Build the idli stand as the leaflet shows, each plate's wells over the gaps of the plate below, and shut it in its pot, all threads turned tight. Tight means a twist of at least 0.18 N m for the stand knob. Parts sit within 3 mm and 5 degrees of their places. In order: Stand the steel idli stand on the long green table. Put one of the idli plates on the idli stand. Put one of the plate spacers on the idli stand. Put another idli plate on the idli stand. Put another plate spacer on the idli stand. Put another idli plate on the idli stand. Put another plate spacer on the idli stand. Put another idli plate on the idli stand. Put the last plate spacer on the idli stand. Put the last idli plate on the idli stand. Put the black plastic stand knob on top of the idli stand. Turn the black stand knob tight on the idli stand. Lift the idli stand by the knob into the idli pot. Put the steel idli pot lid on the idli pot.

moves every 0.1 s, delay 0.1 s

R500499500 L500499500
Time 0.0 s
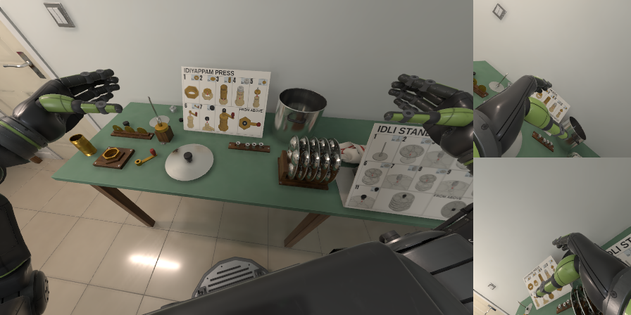C550 R577538323419501559558482579096t515488623i521606624m504606625r487607622l472604602e593616255 L436538327587507548547512413096t515512623i521394624m504394625r487393622l472396602e388603246 E486550

R500496500 L500496500
R499489499e501491500 L499490499e500491500
R499483499e498483499 L499483499e500483498
R499481500e496481498 L499481500e501480497
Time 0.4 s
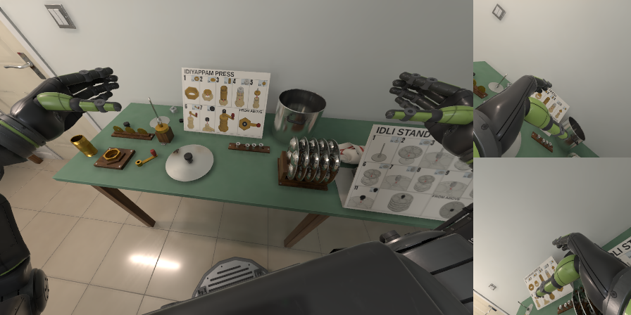C550 R577537322419501559558482579096t515488623i521606624m504606625r487607622l472604602e593616255 L436537327587506548547512413096t515512623i521394624m504394625r487393622l472396602e388602246 E486550

R500484500e497485499 L500485500e501484498
R500491499e499492500 L500492500
hold
L500499499
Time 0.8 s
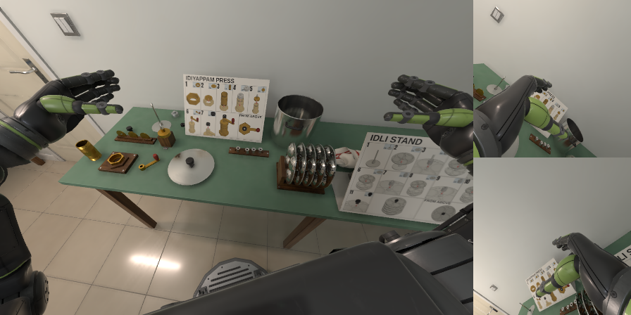C550 R577538322419501559558482580096t515488623i521606624m504606625r487607622l472604602e593617255 L436538327587507548547512413096t515512623i521394624m504394625r487393622l472396602e388603245 E486550

hold
hold
hold
B500502496
B499506486
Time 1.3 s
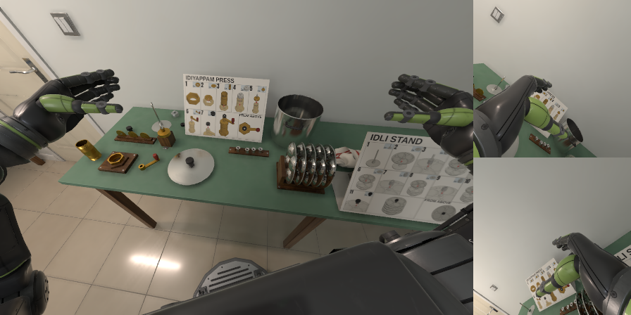C550 R577538322419501559558482580096t515488623i521606624m504606625r487607622l472604602e593616254 L436538327587507548547512413096t515512623i521394624m504394625r487393622l472396602e388603246 E486550

B499510474
B498515464
B498519454
B498523444
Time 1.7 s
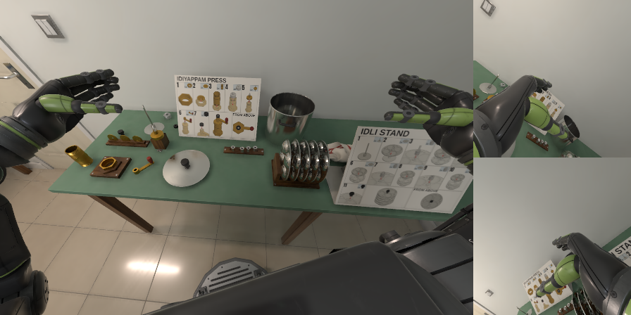C550 R577538322419501559558482580096t515488623i521606624m504606625r487607622l472604602e592616252 L436538327587507548547512413096t515512623i521394624m504394625r487393622l472396602e387603247 E485550

B498526437
B497528431
R499499500 B497529427
B498531425
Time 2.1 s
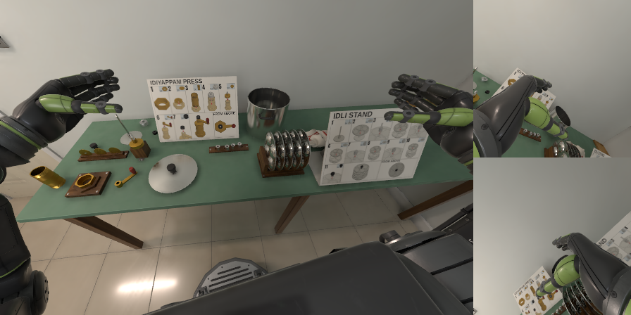C550 R577538322419501559558482580096t515488623i521606624m504606625r487607622l472604602e592616251 L436538327587507548547512413096t515512623i521394624m504394625r487393622l472396602e387603248 E486550

B498531425
B497531424
B497529428
B498528433
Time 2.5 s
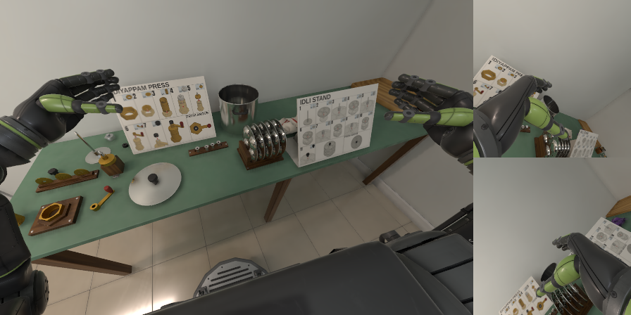C550 R577538323419501559558482580096t515488623i521606624m504606625r487607622l472604602e592616252 L436538327588507548547512413096t515512623i521394624m504394625r487393622l472396602e388603248 E486550

B498525439
B498521447
B498518455
B498515465
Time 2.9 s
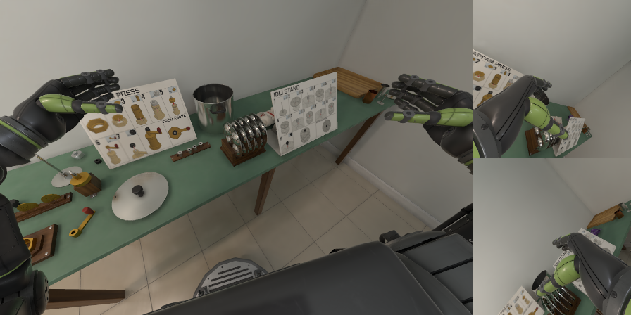C550 R577538323419501559558482579096t515488623i521606624m504606625r487607622l472604602e593616253 L436538327588506548547512413096t515512623i521394624m504394625r487393622l472396602e388603247 E486550

B499510476
B500505487
hold
hold
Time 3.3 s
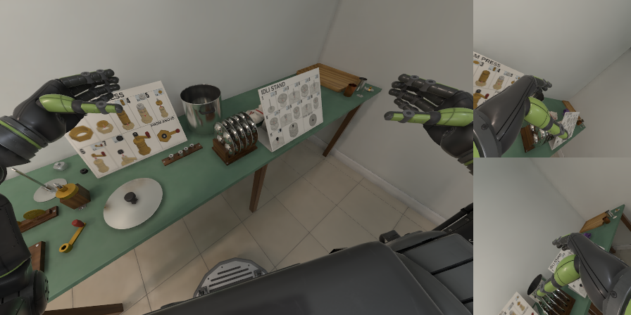C550 R577538323419501559558482579096t515488623i521606624m504606625r487607622l472604602e594616255 L436538327588506548547512413096t515512623i521394624m504394625r487393622l472396602e389603246 E486550

hold
hold
hold
hold
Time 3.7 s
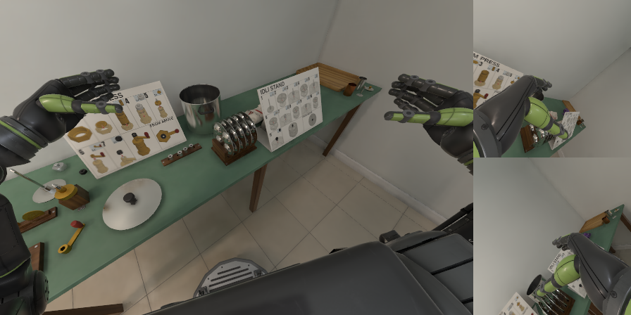C550 R577538323419501559558482580096t515488623i521606624m504606625r487607622l472604602e593616255 L436538327587507548547512413096t515512623i521394624m504394625r487393622l472396602e388603245 E485550

hold
hold
E502500
E519498
E549496
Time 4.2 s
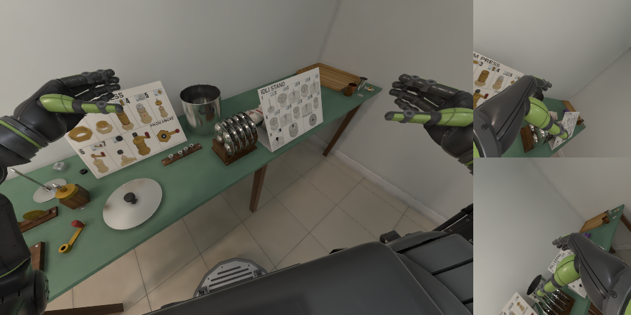C550 R579538321420501561559482578096t515488623i521606624m504606625r487607622l472604602e593616253 L438538328588507546545512412096t515512623i521394624m504394625r487393622l472396602e388603248 E487550

E581494
E602492
E604492
E586493
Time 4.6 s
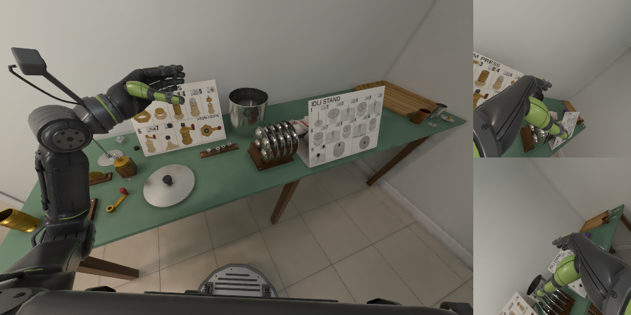C548 R607538283449501586585482550096t515488623i521606624m504606625r487607622l472604602e594617215 L479538343599507509508512401096t515512623i521394624m504394625r487393622l472396602e403603287 E509548

E553496
hold
hold
hold
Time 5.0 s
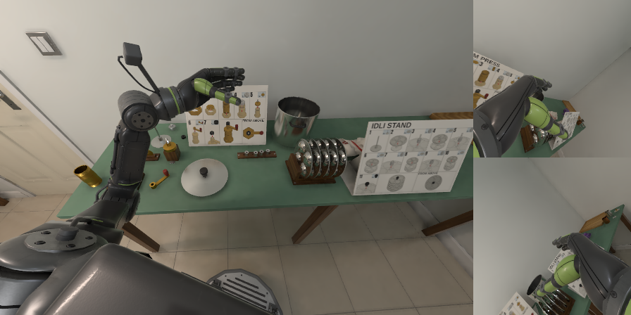C547 R614539262466501594592482534096t515488623i521606624m504606625r487607622l472604602e590617197 L500539344599507491490512401096t515512623i521394624m504394625r487393622l472396602e415604303 E519547

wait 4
Rr500498500
Ri501500500m501500500r500475500l501490505
Ri502500500m502500500r501445484l504460505
Rr502441459l507438484
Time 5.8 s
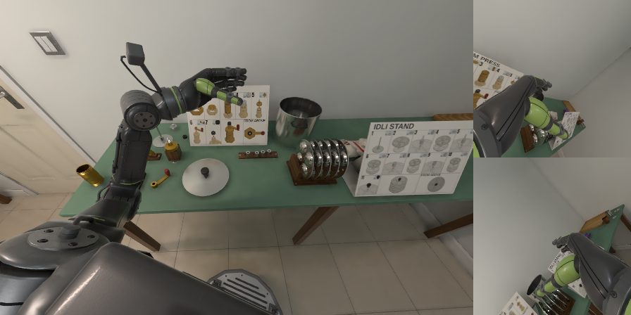C547 R614539262466501594592482534096t515488623i522605624m505606625r488579621l473590608e590617197 L500539344599507491490512401096t515512623i521394624m504394625r487393622l472396602e415604304 E519547

Ri502500500r502461446l506448457
Rr502487462l503475456
Rl500497473
Rr500500496l500500493
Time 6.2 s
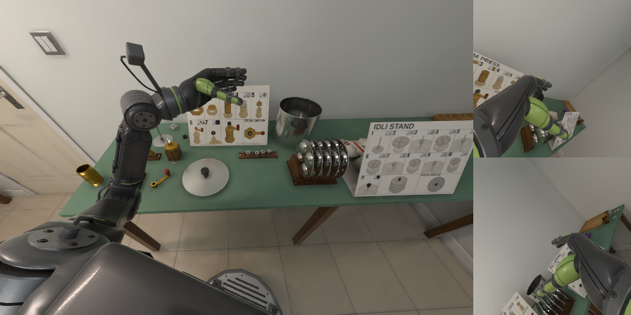C547 R614539262466501594592482534096t515488623i524605624m506606625r490540568l478538564e590617197 L500539344599507491490512401096t515512623i521394624m504394625r487393622l472396602e415604304 E519547

Rr500500498l501500498
Rl501500498 Lr500503501
Li501500500m501500500r500525500l501510505
Li502500500m502500500r501555484l504540505
Rl500500499 Lr502559458l507562484
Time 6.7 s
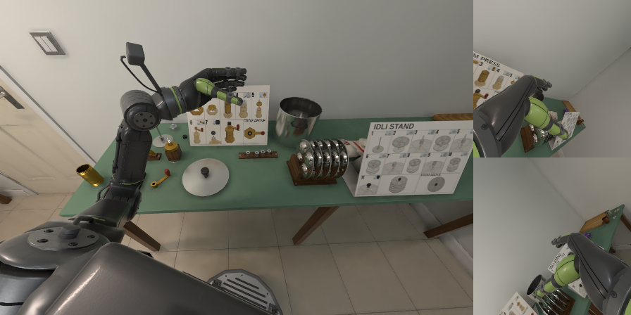C547 R614539262466501594592482534096t515488623i524605624m506606625r490540566l479539561e590617197 L500539344599507491490512401096t515512623i522395624m504394625r487409623l472401605e415604304 E519547

Li502500500r502539446l506552457
Lr502513462l503525456
Ll500503473
Lr500500496l500500493
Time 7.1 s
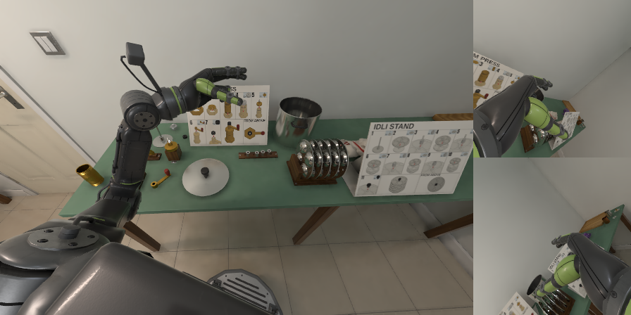C547 R614539262466501594592482534096t515488623i524605624m506606625r490540566l479539560e590617197 L500539344599507491490512401096t515512623i524395624m506394625r490460569l479462566e415604304 E519547

Rt500506501i500491501m500493500 Lt500494501i500509501m500507500r500500498l500499496
R499496500t500512501i500485501m500488500 L499496500t500488501i500515501m500512500
R499494500t500513501i500486500m500488500 L499494499t500487501i500514500m500512500
Rt500513500i500489500m500488500 L500496499t500487500i500511500m500512500l501500499
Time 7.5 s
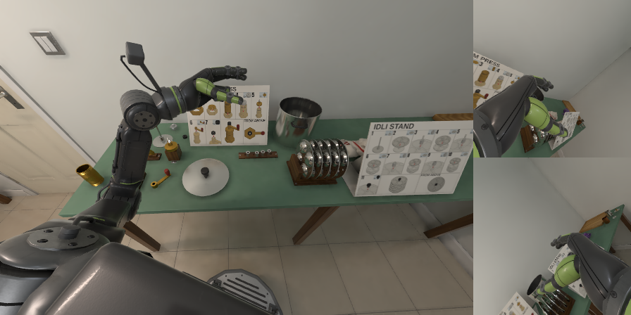C547 R614538262466501594592482534084t515496624i524593626m506597625r490540566l479539560e591616197 L500538344599506491490512401084t515504624i524407626m506403625r490460566l478461560e415603304 E519547

R500498499t500512500i500488500m500488500 Lt500488500i500512500m500512500
Rt500513500i500487500m500488500 L499499500t500487500i500513500m500512500
Rt500513500i500488500m501488500 Lt500487500i500512500m500512500
Rt500511500i500488500m501488500 Lt500489500i500505500m500512500
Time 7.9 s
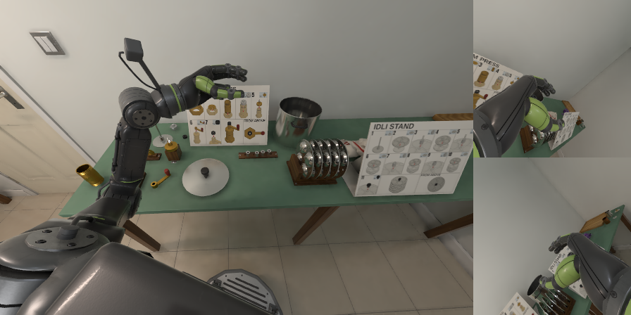C547 R614537262466501594592482534054t515512624i524578625m506583625r490540566l479539560e591616197 L500537344599507491490512401054t515488624i524422625m506417625r490460566l479461560e415603305 E519547

Rt500510500i500488500m500488500 Lt500492500i500504500m500505500
Rt500509500i500488500m500488500 Lt500498500m501505500
R499498499t500509500i500494500m500488500 L499499499t500502500i500501500m500501500
Rt500509500i500496500m500495500 Lt500497499i500503499m500504499r500500499l500500499
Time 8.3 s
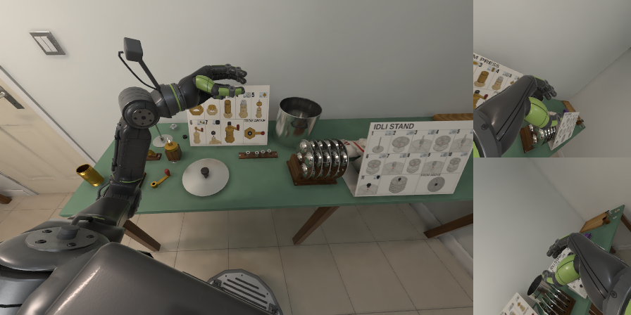C547 R614537262466501594592482534027t515524624i524564626m506568626r490540566l479539560e592616197 L500537344599507491490512401038t515480624i524427625m506426625r490460566l479461560e415603305 E519547

Rt500504500m500496500 Lt500499500i500501500m500501500r500499500l500501500
Rt500504500 Lt500495500i500502500m500502500r500500499l500500499
Rt500502499i499498499m500497499 Lt500500501i500499500m500499500r500500501l500500501
Rt500501500i499500500m500499500
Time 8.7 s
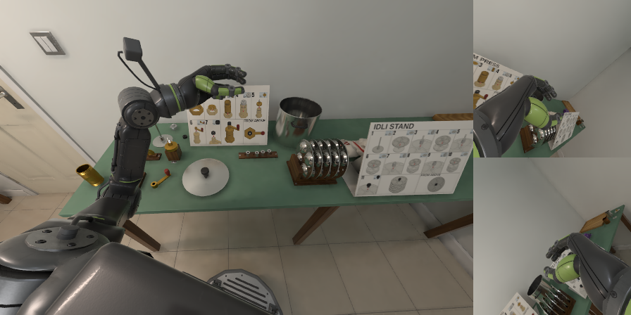C547 R614537262466501594592482534017t515530625i524562626m506562626r490540566l479539560e592616197 L500537344599507491490512401034t515478624i524429625m506428625r490460565l479461559e415603305 E519547

Rt500501500i500501500 L501500502t500501500i500499500m500499500
L504502505499500501500e497495503
Ri501500500 L506505507498500503500e494491505
L508507510497500504500e493489506
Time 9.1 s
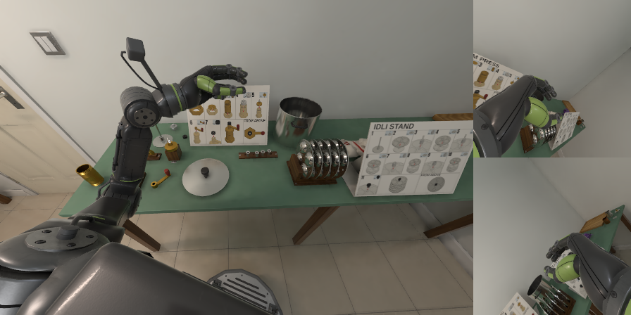C547 R614537262466501594592482534015t515532624i524562625m506562626r490540566l479539560e592616197 L501538346599508491490511401036t515478624i524427625m506427625r490460566l479461560e414601306 E519547

L509510514497500504500e492487506
L510514518497500505500e490484507
L509519521495498507500e488482507
R499499500 L507523525495497508500e487479507
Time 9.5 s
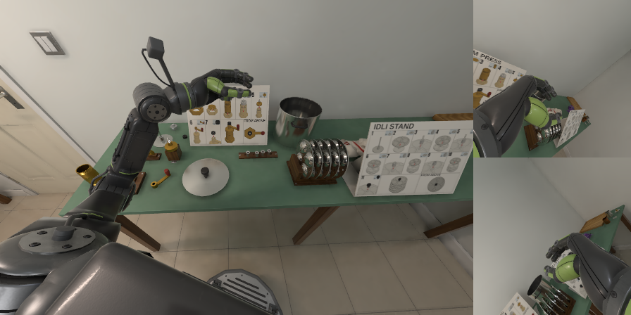C547 R614537262466501594592482534015t515532624i524562625m506562626r490540566l479539560e592616196 L506544353598515490489505401036t515478624i524428625m506427625r490460566l479461560e410594309 E519547

L503527529495495509500e485477506
L497532533494493509500e484475504
L489536537494492510500e483474502
L480539541495490511500e483473501
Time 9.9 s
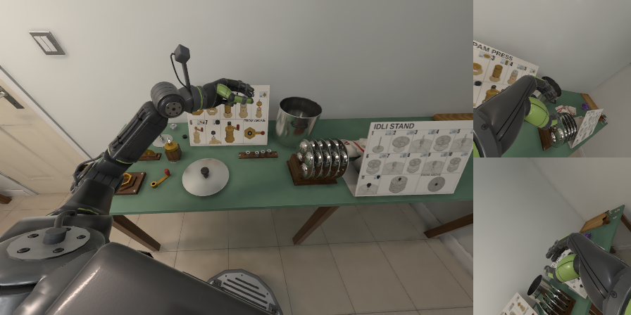C547 R614537262466501594592482533015t515532624i524562625m506562626r490540566l479539560e592616197 L507558367596528496497495400036t515478624i524428625m506427625r490460566l479461560e402583311 E519547

L470541543495488511500e481473498
L458543544495486511500e480472495
L446542543496484511500e479472492
L434540540496483511500e480475490
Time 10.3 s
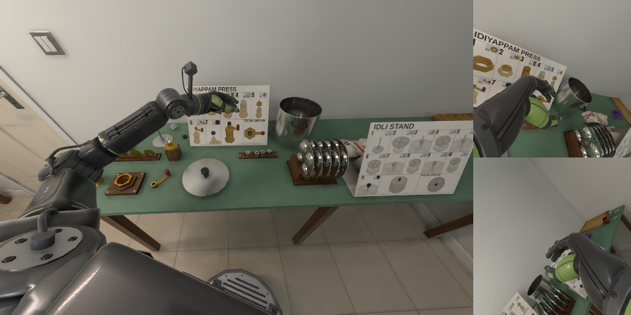C547 R614537262466501594592482534015t515532624i524562625m506562626r490540566l479539560e592616196 L492578386589544510517489402036t515478624i524428625m506427625r490460566l479461560e394571309 E519547

L424538536497482511500e481478487
L416535531497482511500e482478486
L411531524498482510500e483479485
L408527517498482509500e484484483
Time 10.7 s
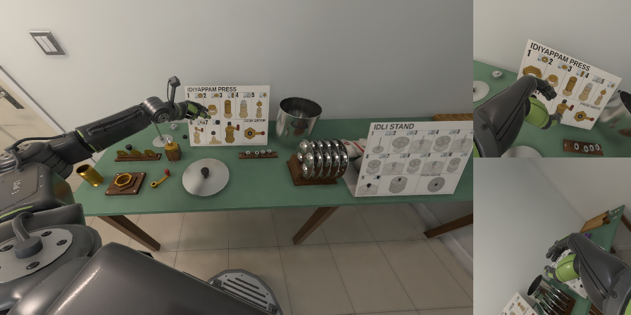C547 R614537262466501594592482534015t515532624i524562625m506562626r490540566l479539560e592616196 L457596403575559530544490411036t515478624i524428625m506427625r490460566l479461560e386561303 E519547

L407523509498482508500e485488482
L412519502499483507500e486489482
L417516496499485507500e488491484
L424513492499487506500e489492484
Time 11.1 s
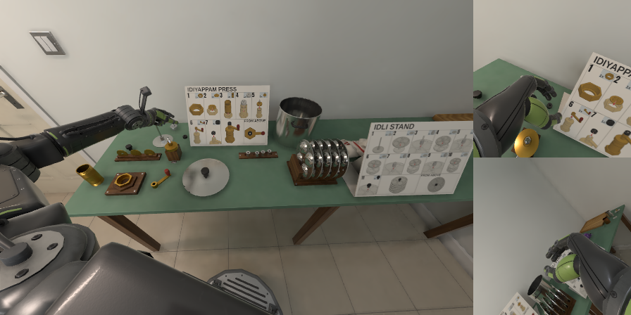C547 R614537262466501594592482534015t515532624i524562625m506562626r490540566l479539560e592616196 L416607407558568546566494425036t515478624i524428625m506427625r490460566l479461560e380556294 E519547

L434511489499488505500e491494486
L445508489499490505500e493495488
L456506489499492504500
L469504491500494503500
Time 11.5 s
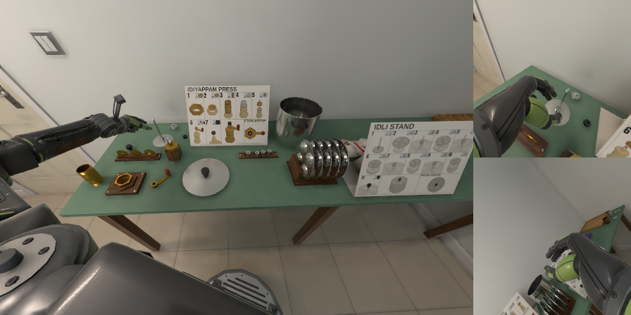C547 R614537262466501594592482534015t515532624i524562625m506562626r490540566l479539560e592616197 L388612404545572553578498437036t515478624i524428625m506427625r490460566l479461560e377554289 E519547

L481503493
L493500497
L498499499499499500500
hold
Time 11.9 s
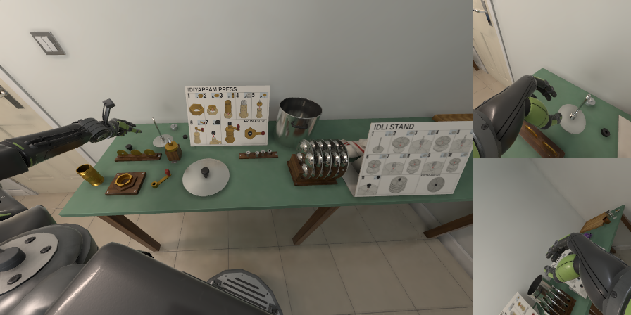C547 R614537262466501594592482534015t515532624i524562625m506562626r490540566l479539560e592616197 L380613401541573555580500440036t515478624i524428625m506427625r490460566l479461560e376554288 E519547

hold
hold
hold
L503498500
L503497500
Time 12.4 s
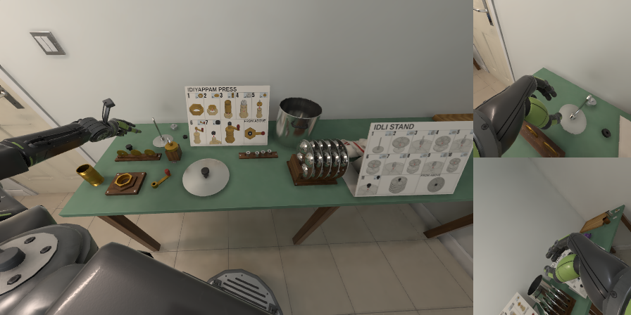C547 R614537262466501594592482534015t515532624i524562625m506562626r490540566l479539560e592616197 L380613401541573555581499441036t515478624i524428625m506427625r490460566l479461560e376554288 E519547

hold
hold
L501499499
hold
L502503502
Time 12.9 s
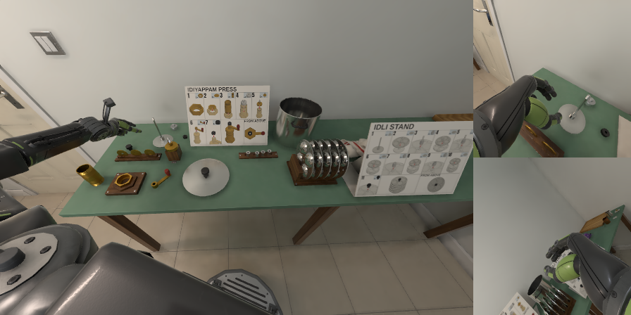C547 R614537262466501594592482534015t515532624i524562625m506562626r490540566l479539560e592616197 L381613401541573555580499441036t515478624i524428625m506427625r490460566l479461560e376554288 E519547

L506510507
L511520513
L514529518501500501500
L516535522e521515531
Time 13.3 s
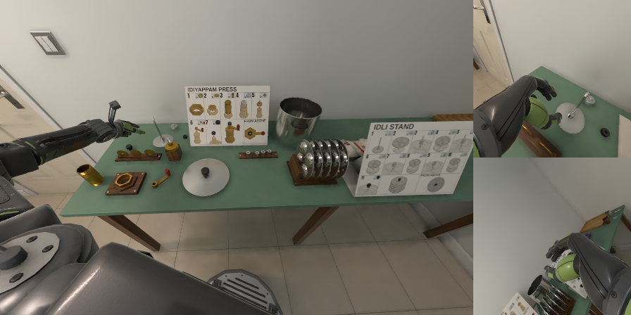C547 R614537262466501594592482534015t515532624i524562625m506562626r490540566l479539560e592616197 L383620406541573555580500441036t515478624i524428625m506427625r490460566l479461560e380558295 E519547

L517535523e524520530
L517531522e525522527
L513526516
L510517513
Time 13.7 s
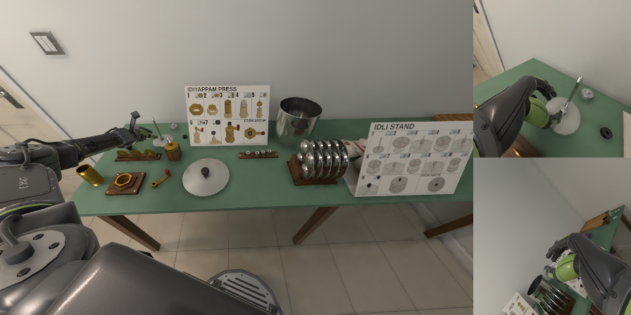C547 R614537262466501594592482534015t515532624i524562625m506562626r490540566l479539560e592616196 L391635415541573555580500440036t515478624i524428625m506427625r490460566l479461560e391566307 E519547

L508513510
L506510508
L505507506
L504503503
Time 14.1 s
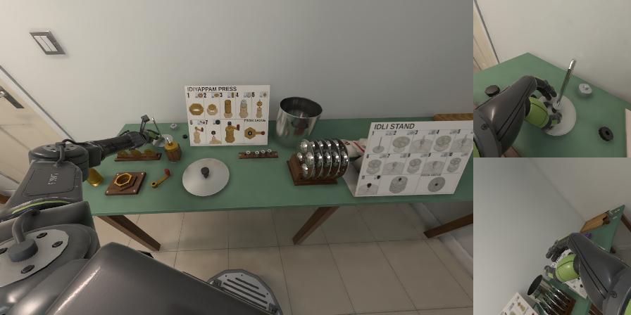C547 R614537262466501594592482534015t515532624i524562625m506562626r490540566l479539560e592616196 L394641419540573555580500440036t515478624i524428625m506427625r490460566l479461560e397570312 E519547

L501500501
hold
hold
L501499499
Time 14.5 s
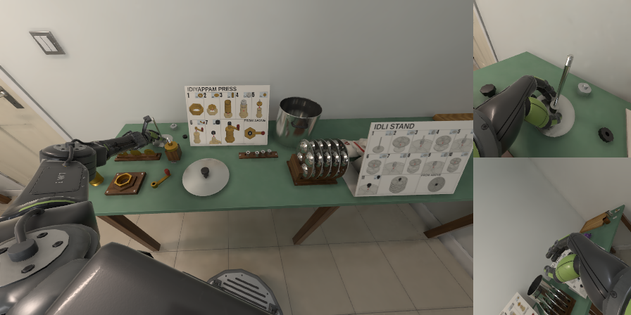C547 R614537262466501594592482534015t515532624i524562625m506562626r490540566l479539560e592616196 L394642420540573555580500441036t515478624i524428625m506428625r490460566l479461560e398571312 E519547

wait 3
L500499499m500500501
L500500499
hold
L500501499
hold
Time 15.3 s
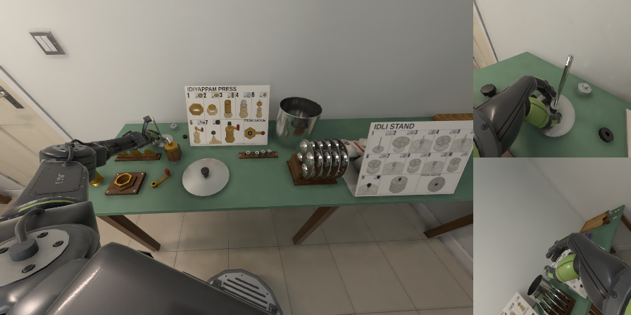C547 R614537262466501594592482534015t515532624i524562625m506562626r490540566l479539560e592616197 L394642420540573555580501441035t515478624i524428625m507428626r490460566l479461560e398571312 E519547

hold
L501500498t500495500i500504500m500505500
Lm500506500
Lt500495500i500504500
Lt500496500i500504500m499507499
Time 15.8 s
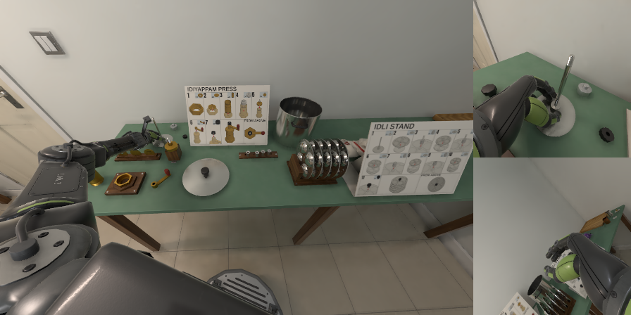C547 R614537262466501594592482534015t515532624i524562625m506562626r490540566l479539560e592616196 L394641420540573555581501441028t515474624i524431625m507430626r490460566l479461560e397571312 E519547

L502500499t500501500i500504500m499507499
Lt500501500i500504500m499507499
Li500504500m499507499
Li500504500m500507499
Li500504500m500507499
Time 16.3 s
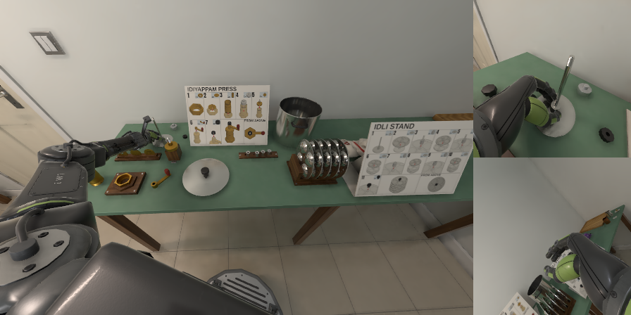C547 R614537262466501594592482534015t515532624i524562625m506562626r490540566l479539560e592616196 L394641420540573556581501441024t515475625i524437625m507435626r490460566l479461560e397571312 E519547

Li500505500m500507499
L502499499i500505500m499507499
L502496499i500505500
L502492499i499500500m499506500
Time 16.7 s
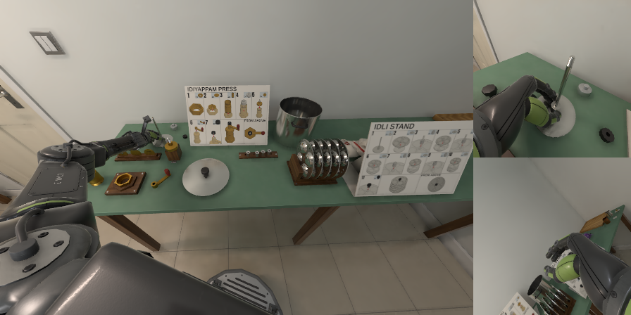C547 R614537262466501594592482534015t515532624i524562625m506562626r490540566l479539560e592616196 L394641420540573555580501441019t515475625i524441626m507441626r490460566l479461560e397570311 E519547

L501485499t500493499i499501499m500501499r500500499l500500499
L501473499t501487497i499504498m500503498r500500497l500500498
L501464498t501482495i499507497m500505496l501500497
L501461497t501486496i499507498m500506497r500500497
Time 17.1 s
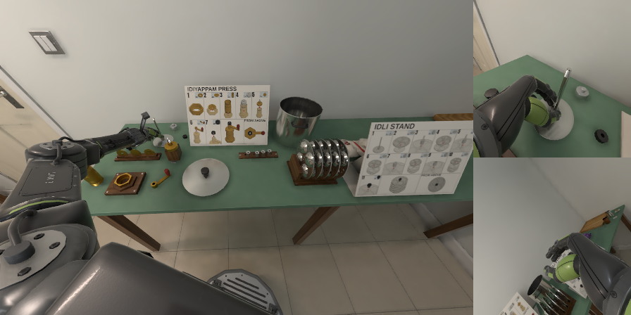C547 R614537262466501594592482534015t515532624i524562625m506562626r490540566l479539560e592616196 L394633420540573555580501441008t515468623i523445624m506444624r490460565l478461559e393564309 E519547

L500461498r500500497l501499497e489477493
L501459499i499506499m499504499r500500497e490480493
L501460498m499505498r500500497l500500498e490485491
L501467498t503492498i499507498m499506498r500500497l500500498
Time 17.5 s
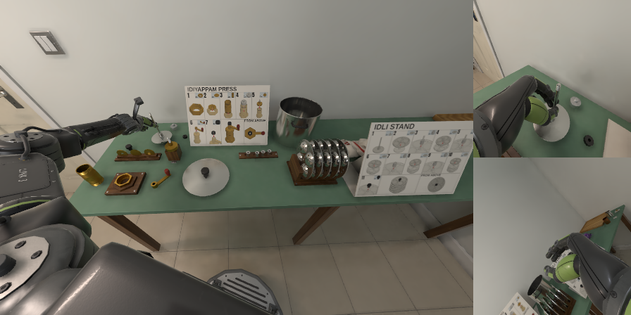C547 R614537262466501594592482534015t515532624i524562625m506562626r490540566l479539560e592616196 L394616419540573555581501441001t514463622i523447624m506447623r490460561l479460555e388556305 E519547

L501476498t503491498l500500498
L501487499t503490497r500499497l500499498
L501494499t503489497i499507498m500505498l500499498
Lt503488497m500506498
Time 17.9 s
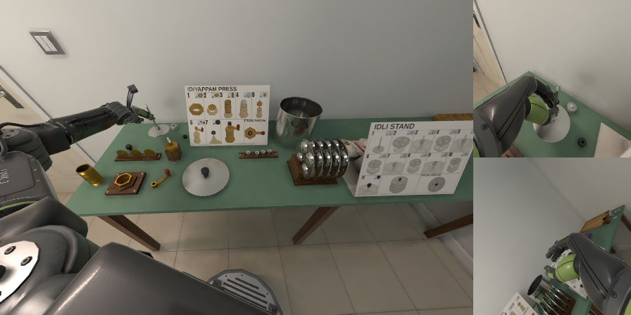C547 R614537262466501594592482534015t515532624i524562625m506562626r490540566l479539560e592616196 L394608419540573555581501441001t515464623i523448625m505448624r491460558l479460553e387554304 E519547

Lr499499499l500499499
Lt503488496i498508497m500507497l500499499
hold
Lt503487496i498509497r500498499
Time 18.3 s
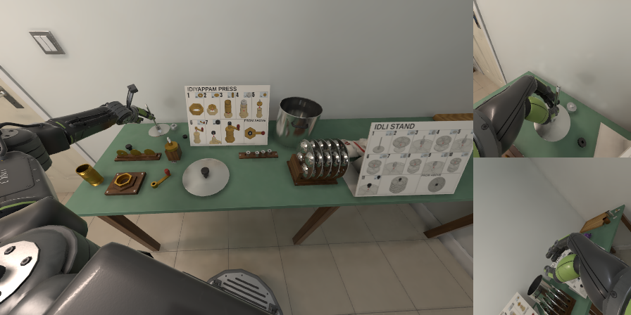C547 R614537262466501594592482534015t515532624i524562625m506562626r490540566l479539560e592616196 L394608419540573555581501441000t515464623i524449625m506448625r490459557l478458551e387554304 E519547

hold
L501497499
hold
hold
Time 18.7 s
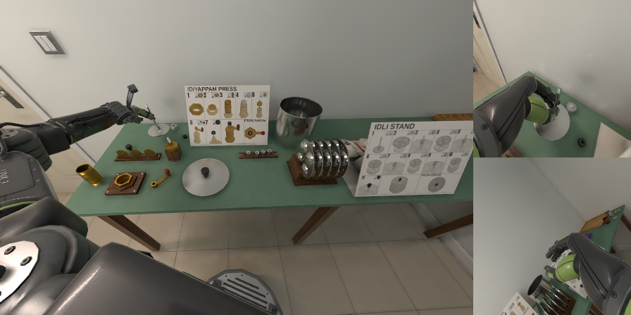C547 R614537262466501594592482534015t515532624i524562625m506562626r490540566l479539560e592616196 L394608419540573555581501441000t515464624i525450625m506448625r490457556l478458551e387554304 E519547

L501494498
L502490497t504486495m499508496
L504485496
L506480495
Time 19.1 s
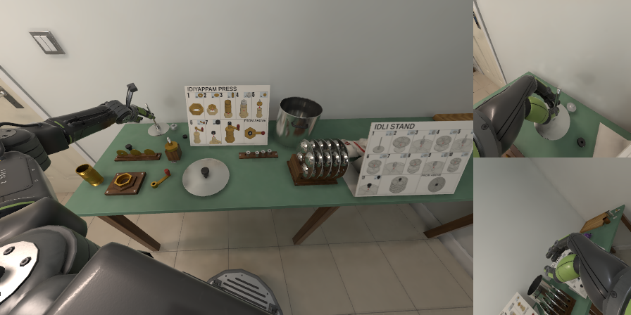C547 R614537262466501594592482534015t515532624i524562625m506562626r490540566l479539560e592616196 L395606419540573555581501441000t515464624i525450625m506449625r490457556l478458551e386553303 E519547

L509474494500501500500
L511470492
L518470488500502500500
L525474484500503500500
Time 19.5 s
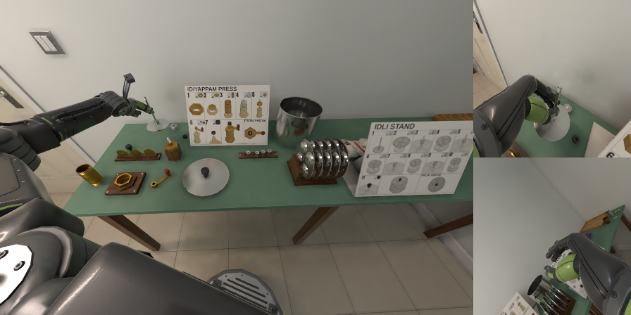C547 R614537262466501594592482534015t515532624i524562625m506562626r490540566l479539560e592616196 L399595417540573555580501440000t515464624i525450625m506449625r490457556l478458551e383551299 E519547

L532483479500505500500
L537491476500506500500t505486495i496508496
L540496475499507500500
L540498476499507500500
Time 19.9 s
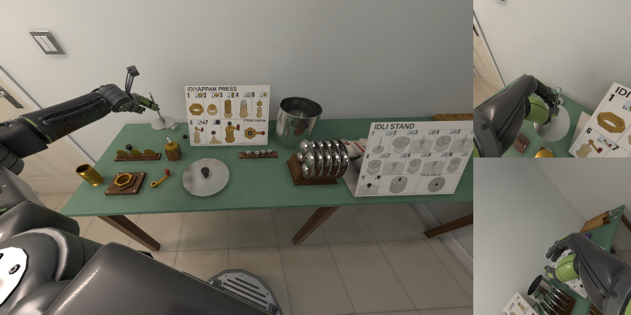C547 R614537262466501594592482534015t515532624i524562625m506562626r490540566l479539560e592616196 L413589407544573552576501434000t515465624i523449625m506449625r490457556l478458551e380551295 E519547

L540500476500507501500
L540500475500507501500
L540499475500507500500e499498498
L539500475500507500500e500497501
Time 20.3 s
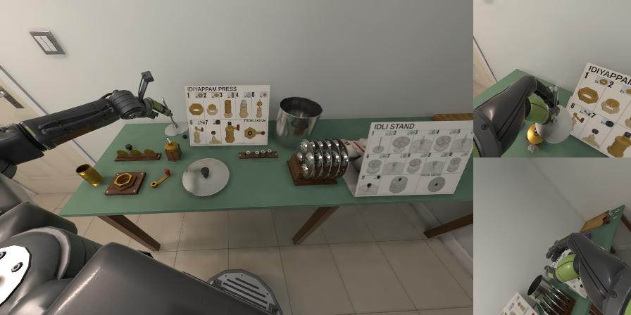C547 R614537262466501594592482534015t515532624i524562625m506562626r490540566l479539560e592616196 L431590396548574547568502427000t516464624i522449625m506450625r490457556l478458551e379551293 E519547

L539502475499507501500e502499503
L540504475499507501500e502501506
L539505476500507500500e504501508
L539505476500507500500e505500510
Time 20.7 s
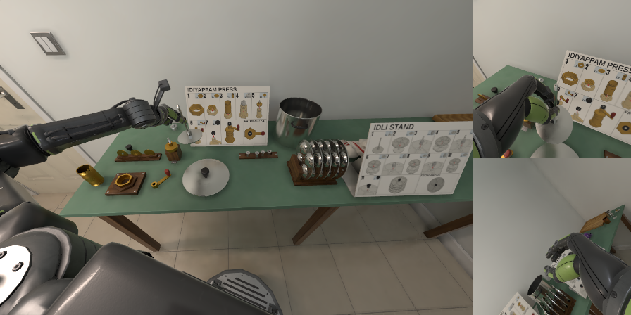C547 R614537262466501594592482534015t515532624i524562625m506562626r490540566l479539560e592616196 L448592385552575542561502420000t516464624i522449625m506450625r490457556l478458551e380551296 E519547

L539507476499507501500e507500512
L539508476499506501500e510501516
L538509477500506500500t503486495e512501517
L538509476500506500500e514501518
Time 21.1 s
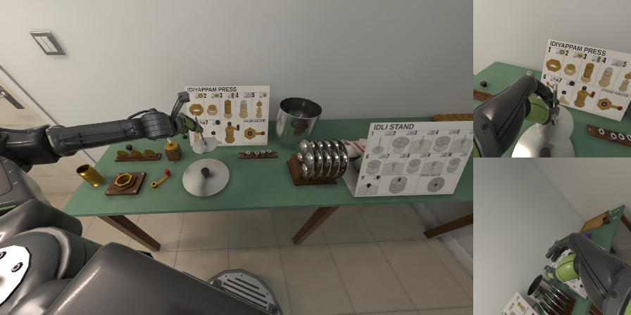C547 R614537262466501594592482534015t515532624i524562625m506562626r490540566l479539560e592616196 L465595374555575536553502415000t516464624i522449625m506450624r490457556l478458551e385551302 E519547

L538509476500506500500
L538510476499507501500
L538510477499507501500
L538510476500506500500
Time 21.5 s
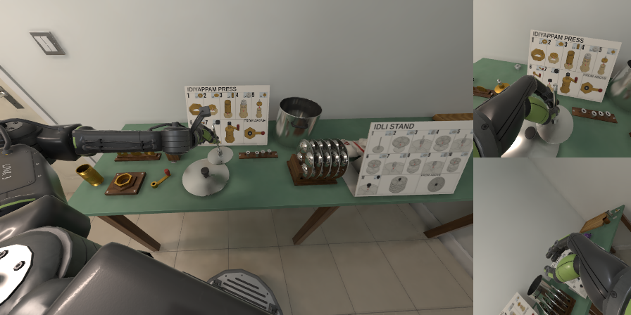C547 R614537262466501594592482534015t515532624i524562625m506562626r490540566l479539560e592616196 L482600364558576530544502410000t516464624i522449625m506450625r490457556l478458551e393553311 E519547

L537510476500506500500e527505522
L538510476500506501500t502486496e531506523
L538509476500506501500e534508522
L538510476500506500500e536510520
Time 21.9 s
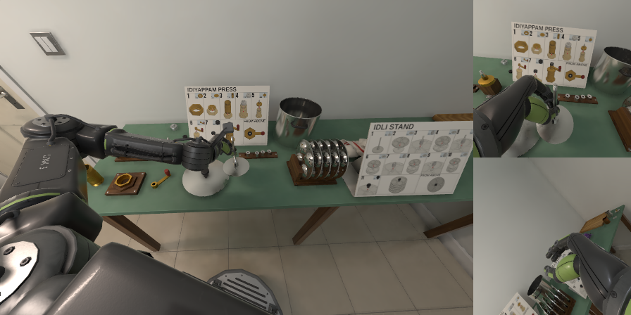C547 R614537262466501594592482533015t515532624i524562625m506562626r490540566l479539560e591616196 L500605353560576525536503407000t515465624i522449625m506450625r490457556l478458551e407557321 E519547

L534512478500505500500e535510517
L531516480500505501500e533513514
L523521485500504501500e525515509
L514524490500503500500e518517503
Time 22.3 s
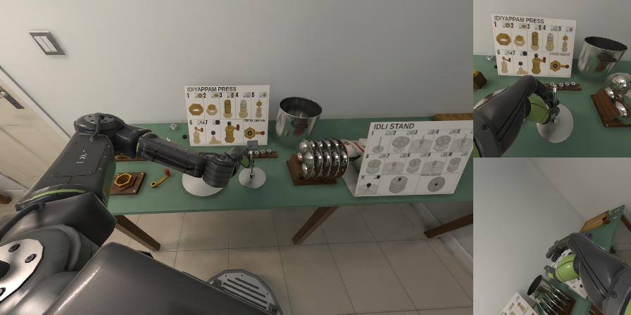C547 R614537262466501594592482534015t515532624i524562625m506562626r490540566l479539560e592616196 L514612343561577520528503404000t515465624i522449625m506450625r490457556l478458551e421562328 E519547

L506522494e510515500
L501517497e505511499
L499511499e502506499
L499505499
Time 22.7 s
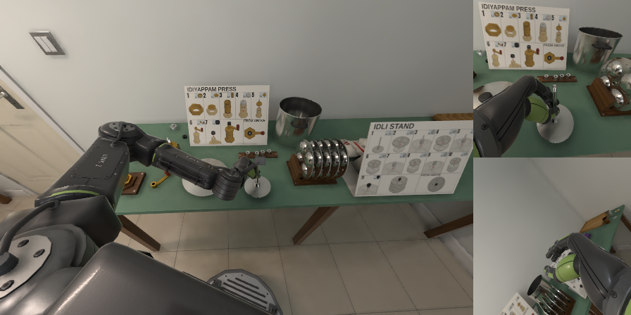C547 R614537262466501594592482534015t515532624i524562625m506562626r490540566l479539560e592616196 L517621341561577519526503404000t515465624i522449625m506450625r490457556l478458551e424568327 E519547

L499501499
L499500499
hold
hold
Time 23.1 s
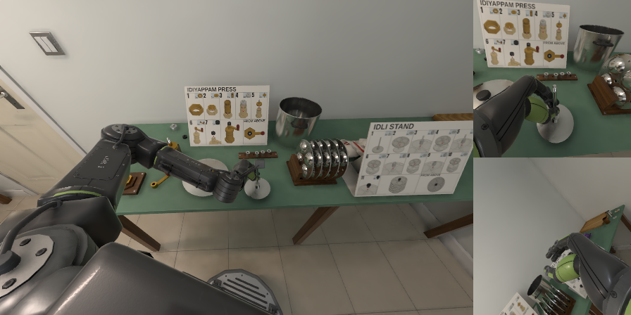C547 R614537262466501594592482534015t515532624i524562625m506562626r490540566l479539560e591616196 L518623341561577519526503403000t515465624i522449625m506450625r490457556l478458551e424568327 E519547

hold
hold
hold
L497498500
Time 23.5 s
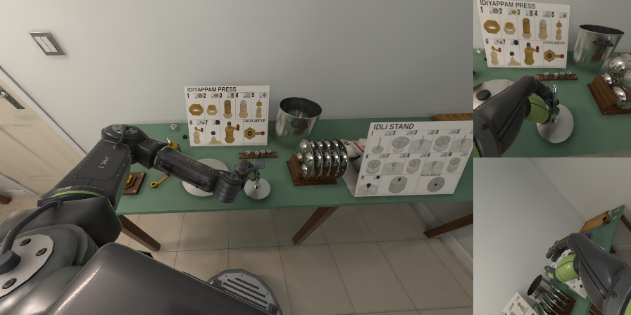C547 R614537262466501594592482534015t515532624i524562625m506562626r490540566l479539560e591616196 L518623341561577519526503403000t515465624i522449625m506450625r490457556l478458551e424568327 E519547

Lt503486495i499508497
L498499500
hold
hold
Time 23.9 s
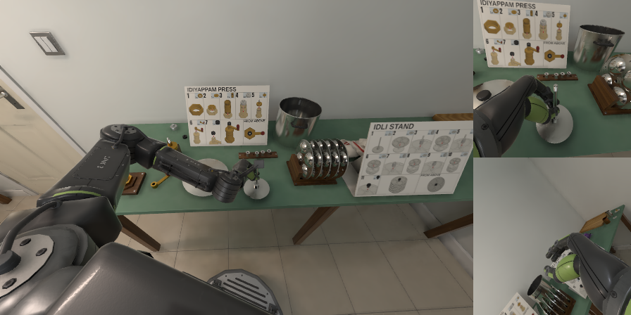C547 R614537262466501594592482534015t515532624i524562625m506562626r490540566l479539560e591616196 L517623341561577519526503403000t515464624i523449625m506450625r490457556l478458551e423568327 E519547

L501500500502500504500
L503501500503500508500
L503502500502500506500
L500502499
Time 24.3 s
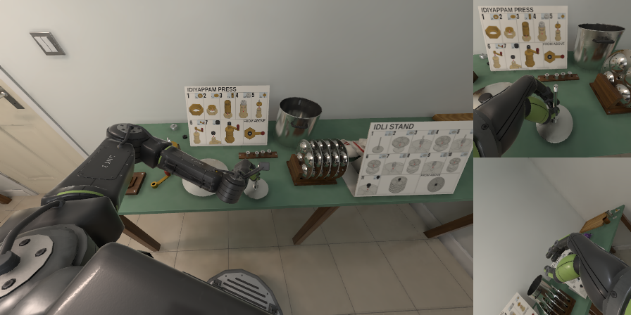C547 R614537262466501594592482534015t515532624i524562625m506562626r490540566l479539560e591616196 L518624342555580521526508404000t515464624i523449625m506450625r490457556l478458551e427568328 E519547

L498503499
L498502499
hold
hold
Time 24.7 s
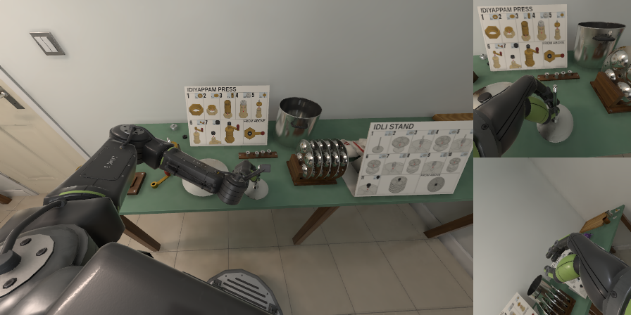C547 R614537262466501594592482534015t515532624i524562625m506562626r490540566l479539560e591616197 L518625342555581521526508404000t515464624i523449625m506450625r490457556l478458551e427569328 E519547

L499500500
hold
Lt502489497i499506498m500505497
Lt501496499i500502499m500502499
Lt500501500i500499500m500499500
L499500499t500503500i500496500m500496500
Lt500505500i500494500m500494500
Lt500515500i500484500m500481501r500502504l501502502
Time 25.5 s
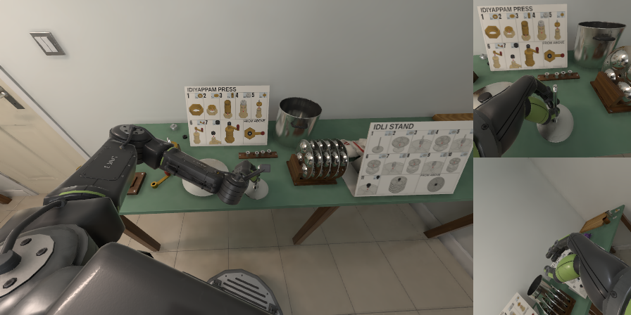C547 R614537262466501594592482534015t515532624i524562625m506562626r490540566l479539560e591616197 L518626342555581521526508404005t515467624i523447625m506447624r490457556l478458551e427569328 E519547

Lt500511500i500485500r500501503l501503503
L499499500t500506500i500488500r500502507l500502505
Lr500500504l500501504
Lt500499500r500500504
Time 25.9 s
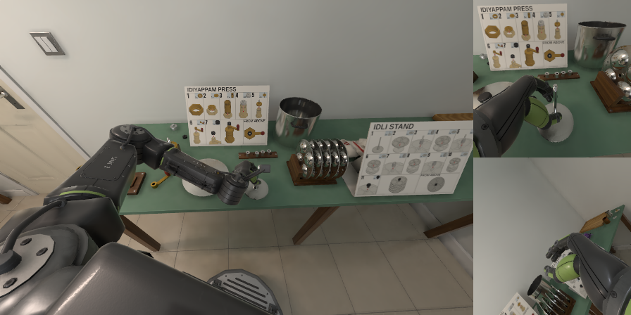C547 R614537262466501594592482534015t515532624i524562625m506562626r490540566l479539560e591616197 L518626342555581521526508404032t515478624i523431625m506430625r490459561l478461555e427569328 E519547

Lt500499500r500500502l501500502
Lr500500502
Lr500500502l500500502
Ll500500502
L498499499r500501501
L495497498r500501501
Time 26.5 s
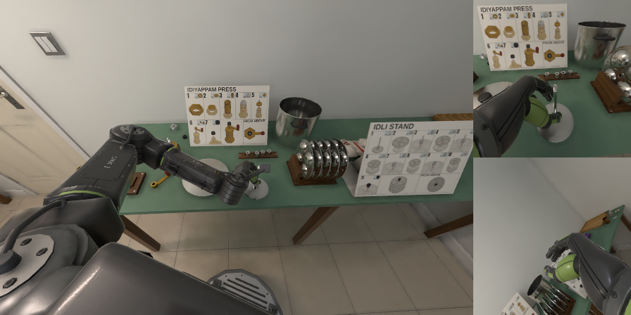C547 R614537262466501594592482534015t515532624i524562625m506562626r490540566l479539560e591616197 L518626342555581521526508404032t515477624i524430625m506430625r490459565l479461559e427569328 E519547

L490494496
L484490493e488491498
L479488492
L475486495500499500500
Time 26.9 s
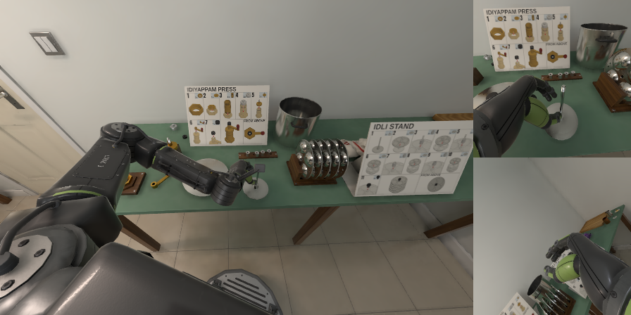C547 R614537262466501594592482534015t515532624i524562625m506562626r490540566l479539560e591616196 L511622340555581521526508404032t515477624i524430625m506430625r490460566l479461560e421566327 E519547

L473484502500498499500
L475485518500497496500
L477486533500496493500e468486485
L478486541500495493500e473485486
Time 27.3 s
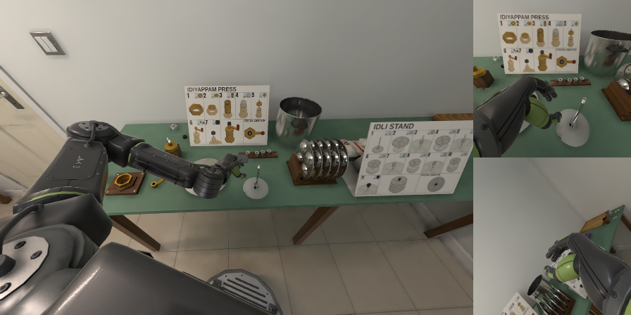C547 R614537262466501594592482534015t515532624i524562625m506562626r490540566l479539560e592616197 L501616347559577524531506405032t515477624i524430625m506430625r490460566l479461560e408561322 E519547

L479486543500495493500e476489486
L480486543500495492500e481493487
L480486542500495492500e485494489
L484489533500495494500e492495494
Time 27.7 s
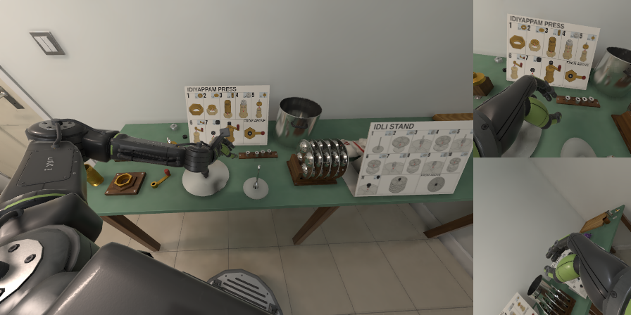C547 R614537262466501594592482534015t515532624i524562625m506562626r490540566l479539560e592616196 L493610366565571528538502408032t515477624i524430625m506430625r490460566l479461560e399557316 E519547

L488492524500496496500
L494496511
L498498503
hold
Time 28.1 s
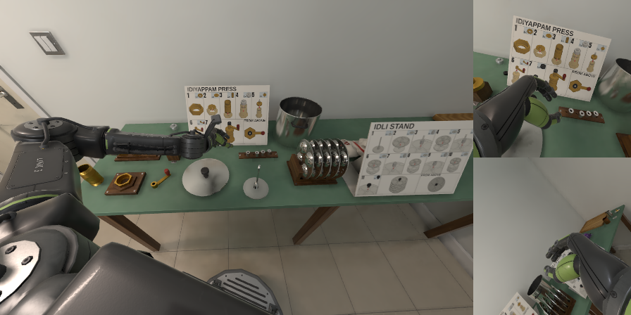C547 R614537262466501594592482534015t515532624i524562625m506562626r490540566l479539560e592616196 L490608373566569530541500409032t515477624i524430625m506430625r490460566l479461560e397556315 E519547

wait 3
L500500499
hold
L500500499
hold
L500499499
hold
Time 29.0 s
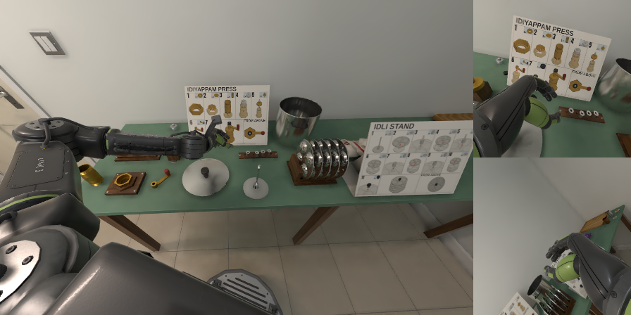C547 R614537262466501594592482534015t515532624i524562625m506562626r490540566l479539560e592616196 L490608373566569530541500409032t515477624i524430625m506430625r490460566l479461560e398556315 E519547

Lt500501500i500498500m500501500
Lt500508502i499489502m500509494
Lt499521502i496477502m499520479
Lt500527500i494474500m500525460
Lt500527497i494476496m500516459
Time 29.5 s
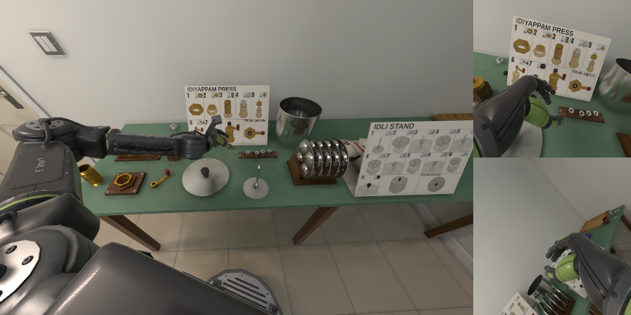C547 R614537262466501594592482534015t515532624i524562625m506562626r490540566l479539560e592616196 L490608373566569530541500409051t514495626i520408628m505450603r490460566l479461560e398556315 E519547

Li495487496m501505475
Lm501502491
Lm500501495
hold
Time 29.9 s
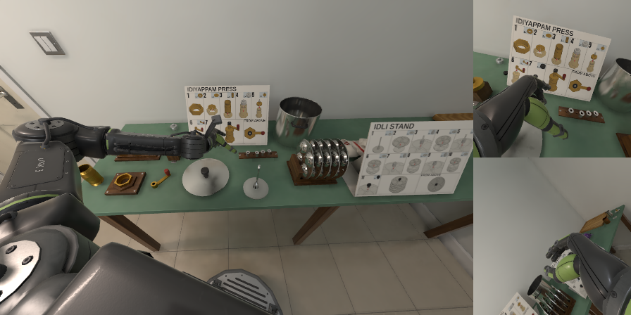C547 R614537262466501594592482534015t515532624i524562625m506562626r490540566l479539560e592616196 L490608373566569530541500409069t515512623i515398625m506457577r490460566l479461560e398556315 E519547

hold
hold
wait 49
R498498500501499500500
R495496502502497500500
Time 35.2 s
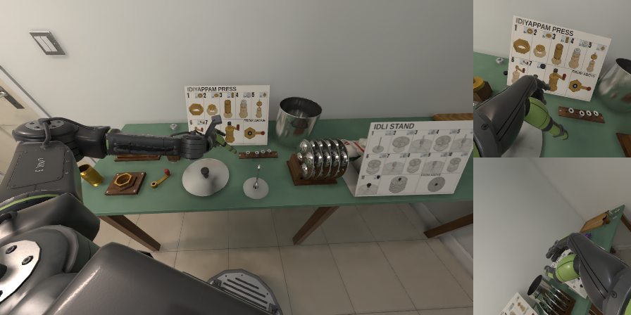C547 R614537262465500594592482534015t515532624i524562625m506562626r490540566l479539560e592616197 L490608373566569530541500409069t515512623i515399625m506457574r490460566l479461560e398556315 E519547

R492493504504494501500
R489489505506491501500e501500503
R486486505508488502500e502499503
R484483505510486503500e503500506
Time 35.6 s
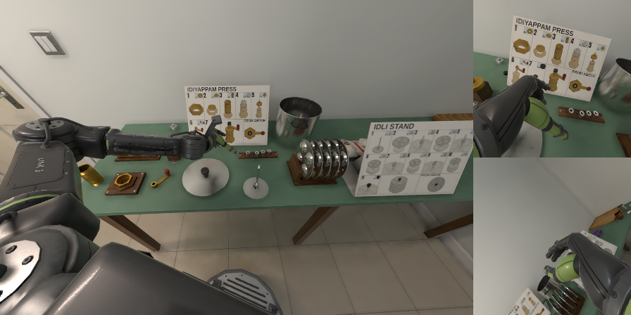C547 R609532264453492588587480544015t515532624i524562625m506562626r490540566l479539560e593616198 L490608373566569530541500409069t515512623i515399625m506457574r490460566l479461560e398556315 E519547

R482480504512484504500e503501508
R480477503514482505500e504500509
R481474500516480507500e504500511
R483472496517478510500e504500512
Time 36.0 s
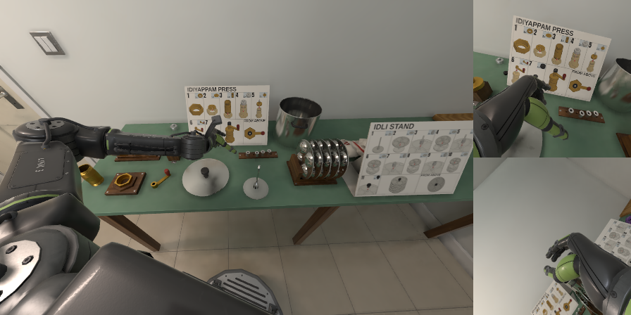C547 R600522265433471568574475562015t515532624i524562625m506562626r490540566l479539560e595616202 L490608373566569530541500409069t515512623i515399625m506457574r490460566l479461560e398556315 E519547

R486470493518476513500e505499513
R491469492518475515500e505499514
R499469490518475518500e506498515
R508471491517474522500e506498515
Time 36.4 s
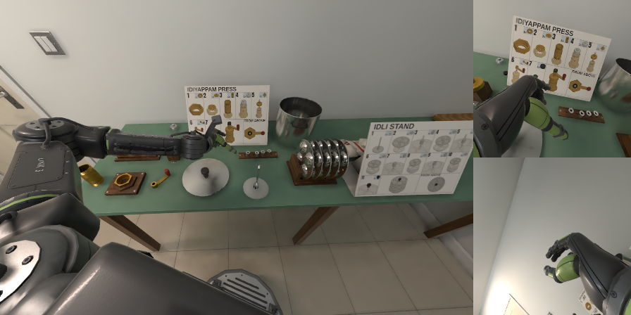C547 R596507260425441528554470579015t515532624i524562625m506562626r490540566l479539560e597615208 L490608373566569530541500409069t515512623i515399625m506457574r490460566l479461560e398556315 E519547

R518473494515473526500e506497515
R526476499512473529500e506496516
R534482508509473532500e506496517
R541489520505473534500e506495516
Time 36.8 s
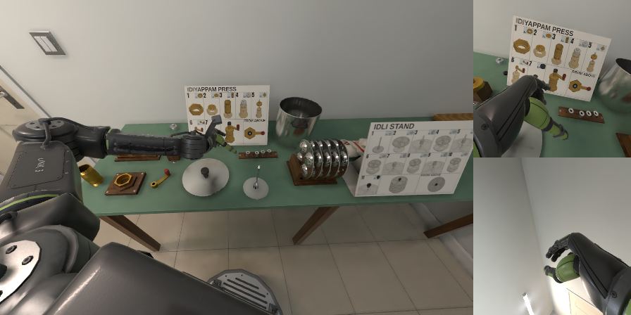C547 R608496259455412487531471591015t515532624i524562625m506562626r490540566l479539560e600613216 L490608373566569530541500409069t515512623i515399625m506457574r490460566l479461560e398556315 E519547

R544497534501473536500e506494516
R542507548495473537500e506494516
R536518562489473537500e507494515
R528529573485474537500e508492515
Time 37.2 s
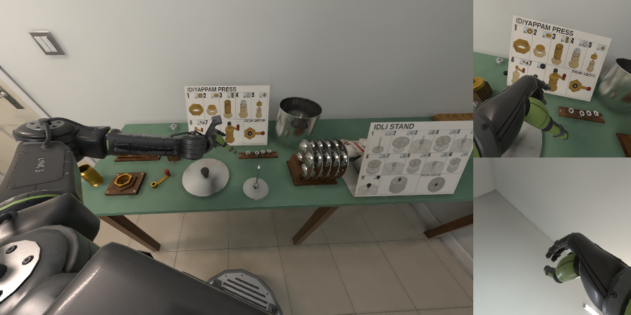C547 R628497278512402484504484599015t515532624i524562625m506562626r490540566l479539560e603611223 L490608373566569530541500409069t515512623i515399625m506457574r490460566l479461560e398556315 E519547

R518543590477471539500e508490516
R503552590474473534500e507490516
R489557585471474530500e509488516
R480560579470475527500e510485517
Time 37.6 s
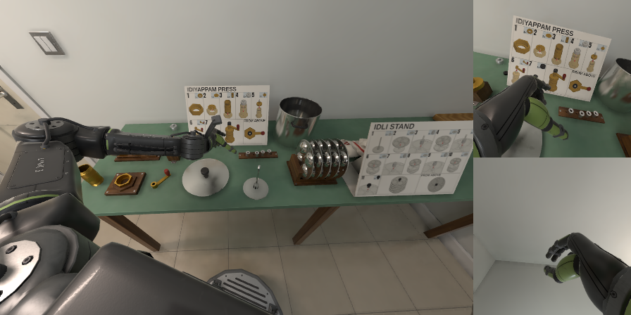C547 R633521320558426534464514592015t515532624i524561625m506562626r490540566l479539560e605607231 L490608373566569530541500409069t515512623i515399625m506457574r490460566l479461560e398556315 E519547

R475560571470476524500e511482519
R473558562471477522500e511480521
R471553552472479520500e511478522
R470549543472480519500
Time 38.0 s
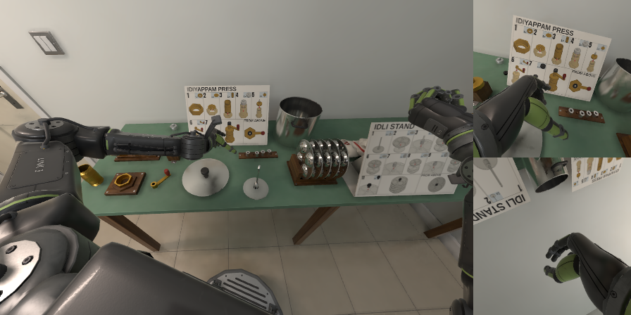C547 R622549351557472577429530564015t515532624i524561625m506562626r490540566l479539560e609599240 L490608373566569530541500409069t515512623i515399625m506457574r490460566l479461560e397556315 E519547

R470544532473481517500e510474520
R472538521475483516500e509475518
R474533513476484515500e507476517
R476528506477485513500e506476516
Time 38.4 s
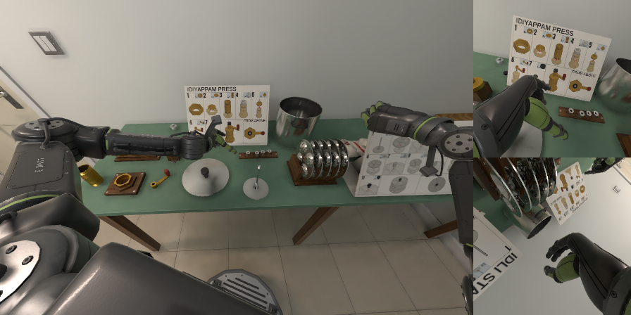C547 R608569363536518592409528530015t515532624i524561625m506562626r490540566l479539560e613589248 L490608372566569530541500409069t515512623i515399625m506457574r490460566l479461560e397556314 E519547

R480521500479487512500e505476514
R483516497481488512500e504478512
R486511494484490511500e504479511
R489507492485491510500e503481509
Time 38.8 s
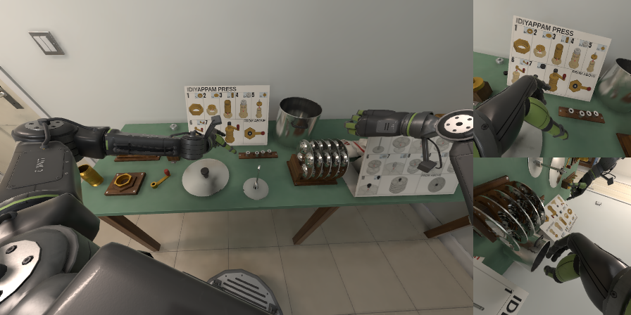C547 R599579362513548587401516506015t515532624i524561625m506562626r490540566l479539560e615579253 L490608372566569530541500409069t515512623i515399625m506457574r490460566l479461560e397556314 E519547

R492503491487492509500e502482509
R494500491489493508500e501484507
R496497491491494507500e501485506
R497496492492495507500e500488505
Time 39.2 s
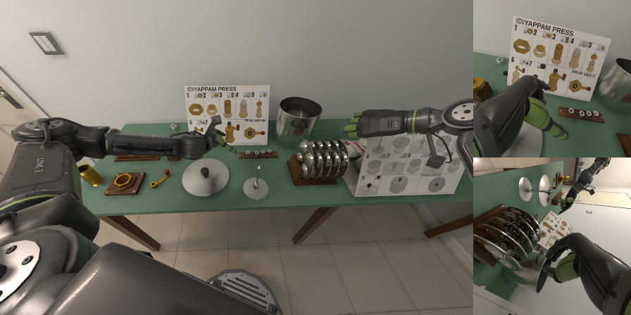C547 R596580358497563577400503493015t515532624i524561625m506562626r490540566l479539560e616572256 L490608372566569530541500409069t515512623i515399625m506457574r490460566l479461560e397556314 E519547

R498496492493497506500e500491504
R498496494495497504500e500491503
R499496495497498503500
R500497496498499502500
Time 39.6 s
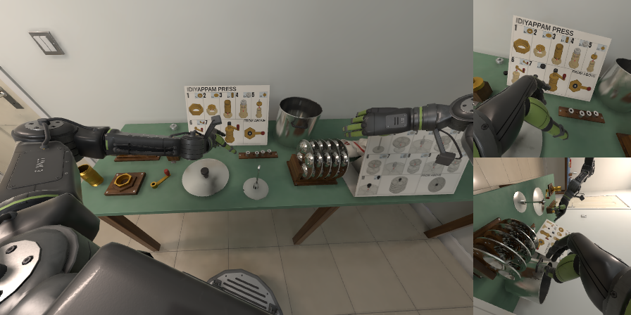C547 R595579356489569572401496489015t515532624i524561625m506562626r490540566l479539560e617568257 L490608372566569530541500409069t515512623i515399625m506457574r490460566l479461560e397556314 E519547

R500498498499499501500
hold
hold
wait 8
R507511504 Lt500490501i500505500
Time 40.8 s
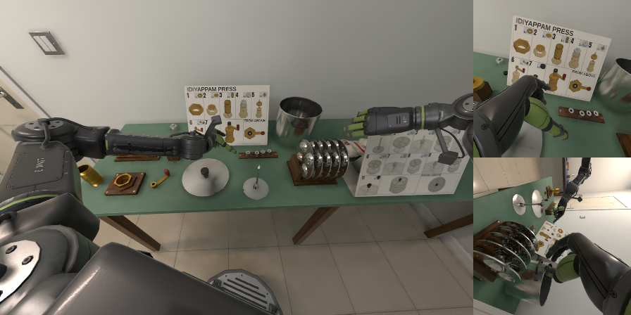C547 R595579355488569571401495488015t515532624i524561625m506562626r490540566l479539560e617568257 L490608372566569530541500409069t515512623i515399625m506457574r490460566l479461560e397556314 E519547

R514523510 Lt500484501i500511500
R517528513
R516525512 Lt500495500
R509515507500501500500 Lt500498500i500501499
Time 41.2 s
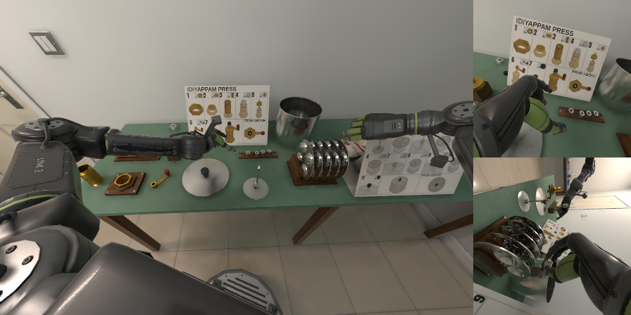C547 R601589360487569571401494488015t515532624i524561625m506562626r490540566l479539560e612570262 L490608372566569530541500409048t515497624i515410626m506457574r490460566l479461560e397556314 E519547

hold
R500499498 Lt500498500
hold
R500499499
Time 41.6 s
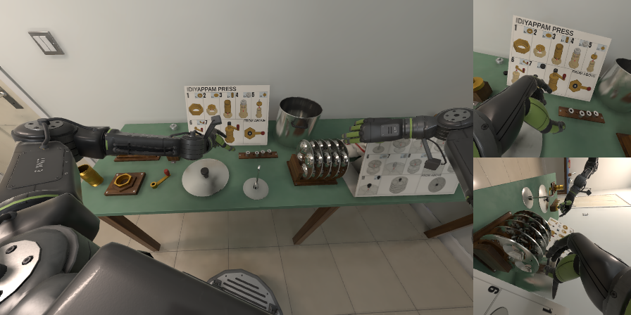C547 R603592361488569571401494489015t515532624i524561625m506562626r490540566l479539560e612570263 L490608372566569530541500409047t515496624i515410625m506457574r490460566l479461560e397556314 E519547

hold
R500500499 Lt500493500i500507500
R501507498 Lt500487500i500513500
R501514498 Lt500488500i500513500
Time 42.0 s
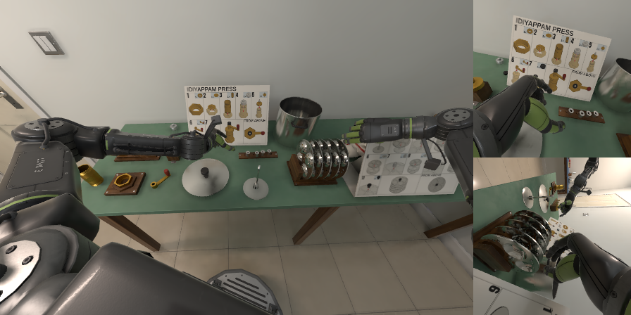C547 R603592361488569571401494489015t515532624i524561625m506562626r490540566l479539560e612570263 L490608372566569530541500409042t515493624i515414625m506457574r490460566l479461560e397556314 E519547

R501515498501501500500 Lt500489500i500512500
R500512499 Lt500492500i500505500
R500510498e500502500 Lt500499500i500504500
R500509499 Lt500498500
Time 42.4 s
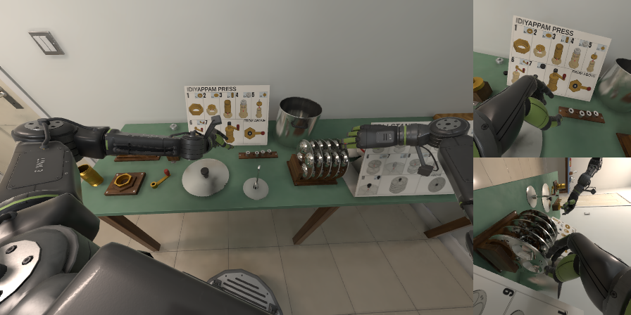C547 R603599361489569571401494490015t515532624i524561625m506562626r490540566l479539560e612573262 L490608372566569530541500409022t515479624i515427625m506457574r490460566l479461560e397556314 E519547

R500509499 Li500503500
R499508498 Lt501491498i501510498m500499498r500500498l500500498
R500504498 Lt500497500i500503500m500499500r499500500l501500500
R500501499 Lt501491498i501508498m500500498r500500498l500499498
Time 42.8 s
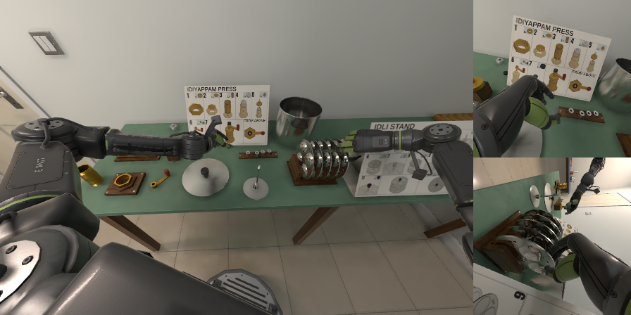C547 R603603361489569571401494490015t515532624i524561625m506561625r490540566l479539560e611574262 L490608372566569530541500409015t515475624i516433624m506457573r490460565l478461559e397556314 E519547

Lt500503501i499495501m500500501r500500501l500500501
Ll500500501
Rt500505500i500495500m500495500
hold
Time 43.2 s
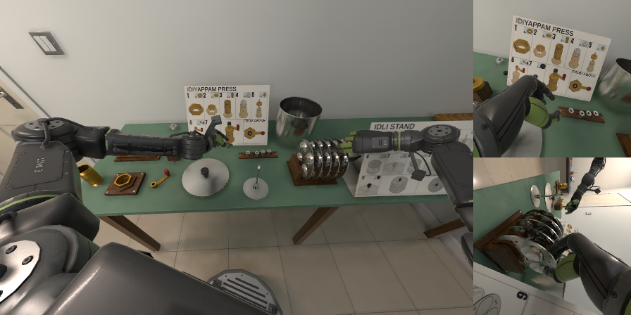C547 R603603361489569571401494490014t515532624i524561625m506561625r490540566l479539560e611575262 L490608372566569530541500409018t515476624i516430625m506457574r490460566l478461559e397556314 E519547

Rt500505500i500495500m500494500
Rt500505500i499495500m500494500
Rt500504500i500495500m500494500
Rt500504500i500494500
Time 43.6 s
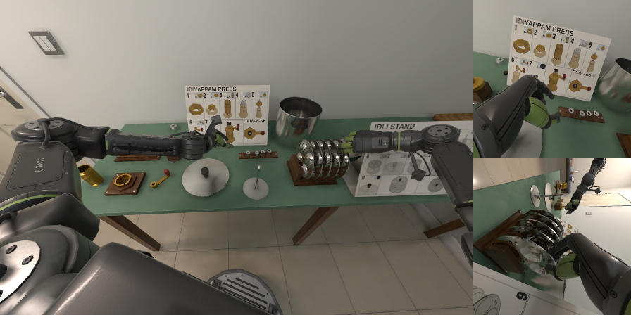C547 R603603361489569571401494490002t515538625i524555626m507554626r490540566l479539560e611575262 L490608372566569530541500409019t515477624i515429625m506456574r490460566l479461560e397556314 E519547

Rt500507498i499497499m499496498
Rt502520492i497492496m499492495r500500498l500501498
Rt504531484i496487493m498486491r500500497l501500497
Rt504532483i496485492m499485490r500500497l501500497
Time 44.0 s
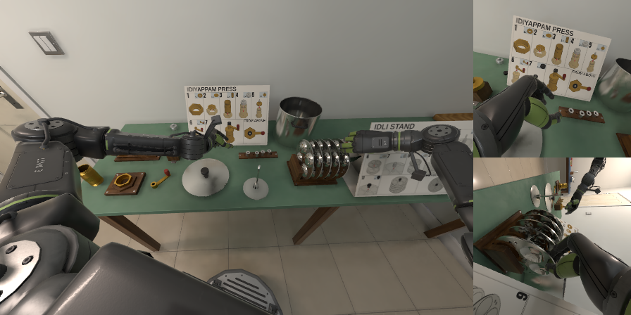C547 R603603361489569571401494490000t515540624i523553625m506553626r490540565l479539559e611575262 L490608372566569530541500409019t515477624i515429625m506456574r490460566l479461560e397556314 E519547

Rt504532483i496483492m497483490r500500497l501500497
Rr500500497
Rt504531484r500500497l500500498
Ri494485493r500500497l500500498
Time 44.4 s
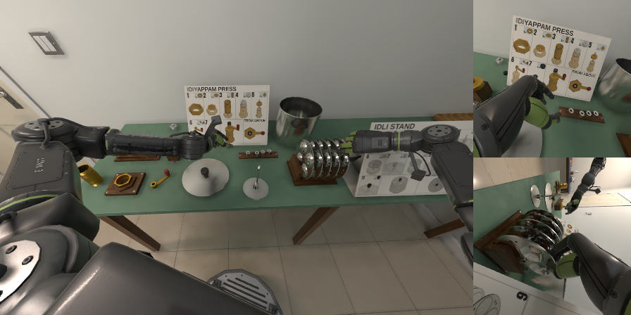C547 R603603361489569571401494490000t516540624i527552625m507552625r490540561l479539555e611575262 L490608372566569530541500409019t515477624i515429625m506456574r490460566l479461560e397556314 E519547

hold
Rt504532483r500501497l500501498
hold
R500499497
Ri492485493m498484491r499501499l500501499
hold
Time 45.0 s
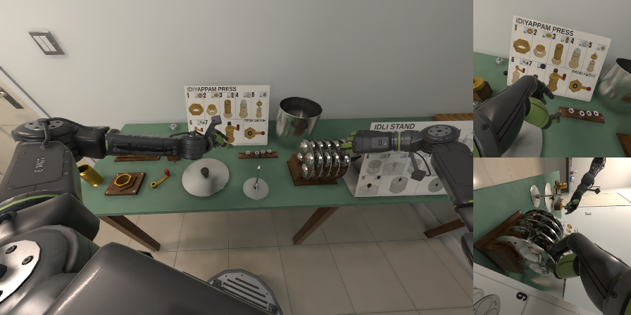C547 R603603361489569572401494490000t516540624i528552625m507552625r490541557l479540553e611575261 L490608372566569530541500409019t515477624i515429625m506456574r490460566l479461560e397556314 E519547

hold
Ri492487494r500501499l502498502
hold
hold
R500498499l501499501
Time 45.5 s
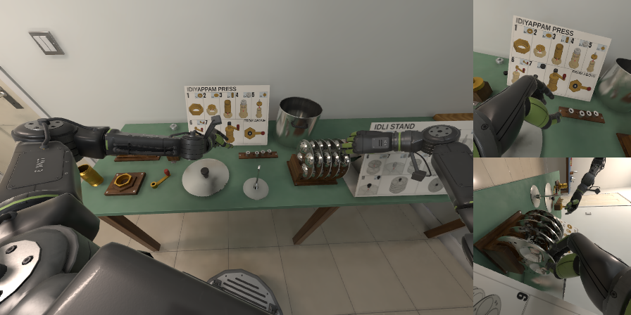C547 R603603361489569571401494490000t516540624i526552625m506552625r490542557l479539553e611575261 L490608372566569530541500409019t515477624i515429625m506456574r490460566l479461560e397556314 E519547

hold
hold
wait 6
R499498498
hold
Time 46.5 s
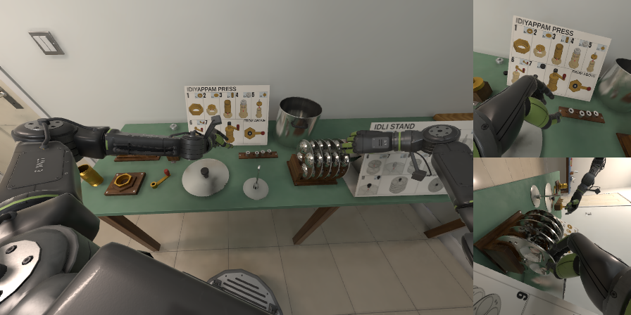C547 R603603361489569571401494490000t516540624i526552625m506552626r490542557l480538554e611575261 L490608372566569530541500409019t515477624i515429625m506456574r490460566l479461560e397556314 E519547

hold
hold
R500496499 L506505504
R500494499 L512511511
R500491499 L520518518
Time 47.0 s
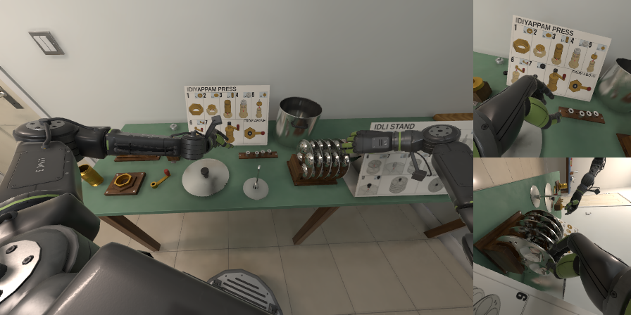C547 R603602361489569571401494490000t516540624i526552625m506552626r490542557l480538554e612574262 L492610374566569530541500409019t515477624i515429625m506456574r490460566l479461560e401558317 E519547

R500488499 L524524522
R500484498 L523527521e532514517
R499480498 L520529518e531515514
R499478498 L513530511e522520507
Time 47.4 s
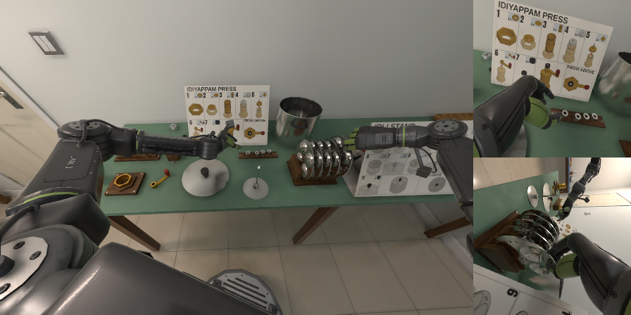C547 R603597361489569571401494490000t516540624i526552625m506552626r490542557l480538554e612572261 L501621383566569530541500409019t515477624i515429625m506456574r490460566l479461560e413564323 E519547

R499477498 L507531506e515526501
R499477498 L502525502e509524498
R499477499 L499518500e506519497
R499478499 L499508500e502512497
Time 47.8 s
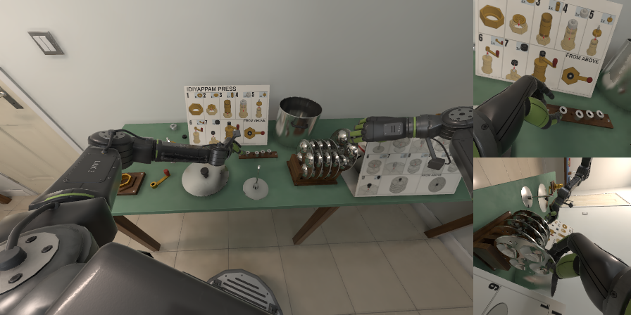C547 R603587361489569572401494490000t516540624i526552625m506552626r490542557l480538554e613567262 L505634386566569530541500409019t515477624i515429625m506456574r490460566l479461560e417573323 E519547

R499478499 L499502500e501508498
R499478499
R499479499
R499483499
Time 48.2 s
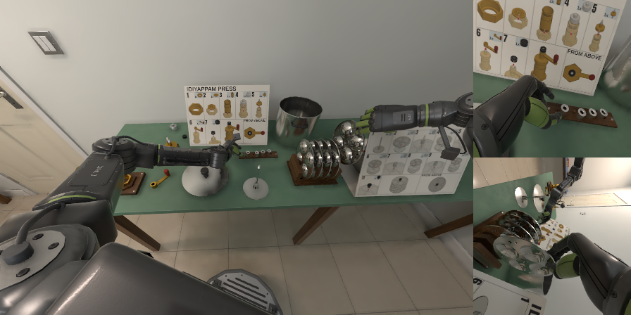C547 R603578361489569571401494490000t516540624i526552625m506552626r490542557l480538554e613563264 L505635386566569530541500409019t515477624i515429625m506456574r490460566l479461560e417575322 E519547

R500487498
R500492498
hold
R499498499
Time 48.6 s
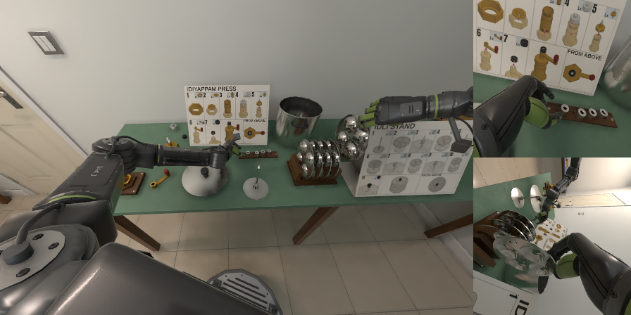C547 R603574361488569571401494490000t516540624i526552625m506552626r490542557l480538554e613561264 L505635386566569530541500409019t515477624i515429625m506456574r490460566l479461560e417575322 E519547

hold
R499498498500500499500
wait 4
R499499499
L499498499
hold
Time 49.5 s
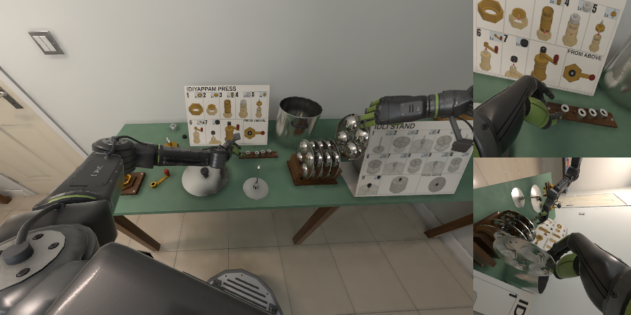C547 R603574361489569571401495490000t516540624i526552625m506552626r490542557l480538554e613561264 L504635386566569530541500409019t515477624i515429625m506456574r490460566l479461560e417575322 E519547

hold
hold
L508502501
L516505503
L515507503
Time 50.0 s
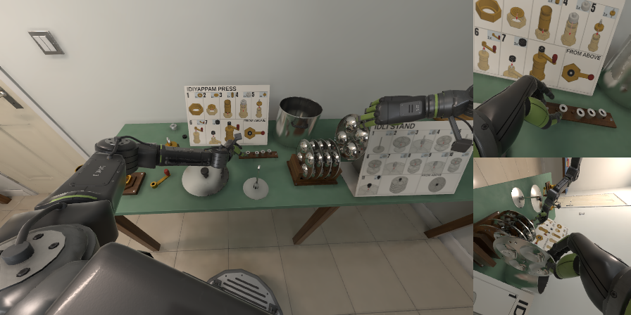C547 R603574361489569571401495490000t516540624i526552625m506552626r490542557l480538554e613561264 L508637387566569530541500409019t515477624i515429625m506456574r490460566l479461560e420576323 E519547

L510507503
L506507502
L504506501
L502504500
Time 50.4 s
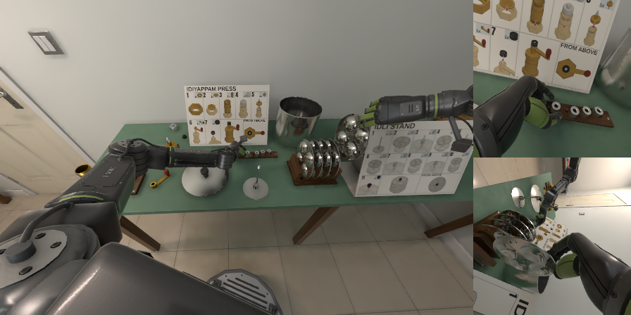C547 R603574361489569571401495490000t516540624i526552625m506552626r490542557l480538554e613561264 L512640388566569530541500409019t515477624i515429625m506456574r490460566l479461560e424579323 E519547

hold
hold
hold
R496493497502498497500 L500500499t500494500i500505500
R492488495504497494500 L500501500
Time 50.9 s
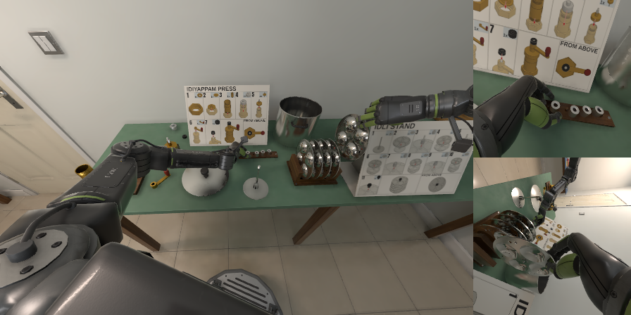C547 R603574361489569572401496489000t516540624i526552625m506552626r490542557l480538554e613561264 L512641388566569530541500409019t515477624i515429625m506456574r490460566l479461560e425580323 E519547

R487482493506496490500
R483479492508495487500e507492492 Lt500496500i500505500
R480479491509494485500 L499499499t500496500i500505500
R478482490509494485500 Li500505500
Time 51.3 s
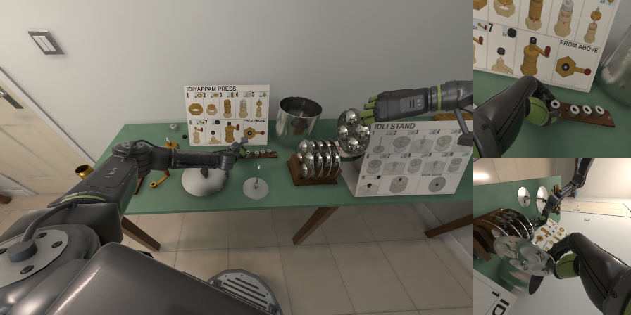C547 R598566359496563578402514483000t516541624i526552625m506552626r490542557l480538554e616558260 L512641388566569530541500409010t516471624i516435626m506456574r490460566l479461560e425580323 E519547

R476486489509494486500 Lt499496500i500505500
R473490488509494486500 Lt500495498i501506498
R469496486509494486500 Lt501483494i502517494m500500498r500500498l500500498
R466500485509493486500 Lt503472488i505527487m500500497r500500497l501500497
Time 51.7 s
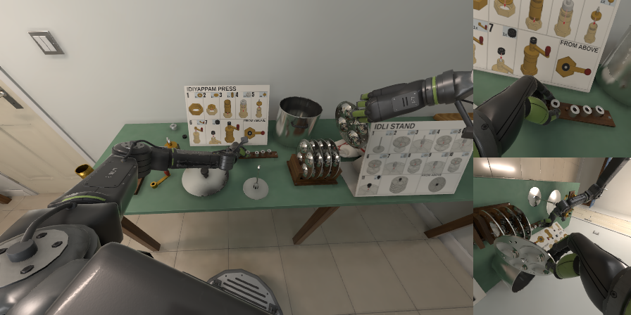C547 R587560354501552586410538478000t516541624i526552625m506552626r490542557l480538554e619558256 L512641389566569530541500409006t515469624i516438626m506456574r490460566l479461560e425580323 E519547

R464504484508493486500 Lt503469487i505529486
R462507484508494486500 L499498499i506530486m500500497r500500497l501499497
R463508484509494485500 L499494499m500500497r500500497
R463509484509494485500 L499490499i505529486m500500497l500500498
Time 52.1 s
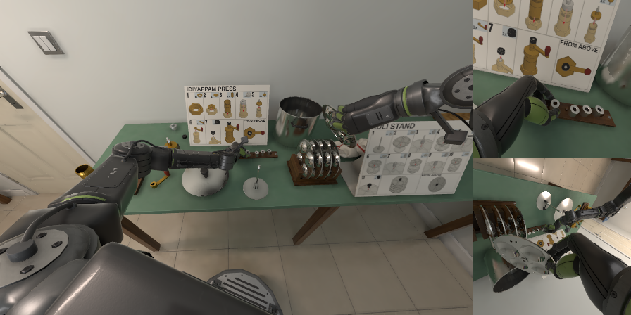C547 R571563348503540592423560477000t516541624i526552625m506552626r490542557l480538554e619560255 L512641389566569530541500409004t515467624i516439625m506456570r490460562l479460556e425580324 E519547

R463510483509494486500 L500487499t504469486m500500497r500500497l500500498
R463511484509494486500 L500482499e497488503
R463513484509494485500 L500467499500502500500m500500497r500499497l500499498e494479505
R463514484509494485500 L500454499500504500500e488473504
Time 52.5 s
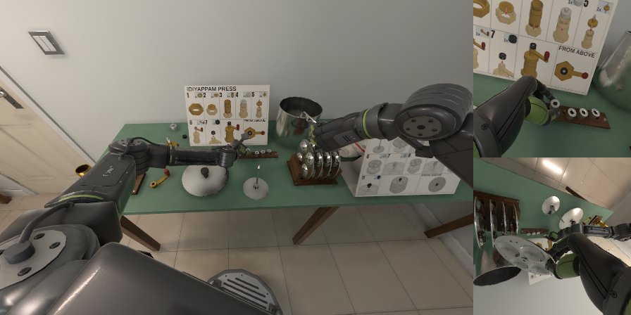C547 R554568342502526597441578480000t516540624i526552625m506552626r490542557l480538554e617561258 L512635389566569530541500409004t515467624i516439625m506456567r490460559l479460553e423574325 E519547

R463515484509493485500 L499447497500505500500t504470487m500500497r500499498l500499498e484471502
R464516484508494486500 L496449494500505500500e483471500
R464517484509494485500 L489452487500505500500e476472495
R464517484509494485500 L482459478500505500500m500499499r499499499l500499499e470479489
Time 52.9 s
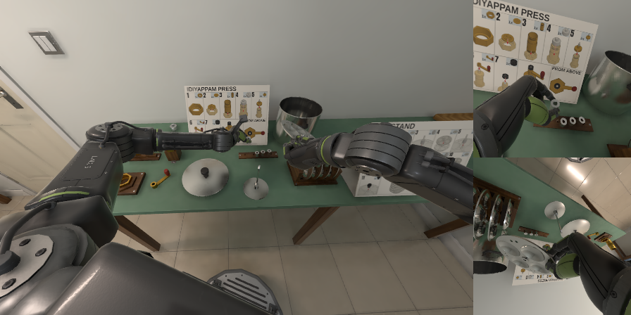C547 R538575336497513599462592487000t516540624i526553625m506552625r490542557l480538554e610564267 L511613387568569525534501406004t515467624i516439625m506456564r490459557l478459551e415562324 E519547

R463519484509494485500 L476469469500505500500e464483483
R464520484509494486500 L471480464500505500500e462487478
R467522485509494486500 L469487462500504500500
R471525487509494485500 L468490460500504500500
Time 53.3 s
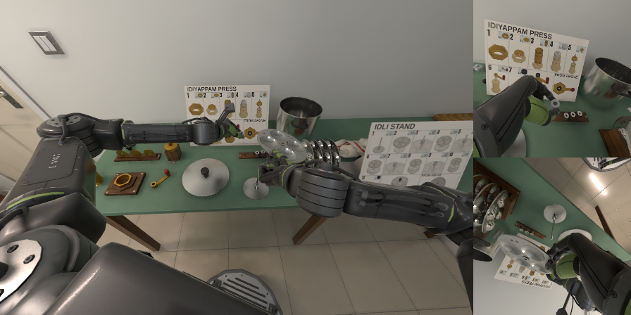C547 R521583329490501599484599498000t516540624i526553625m506552625r490542557l480538554e598568278 L499601373570569521528501404005t515467624i516439625m506455563r490458556l478458551e398556315 E519547

R479529490509494486500 L468492460500504500500
R488531493508495487500 L472492464500504500500
R495526496506496490500 L484495477
R500517498504498494500 L495498491
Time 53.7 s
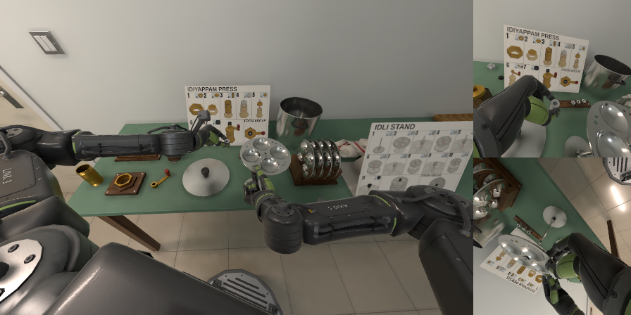C547 R513597326481491598505599510000t516540624i526553625m506552625r490542557l480538554e590574282 L486597358571569517523501403005t515467624i516439625m506455563r490458556l478458551e386555302 E519547

R502509499502499497500
L501500500
hold
hold
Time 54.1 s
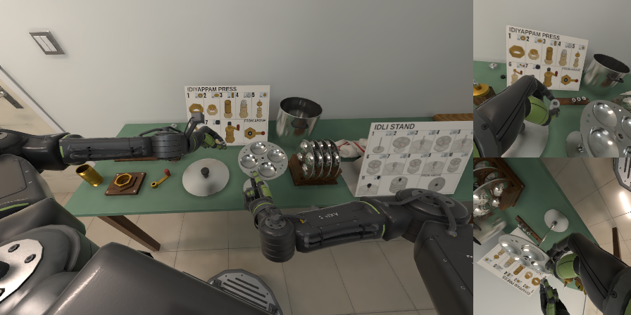C547 R513600326479490597509599512000t516540624i526553625m506552625r490542557l480538554e590575281 L486597357571569517523500403005t515467624i516439625m506455563r490458556l478458551e385555301 E519547

hold
hold
R501499499
hold
R501500499
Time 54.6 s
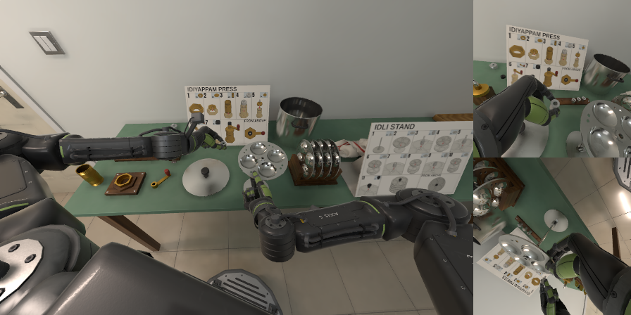C547 R513600326479490597509599512000t516540624i526553625m506552625r490542557l480538554e590575281 L486598357571569517523500403005t515467624i516439625m506455563r490458556l478458551e385555301 E519547

R502500499 L502499498
Lt505470486r500499500
hold
hold
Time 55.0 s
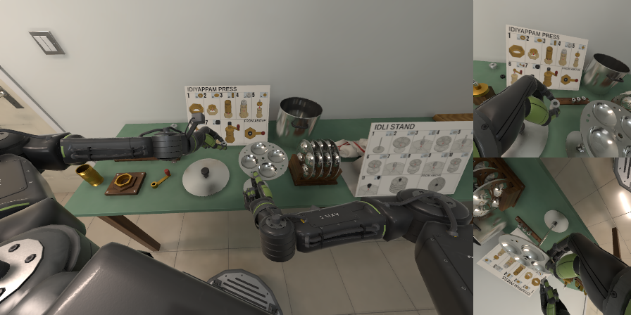C547 R513600326479490597509599512000t516540624i526553625m506552625r490542557l480538554e590575281 L486598357571569517523500403004t516467624i516439625m506455563r490458556l478458551e385555302 E519547

R499504499499500501500
R497509499497500502500
R496511498496500502500
R497510498497500502500
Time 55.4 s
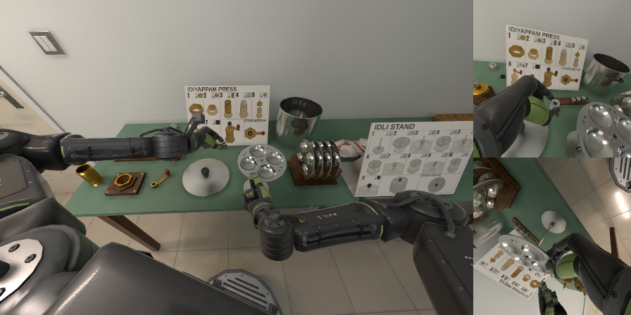C547 R512604326479493598507599508000t516540624i526553625m506552625r490542557l480538554e590577281 L486598357571569517523500403004t516467624i516439625m506455563r490457556l478458551e385555302 E519547

R499508498498500501500
R500505499
R501504499
R501503499
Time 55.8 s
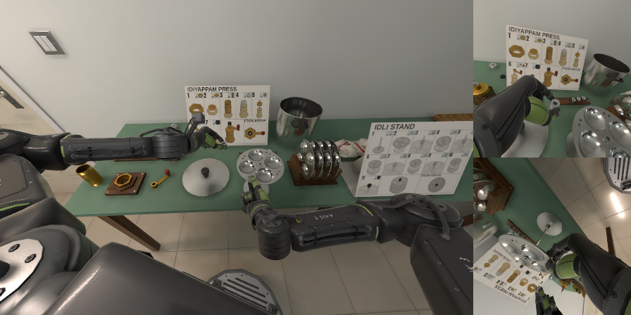C547 R511607326479495598506600506000t516540624i526553625m506552625r490542557l480538554e589578280 L486598357571569517523500403004t516467624i516439625m506455563r490457556l478458551e385555302 E519547

R501503498
R500503498
R500503499
R500501499
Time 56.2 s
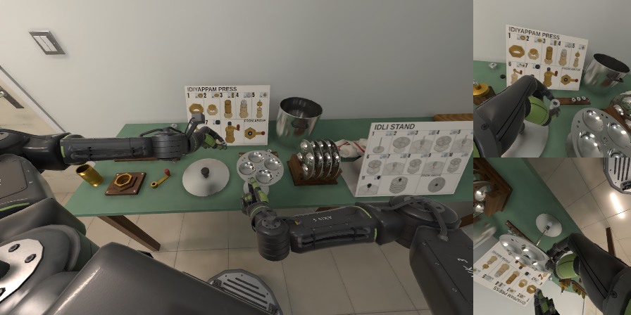C547 R511609326479495598506600506000t516540624i526553625m506552625r490542557l480538554e589579280 L486598357571569517523500403004t516467624i516439625m506455563r490457556l478458551e385555302 E519547

R501500499
R501500499
hold
hold
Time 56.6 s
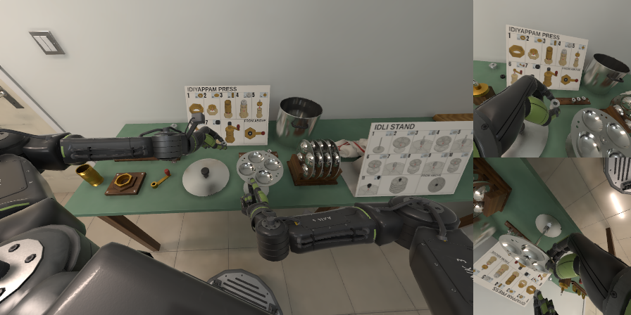C547 R511610326479495598506600506000t516540624i526553625m506551625r490542557l480538554e589580280 L486598357571569517523500403004t516467624i516439625m506455563r490457556l478458551e385555302 E519547

hold
hold
hold
R500498499
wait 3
R501510498499500501500
R501521498497500501500
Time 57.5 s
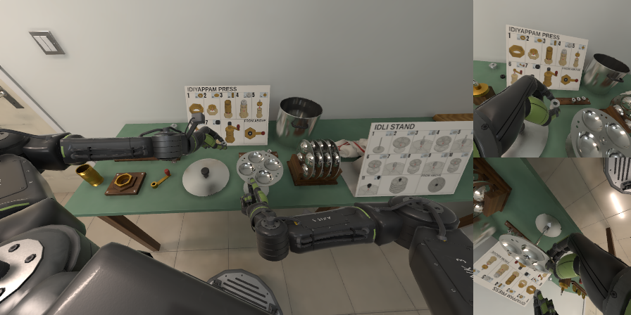C547 R511612326479496598505600505000t516540624i526552625m506552625r490542557l480538554e589580279 L486598357571569517523500403004t516467624i516439625m506455563r490457556l478458551e385555302 E519547

R501525498497500500500
R500524498497500500500
R500524498497500500500
R500524498497500500500
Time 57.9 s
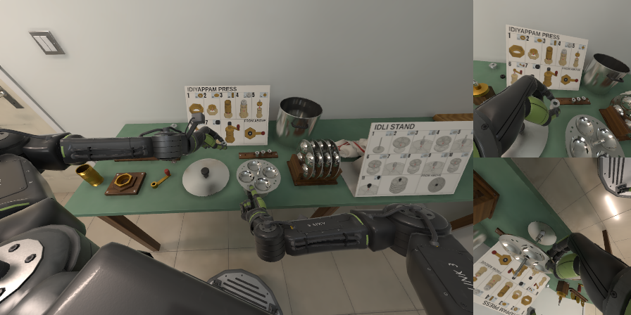C547 R511623326480501598505600500000t516540624i526553625m506551625r490542557l480538554e589585277 L486598357571569517523500403004t516467624i516439625m506455563r490457556l478458551e385555302 E519547

R500524499496500500500
R501521499495500500500
R501513498494500500500
R501506498492500500500
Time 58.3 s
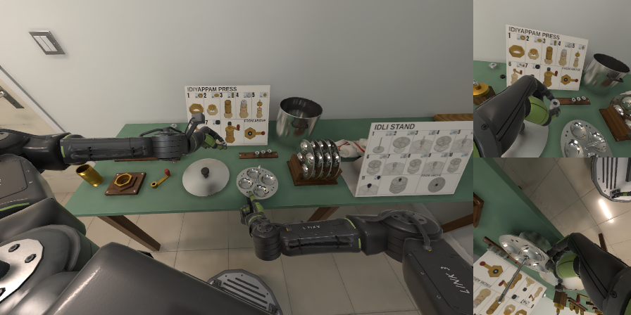C547 R511633326480508598505600492000t516540624i526553625m506551625r490542557l480538554e588588276 L486598357571569517523500403004t516467624i516439625m506455563r490457556l478458551e385555302 E519547

R500502499491500500500
R500502499491500499500
R500502499491500499500
R501502499491500500500
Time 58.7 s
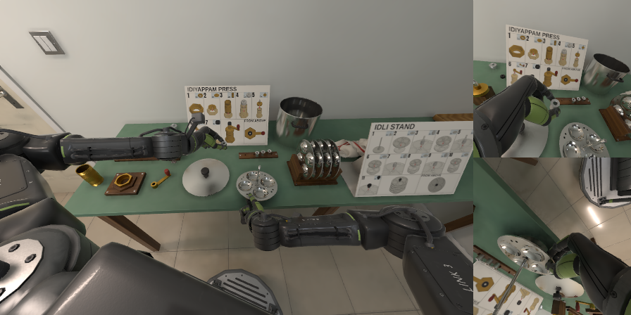C547 R511635326480522595506598479000t516540624i526552625m506552625r490542557l480538554e588585278 L486598357571569517523500403004t516467624i516439625m506455563r490457556l478458551e385555302 E519547

R501501499
R501500499498500500500
hold
hold
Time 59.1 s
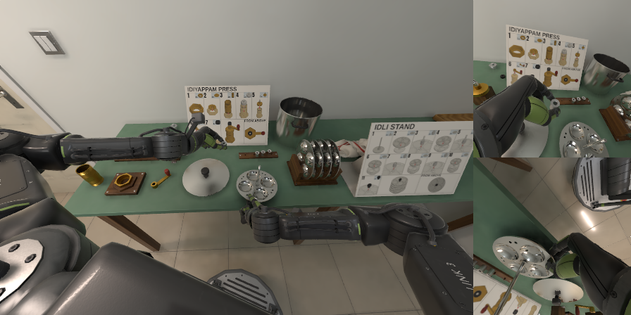C547 R511636326480527594506596474000t516541624i526552625m506552626r490542557l480538554e588584278 L486598357571569517523500403004t516467624i516439625m506455563r490457556l478458551e385555302 E519547

Rt503525488i496489495m499488493l500500501
Rt501509497i499496499m500496498l500500501
Rt500499500i500501500m500501500l501500500
Rt500497500i500504500m501503500l501500500
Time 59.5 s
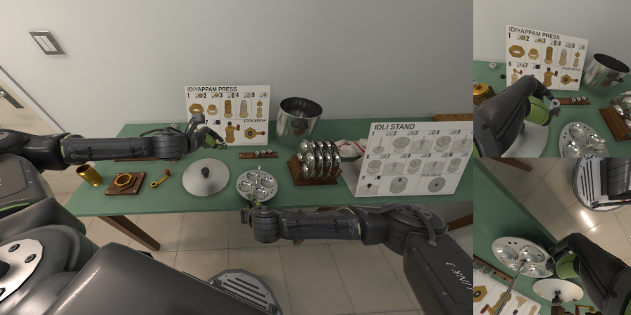C547 R511636326480527594506596474000t516539624i527553626m506553626r490542556l479538554e588584278 L486598357571569517523500403004t516467624i516439625m506455563r490457556l478458551e385555302 E519547

Rt500496500i500505500m500504500
Ri500503500
Rt500499500i500502500m500502500
Lt503471487
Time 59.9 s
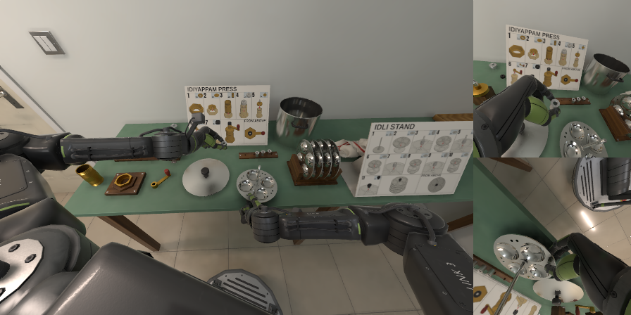C547 R511636326480527594506596474007t516536624i527558626m506557626r490542556l479538554e588584278 L486598357571569517523500403004t516467624i516439625m506455563r490457556l478458551e385555302 E519547

hold
R500499498
R500498497
R498498493
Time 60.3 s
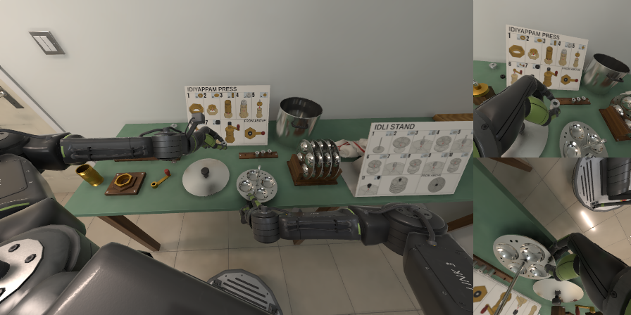C547 R511636326480527594506596474007t516536624i527558626m506557626r490542556l479538554e588584278 L486598357571569517523500403004t516467624i516439625m506455563r490457556l478458551e385555302 E519547

R496497490
R494497485
R493494482
R494478483500501501500
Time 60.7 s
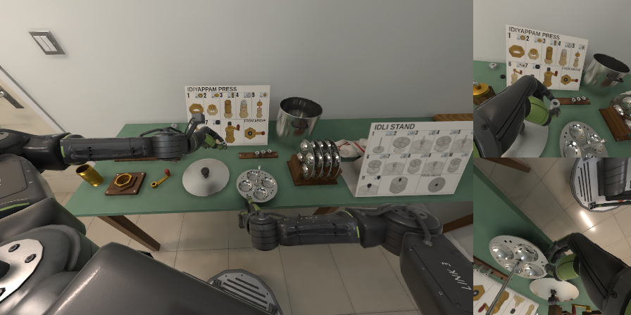C547 R509634320480527594506596473007t516536624i527558626m506557626r490542556l479538554e586586279 L486598357571569517523500403004t516467624i516439625m506455563r490457556l478458551e385555302 E519547

R497460486499502503500i499500500m500501500r500499502l500500501
R503453493496505508500i498500500r500497503l500500503
R510452500494508512500t500499500i497500500r500499506
R513454504494509514500m500500499
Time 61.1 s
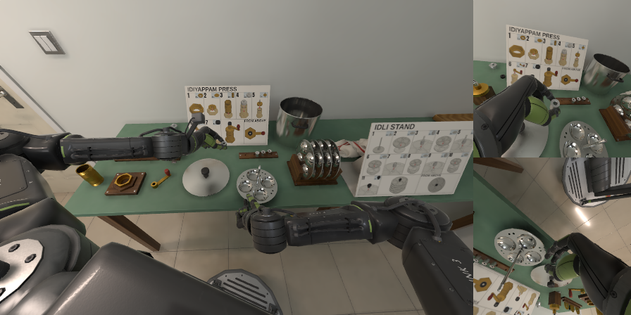C547 R510616317483530594493595468007t516536624i525558626m506558626r490540560l479538556e590579280 L486598357571569517523500403004t516467624i516439625m506455563r490457556l478458551e386555302 E519547

R514456505494509514500r500499503l500500502
R514458505494509514500r500500502
R515459506493510514500r500500502
R518463508493509514500r500500502l500501501
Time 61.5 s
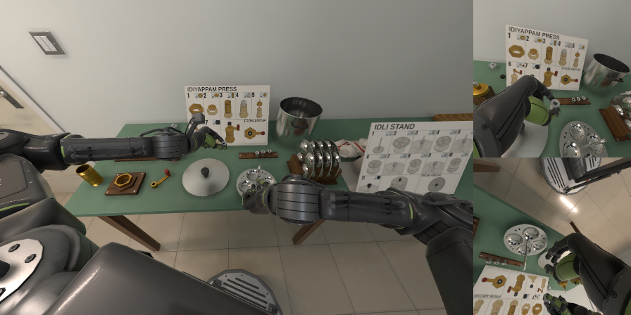C547 R516597319489537592468586461008t516535624i524558626m506558625r490540564l478538558e597572277 L486598357571569517523500403004t516467624i516439625m506455563r490457556l478458551e385555302 E519547

R522466511494509515500r500500502
R528473514494510514500r500500502l500501501
R534479517493510514500 L502498498
R540486520494509514500 L506499496500501500500
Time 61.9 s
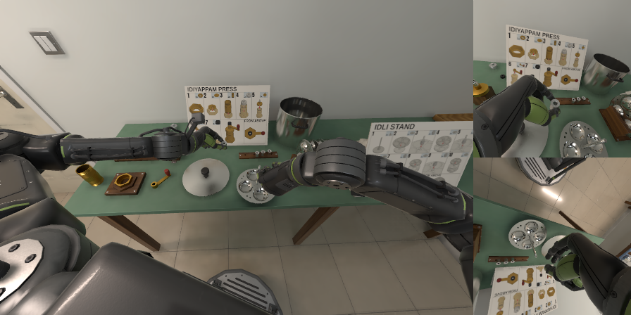C547 R528585326493545589444572459008t516535624i524558626m506558625r490540566l478539559e607569269 L486598357571569517523500403004t516467624i516439625m506455563r490457556l478458551e385555302 E519547

R544492522494508514500 L512499493500502500500
R546495524494508513500 L519499490500504500500
R547497524494508513500 L525499488500505500500e514500516
R547497524495509513500 L526500487500505500500e516501517
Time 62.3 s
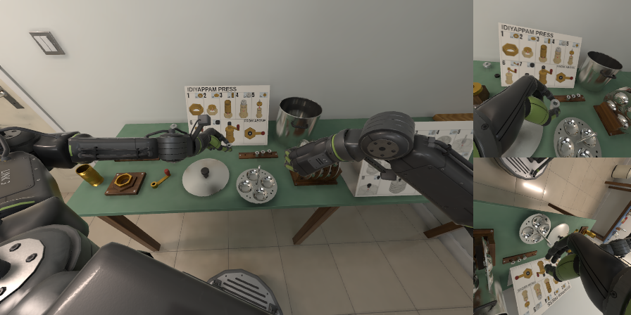C547 R548583336494552585426555461008t516535624i524558626m506558625r490540566l478539559e616570258 L494598353572569513517500402004t516467624i516439625m506455563r490457556l478458551e389555307 E519547

R547497524495509513500 L526500486501505500500e518502517
R547497524494508512500 L526500486500505500500
R547497524494508512500 L526499486500505500500
R547497525494509513500 L526500486500505500500
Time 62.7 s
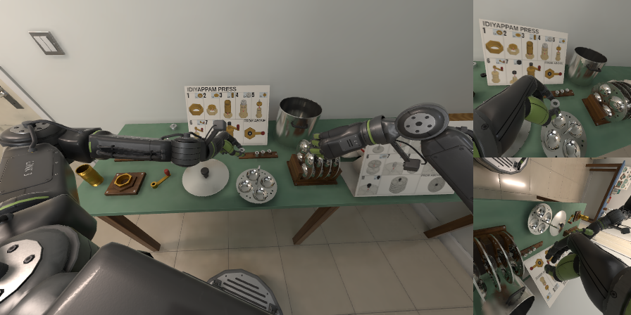C547 R569583347494559581412535467008t516535624i524558626m506558625r490540566l478539559e617571255 L505598347573568507510500400004t516467624i516439625m506455563r490457556l478458551e397556314 E519547

R547497525494509513500 L526500486500505500500
R545498524494509513500 L526500487500505500500e522501516
R541501521494509513500 L523501488500504500500
R532510517494509513500 L515506491500503500500
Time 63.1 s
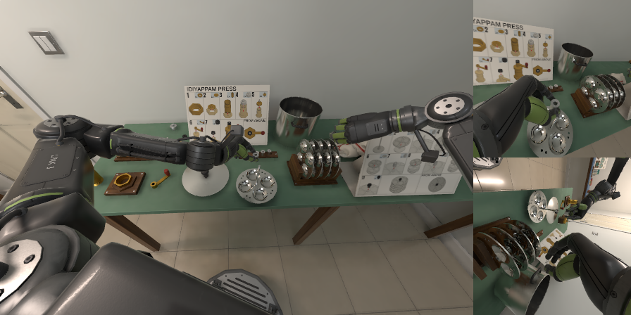C547 R589582357491565575403513477008t516535624i524558626m506558625r490540566l478539559e614570259 L516598342573569502503500400004t516467624i516439625m506455563r490457556l478458551e406557320 E519547

R522517511494509512500 L507509495
R511519505495508510500 L501509498
R503514501497506507500 L499505499
R500508500498503504500 L499502499
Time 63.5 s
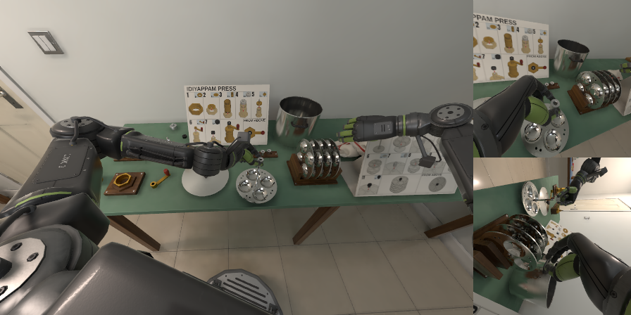C547 R595590361488569572401495488008t516535624i524558626m506558625r490540566l478539559e612573261 L518602340573569501502500400004t516467624i516439625m506455563r490457556l478458551e407560321 E519547

hold
L499500499
hold
hold
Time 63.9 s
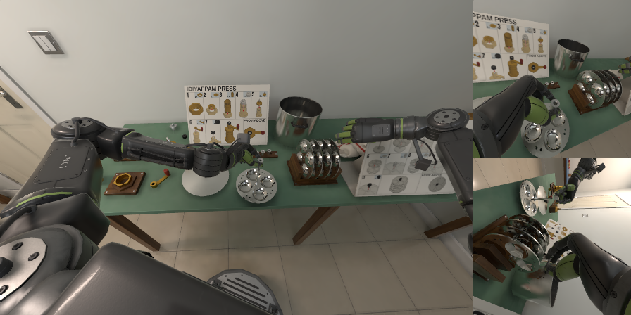C547 R595591361488569571401494488008t516535624i524558626m506558625r490540566l478539559e612573261 L518602340573569501502500400004t516467624i516439625m506455563r490457556l478458551e407560321 E519547

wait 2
R499499498
L499499499
R499499499
R499499499 L499499499
hold
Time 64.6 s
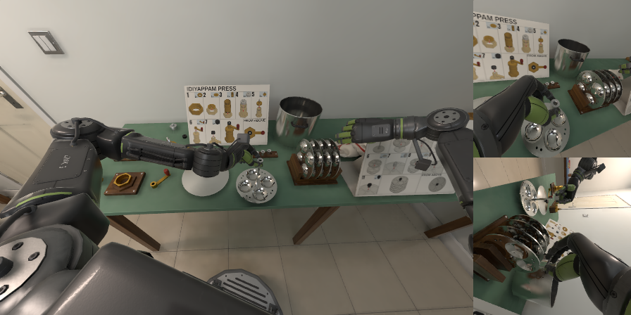C547 R595591361488569571401494488008t516535624i524558626m506558625r490540566l478539559e612573261 L518602341573569501502500400004t516467624i516439625m506455563r490457556l478458551e407560321 E519547

hold
R498507500500500499500t499497500i500503500m500504500 L500501499501500501500
R496515501500501498500e498504499 L500504498
R496516501e498504500 L500505498500500501500
R498512499 L500503499
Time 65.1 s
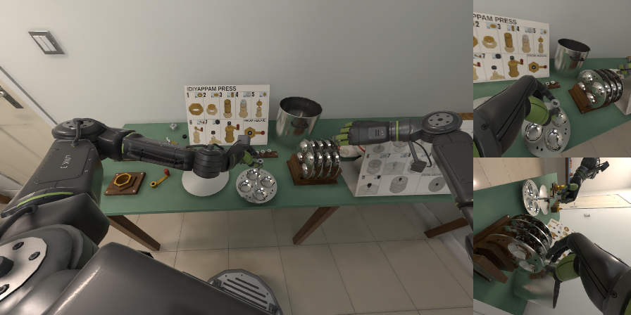C547 R594596361489570571401496489013t515533624i524561626m506561625r490540566l478539559e612575261 L518604340572569502502501400004t516467624i516439625m506455563r490457556l478458551e408561321 E519547

R499510499t500499500 L499503499
R499509499 L499503499
R499509499 L499503499
R500508499 L500502499
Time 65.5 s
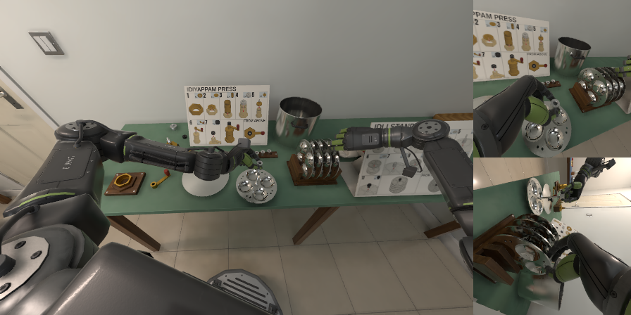C547 R594601362489570571401496489015t515532624i524561626m506562625r490540566l478539559e611577261 L518606340572569502502501400004t516467624i516439625m506455563r490457556l478458551e408562321 E519547

R500506499 L500502499
R499504499m501501501 L500501499
hold
Rm501503502
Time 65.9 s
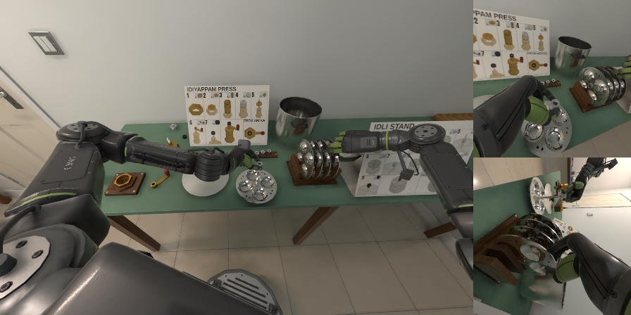C547 R595603362489569571401496489014t515532624i524561626m506560624r490540566l478539559e611578260 L518607340572570502502500400004t516467624i516439625m506455563r490457556l478458551e408562321 E519547

hold
Rm501504502
Rt500504500i500494500m500497501 L499501499
Rm500496500 L499509499
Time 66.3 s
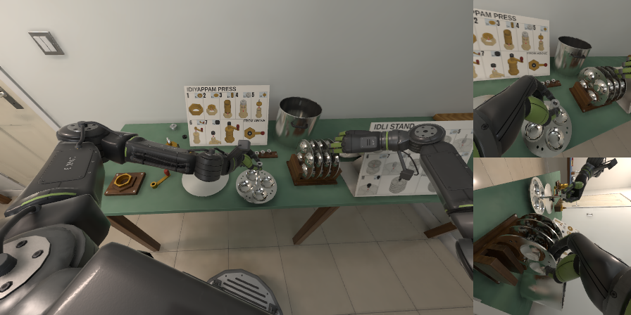C547 R595603362489569571401495490014t515532624i524561626m506560625r490540566l478539559e611578260 L518607340572570502502501400004t516467624i516439625m506455563r490457556l478458551e408563321 E519547

Rt500504501i500494500m500494500 L499519499
Rt500504500i499494499m500494499 L499523499
Rt500505500i500495500m500495500 L499523500e503511499
Rt500506500i500496500 L499523500e505509500
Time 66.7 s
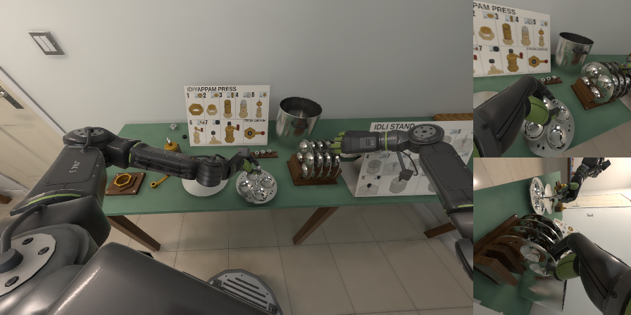C547 R594604361489570571401496489002t515536625i524553625m506553625r490540566l478539559e611578260 L518616340572569501501500400004t516467624i516439625m506455563r490457556l478458551e409568320 E519547

Rt501507498i499497499m500497499 L499523499
Rt502519492i497492496m499492495r500500498l501500498 L499523499
Rt504530485i496486493m498486491r500500497 L499523500
Rt504532483i496484492m498485490l501501497 L499522500
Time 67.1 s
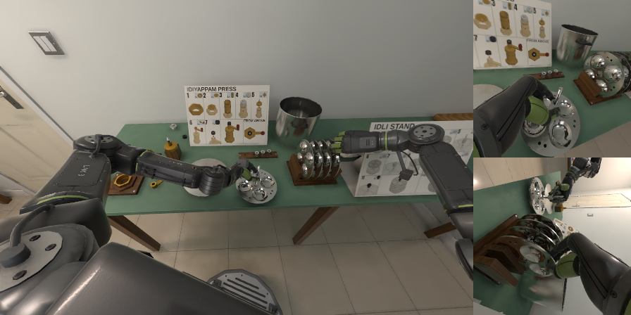C547 R594604361489570571401496489000t515539624i523552625m506552625r490540565l479539558e611578260 L518626340572569501501500400004t516467624i516439625m506455563r490457556l478458551e410574319 E519547

Rt504532484i496483492m497484491r500500497 L499520499
Rm496484491r500500497l501500498 L499514499
Rr500500497l500500498 L499507500
Rr500500497l500500498 L499502499
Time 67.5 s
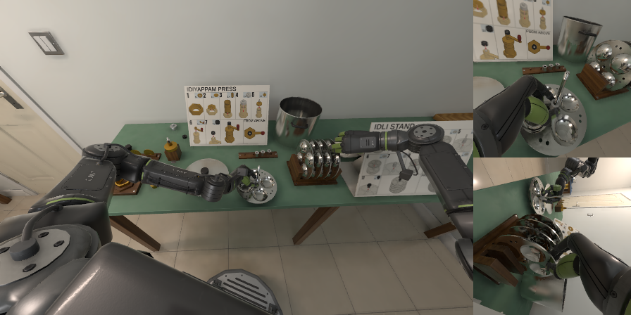C547 R594604361489570571401496489000t515540624i520552625m507551625r490540561l479540556e611578260 L518634340572569501501500400005t516467624i516439625m506455563r490457556l478458551e411578318 E519547

Le502497502
Rr500501497l500501498
hold
Rl502498501
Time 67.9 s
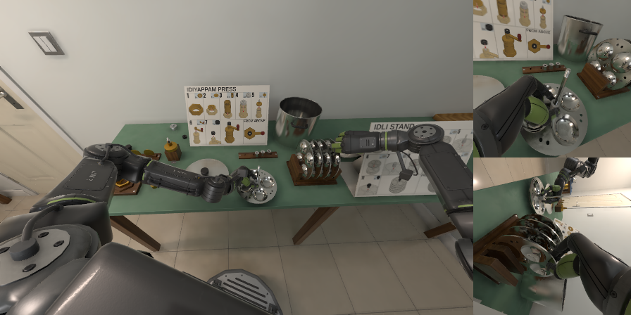C547 R594604361489570571401496489000t514540624i520552625m506551625r490541558l479541553e611578260 L518635340572569501501500400005t516467624i516439625m506455563r490457556l478458551e411577318 E519547

hold
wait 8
R499496499 Lt501485495i502516494
R499493499 Lt499500500i500501500
R499490499 Lt500502500i500498500
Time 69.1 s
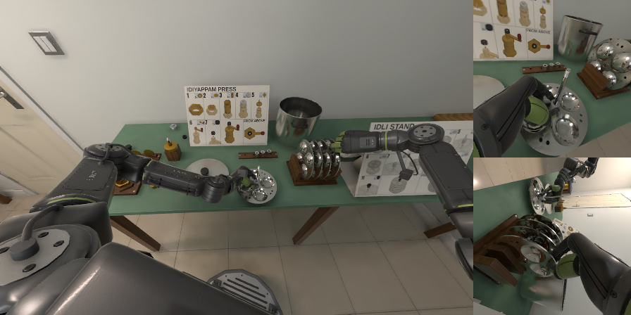C547 R594603362489570571401496489000t514540624i520552625m506551625r491541558l480538554e611578260 L518635340572569501502500400006t516468624i516439625m506455563r490457556l478458551e411577318 E519547

R499488499 L498499499t500504500i500496500
R499484499 L496494499t500509500i500491500m500500502r500501502l500501501
R500480498 L493486499t499510500i499490500m500499504r500501504l501503503
R500478498 L490474499t499506500i499494500m500501506l500501504
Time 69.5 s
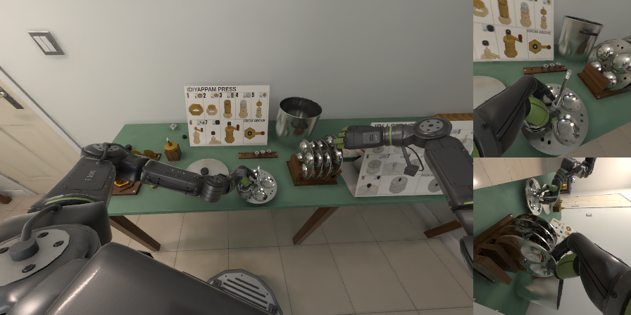C547 R594597361489570571401496489000t514540624i520552625m506551625r491541558l480538554e611575261 L516632340572569501501500400018t516476624i516430625m506455565r490458558l478459552e409576318 E519547

R499478499 L488464499m500500506r500501507l501501503
R499477499 L488456499i500501500m500501505r500501505l501501506e485471499
R499478499 L490453500500500500500m500500502r500501505
R500478499 L493453508500497500500m500500502r500500502
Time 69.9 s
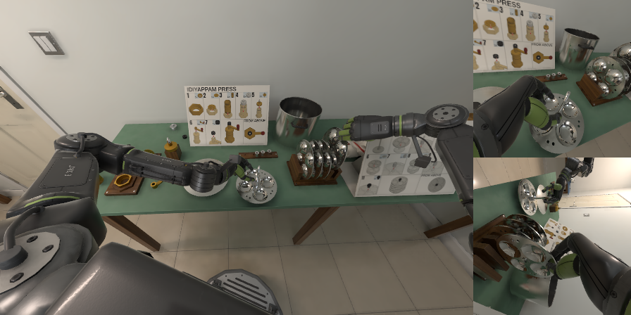C547 R594587362489569571401496489000t514540624i520552625m506551625r491541558l480538554e612571262 L511614341572569502502501400021t515478624i515428625m506456571r490460565l479461558e402564317 E519547

R500478498 L497459518500495500500m500500502
R500478499e501487503 L502477532500492500500e509487508
R500479499 L506496542500489499500m500500502e520496513
R500484499 L508509545500487499500
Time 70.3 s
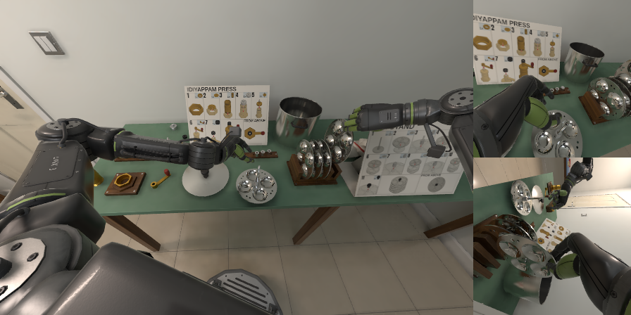C547 R594578362489569571401496489000t514540624i520552625m506551625r491541558l480538554e613566263 L512604355571569510514500401021t515478624i515429625m506456573r490459566l479461559e405559320 E519547

R500488499 L507516545500487499500m500500501
R500492499 L506522542501488500500
L505526539501489500500e527515510
R499498498 L505530535501490499500e527518508
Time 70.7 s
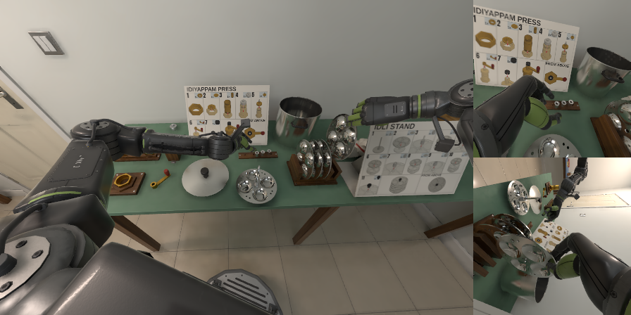C547 R594575361489570571401496489000t514540624i520552625m506551625r491541558l480538554e613564264 L515614374569569523532500405021t515478624i515429625m506456574r490459566l479461559e416564325 E519547

L505534530500491499500e526520506
L503538521500493500500e523521503
L501537512501496500500e518521500
L499530504
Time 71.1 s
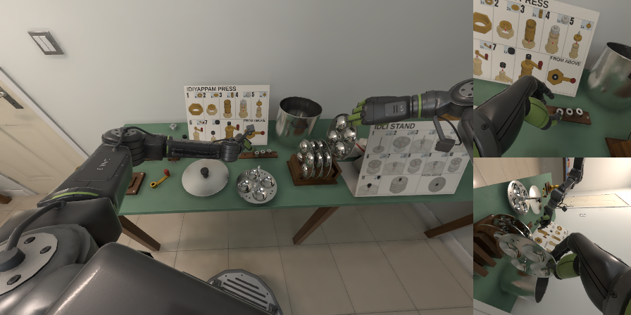C547 R594575361489569571401496489000t514540624i520552625m506551625r491541558l480538554e612564263 L517629385567568530541500409021t515478624i515429625m506456574r490459566l479461559e425573326 E519547

L498520500
L499509499
hold
L499500499
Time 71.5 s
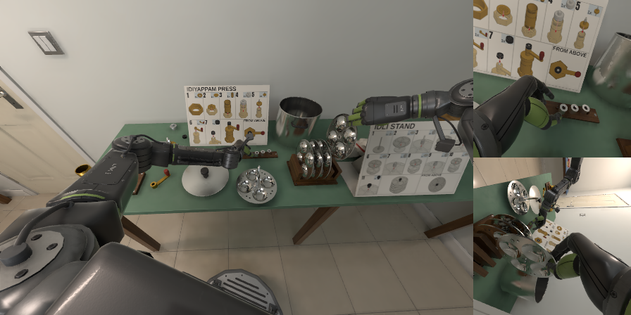C547 R594575361489569571401496489000t514540624i520552625m506551625r491541558l480538554e613565263 L517635385567568530541500409021t515478624i515429625m506456574r490459566l479461559e426576325 E519547

hold
hold
hold
L507502502
L514505504
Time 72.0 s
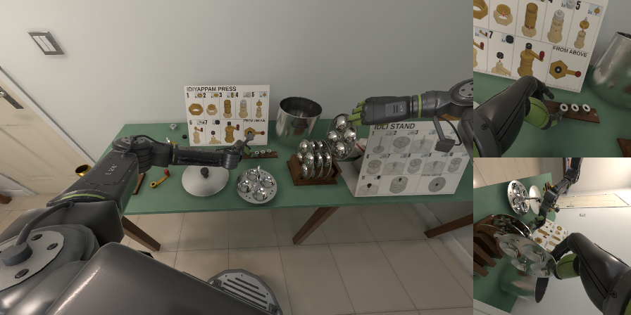C547 R594575361489569571401496489000t514540624i520552625m506551625r491541558l480538554e613565264 L517635385566568530541500409021t515478624i515429625m506456574r490459566l479461559e428577325 E519547

L513507503
L508507503
L505507502
L504506501
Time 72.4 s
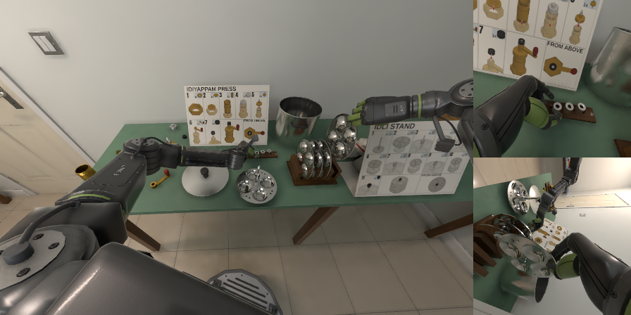C547 R594575361489570571401496489000t514540624i520552625m506551625r491541558l480538554e612565263 L522639387566568530541500409021t515478624i515429625m506456574r490459566l479461559e433580325 E519547

L502504500e506508498
Le502508497
L499500499
hold
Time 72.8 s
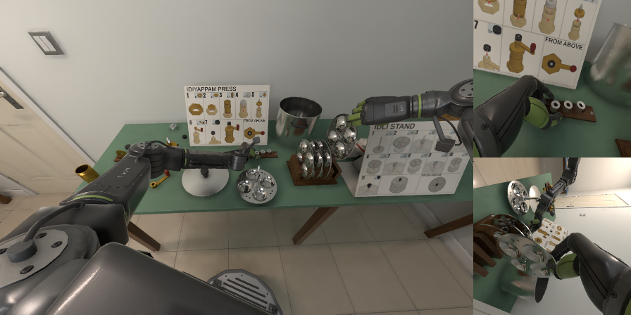C547 R594575361489569571401496489000t514540624i520552625m506551625r491541558l480538554e612565263 L523641387567568530541500409021t515478624i515429625m506456574r490459566l479461559e434582325 E519547

hold
R497494498503498497500 L500500500t500496500i500505500
R494489496506495495500 L500501501
R491484494509493493500 Lt500496500i500505500
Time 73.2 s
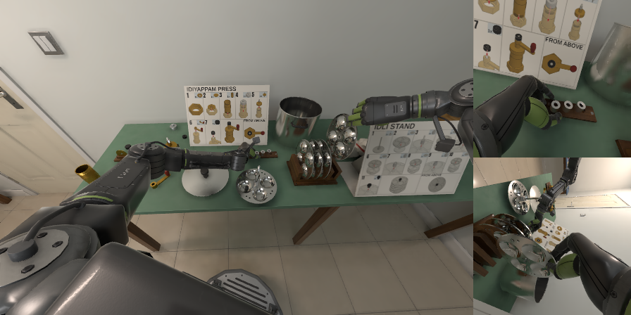C547 R594573361490568573401499487000t514540624i520552625m506551625r491541558l480538554e613564263 L523641388566568530541500409018t515477624i515431626m506456574r490459566l479461559e434582324 E519547

R489482492511491492500 Lt500497500i500505500
R488483492512490491500 L499499499t500497500i500505500
R487485492512490490500 Lt500497500i500505500
R486486491513490490500 Lt500497500i500506500
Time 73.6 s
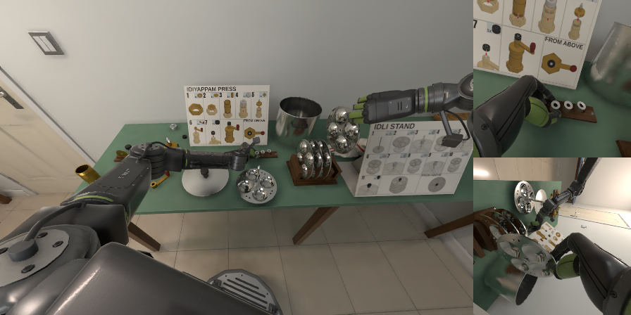C547 R589566359487556582404515475000t514540624i520552625m506551625r491541558l480538554e615564261 L523641388566568530541500409011t515473624i516437626m506456574r490459566l479461559e434583325 E519547

R484488490513490491500 Lt500496500i501506500
R483492489512490491500 Lt500501500i500502500
R481496489512490491500e504503493 Lt501489497i502512496m500500499r500500499l500499499
R479500488512490491500 Lt502479493i504521491m500500497r500500497l500500498
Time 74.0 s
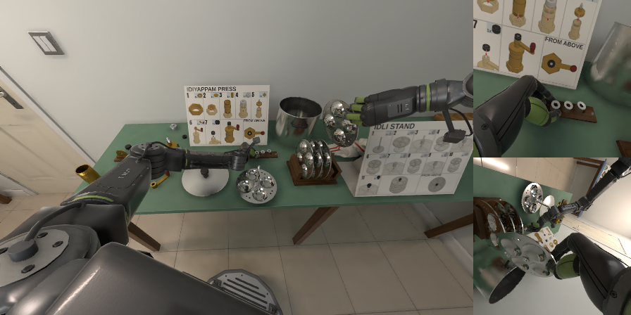C547 R582562355482542589413534466000t515540624i520552625m506551625r491541558l480538554e617566257 L523641388566568530541500409009t515472624i516440626m506456574r490459566l479461559e434582325 E519547

R477503487512489490500 Lt502477492i504521490l501500497
R476505486512489490500 L499495499t502476492i503522490m500500497r500500497l501499497
R476506486512490491500 L499491499i500521491m500500497r500500497l501499497
R476507487513490491500 L500488500t506480494i500518493m500500497
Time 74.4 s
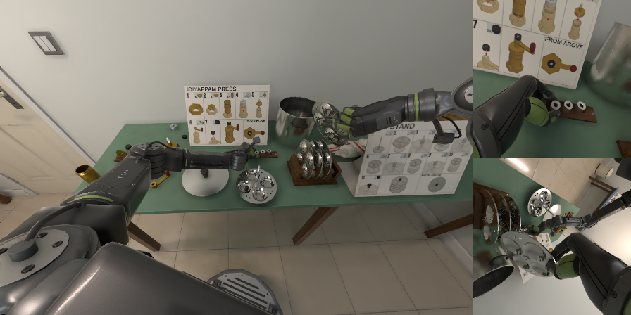C547 R572563350473529592425554461000t515540624i520552625m506550625r491541558l480538554e618570253 L523640388566568530541500409006t513470624i518442625m506456570r490459562l479460556e434582325 E519547

R476508486513490491500 L500484500500500500500t506485496i501513495m500500497r500500497l500500498
R477510486512490491500 L499470499500502500500i500514495m500500497l500500498
R476511487512490490500 L499455499500504500500m500500497r500499497l500500498e489475507
R476511487512490490500 L498449498500504500500t503483495i502516494m500500497r500499497l500499498e488470507
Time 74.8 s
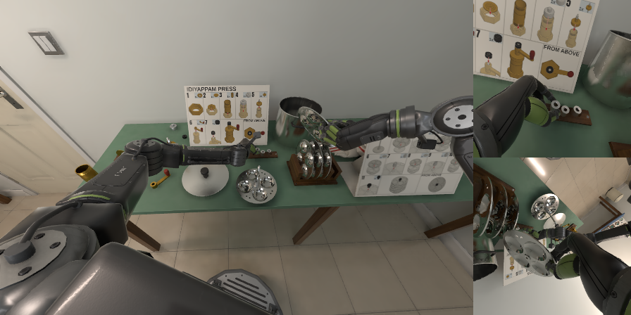C547 R561567344462516591440571463000t515540624i520552625m505550625r491541558l480538554e618575250 L523630388567568529539501408006t516470624i516441626m506456567r490460559l479460553e430575327 E519547

R476512486512489491500 L496450496500504500500t501485496i502514495m500500497e485471504
R477512487513490491500 L489453491500505500500r500499498e479474500
R477514488513490490500 L482458485500505500500m500499498l500499499e473477496
R477514487512490490500 L473468478500505500500t501484495i503516494r500499499e465482490
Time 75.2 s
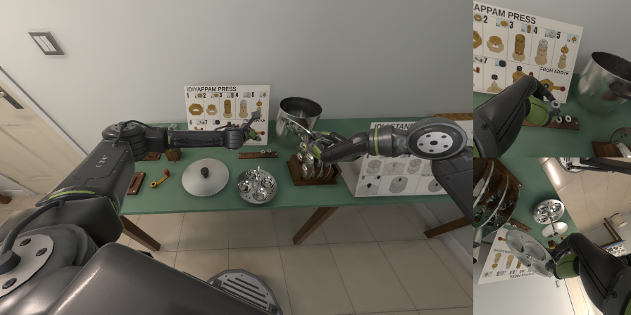C547 R550573339450506587457585470000t515539624i520553625m505549624r491541558l480538554e618579247 L520610386568569525533501406006t516470624i516441626m506456563r490458556l478459551e421564327 E519547

R476515487512490491500 L466478472500504500500t502481493i504519492r499499499e459487484
R476516487512490491500 L463486469500503499500t502477492i504522491e459490480
R477517487512490491500 L463491469500503499500t503475490i504525488
R478517488513490491500 L462493468500504500500t503472489i502528486
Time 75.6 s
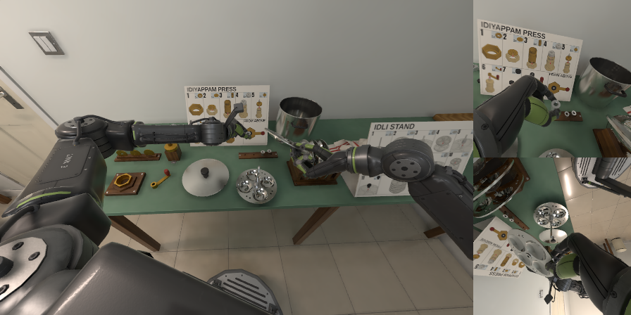C547 R540580333438499578475595481000t516539624i520553626m505549624r491541558l480538554e617584246 L505601374570568521528501404006t516469624i519441626m506455562r490457556l478458551e403559318 E519547

R478517488512490491500e500500499 L463494469t505469487i504531484
R480518490511491491500e510477502 L466494471499503500500
R486517492510493492500e514463504 L471495475499503500500
R490519493509493493500e511462506 L478496481500502500500i506530485
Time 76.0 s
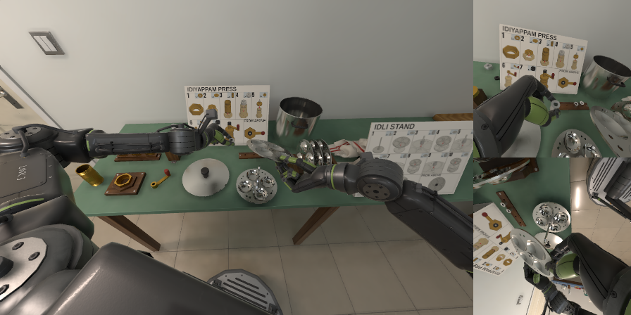C547 R530588329427495568490599496000t516539624i520553626m505549624r491541558l480538554e620576246 L489598361571568518524500403006t516469624i516442625m506455562r489457556l478458551e387556304 E519547

R493523495510492493500e507464508 L489497489t504471488i506529486
R497526497510492492500e503472509 L497499496t502479492i504521491r500499499
R499522498508493493500e501481508 Lt501486496i502514495m500500499l500499499
R500515498505496496500e499490506
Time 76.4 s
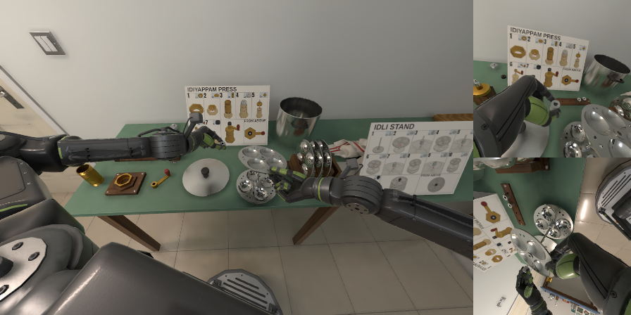C547 R527599327419495558501599511000t516539624i520553626m505549624r491541558l480538554e622564250 L485597357571568517523500403006t517469624i517441626m506455562r490457555l478458551e384555301 E519547

R500507498503498498500e499494504
R500502498501499499500e499496503 Lm500500501r500500501l501501501
Re499498502
hold
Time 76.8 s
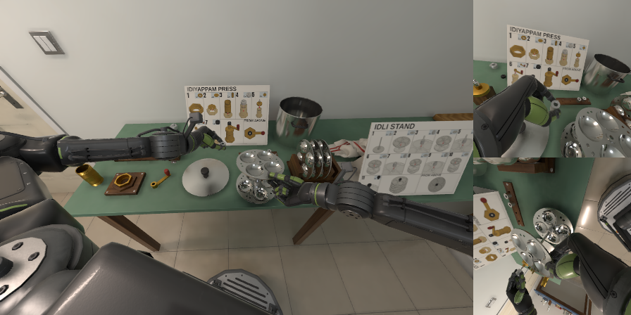C547 R526602327417495555504599514000t516539624i520553626m505549624r491541558l480538554e622562251 L485597357571568517523500403007t516470624i516441625m507455562r490457555l478458550e384555301 E519547

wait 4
L501499498
hold
hold
R500499499501500500500
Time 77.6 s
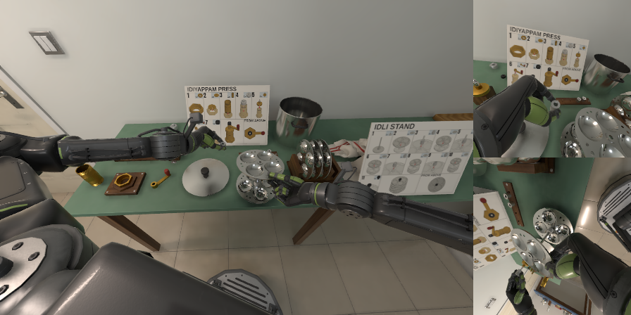C547 R526602327417495555504599514000t516539624i520553626m505549624r491541558l480538554e621563251 L485597357571568517523500403007t516470624i516441625m507455562r490457556l478458551e384555301 E519547

R499502497506501498500e500509497
R498504496511503496500
R498504495513503496500e498524492
R499504496512503497500e498518494
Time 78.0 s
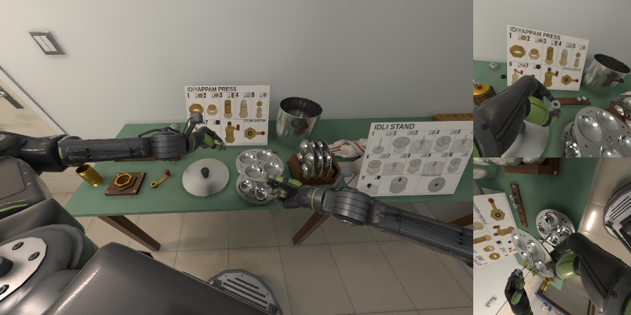C547 R525604326418492557509596526000t516539624i520553626m505549624r491541558l480538554e621570249 L485598357571568517523500403007t516470624i516441625m507455562r490457556l478458551e384555301 E519547

R499502497508502498500
hold
R500499499
hold
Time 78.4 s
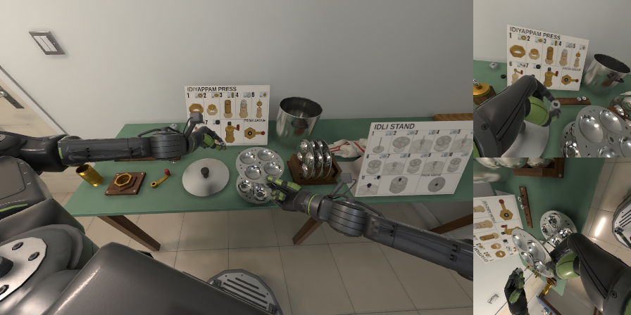C547 R525605326419490558511594532000t516539624i520553626m505549624r491541558l480538554e621573248 L485597357571568517523500403007t516470624i516441625m507455562r490457556l478458551e384555301 E519547

hold
hold
R501503498501501500500
R501507498502501500500 Lt500485496
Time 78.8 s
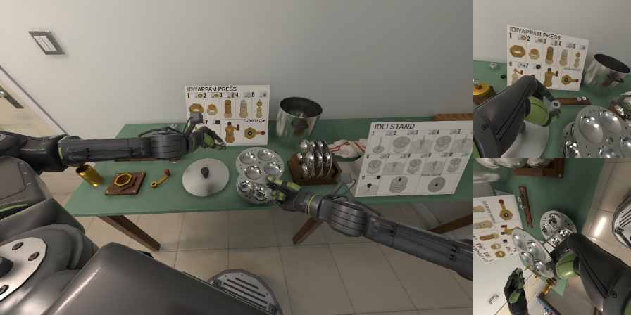C547 R525605325419490558512594533000t516539624i520553626m505549624r491541558l480538554e621574247 L485597357571568517523500403007t516470624i516441625m507455562r490457556l478458551e384555301 E519547

R501506499502501500500
R500504499
R500504499
R500503499
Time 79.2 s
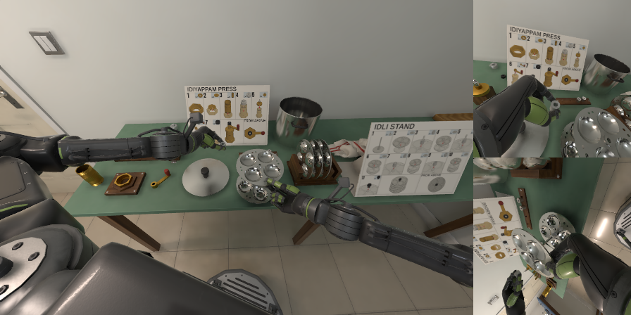C547 R525608326420489558512593534000t516539624i520553626m505549624r491541558l480538554e620577246 L485597357571568517523500403007t515470624i516441625m507455562r490457556l478458551e384555301 E519547

R500502499
R500502499
hold
R500500498
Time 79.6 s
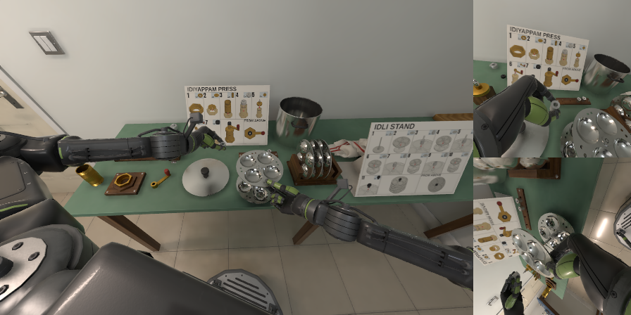C547 R525610326420489558512593534000t516539624i520553626m505549624r491541558l480538554e620578246 L485597357571568517523500403007t515470624i516441625m507455562r490457556l478458551e384555301 E519547

hold
R501499499
hold
hold
hold
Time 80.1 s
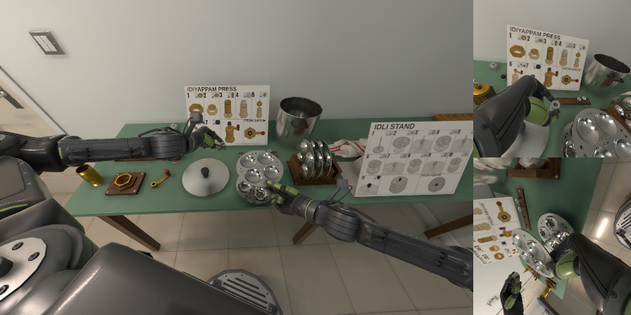C547 R525610326420489558512593534000t516539624i520553626m505549624r491541558l480538554e620578246 L485597357571568517523500403007t515470624i516441625m507455562r490457556l478458551e384555301 E519547

hold
R500511498498500501500
R500523498496500501500e496503505
R500527499495500501500e496502507
R500526499495500501500
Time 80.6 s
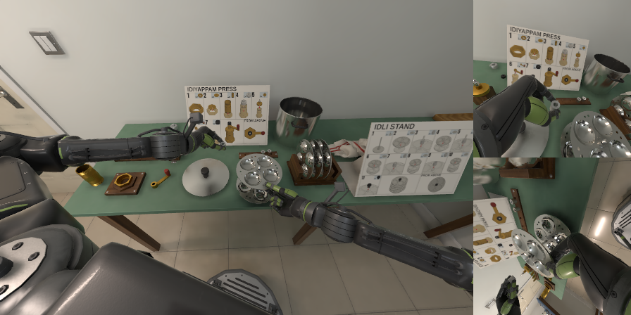C547 R525617325420491559511595530000t516539624i520553626m505549624r491541558l480538554e618579248 L485597357571568517523500403007t515470624i516441625m507455562r490457556l478458551e384555301 E519547

R501526498494500501500
R500524498494499501500
R500517499491499502500
R500510499487500503500
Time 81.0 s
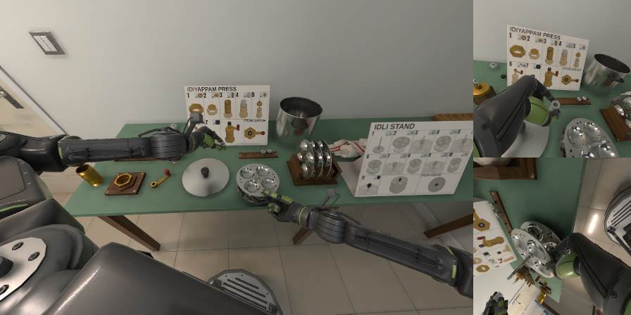C547 R525628325419495559509598520000t516539624i520553626m505549624r491541558l480538554e617579251 L485597357571568517523500403007t515470624i516441625m507455562r490457556l478458551e384555301 E519547

R500505499484500503500
R501504499484499503500
R502502499490500502500
hold
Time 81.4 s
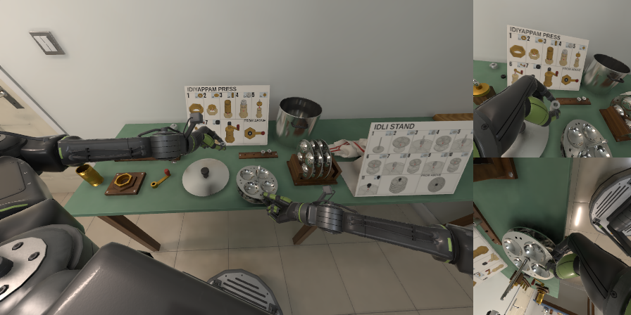C547 R525631326419504558504600499000t515539624i520552625m505550625r491541558l480538554e616567260 L485597357571568517523500403007t515470624i516441625m507455562r490457556l478458551e384555301 E519547

hold
Lt502485495
Rt503525489i500487494m500489493l500499500
Rt501509497i500496498m500496498l499500500
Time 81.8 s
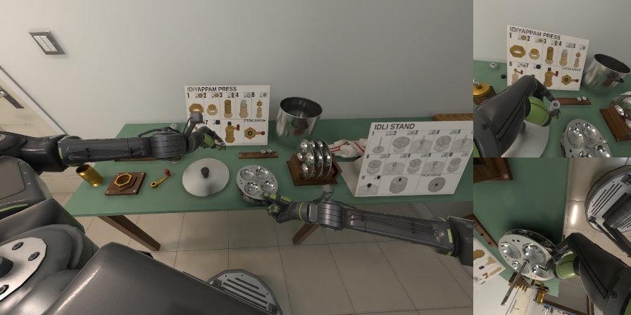C547 R525631325419504559504600497000t515539624i520552625m505550625r491541558l480538554e615567260 L485597357571568517523500403007t515470624i516441625m507455562r490457556l478458551e384555301 E519547

Rt500499500i500501500m500501500l500501500
Rt500497500i499503500m502503500l501501500
Rt500496500i499504500m500504500l501500500
Rm501503500
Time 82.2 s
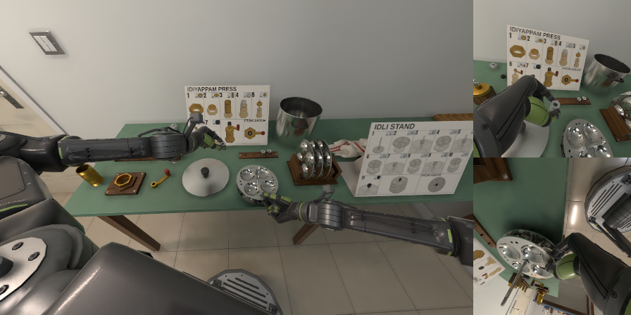C547 R525631325419505559504600497002t515536624i519554625m504553625r491541558l479539554e615567260 L485597357571568517523500403007t515470624i516441625m507455562r490457556l478458551e384555301 E519547

hold
Rt501500500
hold
Rt500501500
R501498498
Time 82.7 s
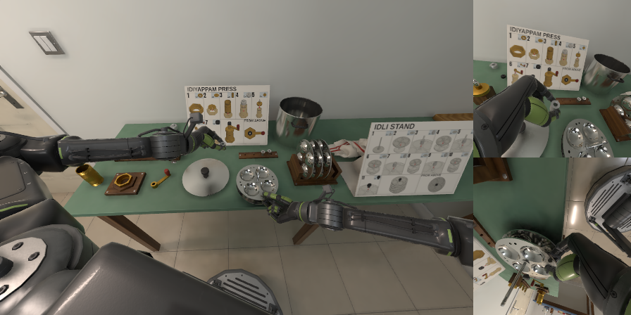C547 R525631325419505559504600497006t515535624i519557625m505555625r491541558l479538554e615567260 L485597357571568517523500403007t515470624i516441625m507455562r490457556l478458551e384555301 E519547

R502497494
R504497489
R506497483m500501499
R507493480i501501500m500503500r500500501l500500501
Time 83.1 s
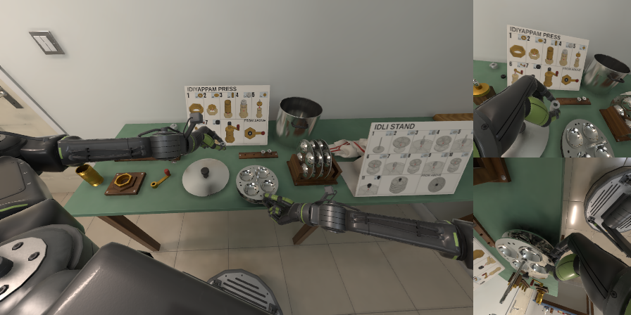C547 R527631322419505559504600497006t515535624i519557625m505555625r491541558l479538554e618567256 L485597357571568517523500403007t515470624i516441625m507455562r490457556l478458551e384555301 E519547

R507476482498501501500r500499504l500500502
R508459487496503503500i503501500m501502501
R508454494493506506500i503501500r500498503l500500502e509463490
R508458499490509509500r499501504l500500502e505464493 Le501500501
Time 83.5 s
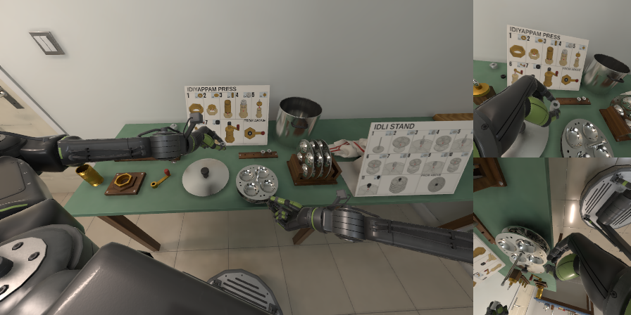C547 R530619316421505562500600493008t515535624i521558625m506558625r491540561l479538556e623556250 L485597357571568517523500403007t515470624i516441625m507455562r490457556l478458551e384555301 E519547

R508462503488511509500i502500500r499501504e502462496
R508465504488511509500l500500502e500462496
R508466504488511510500r500500502e497460496
R509468505489511510500e497466493
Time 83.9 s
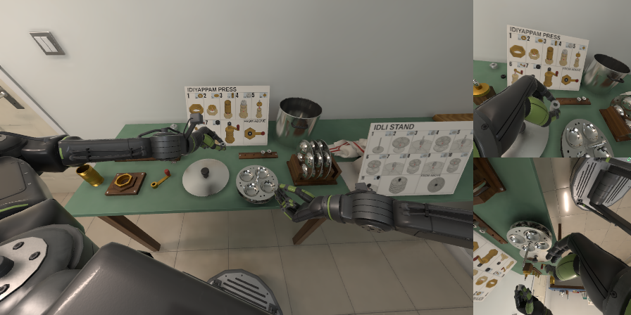C547 R534602318432506573484596476008t515535624i524558625m506558626r490540565l478538558e623539248 L485598357571568517523500403007t515470624i516441625m507455562r490457556l478458551e384555301 E519547

R510471507489511509500l500501501e502486488
R512474508488511510500e507506485
R514478509488510510500e509516485
R516482511488510510500l501500500e505514491
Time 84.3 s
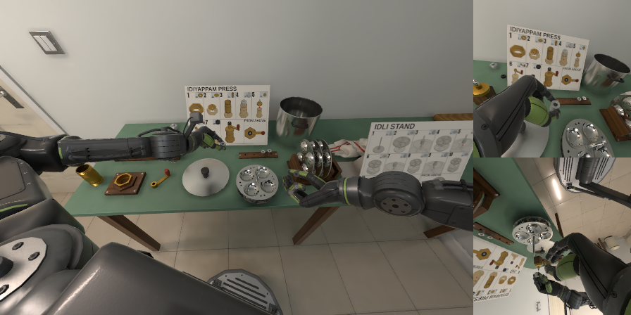C547 R540590322444511582465587464008t515535624i524558625m506558626r490540566l478539559e625538242 L485598357571568517523500403007t515470624i516441625m507455562r490457556l478458551e384555301 E519547

R518486514488511510500e503508494
R519487516488511510500
R520491517488511509500
R522494518489511509500 L501498498
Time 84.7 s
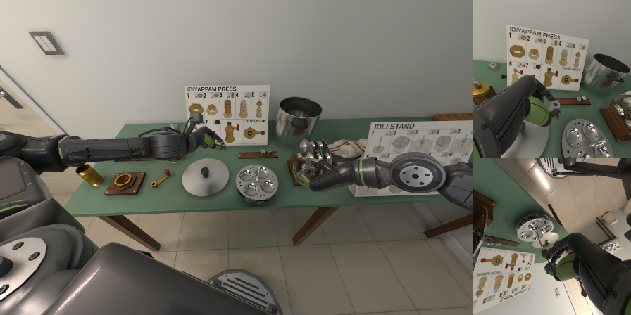C547 R548585329455520587446572456008t515535624i524558625m506558626r490540566l479539559e626540240 L485597357571568517523500403007t515470624i516441625m507455562r490457556l478458551e384555301 E519547

R523496519489511510500 L506499496500501500500
R524496520488511510500 L512499493500503500500
R524497521488511509500 L519499490500504500500
R524497521489511509500 L524499488500504500500
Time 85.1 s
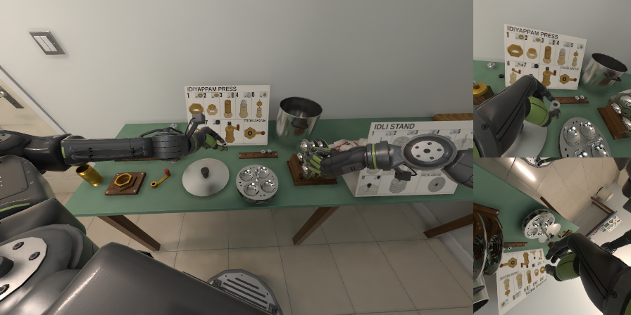C547 R559583338466530589429555455008t515535624i524558625m506558626r490540566l479539559e625543242 L489597355571568515520500402007t515470624i516441625m507455562r490457556l478458551e387556304 E519547

R524497521489511509500e497512511 L527499487500505500500
R524496521489511509500e497510510 L527500487500505500500
R524497520488511509500e495508514 L526500487500505500500
R524495521488511509500e494508515 L526499486500505500500
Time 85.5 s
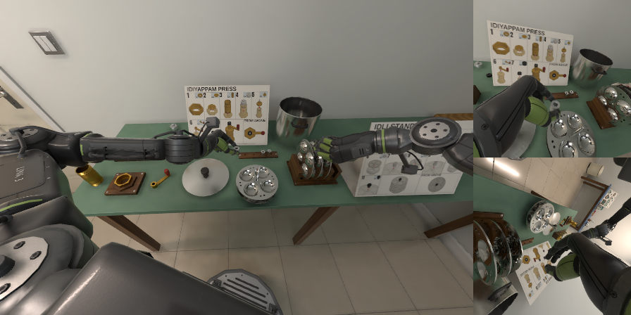C547 R570583348476542588416536460008t515535624i524558625m506558626r490540566l479539559e624547247 L500598350572568509513500401007t515470624i516441625m507455562r490457556l478458551e394558311 E519547

R524497520488511509500 L526499487500505500500e520501517
R523498520489511509500 L527499487501505500500e522502517
R520501518489511509500 L526500487501505500500e524502516
R516506514489511509500e492510515 L523501488500504500500e521505513
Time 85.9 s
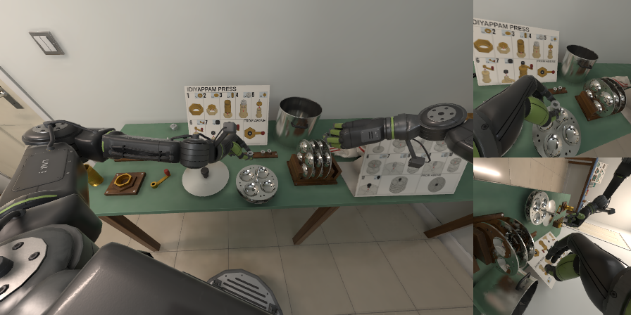C547 R581583357483555582406516470008t515535624i524558625m506558626r490540566l479539559e620549254 L512598344573568504505501400007t515470624i516441625m507455562r490457556l478458551e403559318 E519547

R512511510488511509500e493513512 L515505491500503500500e515507508
R508515507489511508500 L507509495e508505504
R504514504492509506500 L502508498e504506501
R501511501494506505500e497509505 L500505499e501505500
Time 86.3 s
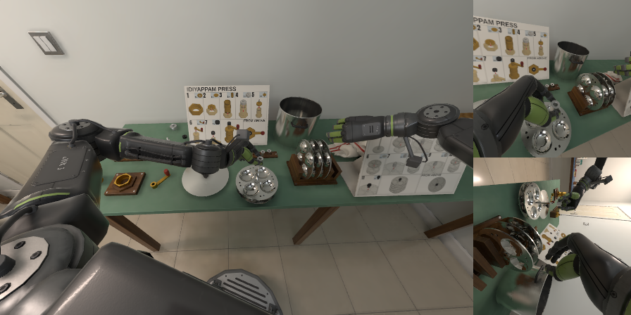C547 R586589361487566574401498484008t515535624i524558625m506558626r490540566l479539559e618553258 L518601341573568502502500400007t515470624i516441625m507455562r490457556l478458551e407562320 E519547

R500507500e497510504 L499502499500500500500
R500502499499501501500e498508502 L499501499
R499499499
hold
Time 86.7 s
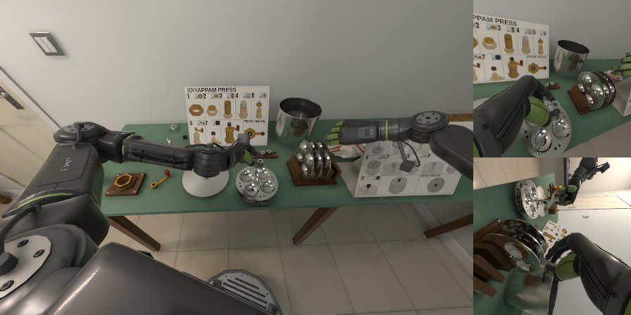C547 R586593361487569571401494488008t515535624i524558625m506558626r490540566l479539559e618557258 L518603341573568501502500400007t515470624i516441625m507455562r490457556l478458551e407563320 E519547

hold
hold
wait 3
L499499500
hold
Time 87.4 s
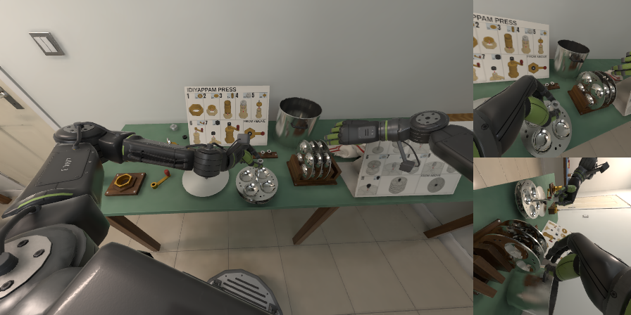C547 R586593361487569571401494488008t515535624i524558625m506558626r490540566l479539559e618556258 L518603341573568501502500400007t515470624i516441625m507455562r490457556l478458551e407563320 E519547

L499499499
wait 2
R500506498500500499500t500496500i500504500m500504500 L499502499500500501500
R500513498500501498500 L499506498499500501500
R499514498 L500506498
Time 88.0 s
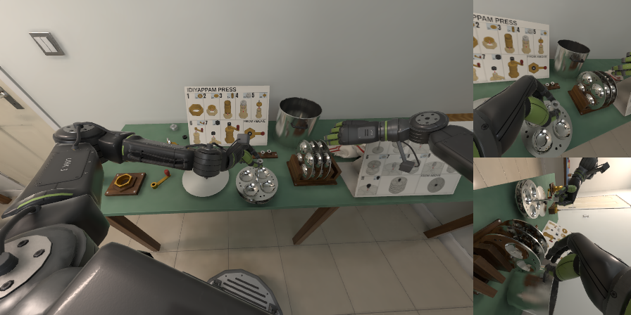C547 R586595361488569571401495488011t515534624i524560625m506560626r490540566l479539559e618558258 L518604341572569501502500400007t515470624i516441625m507455562r490457556l478458551e407563320 E519547

R499511498 L500504499
R500509498 L499503499
R500508499 L499503499
R499508499 L500502499
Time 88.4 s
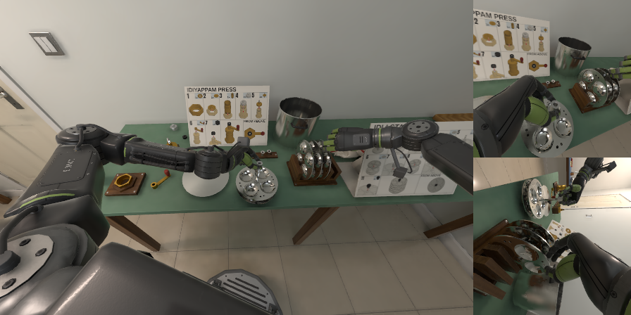C547 R586601361489569571401496489015t515532624i524562625m506562626r490540566l479539559e618560258 L518606341572569501502499400007t515470624i516441625m507455562r490457556l478458551e407564320 E519547

R499508499 L500502499
R500505499 L499501499
R499501499 L499500499
Rm500501500
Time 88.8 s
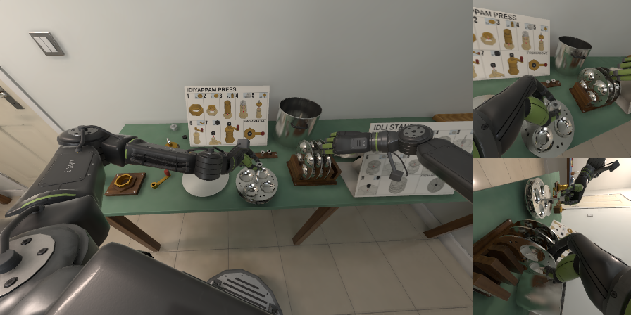C547 R587604361489569571401495489015t515532624i524562625m506561625r490540566l479539559e617562258 L518607341572569501502499400007t515470624i516441625m507455562r490457556l478458551e407565320 E519547

hold
hold
hold
Rt500505500i500495500m500497501 L500507499
Rm500496500 L499515499
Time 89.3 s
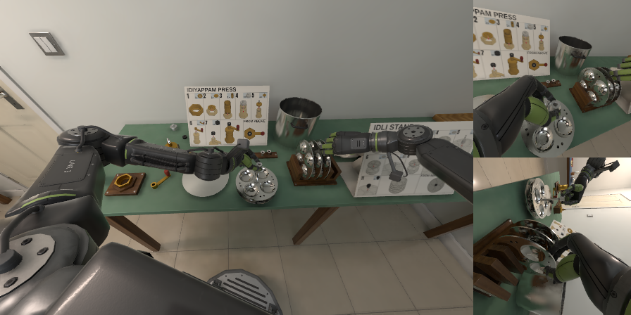C547 R586604361489569571401495489014t515532624i524561625m506560625r490540566l479539559e617562258 L518609341572569501502499400007t515470624i516441625m507455562r490457556l478458551e407566320 E519547

Rt500505500i500495500m500496500 L499518499
Rt500505500i500495500m500495500 L499517499
Rt500504500i500495500m500495500 L499517499
Rt500505500i500495500m500495500 L499517499e504508500
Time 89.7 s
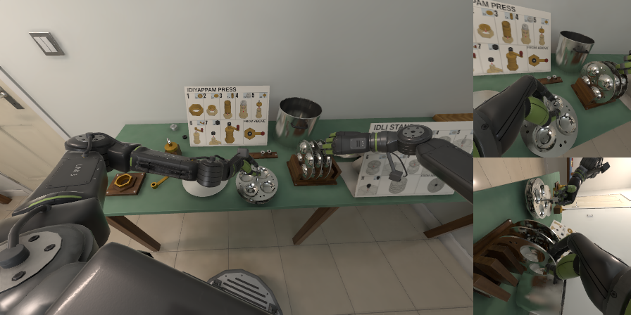C547 R586604361489569571401496489002t515538625i524555626m506554626r490540566l479539559e617562258 L518617341572569501502499400007t515470624i516441626m507455562r490457556l478458551e408571319 E519547

Rt501505498i499497499m500498499e499497502 L499518499e503507501
Rt502518492i498492496m499493495r500500498l500501498 L499517500
Rt504529485i497487493m499487492r500500497l500500497 L499516500
Rt504532483i496485492m499485491l501500497 L499515499
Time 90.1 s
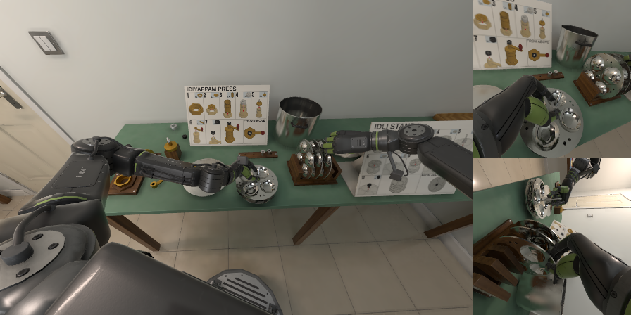C547 R586603361489569571401496489000t515541624i524553625m506553625r490540564l479539558e617560258 L518624341572569501501499400007t515470624i516441626m507455562r490457556l478458551e409574319 E519547

Rt504530485i496485493r500500497l501501498 L499511499
Rr500500497l501501498 L499506499
Ri498484493l500500498 L499502499
Rr500500497l500500498
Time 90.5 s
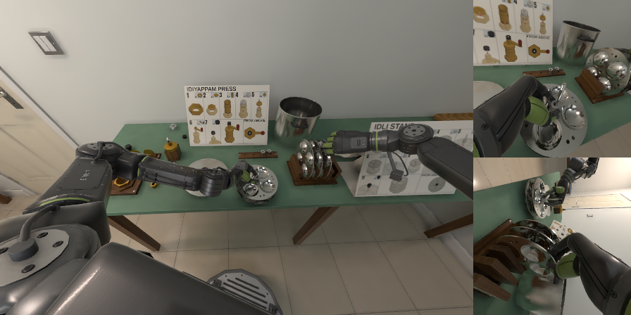C547 R586603361489569571401496489000t514541623i524553625m505553625r490540561l479540555e617560258 L518627341572569501502499400007t516470624i516441626m507455562r490457556l478458551e409576318 E519547

hold
Rr500501497l500501498
Rl501498501
hold
hold
hold
Rl501500500
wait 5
R499496499 Lt501492498i501507498
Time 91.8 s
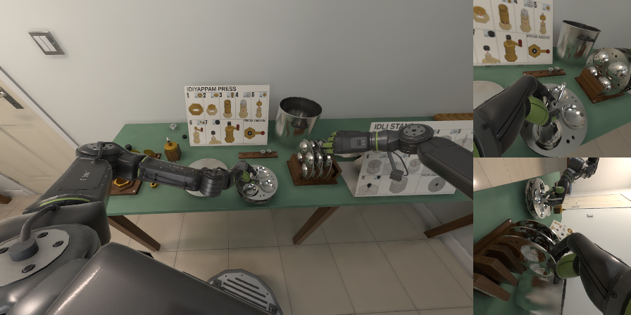C547 R586603361489569571401496489000t514541623i523553625m504553625r490541558l480538554e617560258 L518628341572569501502499400007t516470624i516441625m507455562r490457556l478458551e409576318 E519547

R500494499 Lt501500500i500501500
R500491499 Lt500502500i500498500
R500488499 L499499500t500504500i500496500
R499483499 L497494499t499509500i499488499m500500502r500501502l500501501
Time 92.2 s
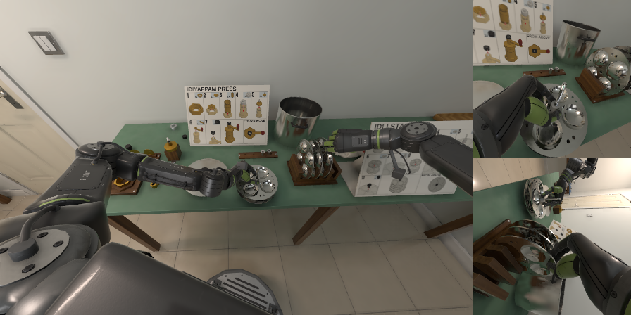C547 R586600361489569571401496489000t514541623i523553625m504553625r490541558l480538554e618559258 L517628341572569501502499400011t516473624i516439626m507455563r490457556l478458551e409576318 E519547

R499480499 L494486499t499509500m500502506r500500504l501503503
R499478499 L489475499t500503500i500493500m500501504r500501504l501502505
R500478498 L486467499t500499500i500498500m500501508r500503504l500501503e486476498
R500478498 L488460500r500503504l500500502
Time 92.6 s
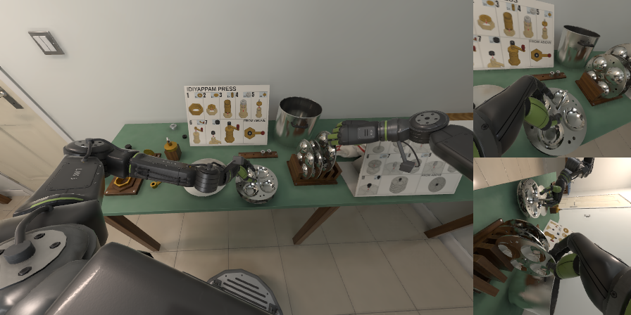C547 R586591361489569571401495489000t514541623i523553625m504553625r490541558l480538554e618555258 L513618341572569501502499400021t515479624i515428625m507456568r490458561l479461555e404569317 E519547

R500477499 L491456505500498500500m500500506r500501504l500499503
R499478499e499488503 L497464518500495500500m500500502r500499503
R499478499 L505477531500492500500m500500502r500500502l500500503
R500478500 L511492540500490500500r500500502
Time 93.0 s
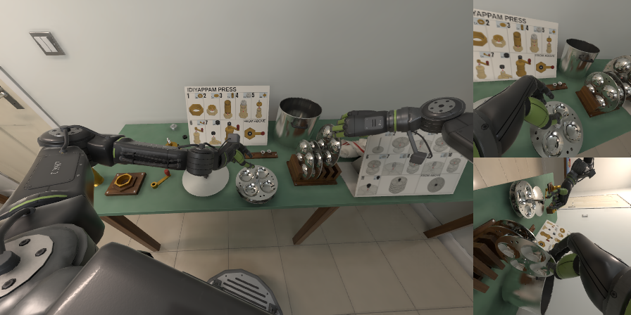C547 R586583361489569571401495489000t514541623i523553625m504553625r490541558l480538554e618551258 L512605350572569506509499400020t515478624i515428625m507457574r490459565l478460558e404562319 E519547

R500480500 L513505542501489500500
R500482499 L514512542501488500500l501500501e528510515
R500487498e498493502 L513517540501489499500e531509514
R499493498 L512522538501489499500
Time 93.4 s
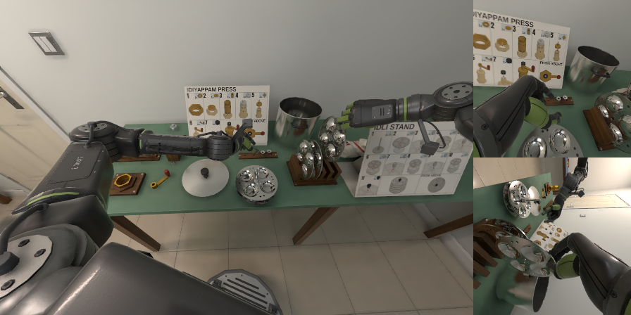C547 R586575361489569571401495489000t514541623i523553625m504553625r490541558l480538554e618547258 L518609369570569518525500403020t515478624i515428625m507457574r490460566l479461559e415564324 E519547

R499495498 L511524536501490500500
L510529532500491500500
L509532527501492500500e528519503
L505535518501494500500e525519501
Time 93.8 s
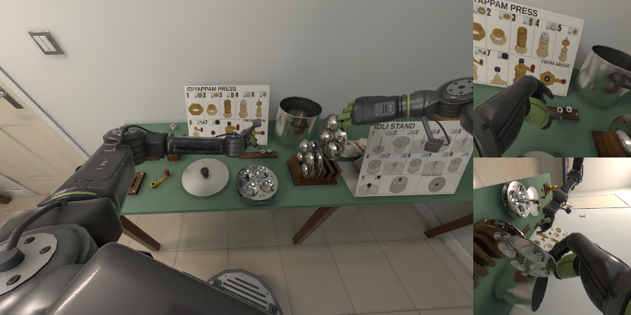C547 R586574361489569571401495489000t514541623i523553625m504553625r490541558l480538554e618546258 L523621384567569528538500408020t515478624i515428625m507457574r490460566l479461560e428572327 E519547

L502536510501496500500e518519498
L500528504
L499518500
L499509499
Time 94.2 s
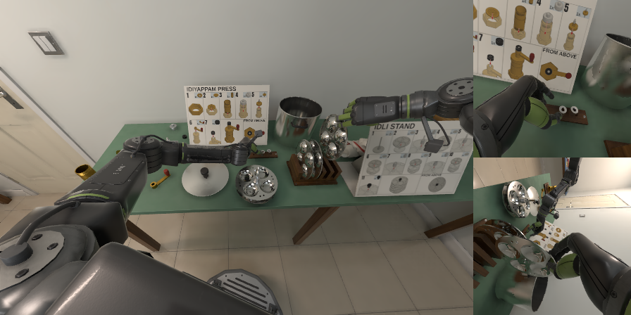C547 R586574361489569571401495489000t514541623i523553625m504553625r490541558l480538554e618546258 L524634387566568530541501409020t515478624i515428625m507457574r490460566l479461560e433579326 E519547

hold
L499500499
hold
hold
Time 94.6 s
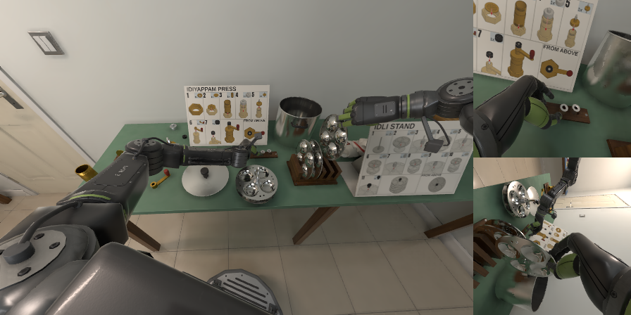C547 R586574361489569571401495489000t514541623i523553625m504553625r490541558l480538554e618546258 L524635387566568531541501409020t515478624i515428625m507457574r490460566l479461560e433580326 E519547

hold
L507503502
L514508505
L513509505
L509509504
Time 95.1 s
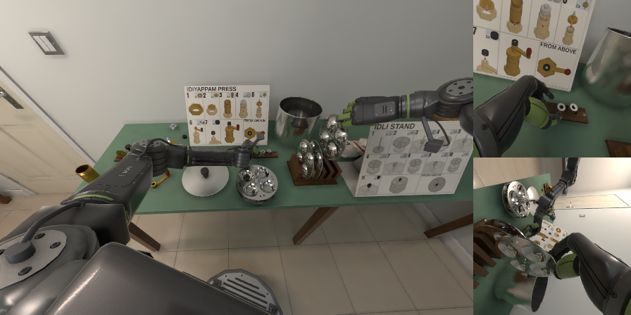C547 R586574361489569571401495489000t514541623i523553625m504553625r490541558l480538554e618546258 L528638388566569530541501409020t515478624i515428625m507457574r490460566l479461560e439582326 E519547

L506508502
L504507501
hold
L500501499
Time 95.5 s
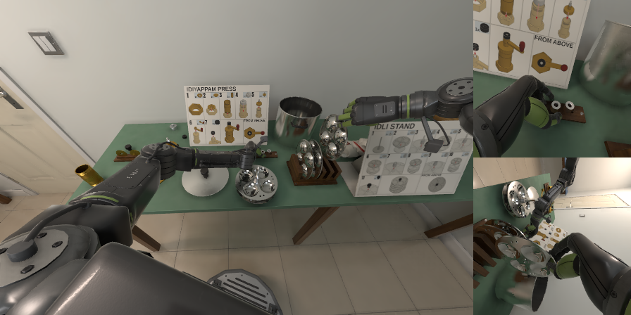C547 R586574361489569571401495489000t514541623i523553625m504553625r490541558l480538554e618546258 L531642390566569530541501409020t515478624i515428625m507457574r490460566l479461560e442584325 E519547

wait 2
L500499500t500496500i500504500
L500500501
Lt500501500i500504500
R499498499500499499500 Lt500501500i500504500
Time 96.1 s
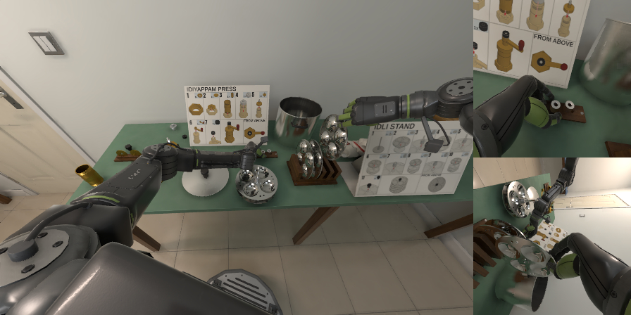C547 R586574361489569571401495489000t514541623i523553625m504553625r490541558l480538554e618546258 L531642390566569530541501409018t515477625i515431625m507457574r490460566l479461560e443584325 E519547

R496494498502498496500 Lt500500499i500504500
R493488497504497493500 Lt500499500i500504500
R489482494506496489500 Lt500499500i500505500
R486479492508495486500
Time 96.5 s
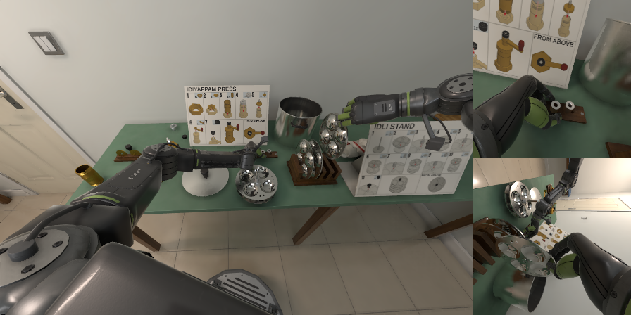C547 R585571360492567574401504486000t514541623i523553625m504553625r490541558l480538554e618543257 L531642390566569531541501409017t515479624i515436625m507457574r490460566l479461560e443584325 E519547

R483478491509494484500 Li500505500
R482481491508494484500 Lt501494499i501505499
R480482490508494485500 Lt502481496i503516494m500500497r500500498l500500498
R478486488508494485500e499483495 L500499499t503469491i505527488r500500497
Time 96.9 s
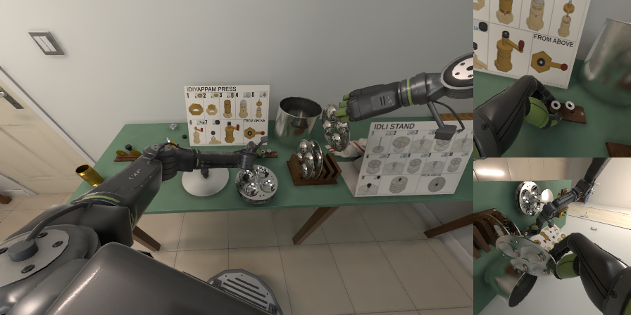C547 R578562357500558581407529479000t514541623i523553625m504553625r490541558l480538554e619536254 L531642390566569531541501409016t515479625i515438626m507457574r490460566l479461560e443584325 E519547

R475490486509494485500e498482496 L500495499t503466488i505529485m500500497l501500497
R472493485509493485500 L499491500t504466488i505525487m500500497r500500497e500493503
R470497484508493484500 L499485500t505466487i505527486m500500497r500500497l501499498
R468499484508494484500 L500479499500501500500t505473491i504523490m500500497l500500498
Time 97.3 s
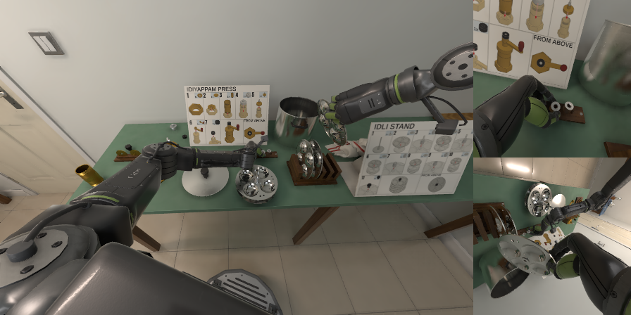C547 R566558351504546589418553476000t514541623i523554625m504553625r490541558l480538554e618529252 L531640390566569530541501409007t513473624i517445623m507456570r490460562l479461556e442581326 E519547

R468503484508494485500 L500464499500502500500t503482495i503516494m500500497r500500497l500500498
R468505484509494485500 L499451499500504500500t502488497i502511496m500500497l500500498e487473508
R469508484509494485500 L496447496500505500500i502512495m500500497r500499497l500499498e484469508
R469510484508494484500 L492447494500505500500t502486496i502514494m500500497l500499498e481470505
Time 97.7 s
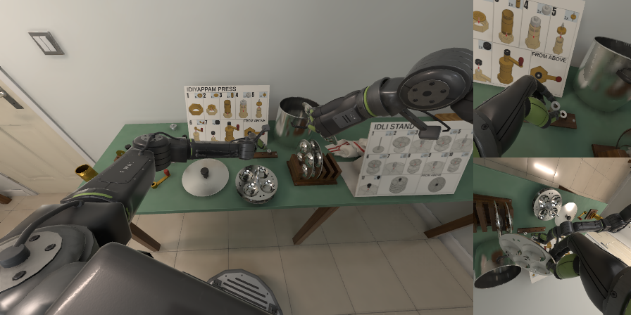C547 R553560345506533594436573478000t515541624i523554625m504552624r490541558l480538554e614523254 L531623390567569528537501407007t514473624i517444625m507456567r490460559l479460554e436571329 E519547

R469513484508494484500 L483452487500505499500m500500497r500499498l500499498e471473500
R470515485509494485500 L472461480500505499500t503482495i503516493m500499498r500499498
R470518484508494484500 L464474474500504500500t502486497i502513495m500499498l500499499
R470520484508494484500 L459483470500503500500t502482495i503516493r499499499l500499499
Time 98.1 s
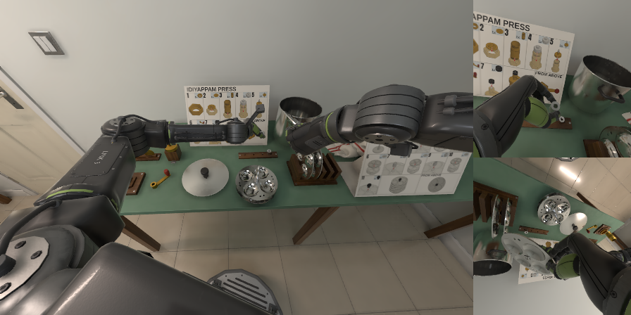C547 R539566339503520598457589483000t515541624i523554625m504552624r490541558l480538554e607518262 L522604383569568523531501405008t514473624i516444624m507456563r490459557l478459552e420562327 E519547

R469522485509493484500 L457489468500503500500t503479493i504519491r499498499e453491479
R470524484509493484500 L457492468500503500500t503476492i504522489e453490475
R471526484509494485500 L457493468499503500500t504473490i505524487
R472529485509494485500 L457494467499503500500t504470489i506527485
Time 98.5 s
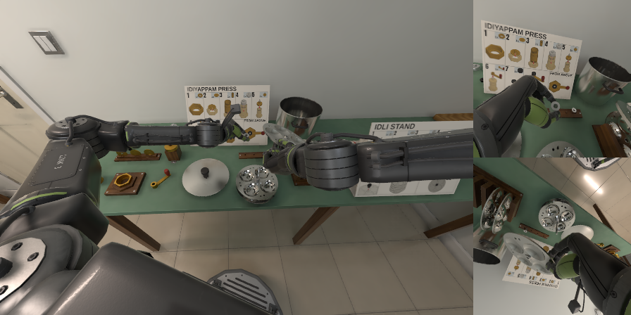C547 R525576332497507600482598492000t515541624i523554625m504552624r490541558l480538554e593519276 L503600370570568520527501404007t514472624i517444624m507455563r490457556l478458551e399558315 E519547

R473531486509494485500 L458494468500503500500
R476533486508494484500 L462494471500503500500
R483535490508494485500e462532525 L477496481500502500500
R490535493508494486500e478544520 L492498492
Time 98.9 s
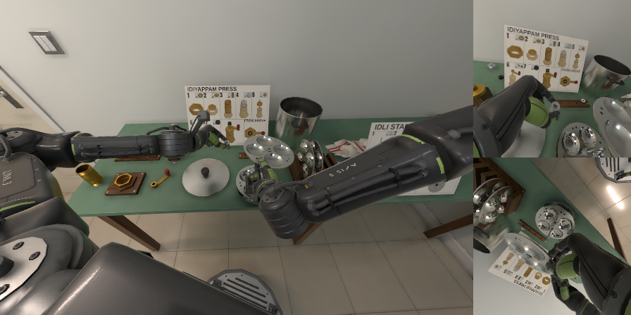C547 R514591327488496599505600504000t515541624i523554625m504551624r490541558l480538554e574529289 L486597358571568518524500403007t513473624i516445624m507455562r490457556l478458551e385555301 E519547

R497527496506496490500e490542512 Lt504473490i505524488
R501518498504497494500e498532505 Lt503481495i503516493
R501509498502499496500e501522502 Lt503488497i502511496
R500502498e503511501
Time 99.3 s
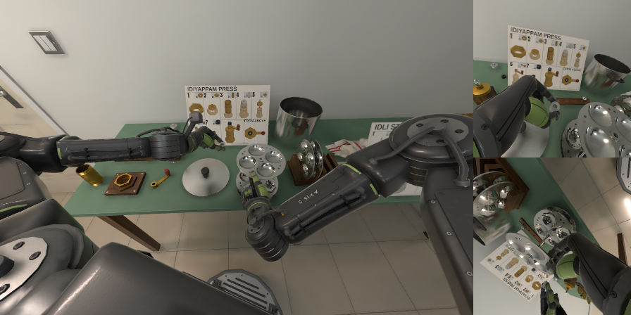C547 R511601326481491598518597513000t515541624i523554625m504551624r490541558l480538554e572544292 L485597357571568517523500403008t513473624i516444624m507455562r490457556l478458551e384555300 E519547

Re502505500
R500499499 Lt501487497i502512495
hold
hold
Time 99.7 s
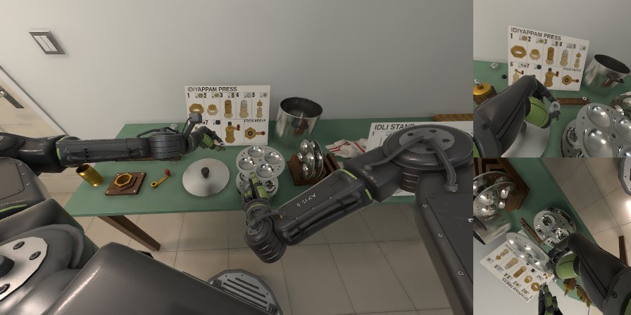C547 R511602326482491598519597513000t515541624i522554625m504551624r490541558l480538554e573545293 L485597357571568517523500403008t513473624i516444624m507455562r490457556l478458551e384555300 E519547

hold
hold
R501499498 L501498498
L502498498
hold
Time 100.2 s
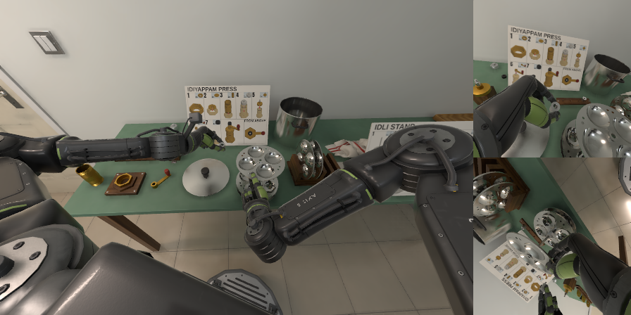C547 R511602326482491598519597513000t515541624i522554625m504551624r490541558l480538554e573545292 L485597357571568517523500403008t513473624i517444624m507455562r490457556l478458551e384555300 E519547

hold
hold
R500505497503501502500e502515501
R499510496504502504500e503531499
R499510496503502503500e503529499
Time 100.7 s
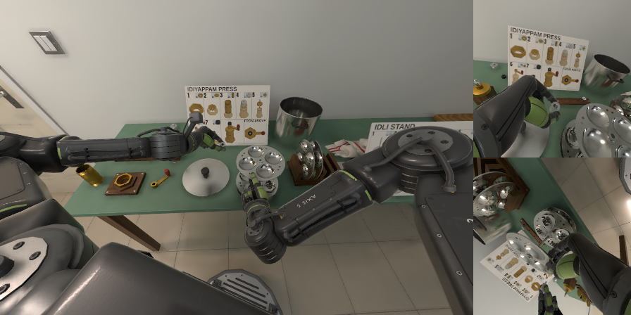C547 R511604326483488598517597515000t515540624i523554625m504551624r490541558l480538554e574552292 L485597357571568517523500403008t513473624i517444624m507455562r490457556l478458551e385555300 E519547

R500507497e503518499
R500505498501500501500e503514498
R500504499e503511498
R500503499e503511498
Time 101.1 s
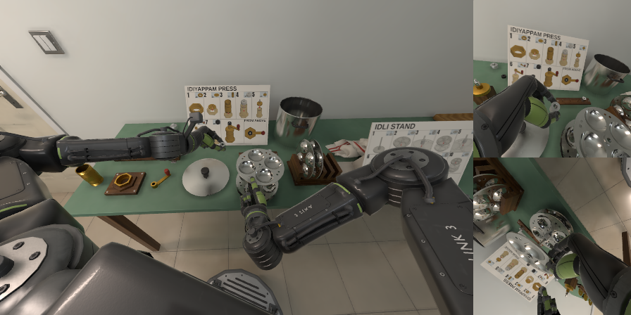C547 R511607325485486598515598516000t515540624i522554625m504551624r490541558l480538554e575559292 L485597357571568517523500403008t513473624i517444624m507455562r490457556l478458551e385555300 E519547

R501504498e504513497
R501502499e504511497
R500502499e503511497
Re503511497
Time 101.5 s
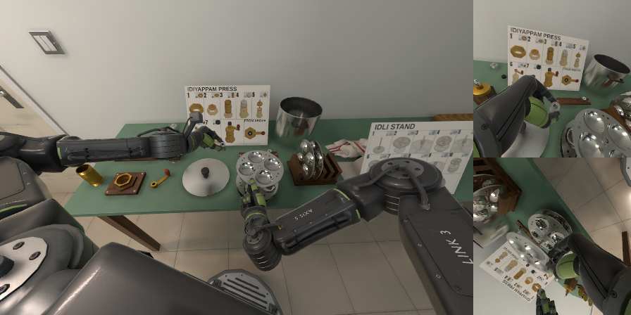C547 R511609325485486598515598516000t515540624i522554625m504551624r490541558l480538554e577564290 L485597357571568517523500403008t513473624i517444624m507455562r490457556l478458551e384555300 E519547

R501500498
hold
hold
R500499499
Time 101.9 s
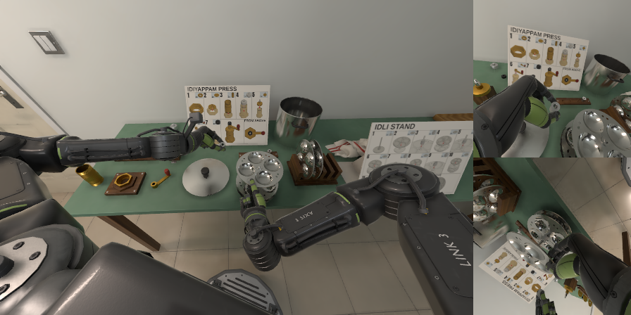C547 R511609325484486598515598516000t515540624i522554625m504551624r490541558l480538554e578566290 L485597357571568517523500403008t513473624i517444624m507455562r490457556l478458551e384555300 E519547

hold
R500501499e502504499
R501510499499500501500e506517494
R501520499498500503500e509527490
R500525498497499503500e508529488
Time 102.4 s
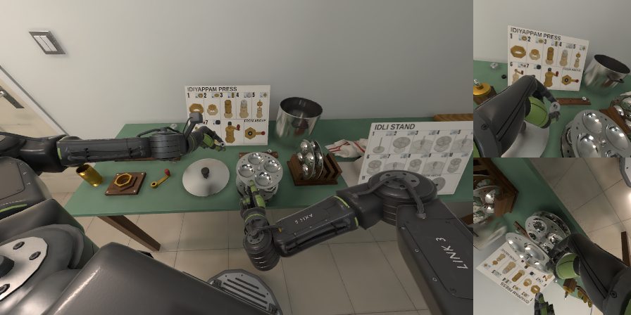C547 R511614325485488598513598514000t515540624i522554625m504551624r490541558l480538554e580572287 L485597357571568517523500403008t513473624i517444624m507455562r490457556l478458551e385555300 E519547

R500525498496499503500e508527487
R500517498495499505500e508516490
R500509498494499506500
R500505498493499506500
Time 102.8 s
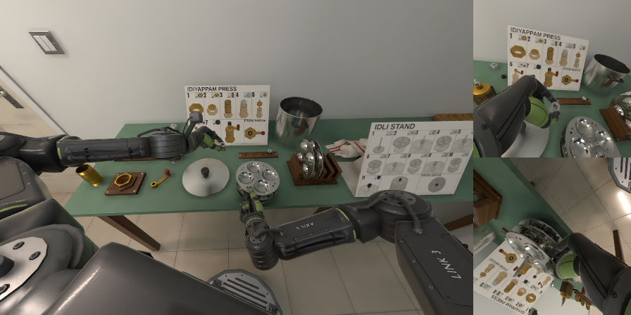C547 R511623325484494599506600507000t515540624i522554625m504551624r490541558l480538554e583580283 L485597357571568517523500403008t513473624i517444624m507455562r490457556l478458551e384555300 E519547

R500503498493499506500
R501501499495500504500
hold
hold
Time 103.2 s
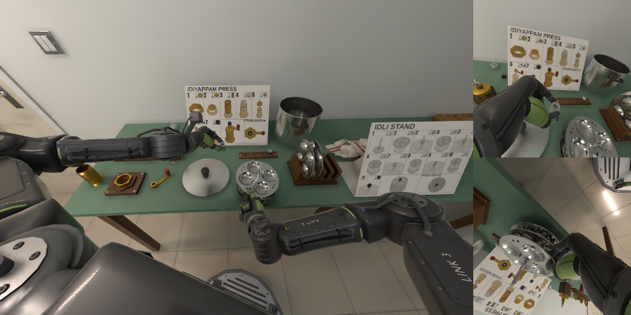C547 R511624325484501599500600499000t515541624i522553625m504552624r490541558l480538554e586579282 L485597357571568517523500403008t513473624i517444624m507455562r490457556l478458551e384555301 E519547

Rt503523490i498488495m500490495l500499500
Rt501508497i499496498m500496498l499500500
Rt500499500i500501500m500501500l500501500
Rt500497500i500503500m500503500l501501500
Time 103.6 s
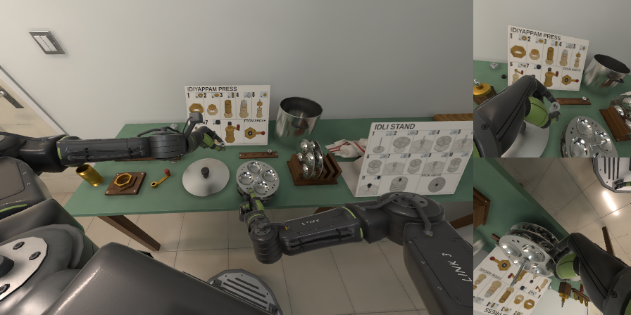C547 R511624325484501599500600499000t515539624i522554625m504552624r490541558l479538554e586579282 L485597357571568517523500403008t513473624i517444624m507455562r490457556l478458551e384555301 E519547

Ri500503500m500503500l501500500
hold
hold
R500499498m501501500
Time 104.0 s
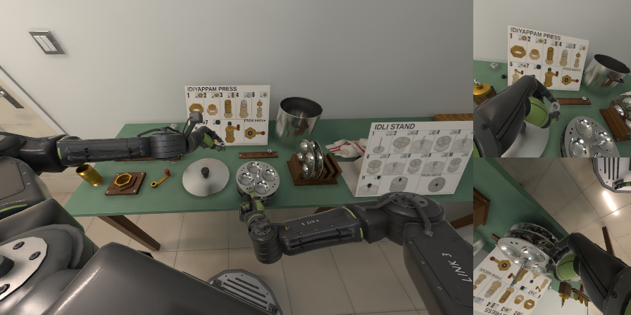C547 R511624325484501599500600499004t514537624i522557625m504555624r490541558l479538554e586579282 L485597357571568517523500403008t513473624i517444624m507455562r490457556l478458551e384555301 E519547

R500498497
R498497494
R496497490m500501500
R494498485
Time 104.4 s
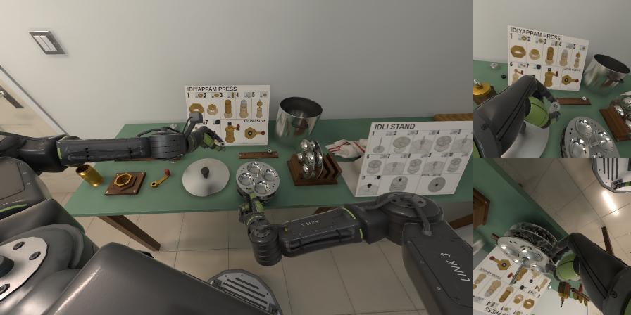C547 R510624323484501599500600499004t515537624i522557625m505556624r490541558l479538554e585580282 L485597357571568517523500403008t513473624i517444624m507455562r490457556l478458551e384555300 E519547

R494495482
R494478483499500502500m500499500
R497460486498501504500t500499500m500500501r500500502l500500501
R503454494496504508500i501501500m501501500r500498503l500500503
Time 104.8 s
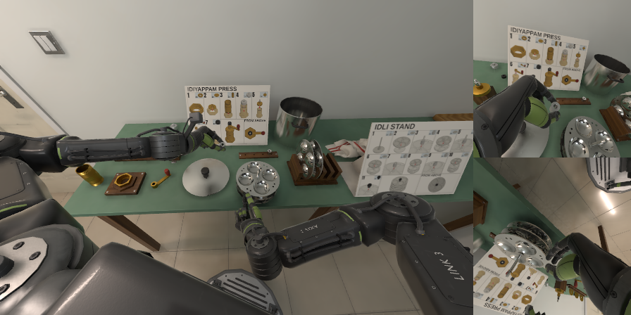C547 R507615316484502599497600498004t515537624i522557625m504556625r490541558l479538554e583578284 L485597357571568517523500403008t513473624i517444624m507455562r490457556l478458551e384555301 E519547

R510455501494506512500t500498500m501502500r500499506
R513459505492506514500m501502500
R514462507492506514500l501500502
R516467508492507514500r500500502
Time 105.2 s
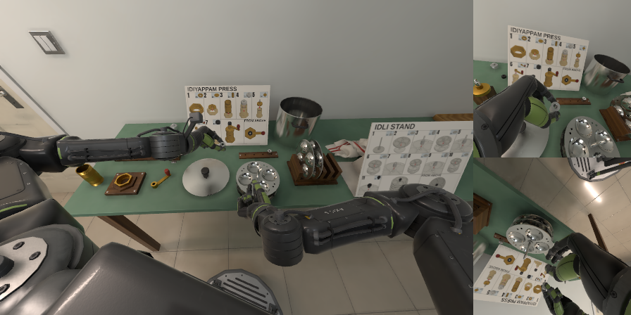C547 R513597318492511599477596487008t514535624i523558625m506558625r490540564l479538557e592571282 L485597357571568517523500403008t513473624i517444624m507455562r490457556l478458551e384555301 E519547

R518471510492507515500
R522475512492507515500r500500502l500501501
R525479515492507515500
R527484517492506515500
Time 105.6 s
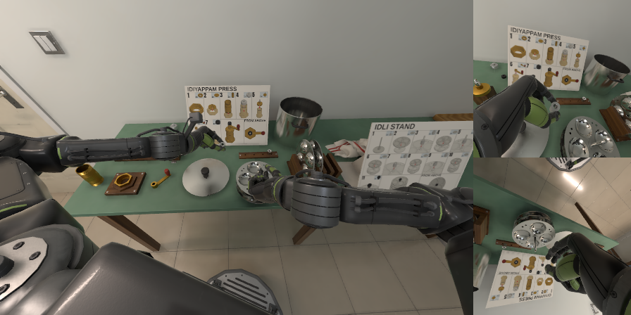C547 R522586324499523597454586479008t514535624i523558625m506558625r491540566l479539559e603567274 L485597357571568517523500403008t513473624i517444624m507455562r490457556l478458551e384555300 E519547

R530488518492506514500l500500501 L502499498
R533492520492507514500 L506499496500502500500
R534496521492507515500 L512499494500503500500
R535497522492506515500 L520500491500503501500
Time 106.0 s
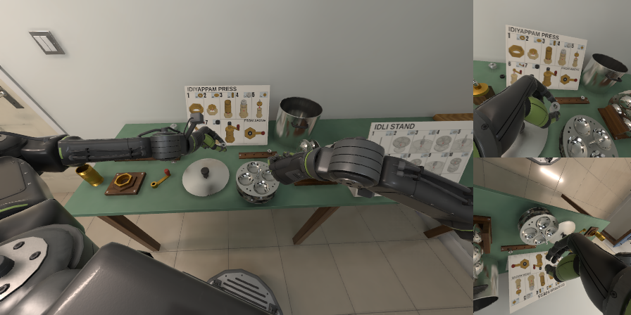C547 R536584333502536593434570474008t514535624i523558625m506558625r491540566l479539560e613567264 L487597356571568515521500402008t513473624i517444624m507455562r490457556l478458551e385556302 E519547

R536496523493506514500 L526500489500504501500e514501518
R536496523493506514500 L527499488500505500500e516499518
R536497522492507515500 L527498488500505500500
R535497522492507514500 L527499487500505500500
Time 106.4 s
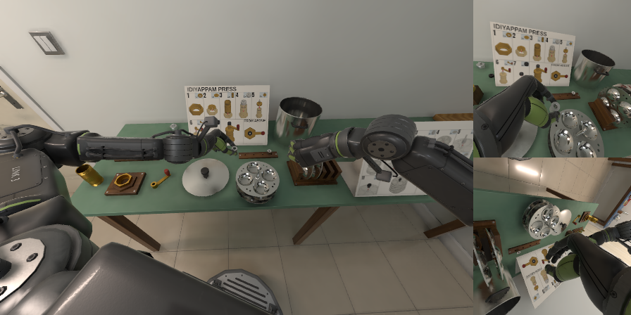C547 R552583343501548588417550474008t514535624i523558625m506558625r491540566l479539560e617568256 L499597351572569510514500401008t513473624i517444624m507455562r490457556l478458551e392556310 E519547

R535496522492506514500 L527499487500505500500
R535496522492506515500 L527500488500505500500
R535497522492506514500 L527500488500505500500t503487497i502513495
R532500521492506514500 L526500488500505500500
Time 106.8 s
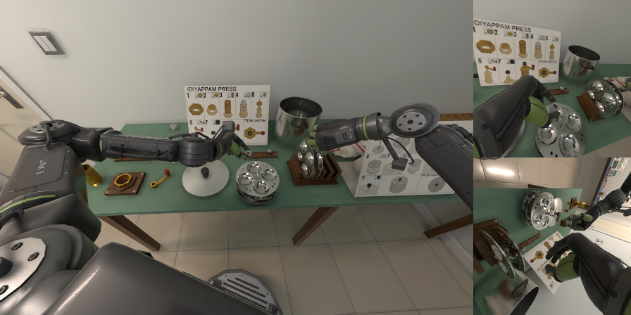C547 R568582354497558581406526477008t514535624i523558625m506558625r491540566l479539560e617569257 L511598345572569505506500400008t513473624i516444624m507455562r490457556l478458551e401559317 E519547

R528503518492507514500 L524501489500504500500e521502514
R521510513492507514500 L516505492500503500500
R514516509492507514500 L508509495
R508517505494505511500 L502509498
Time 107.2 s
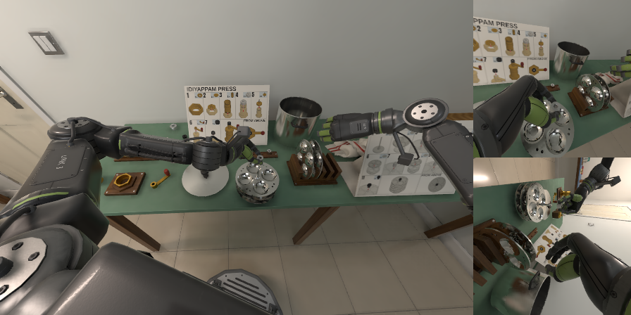C547 R578587360490567574401502485008t514535624i523558625m506558625r491540566l479539560e614572259 L518600342572569501502500400008t514474624i516445624m507455562r490457556l478458551e407561321 E519547

R503513502496504507500 L499505499
R500508500498502503500 L499502499
R500502499499501501500
hold
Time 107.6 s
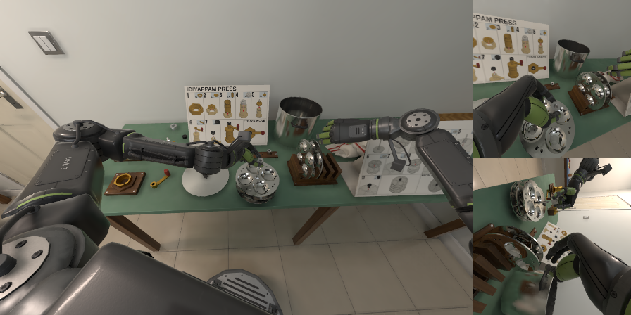C547 R579591361488569571401494489008t514535624i523558625m506558625r491540566l479539560e613574260 L518602342573569501502500400008t514474624i516445624m507455562r490457556l478458551e408562321 E519547

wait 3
Lt501487497
R498499499 L499499500
hold
L499499499
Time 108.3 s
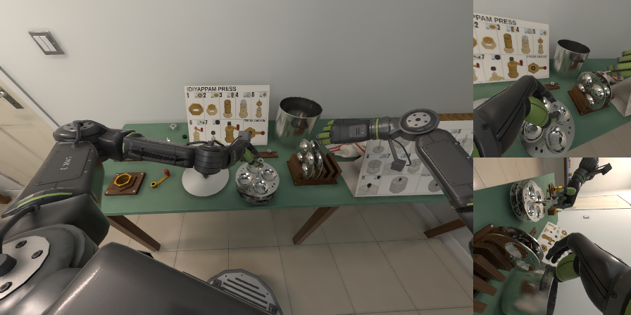C547 R578591361488569571401494489008t514535624i523558625m506558625r491540566l479539560e613574260 L518602342573569501502500400009t513474624i516445624m507455562r490457556l478458551e407562321 E519547

hold
hold
R498507500500500499500t501496500i500504500m501504500 L499503499
R497515500500501498500 L499506499499500499500
R498516500 L499506499
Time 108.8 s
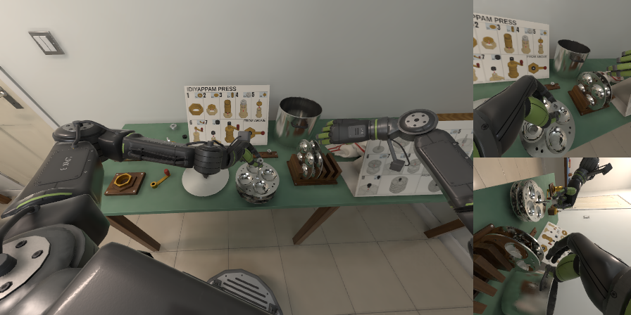C547 R578594361489570571401495489011t515534624i523560625m506560625r491540566l479539560e612576260 L518603342573569501502500400009t513474624i516445624m507455562r490457556l478458551e407563320 E519547

R499512500 L499503499
R499511499 L499502499
R499510499 L500503499
R500509499 L500503499
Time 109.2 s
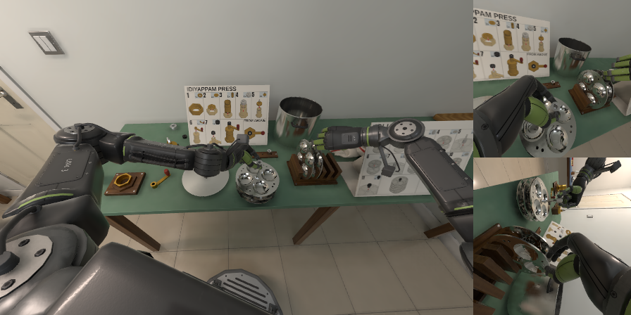C547 R578600361490570571401496490015t515532624i523562625m507562625r491540566l479539560e612578259 L518605342573568500502499400009t513474624i516445624m507455562r490457556l478458551e407564320 E519547

R500508499 L500502499
R500507499t500500501m500500501 L500502500
R499504499 L500502500
Rm500504502
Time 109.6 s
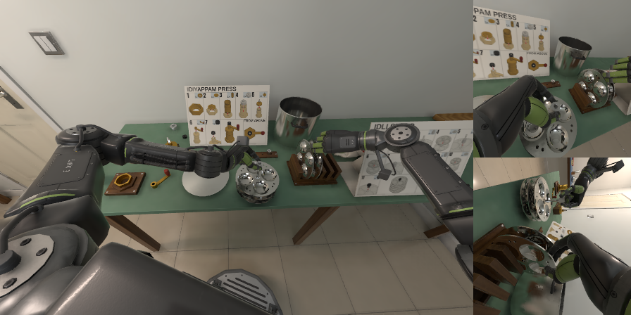C547 R578603361490569571401496490014t515531624i523562625m506559624r491540566l479539560e611580259 L518606342573568500502499400009t513474624i516445624m507455562r490457556l478458551e407565320 E519547

Rm500505502 L499500499
hold
Rm500506502
Rm501506502
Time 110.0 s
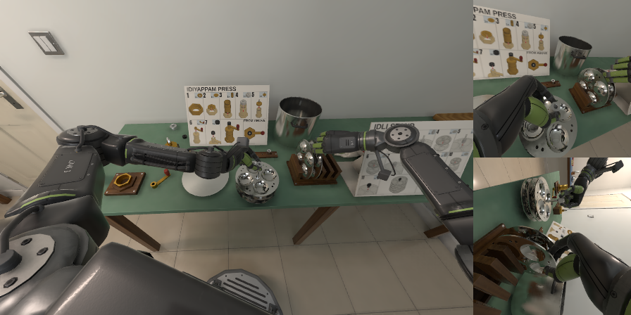C547 R578603361490570571401496490014t515532625i523562625m506559625r491540566l479539560e611580259 L518607342573568500502499400009t513474624i516445624m507455562r490457556l478458551e407565320 E519547

Rm501507502
Rt500506499i500496500m501498501 L499500500
Rt500506500m500497501 L499504500
Ri500495500m500496500 L499509499
Rt500504500i500495500m500495500 L499511499
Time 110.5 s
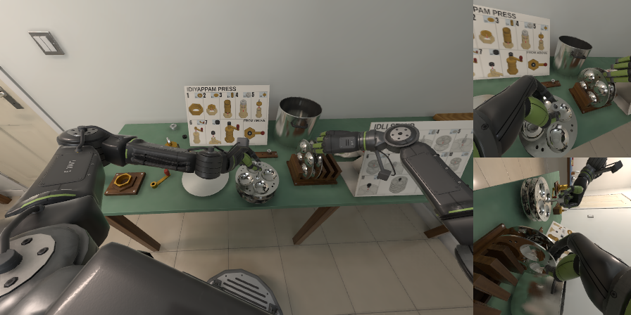C547 R578603361490570571401496490006t515536624i523559625m506556625r491540566l479539560e611580259 L518608342573568500502499400009t513474624i516445624m507455562r490457556l478458551e407566320 E519547

Rt500505500i500495500m500495500 L499512499e502503500
Rt500505500i500495500 L499512499t499487497
Rt500501499i500497500m500499499 L499511499
Rt501513495i499495498m499493496r500501499l500501499 L499511499
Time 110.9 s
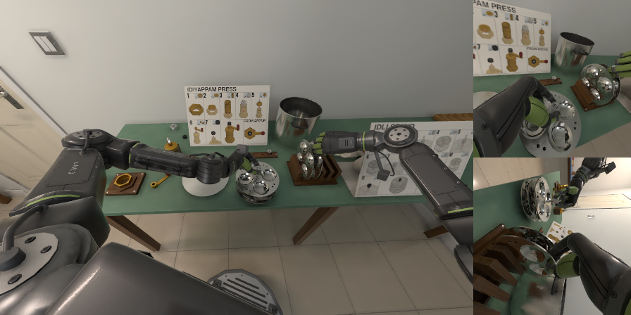C547 R578604361490570571401496490000t515538625i524554626m506553626r491540566l479539560e611580259 L518614342573568500502499400009t514474624i516445624m507455562r490457556l478458551e408569319 E519547

Rt503526488i497490495m499488493r500500497l501500497 L500511499
Rt504533483i496486493m498484491 L499511499
Ri497486493r500500497l501500497 L499510500
Ri498485493m497484491r500500497l500500497 L499509500
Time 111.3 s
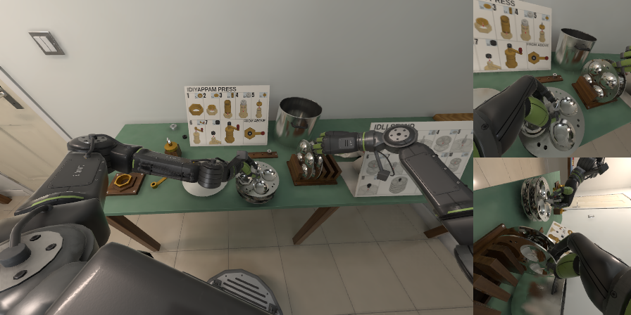C547 R578604361490570571401496490000t515541624i521553625m508553625r491540563l479539557e611580259 L518619342573568500501499400009t513474624i516445624m507455562r490457556l478458551e408572319 E519547

L499506499
Rr499500497l500500498 Lt500485496i503515493
Ri496486493r499500497l500501498 Lt500482495i503518492
Lt501479494i504521490
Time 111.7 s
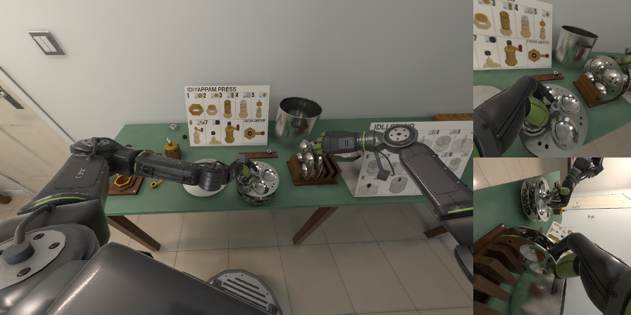C547 R578604361490570571401496490000t516541624i524553625m508553625r490540560l479539554e611580259 L518622342573568500502499400008t513474624i517445624m507455562r490457556l478458551e408573319 E519547

Lt501476492i504523488
Rm497483490r500501498l502498501 Lt502471490i506527485
Lt502470489i506528484
Rr500501499
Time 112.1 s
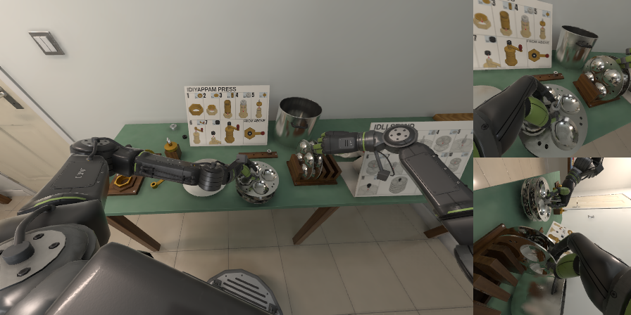C547 R578604361490570571401496490000t516541624i522553625m507553625r490540558l479539553e611580259 L518622342573568500502499400008t513473624i517445624m507455562r490457556l478458551e408573318 E519547

hold
hold
hold
L500500500
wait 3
R500496499 Lt501485496i503515493
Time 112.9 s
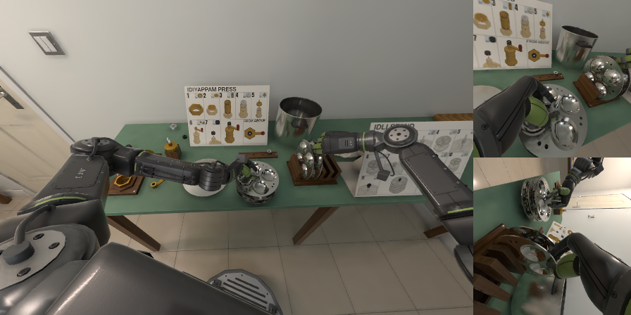C547 R578604361490570571401496490000t515541624i522553625m506553625r490540558l480538554e611580259 L518622342573568500502499400007t513473624i516445624m507455562r490457556l478458551e408573319 E519547

R500494499 Lt500499500i500501500
R499491499 Lt500502500i500498500
R499488499 L499498499t500504500i499496500
R500484499e503491502 L497493498t500507499i499488500m500500502r500501502l500501501
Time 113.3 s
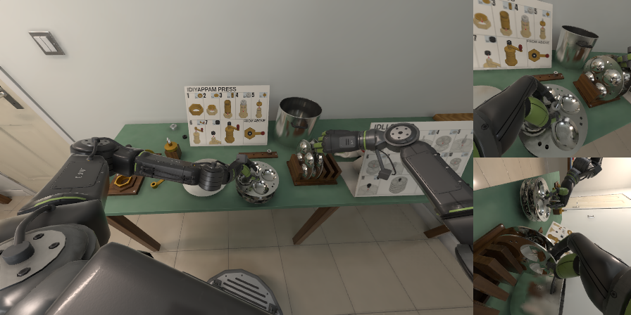C547 R578601361490570571401496490000t515541624i522553625m506553625r490540558l480538554e611578259 L518622342573568500502499400011t513475624i516443624m507455562r490457556l478458551e408573318 E519547

R500480498 L494486499t501506500i499485501m500501507r501504503l501502505
R499478498 L489476498t501501500i499489501m500501505r500501505l500501503e489482498
R499477499 L486466500t501498501m499501507r500501504l501502506
R500478499 L489463509500502500500t501497500m499500506r500500506
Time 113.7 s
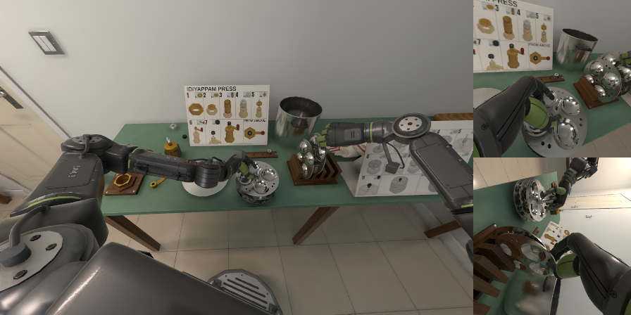C547 R578593361490570571401496490000t516541624i522553625m506552625r490540558l480538554e613574260 L514614342573568501502499400022t514480624i515429625m507456568r490459560l478460554e403566317 E519547

R500479499 L496467521500505500500
R500478499 L506479534500507500500r500500504l500500502
R500478499 L515494542500508500500e517487513
R500478500 L520504545501509500500m500500501e525491517
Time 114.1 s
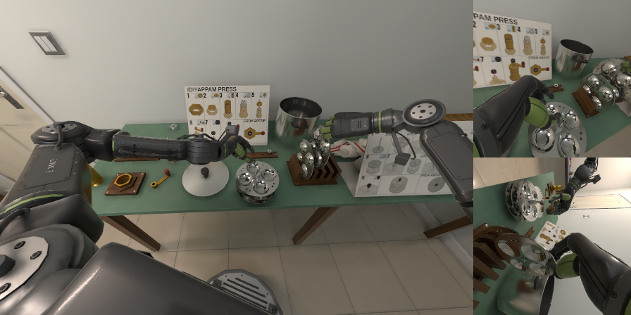C547 R578584361490570571401496490000t516541624i522553625m506552625r490540558l480538554e613570262 L514604354573568495494499400020t515478624i515429625m506456573r490460565l478461559e404558319 E519547

R500479499 L520509545501509500500e530492518
R500483498 L519514543501508499500e536490519
R500487498 L518516540501507499500e541485519
R500493498e499498502 L514515531501506500500e540482516
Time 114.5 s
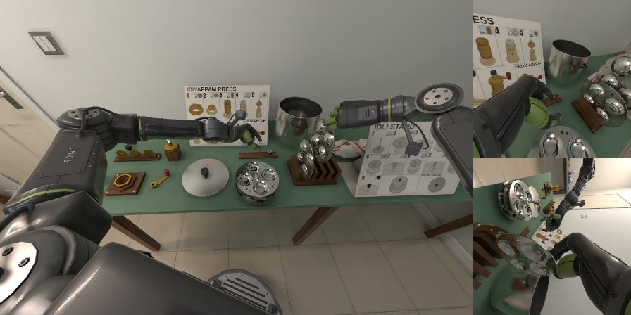C547 R578576361490570571401496490000t516541624i522553625m506552625r490540558l480538554e613566262 L523610373572568485480499402020t515478624i515429625m506457574r490460566l478461559e419553327 E519547

Re499499502 L511512523501504500500
R499497498 L510511519501503500500
L509511520501503500500e554474507
L509517526502504500500e557495505
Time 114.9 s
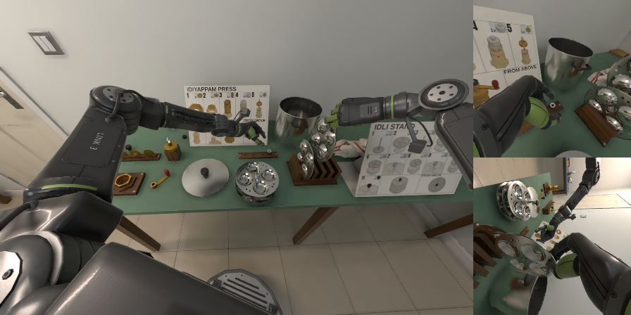C547 R578575361490570571401496490000t516541624i522553625m506552625r490540558l480538554e613566262 L528616383571568480473500404020t515478624i515429625m506457574r490460566l478461559e439542331 E519547

L511526528501505500500e551526504
Re498501503 L510533521500504501500e536543501
L505536511500502501500e521547498
L500530505e512539496
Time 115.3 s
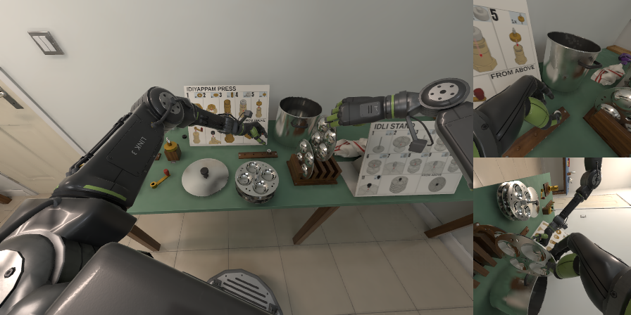C547 R578575361490570571401496490000t516541624i522553625m506552625r490540558l480538554e613566262 L532628394568569476466500406020t515478624i515429625m506457574r490460566l478461559e454555331 E519547

L498520500e506527497
L498510498e503516498
Le502508499
L499500499
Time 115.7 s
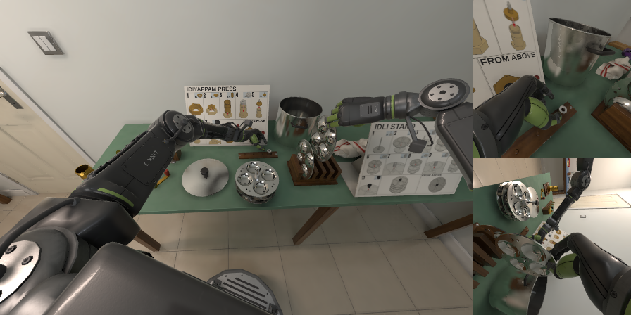C547 R578575361490570571401496490000t516541624i522553625m506552625r490540558l480538554e613566262 L533636395569569476466500406020t515478624i515429625m506457574r490460566l478461559e455562331 E519547

hold
hold
hold
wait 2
L498498498
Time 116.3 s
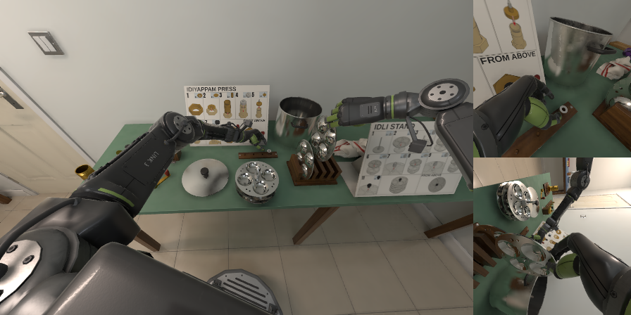C547 R578575361490570571401496490000t516541624i522553625m506552625r490540558l480538554e613566262 L533636395569569476467500406020t515478624i515429625m506457574r490460566l478461559e455563331 E519547

hold
hold
hold
L506504494
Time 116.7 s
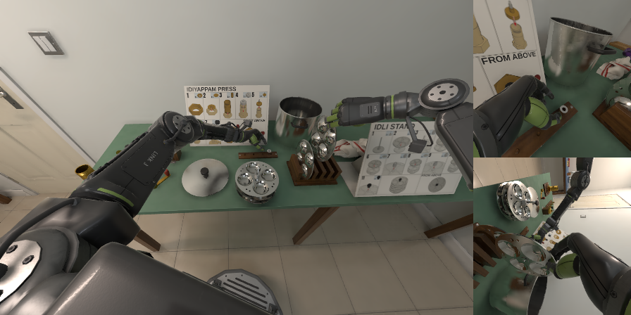C547 R578575361490570571401496490000t516541624i522553625m506552625r490540558l480538554e613566262 L532636395569569476467500406020t515478624i515429625m506457574r490460566l478461559e455562331 E519547

L512509491e506515497
L511511491
L507510494
L506509496
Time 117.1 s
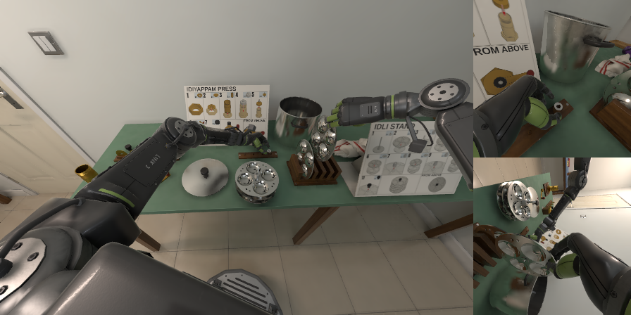C547 R578575361490570571401496490000t516541624i522553625m506552625r490540558l480538554e613566262 L537640392569569476467500406020t515478624i515429625m506457574r490460566l478461559e457567330 E519547

L504507497
L502504497
L500501498500500500500e502508497
hold
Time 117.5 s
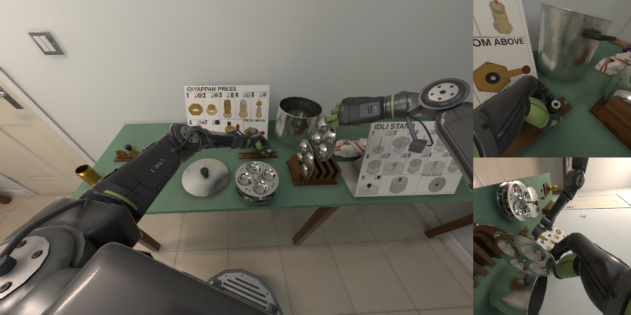C547 R578575361490570571401496490000t516541624i522553625m506552625r490540558l480538554e613566263 L539643392569569476466500406020t515478624i515429625m506457574r490460566l478461559e459571329 E519547

hold
hold
L500500499t499496500i500504500
R499498499501500499500 L501501499
R497494498503498498500 Li500505500
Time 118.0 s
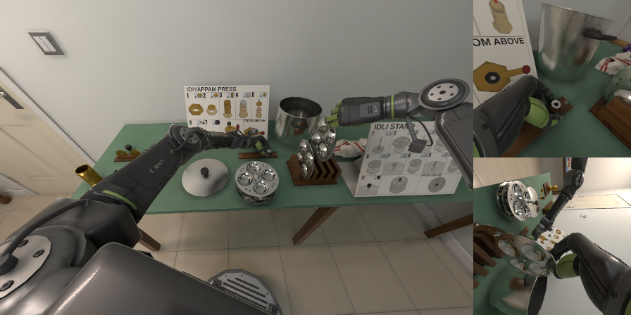C547 R578575361490570571401496490000t516541624i522553625m506552625r490540558l480538554e613566263 L539643392569568476467500406018t517477624i515430625m506457574r490460566l478461559e459572328 E519547

R496490496506496496500 Lt498496500i500505500
R494485495509494493500 Lt498496500i500505500
R492482493512492490500 Lt498496500i500505500
R491482492513491490500 Lt497495500i500505500
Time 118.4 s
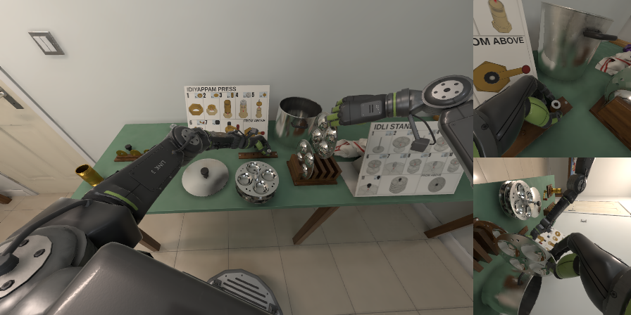C547 R576570360490562578402506483000t516541624i522553625m506552625r490540558l480538554e614565261 L539643392569568475466500406013t518474625i515436625m506457574r490460566l478461559e460572328 E519547

R490483492513491490500e504495496 Lt497495500i500505500
R489485491513490490500 Lt497494500i500505500
R488487490512490490500 Lt497493499i500505500
R487488490512491490500 Lt498492498i501507498
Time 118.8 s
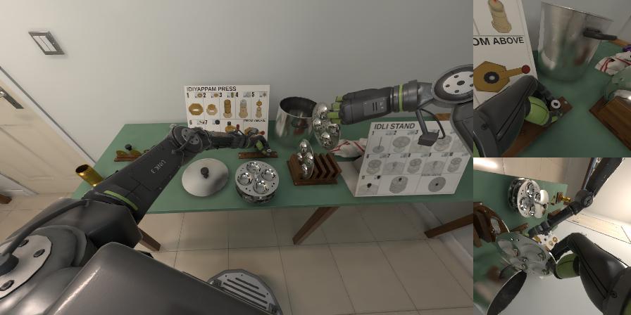C547 R571562357487547587408526472000t516541624i522553625m506552625r490540558l480538554e616563259 L539643392569568475467500406009t518472625i515440626m506457574r490460566l478461559e460571329 E519547

R485490489513491490500 Lt499480493i503518492m500500497r500500498l501500498
R483494488513491490500 L500497498t501469487i506529485r500500497
R482496486513491491500 L500492498t501468486i507531483m500500497l501499497
R482498485513491490500 L500486498t501472489i506530486m500500497r500500497
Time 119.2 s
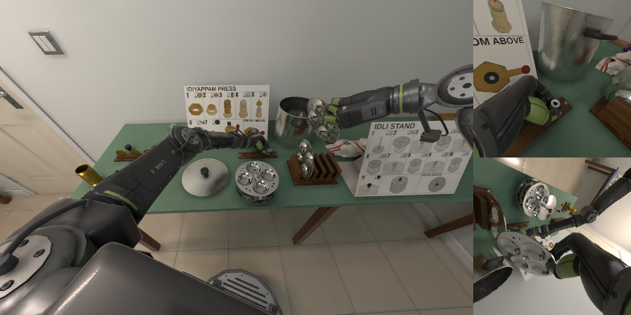C547 R564559352481532593418546467000t516541624i522554625m506552625r490540558l480538554e617564256 L539643392568569476467500406005t518469624i516441625m506456572r490460564l479461557e459570329 E519547

R482499486513491490500 L499480498500498500500t500480493i504522491m500500497r500500497l501499498
R482502486513490490500 L499466498500493500500t499486496i503516495m500500497l500500498
R481504486513490490500e503504493 L498453497500489500500i503516494m500500497r500500497l500500498
R481507486512491490500 L496447494500488500500t500484495i503518493m500500497l500500498
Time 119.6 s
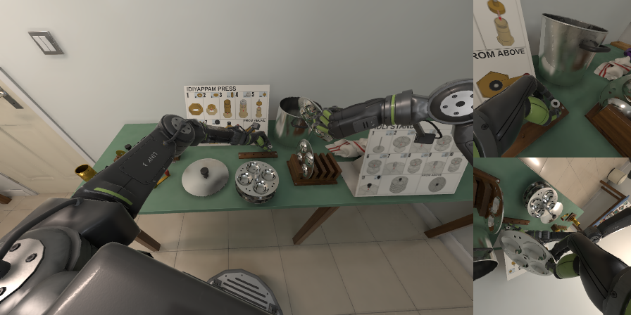C547 R556559346471517594431565467000t516541624i522554625m506552625r490540558l480538554e619567253 L540631392570569481473500404006t517469625i516441626m506456568r490460561l479460555e451557332 E519547

R482508486513491490500 L493447492500488500500t501480493i503521491m500500497r500499497l500499498
R482510487513491490500 L485453487499488500500t502476492i504524490m500500497l500499498
R482513487513491490500 L475460481499488500500t503473490i505526488m500500497r500499498l500499498
R481514487513491491500 L466472476500490500500t503470488i506529486m500499498r500499498
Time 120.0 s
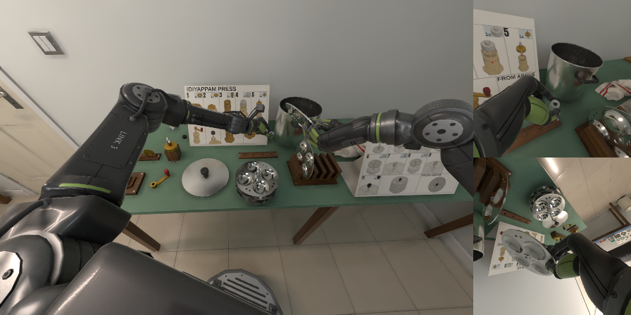C547 R548563341460504592447580473000t516541624i522554625m506551625r490540558l480538554e619570250 L534609389573569495493500400006t516470625i516441626m506456565r490459558l478459552e436541331 E519547

R481515487512491490500 L460482472500492500500t504468486i507531484m500499498l500499499
R482518487513491490500 L456489470499493500500r499499499e449505485
R482520487513490490500 L455492470499494500500r499499499e448510481
R482522487513490490500 L456495470500495500500e455508479
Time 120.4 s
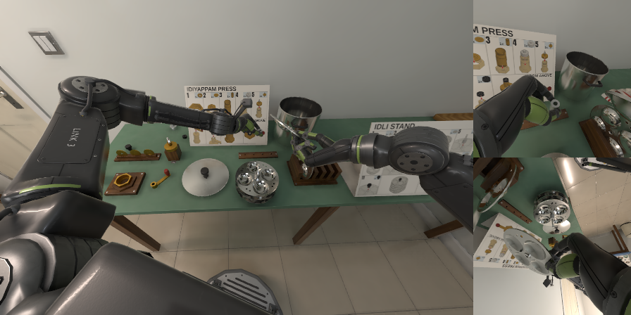C547 R540571335448494585463592484000t517541624i522554625m506551625r490540558l480538554e620575247 L517601378573568505507500400006t518469624i516441626m506455563r490458556l478458551e413542324 E519547

R483523487513491490500 L457495470500495500500
R483525486513491490500 L457494470499494500500
R483525487513491490500 L457494471499494500500
R484527488513491490500 L457496471500494501500
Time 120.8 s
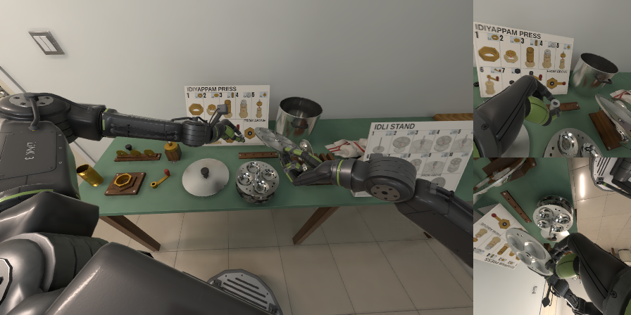C547 R532581330435488575480598498000t517541624i522554625m506551625r490540558l480538554e619581244 L498598365572568512516500401005t518469624i516441626m506455562r490457556l478458551e394545312 E519547

R486529490513491490500e498509494 L460497472500495501500
R490531493513491491500e503495497 L476498483499497500500
R495532496512492491500e507483502 L492500494
R500527498509494492500e506482505 Lt501472489i506529486r500499500
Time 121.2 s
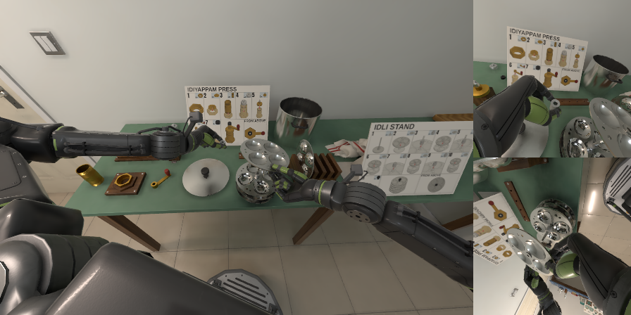C547 R526595326423485562494599516000t517541624i522554625m506550624r490540558l480538554e620581243 L485596357571568517523500403005t518469624i516441626m506455562r490457556l478458551e385547302 E519547

R502518499506496495500e504487504 Lt500480493i504521491
R501508498503498498500e502492503 Lt500486496i503516494
R500502498501499499500e501496502
Re500498502
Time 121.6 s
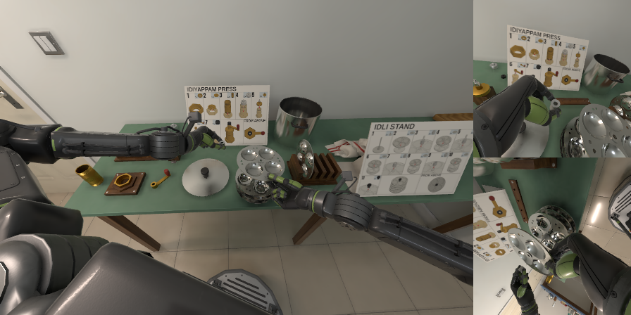C547 R525602325419486557499597523000t517541624i522554625m506550624r490540558l480538554e621577244 L484597357571568516523500403007t518470625i517441626m506455562r490457556l478458551e385547301 E519547

hold
R500498499501500500500
hold
hold
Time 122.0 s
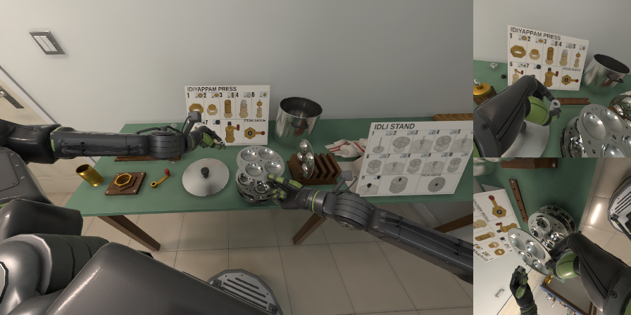C547 R525602325419486556500597524000t517541624i522554625m506550624r490540558l480538554e621577244 L484597357571568516523500403007t518470625i516441626m506455562r490457556l478458551e385547302 E519547

hold
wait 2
L501499499
hold
L501499499
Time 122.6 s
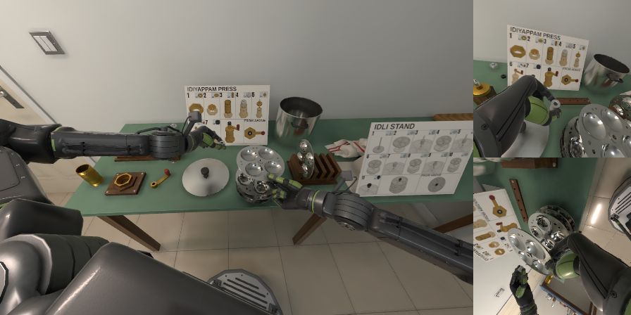C547 R525602325419486556500597524000t517541624i522554625m506550624r490540558l480538554e621577244 L485597357571568516523500403007t518470625i516441626m506455562r490457556l478458551e385547302 E519547

hold
hold
R499504498502500495500e499498504
R499509498504500491500e498497507
R499509499503500493500e498498506
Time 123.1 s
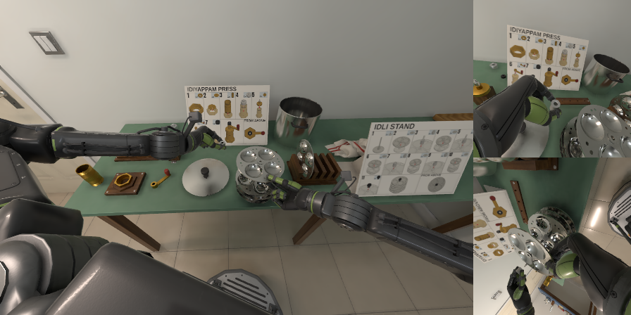C547 R525604325418490556506596526000t517541624i522554625m506550624r490540558l480538554e620576246 L485597357571568516523500403007t518470625i516441626m506455562r490457556l478458551e385547302 E519547

R499507499e499499504
R500505499501500499500
R501504498
R500503498e500497502
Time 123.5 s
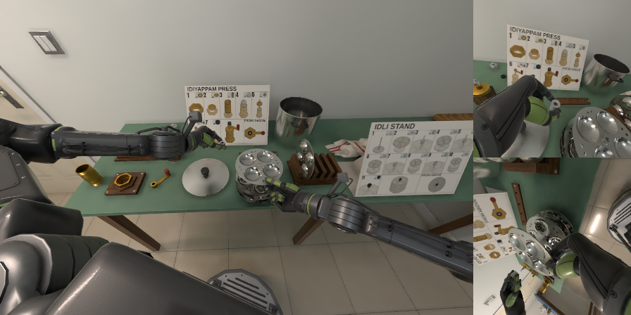C547 R524607325417492556509596528000t517541624i522554625m506550624r490540558l480538554e620576247 L485597357571568516523500403007t518470625i516441626m506455562r490457556l478458551e385547302 E519547

R500503499500500500500
R500502499
R501502499e500497502 Lt502484495
R501501499e501494503
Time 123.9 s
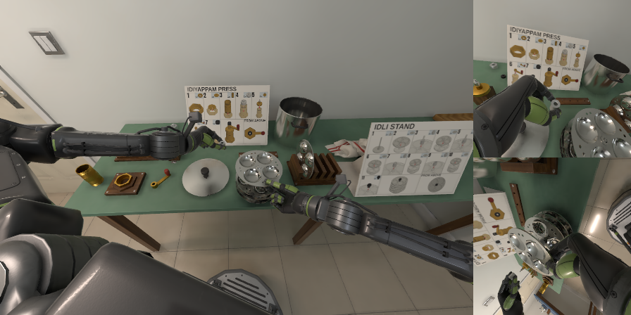C547 R524609325417492556509596527000t517541624i522554625m506550624r490540558l480538554e620575248 L485597357571568516523500403007t518470625i516441626m506455562r490457556l478458551e385547302 E519547

Re500495503
hold
R500499499
hold
hold
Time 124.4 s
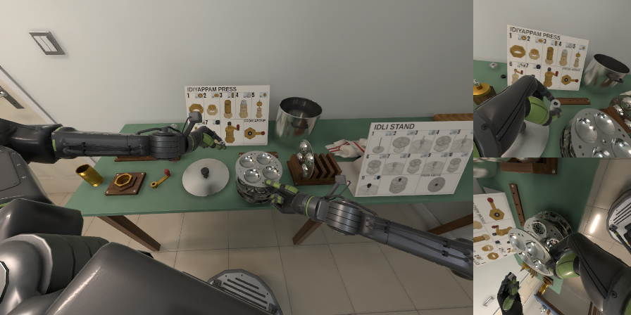C547 R524610325417492556509596527000t517541624i522554625m506550624r490540558l480538554e620574248 L485597357571568516523500403007t519470625i516441626m506455562r490457556l478458551e385547302 E519547

hold
hold
R501499499
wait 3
R501510498495500501500
R500520498489500501500e497487514
R499516498487500501500e496475521
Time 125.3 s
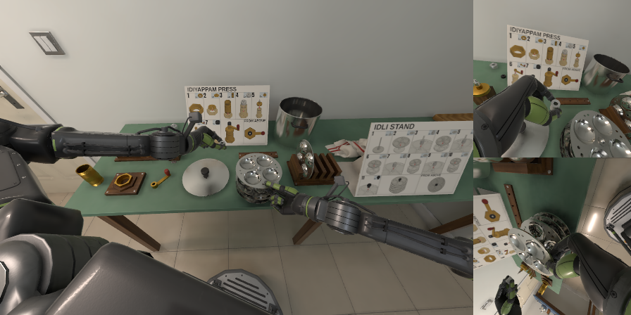C547 R524615325417496556508598519000t517541624i522554625m506550624r490540558l480538554e619571251 L485597357571568516523500403007t519470625i516441626m506455562r490457556l478458551e385547302 E519547

R500508499486500501500e495467523
R500504498486500502500e494460523 Lt500485496
R501503498487500501500e490457524
R502502499492500500500
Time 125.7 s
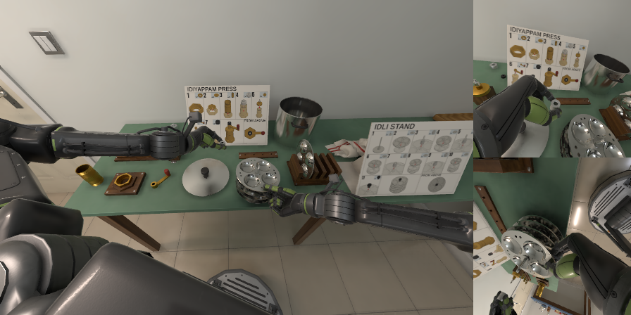C547 R524617325417505556506600499000t517541624i522554625m506551625r490540558l480538554e617555261 L485597357571568516523500403007t519470625i516441626m506455562r490457556l478458551e385547302 E519547

hold
hold
hold
Rt501516494i499492497m499492496l500500501
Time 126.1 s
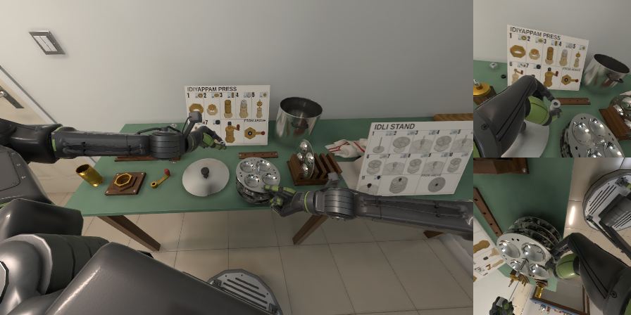C547 R524618325417507556506600497000t516541624i522553625m506552625r490540558l480538554e616553262 L485597357571568516523500403007t519470625i516441626m506455562r490457556l478458551e385547302 E519547

Rt499500500i500499500m500499500l500500501
Rt500498500i500502500m500502500l501500500
Rt500497500i500504500m500504500l501500500
Rm500503499
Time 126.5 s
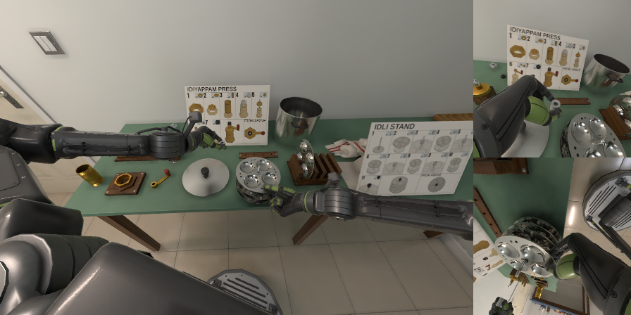C547 R525618325417507556506600496002t516538624i523555625m506554625r490540558l480538554e616553262 L485597357571568516523500403007t519470625i516441626m506455562r490457556l478458551e385547302 E519547

Ri500502500
hold
Ri500499500
hold
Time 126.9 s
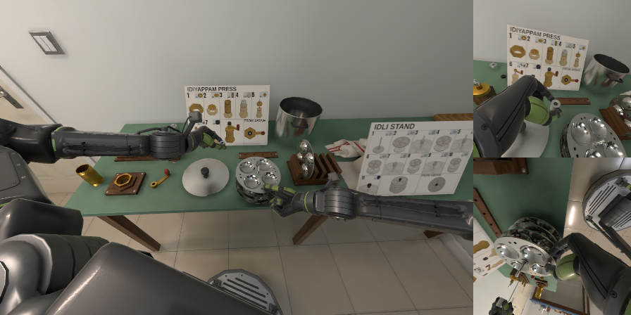C547 R525618325417507556506600496004t516537624i523557625m506555625r490540558l480538554e616553262 L485597357571568516523500403007t519470625i516441626m506455562r490457556l478458551e385547302 E519547

R500498498
R501498496
R503497492
R504498487m500501501
R505498483
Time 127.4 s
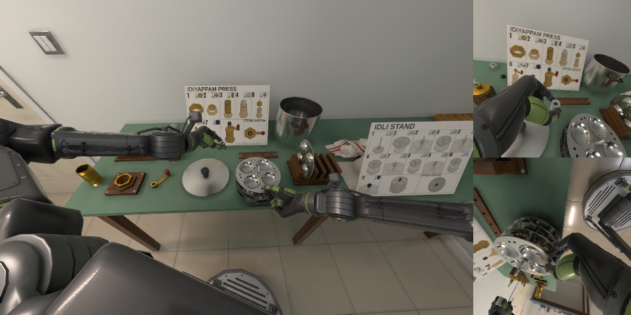C547 R525617323417507556506600496004t516537624i523557625m506556625r490540558l480538554e618553259 L485597357571568516523500403007t519470625i516441626m506455562r490457556l478458551e385547302 E519547

R507488482499501501500
R507471483498502502500m500499500
R507461488496504503500t500499500i500501500m500501500r500500502l500500501
R508460496492507506500t499499500m500502500l500500503
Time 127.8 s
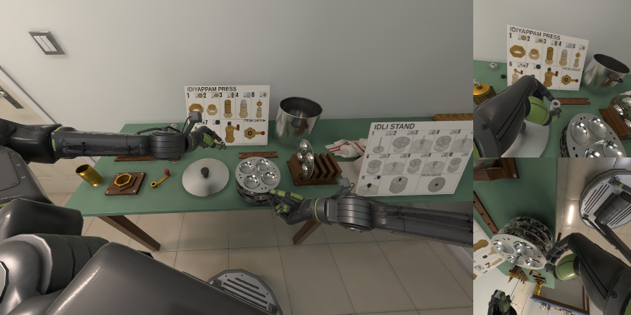C547 R528609316419507558504600494005t516537624i523557625m506556626r490540558l480538554e621545252 L484597357571568516523500403007t519470625i516441626m506455562r490457556l478458551e385547302 E519547

R508466502489510508500t499499500i501501500r500501505
R508472505489511509500t499499500i501501500r500500504e493461496
R509477507489510509500l500500501e495475494
R510479509489510509500r500500502l500500501e502493490
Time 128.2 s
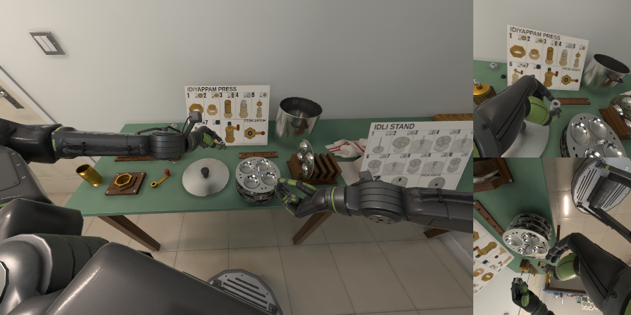C547 R532596318427507568490597479008t515536624i524558625m506558626r490541563l479538557e620529249 L485597357571568516523500403007t519470625i516441626m506455562r490457556l478458551e385547302 E519547

R509482509489511509500r500500502e508510489
R510484509489511509500l500501501e509517490
R511487510489510509500r500500502l500501501e508517492
R512488511489510509500e506517494
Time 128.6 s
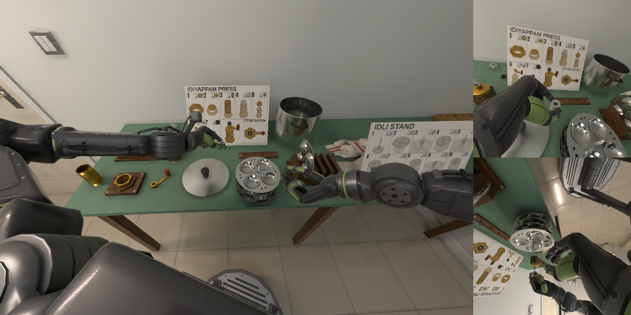C547 R537588323438511578472590466008t515535624i524558625m506558626r490541565l479538558e623534245 L485597357571568516523500403007t519470625i516441626m506455562r490457556l478458551e385547302 E519547

R512490512489510509500l500501501e504516497
R512492513489511509500e502513500
R513493515489511509500e501506501
R513495515489510509500
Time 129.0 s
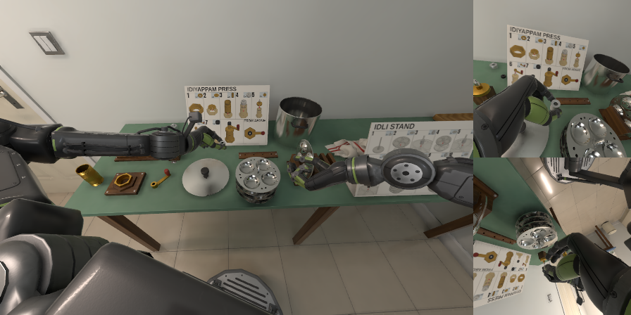C547 R543585329449517585454578457008t515535624i524558625m506558626r490541566l478539559e624539244 L485597357571568516523500403007t519470625i516441626m506455562r490457556l478458551e385547302 E519547

R513496516489510509500
R514497516489511509500
R514497516489511509500 L503499497
R514497516490511508500 L509499494501502500500
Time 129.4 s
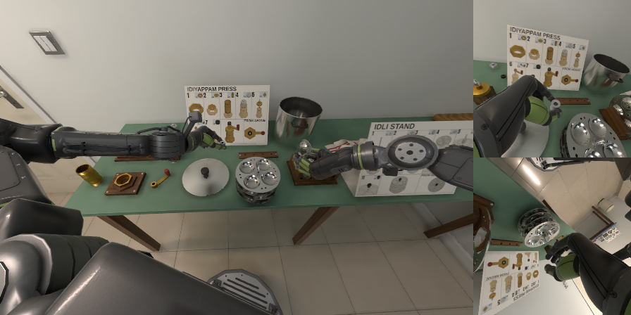C547 R550584337460526588437562453008t515535624i524558625m506558626r490541566l478539559e624541246 L485597357571568517523500403007t519470625i516441626m506455562r490457556l478458551e385547302 E519547

R515497517490511508500 L516499491501503500500e511494512
R515497517489510509500 L522499489500504500500
R515497517489510509500 L526499487500505500500
R515497517489511508500e497506508 L527500486500505500500
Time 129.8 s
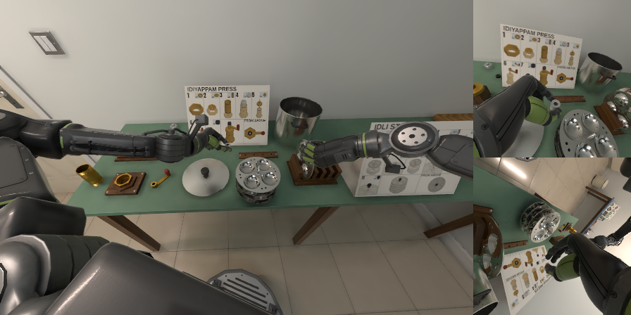C547 R557583345470536588422544455008t515535624i524558625m506558626r490541566l478539559e622542250 L492597353572568513518500402007t519470625i516441626m506455562r490457556l478458551e391545308 E519547

R514497517489511508500e496508510 L526500486500505501500
R514496517489511509500e495508512 L527499486500505500500
R513497516489511509500e495504510 L527500486500505500500
R513499515489511508500e494501511 L526500486500505500500
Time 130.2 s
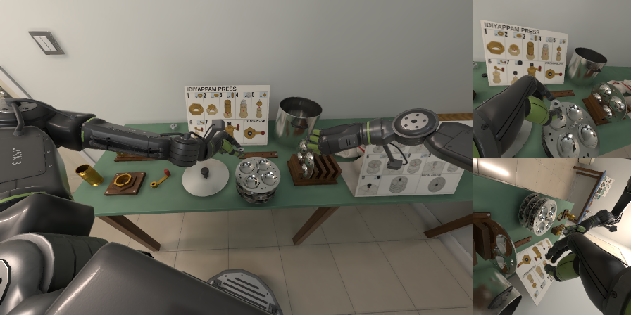C547 R563583353479548585411526463008t515535624i524558625m506558626r490541566l478539559e620545254 L504597347573568508510500401007t519470625i516441626m506455562r490457556l478458551e400544316 E519547

R512502514489510508500 L526500486500505500500
R510504512490510509500 L525500487500505500500t499484495
R508509510489511509500e495511510 L520504489500504500500
R506513508489511508500e496513507 L512508493
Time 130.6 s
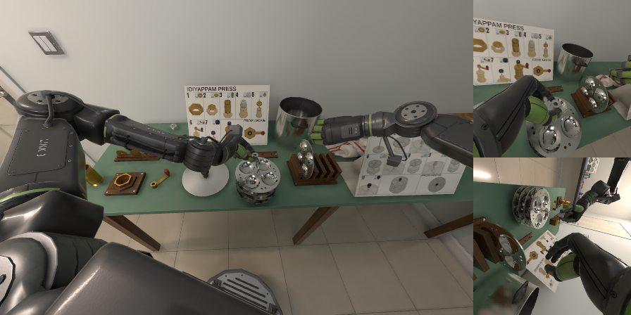C547 R568585359484560578403508475008t515535624i524558625m506558626r490541566l478539559e618547258 L515598341573569502503500400007t518470625i516441626m506455562r490457556l478458551e409544322 E519547

R504514505491510507500e497513506 L504509497
R501512502493507505500e498510504 L500506499
R499508499496504503500e498507503 L499503499e500508500
R499502499499502502500 L499501499e497510499
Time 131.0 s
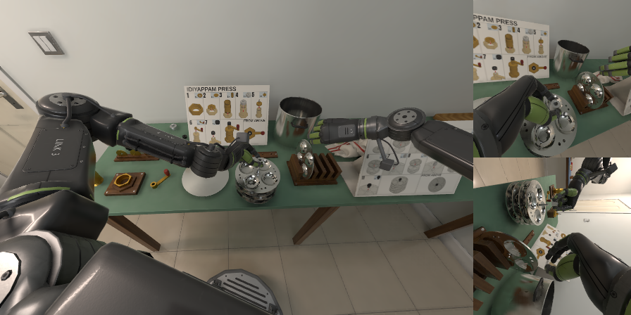C547 R570592361488569571401495487008t515535624i524558625m506558626r490541566l478539559e617551260 L517602340573568501502500400007t518470625i516441626m506455562r490457556l478458551e410547323 E519547

hold
R500499499500500500500
hold
hold
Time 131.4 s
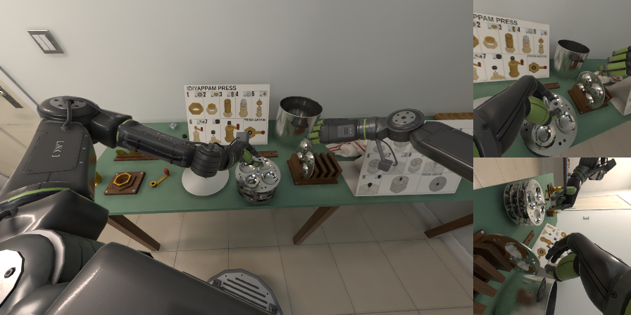C547 R570591361488569571401494489008t515535624i524558625m506558626r490541566l478539559e617551260 L517601340573568501502500400007t518470625i516441626m506455562r490457556l478458551e410548323 E519547

hold
hold
R498507499500500499500t500496500i500504500m500504500 L499503500
R497514499500500498500 L499507501
R498515499500500498500m500503500 L500507502t501485496
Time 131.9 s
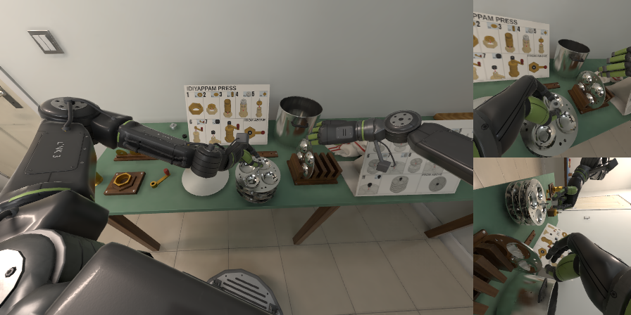C547 R569595361489569571401495489013t515533624i524561625m506561626r490541566l478539559e617552260 L517603341573568501502500400007t518470625i516441626m506455562r490457556l478458551e410549323 E519547

R499511499 L500505501
R500509499 L500504500501500500500
R500508498e498503503 L500503499
R500508499e498503502 L500502499
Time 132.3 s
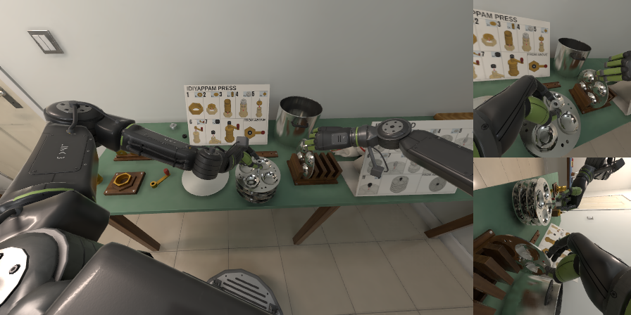C547 R570601361489570571401496489015t515532624i524562625m506562626r490541566l478539559e616555260 L517606341573568502502501400007t518470625i516441626m506455562r490457556l478458551e410551323 E519547

R499508499e498504503 L499502499
R499507498 L499504499
L500501499
L500500499
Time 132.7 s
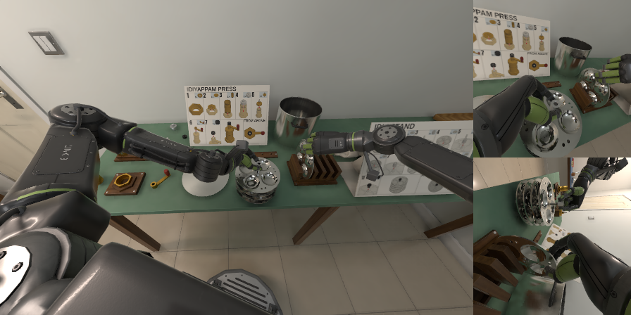C547 R569603361489569571401496489015t515532624i524562625m506562626r490541566l478539559e616557260 L517608341573568502502501400007t518470625i516442626m506455562r490457556l478458551e410552323 E519547

L500500499
hold
hold
hold
Rt500505500i500496500m500494500 L499502498
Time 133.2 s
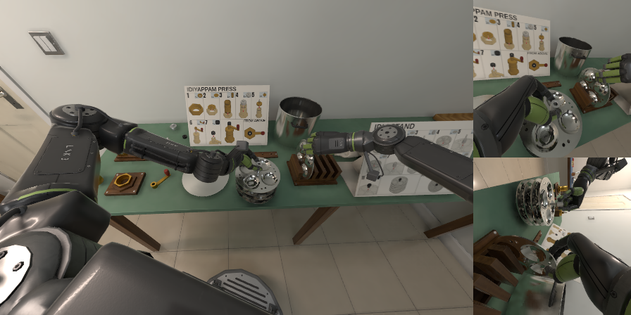C547 R569603361489569571401496489015t515532624i524562625m506562626r490541566l478539559e616557260 L517608341573568502502501400007t518470625i516442626m506455562r490457556l478458551e410553323 E519547

L499504498
Ri500496500m500494499 L499505499
Rt500504500i500495500m500494499 L500505500
Rt500504500m500495500 L500505499
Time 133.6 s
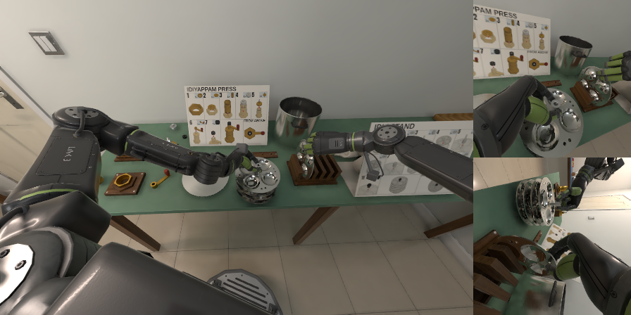C547 R569603361489569571401496489004t515537624i524557625m506555625r490541566l478539559e616557260 L517610341573568502502501400007t518470625i516441626m506455562r490457556l478458551e411554323 E519547

Ri500495500m500495500 L499505499
Rt500499500i500495500m500501500 L499505499
Rt501511496i499495498m499494497r500500499 L499505499
Rt503524489i497491495m499489493r500500497l501500497 L500505499
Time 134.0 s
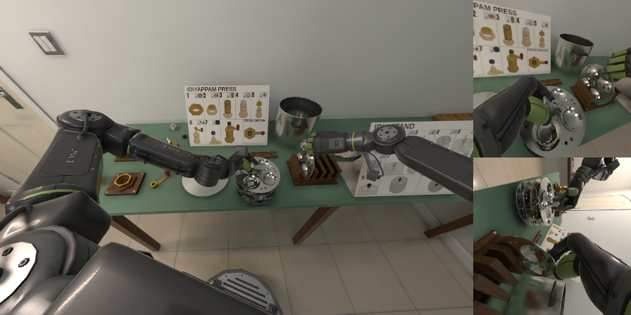C547 R569603361489569571401496489000t515537624i524553626m506553625r490541566l478539559e616557260 L517613341573568502502501400007t518470625i516442626m506455562r490457556l478458551e411556323 E519547

Rt504534483i496487493m499485491 L500506499
Rt504531484r500500497 L499505499e498510498
Rt504530485r500500497l500500498 L499504499e499510498
Ri497486493m500485491l500500498 L499502500e499505499
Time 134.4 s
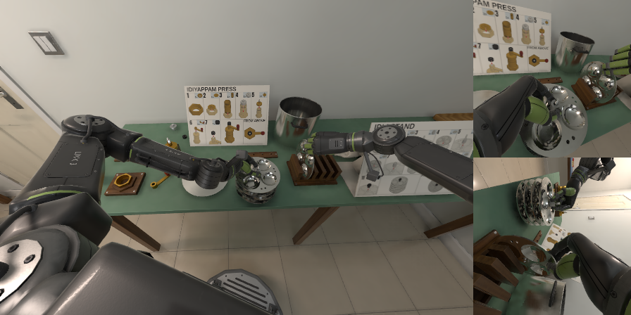C547 R569604361489569571401496489000t514540623i523553625m504552625r490541562l479539556e616557260 L517616341573568502502501400007t518470625i516442626m506455562r490457556l478458551e410560323 E519547

Rr500500497l500501498
L499500499t501482494i502517493
Ri500486494r499500497l500501498 Lt501484495i502515494
Lt501482495i503517494
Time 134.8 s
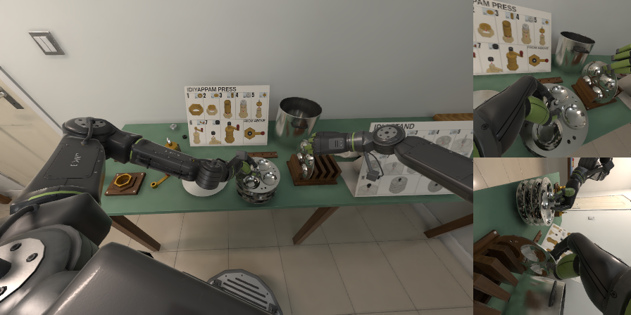C547 R569604361489569571401496489000t516540624i521552624m508552625r490540559l479540554e616557261 L517616341573568502502501400007t519470625i516442625m506455562r490457556l478458551e410560323 E519547

Lt501479493i504520492
R499499499t502530484i497487494r500501498l500501498 Lt501476492i504523490
Lt501478492i503522490
Lt500485495i499516493
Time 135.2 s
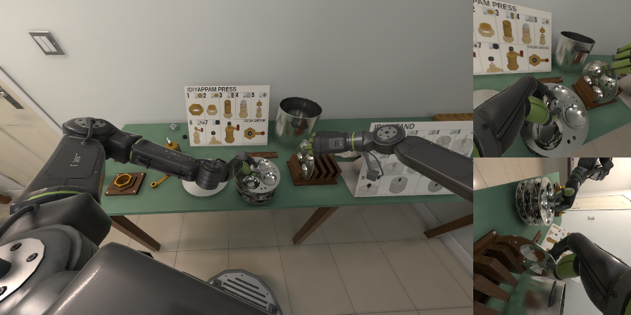C547 R569603361489569571401496489000t516540623i523552625m508552625r490541556l478541551e616557261 L517616341573568502502501400006t519470625i517442626m506455562r490457556l478458551e410560323 E519547

R499499499t502530485r500502499 Li501516494
Lt500481494i503518493
Lt501477492i504521491
Rl501498502 Lt501473490i505525488
Lt502470488i506528486
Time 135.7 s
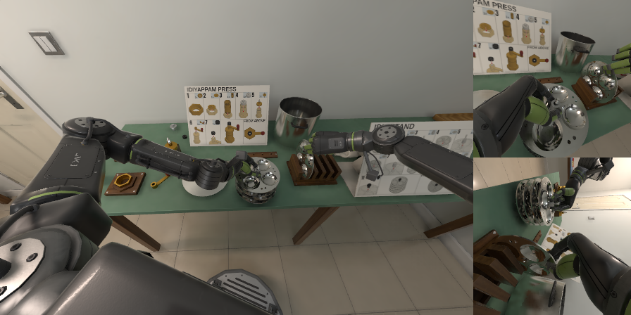C547 R569603361489569571401496489000t516540624i523552625m508552625r490543556l478542551e616557261 L517616341573568502502501400007t519470625i516442625m506455562r490457556l478458551e410560323 E519547

Rl502498502 Lt502467486i506530484
Rl502498502
Lt501468487
hold
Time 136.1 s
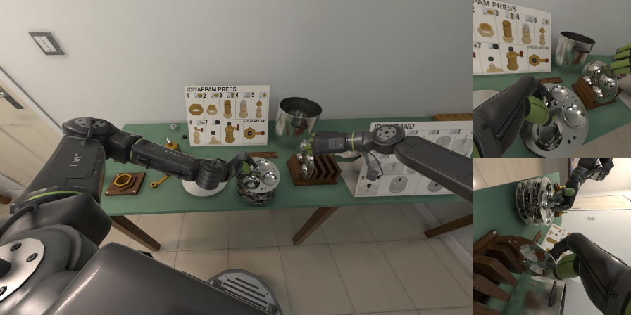C547 R569603361489569571401496489000t516540624i523552625m508552625r490543556l480539553e616557261 L517616341573568502502501400006t519470624i516442625m506455562r490457556l478458551e410560323 E519547

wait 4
R500497499 Lt500483495i502516494
R500494499 Lt500499500i500501500
R499490499 Lt500502500i500498500
R499488499 L499499499t500504500i500496500
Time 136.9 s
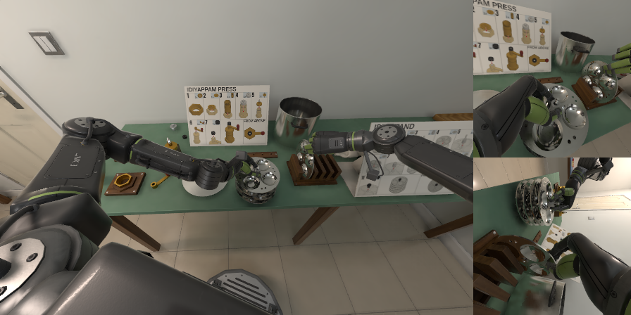C547 R569602361489570571401496489000t516540624i523552625m508552625r490543556l480538554e616556261 L517616341573568502502501400008t519472625i516441626m506455562r490457556l478458551e410560322 E519547

R500483499 L497493499t499509499i500488499m500500502r500501502l500501501
R500480499 L493486499t497509499i500487499m500503504r501504504l501502505
R500478498 L486475499t496504500i499491500m500500506r500501505l500501503
R500477498 L478469499500502500500t497499500m500500506r500501503l501502505
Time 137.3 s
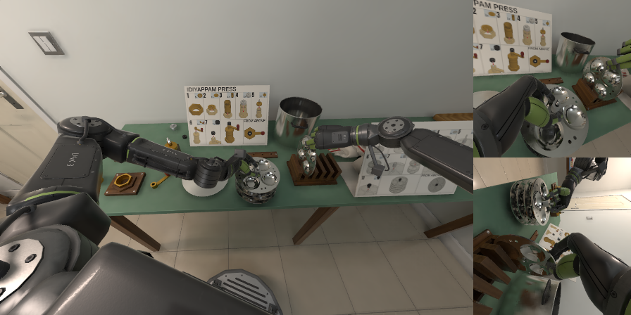C547 R569595361489569571401496489000t516540624i523552625m508552625r490543556l480538554e617552260 L515613341573568502502501400022t518480624i516429625m506457565r490459559l478460554e406557320 E519547

R499477499 L468471503500508500500i499500501m500500506r500499504l501501504
R499478499 L462477507500514501500m500500505
R499479499e498486502 L464482509500516501500i500501500m500500502r500499503l500500502e466476466
R500480499 L469486509500516500500m500500502r500500502l500500502
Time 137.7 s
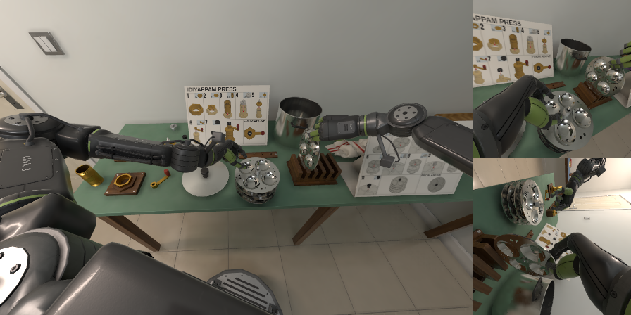C547 R569586361489569571401496489000t516540624i523552625m508552625r490543556l480538554e617547260 L501602343571570491487500401021t516478624i515428626m506456572r490459563l479461558e389547307 E519547

R501485499 L477489508500513500500m500500502
R501489499 L486492505501509500500r500501501
R501492499 L490495503500507500500r500501501
R501492499 L490495503500506500500e500484497
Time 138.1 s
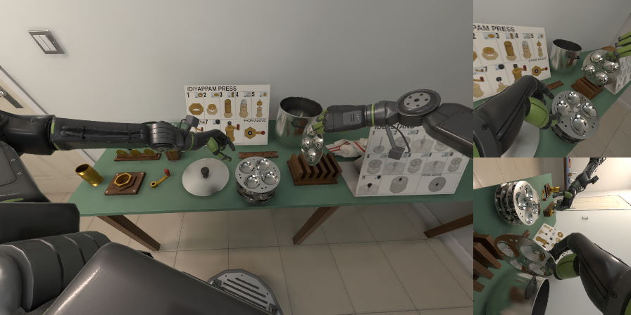C547 R569579361489569571401496489000t516540624i523552625m508552625r490543556l480538554e617544260 L491598346569570479470500404020t516478624i515428625m506456574r490459565l479461560e386539301 E519547

R500491499 L488495504501505501500e498492496
R499491498 L488496503501505501500e497501496
R500492498 L484495504501508501500e493514493
R501492498 L479492506500512501500e490524491
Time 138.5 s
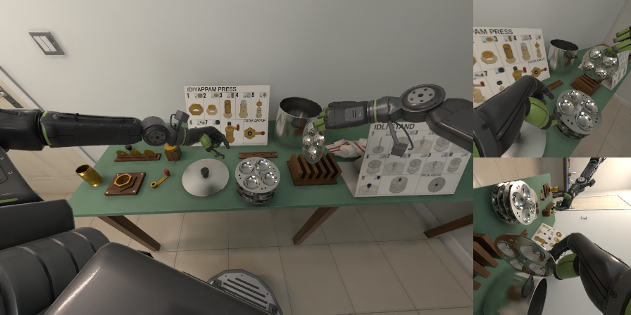C547 R569577361489569571401496489000t516540624i523552625m508552625r490543556l480538554e617543260 L486597348566570474463500407020t516478624i515428625m506456574r490460566l479461560e383540298 E519547

R500492499 L477491505500513501500e493519493
R500494499 L479491505501512501500e496512497
L484492504501509500500
L492496501500505500500
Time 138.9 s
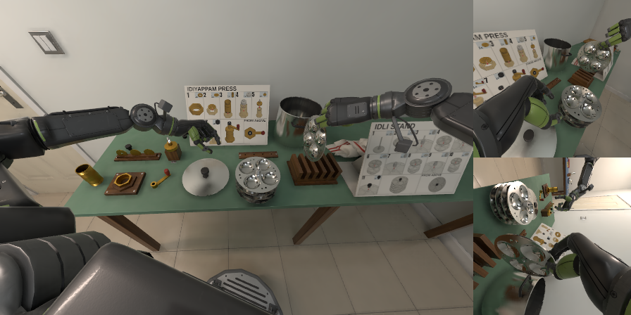C547 R569575361489569571401496489000t516540624i523552625m508552625r490543556l480538554e617542260 L476593351560571463447500415020t516478624i515428625m506456574r490460566l479461560e381547296 E519547

hold
hold
hold
hold
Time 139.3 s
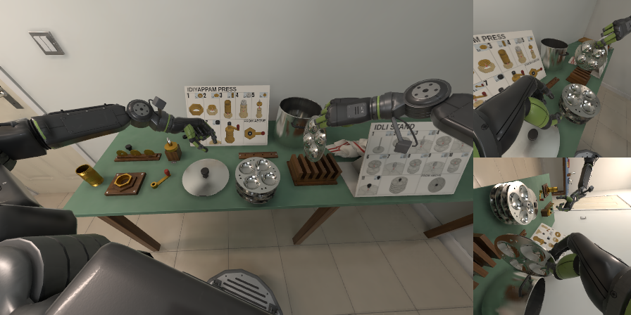C547 R569575361489569571401496489000t516540624i523552625m508552625r490543556l480538554e617542260 L475593351558571461444500417020t516478624i515428625m506456574r490460566l479461560e381547296 E519547

hold
R501498499
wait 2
R500498498501500499500
R499494497502499497500
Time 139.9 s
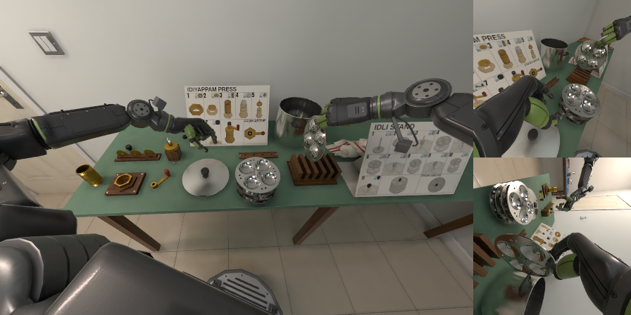C547 R569575361490569571401497489000t516540624i523552625m508552625r490543556l480538554e617542260 L475593351558571461444500417020t516478624i515428625m506456574r490460566l479461560e381547296 E519547

R496489495504497494500
R492484493506496489500
R490482491508495486500
R487484490508494486500
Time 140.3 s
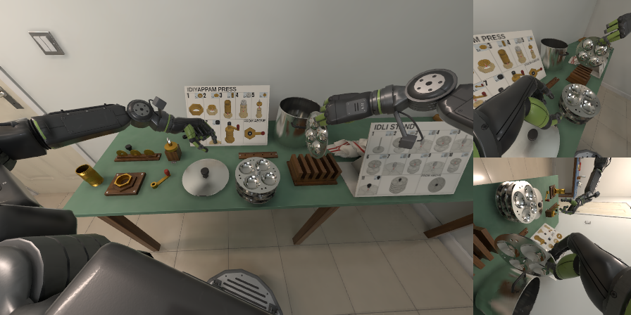C547 R566569359495564577402513483000t516540624i523553625m508552625r490543556l480538554e617536258 L475593351558571461444500417020t516478624i515428625m506456574r490460566l479461560e381547296 E519547

R486488489508493485500
R485491489509493485500
R484495488509494485500e496482497
R482500486508494485500e495481497
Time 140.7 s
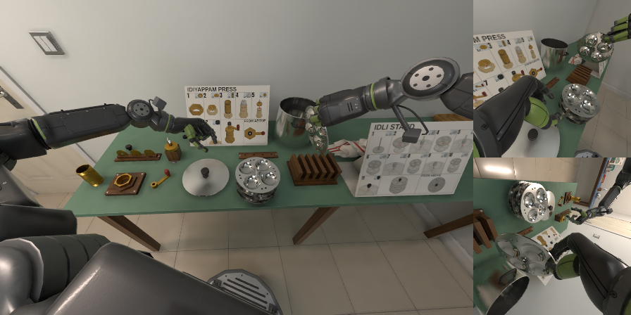C547 R560565355501554584410538477000t516540624i523553625m508552625r490543556l480538554e616529257 L475593351558571461444500417020t516478624i515428625m506456574r490460566l479461560e381547296 E519547

R480503485508493485500e494483499
R478508484509493485500e493483500
R477512484509494485500
R477513483509494485500
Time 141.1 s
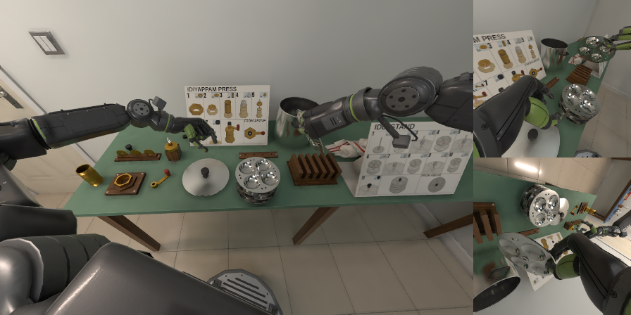C547 R550568349504541591424561476000t517540624i523553625m508552625r490543556l480538554e612521257 L475593351558571461444500417020t516478624i515428625m506456574r490460566l479461560e381547296 E519547

R477513483508493486500
R477514483508493485500
R478514484509494485500
R477514484509494485500
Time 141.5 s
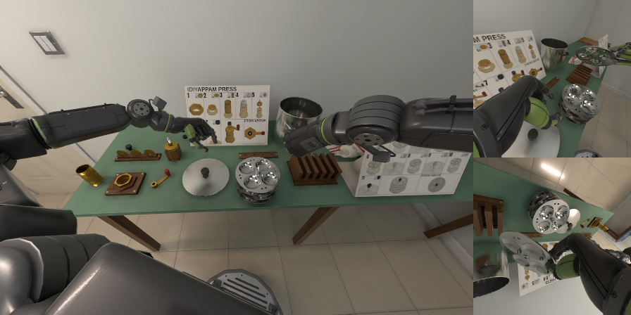C547 R539574343502529596443579478000t517540624i523553625m508551625r490543556l480538554e606514261 L475593351558571461444500417020t516478624i515428625m506456574r490460566l479461560e381547296 E519547

R477514484509494485500
R478514484509494485500
R477513484509493485500
R477513485509493485500
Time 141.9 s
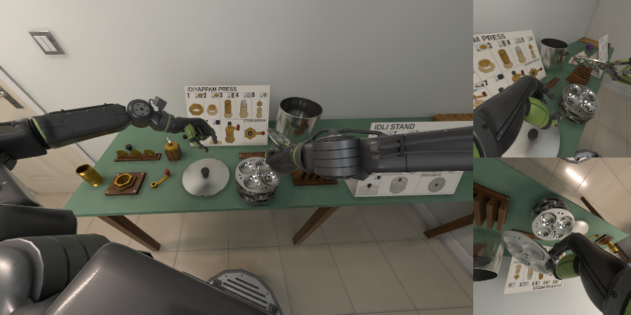C547 R528580336498516599464592485000t517540624i523553625m508551624r490543556l480538554e597515270 L475593351558571461444500417020t516478624i515428625m506456574r490460566l479461560e381547296 E519547

R477513484509493485500
R478513484509494485500
R478514484509494485500e469518527
R479516486509494485500e475533528
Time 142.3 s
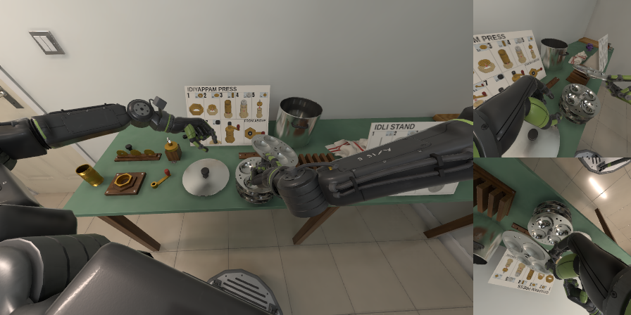C547 R518587330490503599488599495000t517540624i523553625m508551624r490543556l480538554e584519281 L475593351558571461444500417020t516478624i515428625m506456574r490460566l479461560e381547296 E519547

R482519487509493485500e477538525
R487524489509493485500e479541521
R491527492509494486500e483543517
R495524495507496489500e489540511
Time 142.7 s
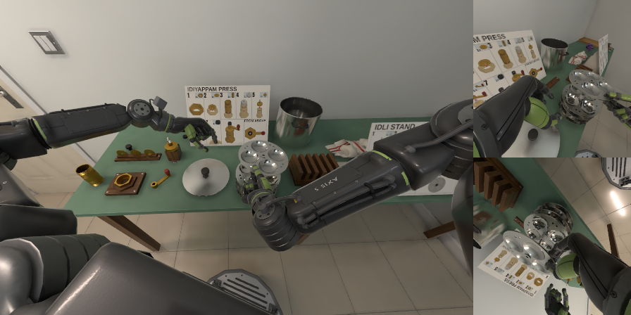C547 R511597326480494598510599508000t517540624i523553625m508551624r490543556l480538554e575537291 L475593351558571461444500417020t516478624i515428625m506456574r490460566l479461560e381547296 E519547

R499517497504497493500e498532504
R501509498e504519501
R501503498501500499500e502513500
R501499499501500499500e502506500
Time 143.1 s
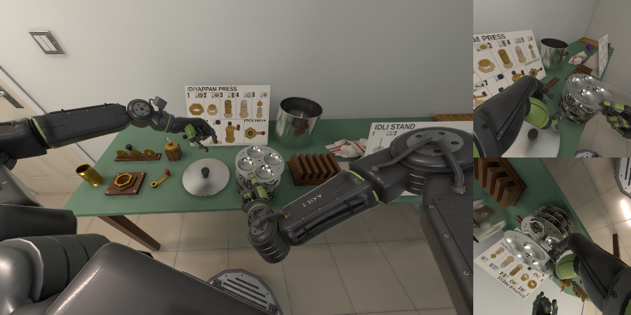C547 R510602325478491597516598513000t517540624i523553625m508551624r490543556l480538554e576547292 L475593351558571461444500417020t516478624i515428625m506456574r490460566l479461560e381547296 E519547

Re501501500
R500498499
hold
hold
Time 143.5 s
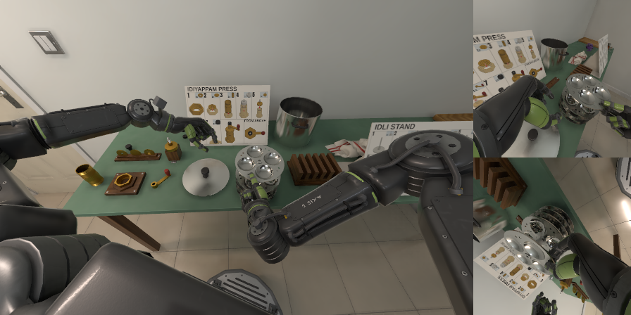C547 R510602325477492597517598512000t517540624i523553625m508551624r490543556l480538554e576547292 L475593351558571461444500417020t516478624i515428625m506456574r490460566l479461560e381547296 E519547

hold
R501505499500501500500e502513500
R500510499500502500500e502525499
R500510499e504522499
R500507499e504518498
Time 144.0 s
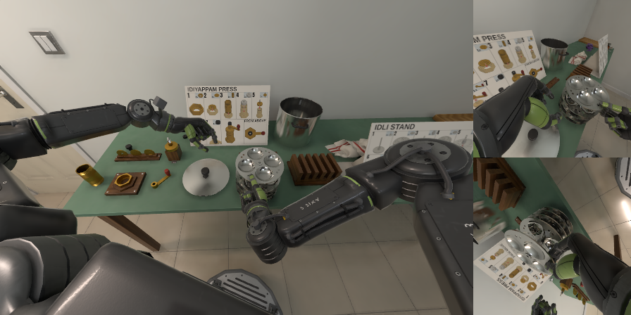C547 R510606326479492597517598512000t517540624i523553625m508551624r490543556l480538554e577555291 L475593351558571461444500417020t516478624i515428625m506456574r490460566l479461560e381547296 E519547

R500505499e503514498
R501503499e502510498
R501504498e503513497
R500503498e503513497
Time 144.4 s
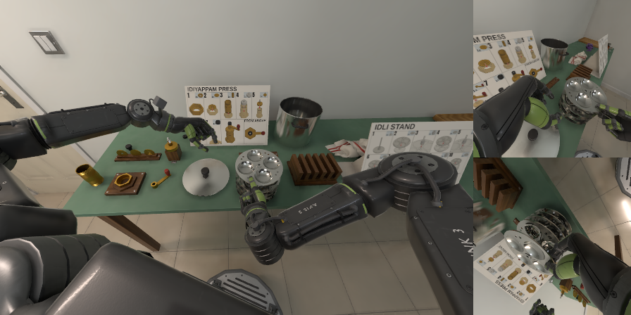C547 R510608326479492597517598512000t517540624i523553625m508551624r490543556l480538554e579561290 L475593351558571461444500417020t516478624i515428625m506456574r490460566l479461560e381547296 E519547

R500503498e502510498
R501502499e502511497
R501501499e501507498
hold
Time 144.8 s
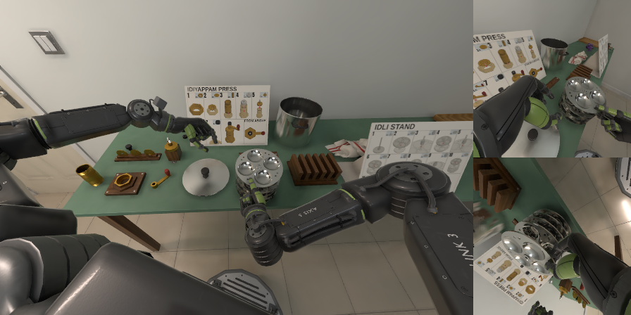C547 R510609326479492597517598512000t517540624i523553625m508551624r490543556l480538554e580565289 L475593351558571461444500417020t516478624i515428625m506456574r490460566l479461560e381547296 E519547

hold
R500499499l499500501
hold
hold
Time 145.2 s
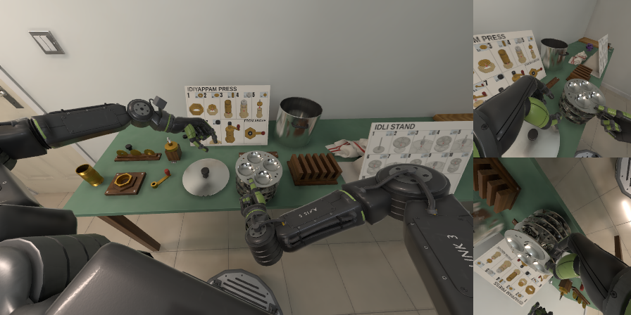C547 R510610326479492597517598512000t517540624i523553625m508551624r490543556l479538554e580565289 L475593351558571461444500417020t516478624i515428625m506456574r490460566l479461560e381547296 E519547

R501499498496500504500
R501499498492499507500l501500500
R502500498491499507500
R501501498493500506500
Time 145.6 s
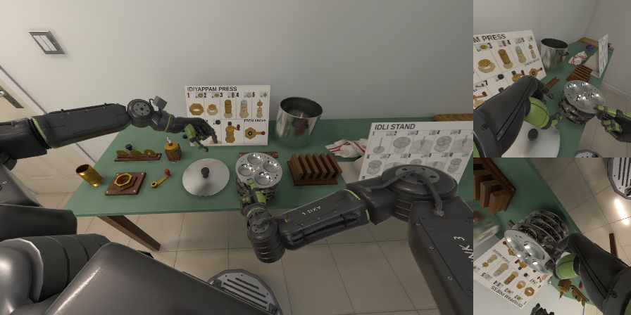C547 R510610326479498598510599504000t517540624i523553625m508551624r490543556l479538555e584564287 L475593351558571461444500417020t516478624i515428625m506456574r490460566l479461560e381547296 E519547

R500502499493500506500
R500503499494500506500
R501501499497500503500
hold
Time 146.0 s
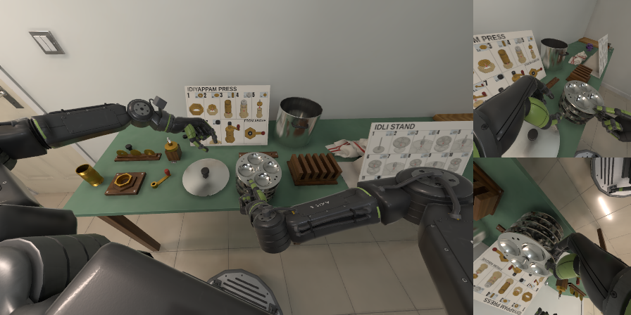C547 R510612326479506598502600495000t517540624i523553625m508551624r490543556l479538554e587564286 L475593351558571461444500417020t516478624i515428625m506456574r490460566l479461560e381547296 E519547

hold
R501500499499500501500t501523490i498490496m497489494
Rt500508497i499497499m499496498
R501499498500500500500t500499500i500501500m500501500
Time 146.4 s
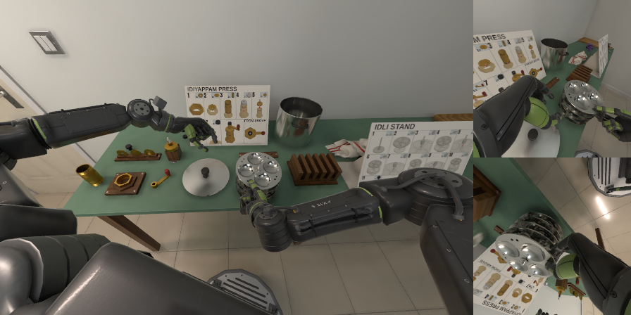C547 R510612326479507597501600493000t516540624i523553625m507552625r490543556l479538554e588564286 L475593351558571461444500417020t516478624i515428625m506456574r490460566l479461560e381547296 E519547

Rt500497500i500503500m501503500
R500499499t500497500i500504500
Ri500503500
Ri500501500m501502500
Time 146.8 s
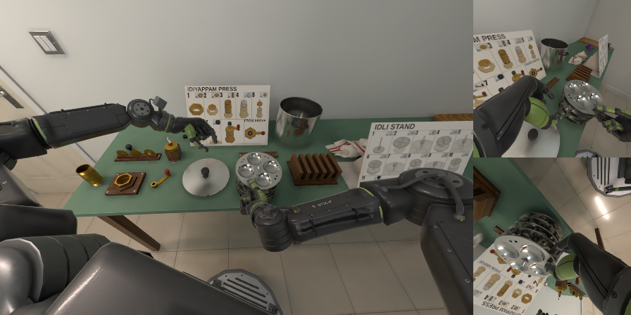C547 R510612326479507597502600493004t516537624i523556625m508554625r490543556l479538554e587564286 L475593351558571461444500417020t516478624i515428625m506456574r490460566l479461560e381547296 E519547

hold
R500498497
R498497493m500501500
R496497489
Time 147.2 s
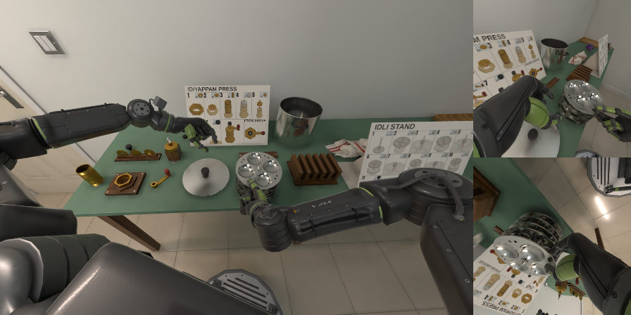C547 R510612325479507597501600493005t516536624i523557625m509556625r490543556l479538554e587564286 L475593351558571461444500417020t516478624i515428625m506456574r490460566l479461560e381547296 E519547

R494497484m500501500r500500501
R492493481m500502500r500499501l500500501
R492476483498502502500
R493459486496505503500r500499502l500500501
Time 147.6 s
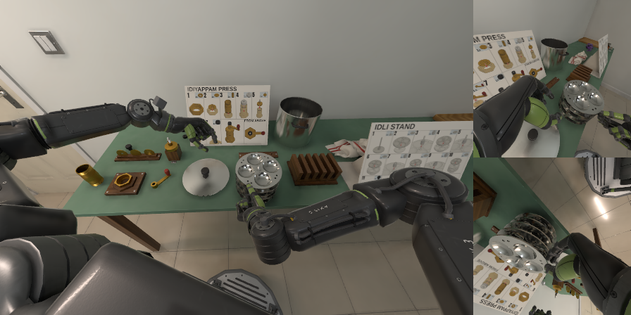C547 R507609318479507597501600493006t516536624i523557625m509557625r490542557l479538555e583564288 L475593351558571461444500417020t516478624i515428625m506456574r490460566l479461560e381547296 E519547

R496457491493508505500t499500500i501501500m498501500r500499504l501500502
R498464496490510508500t499499500
R500471501490512509500r500497504
R502477503490513509500r500499505l500500501
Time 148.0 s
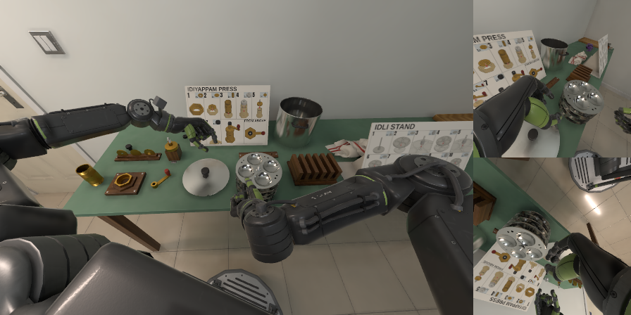C547 R505592316490518598490598481007t516536624i524557625m507558625r490541560l479538557e581558290 L475593351558571461444500417020t516478624i515428625m506456574r490460566l479461560e382547296 E519547

R503483505491513510500
R504487507492513510500i500501501r500501503l500501501
R506491509493514510500
R507494510493514510500r500500501l500501501
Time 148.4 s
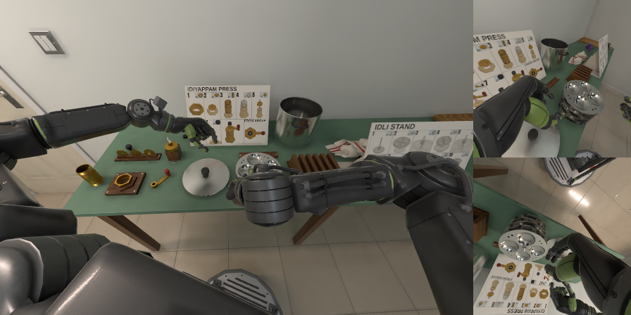C547 R507586319506532595470591471008t516535624i524558625m507558625r490540565l479538558e581558290 L475593351558571461444500417020t516478624i515428625m506456574r490460566l479461560e381547296 E519547

R508496511493514510500
R509498513494514510500l500500501
R509501514495514511500
R510502514495514511500
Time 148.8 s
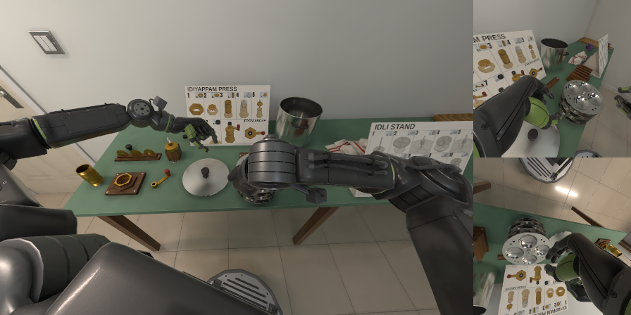C547 R511586324520544588450582471008t516535624i524559626m507558625r490540566l478539559e583562288 L475593351558571461444500417020t516478624i515428625m506456574r490460566l479461560e381547296 E519547

R510502514494514510500
R510503515494514510500
R511503515495514510500
R511503514495514510500
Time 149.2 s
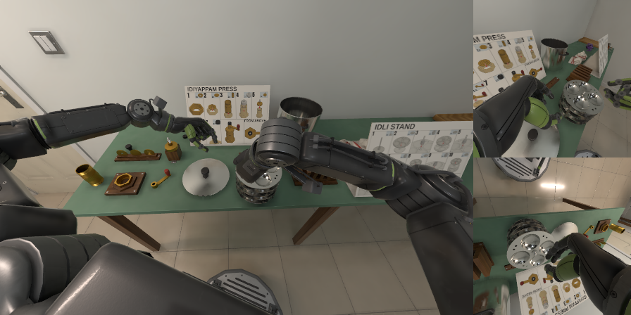C547 R516588331530555578432570477008t516535624i524559626m507558625r490540566l478539559e585566287 L475593351558571461444500417020t516478624i515428625m506456574r490460566l479461560e381547296 E519547

R510502515494514511500
R511503515494514511500
R511502515495514510500
R511502515495514510500
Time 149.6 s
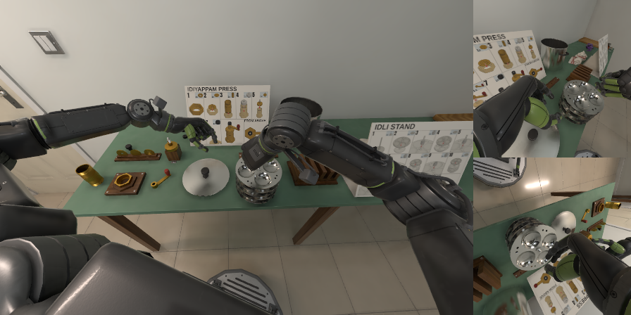C547 R521590338536568564418555488008t516535624i524559626m507558625r490540566l478539559e586569285 L475593351558571461444500417020t516478624i515428625m506456574r490460566l479461560e381547296 E519547

R511503515495514510500
R511503515495515510500
R511503515494514510500
R512502515494514511500
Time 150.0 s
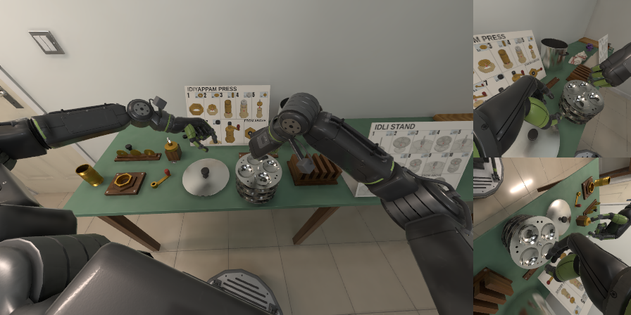C547 R526592345537578550409541503008t516535624i524559626m507558625r490540566l478539559e586571284 L475593351558571461444500417020t516478624i515428625m506456574r490460566l479461560e381547296 E519547

R512502515495514511500
R512503515495514510500
R512503515495514510500
R512503516495514510500
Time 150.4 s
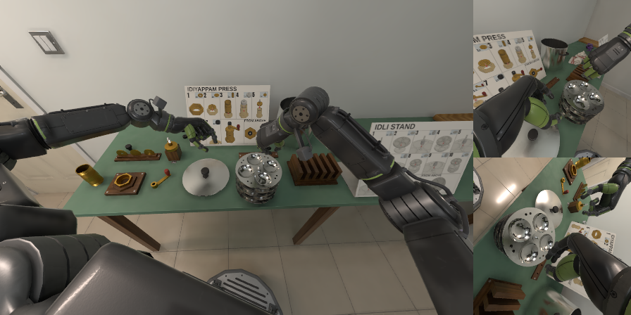C547 R531594351532588534406527520008t516535624i524559626m507558625r490540566l478539559e586574284 L475593351558571461444500417020t516478624i515428625m506456574r490460566l479461560e381547296 E519547

R512503515494514510500
R512503515494515511500
R512503515495514510500
R513503515495514510500
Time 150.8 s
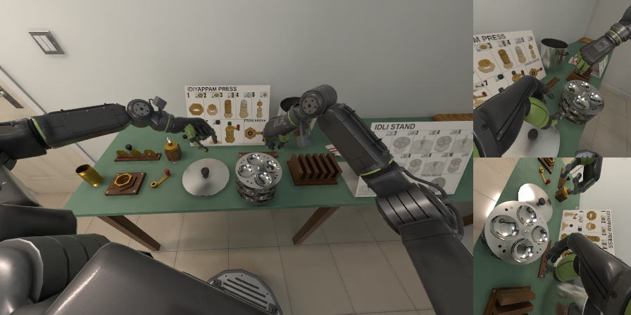C547 R536596358523595519409514539008t516535624i524559626m507558625r490540566l478539559e585574284 L475593351558571461444500417020t516478624i515428625m506456574r490460566l479461560e381547296 E519547

R513503515495514510500
R513503515495514510500
R512503515494514510500
R512504514495514510500
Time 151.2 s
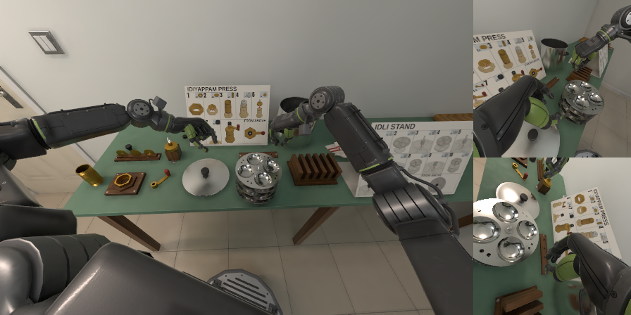C547 R541599365511599507418505557008t516535624i524559626m507558625r490540566l478539559e583574285 L475593351558571461444500417020t516478624i515428625m506456574r490460566l479461560e381547296 E519547

R510503511496512508500
R508502507497508506500
R504499503499504503500
hold
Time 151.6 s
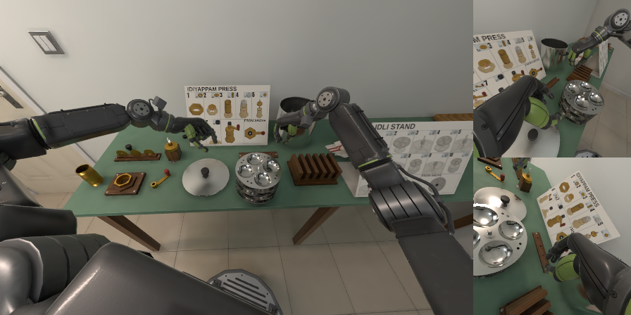C547 R544600370500600500428500569008t516535624i524559626m507558625r490540566l478539559e582574286 L475593351558571461444500417020t516478624i515428625m506456574r490460566l479461560e381547295 E519547

hold
hold
hold
B502503506
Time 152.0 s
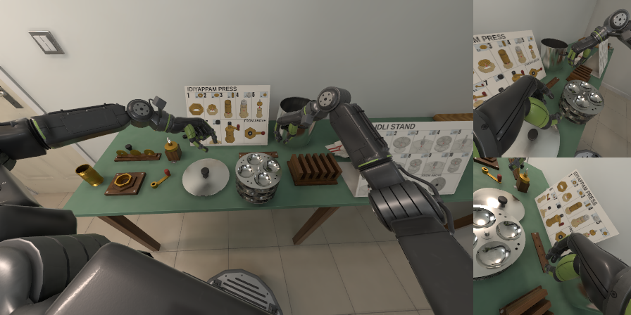C547 R544600370500600500428500569008t516535624i524559626m507558625r490540566l478539559e582574286 L475593351558571461444500417020t516478624i515428625m506456574r490460566l479461560e381547295 E519547

B506510516
B511517527
B515524538
B518530548
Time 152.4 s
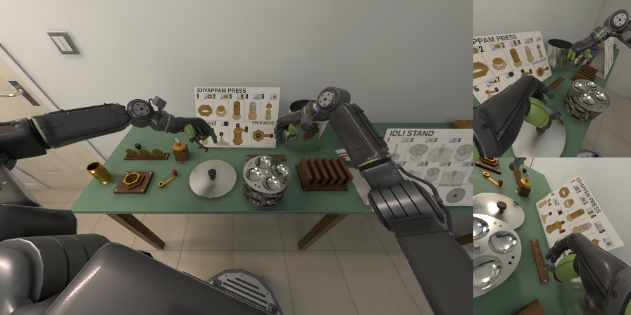C547 R544600370499600500428499569008t516535624i524559626m507558625r490540566l478539559e580574287 L475593352558571461444500417020t516478624i515428625m506456574r490460566l479461560e380547297 E519547

B521535556
B523539563
B525543569
B526546573
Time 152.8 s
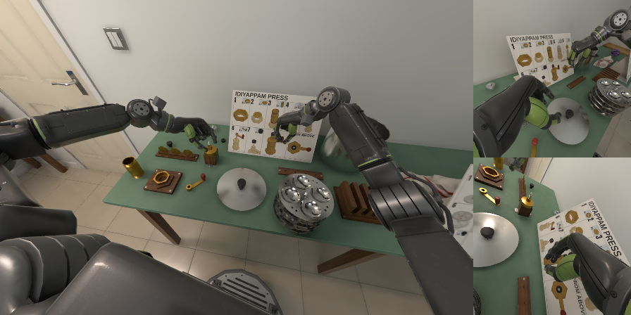C547 R544600370500600500428500569008t516535624i524559626m507558625r490540566l478539559e581574286 L475593351558571461444500417020t516478624i515428625m506456574r490460566l479461560e380547295 E519547

B527548577
B527548576
B527548575
B527547574
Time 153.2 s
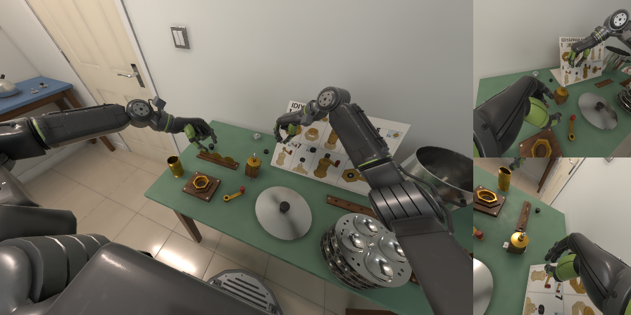C547 R544600370500600500428500569008t516535624i524559626m507558625r490540566l478539559e581574285 L475593351558571461444500417020t516478624i515428625m506456574r490460566l479461560e381547295 E519547

B525543570
B523539563
B521536557
B517530547
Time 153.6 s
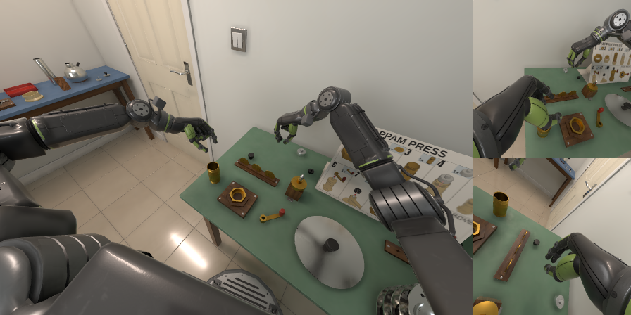C547 R544600369500600500428500569008t516535624i524559626m507558625r490540566l478539559e583574284 L475593351559571461444500417020t516478624i515428625m506456574r490460566l479461560e381547294 E520547

B514524538
B510516527
B507510517
hold
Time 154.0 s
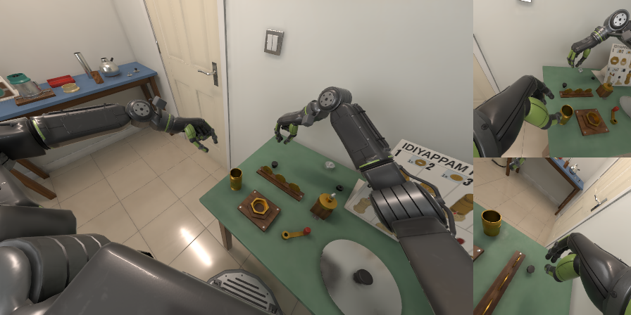C547 R545600369500600500428500569008t516535624i524559626m507558625r490540566l478539559e583574284 L476593350559571461444500417020t516478624i515428625m506456574r490460566l479461560e382547295 E520547

hold
hold
hold
hold
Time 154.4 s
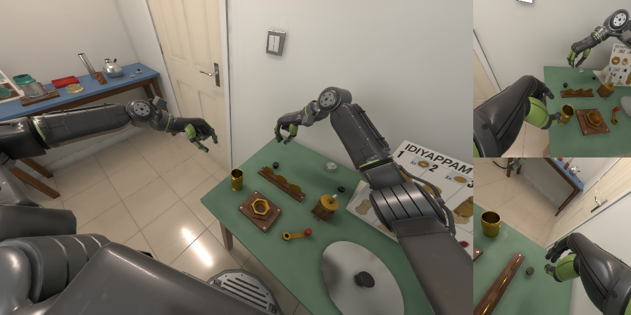C547 R544600370500600500428500569008t516535624i524559626m507558625r490540566l478539559e582574286 L475593351558571461444500417020t516478624i515428625m506456574r490460566l479461560e381547296 E519547

hold
hold
hold
R501500498t499498501i500502500m500502501 L501498498
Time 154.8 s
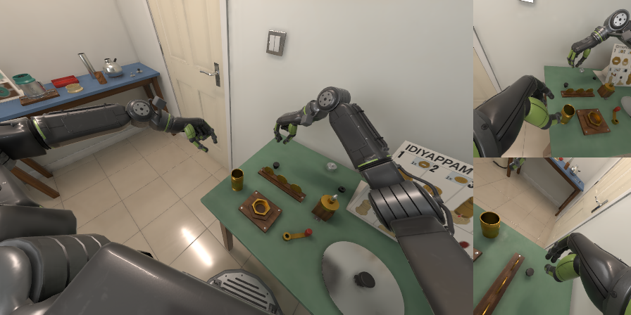C547 R544600370500600500428500569008t516535624i524559626m507558625r490540566l478539559e582574285 L475593351558571461444500417020t516478624i515428625m506456574r490460566l479461560e381547295 E519547

R501508499t499486501i500514500m500514501
R502517500t500482500i500518499m500519500
R503526501500499500500
R503532501
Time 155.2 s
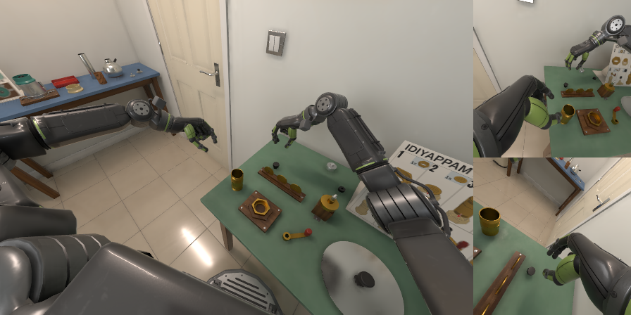C547 R545608371500600500427500569041t515520624i524575625m507575625r490540566l478539559e581577285 L475593351558571461444500417020t516478624i515428625m506456574r490460566l479461560e381547296 E519547

R502533500t500497500i500503500
R502531499
R501529499
R500526499
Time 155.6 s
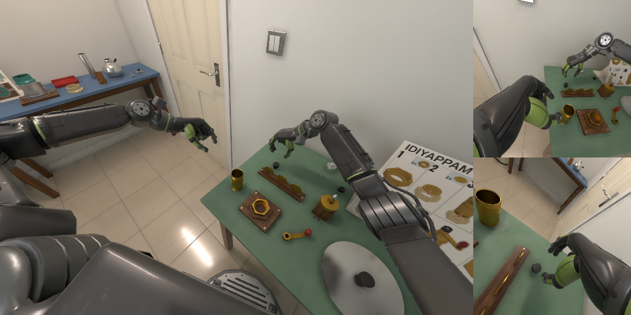C547 R545622371500600500427500569046t515516624i524577625m507578625r490540566l478539559e579583283 L475593351558571461444500417020t516478624i515428625m506456574r490460566l479461560e381547295 E519547

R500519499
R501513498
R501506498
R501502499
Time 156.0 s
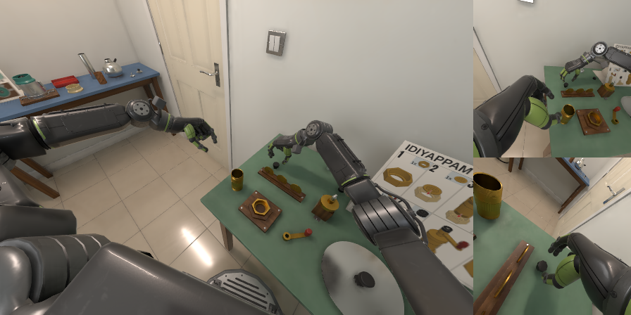C547 R545629371500600500427500569046t515516624i524577625m507578625r490540566l478539559e578585283 L475593351558571461444500417020t516478624i515428625m506456574r490460566l479461560e381547295 E519547

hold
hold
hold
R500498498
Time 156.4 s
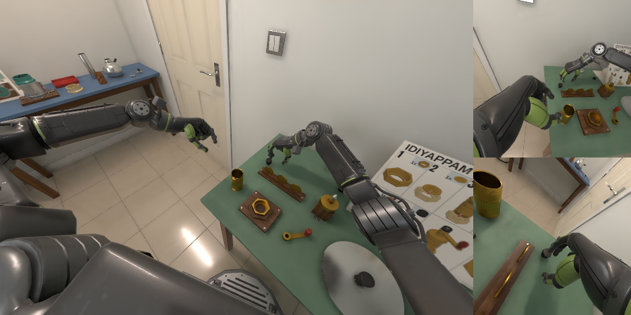C547 R545629371500600500427500569046t515516624i524577625m507578625r490540566l478539559e577585283 L475593351558571461444500417020t516478624i515428625m506456574r490460566l479461560e381547295 E519547

hold
R500499499
R497499501501504500500
R493498504501508500500
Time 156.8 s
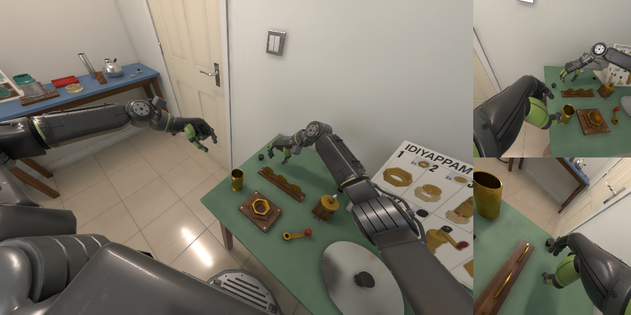C547 R545629372500600500429500570046t515516624i524577625m507578625r490540566l478539559e577586283 L475593351558571461444500417020t516478624i515428625m506456574r490460566l479461560e381547295 E519547

R490498506500512500500
R486498509500516500500
R485499510500517500500
R485498510500517500500
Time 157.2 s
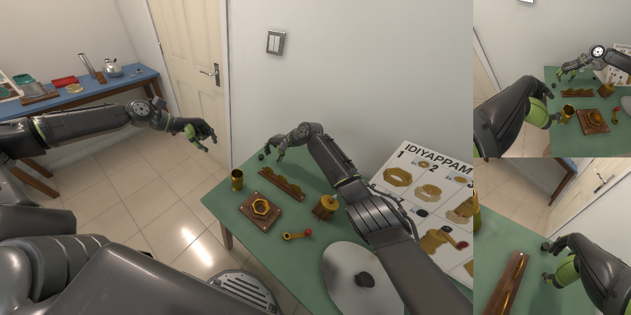C547 R539629376500600500446500584046t515516624i524577625m507578625r490540566l478539559e573586284 L475593351558571461444500417020t516478624i515428625m506456574r490460566l479461560e381547295 E519547

R485498509500517500500
R486498509501516500500e489492507
R490498507501513500500e492490507
R494498504500509500500e493492505
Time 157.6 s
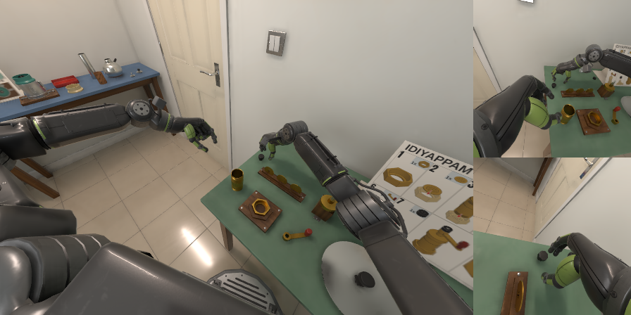C547 R533629380500600500467500594046t515516624i524577625m507578625r490540566l478539559e569583286 L475593351558571461444500417020t516478624i515428625m506456574r490460566l479461560e381547295 E519547

R497499501500504500500e495495504
R499499500500502500500e498495503
hold
hold
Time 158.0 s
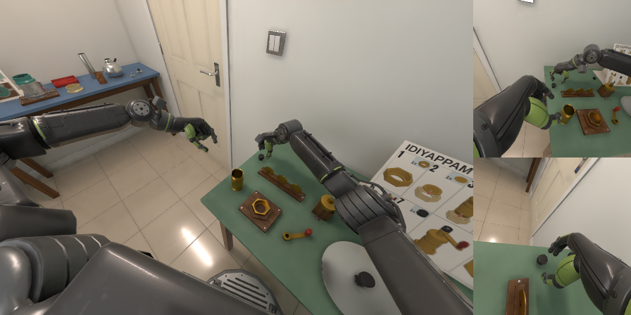C547 R532629381500600500471500596046t515516624i524577625m507578625r490540566l478539559e568581287 L475593351558571461444500417020t516478624i515428625m506456574r490460566l479461560e381547295 E519547

hold
R500499499
R497504504
R494509509e480489508
R494511508e481488508
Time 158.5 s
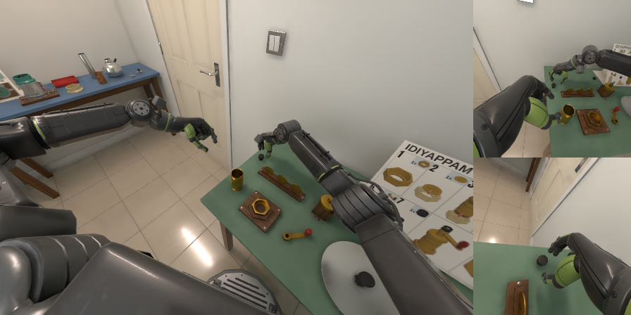C547 R530631383499600500471500596046t515516624i524577625m507578625r490540566l478539559e564580289 L475593351558571461444500417020t516478624i515428625m506456574r490460566l479461560e381547296 E519547

R497510504e486493504
R500510500e490498502
R501509499e492499501
R501509498e493500501
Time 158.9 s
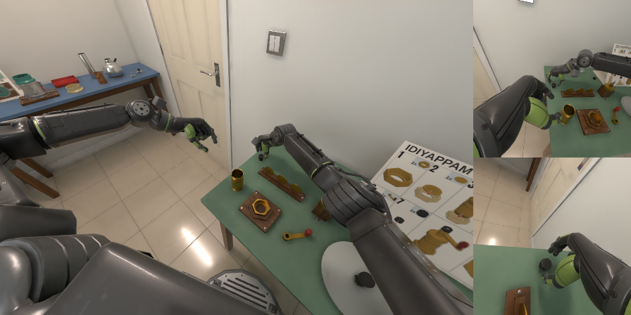C547 R530637385500600500471500596046t515516624i524577625m507578625r490540566l478539559e560578290 L475593351558571461444500417020t516478624i515428625m506456574r490460566l479461560e381547295 E519547

R500508498e493499501
R500505498
R500501498
hold
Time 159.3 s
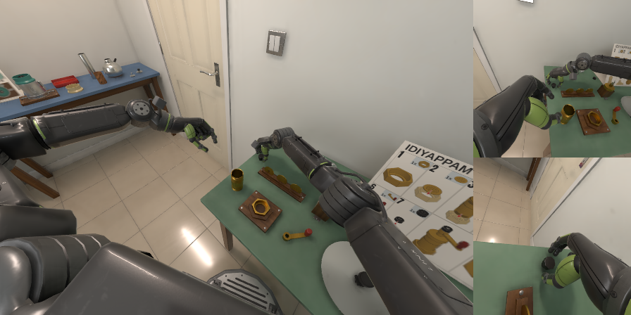C547 R530639385500600500471500596046t515516624i524577625m507578625r490540566l478539559e559578290 L475593351558571461444500417020t516478624i515428625m506456574r490460566l479461560e381547295 E519547

hold
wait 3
R501498497
hold
hold
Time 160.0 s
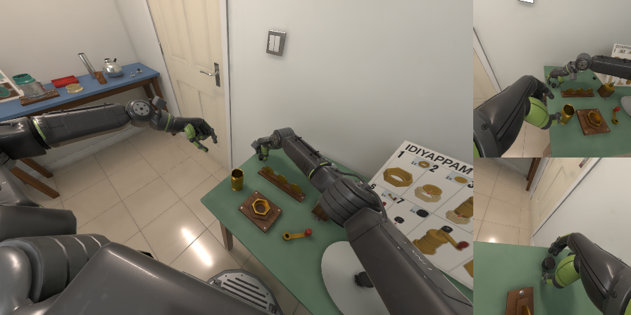C547 R530639385500600500471500596046t515516624i524577625m507578625r490540566l478539559e559578290 L475593351558571461444500417020t516478624i515428625m506456574r490460566l479461560e381547295 E519547

hold
R500498497t500506500i500496500m500496500
R499497497e501496501
Ri500496500m500496500e500495502
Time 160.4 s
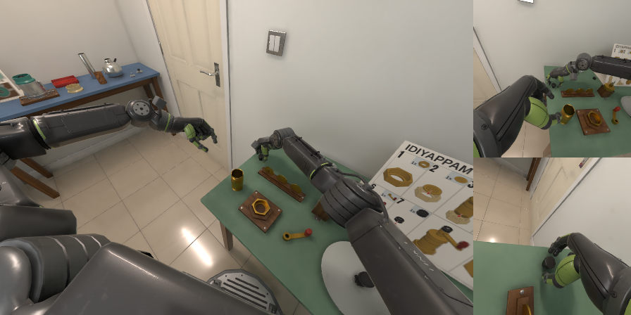C547 R529639385500600500471500596039t515520624i524574625m507575625r490540566l478539559e560578290 L475593351558571461444500417020t516478624i515428625m506456574r490460566l479461560e381547295 E519547

Rt500504500i500496500m500496500
Rt500504500i500496500m500496500
Rt500504500i500496500m500496500
Rt500504500i500496500m500496500e499495502
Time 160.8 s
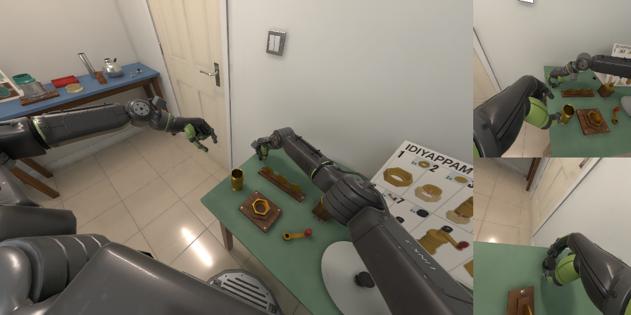C547 R529639385500600500471500596030t515525624i524570625m507570625r490540566l478539559e560577290 L475593351558571461444500417020t516478624i515428625m506456574r490460566l479461560e381547295 E519547

Rt500504500i500496500m500496500
Rt500504500i500496500m500496500
Rt500499500i500496500m499500500
R501497498t500507498i500498499m500498499
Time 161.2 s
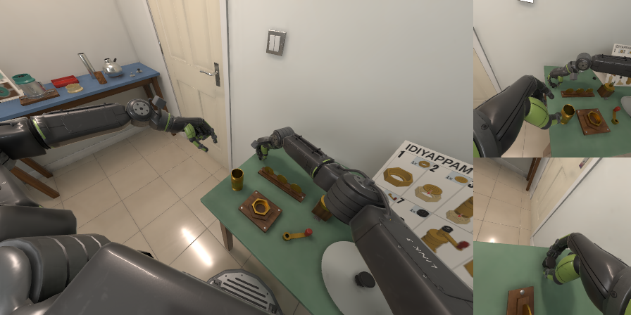C547 R529639385500600500471500596026t515526625i524566625m507567625r490540566l478539559e561576291 L475593351558571461444500417020t516478624i515428625m506456574r490460566l479461560e381547295 E519547

R501495498t501520494i499493498m499492497r500500498l501501498
R501490497t503532488i498488496m499486495r500500497
R500484496500498500500t504532487i498485495m499484494l501501497
R501472492500491500500i498483494m500483493r500500497e517485501
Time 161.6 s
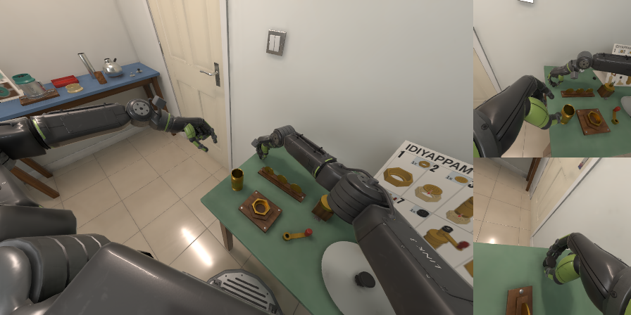C547 R529635384500600500470500595021t515530624i524566625m505567625r490540563l479540557e564575291 L475593351558571461444500417020t516478624i515428625m506456574r490460566l479461560e381547295 E519547

R501461488500485500500r500500497l500500498e524480500
R502460486500482500500l500500498e522482499
R502462485500481500500i497484495r500500497l500500498
R502467485500481500500
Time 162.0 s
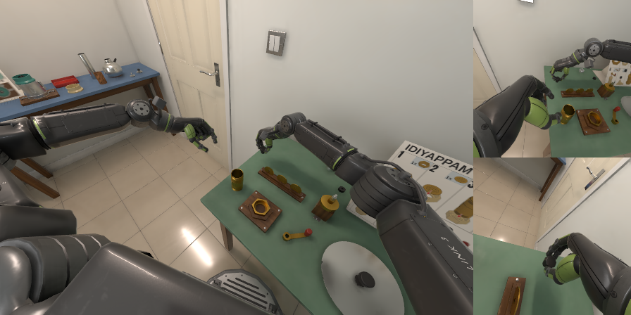C547 R530619379500600500447500585021t515530624i525565625m506567625r491540560l479540554e574567290 L475593351558571461444500417020t516478624i515428625m506456574r490460566l479461560e381547295 E519547

R501473485500480501500r500501497l500501498
R501479485499481501500
R502482485499482500500
R501483484500481500500r499501498l500501498
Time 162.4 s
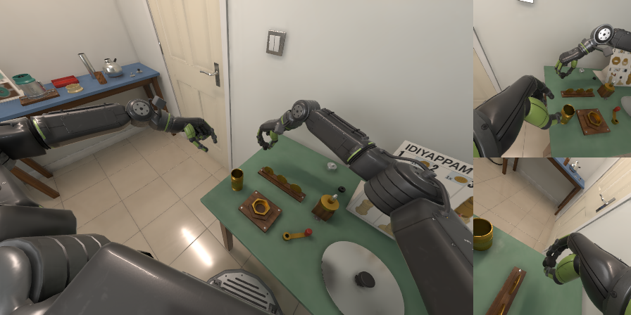C547 R530609374500600500425500566021t515530624i525565625m506567625r491541558l479541552e578564289 L475593351558571461444500417020t516478624i515428625m506456574r490460566l479461560e381547295 E519547

R501485484500481501500
R502488484500482501500
R502490485500482500500t505531487r500502499
R501490485499481500500
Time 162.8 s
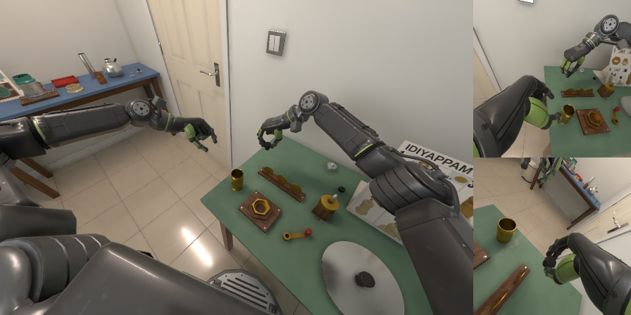C547 R531604367500600501410500543021t515530624i525565625m506567625r490542556l478542551e579564289 L475593351558571461444500417020t516478624i515428625m506456574r490460566l479461560e381547295 E519547

R501491484499481500500
R502492484500482500500
R502492484500482500500
R502493484500482501500e495494503
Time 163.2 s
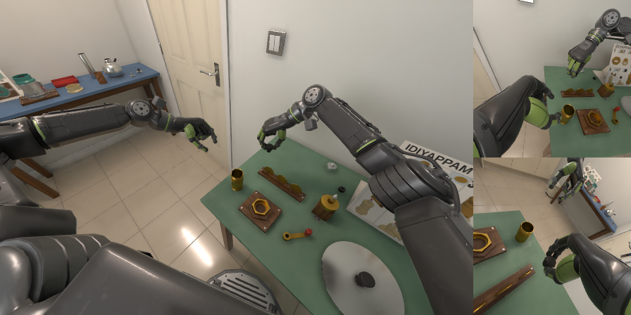C547 R531601361500600500401500515021t515530624i525566625m506567625r490543555l478542551e578562290 L475593351558571461444500417020t516478624i515428625m506456574r490460566l479461560e381547295 E519547

R501494484500482500500e494494503
R502494484500482500500e493495504
R501494484500482500500e493494504
R502493484499482500500
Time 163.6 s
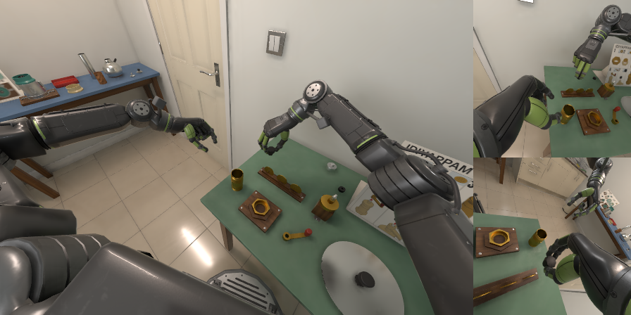C547 R531599354500600501401500487021t515530624i525566625m506567625r490543555l478542551e577560291 L475593351558571461444500417020t516478624i515428625m506456574r490460566l479461560e381547295 E519547

R502494484499482500500
R502494484500482500500
R502494484500481500500
R501494484500482500500
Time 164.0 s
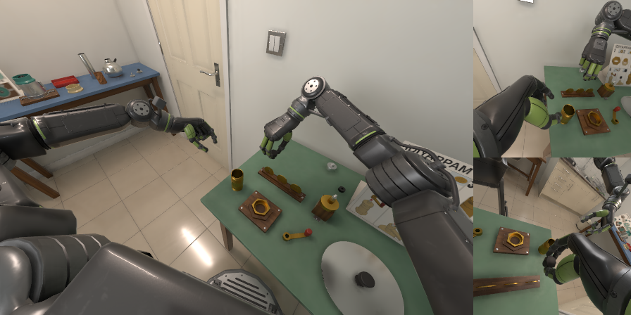C547 R532597348500600500409500459021t515530624i525566625m506567625r490543555l478542551e575559291 L475593351558571461444500417020t516478624i515428625m506456574r490460566l479461560e381547295 E519547

R501494484500482500500
R502494484500482500500
R502494484500481500500t506531487i496483494e496488503
R502494484499481500500e497484501
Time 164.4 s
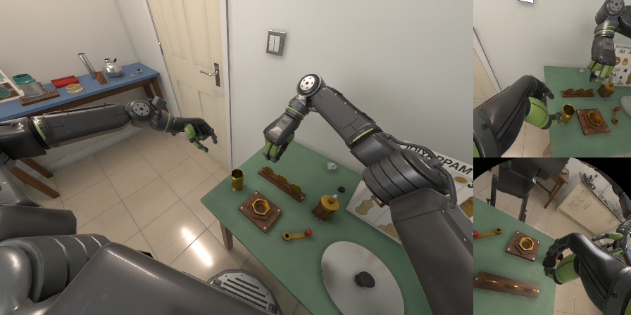C547 R532595342500600501424500435021t516530624i525566625m506567625r490543556l478542551e574556292 L475593351558571461444500417020t516478624i515428625m506456574r490460566l479461560e381547295 E519547

R502493484499482500500e498483501
R501494484500482500500e500486500
R502494484500482500500e500486500 Le501501501
R502493484500482500500t502531487e498483501
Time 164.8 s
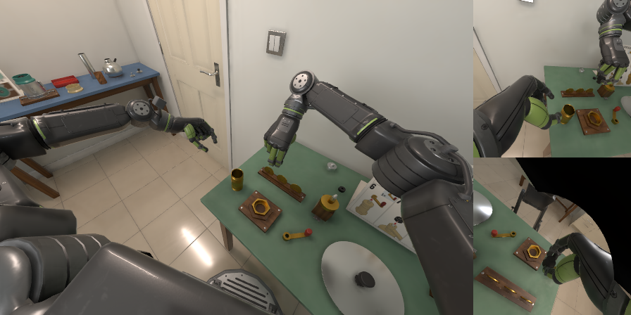C547 R533592335500600501445500416021t518530624i523566625m506566625r490543556l478542551e575550292 L475593351558571461444500417020t516478624i515428625m506456574r490460566l479461560e381547295 E519547

R502495484499483500500e497487501
R502496487499486500500e497489500
R502496490500490500500e498489500
R501497494500495500500
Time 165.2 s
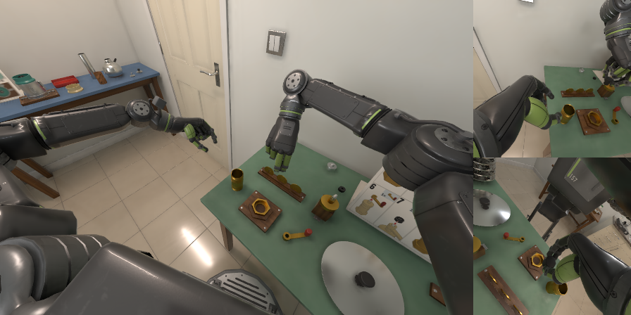C547 R533590330500600500464500407021t518530624i523566625m506566625r490543556l478542551e575543291 L475593351558571461444500417020t516478624i515428625m506456574r490460566l479461560e381547295 E519547

Rt500531487m499485494
hold
hold
hold
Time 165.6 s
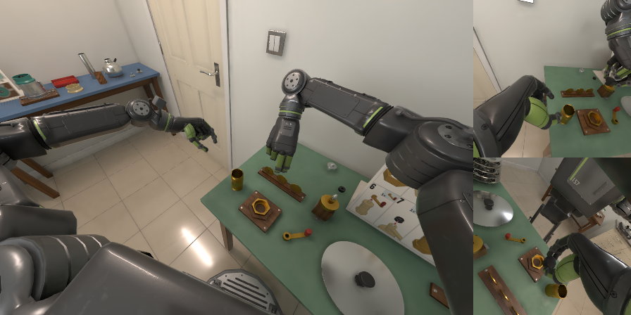C547 R533590330500600500466500406021t516530624i523566625m505566625r490543556l478542551e575543291 L475593351558571461444500417020t516478624i515428625m506456574r490460566l479461560e381547295 E519547

hold
R500499499
hold
hold
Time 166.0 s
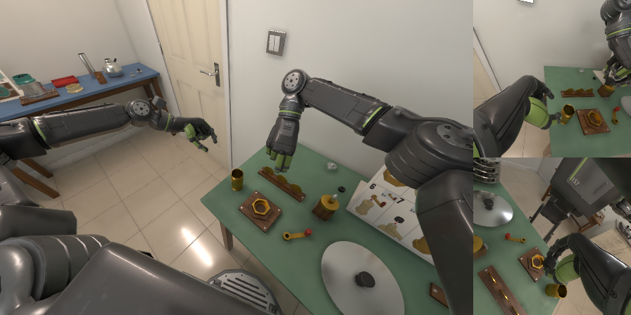C547 R533590330500600500466500406021t516530624i523566625m505566625r490543556l478542551e575543291 L475593351558571461444500417020t516478624i515428625m506456574r490460566l479461560e381547295 E519547

hold
B499498498
B495492493
B489484487
B483476480
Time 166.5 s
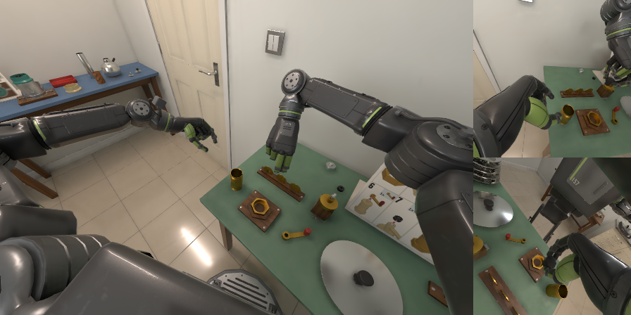C547 R533591330501600499466500406021t516530624i523566625m505566625r490543556l478542551e578543288 L476593351559571460444500417020t516478624i515428625m506456574r490460566l479461560e384547294 E520547

R504498494501500501500 B478469473
B474462466
L501499498 B469456461
B466452458
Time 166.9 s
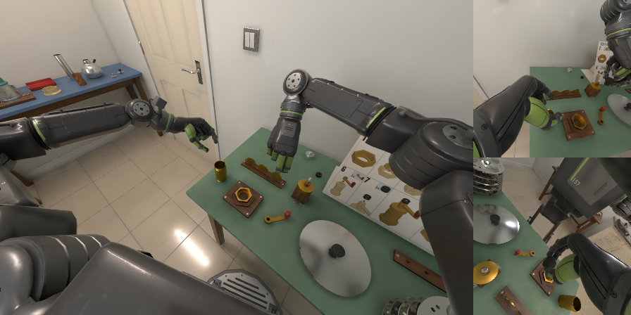C547 R533590329500600500466500406021t516530624i523566625m505566625r490543556l478542551e579543286 L476593351558571461444500417020t516478624i515428625m506456574r490460566l479461560e385547294 E520547

Rt501530487m500484493 B464449455
B462448453
B461447452
Rt502528489i498486495m500486494 B461446452
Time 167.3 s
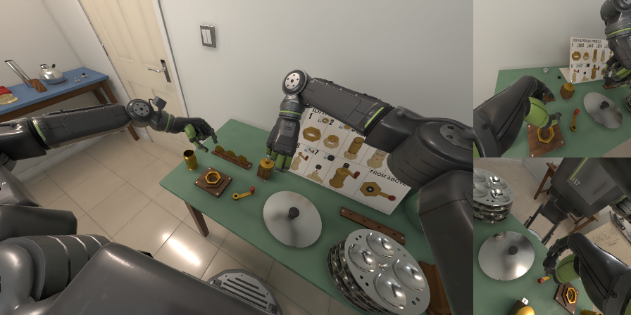C547 R533591330500600500466500406021t514530624i523565625m505566625r490543556l478542551e579543286 L475593351558571461444500417020t516478624i515428625m506456574r490460566l479461560e384547294 E519547

Rt502521493i499489497m501489496 B463448454
B465450456
B468454460
Rt503522493 B472461465
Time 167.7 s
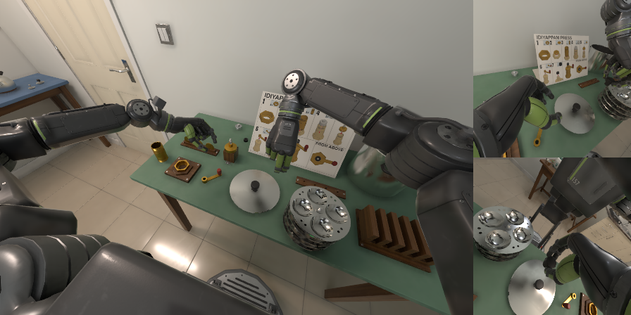C547 R532590330500600500466500406022t513529624i524565625m507567625r490543556l478542551e577543289 L475593351558571461444500417020t516478624i515428625m506456574r490460566l479461560e383547295 E519547

B476466470
B481473476
B486480483
B492489490
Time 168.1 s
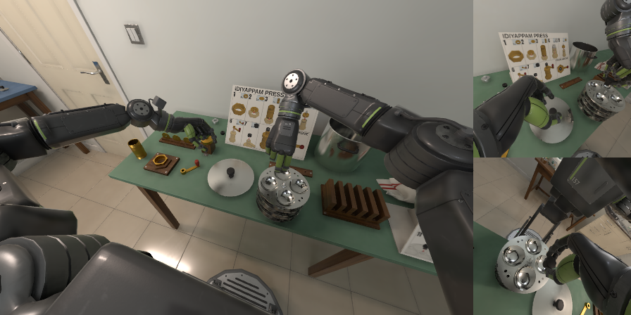C547 R532590331499600500466500406022t513529624i524565625m507567625r490543556l478542551e575543291 L475593352558571461444500417020t516478624i515428625m506456574r490460566l479461560e381547296 E519547

Rt504523493m499488495
hold
hold
hold
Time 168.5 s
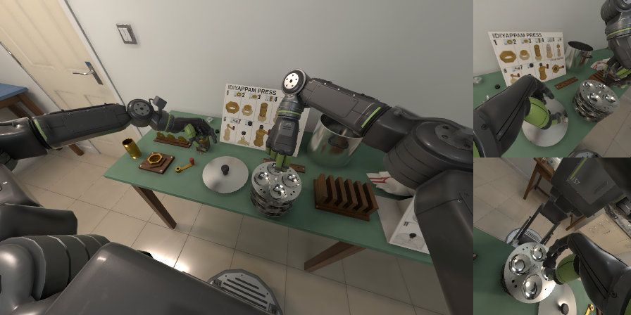C547 R533591330500600500466500406022t514529624i524565625m506566625r490543556l478542551e575543292 L475593352558571461444500417020t516478624i515428625m506456574r490460566l479461560e381547296 E519547

Rt505523492
hold
hold
hold
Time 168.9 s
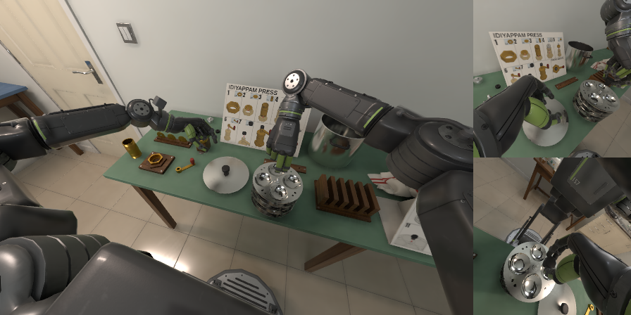C547 R533590330500600500466500406022t515529624i524565625m506566625r490543556l478542551e575543292 L475593351558571461444500417020t516478624i515428625m506456574r490460566l479461560e381547296 E519547

hold
hold
R501506497
R501513496
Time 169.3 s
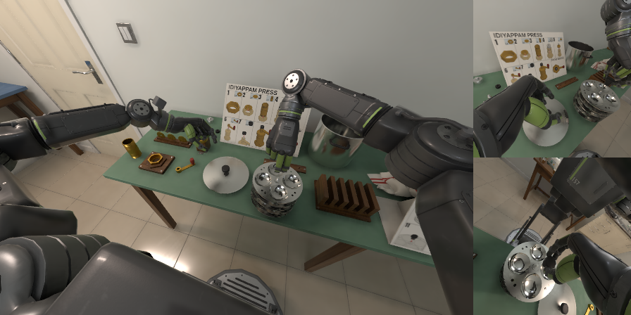C547 R533591330500600500466500406022t516529624i524565625m506566625r490543555l478542551e575544291 L475593351558571461444500417020t516478624i515428625m506456574r490460566l479461560e381547295 E519547

R501516496
R501515496
R501509497
R500502498
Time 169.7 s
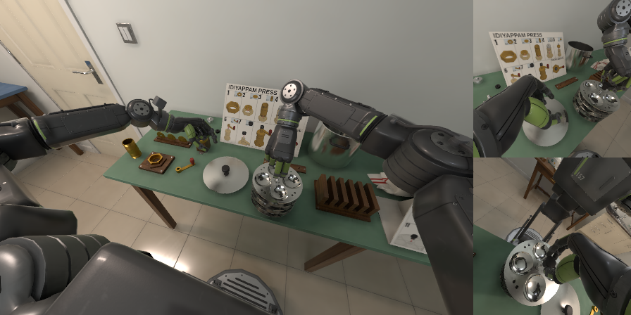C547 R533598329500600500466500406022t516529624i524565625m506566625r490543556l478542551e576548291 L475593351558571461444500417020t516478624i515428625m506456574r490460566l479461560e381547296 E519547

hold
hold
hold
R501502499
R501505500
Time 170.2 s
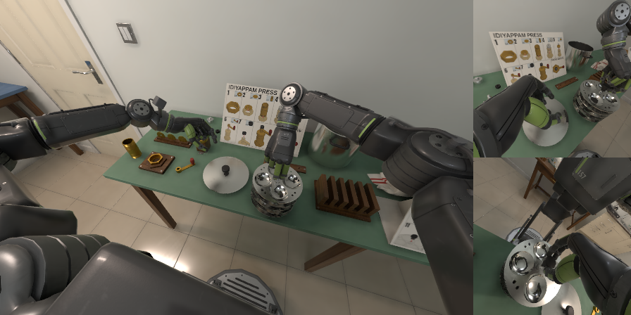C547 R533598329500600500466500406022t516529624i524565625m506566625r490543556l478542551e576548291 L475593351558571461444500417020t516478624i515428625m506456574r490460566l479461560e381547296 E519547

R501505499
R501504498
R501503498
R501503499
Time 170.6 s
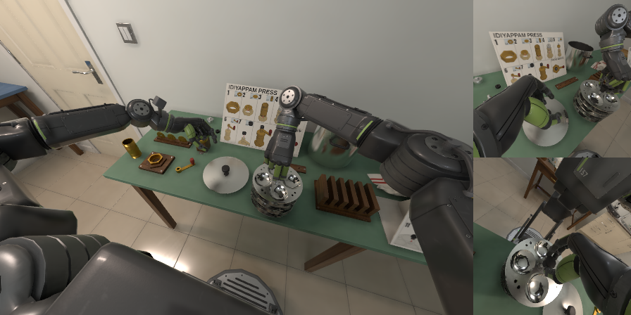C547 R533601329500600500466500406022t516529624i524565625m506566625r490543556l478542551e576549291 L475593351558571461444500417020t516478624i515428625m506456574r490460566l479461560e381547295 E519547

R501503499
R501504499t503525491i497487496m500488495
R501504499t503529489i497485495m500486494
R501504499t504531487i497484494m500485493
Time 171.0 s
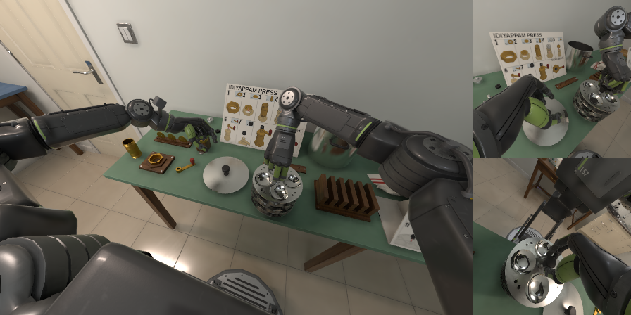C547 R533601330500600500466500406021t516529624i524565625m506566625r490543556l478542551e576550292 L475593351558571461444500417020t516478624i515428625m506456574r490460566l479461560e381547296 E519547

hold
hold
R501501499
R501498499
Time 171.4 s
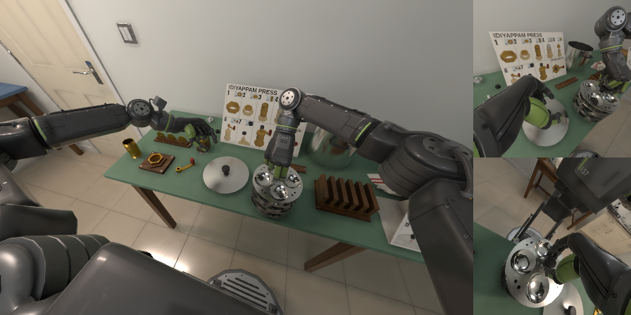C547 R533601330500600500466500406021t516530624i523565625m507566624r490543556l478542551e576550292 L475593352558571461444500417020t516478624i515428625m506456574r490460566l479461560e381547296 E519547

R502497499
R502497499
R502497499
hold
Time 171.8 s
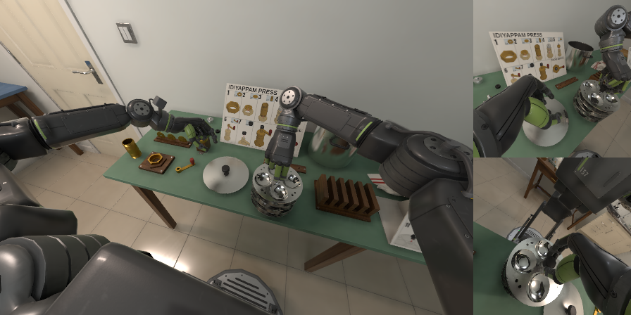C547 R533601330500600500466500406021t516529624i523565625m507566624r490543556l478542551e576549291 L475593351558571461444500417020t516478624i515428625m506456574r490460566l479461560e381547295 E519547

hold
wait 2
R502499498
R502500498
R501501498
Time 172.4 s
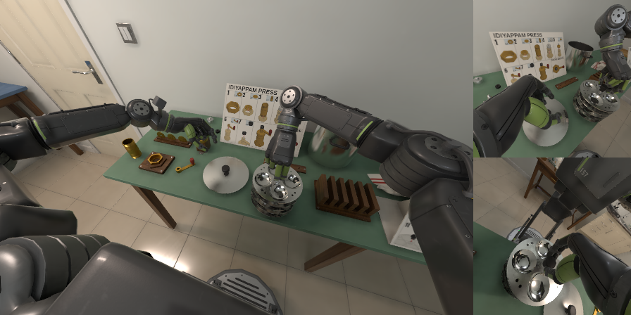C547 R534600330500600500466500406021t516529624i523565625m507566624r490543556l478542551e577549291 L475593351558571461444500417020t516478624i515428625m506456574r490460566l479461560e381547295 E519547

R500503498e497499501
R500503499
R500501499
R501501498
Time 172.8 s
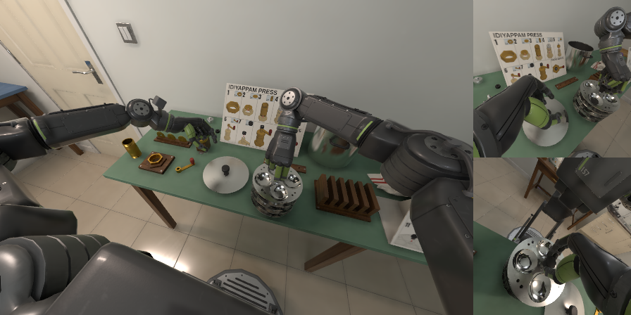C547 R534602330500600500466500406021t516529624i523565625m507566624r490543556l478542551e576549291 L475593351558571461444500417020t516478624i515428625m506456574r490460566l479461560e381547295 E519547

hold
hold
hold
R501500499500501500500t503529488i498485495m499486494
R501502499500503500500t503528489i498486495m499487495
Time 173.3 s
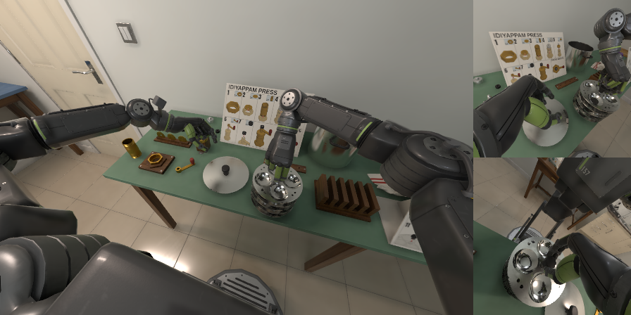C547 R534602330500600500466500406021t516529624i523565625m507566624r490543556l478542551e576549291 L475593351558571461444500417020t516478624i515428625m506456574r490460566l479461560e381547295 E519547

R500503498500508500500t502527490i498486496
R501502498500516500500t502526490
R501502498500532500500t503525491i498487496m499487495e527503490
R501503497500547500500
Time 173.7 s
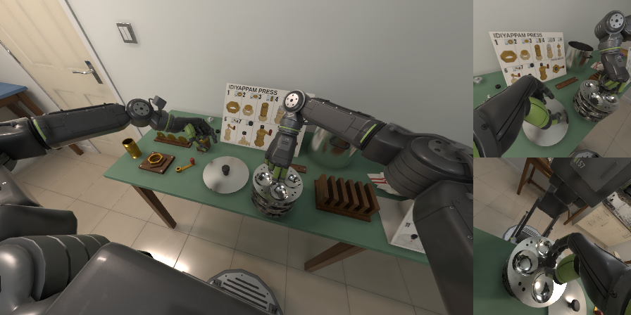C547 R534603330500600500448500415021t515530624i524565625m506566624r490543556l478542551e583550289 L475593351558571461444500417020t516478624i515428625m506456574r490460566l479461560e381547296 E519547

R501503497500553500500e547501476
R500503497500555499500
R500504497500555499500e539491471
R500504497500553500500e533483471
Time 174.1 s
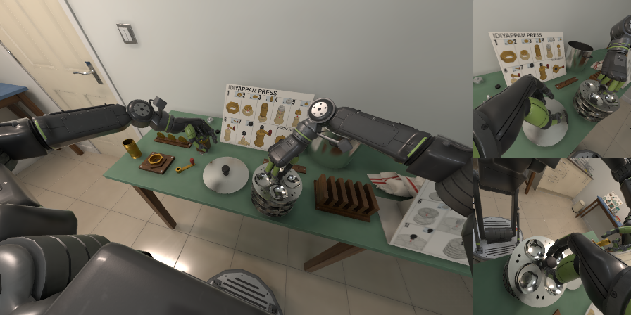C547 R533603330501600500402501478021t514529624i524565625m506566624r490543556l478542551e602548277 L475593351558571461444500417020t516478624i515428625m506456574r490460566l479461560e381547296 E519547

R500504497500547500500e522475477
R500504498500541500500e510469485
R500504498500537500500e501464490
R501504498500532500500
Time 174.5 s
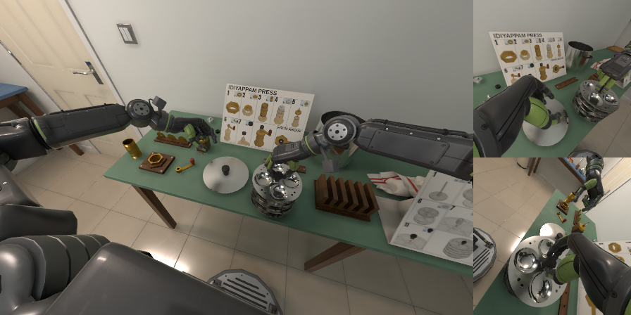C547 R533603330500600500411500545021t514529624i524564625m506566624r490543556l478542551e608534270 L475593352558571461444500417020t516478624i515428625m506456574r490460566l479461560e381547296 E519547

R501504498500529500500
R501505498500526499500t505526491m500488496e489476501
R501505497499526499500e495495503
R501505497499531499500e501515506
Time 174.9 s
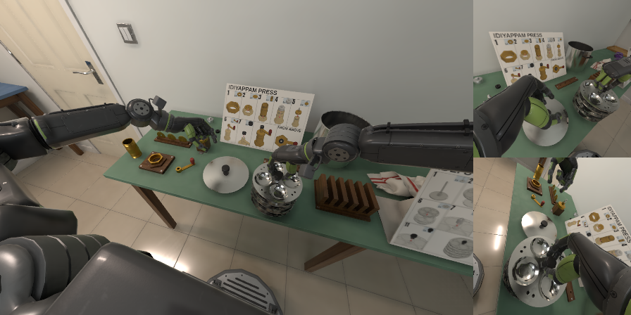C547 R533603330500600500437500578021t514529624i524565625m506566624r490543556l478542551e605524269 L475593352559571461444500417020t516478624i515428625m506456574r490460566l479461560e381547296 E519547

R501505498500536499500e500522510
R501504498500539500500e491516515
R501504498500546499500e479507522
R501504499500552499500e466502528
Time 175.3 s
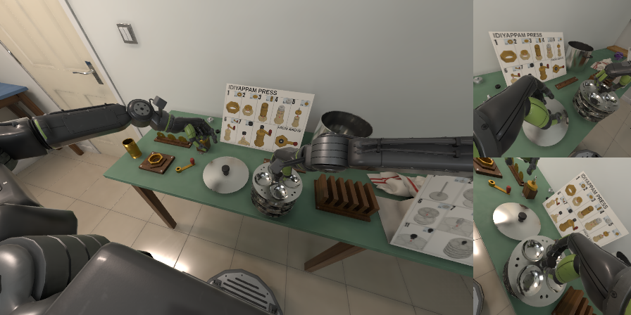C547 R533603330499600500488500599021t515529624i524565625m506566624r490543556l478542551e601530275 L475593352558571461444500417020t516478624i515428625m506456574r490460566l479461560e381547296 E519547

R501504499500555499500e458501530
R502504499499555498500e455504529
R502504499499554498500e455508526
R502504498500555499500e458512522
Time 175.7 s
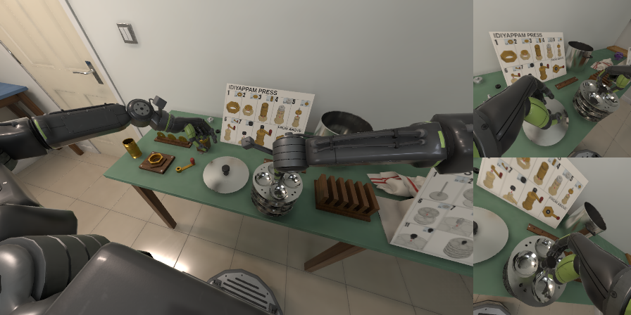C547 R533603330499600500565500576021t515529624i524564625m506565624r490543556l478542551e584531286 L475593352558571461444500417020t516478624i515428625m506456574r490460566l479461560e382547296 E519547

R502503498500555499500e463515518
R502503498499554499500
R501503498499555499500e474532513
R501503498499550499500
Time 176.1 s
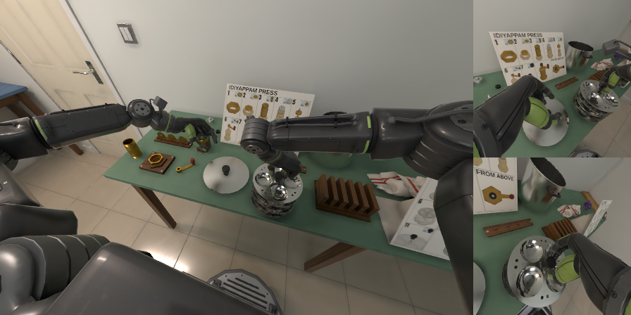C547 R533603330499600501600501503021t515529624i524564625m506565624r490543556l478542551e571540292 L475593352558571461444500417020t516478624i515428625m506456574r490460566l479461560e382547296 E519547

R501503497500531499500e485511505
R501503497500512499500
hold
hold
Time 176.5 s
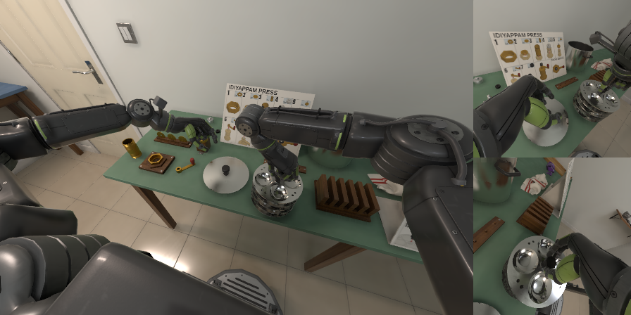C547 R533603330500600501594500465021t515529624i524565625m506565624r490543555l478542551e568542293 L475593351558571461444500417020t516478624i515428625m506456574r490460566l479461560e382547296 E519547

R501502497t503520494i498491497m500492497
R501501498t501507498i499497499m500497499
R501500498t500499500i500501500m500501500
R501499497500496500500t500497500i500503500m500503500
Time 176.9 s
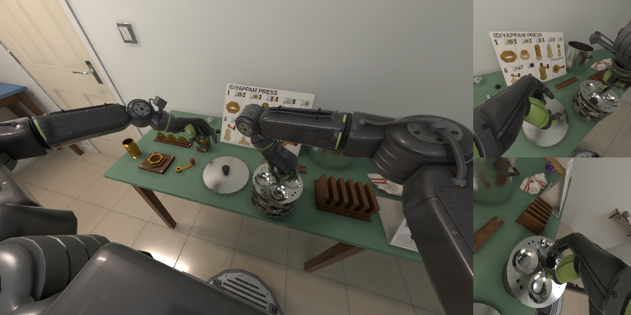C547 R533603330500600500594500465023t515528624i524565625m506566625r490543556l478542551e567542293 L475593351558571461444500417020t516478624i515428625m506456574r490460566l479461560e382547296 E519547

R501500497500478500500t500496500i500505500m500505500
R501500498500459501500t499494499i500507500m500507500r500498504l500499504e513486495
R501499499500451501500t499494500i500504501m500504501l500499503e515472491
R501498498500450500500t499497500r500498507l501498506
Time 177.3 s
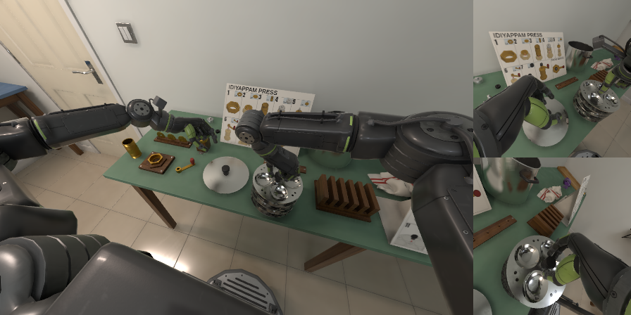C547 R533604329499600500600501507035t515522624i524571625m506572625r490542558l478541553e573535291 L475593351558571461444500417020t516478624i515428625m506456574r490460566l479461560e381547295 E519547

R501498498500449500500r500500504l500500503
R501500499500449501500t500501500r500500503l500500503
R501500499500449501500r500500502l500500502
R501499499500449501500t500501500r500500502
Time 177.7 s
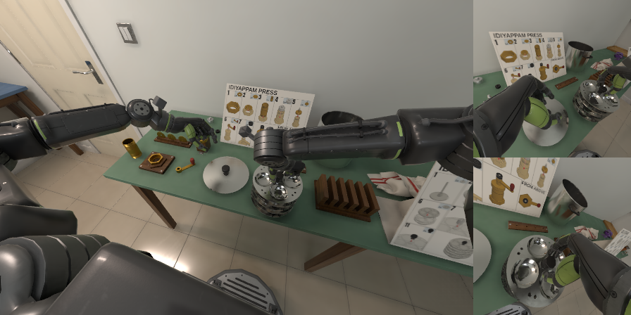C547 R533604329500600500565500576037t515520624i524572626m506573625r490541563l478540557e588531284 L475593351558571461444500417020t516478624i515428625m506456574r490460566l479461560e381547296 E519547

R501499499500449501500r500500502e539499475
R500499498500450501500r500500502l500500501
R500499498500453501500
R501499499500457501500r500499501e523502480
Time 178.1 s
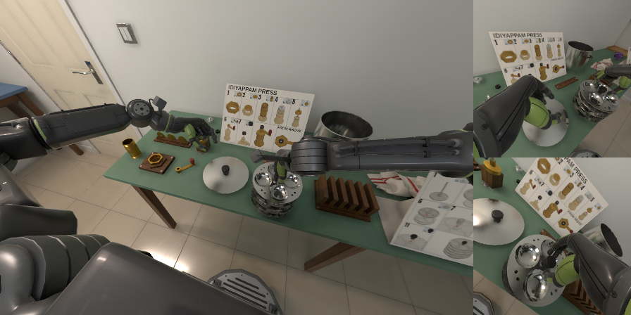C547 R533603329500600500493500600036t515521624i524572626m506573625r490541565l478540559e603531273 L475593351558571461444500417020t516478624i515428625m506456574r490460566l479461560e381547296 E519547

R501499500500461501500l501499501
R501499500500466502500
R501499500499469502500
R501499500500471501500e503506499
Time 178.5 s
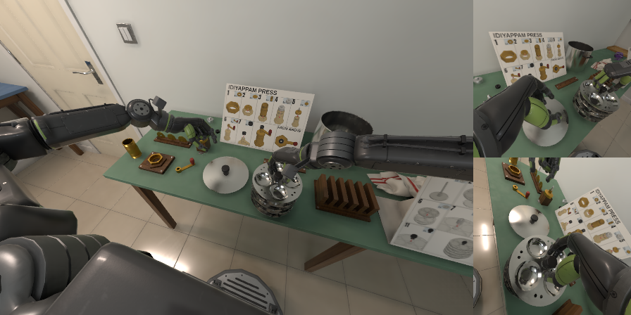C547 R533604329500600500440500580036t515521624i524572626m506573625r490540566l479539560e608532269 L475593351558571461444500417020t516478624i515428625m506456574r490460566l479461560e381547296 E519547

R501498500501471501500
R500498499500470501500
R500499498500469501500e499527508
R500499498501465500500
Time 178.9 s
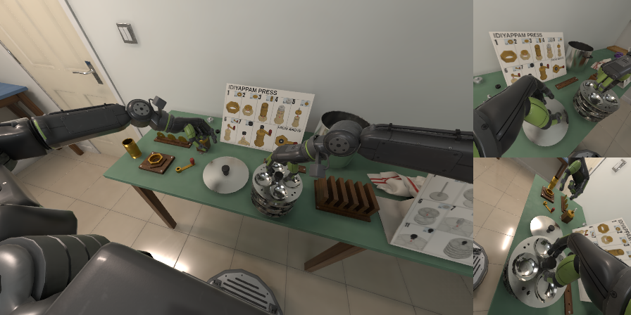C547 R533603329500600499412500547036t515521624i524572626m506573625r490540566l479539560e609540270 L475593351558571461444500417020t516478624i515428625m506456574r490460566l479461560e381547296 E519547

R500499499501458500500
R500499499500453501500e476523524
R501499499500450501500
R501499499500449500500e461509529
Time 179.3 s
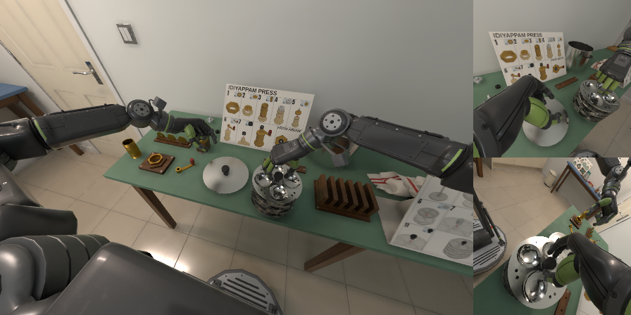C547 R533603329500600500401500483036t515521624i524572626m506573625r490540566l479539560e599550279 L475593351558571461444500417020t516478624i515428625m506456574r490460566l479461560e381547296 E519547

R500499499501449500500
R500499499501448500500e453500526
R501499499500448499500
R502498499500460499500
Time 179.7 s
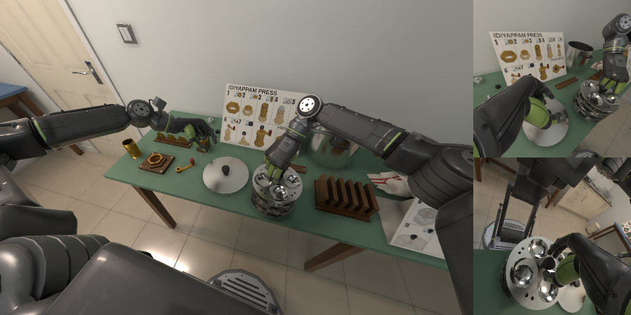C547 R533604329499600500442499419036t515521624i524572626m506573625r490540566l479539560e580551290 L475593351558571461444500417020t516478624i515428625m506456574r490460566l479461560e381547295 E519547

R501499499501481499500
hold
hold
R502499498500500499500
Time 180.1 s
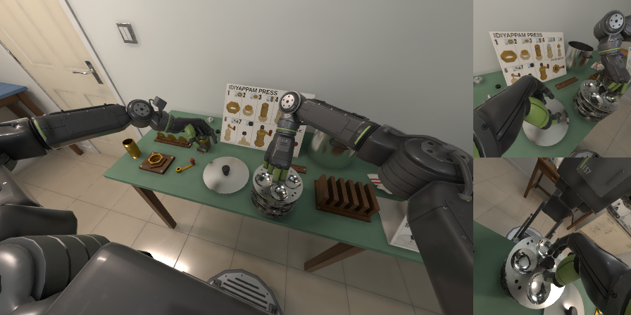C547 R533604329499600500466500406036t515521624i524572626m506573625r490540566l479539560e577551291 L475593351558571461444500417020t516478624i515428625m506456574r490460566l479461560e381547296 E519547

hold
hold
R500499499500501500500t500511500i500494500m500489500
R501499498
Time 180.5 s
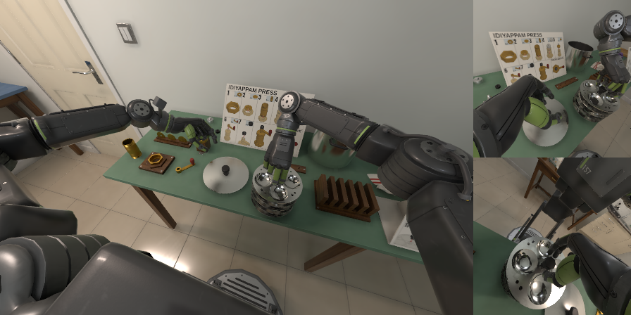C547 R533603329500600500466500406036t515521624i524572626m506572626r490540566l479539560e577551291 L475593351558571461444500417020t516478624i515428625m506456574r490460566l479461560e381547296 E519547

R501499498500501500500t500505500i500494500m500494500
Ri500498499
R501499498500501500500t502514496i499494498m500494497r500500499l500500499
R501500498t503525492i499489497m500488495r500500497l500500497
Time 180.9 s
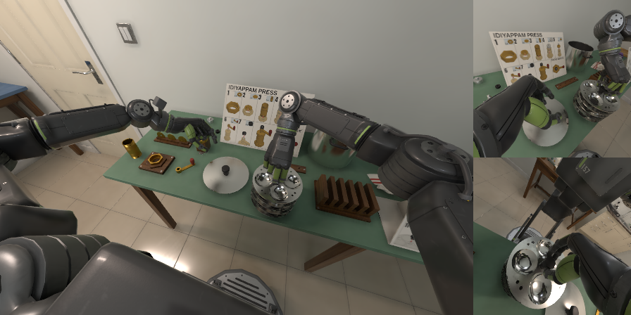C547 R533603329500600500464500407025t515525625i524566625m506565626r490540566l479539560e577551291 L475593351558571461444500417020t516478624i515428625m506456574r490460566l479461560e381547295 E519547

R501500498500501500500t504531489i498487496m500485493l501500497
R501499497500502500500t503529489r500500497e501497500
R501500497500507500500i498487496r500500497l501501497
R501502498500514500500t503528490i498488496m499487494
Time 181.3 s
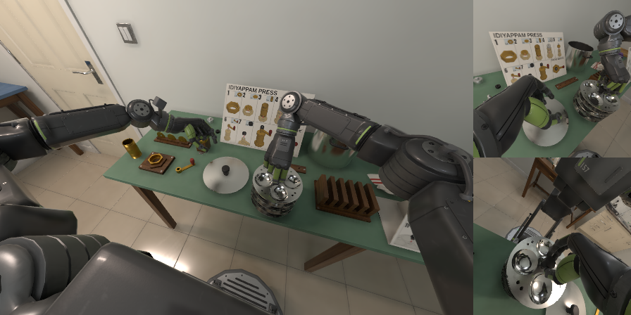C547 R533604329500600500461500408021t515528624i524564625m507564625r490540563l479539557e578551291 L475593351558571461444500417020t516478624i515428625m506456574r490460566l479461560e381547295 E519547

R501503498500530500500t504527491i498489497m499487495r500500497
R501503498501547500500t504525491i498490497m499488495r500500497l500500498e541502482
R501504497500554500500t504524492l500500498
R501504497499556500500t504523493i499491498m500489496r500501497l500500498e545499471
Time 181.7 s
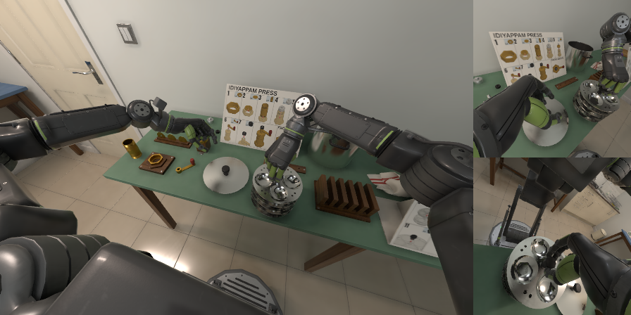C547 R533603329500600501420501440021t513528624i524564625m506564625r491540559l479540553e594551283 L475593351558571461444500417020t516478624i515428625m506456574r490460566l479461560e381547296 E519547

R501504498499555499500t505523493l500501498e539491471
R501504497500554499500i499492498e533483471
R501504497500547500500t506522493r499501499e523476476
R502505496500541500500t505521494m499490497l500501499e512472484
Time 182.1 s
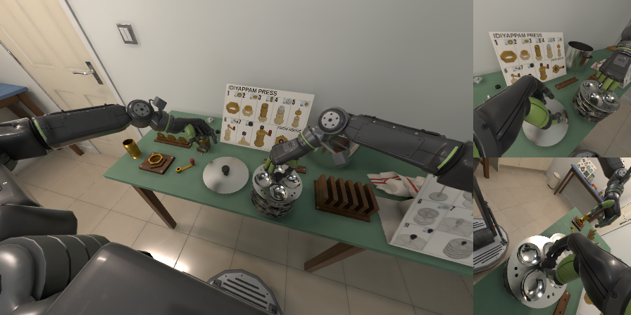C547 R533603330501600500401500517021t513528624i524564625m506564625r491541557l479541551e607542272 L475592351558571461444500417020t516478624i515428625m506456574r490460566l479461560e381547296 E519547

R502505497500537500500t506521494i498493498m499490496r499502499e502464490
R502505497500532500500e494463495
R502505496499529499500e489468499
R501505496499528499500t504522493i498491497m500489496e491480501
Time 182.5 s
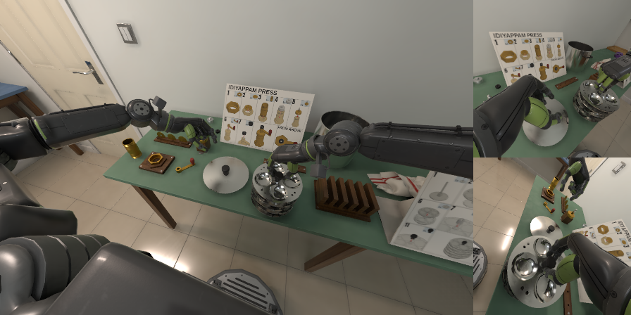C547 R533603330500600501423499564022t515528624i524565625m506564625r490542556l478542551e606527269 L475593352558571461444500417020t516478624i515428625m506456574r490460566l479461560e381547296 E519547

R501505496499527499500t504522493i498489497e498499502
R501505496499531499500t505523493m500488496e503518505
R501505496500536499500t505524492m500487495e500524510
R501505496500541499500i499488496e490515516
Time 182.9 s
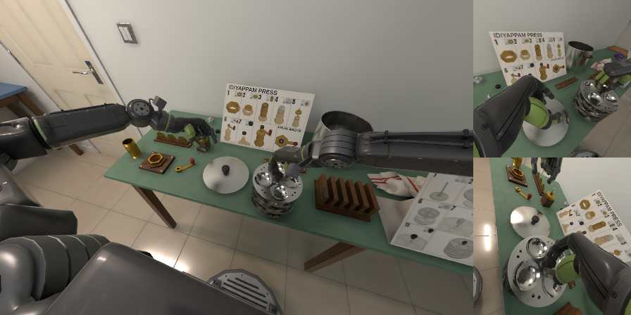C547 R533603329500600500459500591021t515528624i523565625m506564625r490543556l478542551e606531270 L475593352558571461444500417020t516478624i515428625m506456574r490460566l479461560e381547296 E519547

R500505497500547499500t504523492e476505524
R500505497500552499500e466502529
R500504497499554499500e457503531
R500504498499556499500e456504529
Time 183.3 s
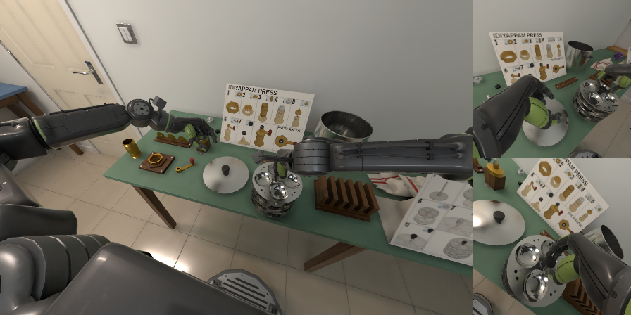C547 R533603330499600501529500596021t516528624i525565625m506564625r490543556l478542551e593532281 L475593352558571461444500417020t516478624i515428625m506456574r490460566l479461560e381547296 E519547

R500504498500555499500e455509526
R500504498500554499500e458514522
R500503498499555499500t503525492e461514518
R500503499499555499500
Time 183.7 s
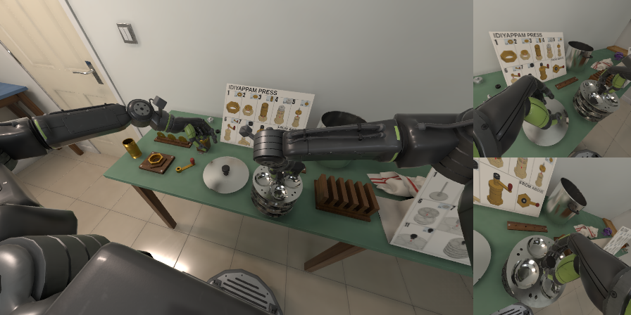C547 R533604330499600501591500542021t515528624i524564625m506564625r490543556l478542551e576536290 L475593352558571461444500417020t516478624i515428625m506456574r490460566l479461560e382547296 E519547

R500503499500555499500e472526512
R501503498500550499500e479521508
R501503498500529500500
hold
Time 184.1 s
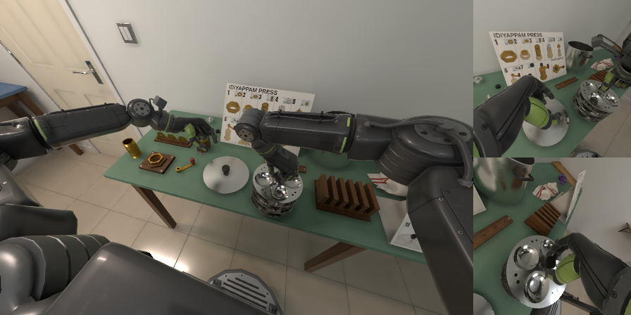C547 R533604329500600500595500469021t515528624i524564625m506564625r490543556l478542551e568543293 L475593352558571461444500417020t516478624i515428625m506456574r490460566l479461560e382547296 E519547

hold
hold
R501502498t503517495i498493498m500492497
R501501498t501505499i499498499m500498499
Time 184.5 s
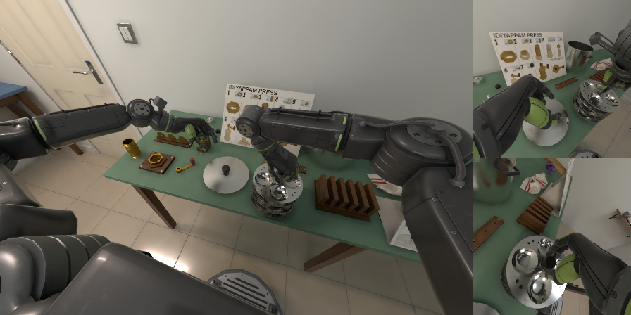C547 R533604329500600501594500466021t515528624i524564625m506564625r490543556l478542551e568543293 L475593351558571461444500417020t516478624i515428625m506456574r490460566l479461560e382547296 E519547

R501500499t500499500i500501500m500501500
R501499499499497500500t500497500i500503500m500503500
R501499498500479500500t500495500i500505500m500506500
R501499498501459500500t500495500i500508500m500508500r500498503l500499501e513481494
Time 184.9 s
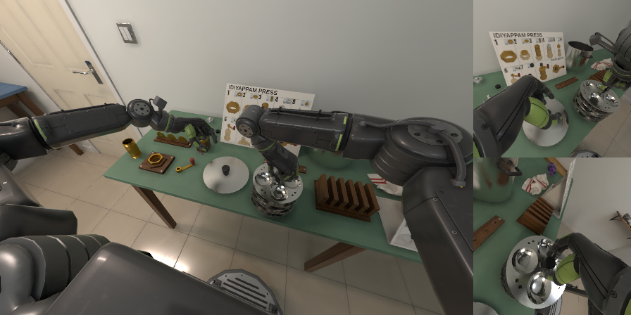C547 R533604329500600500598500479029t515524624i524567625m506567625r490543556l478542551e569542293 L475593351558571461444500417020t516478624i515428625m506456574r490460566l479461560e381547296 E519547

R501499498500451501500i500505501r500498506l500498505e513468491
R501498498500450501500t500499500m500503500r500499505l500499504
R501498499500449500500r500500503l501499506
R501500499500449500500m500499500r500500502
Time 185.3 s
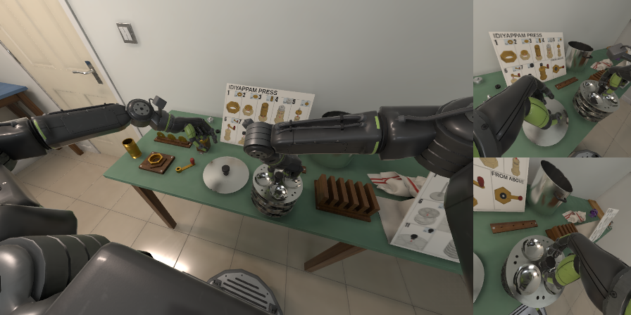C547 R533604329500600500584500554037t515521624i524573626m506573625r490541561l478540555e579531288 L475593351559571461444500417020t516478624i515428625m506456574r490460566l479461560e381547296 E519547

R501500499500450501500r500500502l501499504
R501499499500449501500r500500502l500500502
R500499498500449501500r500500502e540500475
R500499498500450501500r500500502l500500501
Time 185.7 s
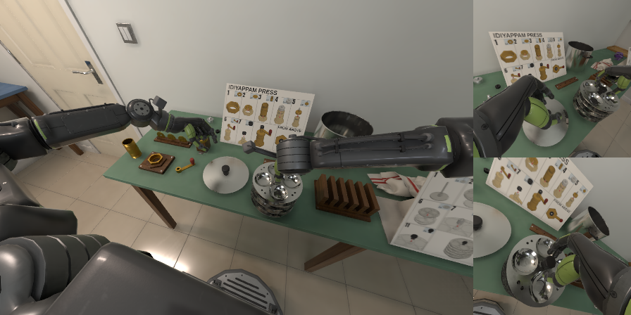C547 R533604329500600500521500598036t515521624i524572626m506572625r490541564l478539559e596530278 L475593351558571461444500417020t516478624i515428625m506456574r490460566l479461560e381547296 E519547

R500499499500453501500e530502476
R501499499500456501500r500500501
R501499500499461501500
R501499500499467502500
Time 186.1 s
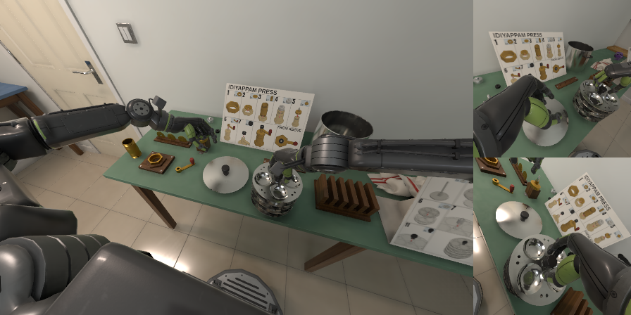C547 R533603329501600500455501590036t515521624i524572626m506572625r490541565l478539560e606531270 L475593352558571461444500417020t516478624i515428625m506456574r490460566l479461560e381547296 E519547

R501499500500470502500
R501499499500470501500e503505499
R501498499500470501500
R500498500501470501500
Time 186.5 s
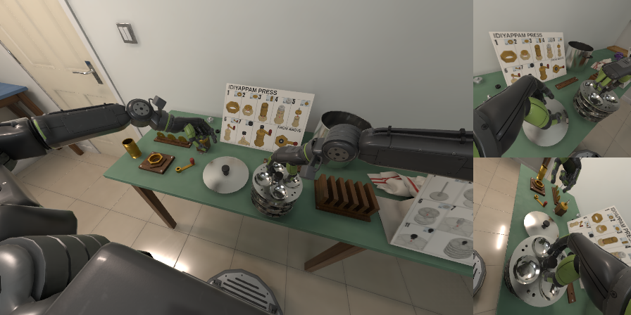C547 R533604329500600500421500561036t515521624i524572626m506572625r490541565l478539560e608534269 L475593352558571461444500417020t516478624i515428625m506456574r490460566l479461560e381547296 E519547

R500499499501470501500
R501499498500465501500e494526511
R501499498500458500500
R500499499501453500500
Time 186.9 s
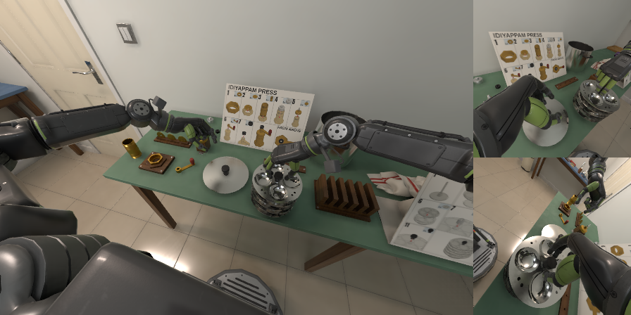C547 R533603329500600500401500511036t515521624i524572626m506572625r490541565l478539560e606546273 L475593351558571461444500417020t516478624i515428625m506456574r490460566l479461560e381547296 E519547

R500499499500451501500e468516528
R500499499500449501500
R500499499501448500500e456504529
R501500499501449500500
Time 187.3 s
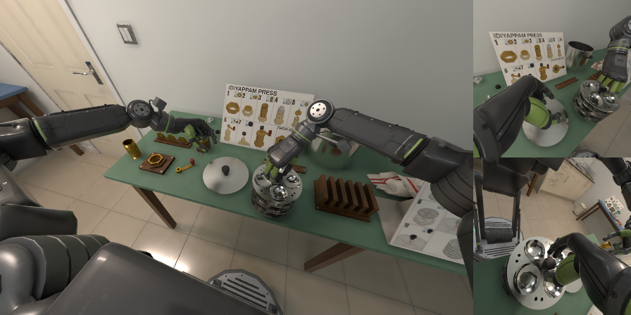C547 R533604329499600500421499439036t515521624i524572626m506572625r490541565l478539560e591552285 L475593351558571461444500417020t516478624i515428625m506456574r490460566l479461560e381547295 E519547

R501498499501449499500e452498523
R501498498500460499500
R501499499500480499500
R502500499
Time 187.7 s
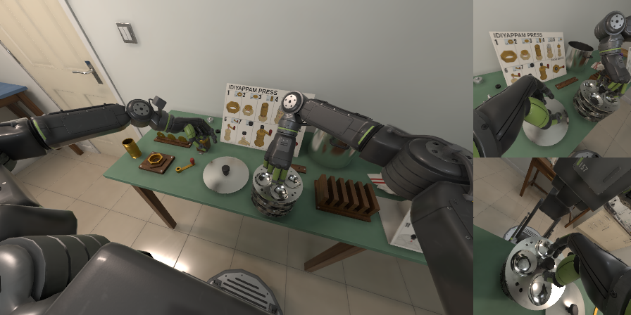C547 R533603329499600500465499406036t515521624i524572626m506572625r490541565l478539560e577551291 L475593351559571461444500417020t516478624i515428625m506456574r490460566l479461560e382547295 E519547

hold
hold
hold
hold
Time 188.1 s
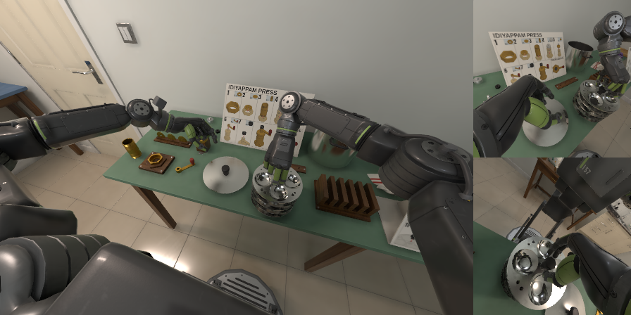C547 R533604329499600500465499406036t515521624i524572626m506572625r490541565l478539560e577551291 L475593351558571461444500417020t516478624i515428625m506456574r490460566l479461560e381547296 E519547

Rt500511500i500494500m500490500
R501498499
R501498499500501500500t500505500i500493500m500495500
Rt500498500i499494500
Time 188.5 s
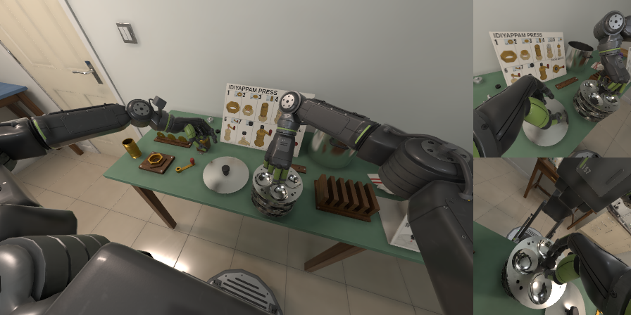C547 R533603329500600500465500406025t515526625i524567626m506565626r490541565l478539560e577551291 L475593351558571461444500417020t516478624i515428625m506456574r490460566l479461560e381547295 E519547

Rt501513496i499494498m500494497r500500499l501500499
R501499498501501500500t503525491i498490496m499488495r500500497l501500497
Rt503525492i499492497m499490496
R501499498500502500500t502521494m500491497r500500497l501500497
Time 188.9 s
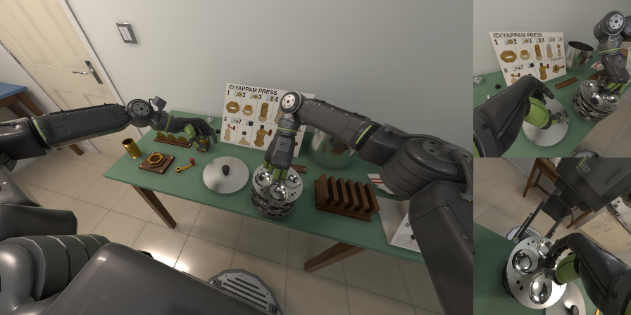C547 R533604329500600500464500407022t515528624i524565625m506564625r490541563l479539557e577551291 L475593351558571461444500417020t516478624i515428625m506456574r490460566l479461560e381547295 E519547

R500500498500507500500t502521493i499491497r500500497l501500497
R500501498500515500500e510500497
R501502498500531500500t503520494i498492498r500500497l500500498
R501503498500546499500t503523493i498492498m499490496r500501497l500500498e539502482
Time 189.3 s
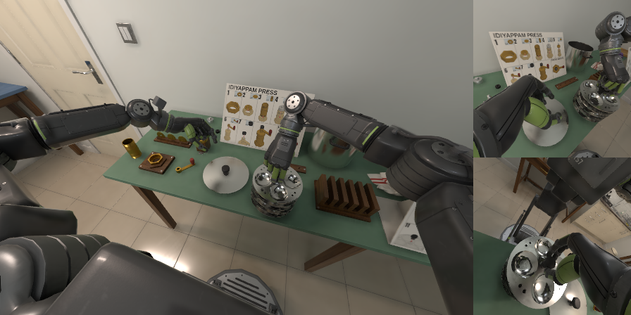C547 R533604329500600500441500419022t514528624i524564625m507564625r490540560l479539555e584551289 L475593351558571461444500417020t516478624i515428625m506456574r490460566l479461560e381547295 E519547

R501503498500553499500t504525492i498490497m499489496l500500498
R501503498500555500500t504528490i498489496m499488495r500501498l500501498e544498472
R501504497500556500500r500501498
R501504497500554500500t505527491e534485471
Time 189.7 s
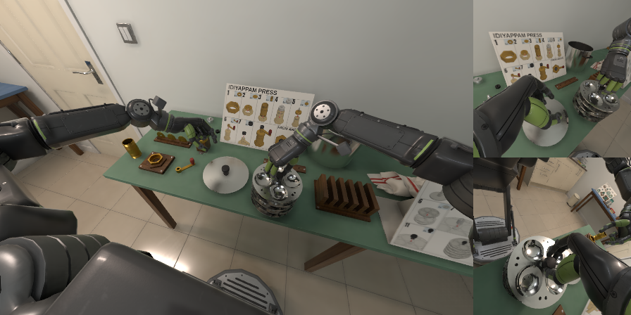C547 R533604330501600500401501488021t513528624i524564625m506564624r490542557l479540552e602549277 L475593351558571461444500417020t516478624i515428625m506456574r490460566l479461560e381547296 E519547

R501504497500547500500t505528490r499501499l500501499e522473477
R501504498500540500500r499501499e510467485
R502504498500537499500l500501499
R502504497500533500500
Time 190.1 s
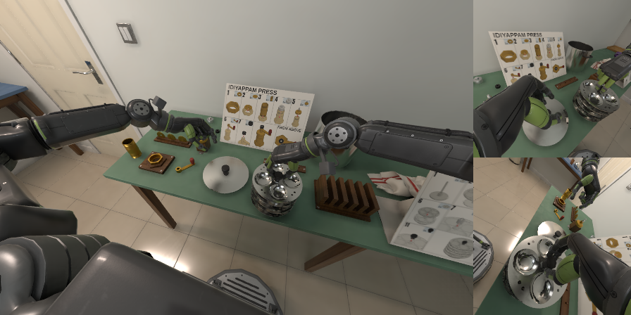C547 R533604330500600501414500550021t513528624i524564625m506564624r490543556l478541551e608535270 L475593352558571461444500417020t516478624i515428625m506456574r490460566l479461560e381547296 E519547

R502504497500529500500
R502504497499527499500e490478501
R502505497499526499500e496497503
R501505496499530499500e502516505
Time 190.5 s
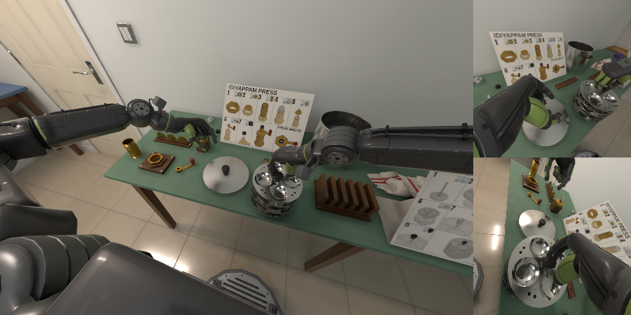C547 R533604330500600500441500581021t513529624i524564625m506565624r490543556l478541551e605526269 L475593352559571461444500417020t516478624i515428625m506456574r490460566l479461560e381547296 E519547

R501504497500536499500e500525510
R502504497500540499500e491517515
R501504498500546499500e477506523
R501504498500552499500e465501529
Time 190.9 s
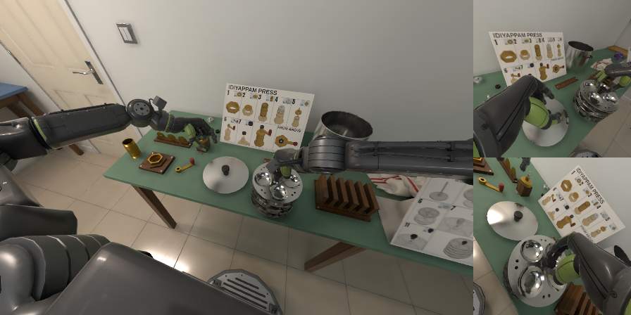C547 R533604329499600500498500600021t514529624i524565625m506565624r490543556l478541551e601532275 L475593352558571461444500417020t516478624i515428625m506456574r490460566l479461560e381547296 E519547

R501504498500555499500e460501530
R501504498499555499500e456505529
R501503498499554499500e455509526
R501503499499554498500
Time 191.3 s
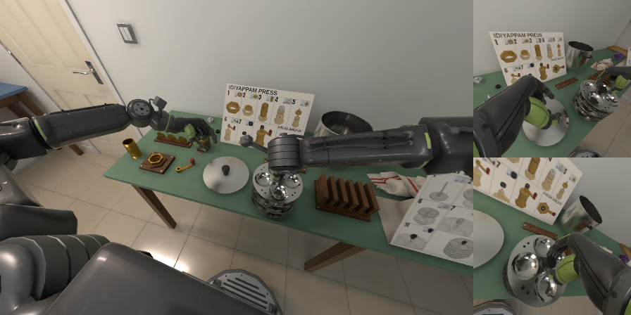C547 R533604330499600501572500569021t514529624i524565625m506565624r490543556l478541551e584533286 L475593352558571461444500417020t516478624i515428625m506456574r490460566l479461560e382547296 E519547

R501503498499554499500e461513518
R501503498500555499500
R501502499500555499500e473527512
R502502498499551499500e479522508
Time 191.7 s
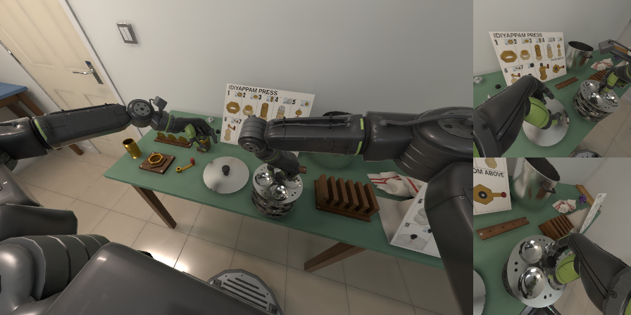C547 R533604330500600501600500493021t514529624i524565625m506565624r490543556l478541551e571540293 L475593352558571461444500417020t516478624i515428625m506456574r490460566l479461560e382547296 E519547

R502502498499531500500
R502502498500511500500
hold
hold
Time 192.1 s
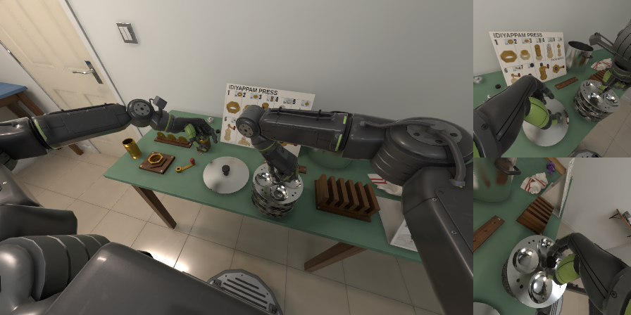C547 R533604329499600501594501466021t514529624i524565625m506564624r490543556l478541551e568542293 L475593351558571461444500417020t516478624i515428625m506456574r490460566l479461560e382547296 E519547

R502501498t504521494i499490498m500490497
R501500498t501507498i500497499m500496499
R501499498t500499500i500501500m500501500
R501499498500497500500t500497500i500504500m500503500
R501499498500479500500t500496500i500506500m500505500
R501499499500459500500t500494500i500507500m500507500r500500503l500500503e511483495
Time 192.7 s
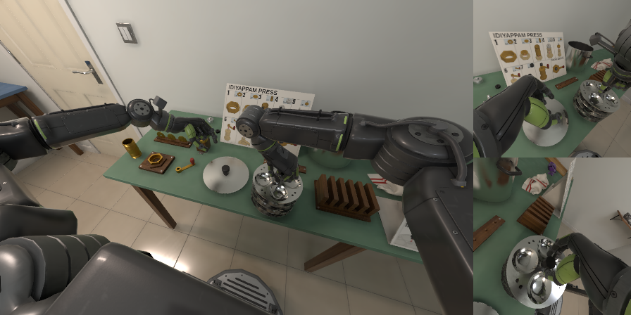C547 R533604329499600500598501479028t514525624i524568625m506567625r490543556l478541551e569541293 L475593351558571461444500417020t516478624i515428625m506456574r490460566l479461560e381547295 E519547

R501498498500451500500i500503500m500505500r500499504l500499503e514470491
R502498498500449500500t501498500i499501500r500498507l501498506e520471488
R502499498500449501500r500499504l501499504
R501500499500449501500r500501504l500500503
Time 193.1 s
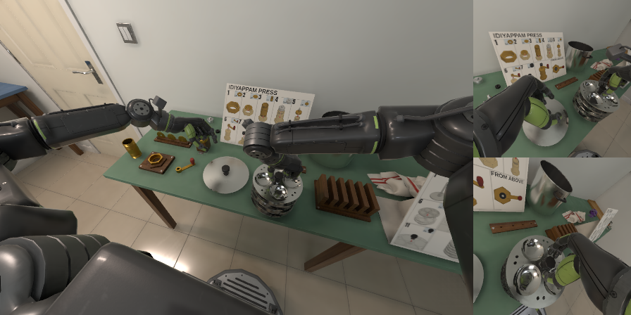C547 R534604329500600500584500554036t515521624i523572625m506572625r490541562l478540556e579531288 L475593351559571461444500417020t516478624i515428625m506456574r490460566l479461560e381547296 E519547

R501499499500449501500r500500502l500500502
R500499499500450501500r500500502
R500499499500450501500
R500499499500450501500r500500501l501500501e538503474
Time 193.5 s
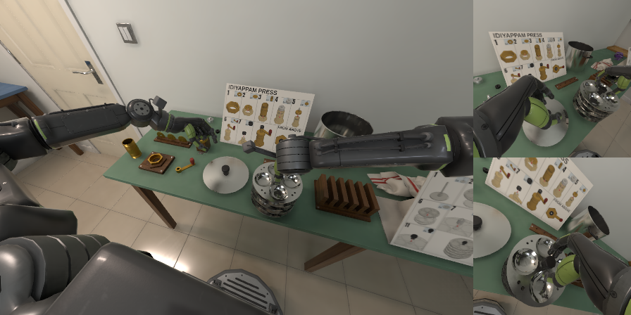C547 R533604329500600500522500598036t515521624i523572625m506572625r490541564l478540558e596531278 L475593351558571461444500417020t516478624i515428625m506456574r490460566l479461560e381547296 E519547

R501499499500453501500r500499501
R501499499500455501500e522500480
R501500499500461501500r500499501
R501499500500467502500
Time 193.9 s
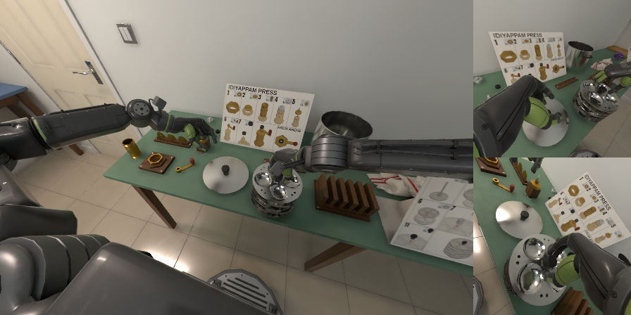C547 R533604329501600500456501590036t515521624i523572625m506572625r490540565l479540559e606531270 L475593351558571461444500417020t516478624i515428625m506456574r490460566l479461560e381547296 E519547

R501499500500470502500
R501498500500471501500
R501498500500472501500e502513502
R501499499500471501500
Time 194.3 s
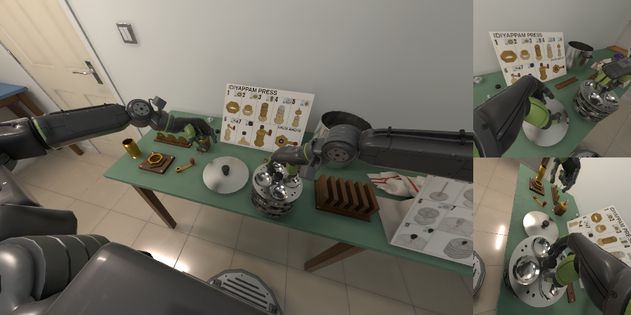C547 R533604329500600500421500562036t515521624i523572625m506572625r490540566l479540559e608534269 L475593351558571461444500417020t516478624i515428625m506456574r490460566l479461560e381547296 E519547

R500499498500470501500
R500499498500466501500
R500499499501459500500e486526518
R500499499501453500500
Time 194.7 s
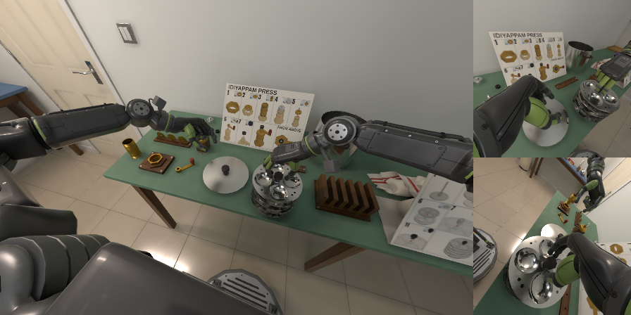C547 R533604329500600500401500513036t515521624i523572625m506572625r490540566l479540559e606547273 L475593351558571461444500417020t516478624i515428625m506456574r490460566l479461560e381547296 E519547

R500499499501450501500e469514527 Le501498500
R500500499500449501500
R501498499500448500500
R501498499501448500500e453500526
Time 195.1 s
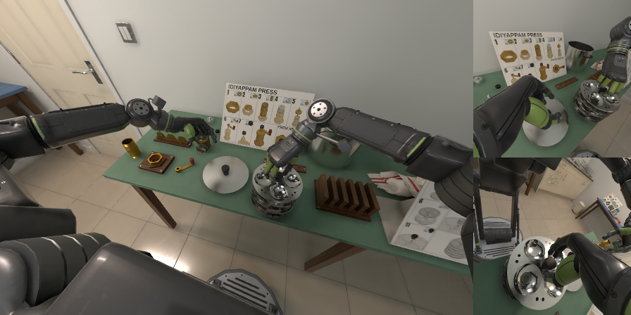C547 R533603329499600500419499441036t515521624i523572625m506572625r490540566l479540559e591551285 L475592351558571461444500417020t516478624i515428625m506456574r490460566l479461560e381546296 E519547

R501499499501448500500 Le500504502
R501499499501459499500
R501500499500479498500
R502499499
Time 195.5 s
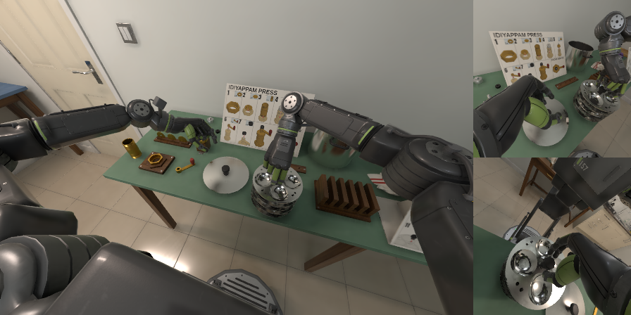C547 R533604329499600499465499406036t515521624i523572625m506572625r490540566l479540559e577551291 L475593351559571461444500417020t516478624i515428625m506456574r490460566l479461560e381548295 E519547

R503499498501499499500
R502499498
hold
hold
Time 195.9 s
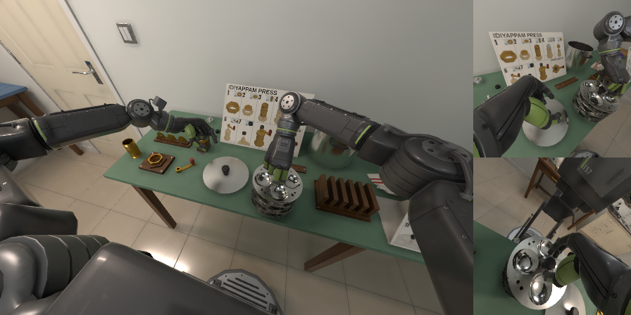C547 R533604329500600500466500406036t515521624i523572625m506572625r490540566l479540559e577551291 L475593351558571461444500417020t516478624i515428625m506456574r490460566l479461560e381548296 E519547

R500499499500501500500t500510500i500491500m501491500
R501498499t500505499i500500501m501499500
R501498498500501500500t501515497i500495499m500494498r500501498l500500499
R501499498500501500500t500499500i500496500m500496500r500500501l500499501
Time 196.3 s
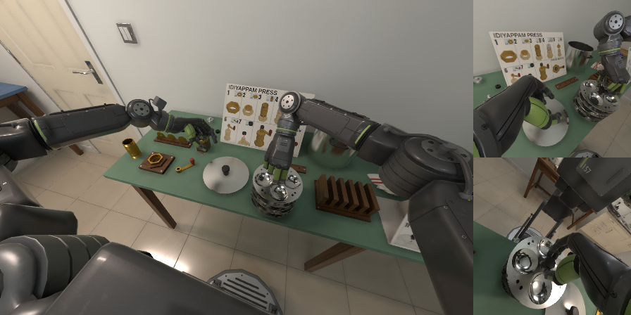C547 R533604329500600500465500406027t515526624i523568625m506568624r490540565l479540559e577551291 L475593351558571461444500417020t516478624i515428625m506456574r490460566l479461560e381548295 E519547

Rt500498501i500496500m500497501r500500501
R500499497500501500500t501504499i500500501m500501500r500500501l500500501
Rt502520494i499496498m500496497r500500497l501501498
R501500499500502500500t503531489i498489496m499490495
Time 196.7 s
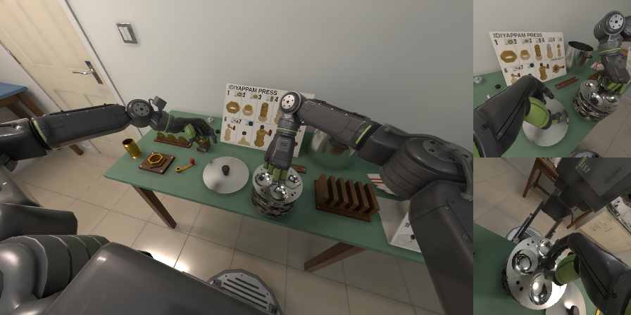C547 R533604329500600500464500407024t515527624i523566625m506566624r490540566l479539559e577551291 L475593351558571461444500417020t516478624i515428625m506456574r490460566l479461560e381548295 E519547

R501501498500507500500t503531488i498486495m499488495r500500497l501500497
R500502497500515500500t504530488i498484495m499486495r500500497l501500497
R500502497500531500500e525502490
R500503498500546500500t504530488r500500497l500500498
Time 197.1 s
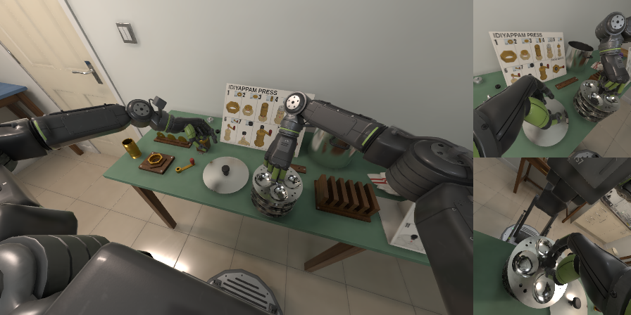C547 R534604329500600500440500420021t515529624i523565625m505564623r490540562l479540556e584551288 L475593351558571461444500417020t516478624i515428625m506456574r490460566l479461560e381548295 E519547

R501504498500553500500t504531488r500500497l500500498e545500476
R501504497500555500500e546496470
R500504497500555500500t504530488i498486495m500488495r500501497l500501498e541492469
R500504498500553500500t505529489m500488496l500501498e532487472 Le501499502
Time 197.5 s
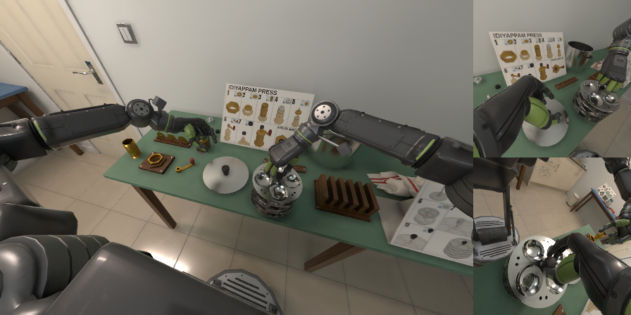C547 R533603330500600501401500488021t514529624i523565625m505565623r490540559l479540553e602548277 L475592351558571461444500417020t516478624i515428625m506456574r490460566l479461560e381548296 E519547

R500504498499548500500e522478478
R501505498499541500500i499487496m500489496r500501499l500501498e511470485
R501505498500537500500e502465490
R501505497500533499500e495463494
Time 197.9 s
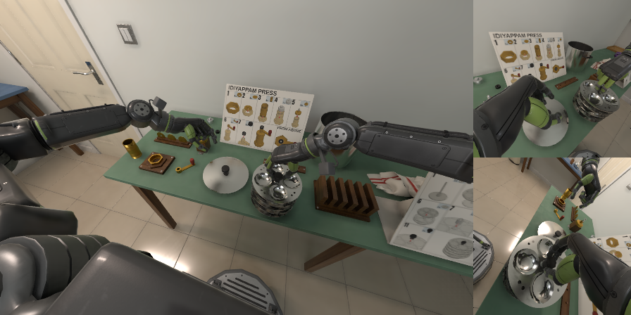C547 R533604330500600500414500550021t514529624i524564625m506565624r490541557l478541551e608535270 L475593352558571461444500417020t516478624i515428625m506456574r490460566l479461560e381547296 E519547

R501505497500528499500t504528490i498488496r500501499
R502505497499526500500e490478501
R502505497499526500500t504527490r499501499e497498502
R501505496499530499500e504518504
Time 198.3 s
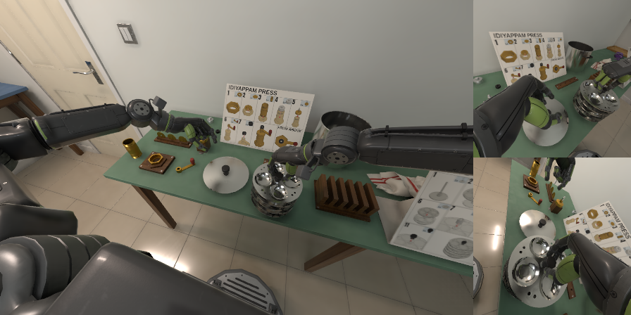C547 R533604330500600500441500581021t514529624i524565625m506565624r490542556l478541551e605526269 L475593352559571461444500417020t516478624i515428625m506456574r490460566l479461560e381547296 E519547

R501505497500536499500e500525510
R501505498500541499500
R501505498500546499500t505528490i498486496r500501500
R501505498500552499500e467503528
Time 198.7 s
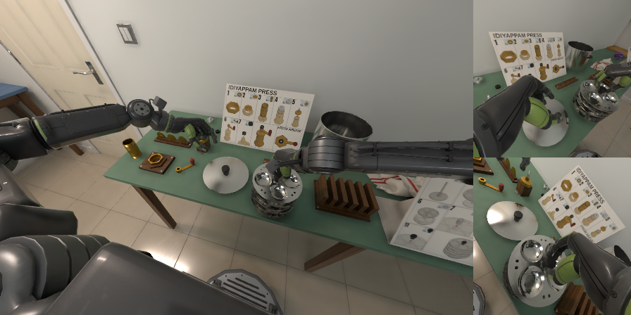C547 R533604330499600500498500600021t514529624i524565625m506565624r490543556l478541551e601532275 L475593352558571461444500417020t516478624i515428625m506456574r490460566l479461560e381547296 E519547

R501504498499554499500e458501530
R501504498499556499500e456504529
R501504498500555499500e456509526
R501504498500554498500e458512522
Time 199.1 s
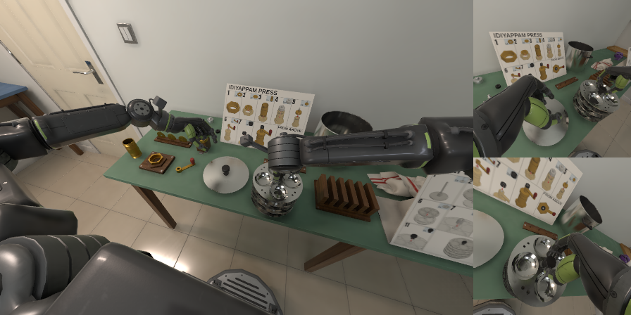C547 R533604330499600501572500570021t515529624i524565625m506565624r490543556l478541551e585533286 L475593352558571461444500417020t516478624i515428625m506456574r490460566l479461560e382547296 E519547

R501504498499555499500e461513518
R501504499499555499500e466515514
R501503499499555499500t504527490i498487496e473527512
R502503498499551499500e478524509
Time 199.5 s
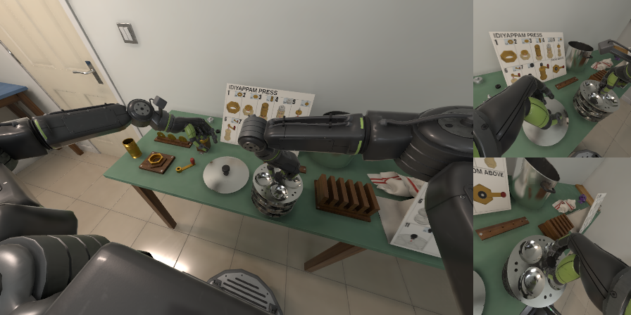C547 R533604330500600501600500494021t514529624i524565625m506565624r490543556l478541551e571540293 L475593352558571461444500417020t516478624i515428625m506456574r490460566l479461560e382547296 E519547

R502503498500532500500
R502503497500512500500
hold
hold
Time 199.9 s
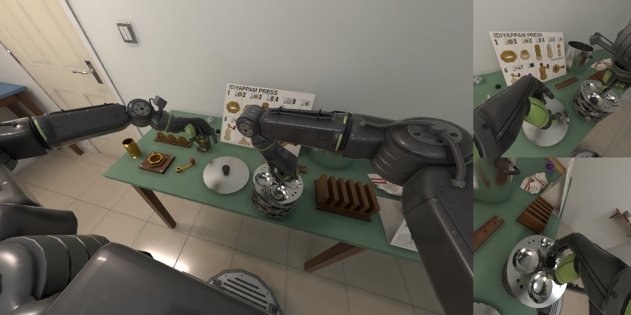C547 R533604329499600500594501465021t515529624i524565625m506565624r490543556l478541551e568543293 L476593351558571461444500417020t516478624i515428625m506456574r490460566l479461560e382547296 E519547

R501502498t503520493i498491497m500492497
R502501498t501507498i499497499m500497499
R502500498t500499500i500501500m500501500
R501499498500496500500t500497500i500503500m500503500
R501499498500478500500t500496500i500505500m500505500
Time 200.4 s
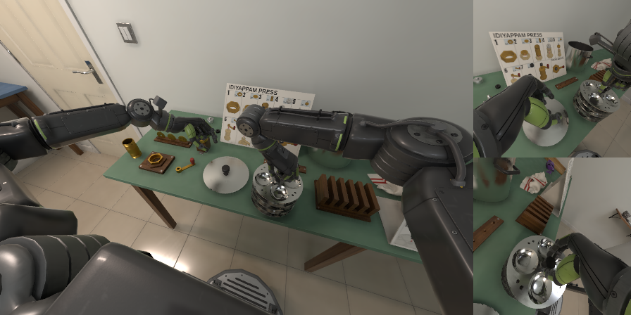C547 R533604329499600500595501468025t515526624i524566625m506566624r490543556l478541551e568542293 L475593351558571461444500417020t516478624i515428625m506456574r490460566l479461560e381547296 E519547

R501499498500459500500t500494500i500507500m500508501r500498503l500499504e511482495
R501499498500452500500i500504500m500504501r500499503l500499503e514470491
R501499498500450500500t500498500r500498506l501498506
R501499498500450501500r500499504l501499503
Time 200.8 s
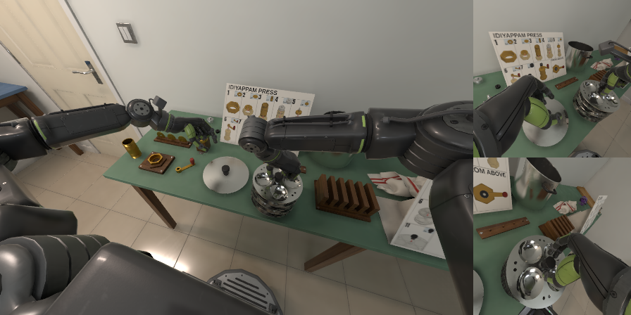C547 R533604329500600500593500536036t515521624i524572625m506572625r490542560l478540554e575533290 L475593351558571461444500417020t516478624i515428625m506456574r490460566l479461560e381547296 E519547

R501499499500450501500m500500501
R501500499500450501500i500500501r500500502l500500502
R501500499500450501500r500500502e537497479
R500499499500450501500r500500502
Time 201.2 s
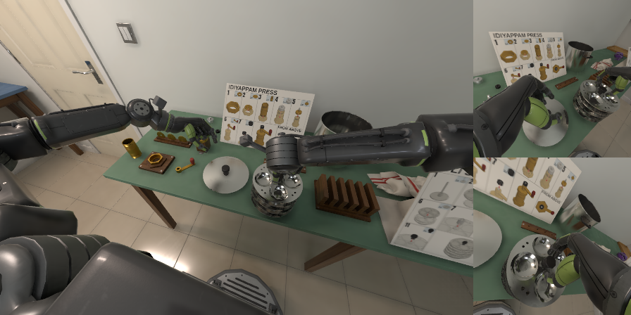C547 R533604329500600500542500591036t515521624i524572626m506572626r490541563l478539558e591530282 L475593351558571461444500417020t516478624i515428625m506456574r490460566l479461560e381547296 E519547

R500499498500450501500r500500502l501500502e538503474
R501499498500451501500
R501499499500454501500e525499478
R501499500500461502500r500499501
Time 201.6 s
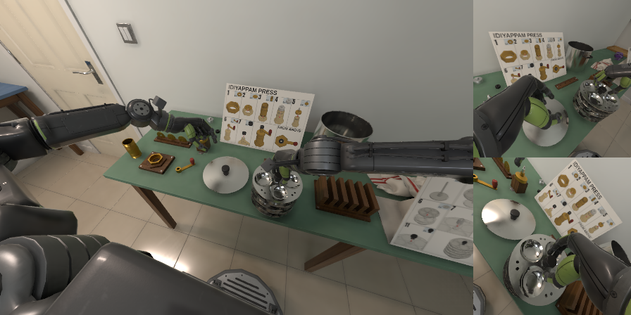C547 R533604329501600500469501595036t515521624i524572626m506572626r490541565l479539559e605531271 L475593351558571461444500417020t516478624i515428625m506456574r490460566l479461560e381547296 E519547

R501498500500466502500
R501499500500470501500
R501499500500471501500
R501499500500470501500e503515502
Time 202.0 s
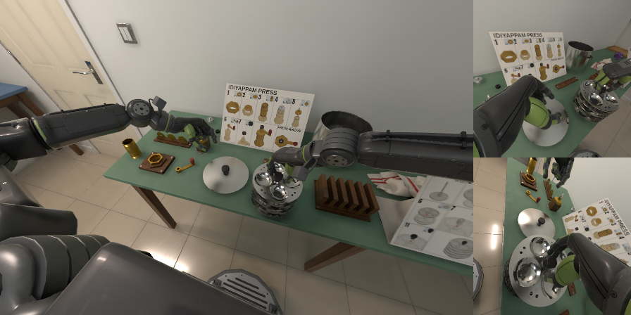C547 R533604329500600500428500570036t515521624i524572626m506572626r490540566l479539560e608533268 L475593351558571461444500417020t516478624i515428625m506456574r490460566l479461560e381547296 E519547

R500498499500470501500
R500499498500469501500
R500499498500463501500
R500499499501458501500e486526517
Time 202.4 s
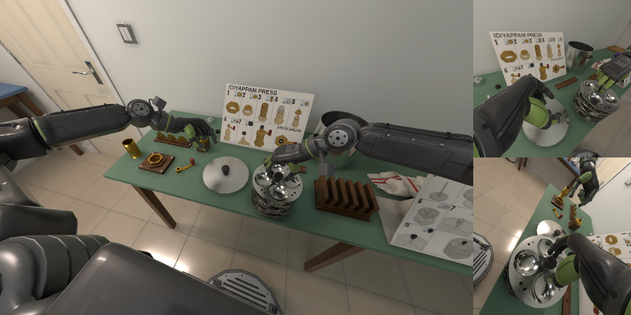C547 R533604329500600499404500527036t515521624i524572626m506572626r490540566l479539560e608544271 L475593351558571461444500417020t516478624i515428625m506456574r490460566l479461560e381547296 E519547

R500499499501454501500
R500498499501451500500e469515527
R500498499500449500500
R501499499500449500500e456504529
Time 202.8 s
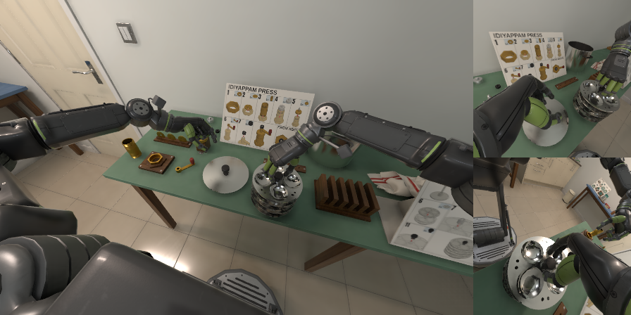C547 R533604329500600500410500456036t515521624i524572626m506572626r490540566l479539560e595551282 L475593351558571461444500417020t516478624i515428625m506456574r490460566l479461560e381547296 E519547

R501500499500449500500
R501499499501450500500e454498522
R501500499501464499500
R502499499501484498500
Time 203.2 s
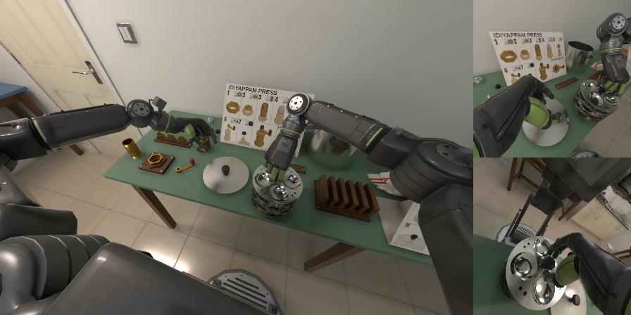C547 R533604329499600500458499409036t515521624i524572626m506572626r490540566l479539560e579551290 L475593351558571461444500417020t516478624i515428625m506456574r490460566l479461560e381547295 E519547

hold
hold
R501499499500500500500
hold
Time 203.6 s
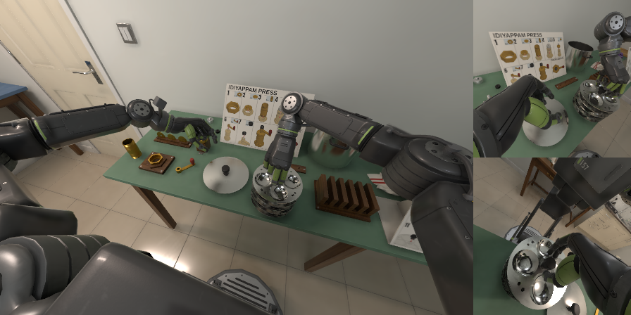C547 R533604329500600500461500408036t515521624i524572626m506572626r490540566l479539560e578551291 L475593351558571461444500417020t516478624i515428625m506456574r490460566l479461560e381547296 E519547

Rt500501501i500496500m500497500 Lt499498500i500502500
R500499498t500511501i500494500m500494500 L502500499498499501500t499491500i500509500
R500499498t500511500i500493499 L506501499494498502500t500491498i501509498m500500499r500500499l500500499
R500499498500501500500t500506500i500493500m500494500 L510503499490496504500t500496500i500505500m499500500r500500501l501500500
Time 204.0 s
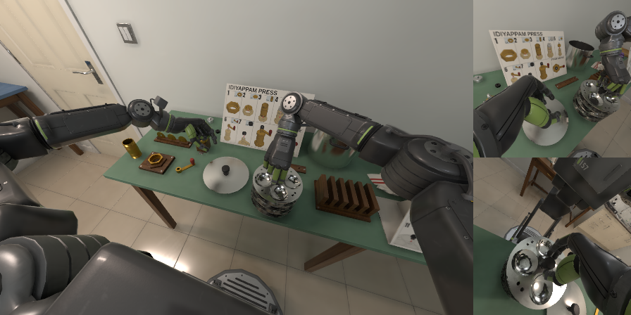C547 R533604329500600500461500408026t515526625i524566626m506567626r490540566l479539560e578551291 L476594351558570459446495416010t515471624i515435625m506456574r490460565l479461560e382547297 E519547

R500499498t500504499i500498500m500499500 L513505500487494505500t500498500i500504500
R500499498500501500500t501515496i499494499m500495498r500501498l500500499 L515505500485494506500t500500501i500501501m500500501r500500501
Rt503525492i498490497m500491496r500500497l500500497 L515506500484494506500t500498500i500503500
R501499498500501500500t503526491i498489496m500490495 L514506500484494506500t500497499i500504499
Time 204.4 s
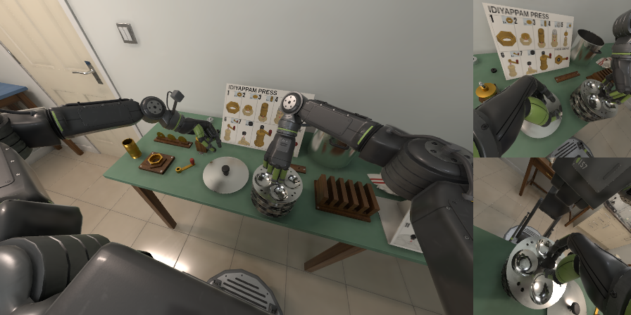C547 R533604329500600500459500409022t514528625i524565626m506564625r490540564l479539558e578551291 L482596351556565449455472415007t515470624i516438625m506456574r490460566l479461560e388543304 E519547

Rt503524492i498488496m500490496r500500497 L514506500484494506500t501486496i502515495m500500497r500500497l500500498
R500500497500505500500r500500497l501501498 L514506500484494506500t500500501i500501500m499500500r499500500l499500500
R500501497501512500500t503523493m500491497l501501498 L514506500485494507500t501494499i501505499m500500499r500500499l500500499
R500502498501526500500t503523493r500500497l501501498e521501492 L514506500485494506500t500506502i499493503m500500502r500500501l500500501e520499517
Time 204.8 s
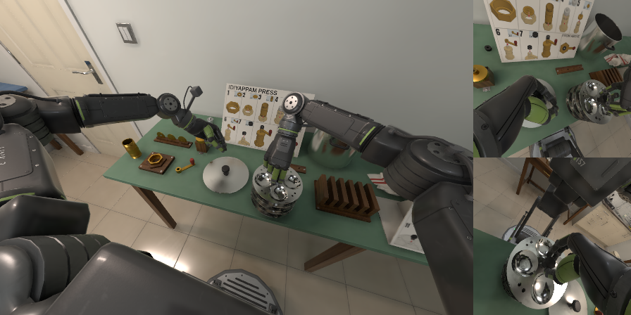C547 R533604329500600500451500413022t514528625i524564625m506564625r490540561l479540555e580551290 L487599352556557439467448421000t515464623i516445624m506456574r490460565l479461559e396540312 E519547

R501503498500542500500t503522493i499490497m500492497l500500498 L515506500484493506500t500503501i499495502r500500501e519504516
R501504498500551500500r500501497l500500498 L514506499484493506500m500500501
R501504498500553500500t503521493l500500498e544500473 L514506500485494506500
R501504497499553500500t504521494m499493498r500501498l500501498e539493472 L514507500485494506500i500499500e514499508
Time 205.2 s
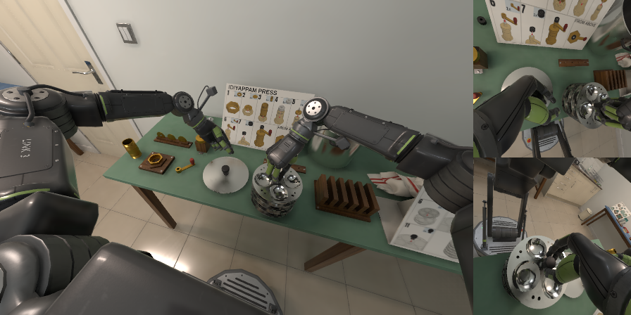C547 R533604330500600501406501465021t514528625i525564625m507564625r490541558l479540553e597550281 L493602352557546433480428434004t515467624i516440626m506456575r490460566l479461560e404541319 E519547

R501504497499554500500r500501498e534486471 L514507500485494506500
R501504497500549500500t505522493m499492497l500501499e524478476 L512506500485495505500
R501504497500540500500e513474484 L510504500488496505500
R501504497500537500500i498490497m500492497r499502499e504467490 L509504500490496504500e516505508
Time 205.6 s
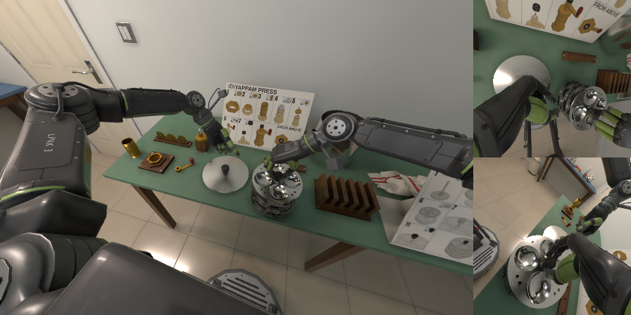C547 R533604330500600500406500535021t513528624i524564625m505564625r490542556l478541551e607540271 L499604352560537429492414450004t515467624i516440626m506456575r490460566l479461560e413542324 E519547

R501504497500533500500 L508505500491496504500e512511507
R501504497499529500500t505523493 L507504500491496503500e511512506
R501505497499527499500e489476501 L507502499492497503500e511509505
R501505496499526499500e495493502 L506503499493497503500
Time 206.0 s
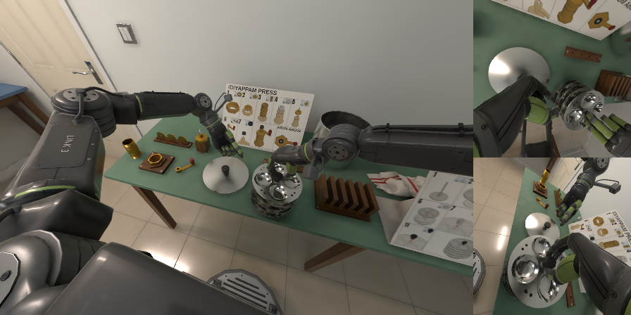C547 R533604329500600500431500573021t514528624i524564625m506564625r490543556l478542551e605526269 L502607353562530428500408462004t515467624i516440626m506456575r490460566l479461560e418546326 E519547

R501505496499529499500t506523493i498489497m500491497e502514504 L508503499492497503500
R501505497500535499500m500490497e503526508 L510505499490496504500
R501504497500540500500t506523493i497488497 L512506497488496504500
R500504497500545500500i497487496 L514508494488495504500e516514506
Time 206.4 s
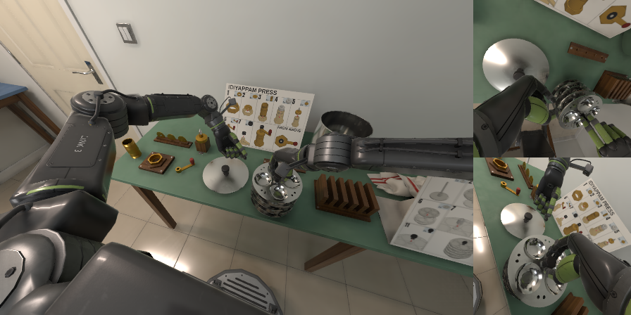C547 R533604329499600500475500597021t515529624i524565626m506565625r490543556l478542551e604532271 L506609352565523427507403476004t515467624i516440626m506456575r490460566l479461560e424548329 E519547

R500504498500551499500t504522493 L517511491489495504500
R500504498500553498500e461502530 L514509491494497503500
R500504498499554499500e455503530 L509505492498499501500
R500504498499553499500e457507526 L504502495
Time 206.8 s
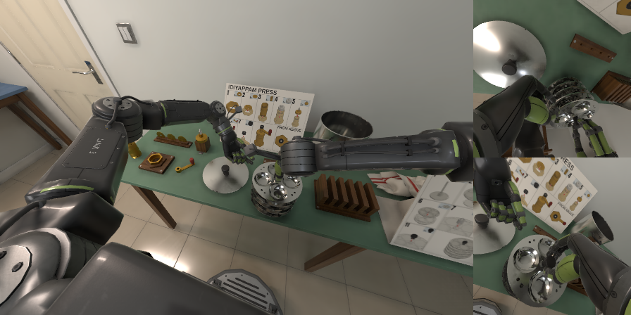C547 R533604329499600501550500586021t516529624i524565626m506564625r490543556l478542551e589532283 L512613349567518428512402487004t515467624i516440626m506456575r490460566l479461560e429552330 E519547

R500504499499554499500e458512523 L502500497
R500503499499553499500t503521493i498487496m500492497e462516519
R500503499500553499500e465513515 L501499499
R500503499500553499500e472522512
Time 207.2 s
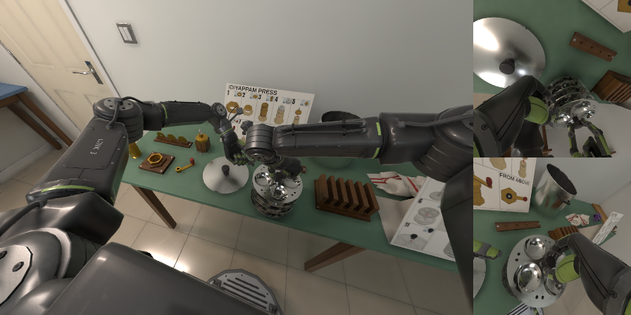C547 R533604329499600500597500523021t515528624i524565625m506564625r490543556l478542551e574536291 L513613349567518428512402487004t515467624i516440626m506456575r490460566l479461560e429552330 E519547

R501503499500551499500
R501503498499532500500
R501503498500512500500
hold
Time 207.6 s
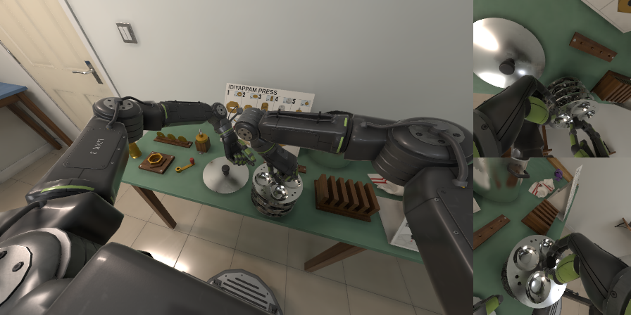C547 R533604329500600500597500474021t515528624i524565625m506564625r490543556l478542551e568543293 L513613348567518428512402487004t515467624i516440626m506456575r490460566l479461560e429552330 E519547

hold
R501502499t502518495i498490497m500493498
R501500499t501507498i499496499m500497499
Rt500499500i500501500m500501500
R501499499500497500500t500497500i500503500m500503500
R501499499500479500500t500496500i500505500m500505500 L502499497
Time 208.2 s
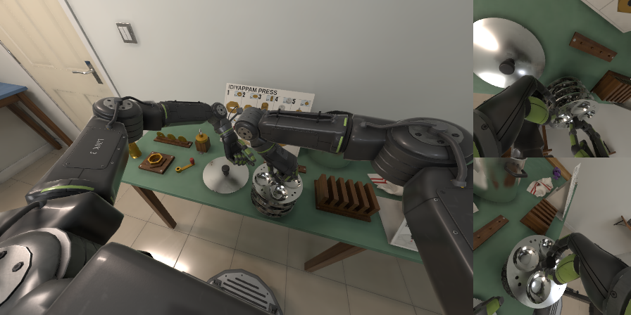C547 R533604329500600500597500474024t515527624i524566626m506565625r490543556l478542551e568542293 L513613348567518428512402487004t515467624i516440626m506456575r490460566l479461560e429552330 E519547

R501499499500460501500t500494500i500507500m500508500r500499502l500499503e514476493 L503499495
R502499498500451501500i500505500r500498506e518470490 L505499492
R502498498500450500500t500498500i500502500m501503500r500499504l501497504 L507500491
R501499498500450500500r501497504l501499505 L507501491
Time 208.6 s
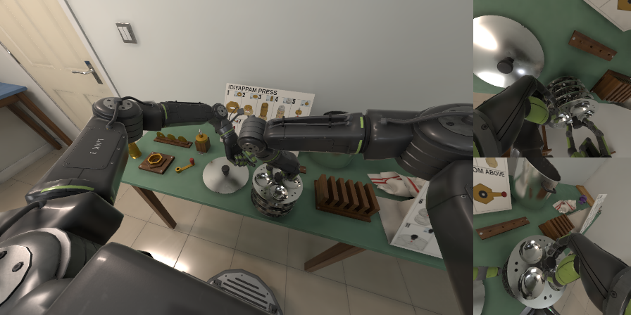C547 R533604329500600500594500534037t515521624i524573626m506573625r490541560l478541554e577533289 L514613346568518428512402487004t515467624i516440626m506456575r490460566l479461560e429552330 E519547

R501499499500451501500r501498504l501499504 L507500491
R501500499500450501500 L507500491
R500499498500450501500r500500502l500500502 L507500492
R500499498500450501500r499500502e539502475 L506500492
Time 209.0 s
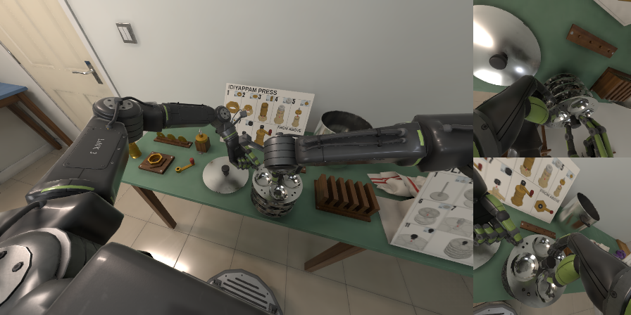C547 R533604329500600500544500590036t515521624i524572626m507573625r491539564l479539558e593532281 L517614343567518428512402487004t515467624i516440626m506456575r490460566l479461560e429552330 E519547

R501499499500451501500r499501501 L505500494
R501499499500454501500r500501501e530503476
R501500499500458501500r500501501
R500499500500462501500
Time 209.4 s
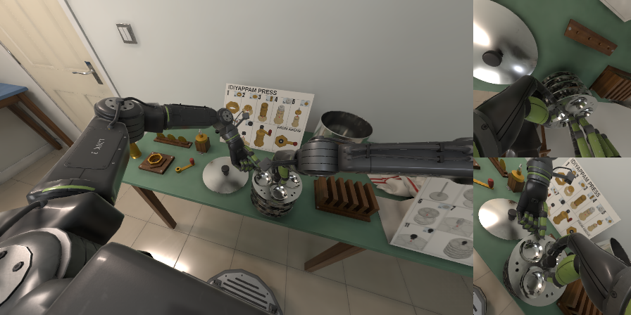C547 R533604329501600500473500596036t515521624i524572626m507573625r490540565l478539560e605532271 L518614342567518428512402487004t515467624i516440626m506456575r490460566l479461560e429552330 E519547

R500499500499467502500e507498492
R500498500500470502500
R500498500500471501500
R500499499500471501500e503516502
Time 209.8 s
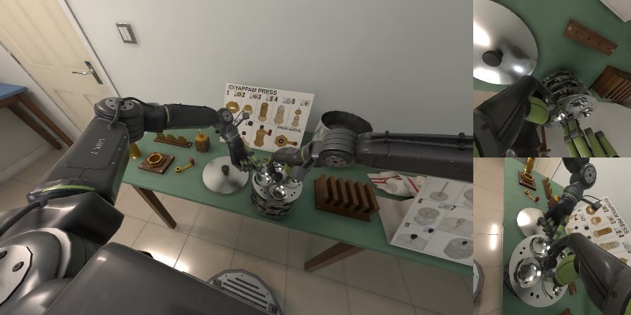C547 R533604329500600500430500571036t515521624i524572626m507573625r490540566l478539560e608534268 L518614342567518428512402487004t515467624i516440626m506456575r490460566l479461560e429552330 E519547

R500499499500470501500
R500499499501469501500
R500499498500464500500
R500499498500457500500e483526520
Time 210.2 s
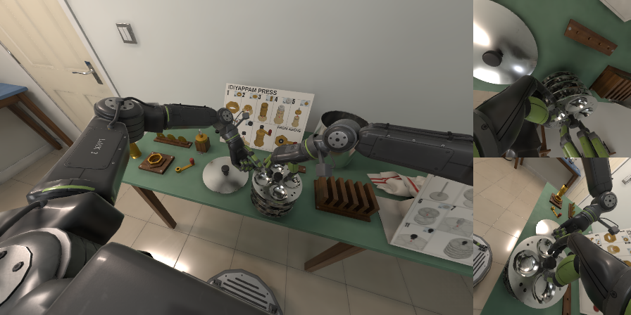C547 R533604329500600500405500532036t515521624i524572626m507573625r490540566l478539560e607545272 L518614342567518428512402487004t515467624i516440626m506456575r490460566l479461560e429552330 E519547

R499499499501453501500
R499499500501450501500e467514528
R500500499500449500500
R500498499500449500500e455502529
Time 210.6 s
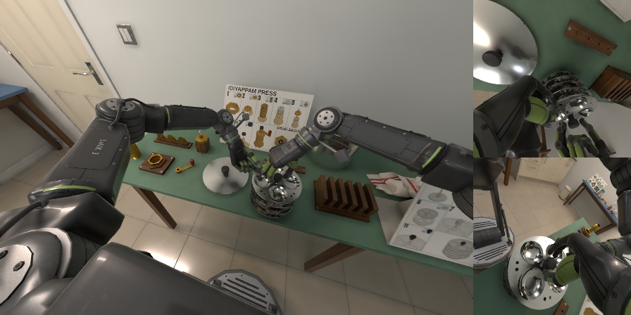C547 R533605329499600500408500462036t515521624i524572626m507573625r490540566l478539560e594552282 L518615341567518428512402487004t515467624i516440626m506456575r490460566l479461560e429553330 E519547

R500498499501449500500
R500499499501449499500
R501499499500463499500
R501499499500483499500e483496507
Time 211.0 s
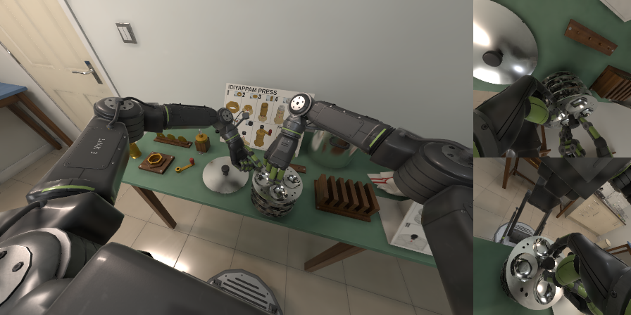C547 R532604329499600500458499409036t515521624i524572626m507573625r490540566l478539560e577552291 L518614341567518428512402487004t515467624i516440626m506456575r490460566l479461560e429552330 E519547

hold
hold
hold
hold
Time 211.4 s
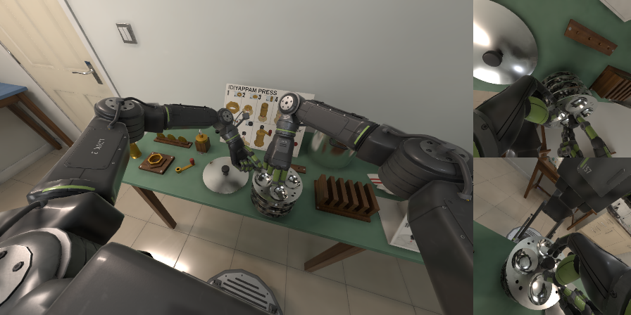C547 R533604329499600500466499406036t515521624i524572626m507573625r490540566l478539560e576551291 L518614341567518428512402487004t515467624i516440626m506456575r490460566l479461560e429552330 E519547

Rt500501500i500498500 Lt500498500i500501500
R501499499t500511500i500488500m500489500 Lt500495500i501505500
R501499499500501500500 Lt500495500
R501499498t500505500i500493500m500490500 Lt499495500i500506500
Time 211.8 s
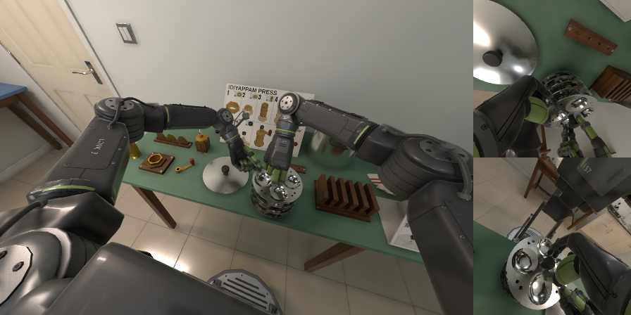C547 R533604329500600500466500406026t515526625i524566626m507568625r490540566l478539560e576551291 L518614341567518428512402487000t515465624i516442626m506456575r490460566l479461560e429552330 E519547

R501499498501501500500m499500500 Lt499495500i500506500
Rt501515496i498492497m499496498r500500499l501500499 Lt500495500
R501500499500501500500t503526491i498487495m499491495r500500497l501500497 Lt501494498i501507497m500500499
Rt504530489i497484494m500488494 Lt502482492i503518492m500500497r500500497l500500498
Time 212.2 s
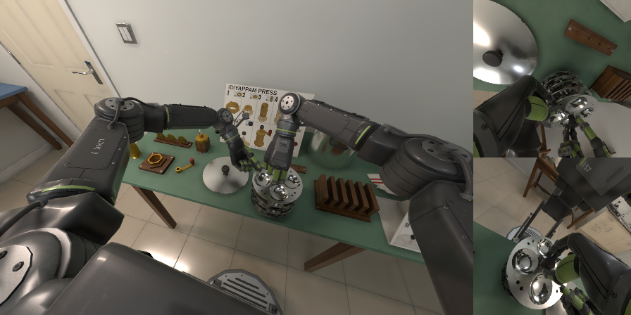C547 R533604329500600500464500407023t514527625i524564626m506564625r490540565l479539559e577551291 L518614341568518428512402487000t515462625i516447626m506456575r490460566l479461560e429552330 E519547

R500499498500502500500t504527490m500489495r500500497 Lt504470485i506527485
R500500498500507500500t504528490i497484495m500488495r500500497l501500498 Lt504467482i505528483m500500497r500500497l501500497
R500501498500515500500l501501498 Lt503467483m500500497r500500497
R501502498500530500500r500500497l501501498 Lt504470484m500500497r500500497l501499498
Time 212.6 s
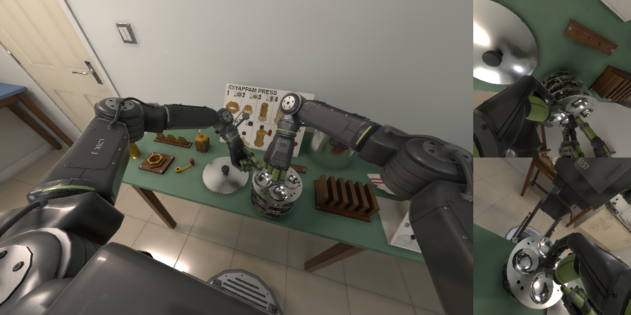C547 R533605329500600500457500410021t514528624i524564626m506564625r490540562l479539556e579551290 L518614341567518428512402487000t515460624i517449625m506456571r490460563l479461557e429552330 E519547

R502503498500544500500t504527490m499489496r500500497l500500498e539503482 Lt505471485m500500497r500500497l501500498
R502503498500550500500 Lm500500497r500500497l500500498
R501504498500551499500t505525491i497486495r500501497l500500498e543498473 L500499499
R501504497500552499500l500501498e539492472 Lm500500497r500499497l500500498
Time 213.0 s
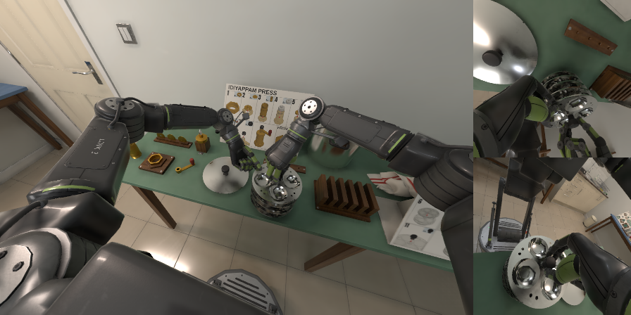C547 R533605329500600500411500455021t514528624i524564626m506564625r490540559l479540554e596551281 L518614341568518428512402487000t515460623i517448625m506456567r490460560l479460554e429552330 E519547

R501504497500552500500t505525492m500490496e535488471
R501504497500546500500t505526491r499501499l500501499e525486477 Lm500500497l500499498
R501504497499541500500e514474483
R502505498499537500500t506527491i498485496m500489496r500501499l500501499e505466489 Lm500499498r500499499
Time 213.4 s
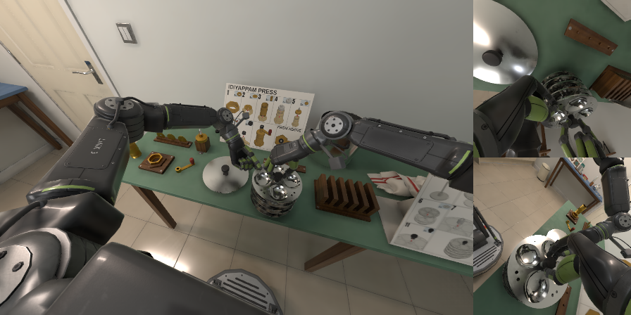C547 R533605330500600500403500526021t513528624i524564625m506564625r490541557l478541552e607542271 L518614342567518428512402487000t515459623i517448625m506456564r490459557l479460552e429553330 E519547

R502504497500532499500
R502505497500528499500 Lr499499499l500499499
R502505497499527499500
R502505496499528499500e492486502
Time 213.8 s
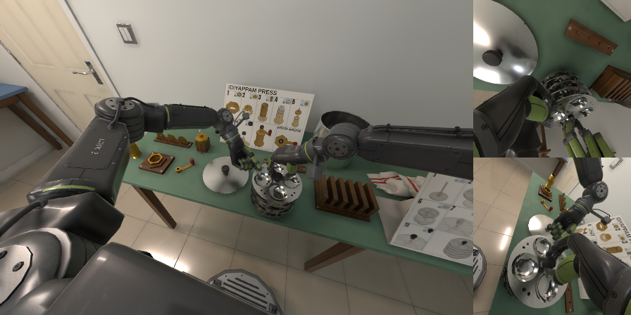C547 R533604330499600501426499567021t514528624i525564626m506564625r490542556l478542551e605527269 L518614342567518428512402487000t515460623i517448625m506455563r490458556l478459551e429552330 E519547

R501505496499529499500t505525492i497485495r499501500e496500504 Lr500498499
R501505497499530499500
R501505497499532499500t506523492m499489496
R501505497500539499500
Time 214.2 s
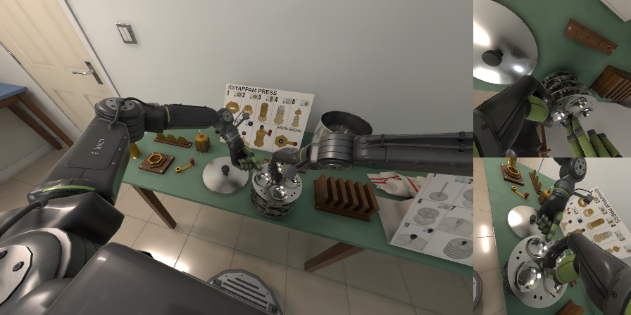C547 R532604329499600500461499592021t513528624i525564626m506564625r490543556l478542551e603527271 L518614342567518428512402487000t515460623i517448625m506455563r490457556l478458551e429552330 E519547

R501505497500546498500e475505523
R501505497499551498500e466501527
R501504497499552499500e459502528
R501504497499552499500t507524492i497486495e458504526
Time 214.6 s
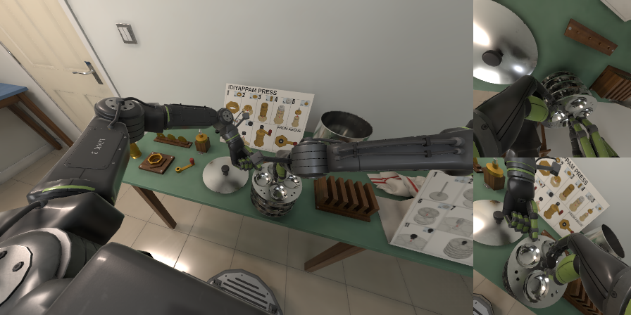C547 R532604329499600501529500596021t512528624i525564626m506564625r490543556l478542551e590527281 L518614342568518428512402487000t515460623i517448625m506455563r490457555l478458551e429552330 E519547

R502504497499553498500e458508524
R501503498499552498500t512524492e460512521
R501503498499550499500
R502503498499533499500
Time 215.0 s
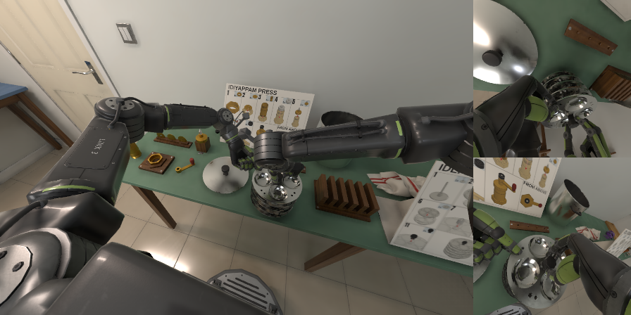C547 R533605329499600501588500547020t509528624i525563626m505564625r490543556l478542551e575531289 L518614341568518428512402487000t515460623i517448625m506455563r490457555l478458551e430552330 E519547

Rt514524492i497486495
hold
hold
R501501498t509514497i498492498m500494498 Lt503483493i503517492
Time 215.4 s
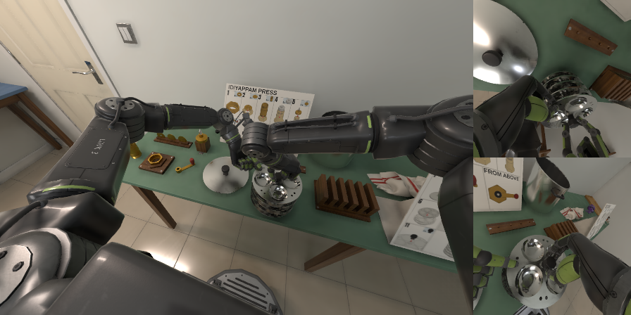C547 R533605329500600500595500530020t510528624i525563625m505563625r490543556l478542551e573532290 L518614342568518428512402487000t515460623i517448625m506455563r490457555l478458551e430552330 E519547

R501499498t501501500i499499500m500499500 Lt500498500i500502500
Rt500498500i500502500m500502500 Lt500502500i499498500
R501499498t500496500i500504500m500504500 Lt499504500i498497500
R501498498500501500500t502493500i500509500m500508500r500499502l500499501 Lt500506500i499491500m500501502r500501502l500501501
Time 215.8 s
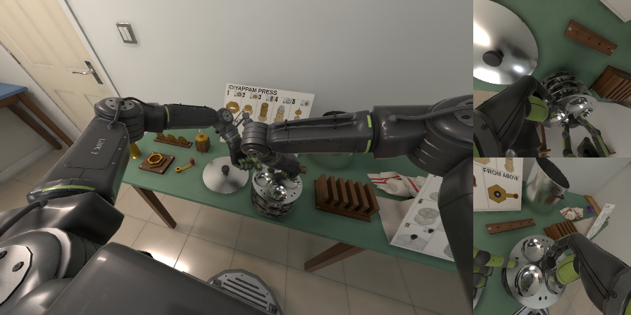C547 R533605329500600500596500530025t509526624i525565626m505566625r490543556l478542551e573532290 L518614341567518428512402487000t515463624i516447626m506455563r490457555l478458551e429552330 E519547

Rt504493500i499509499r500500504l500498504 Lt500506500i499488500m500501506r500502504l500501504
Rt504497500i499505499m501504500r500499504l501497504 Lt500503500i499489499r500504505l500501503
Rt503500500i499501500r500498507l501499505 Li499498499r500502506l501501505
Rt502501500 Lm500500502r500501503
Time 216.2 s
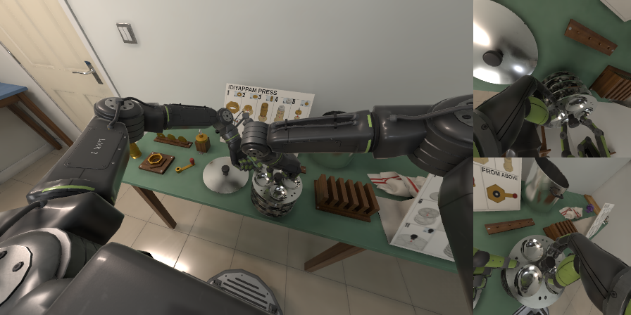C547 R533604329500600500596500529037t513520624i524573625m506572625r490541561l478539555e573532290 L518614341568518428512402487005t515467624i516438625m506456568r490460561l478460555e429552330 E519547

Rr500499505l500500503 Li500501500m500500502r500500502l500500503
Lm500500502r500500502l500500502
R501499499l500500502 L501500498m500500502
Lm500500502r500500502
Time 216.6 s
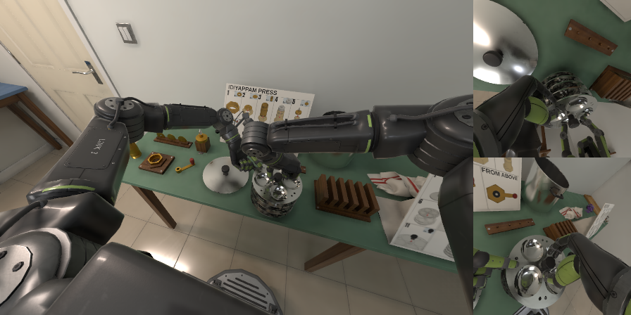C547 R533604329500600500596500529037t514521624i524573626m506572625r490540566l478539558e573532290 L518614341568518428512402487004t515467624i516439625m506456571r490460564l478460558e429552330 E519547

Rl501500501 Lm500500502r500500502l501500501
Rt501501501 Lm500500502
Lm500500502
R501500499t501504500i500494500m500495500 L497499503m500500502l500501501
Rt500506500 L489499511i499499501
Ri500494500m500495500 L483498516501501500500
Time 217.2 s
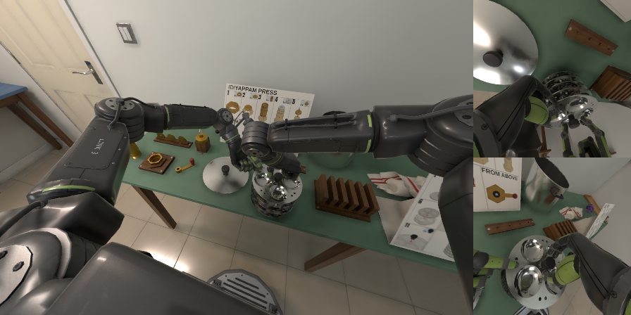C547 R533605329500600500596500529032t515523624i524570626m506570625r490540566l479539559e573532290 L517614343567518428512402487004t515467624i516439625m506457574r490460566l479461560e429553330 E519547

R500499500t500499500i500494500m500495500 L480496517503501499500
Rt500499500i500494500m500495500 L480492512508502497500i500501499
Ri500494500m500495500 L483489505513504496500
Ri499493500m500501500 L485487500515505496500
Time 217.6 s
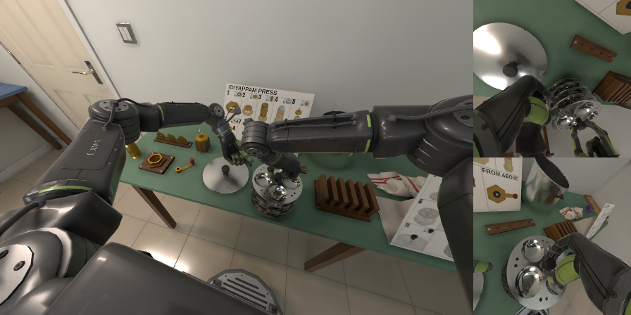C547 R533605329500600500596500529026t515523625i524563626m506564625r490540566l479539559e573532290 L508613349566522428509403478004t515467624i515439625m506456574r490460566l479461560e423552328 E519547

Rt501509498i499496498m500497498 L485487498516506495500
R500499498t502522494i498491496m499492496r500500497l500500498 L485487498516506495500
Rt503532489i497486494m499486494 L485487498516505495500
R500498498t502525492i498488495m499490496r500500497l501500497 L486487498516505495500e479492489
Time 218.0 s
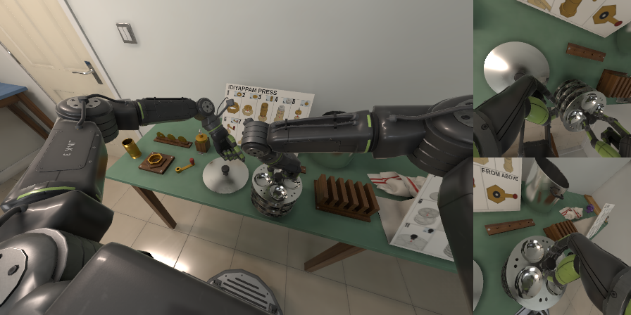C547 R533605329500600500596500529022t515525624i524562625m506563624r490540565l479539558e573532290 L502608350562534429498410456004t515467624i516440625m506456574r490460566l479461560e412548323 E519547

R501496498t502523493m500490496r500500497 L486487498516506495500e478493487
R501491498i498487495r500500497l501501498 L485487498516506495500e479496487
R501484499t502526491i497486495m500488495r500500497l501501498 L485487498516505495500
R501470499t503529489i497484494m499486494r500500497l500500498 L485487497516505495500
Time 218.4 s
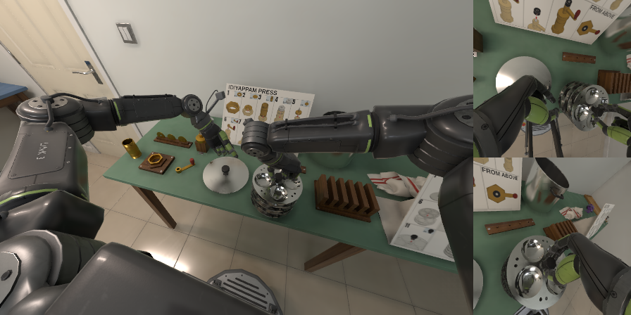C547 R533604329500600499596501529021t514526624i525562625m506563625r490540561l479540555e573531289 L495603350559546434487425436004t515467624i516440625m506456574r490460566l479461560e402546317 E519547

R501453499t504532487i496483493m499485493l500500498e500473491 L485487497516506494500
R501445499r500501497l500500498e496461486 L485487497516506494500
R501445499l500501498e494461485 L484488497515505495500
R503446500500499500500t504531488i498482493e494462483 L484487498516505495500
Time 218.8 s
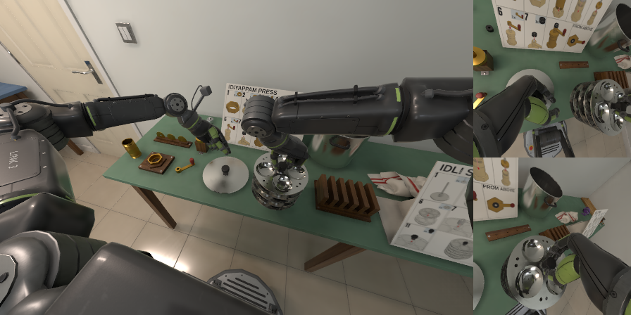C547 R533584329500600500596500529021t515527624i523562625m505563625r490540558l479540553e573516284 L488598350558556441474444421004t515467624i516440625m506456574r490460566l479461560e392546309 E519547

R506449503500497500500e497468483 L485488498516505495500
R512451508500494500500t503531488r500501499l500501499e504478484 L485488498516505495500
R518456514501491500500e510486486 L485488498516505495500
R524464518501487501500e515492488 L485488497515506495500
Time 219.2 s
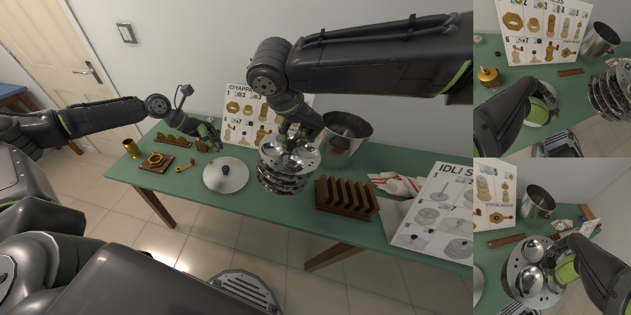C547 R537564332500600500593500535020t514527624i525561625m506563625r490541557l478541551e575506277 L481594350559564451464467413004t515467624i516440625m506456574r490460566l479461560e385548300 E519547

R529471522500484501500r500501499e519497490 L485488497515506495500
R531479524500482500500e520502492 L485488497516505495500
R531485525501482500500e520506494 L485488498516505494500
R531488526501481500500e520510496 L488490498512504496500
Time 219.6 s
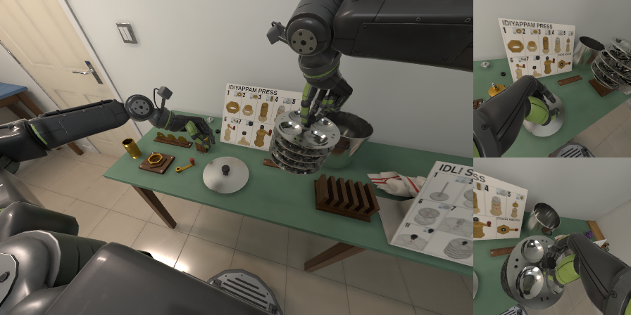C547 R549554343500600499582501557020t514527624i525561625m506563625r490542556l478542551e584507273 L474589350561570462454492411004t515467624i516440625m506456574r490460566l479461560e378550291 E519547

R531489526501481500500e520514498 L494495498506502498500
R532490526501481501500e518514499
R532491526501481501500e514513499
R532490525501482500500e510512500
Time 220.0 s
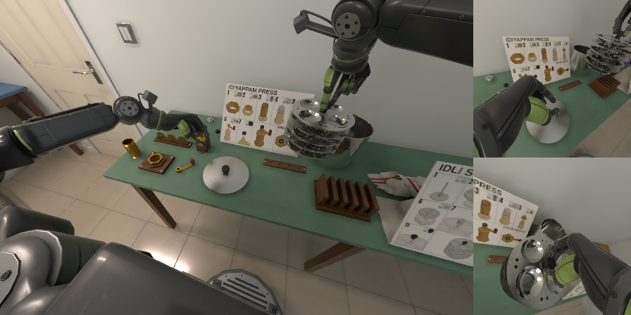C547 R563551355500600499562501578020t514527624i525561625m506563625r490542556l478542551e592513272 L472588350562571466452500412004t515467624i516440625m506456574r490460566l479461560e377551289 E519547

R531489525501482500500e506512503
R529488524501482501500e502512506
R527490522501483501500e498512508
R522491519501485500500e494511509
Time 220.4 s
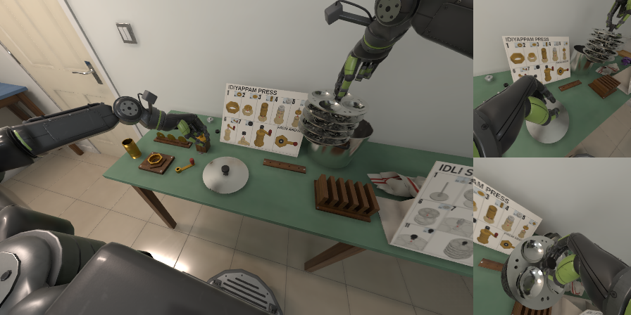C547 R577548367500600499539501592020t514527624i525561625m506563625r490542556l478542551e594518274 L471588350562571466452500412004t515467624i516440625m506456574r490460566l479461560e377551289 E519547

R518491515501488500500e490508510
R513493510501491500500e490505509
R508494505501495500500e491504507
R504494501501497500500e494502504
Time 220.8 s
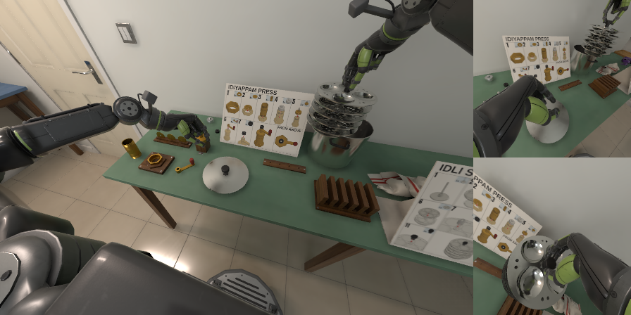C547 R585546373500600499524500597020t514527624i525561625m506563625r490542556l478542551e591520277 L471588350562571466452500412004t515467624i516440625m506456574r490460566l479461560e377551289 E519547

Rt505531488i495482493m500484493r499501500e496501503
R500496498
hold
hold
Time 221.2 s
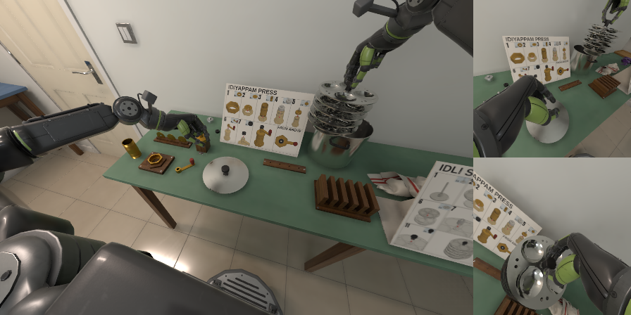C547 R585546374500600500522500598021t515527624i523562626m506563625r490543556l478542551e591521278 L471588350562571466452500412004t515467624i516440625m506456574r490460566l479461560e377550289 E519547

hold
hold
R499495496 L501497497
hold
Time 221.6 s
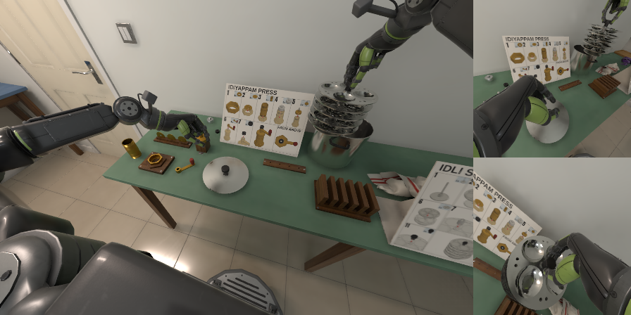C547 R585546374500600500522500598021t515527624i523562626m506563625r489543556l478542551e591521277 L471588350562571466452500412004t515467624i516440625m506456574r490460566l479461560e377550289 E519547

R500495496
hold
hold
hold
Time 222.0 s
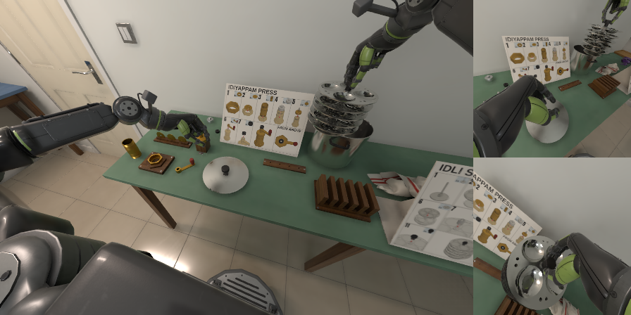C547 R585546374500600500522500598021t515527624i523562626m506563625r489543556l478542551e591521277 L472588350562571466452500412004t515467624i516440625m506456574r490460566l479461560e377550289 E519547

B502498500
B510492500
B522484500
B533476500
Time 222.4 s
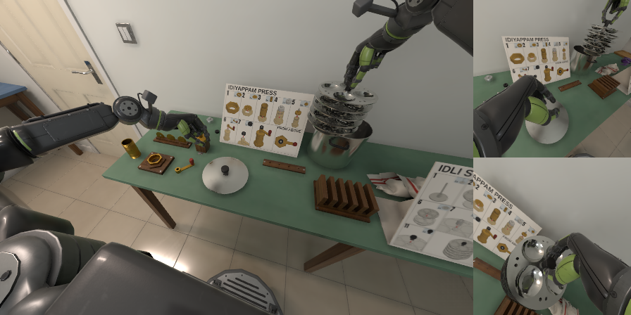C547 R586545374501600500522499598021t515527624i523562626m506563625r489543556l478542551e594521280 L472587350562571466452501412004t515467624i516440625m506456574r490460566l479461560e381551292 E520547

B540469499
Rt502531488 L505500502 B543467499
B542468500
R496493495500500500500 B535474500
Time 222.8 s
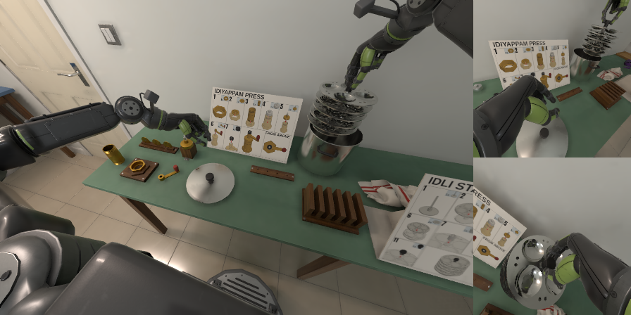C547 R586547374500600500522500598021t515527624i523562626m506563625r489543556l478542551e592521278 L472588350561571466452500413004t515467624i516440625m506456574r490460566l479461560e379550290 E519547

B525481500
B512491500
R493493494
hold
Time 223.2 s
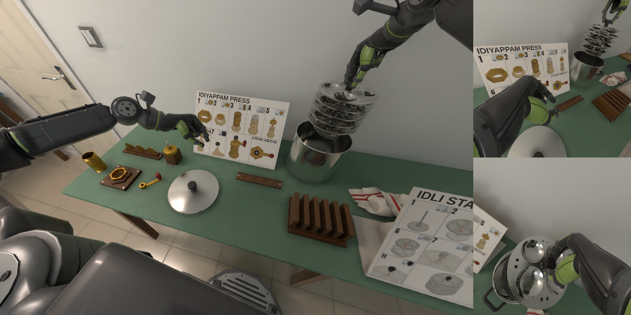C548 R584546373500600500522500598021t514526624i523562626m506563625r489543556l478542551e589520275 L470587349561571466452500412004t515467624i516440625m506456574r490460566l479461560e374550286 E519547

hold
hold
hold
hold
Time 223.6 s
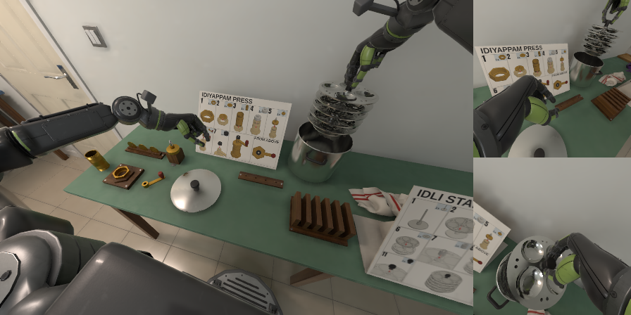C547 R585546374500600500522500598021t514526624i523562626m506563625r489543556l478542551e591521278 L472587350562571466452500412004t515467624i516440625m506456574r490460566l479461560e378550290 E520547

hold
hold
hold
R500496497
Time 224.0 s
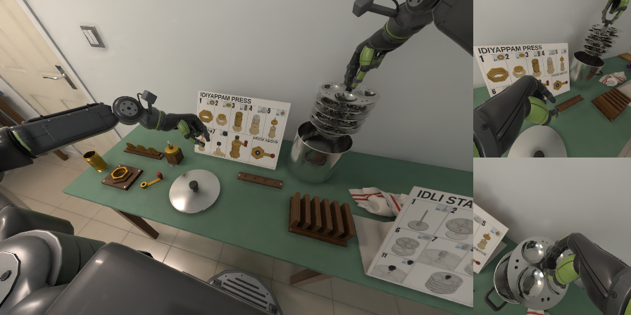C547 R585546373500600500522500598021t514526624i523562626m506563625r489543556l478542551e591521277 L471588350562571466452500412004t515467624i516440625m506456574r490460566l479461560e377550289 E519547

E498499
E483491
E455476
E422459
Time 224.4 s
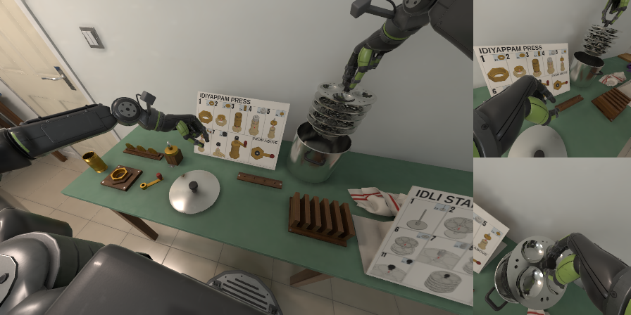C546 R580546377500600500518500598021t514526624i523562626m506563625r489543556l478542551e589521281 L467588348563571468455500411004t515467624i516440625m506456574r490460566l479461560e375551284 E517546

E398447
E390443
E403450
E433465
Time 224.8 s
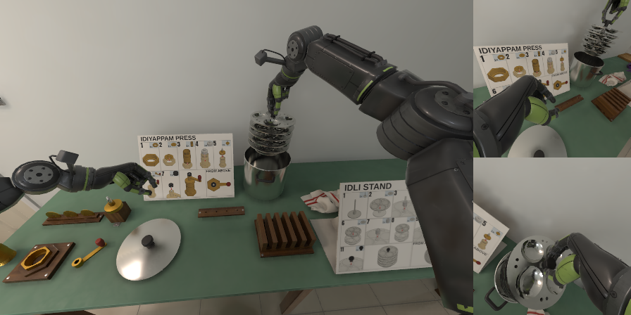C533 R513551395500600500476500597021t514526624i523562626m506563625r489543556l478542551e560526311 L421593323571571497496500400004t515467624i516440625m506456574r490460566l479461560e364555226 E493533

hold
hold
Ri498482493m499484491
hold
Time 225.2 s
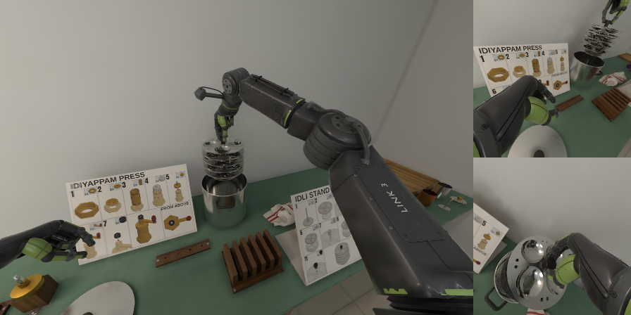C528 R484553394500600500460500592021t514526624i523562626m506563625r489543556l478542551e545528320 L406595308570571509513500401004t515467624i516440625m506456574r490460566l479461560e366558203 E483528

hold
hold
hold
hold
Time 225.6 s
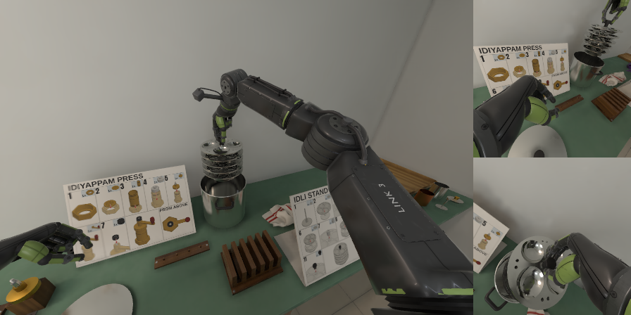C528 R483553394500600500460500591021t514527624i524561625m505563625r489543556l478542551e545528320 L406595308570571509513500401004t515467624i516440625m506456574r490460566l479461560e366558202 E483528

hold
hold
R503505498
R504513498
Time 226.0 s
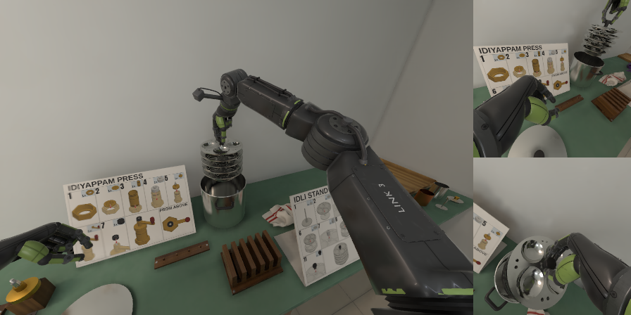C528 R483553394500600500460500591021t514527624i524561625m505563624r489543556l478542551e546528320 L406595308570571509513500401004t515467624i516440625m506456574r490460566l479461560e366558202 E483528

R503511499
hold
hold
R501495497
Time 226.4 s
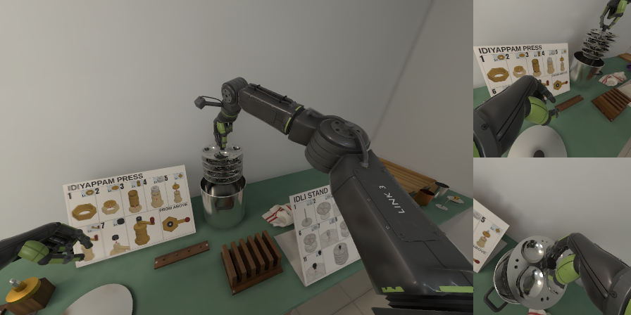C528 R484558395500600500460500592021t514527624i524561625m505563624r489543556l478542551e547530321 L406595307570571509513500401004t515467624i516440625m506456574r490460566l479461560e366558202 E483528

hold
hold
hold
hold
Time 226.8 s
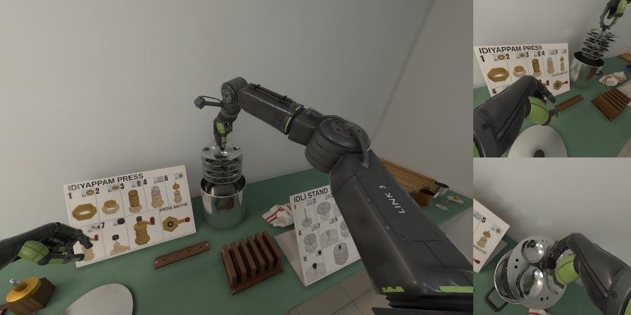C528 R484558394500600500460500591021t514527624i524561625m505563624r489543556l478542551e547530321 L406595308570571509513500401004t515467624i516440625m506456574r490460566l479461560e366558202 E483528

R503496499
hold
R502496498
hold
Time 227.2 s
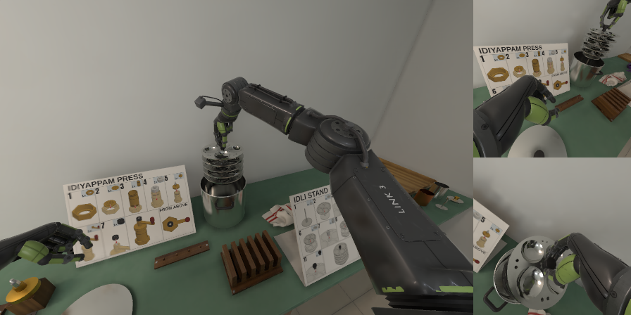C528 R484558395500600500460500591021t514527624i524561625m505563624r489543556l478542551e547530321 L406595308570571509513500401004t515467624i516440625m506456574r490460566l479461560e366558202 E483528

hold
hold
hold
R501498499
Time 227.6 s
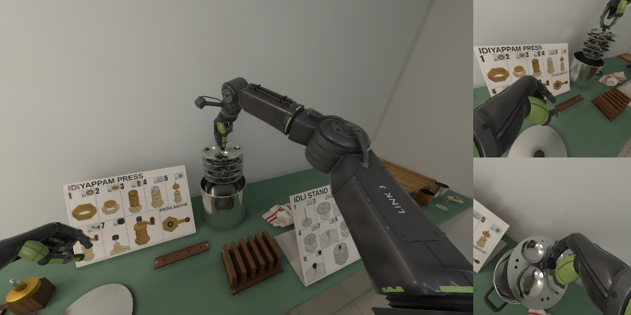C528 R484558395500600500460500591021t514527624i524561625m505563624r489543556l478542551e547530321 L406595308570571509513500401004t515467624i516440625m506456574r490460566l479461560e366558202 E483528

R500502499
R500511499
R500520499
R501529499
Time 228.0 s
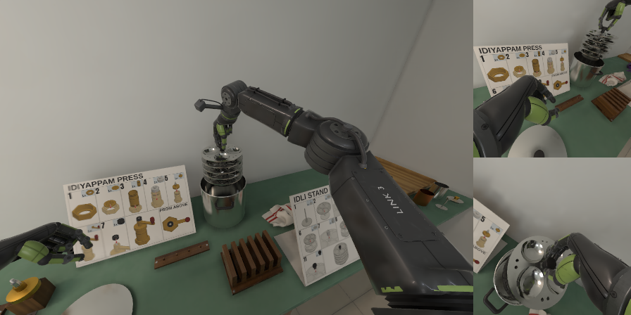C528 R483563395500600500460500591021t514527624i524561625m505563624r489543556l478542551e549533322 L406595308570571509513500401004t515467624i516440625m506456574r490460566l479461560e366558202 E483528

R502533499e508515504
R502534498e506514504
R502534498e504516504
R502535498e503518504
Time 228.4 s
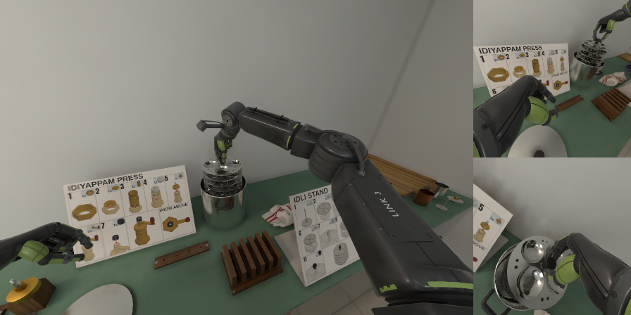C528 R483579395500600500460500591021t514527624i524561625m505563624r489543556l478542551e552540324 L406595308570571509513500401004t515467624i516440625m506456574r490460566l479461560e366558202 E483528

R502534498e503517503
R502535498e501516503
R501533498e500516502
R501527498e498514502
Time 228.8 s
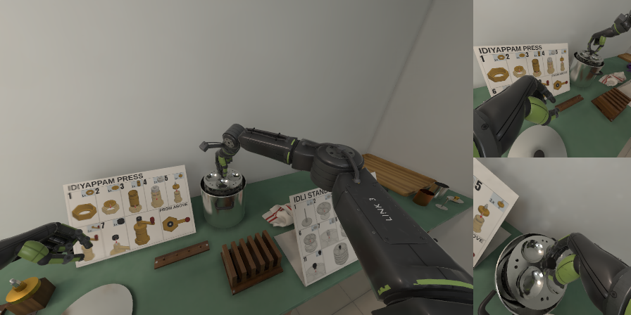C528 R483597395500600500460500591021t514527624i524561625m505563624r489543556l478542551e554548325 L406595307570571509513500401004t515467624i516440625m506456574r490460566l479461560e366558202 E483528

R501519498e498510501
R502512498
R502507498
R501502499
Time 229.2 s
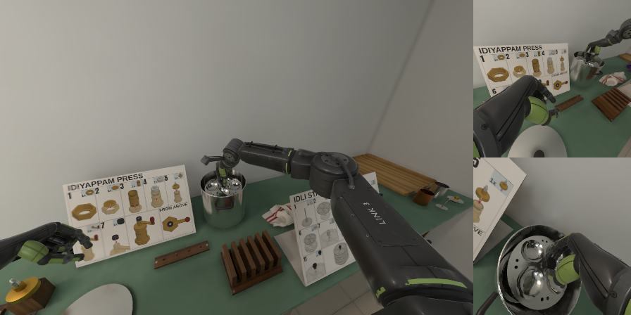C528 R483606395500600500460500591021t514527624i524561625m505563624r489543556l478542551e554551326 L406594307570571509513500401004t515467624i516440625m506456574r490460566l479461560e366558202 E483528

R501499499
R501497499
R502497498t505531488i496482492m500484492
hold
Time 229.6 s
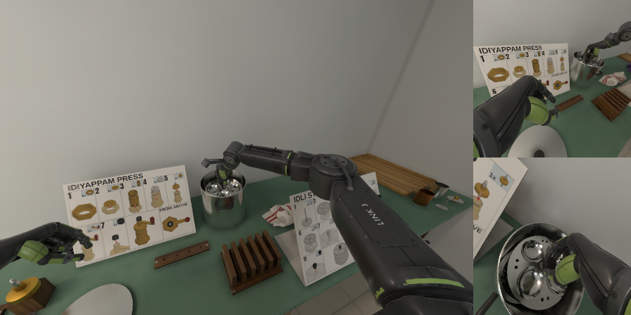C528 R483608395500600500460500591021t514527624i524561625m505563624r489543556l478542551e554552326 L406594307570571509513500401004t515467624i516440625m506456574r490460566l479461560e366558202 E483528

R502496499
hold
hold
hold
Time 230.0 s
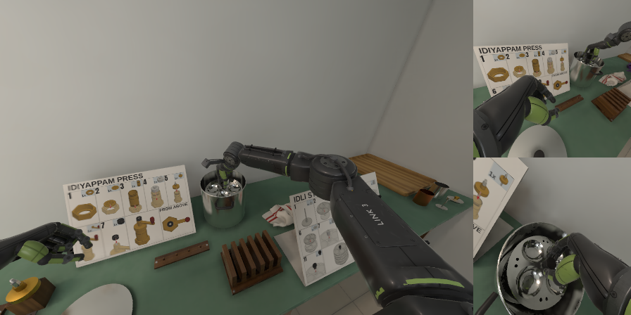C528 R483608395500600500460500591021t515526624i523562625m506563624r489543556l478542551e554552326 L406594307570571509513500401004t515467624i516440625m506456574r490460566l479461560e366558202 E483528

hold
R501495498
R500495498
hold
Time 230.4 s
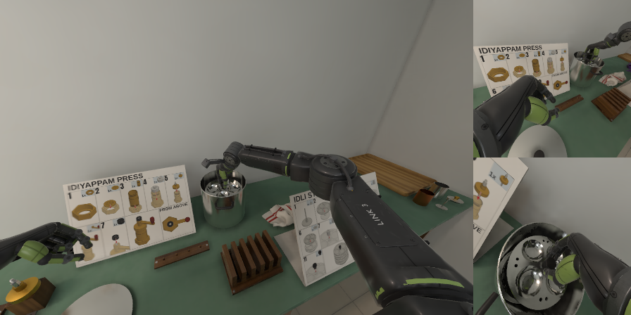C528 R483608395500600500460500591021t515526624i523562625m506563624r489543556l478542551e554552326 L406594307570571509513500401004t515467624i516440625m506456574r490460566l479461560e366558202 E483528

R501495499t503531488m500485493
hold
hold
hold
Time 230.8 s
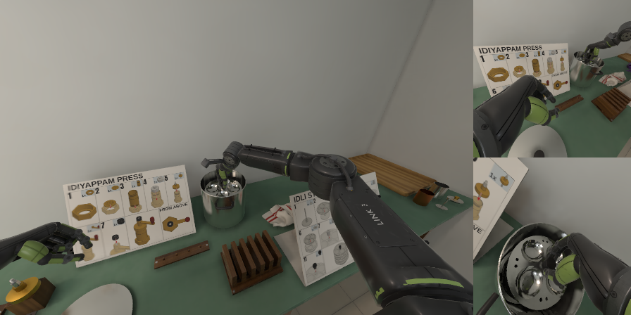C528 R483608395500600500460500591021t514526624i523561625m507563625r489543556l478542551e554552326 L406595307570571509513500401004t515467624i516440625m506456574r490460566l479461560e366558202 E483528

hold
hold
R502497499
R502498500
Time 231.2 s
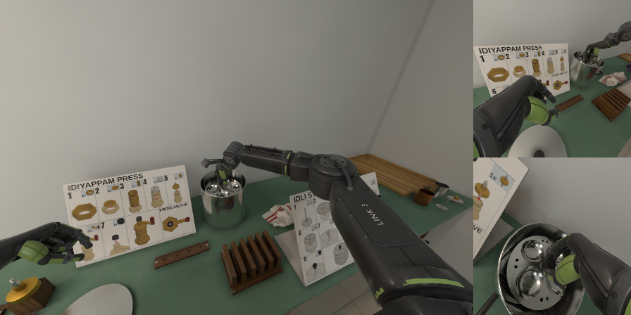C528 R483608395500600500460500591021t514526624i523561625m507563625r489543556l478542551e554552326 L406594307570571509513500401004t515467624i516440625m506456574r490460566l479461560e366558202 E483528

R502499500
R501498499501500501500
R501498499
R501499499
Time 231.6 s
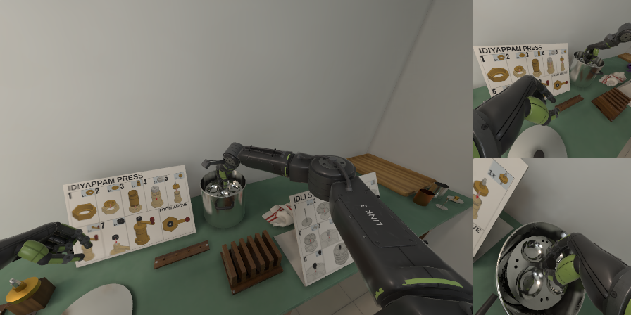C528 R483609396500600501460499591021t514526624i523561625m507563625r489543556l478542551e554553326 L406595307570571509513500401004t515467624i516440625m506456574r490460566l479461560e366558202 E483528

R501499499
R501499499
R502499498
hold
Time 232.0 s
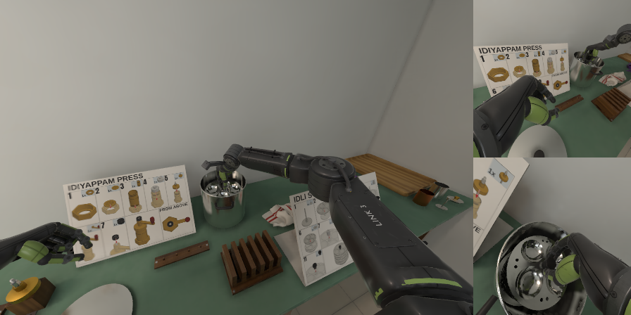C528 R483610396499600501459499591021t514526624i523561625m507563625r489543556l478542551e554554326 L406594308570571509513500401004t515467624i516440625m506456574r490460566l479461560e366558202 E483528

R503500499t503532488i498483493m498485493
hold
hold
R503498500
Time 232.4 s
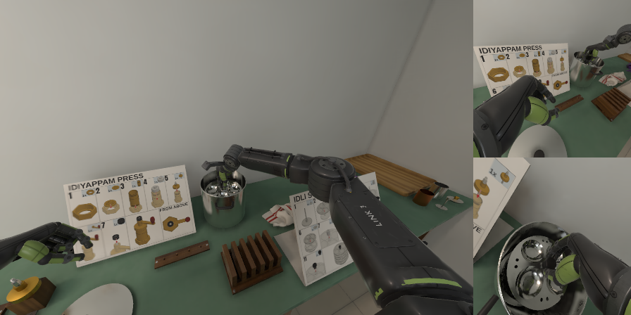C528 R483610396499600501459499591021t514526624i524561625m505562624r489543556l478542551e554554326 L406595308570571509513500401004t515467624i516440625m506456574r490460566l479461560e366558203 E483528

R502496500
R502496499
R502495499
R503495499
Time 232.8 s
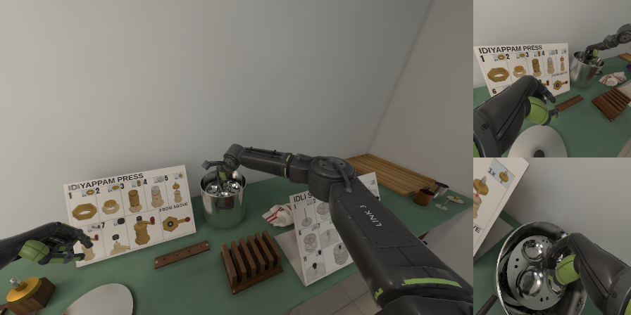C528 R483610396499600500459499591021t514526624i524561625m505562625r489543556l478542551e554553326 L406595308570571509513500401004t515467624i516440625m506456574r490460566l479461560e366558203 E483528

hold
R502496499
R502497499
R501498499
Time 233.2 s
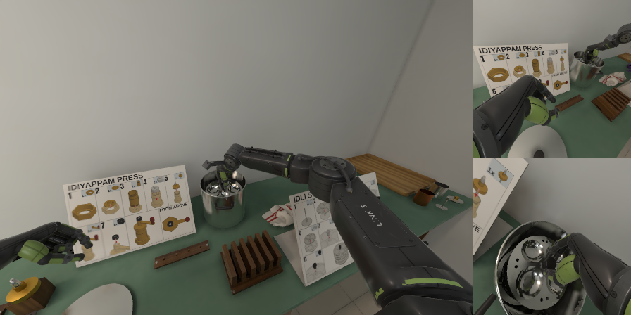C528 R483610396500600501460499591021t514526624i524561625m505563625r489543556l478542551e554554326 L406594308570571509513500401004t515467624i516440625m506456574r490460566l479461560e366558202 E483528

hold
R501499498
R501500499
hold
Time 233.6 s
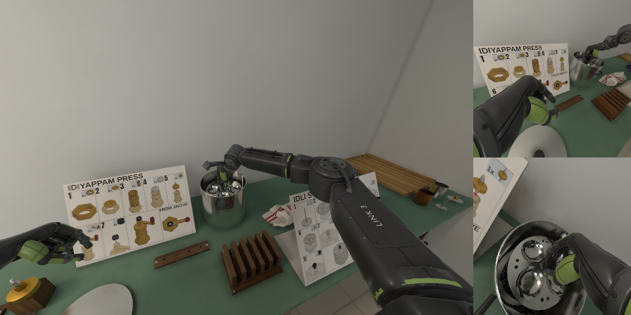C528 R483610396499600501460499591021t513526624i524561625m505562624r489543556l478542551e554554326 L406594308570571509513500401004t515467624i516440625m506456574r490460566l479461560e366558203 E483528

hold
R501498499
R501496499
R500495499
R500494498
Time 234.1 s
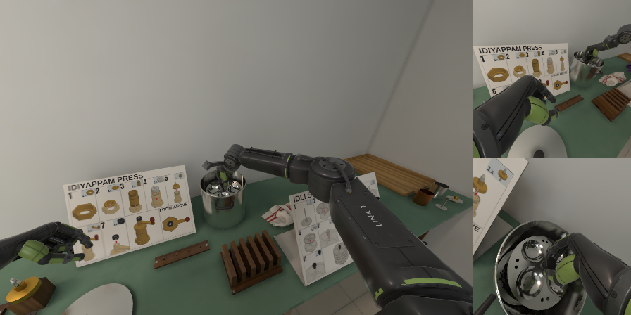C528 R483610396500600500460499591021t513526624i524561625m505562624r489543556l478542551e554554326 L406595308570571509513500401004t515467624i516440625m506456574r490460566l479461560e366558203 E483528

R500494498
hold
R501495499
R501496499
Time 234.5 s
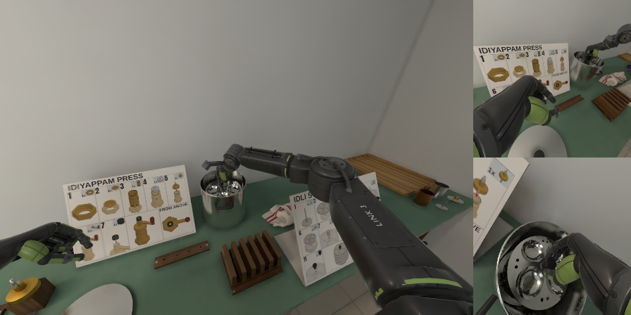C528 R483610396500600500460499591021t513526624i524561625m505563624r489543556l478542551e554554326 L406595308570571509513500401004t515467624i516440625m506456574r490460566l479461560e366558202 E483528

R501498499
hold
R502499499
hold
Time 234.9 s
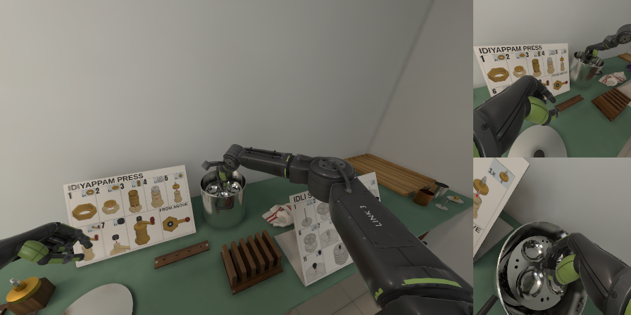C528 R483610396499600501459499591021t513526624i524561625m505562624r489543556l478542551e554554326 L406594308570571509513500401004t515467624i516440625m506456574r490460566l479461560e366558203 E483528

R502499499
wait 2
Lt500501501i500497501m500500501
Lt500511502i500486503m499499509
Lt500526503i503471503m498486535
Lt501535500i506464500m497457547
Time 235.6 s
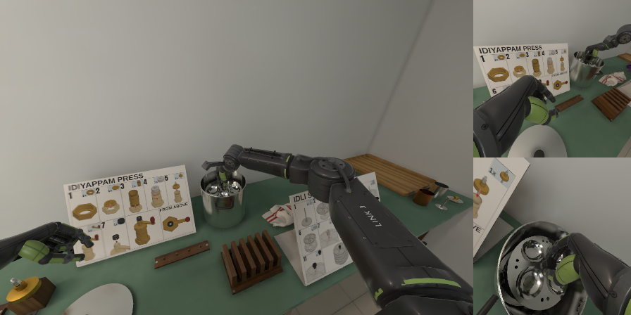C528 R483610396499600501459499591021t514526624i524561625m505562624r489543556l478542551e554554326 L406595308570571509513500401014t515473626i516431627m506456580r490460566l479461560e366558203 E483528

Lt500534496i506472497m499443538
Lt500522496i506482496m502457516
Lm503477501
Lm502489499
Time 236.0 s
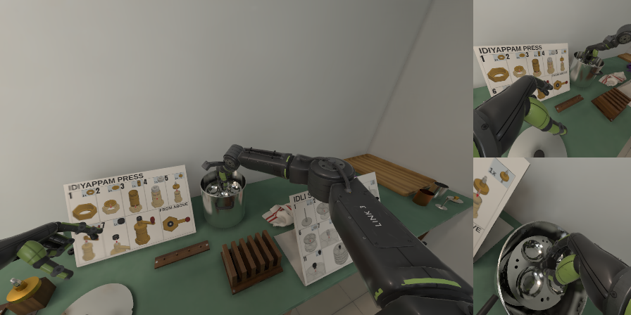C528 R483610396499600501459499591021t514526624i524561625m505562624r489543556l478542551e554554326 L406595308570571509513500401095t515510623i523398625m505402626r490460566l479461560e366558203 E483528

Lm500493500
R502502499t501518495i499490497m500491496 L500501496500498500500t500489501i500512501m500513500
Rt500502500i500499500m500499500 L497507490500495500500i500512501m500513500
Rt500498500i500502500m500502500 L493514483500491500500t500485501i500513500m500512500
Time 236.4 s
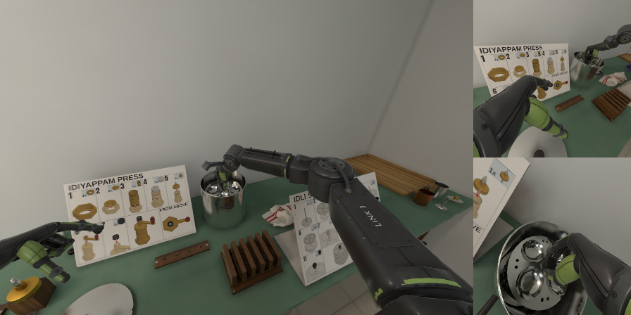C528 R483610396499600501460499591021t513526624i524561625m505562624r489543556l478542551e554554326 L405595307570571511515500401089t515506624i524402626m506402625r490460566l479461560e366558200 E483528

Rt500497500i499504500m500504500 L488521476500487499500t500488500i500510499m500512500
R502498499t500493499i500511499m500510500r500499502l500499501 L486525471501484499500t500487500i500512500m500512500
R502489499t501492500i500513500m501511501r500498503l500499504 L486526470501483499500t500492500i500507500m500508500
R501477499t501496500i500510500m501507501r500499503l500499503 L486526470500484499500t500491500i500505501r500499499l500500499
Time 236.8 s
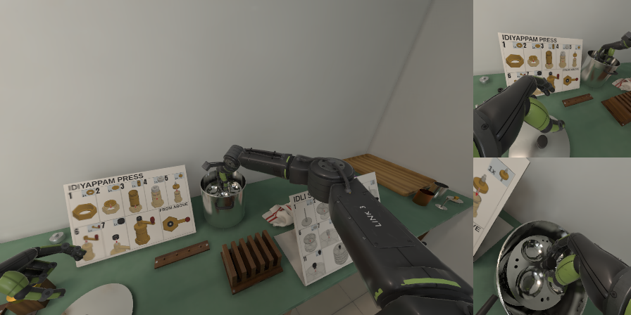C528 R483610396500600501460499591034t514520624i524569625m505570625r490542557l478541552e554553326 L399605297567570526536501407059t515491624i524416625m506417625r490460566l479461560e372560184 E483528

R501467499t501500500i500503500r500499506l501499505e497481499 L486528470500485499500t500498500i500503500m500503500r500499500
R503461499500501500500t501502500l501500503e499479498 L488531474500486499500t500497500i500504500
R507459499500502501500i500499500r500500504l500500503e504482497 L490533480500488500500t501491499i500506499m500506499r500500499e504496492
R519465498500504503500r500500502l500500502 L493535486500492500500t500499500i500502500m500501500r500500501l501500500e499497503
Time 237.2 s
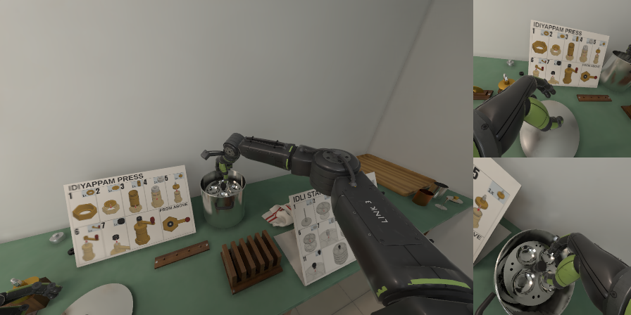C528 R484595396499600501460499592041t515518624i524575625m506574625r490541563l478540557e555546326 L393619286561568541556500417050t515486624i524421625m506421625r490459566l478461559e376558175 E483528

R537478497501507505500r500500502 L497535492500496500500e492497514
R550489496501510507500 L500531496500498501500r500500501e490498519
R556496496501511509500l501500501 L500523498e491500517
R556498495501511509500r500499501 L500514499
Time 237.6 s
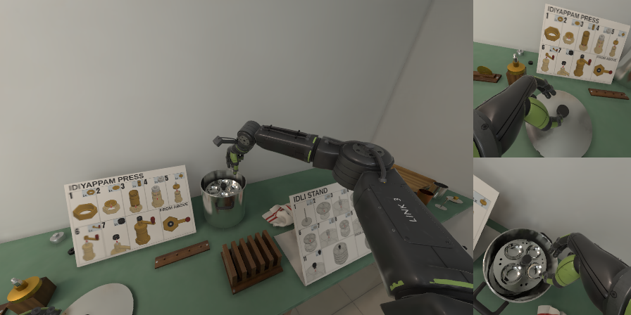C528 R500587395491600503472494596041t515519624i524574625m506574625r490541565l478540558e575544321 L391634283558568545561500421048t515485624i524422625m506422625r490459566l479461559e373557181 E483528

R555498495501511508500 L500506499
R555498495501512508500l500499501 L500501499
R555499495501512508500
R555499495501511508500
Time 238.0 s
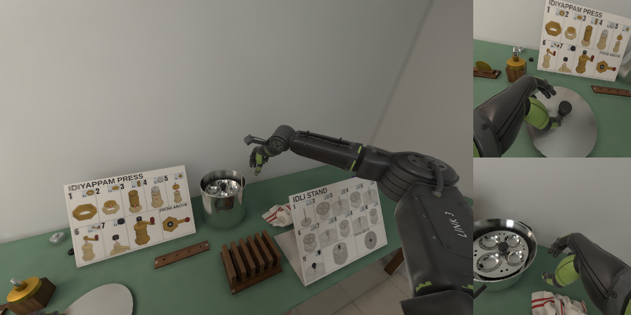C528 R524587393479597508491490599041t515519624i524574625m506574625r490540566l478539560e595548311 L391637283558568545561500421048t515485624i524422625m506422625r490459566l479461559e372557183 E483528

R555498495501511509500e535506471
R550499495501510508500
R538499496501508506500
R524499497500505503500
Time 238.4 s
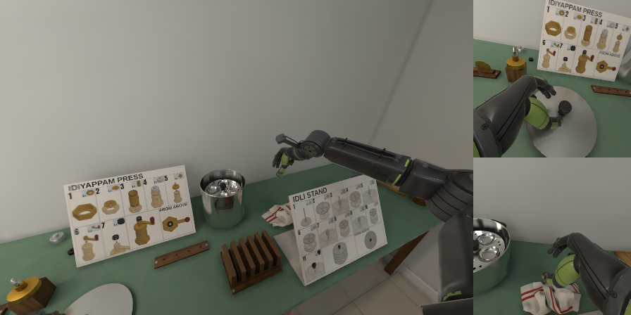C528 R546586392468594514508487599041t515519624i524574625m506574625r490540566l478539560e608551300 L391636283558568545561500421048t515485624i524422625m506422625r490459566l479461559e371557183 E483528

R511499499500502501500
hold
hold
hold
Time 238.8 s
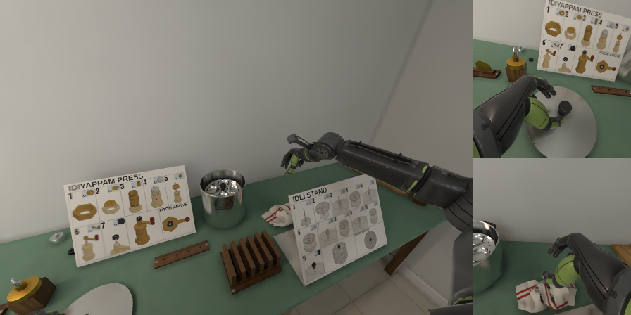C528 R550586392467593516511488599041t515519624i524574625m506574625r490540566l478539560e609551298 L391636283558568545561500421048t515485624i524422625m506422625r490459566l479461559e371557183 E483528

hold
L500499499
R499499499
L499499500
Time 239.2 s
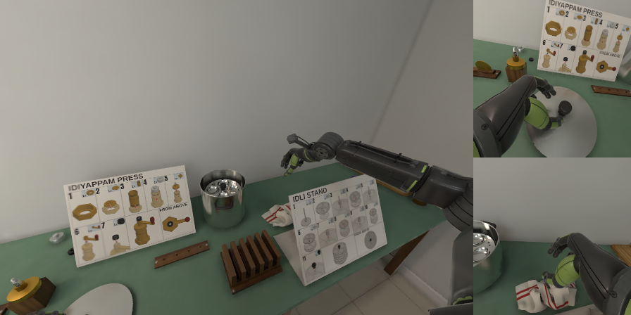C528 R550586392467593516511488599041t515519624i524574625m506574625r490540566l478539560e609551299 L391636283558568545561500421048t515485624i524422625m506422625r490459566l479461559e371557183 E483528

hold
hold
hold
R501499499 L508503505
L515508510
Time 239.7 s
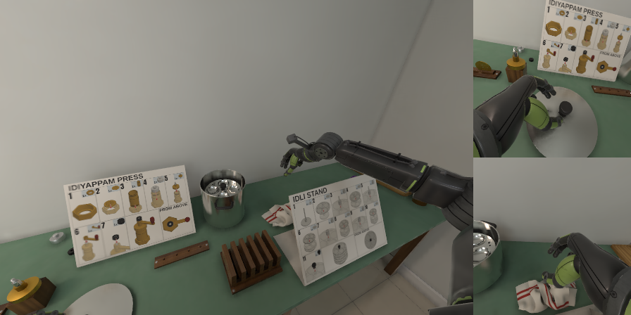C528 R550586392467593516511488599041t515519624i524574625m506574625r490540566l478539560e609551299 L391637283558568545561500421048t515485624i524422625m506422625r490459566l479461559e371558185 E483528

L515512511
L512512509
L509511507
L507510504
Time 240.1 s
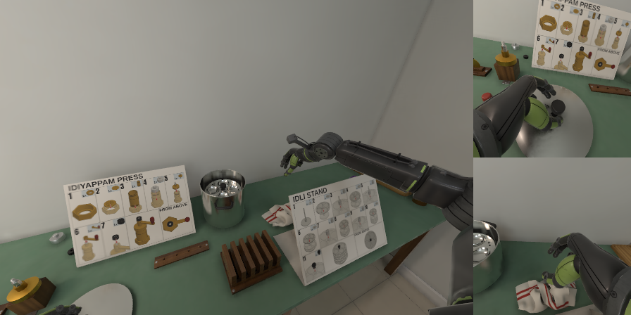C528 R550586392467593515511488599041t515519624i524574625m506574625r490540566l478539560e609551298 L397642288558568545561500420048t515485624i524422625m506421625r490459566l479461559e368561193 E483528

L505506502
hold
hold
L500499499t500495500i500505500m500504500
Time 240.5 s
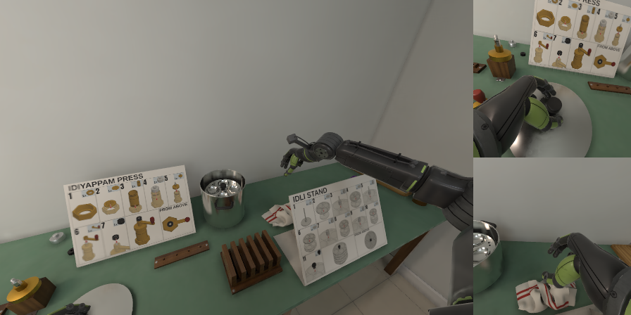C528 R550586391467593516511488599041t515519624i524574625m506574625r490540566l478539560e609551298 L399644289558568545561500421048t515485624i524422625m506421625r490459566l479461559e367562195 E483528

Lt500494500m500505500
Li500505500
Lt500495500i500505500m500505500
Lt500496500i500505500m500505500
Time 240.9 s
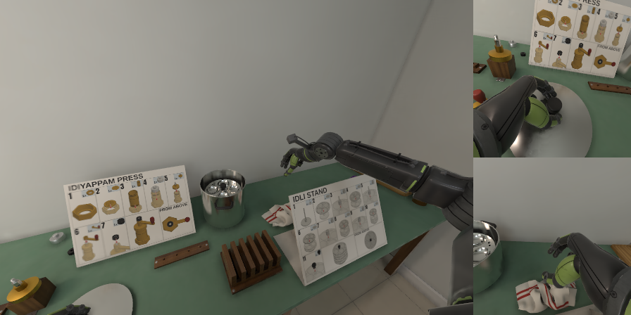C528 R550586392467593516511488599041t515519624i524574625m506574625r490540566l478539560e609551298 L399644289558568545561500421037t515479625i524428625m506426625r490459566l479461559e367562195 E483528

Lt500496500i500505500m500505500
Lt500501500i500505500m500505500
Li500501500m500505500
Lm500505500
Lm500505500
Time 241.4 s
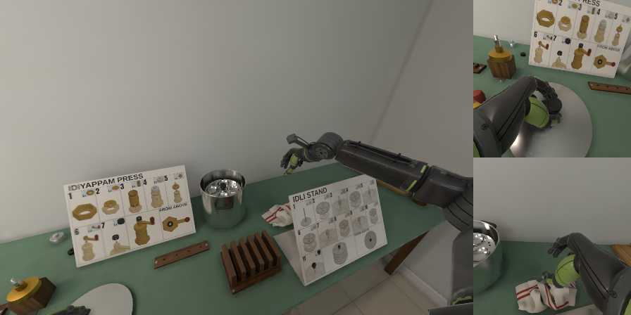C528 R550586392467593515511488599041t515519624i524574625m506574625r490540566l478539560e609551298 L398644289558568545561501421032t515480625i524432626m507432625r490459566l479461559e367562195 E483528

L501500498499500500500t501487497i499507498m499504498r500500499
Lt502474493i498513497m499510496r500500497l500500498
Lt503464487i498518494m499515493
L500500499t504466488r500500497l501500497
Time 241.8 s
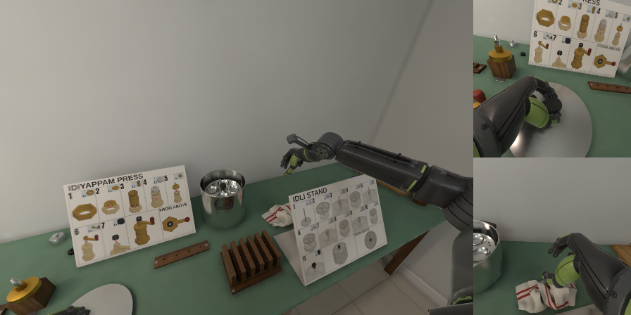C528 R550586391467593516511488599041t515519624i524574625m506574625r490540566l478539560e609551298 L399644289558568544561500421027t515476624i524433625m507434625r490460564l479461558e367562195 E483528

Li498518494m499515494r500500497
Lt503470490i497516495m499513495r500500497l501499497
Lt503467488i497518494m499515494r500500497
Lr500500497l500500498
Ll500500498
Lr500499497l500500498
hold
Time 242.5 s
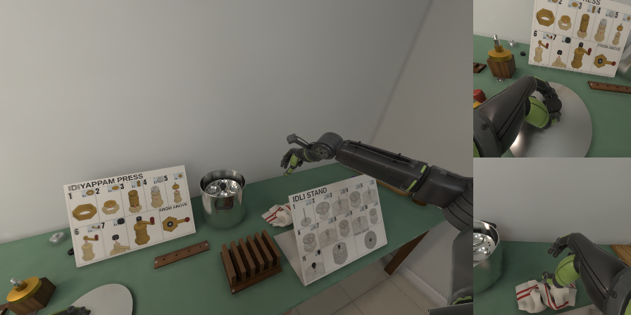C528 R550586392467593516511488599041t515519624i524574625m506574625r490540566l478539560e609551298 L399644289558568544561500421026t515476624i525434625m507435624r490459558l479460552e367562195 E483528

L499498499
L499497499r499499499l500499499
L500494500
L501490500
L501487502501502500500t505467488m499514494r500499499l500499499
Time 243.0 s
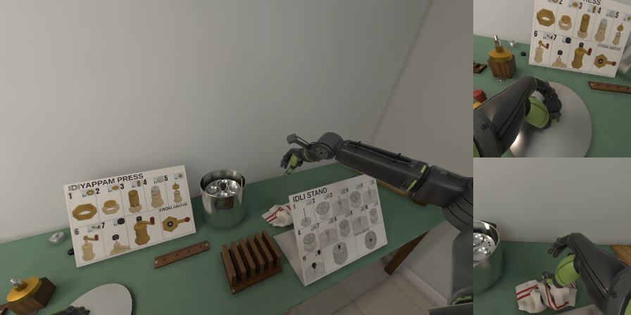C528 R550586392467593515511488599041t515519624i524574625m506574625r490540566l478539560e609551298 L399643289558569544561500421026t514476624i525434625m507435624r490458557l479459551e368561194 E483528

L501485504501505500500
L500483506500506500500
L499484506500506500500
L499484507501506500500
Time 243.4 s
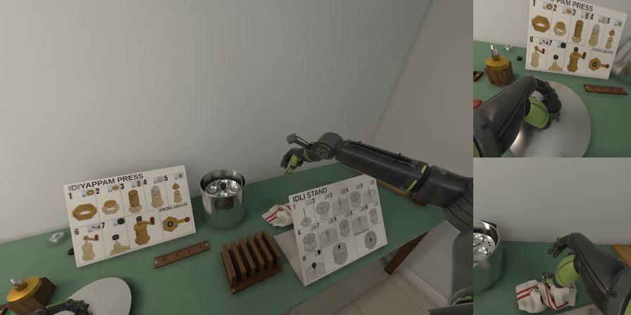C528 R550586391467593516511488599041t515519624i524574625m506574625r490540566l478539560e609551298 L399637291561568540555500417026t513476624i525434625m507435624r490458556l478459551e368560192 E483528

L500485506500506500500
Re501500500 L501480509500508500500e501504498
L501473512501511499500
L500468514501513499500
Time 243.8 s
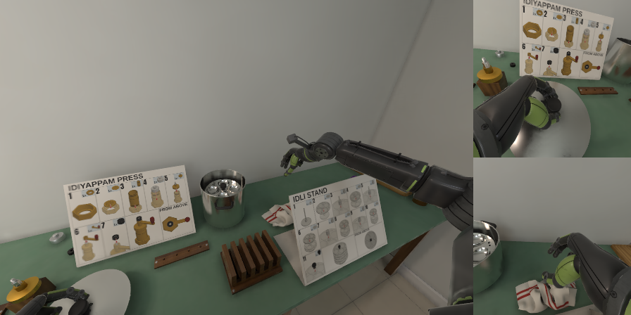C528 R550586391467593516511488599041t515519624i524574625m506574625r490540566l478539560e609551298 L399629295565569533545500411026t514476624i525435625m507435624r490458556l478459551e368560191 E483528

L504463518500514500500t507467488r500499500
L509458524500515500500
L519460528500512500500e493493528
Re499497500 L530466529501507500500e494489533
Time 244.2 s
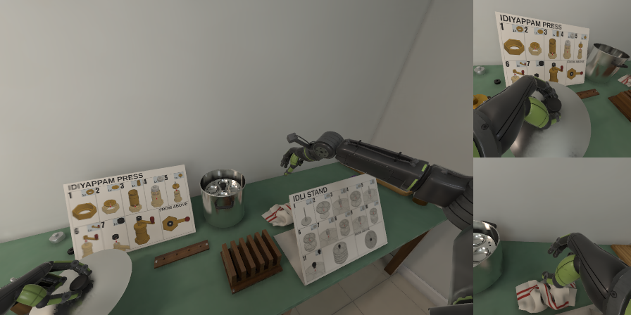C528 R550586392467593516511488599041t515519624i524574625m506574625r490540566l478539560e609550298 L401613304571568518525500403026t515476624i525434625m507435624r490457556l478459551e366559200 E483528

Re499499500 L538474528501501500500e495488533
L541479527500498500500e497487534
L542481526500497499500e499483538
L541483524500496499500e501482538
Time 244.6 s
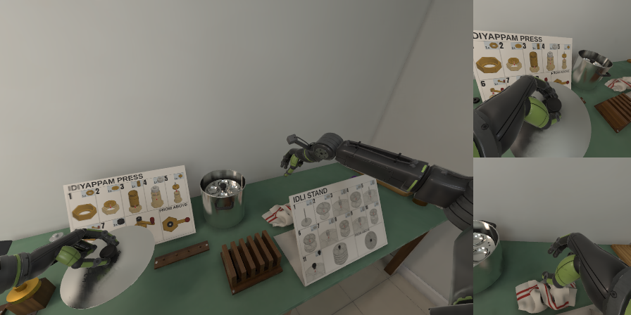C528 R550586391467593515511488599041t515519624i524574625m506574625r490540566l478539560e609550298 L418603316571569517523500403026t515476624i525434625m507435624r490457556l478459551e365553216 E483528

L540484524500496500500e503492539
L542483526500496499500e506495543
L542483527500496499500e510496547
L543482527500496500500e512498547
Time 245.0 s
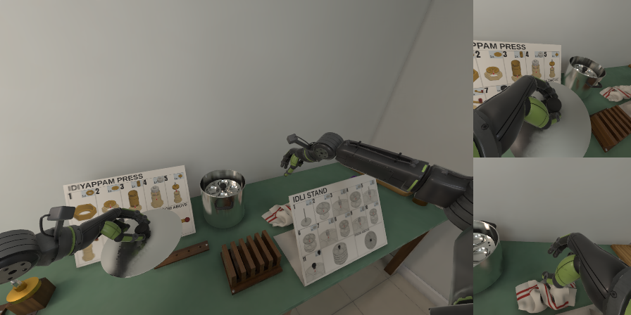C528 R550586391467593515511488599041t515519624i524574625m506574625r490540566l478539560e609550298 L436597328570569520528500404026t515476624i525434625m507435624r490457556l478459551e367549235 E483528

L542483527500496500500e517498549
L541484528500496499500e520495547
L538485531500495499500
L536487534501495500500
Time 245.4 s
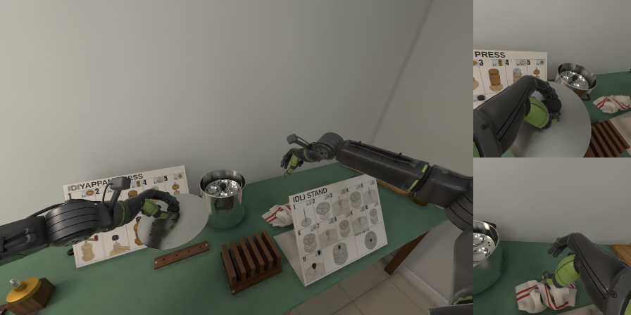C528 R550586391467593515511488599041t515519624i524574625m506574625r490540566l478539560e609551298 L455590341569568524534500406026t515476624i525434625m507435624r490457556l478459551e376548255 E483528

L533490538501495500500t507466488i496518494m499513496
L529493541500494500500e535496541
L525495544500494500500e537498538
L521497545501494500500e538500534
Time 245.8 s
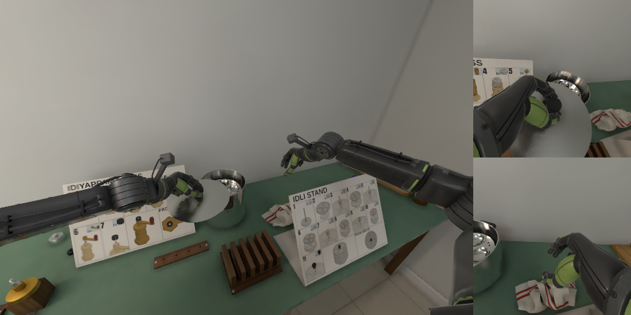C528 R550586391467593516511488599041t515519624i524574625m506574625r490540566l478539560e609550297 L469587359566569530541500409026t516476624i523434625m506436624r490457556l478459551e391547274 E483528

L520499546501494499500e541503532
L519500547500494499500t504467487i498520493e545504530
L518500545500494500500e547506527
L517502543501494500500e549509524
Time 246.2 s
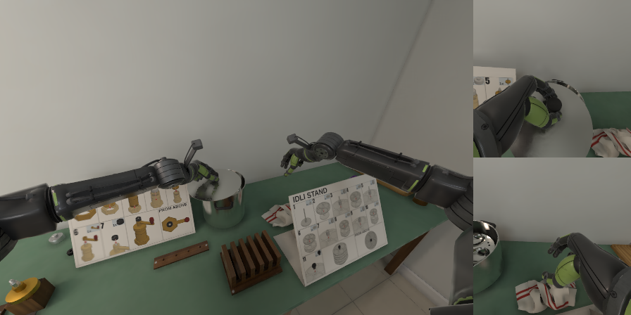C528 R550586391467593515511488599041t515519624i524574625m506574625r490540566l478539560e609550297 L479587381564568535549499413026t517476624i523434625m506436624r490457556l478459551e410548286 E483528

L512507532501495500500e540511517
L504512516t503467488e524511510
L498511505e510509504
L496507499e504505502
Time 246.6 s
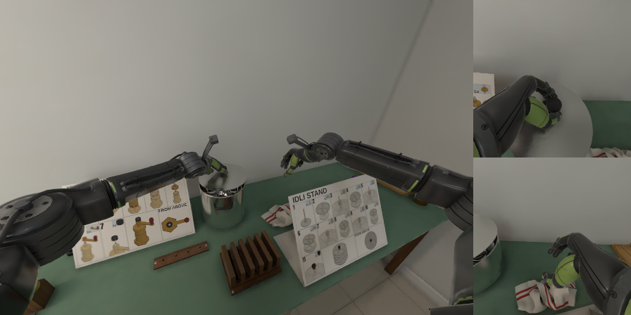C528 R550587391467593515511488599041t515519624i524574625m506574625r490540566l478539560e609550297 L484592393562569539553500415026t516476624i523434625m506435625r490457556l478459551e420553291 E483528

L497502498e503502501
Le503502501
L500499498
hold
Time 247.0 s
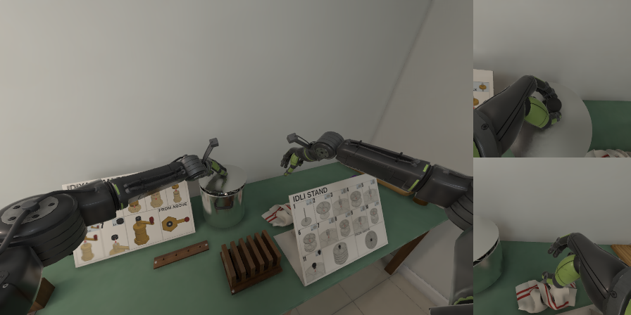C528 R550586391467593516511488599041t515519624i524574625m506574625r490540566l478539560e609550297 L484593393562568539553500415026t515476624i523434625m506435625r490457556l478459551e421552291 E483528

hold
L498498498
hold
hold
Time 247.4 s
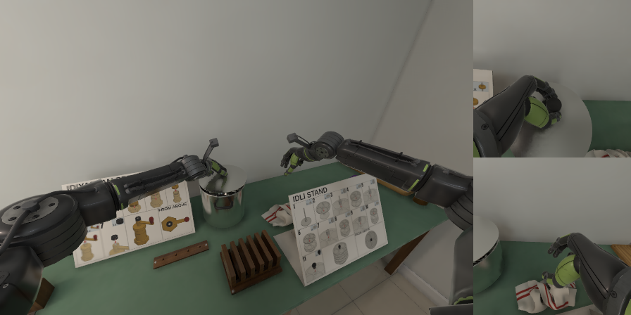C528 R550586391467593516511488599041t515519624i524574625m506574625r490540566l478539560e609550297 L484593393562568539553500415026t515476624i523434625m506435625r490457556l478459551e421553291 E483528

hold
L498497497
hold
hold
hold
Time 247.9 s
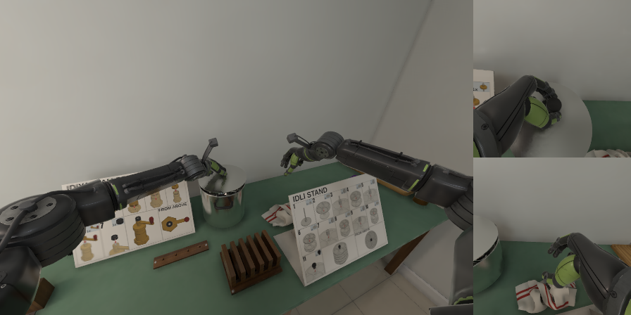C528 R550586391467593515511488599041t515519624i524574625m506574625r490540566l478539560e609550297 L483593393562568539553500415026t515476624i523434625m506435625r490457556l478459551e420552291 E483528

L500500500497500503500t503467488i498519493
L501501502495500506500
L501501501496500505500
L500502499
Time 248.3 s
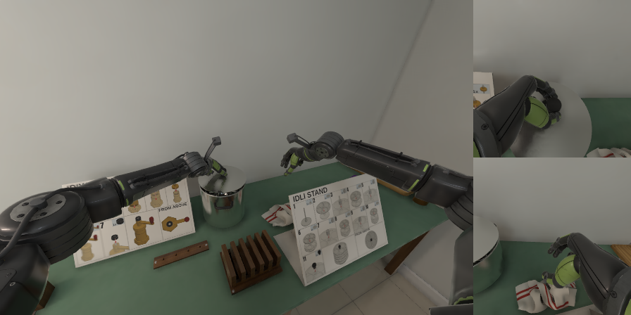C528 R550586391467593515511488599041t515519624i524574625m506574625r490540566l478539560e609550297 L484594394557574535553499415026t514476624i524434625m507435625r490457556l478459551e425551292 E483528

L498503498
L498503497
L499502498
L500501498
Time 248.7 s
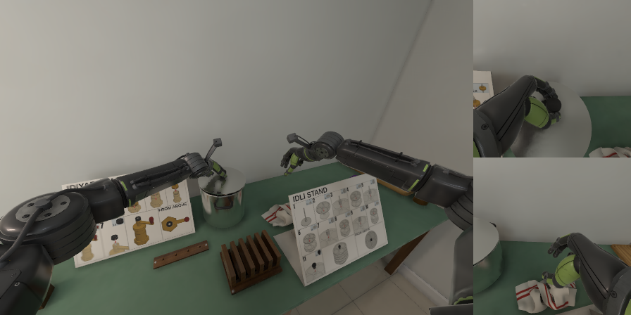C528 R550586391467593516511488599041t515519624i524574625m506574625r490540566l478539560e609550297 L484596394557574535553499415026t514476624i524434625m507435625r490457556l478459551e425553292 E483528

L500500498
L499500498
hold
hold
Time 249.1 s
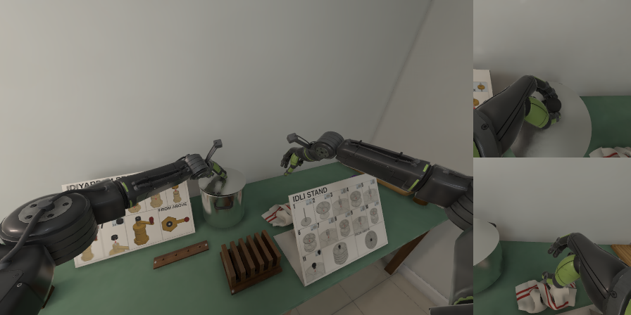C528 R550586391467593515511488599041t515519624i524574625m506574625r490540566l478539560e609550297 L484597394557574535553499415026t514476624i524434625m507435625r490457556l478459551e425553292 E483528

hold
L500500498t503483496i498510498m500507498
L500501498t500501500i500501500m500501500
Lt500502500i500498500m500498500
Lt500503500i500496500m500495500
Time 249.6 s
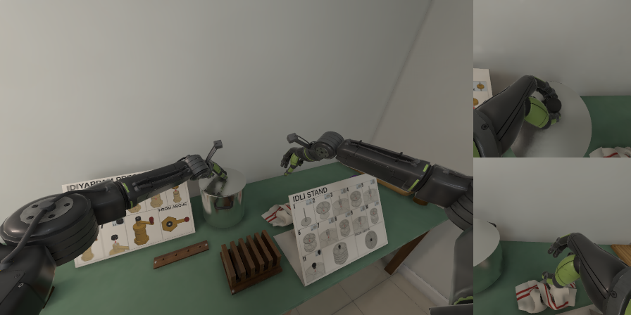C528 R550586391467593516511488599041t515519624i524574625m506574625r490540566l478539560e609550297 L484598394557574535553499415029t513478624i524434626m507435625r490457556l478459551e425554292 E483528

Lt501508500i500489500m500488500r500501502l500501501
L499497497t501515500i500481500m500481500r500500504l500502505
L496494495t501511500i500486500m500482500r500501504l500501504
L492490493m500491500r500503504
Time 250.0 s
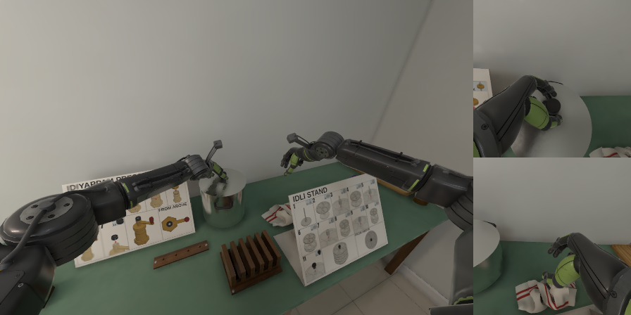C528 R550586391467593516511488599041t515519624i524574625m506574625r490540566l478539560e609550297 L484597393557574535553499415054t514489625i524419626m507419625r490457559l478460553e424553292 E483528

L487483490t501500500i500499500m500499500r500503504l501501504
L483478486r500501504l501501504e481484493
L479475480r500499503l501501504
L477473474r500500502
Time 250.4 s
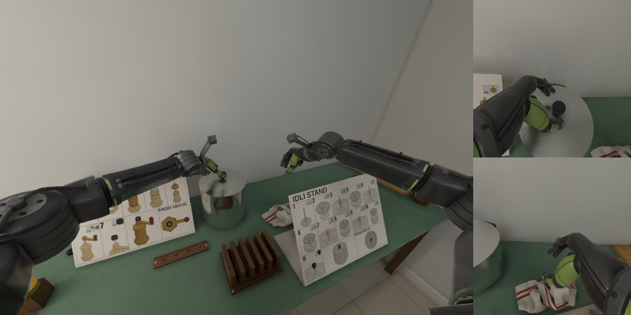C528 R550586391467593516511488599041t515519624i524574625m506574625r490540566l478539560e609550297 L478590389557574536554499416060t515491624i524415626m507415625r490460564l479461558e414547288 E483528

L475472468r500500502
L474471464
L473472463e467482474
L474473464e470483473
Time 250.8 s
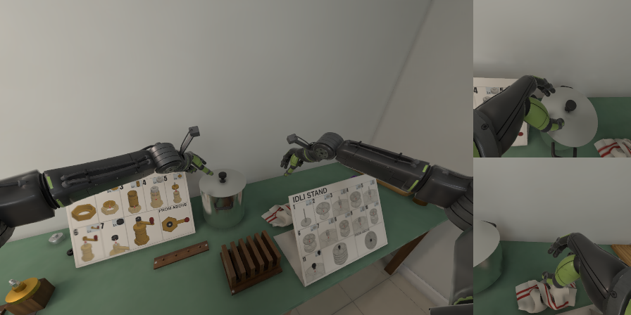C528 R550586391467593515511488599041t515519624i524574625m506574625r490540566l478539560e609551297 L467578376557574536554499416060t515491624i524415626m506415625r490460566l479461559e398539278 E483528

L479478471e477487477
L485485479
L492493489
L498497496
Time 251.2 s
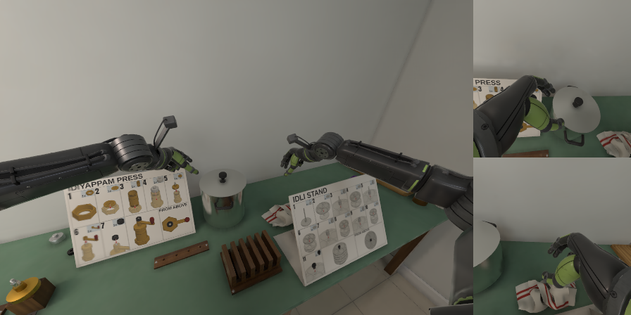C528 R550586391467593516511488599041t515519624i524574625m506574625r490540566l478539560e609551298 L458570365557574536554499416060t515491624i524415626m506415625r490460566l479461559e391535270 E483528

hold
hold
hold
hold
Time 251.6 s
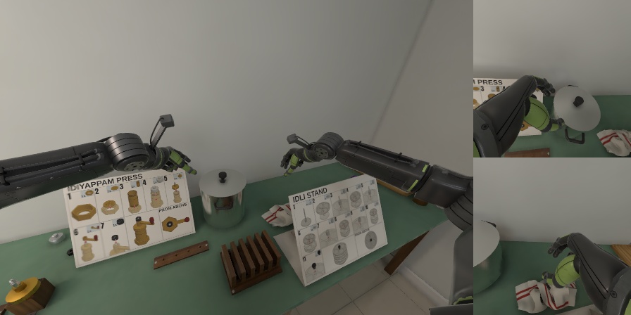C528 R550587391467593515511488599041t515519624i524574625m506574625r490540566l478539560e609551297 L458570365557574535554499416060t515491624i524415626m506415625r490460566l479461559e391535270 E483528

hold
hold
L499499499
hold
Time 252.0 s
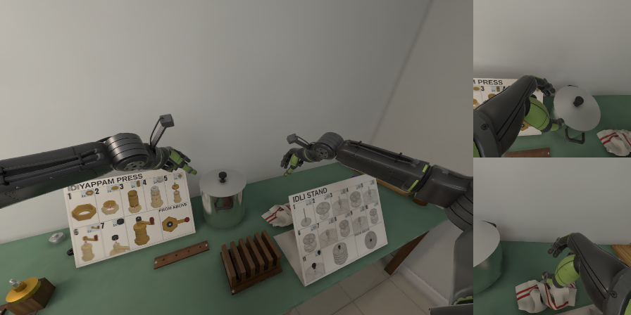C528 R550586391467593516511488599041t515519624i524574625m506574625r490540566l478539560e609551297 L458570365557574535554499416060t515491624i524415626m506415625r490460566l479461559e391535270 E483528

hold
hold
hold
hold
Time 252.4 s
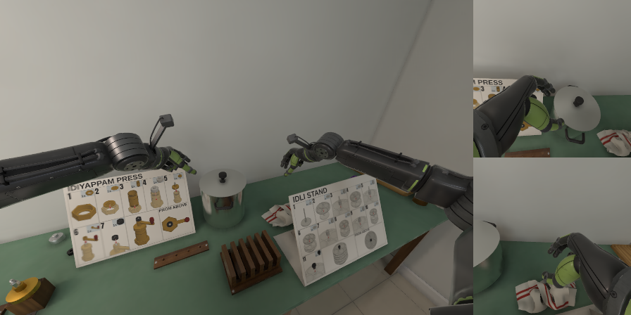C528 R550586391467593516511488599041t515519624i524574625m506574625r490540566l478539560e609551297 L458570365557574535554499416060t515491624i524415626m506415625r490460566l479461559e391535270 E483528

done
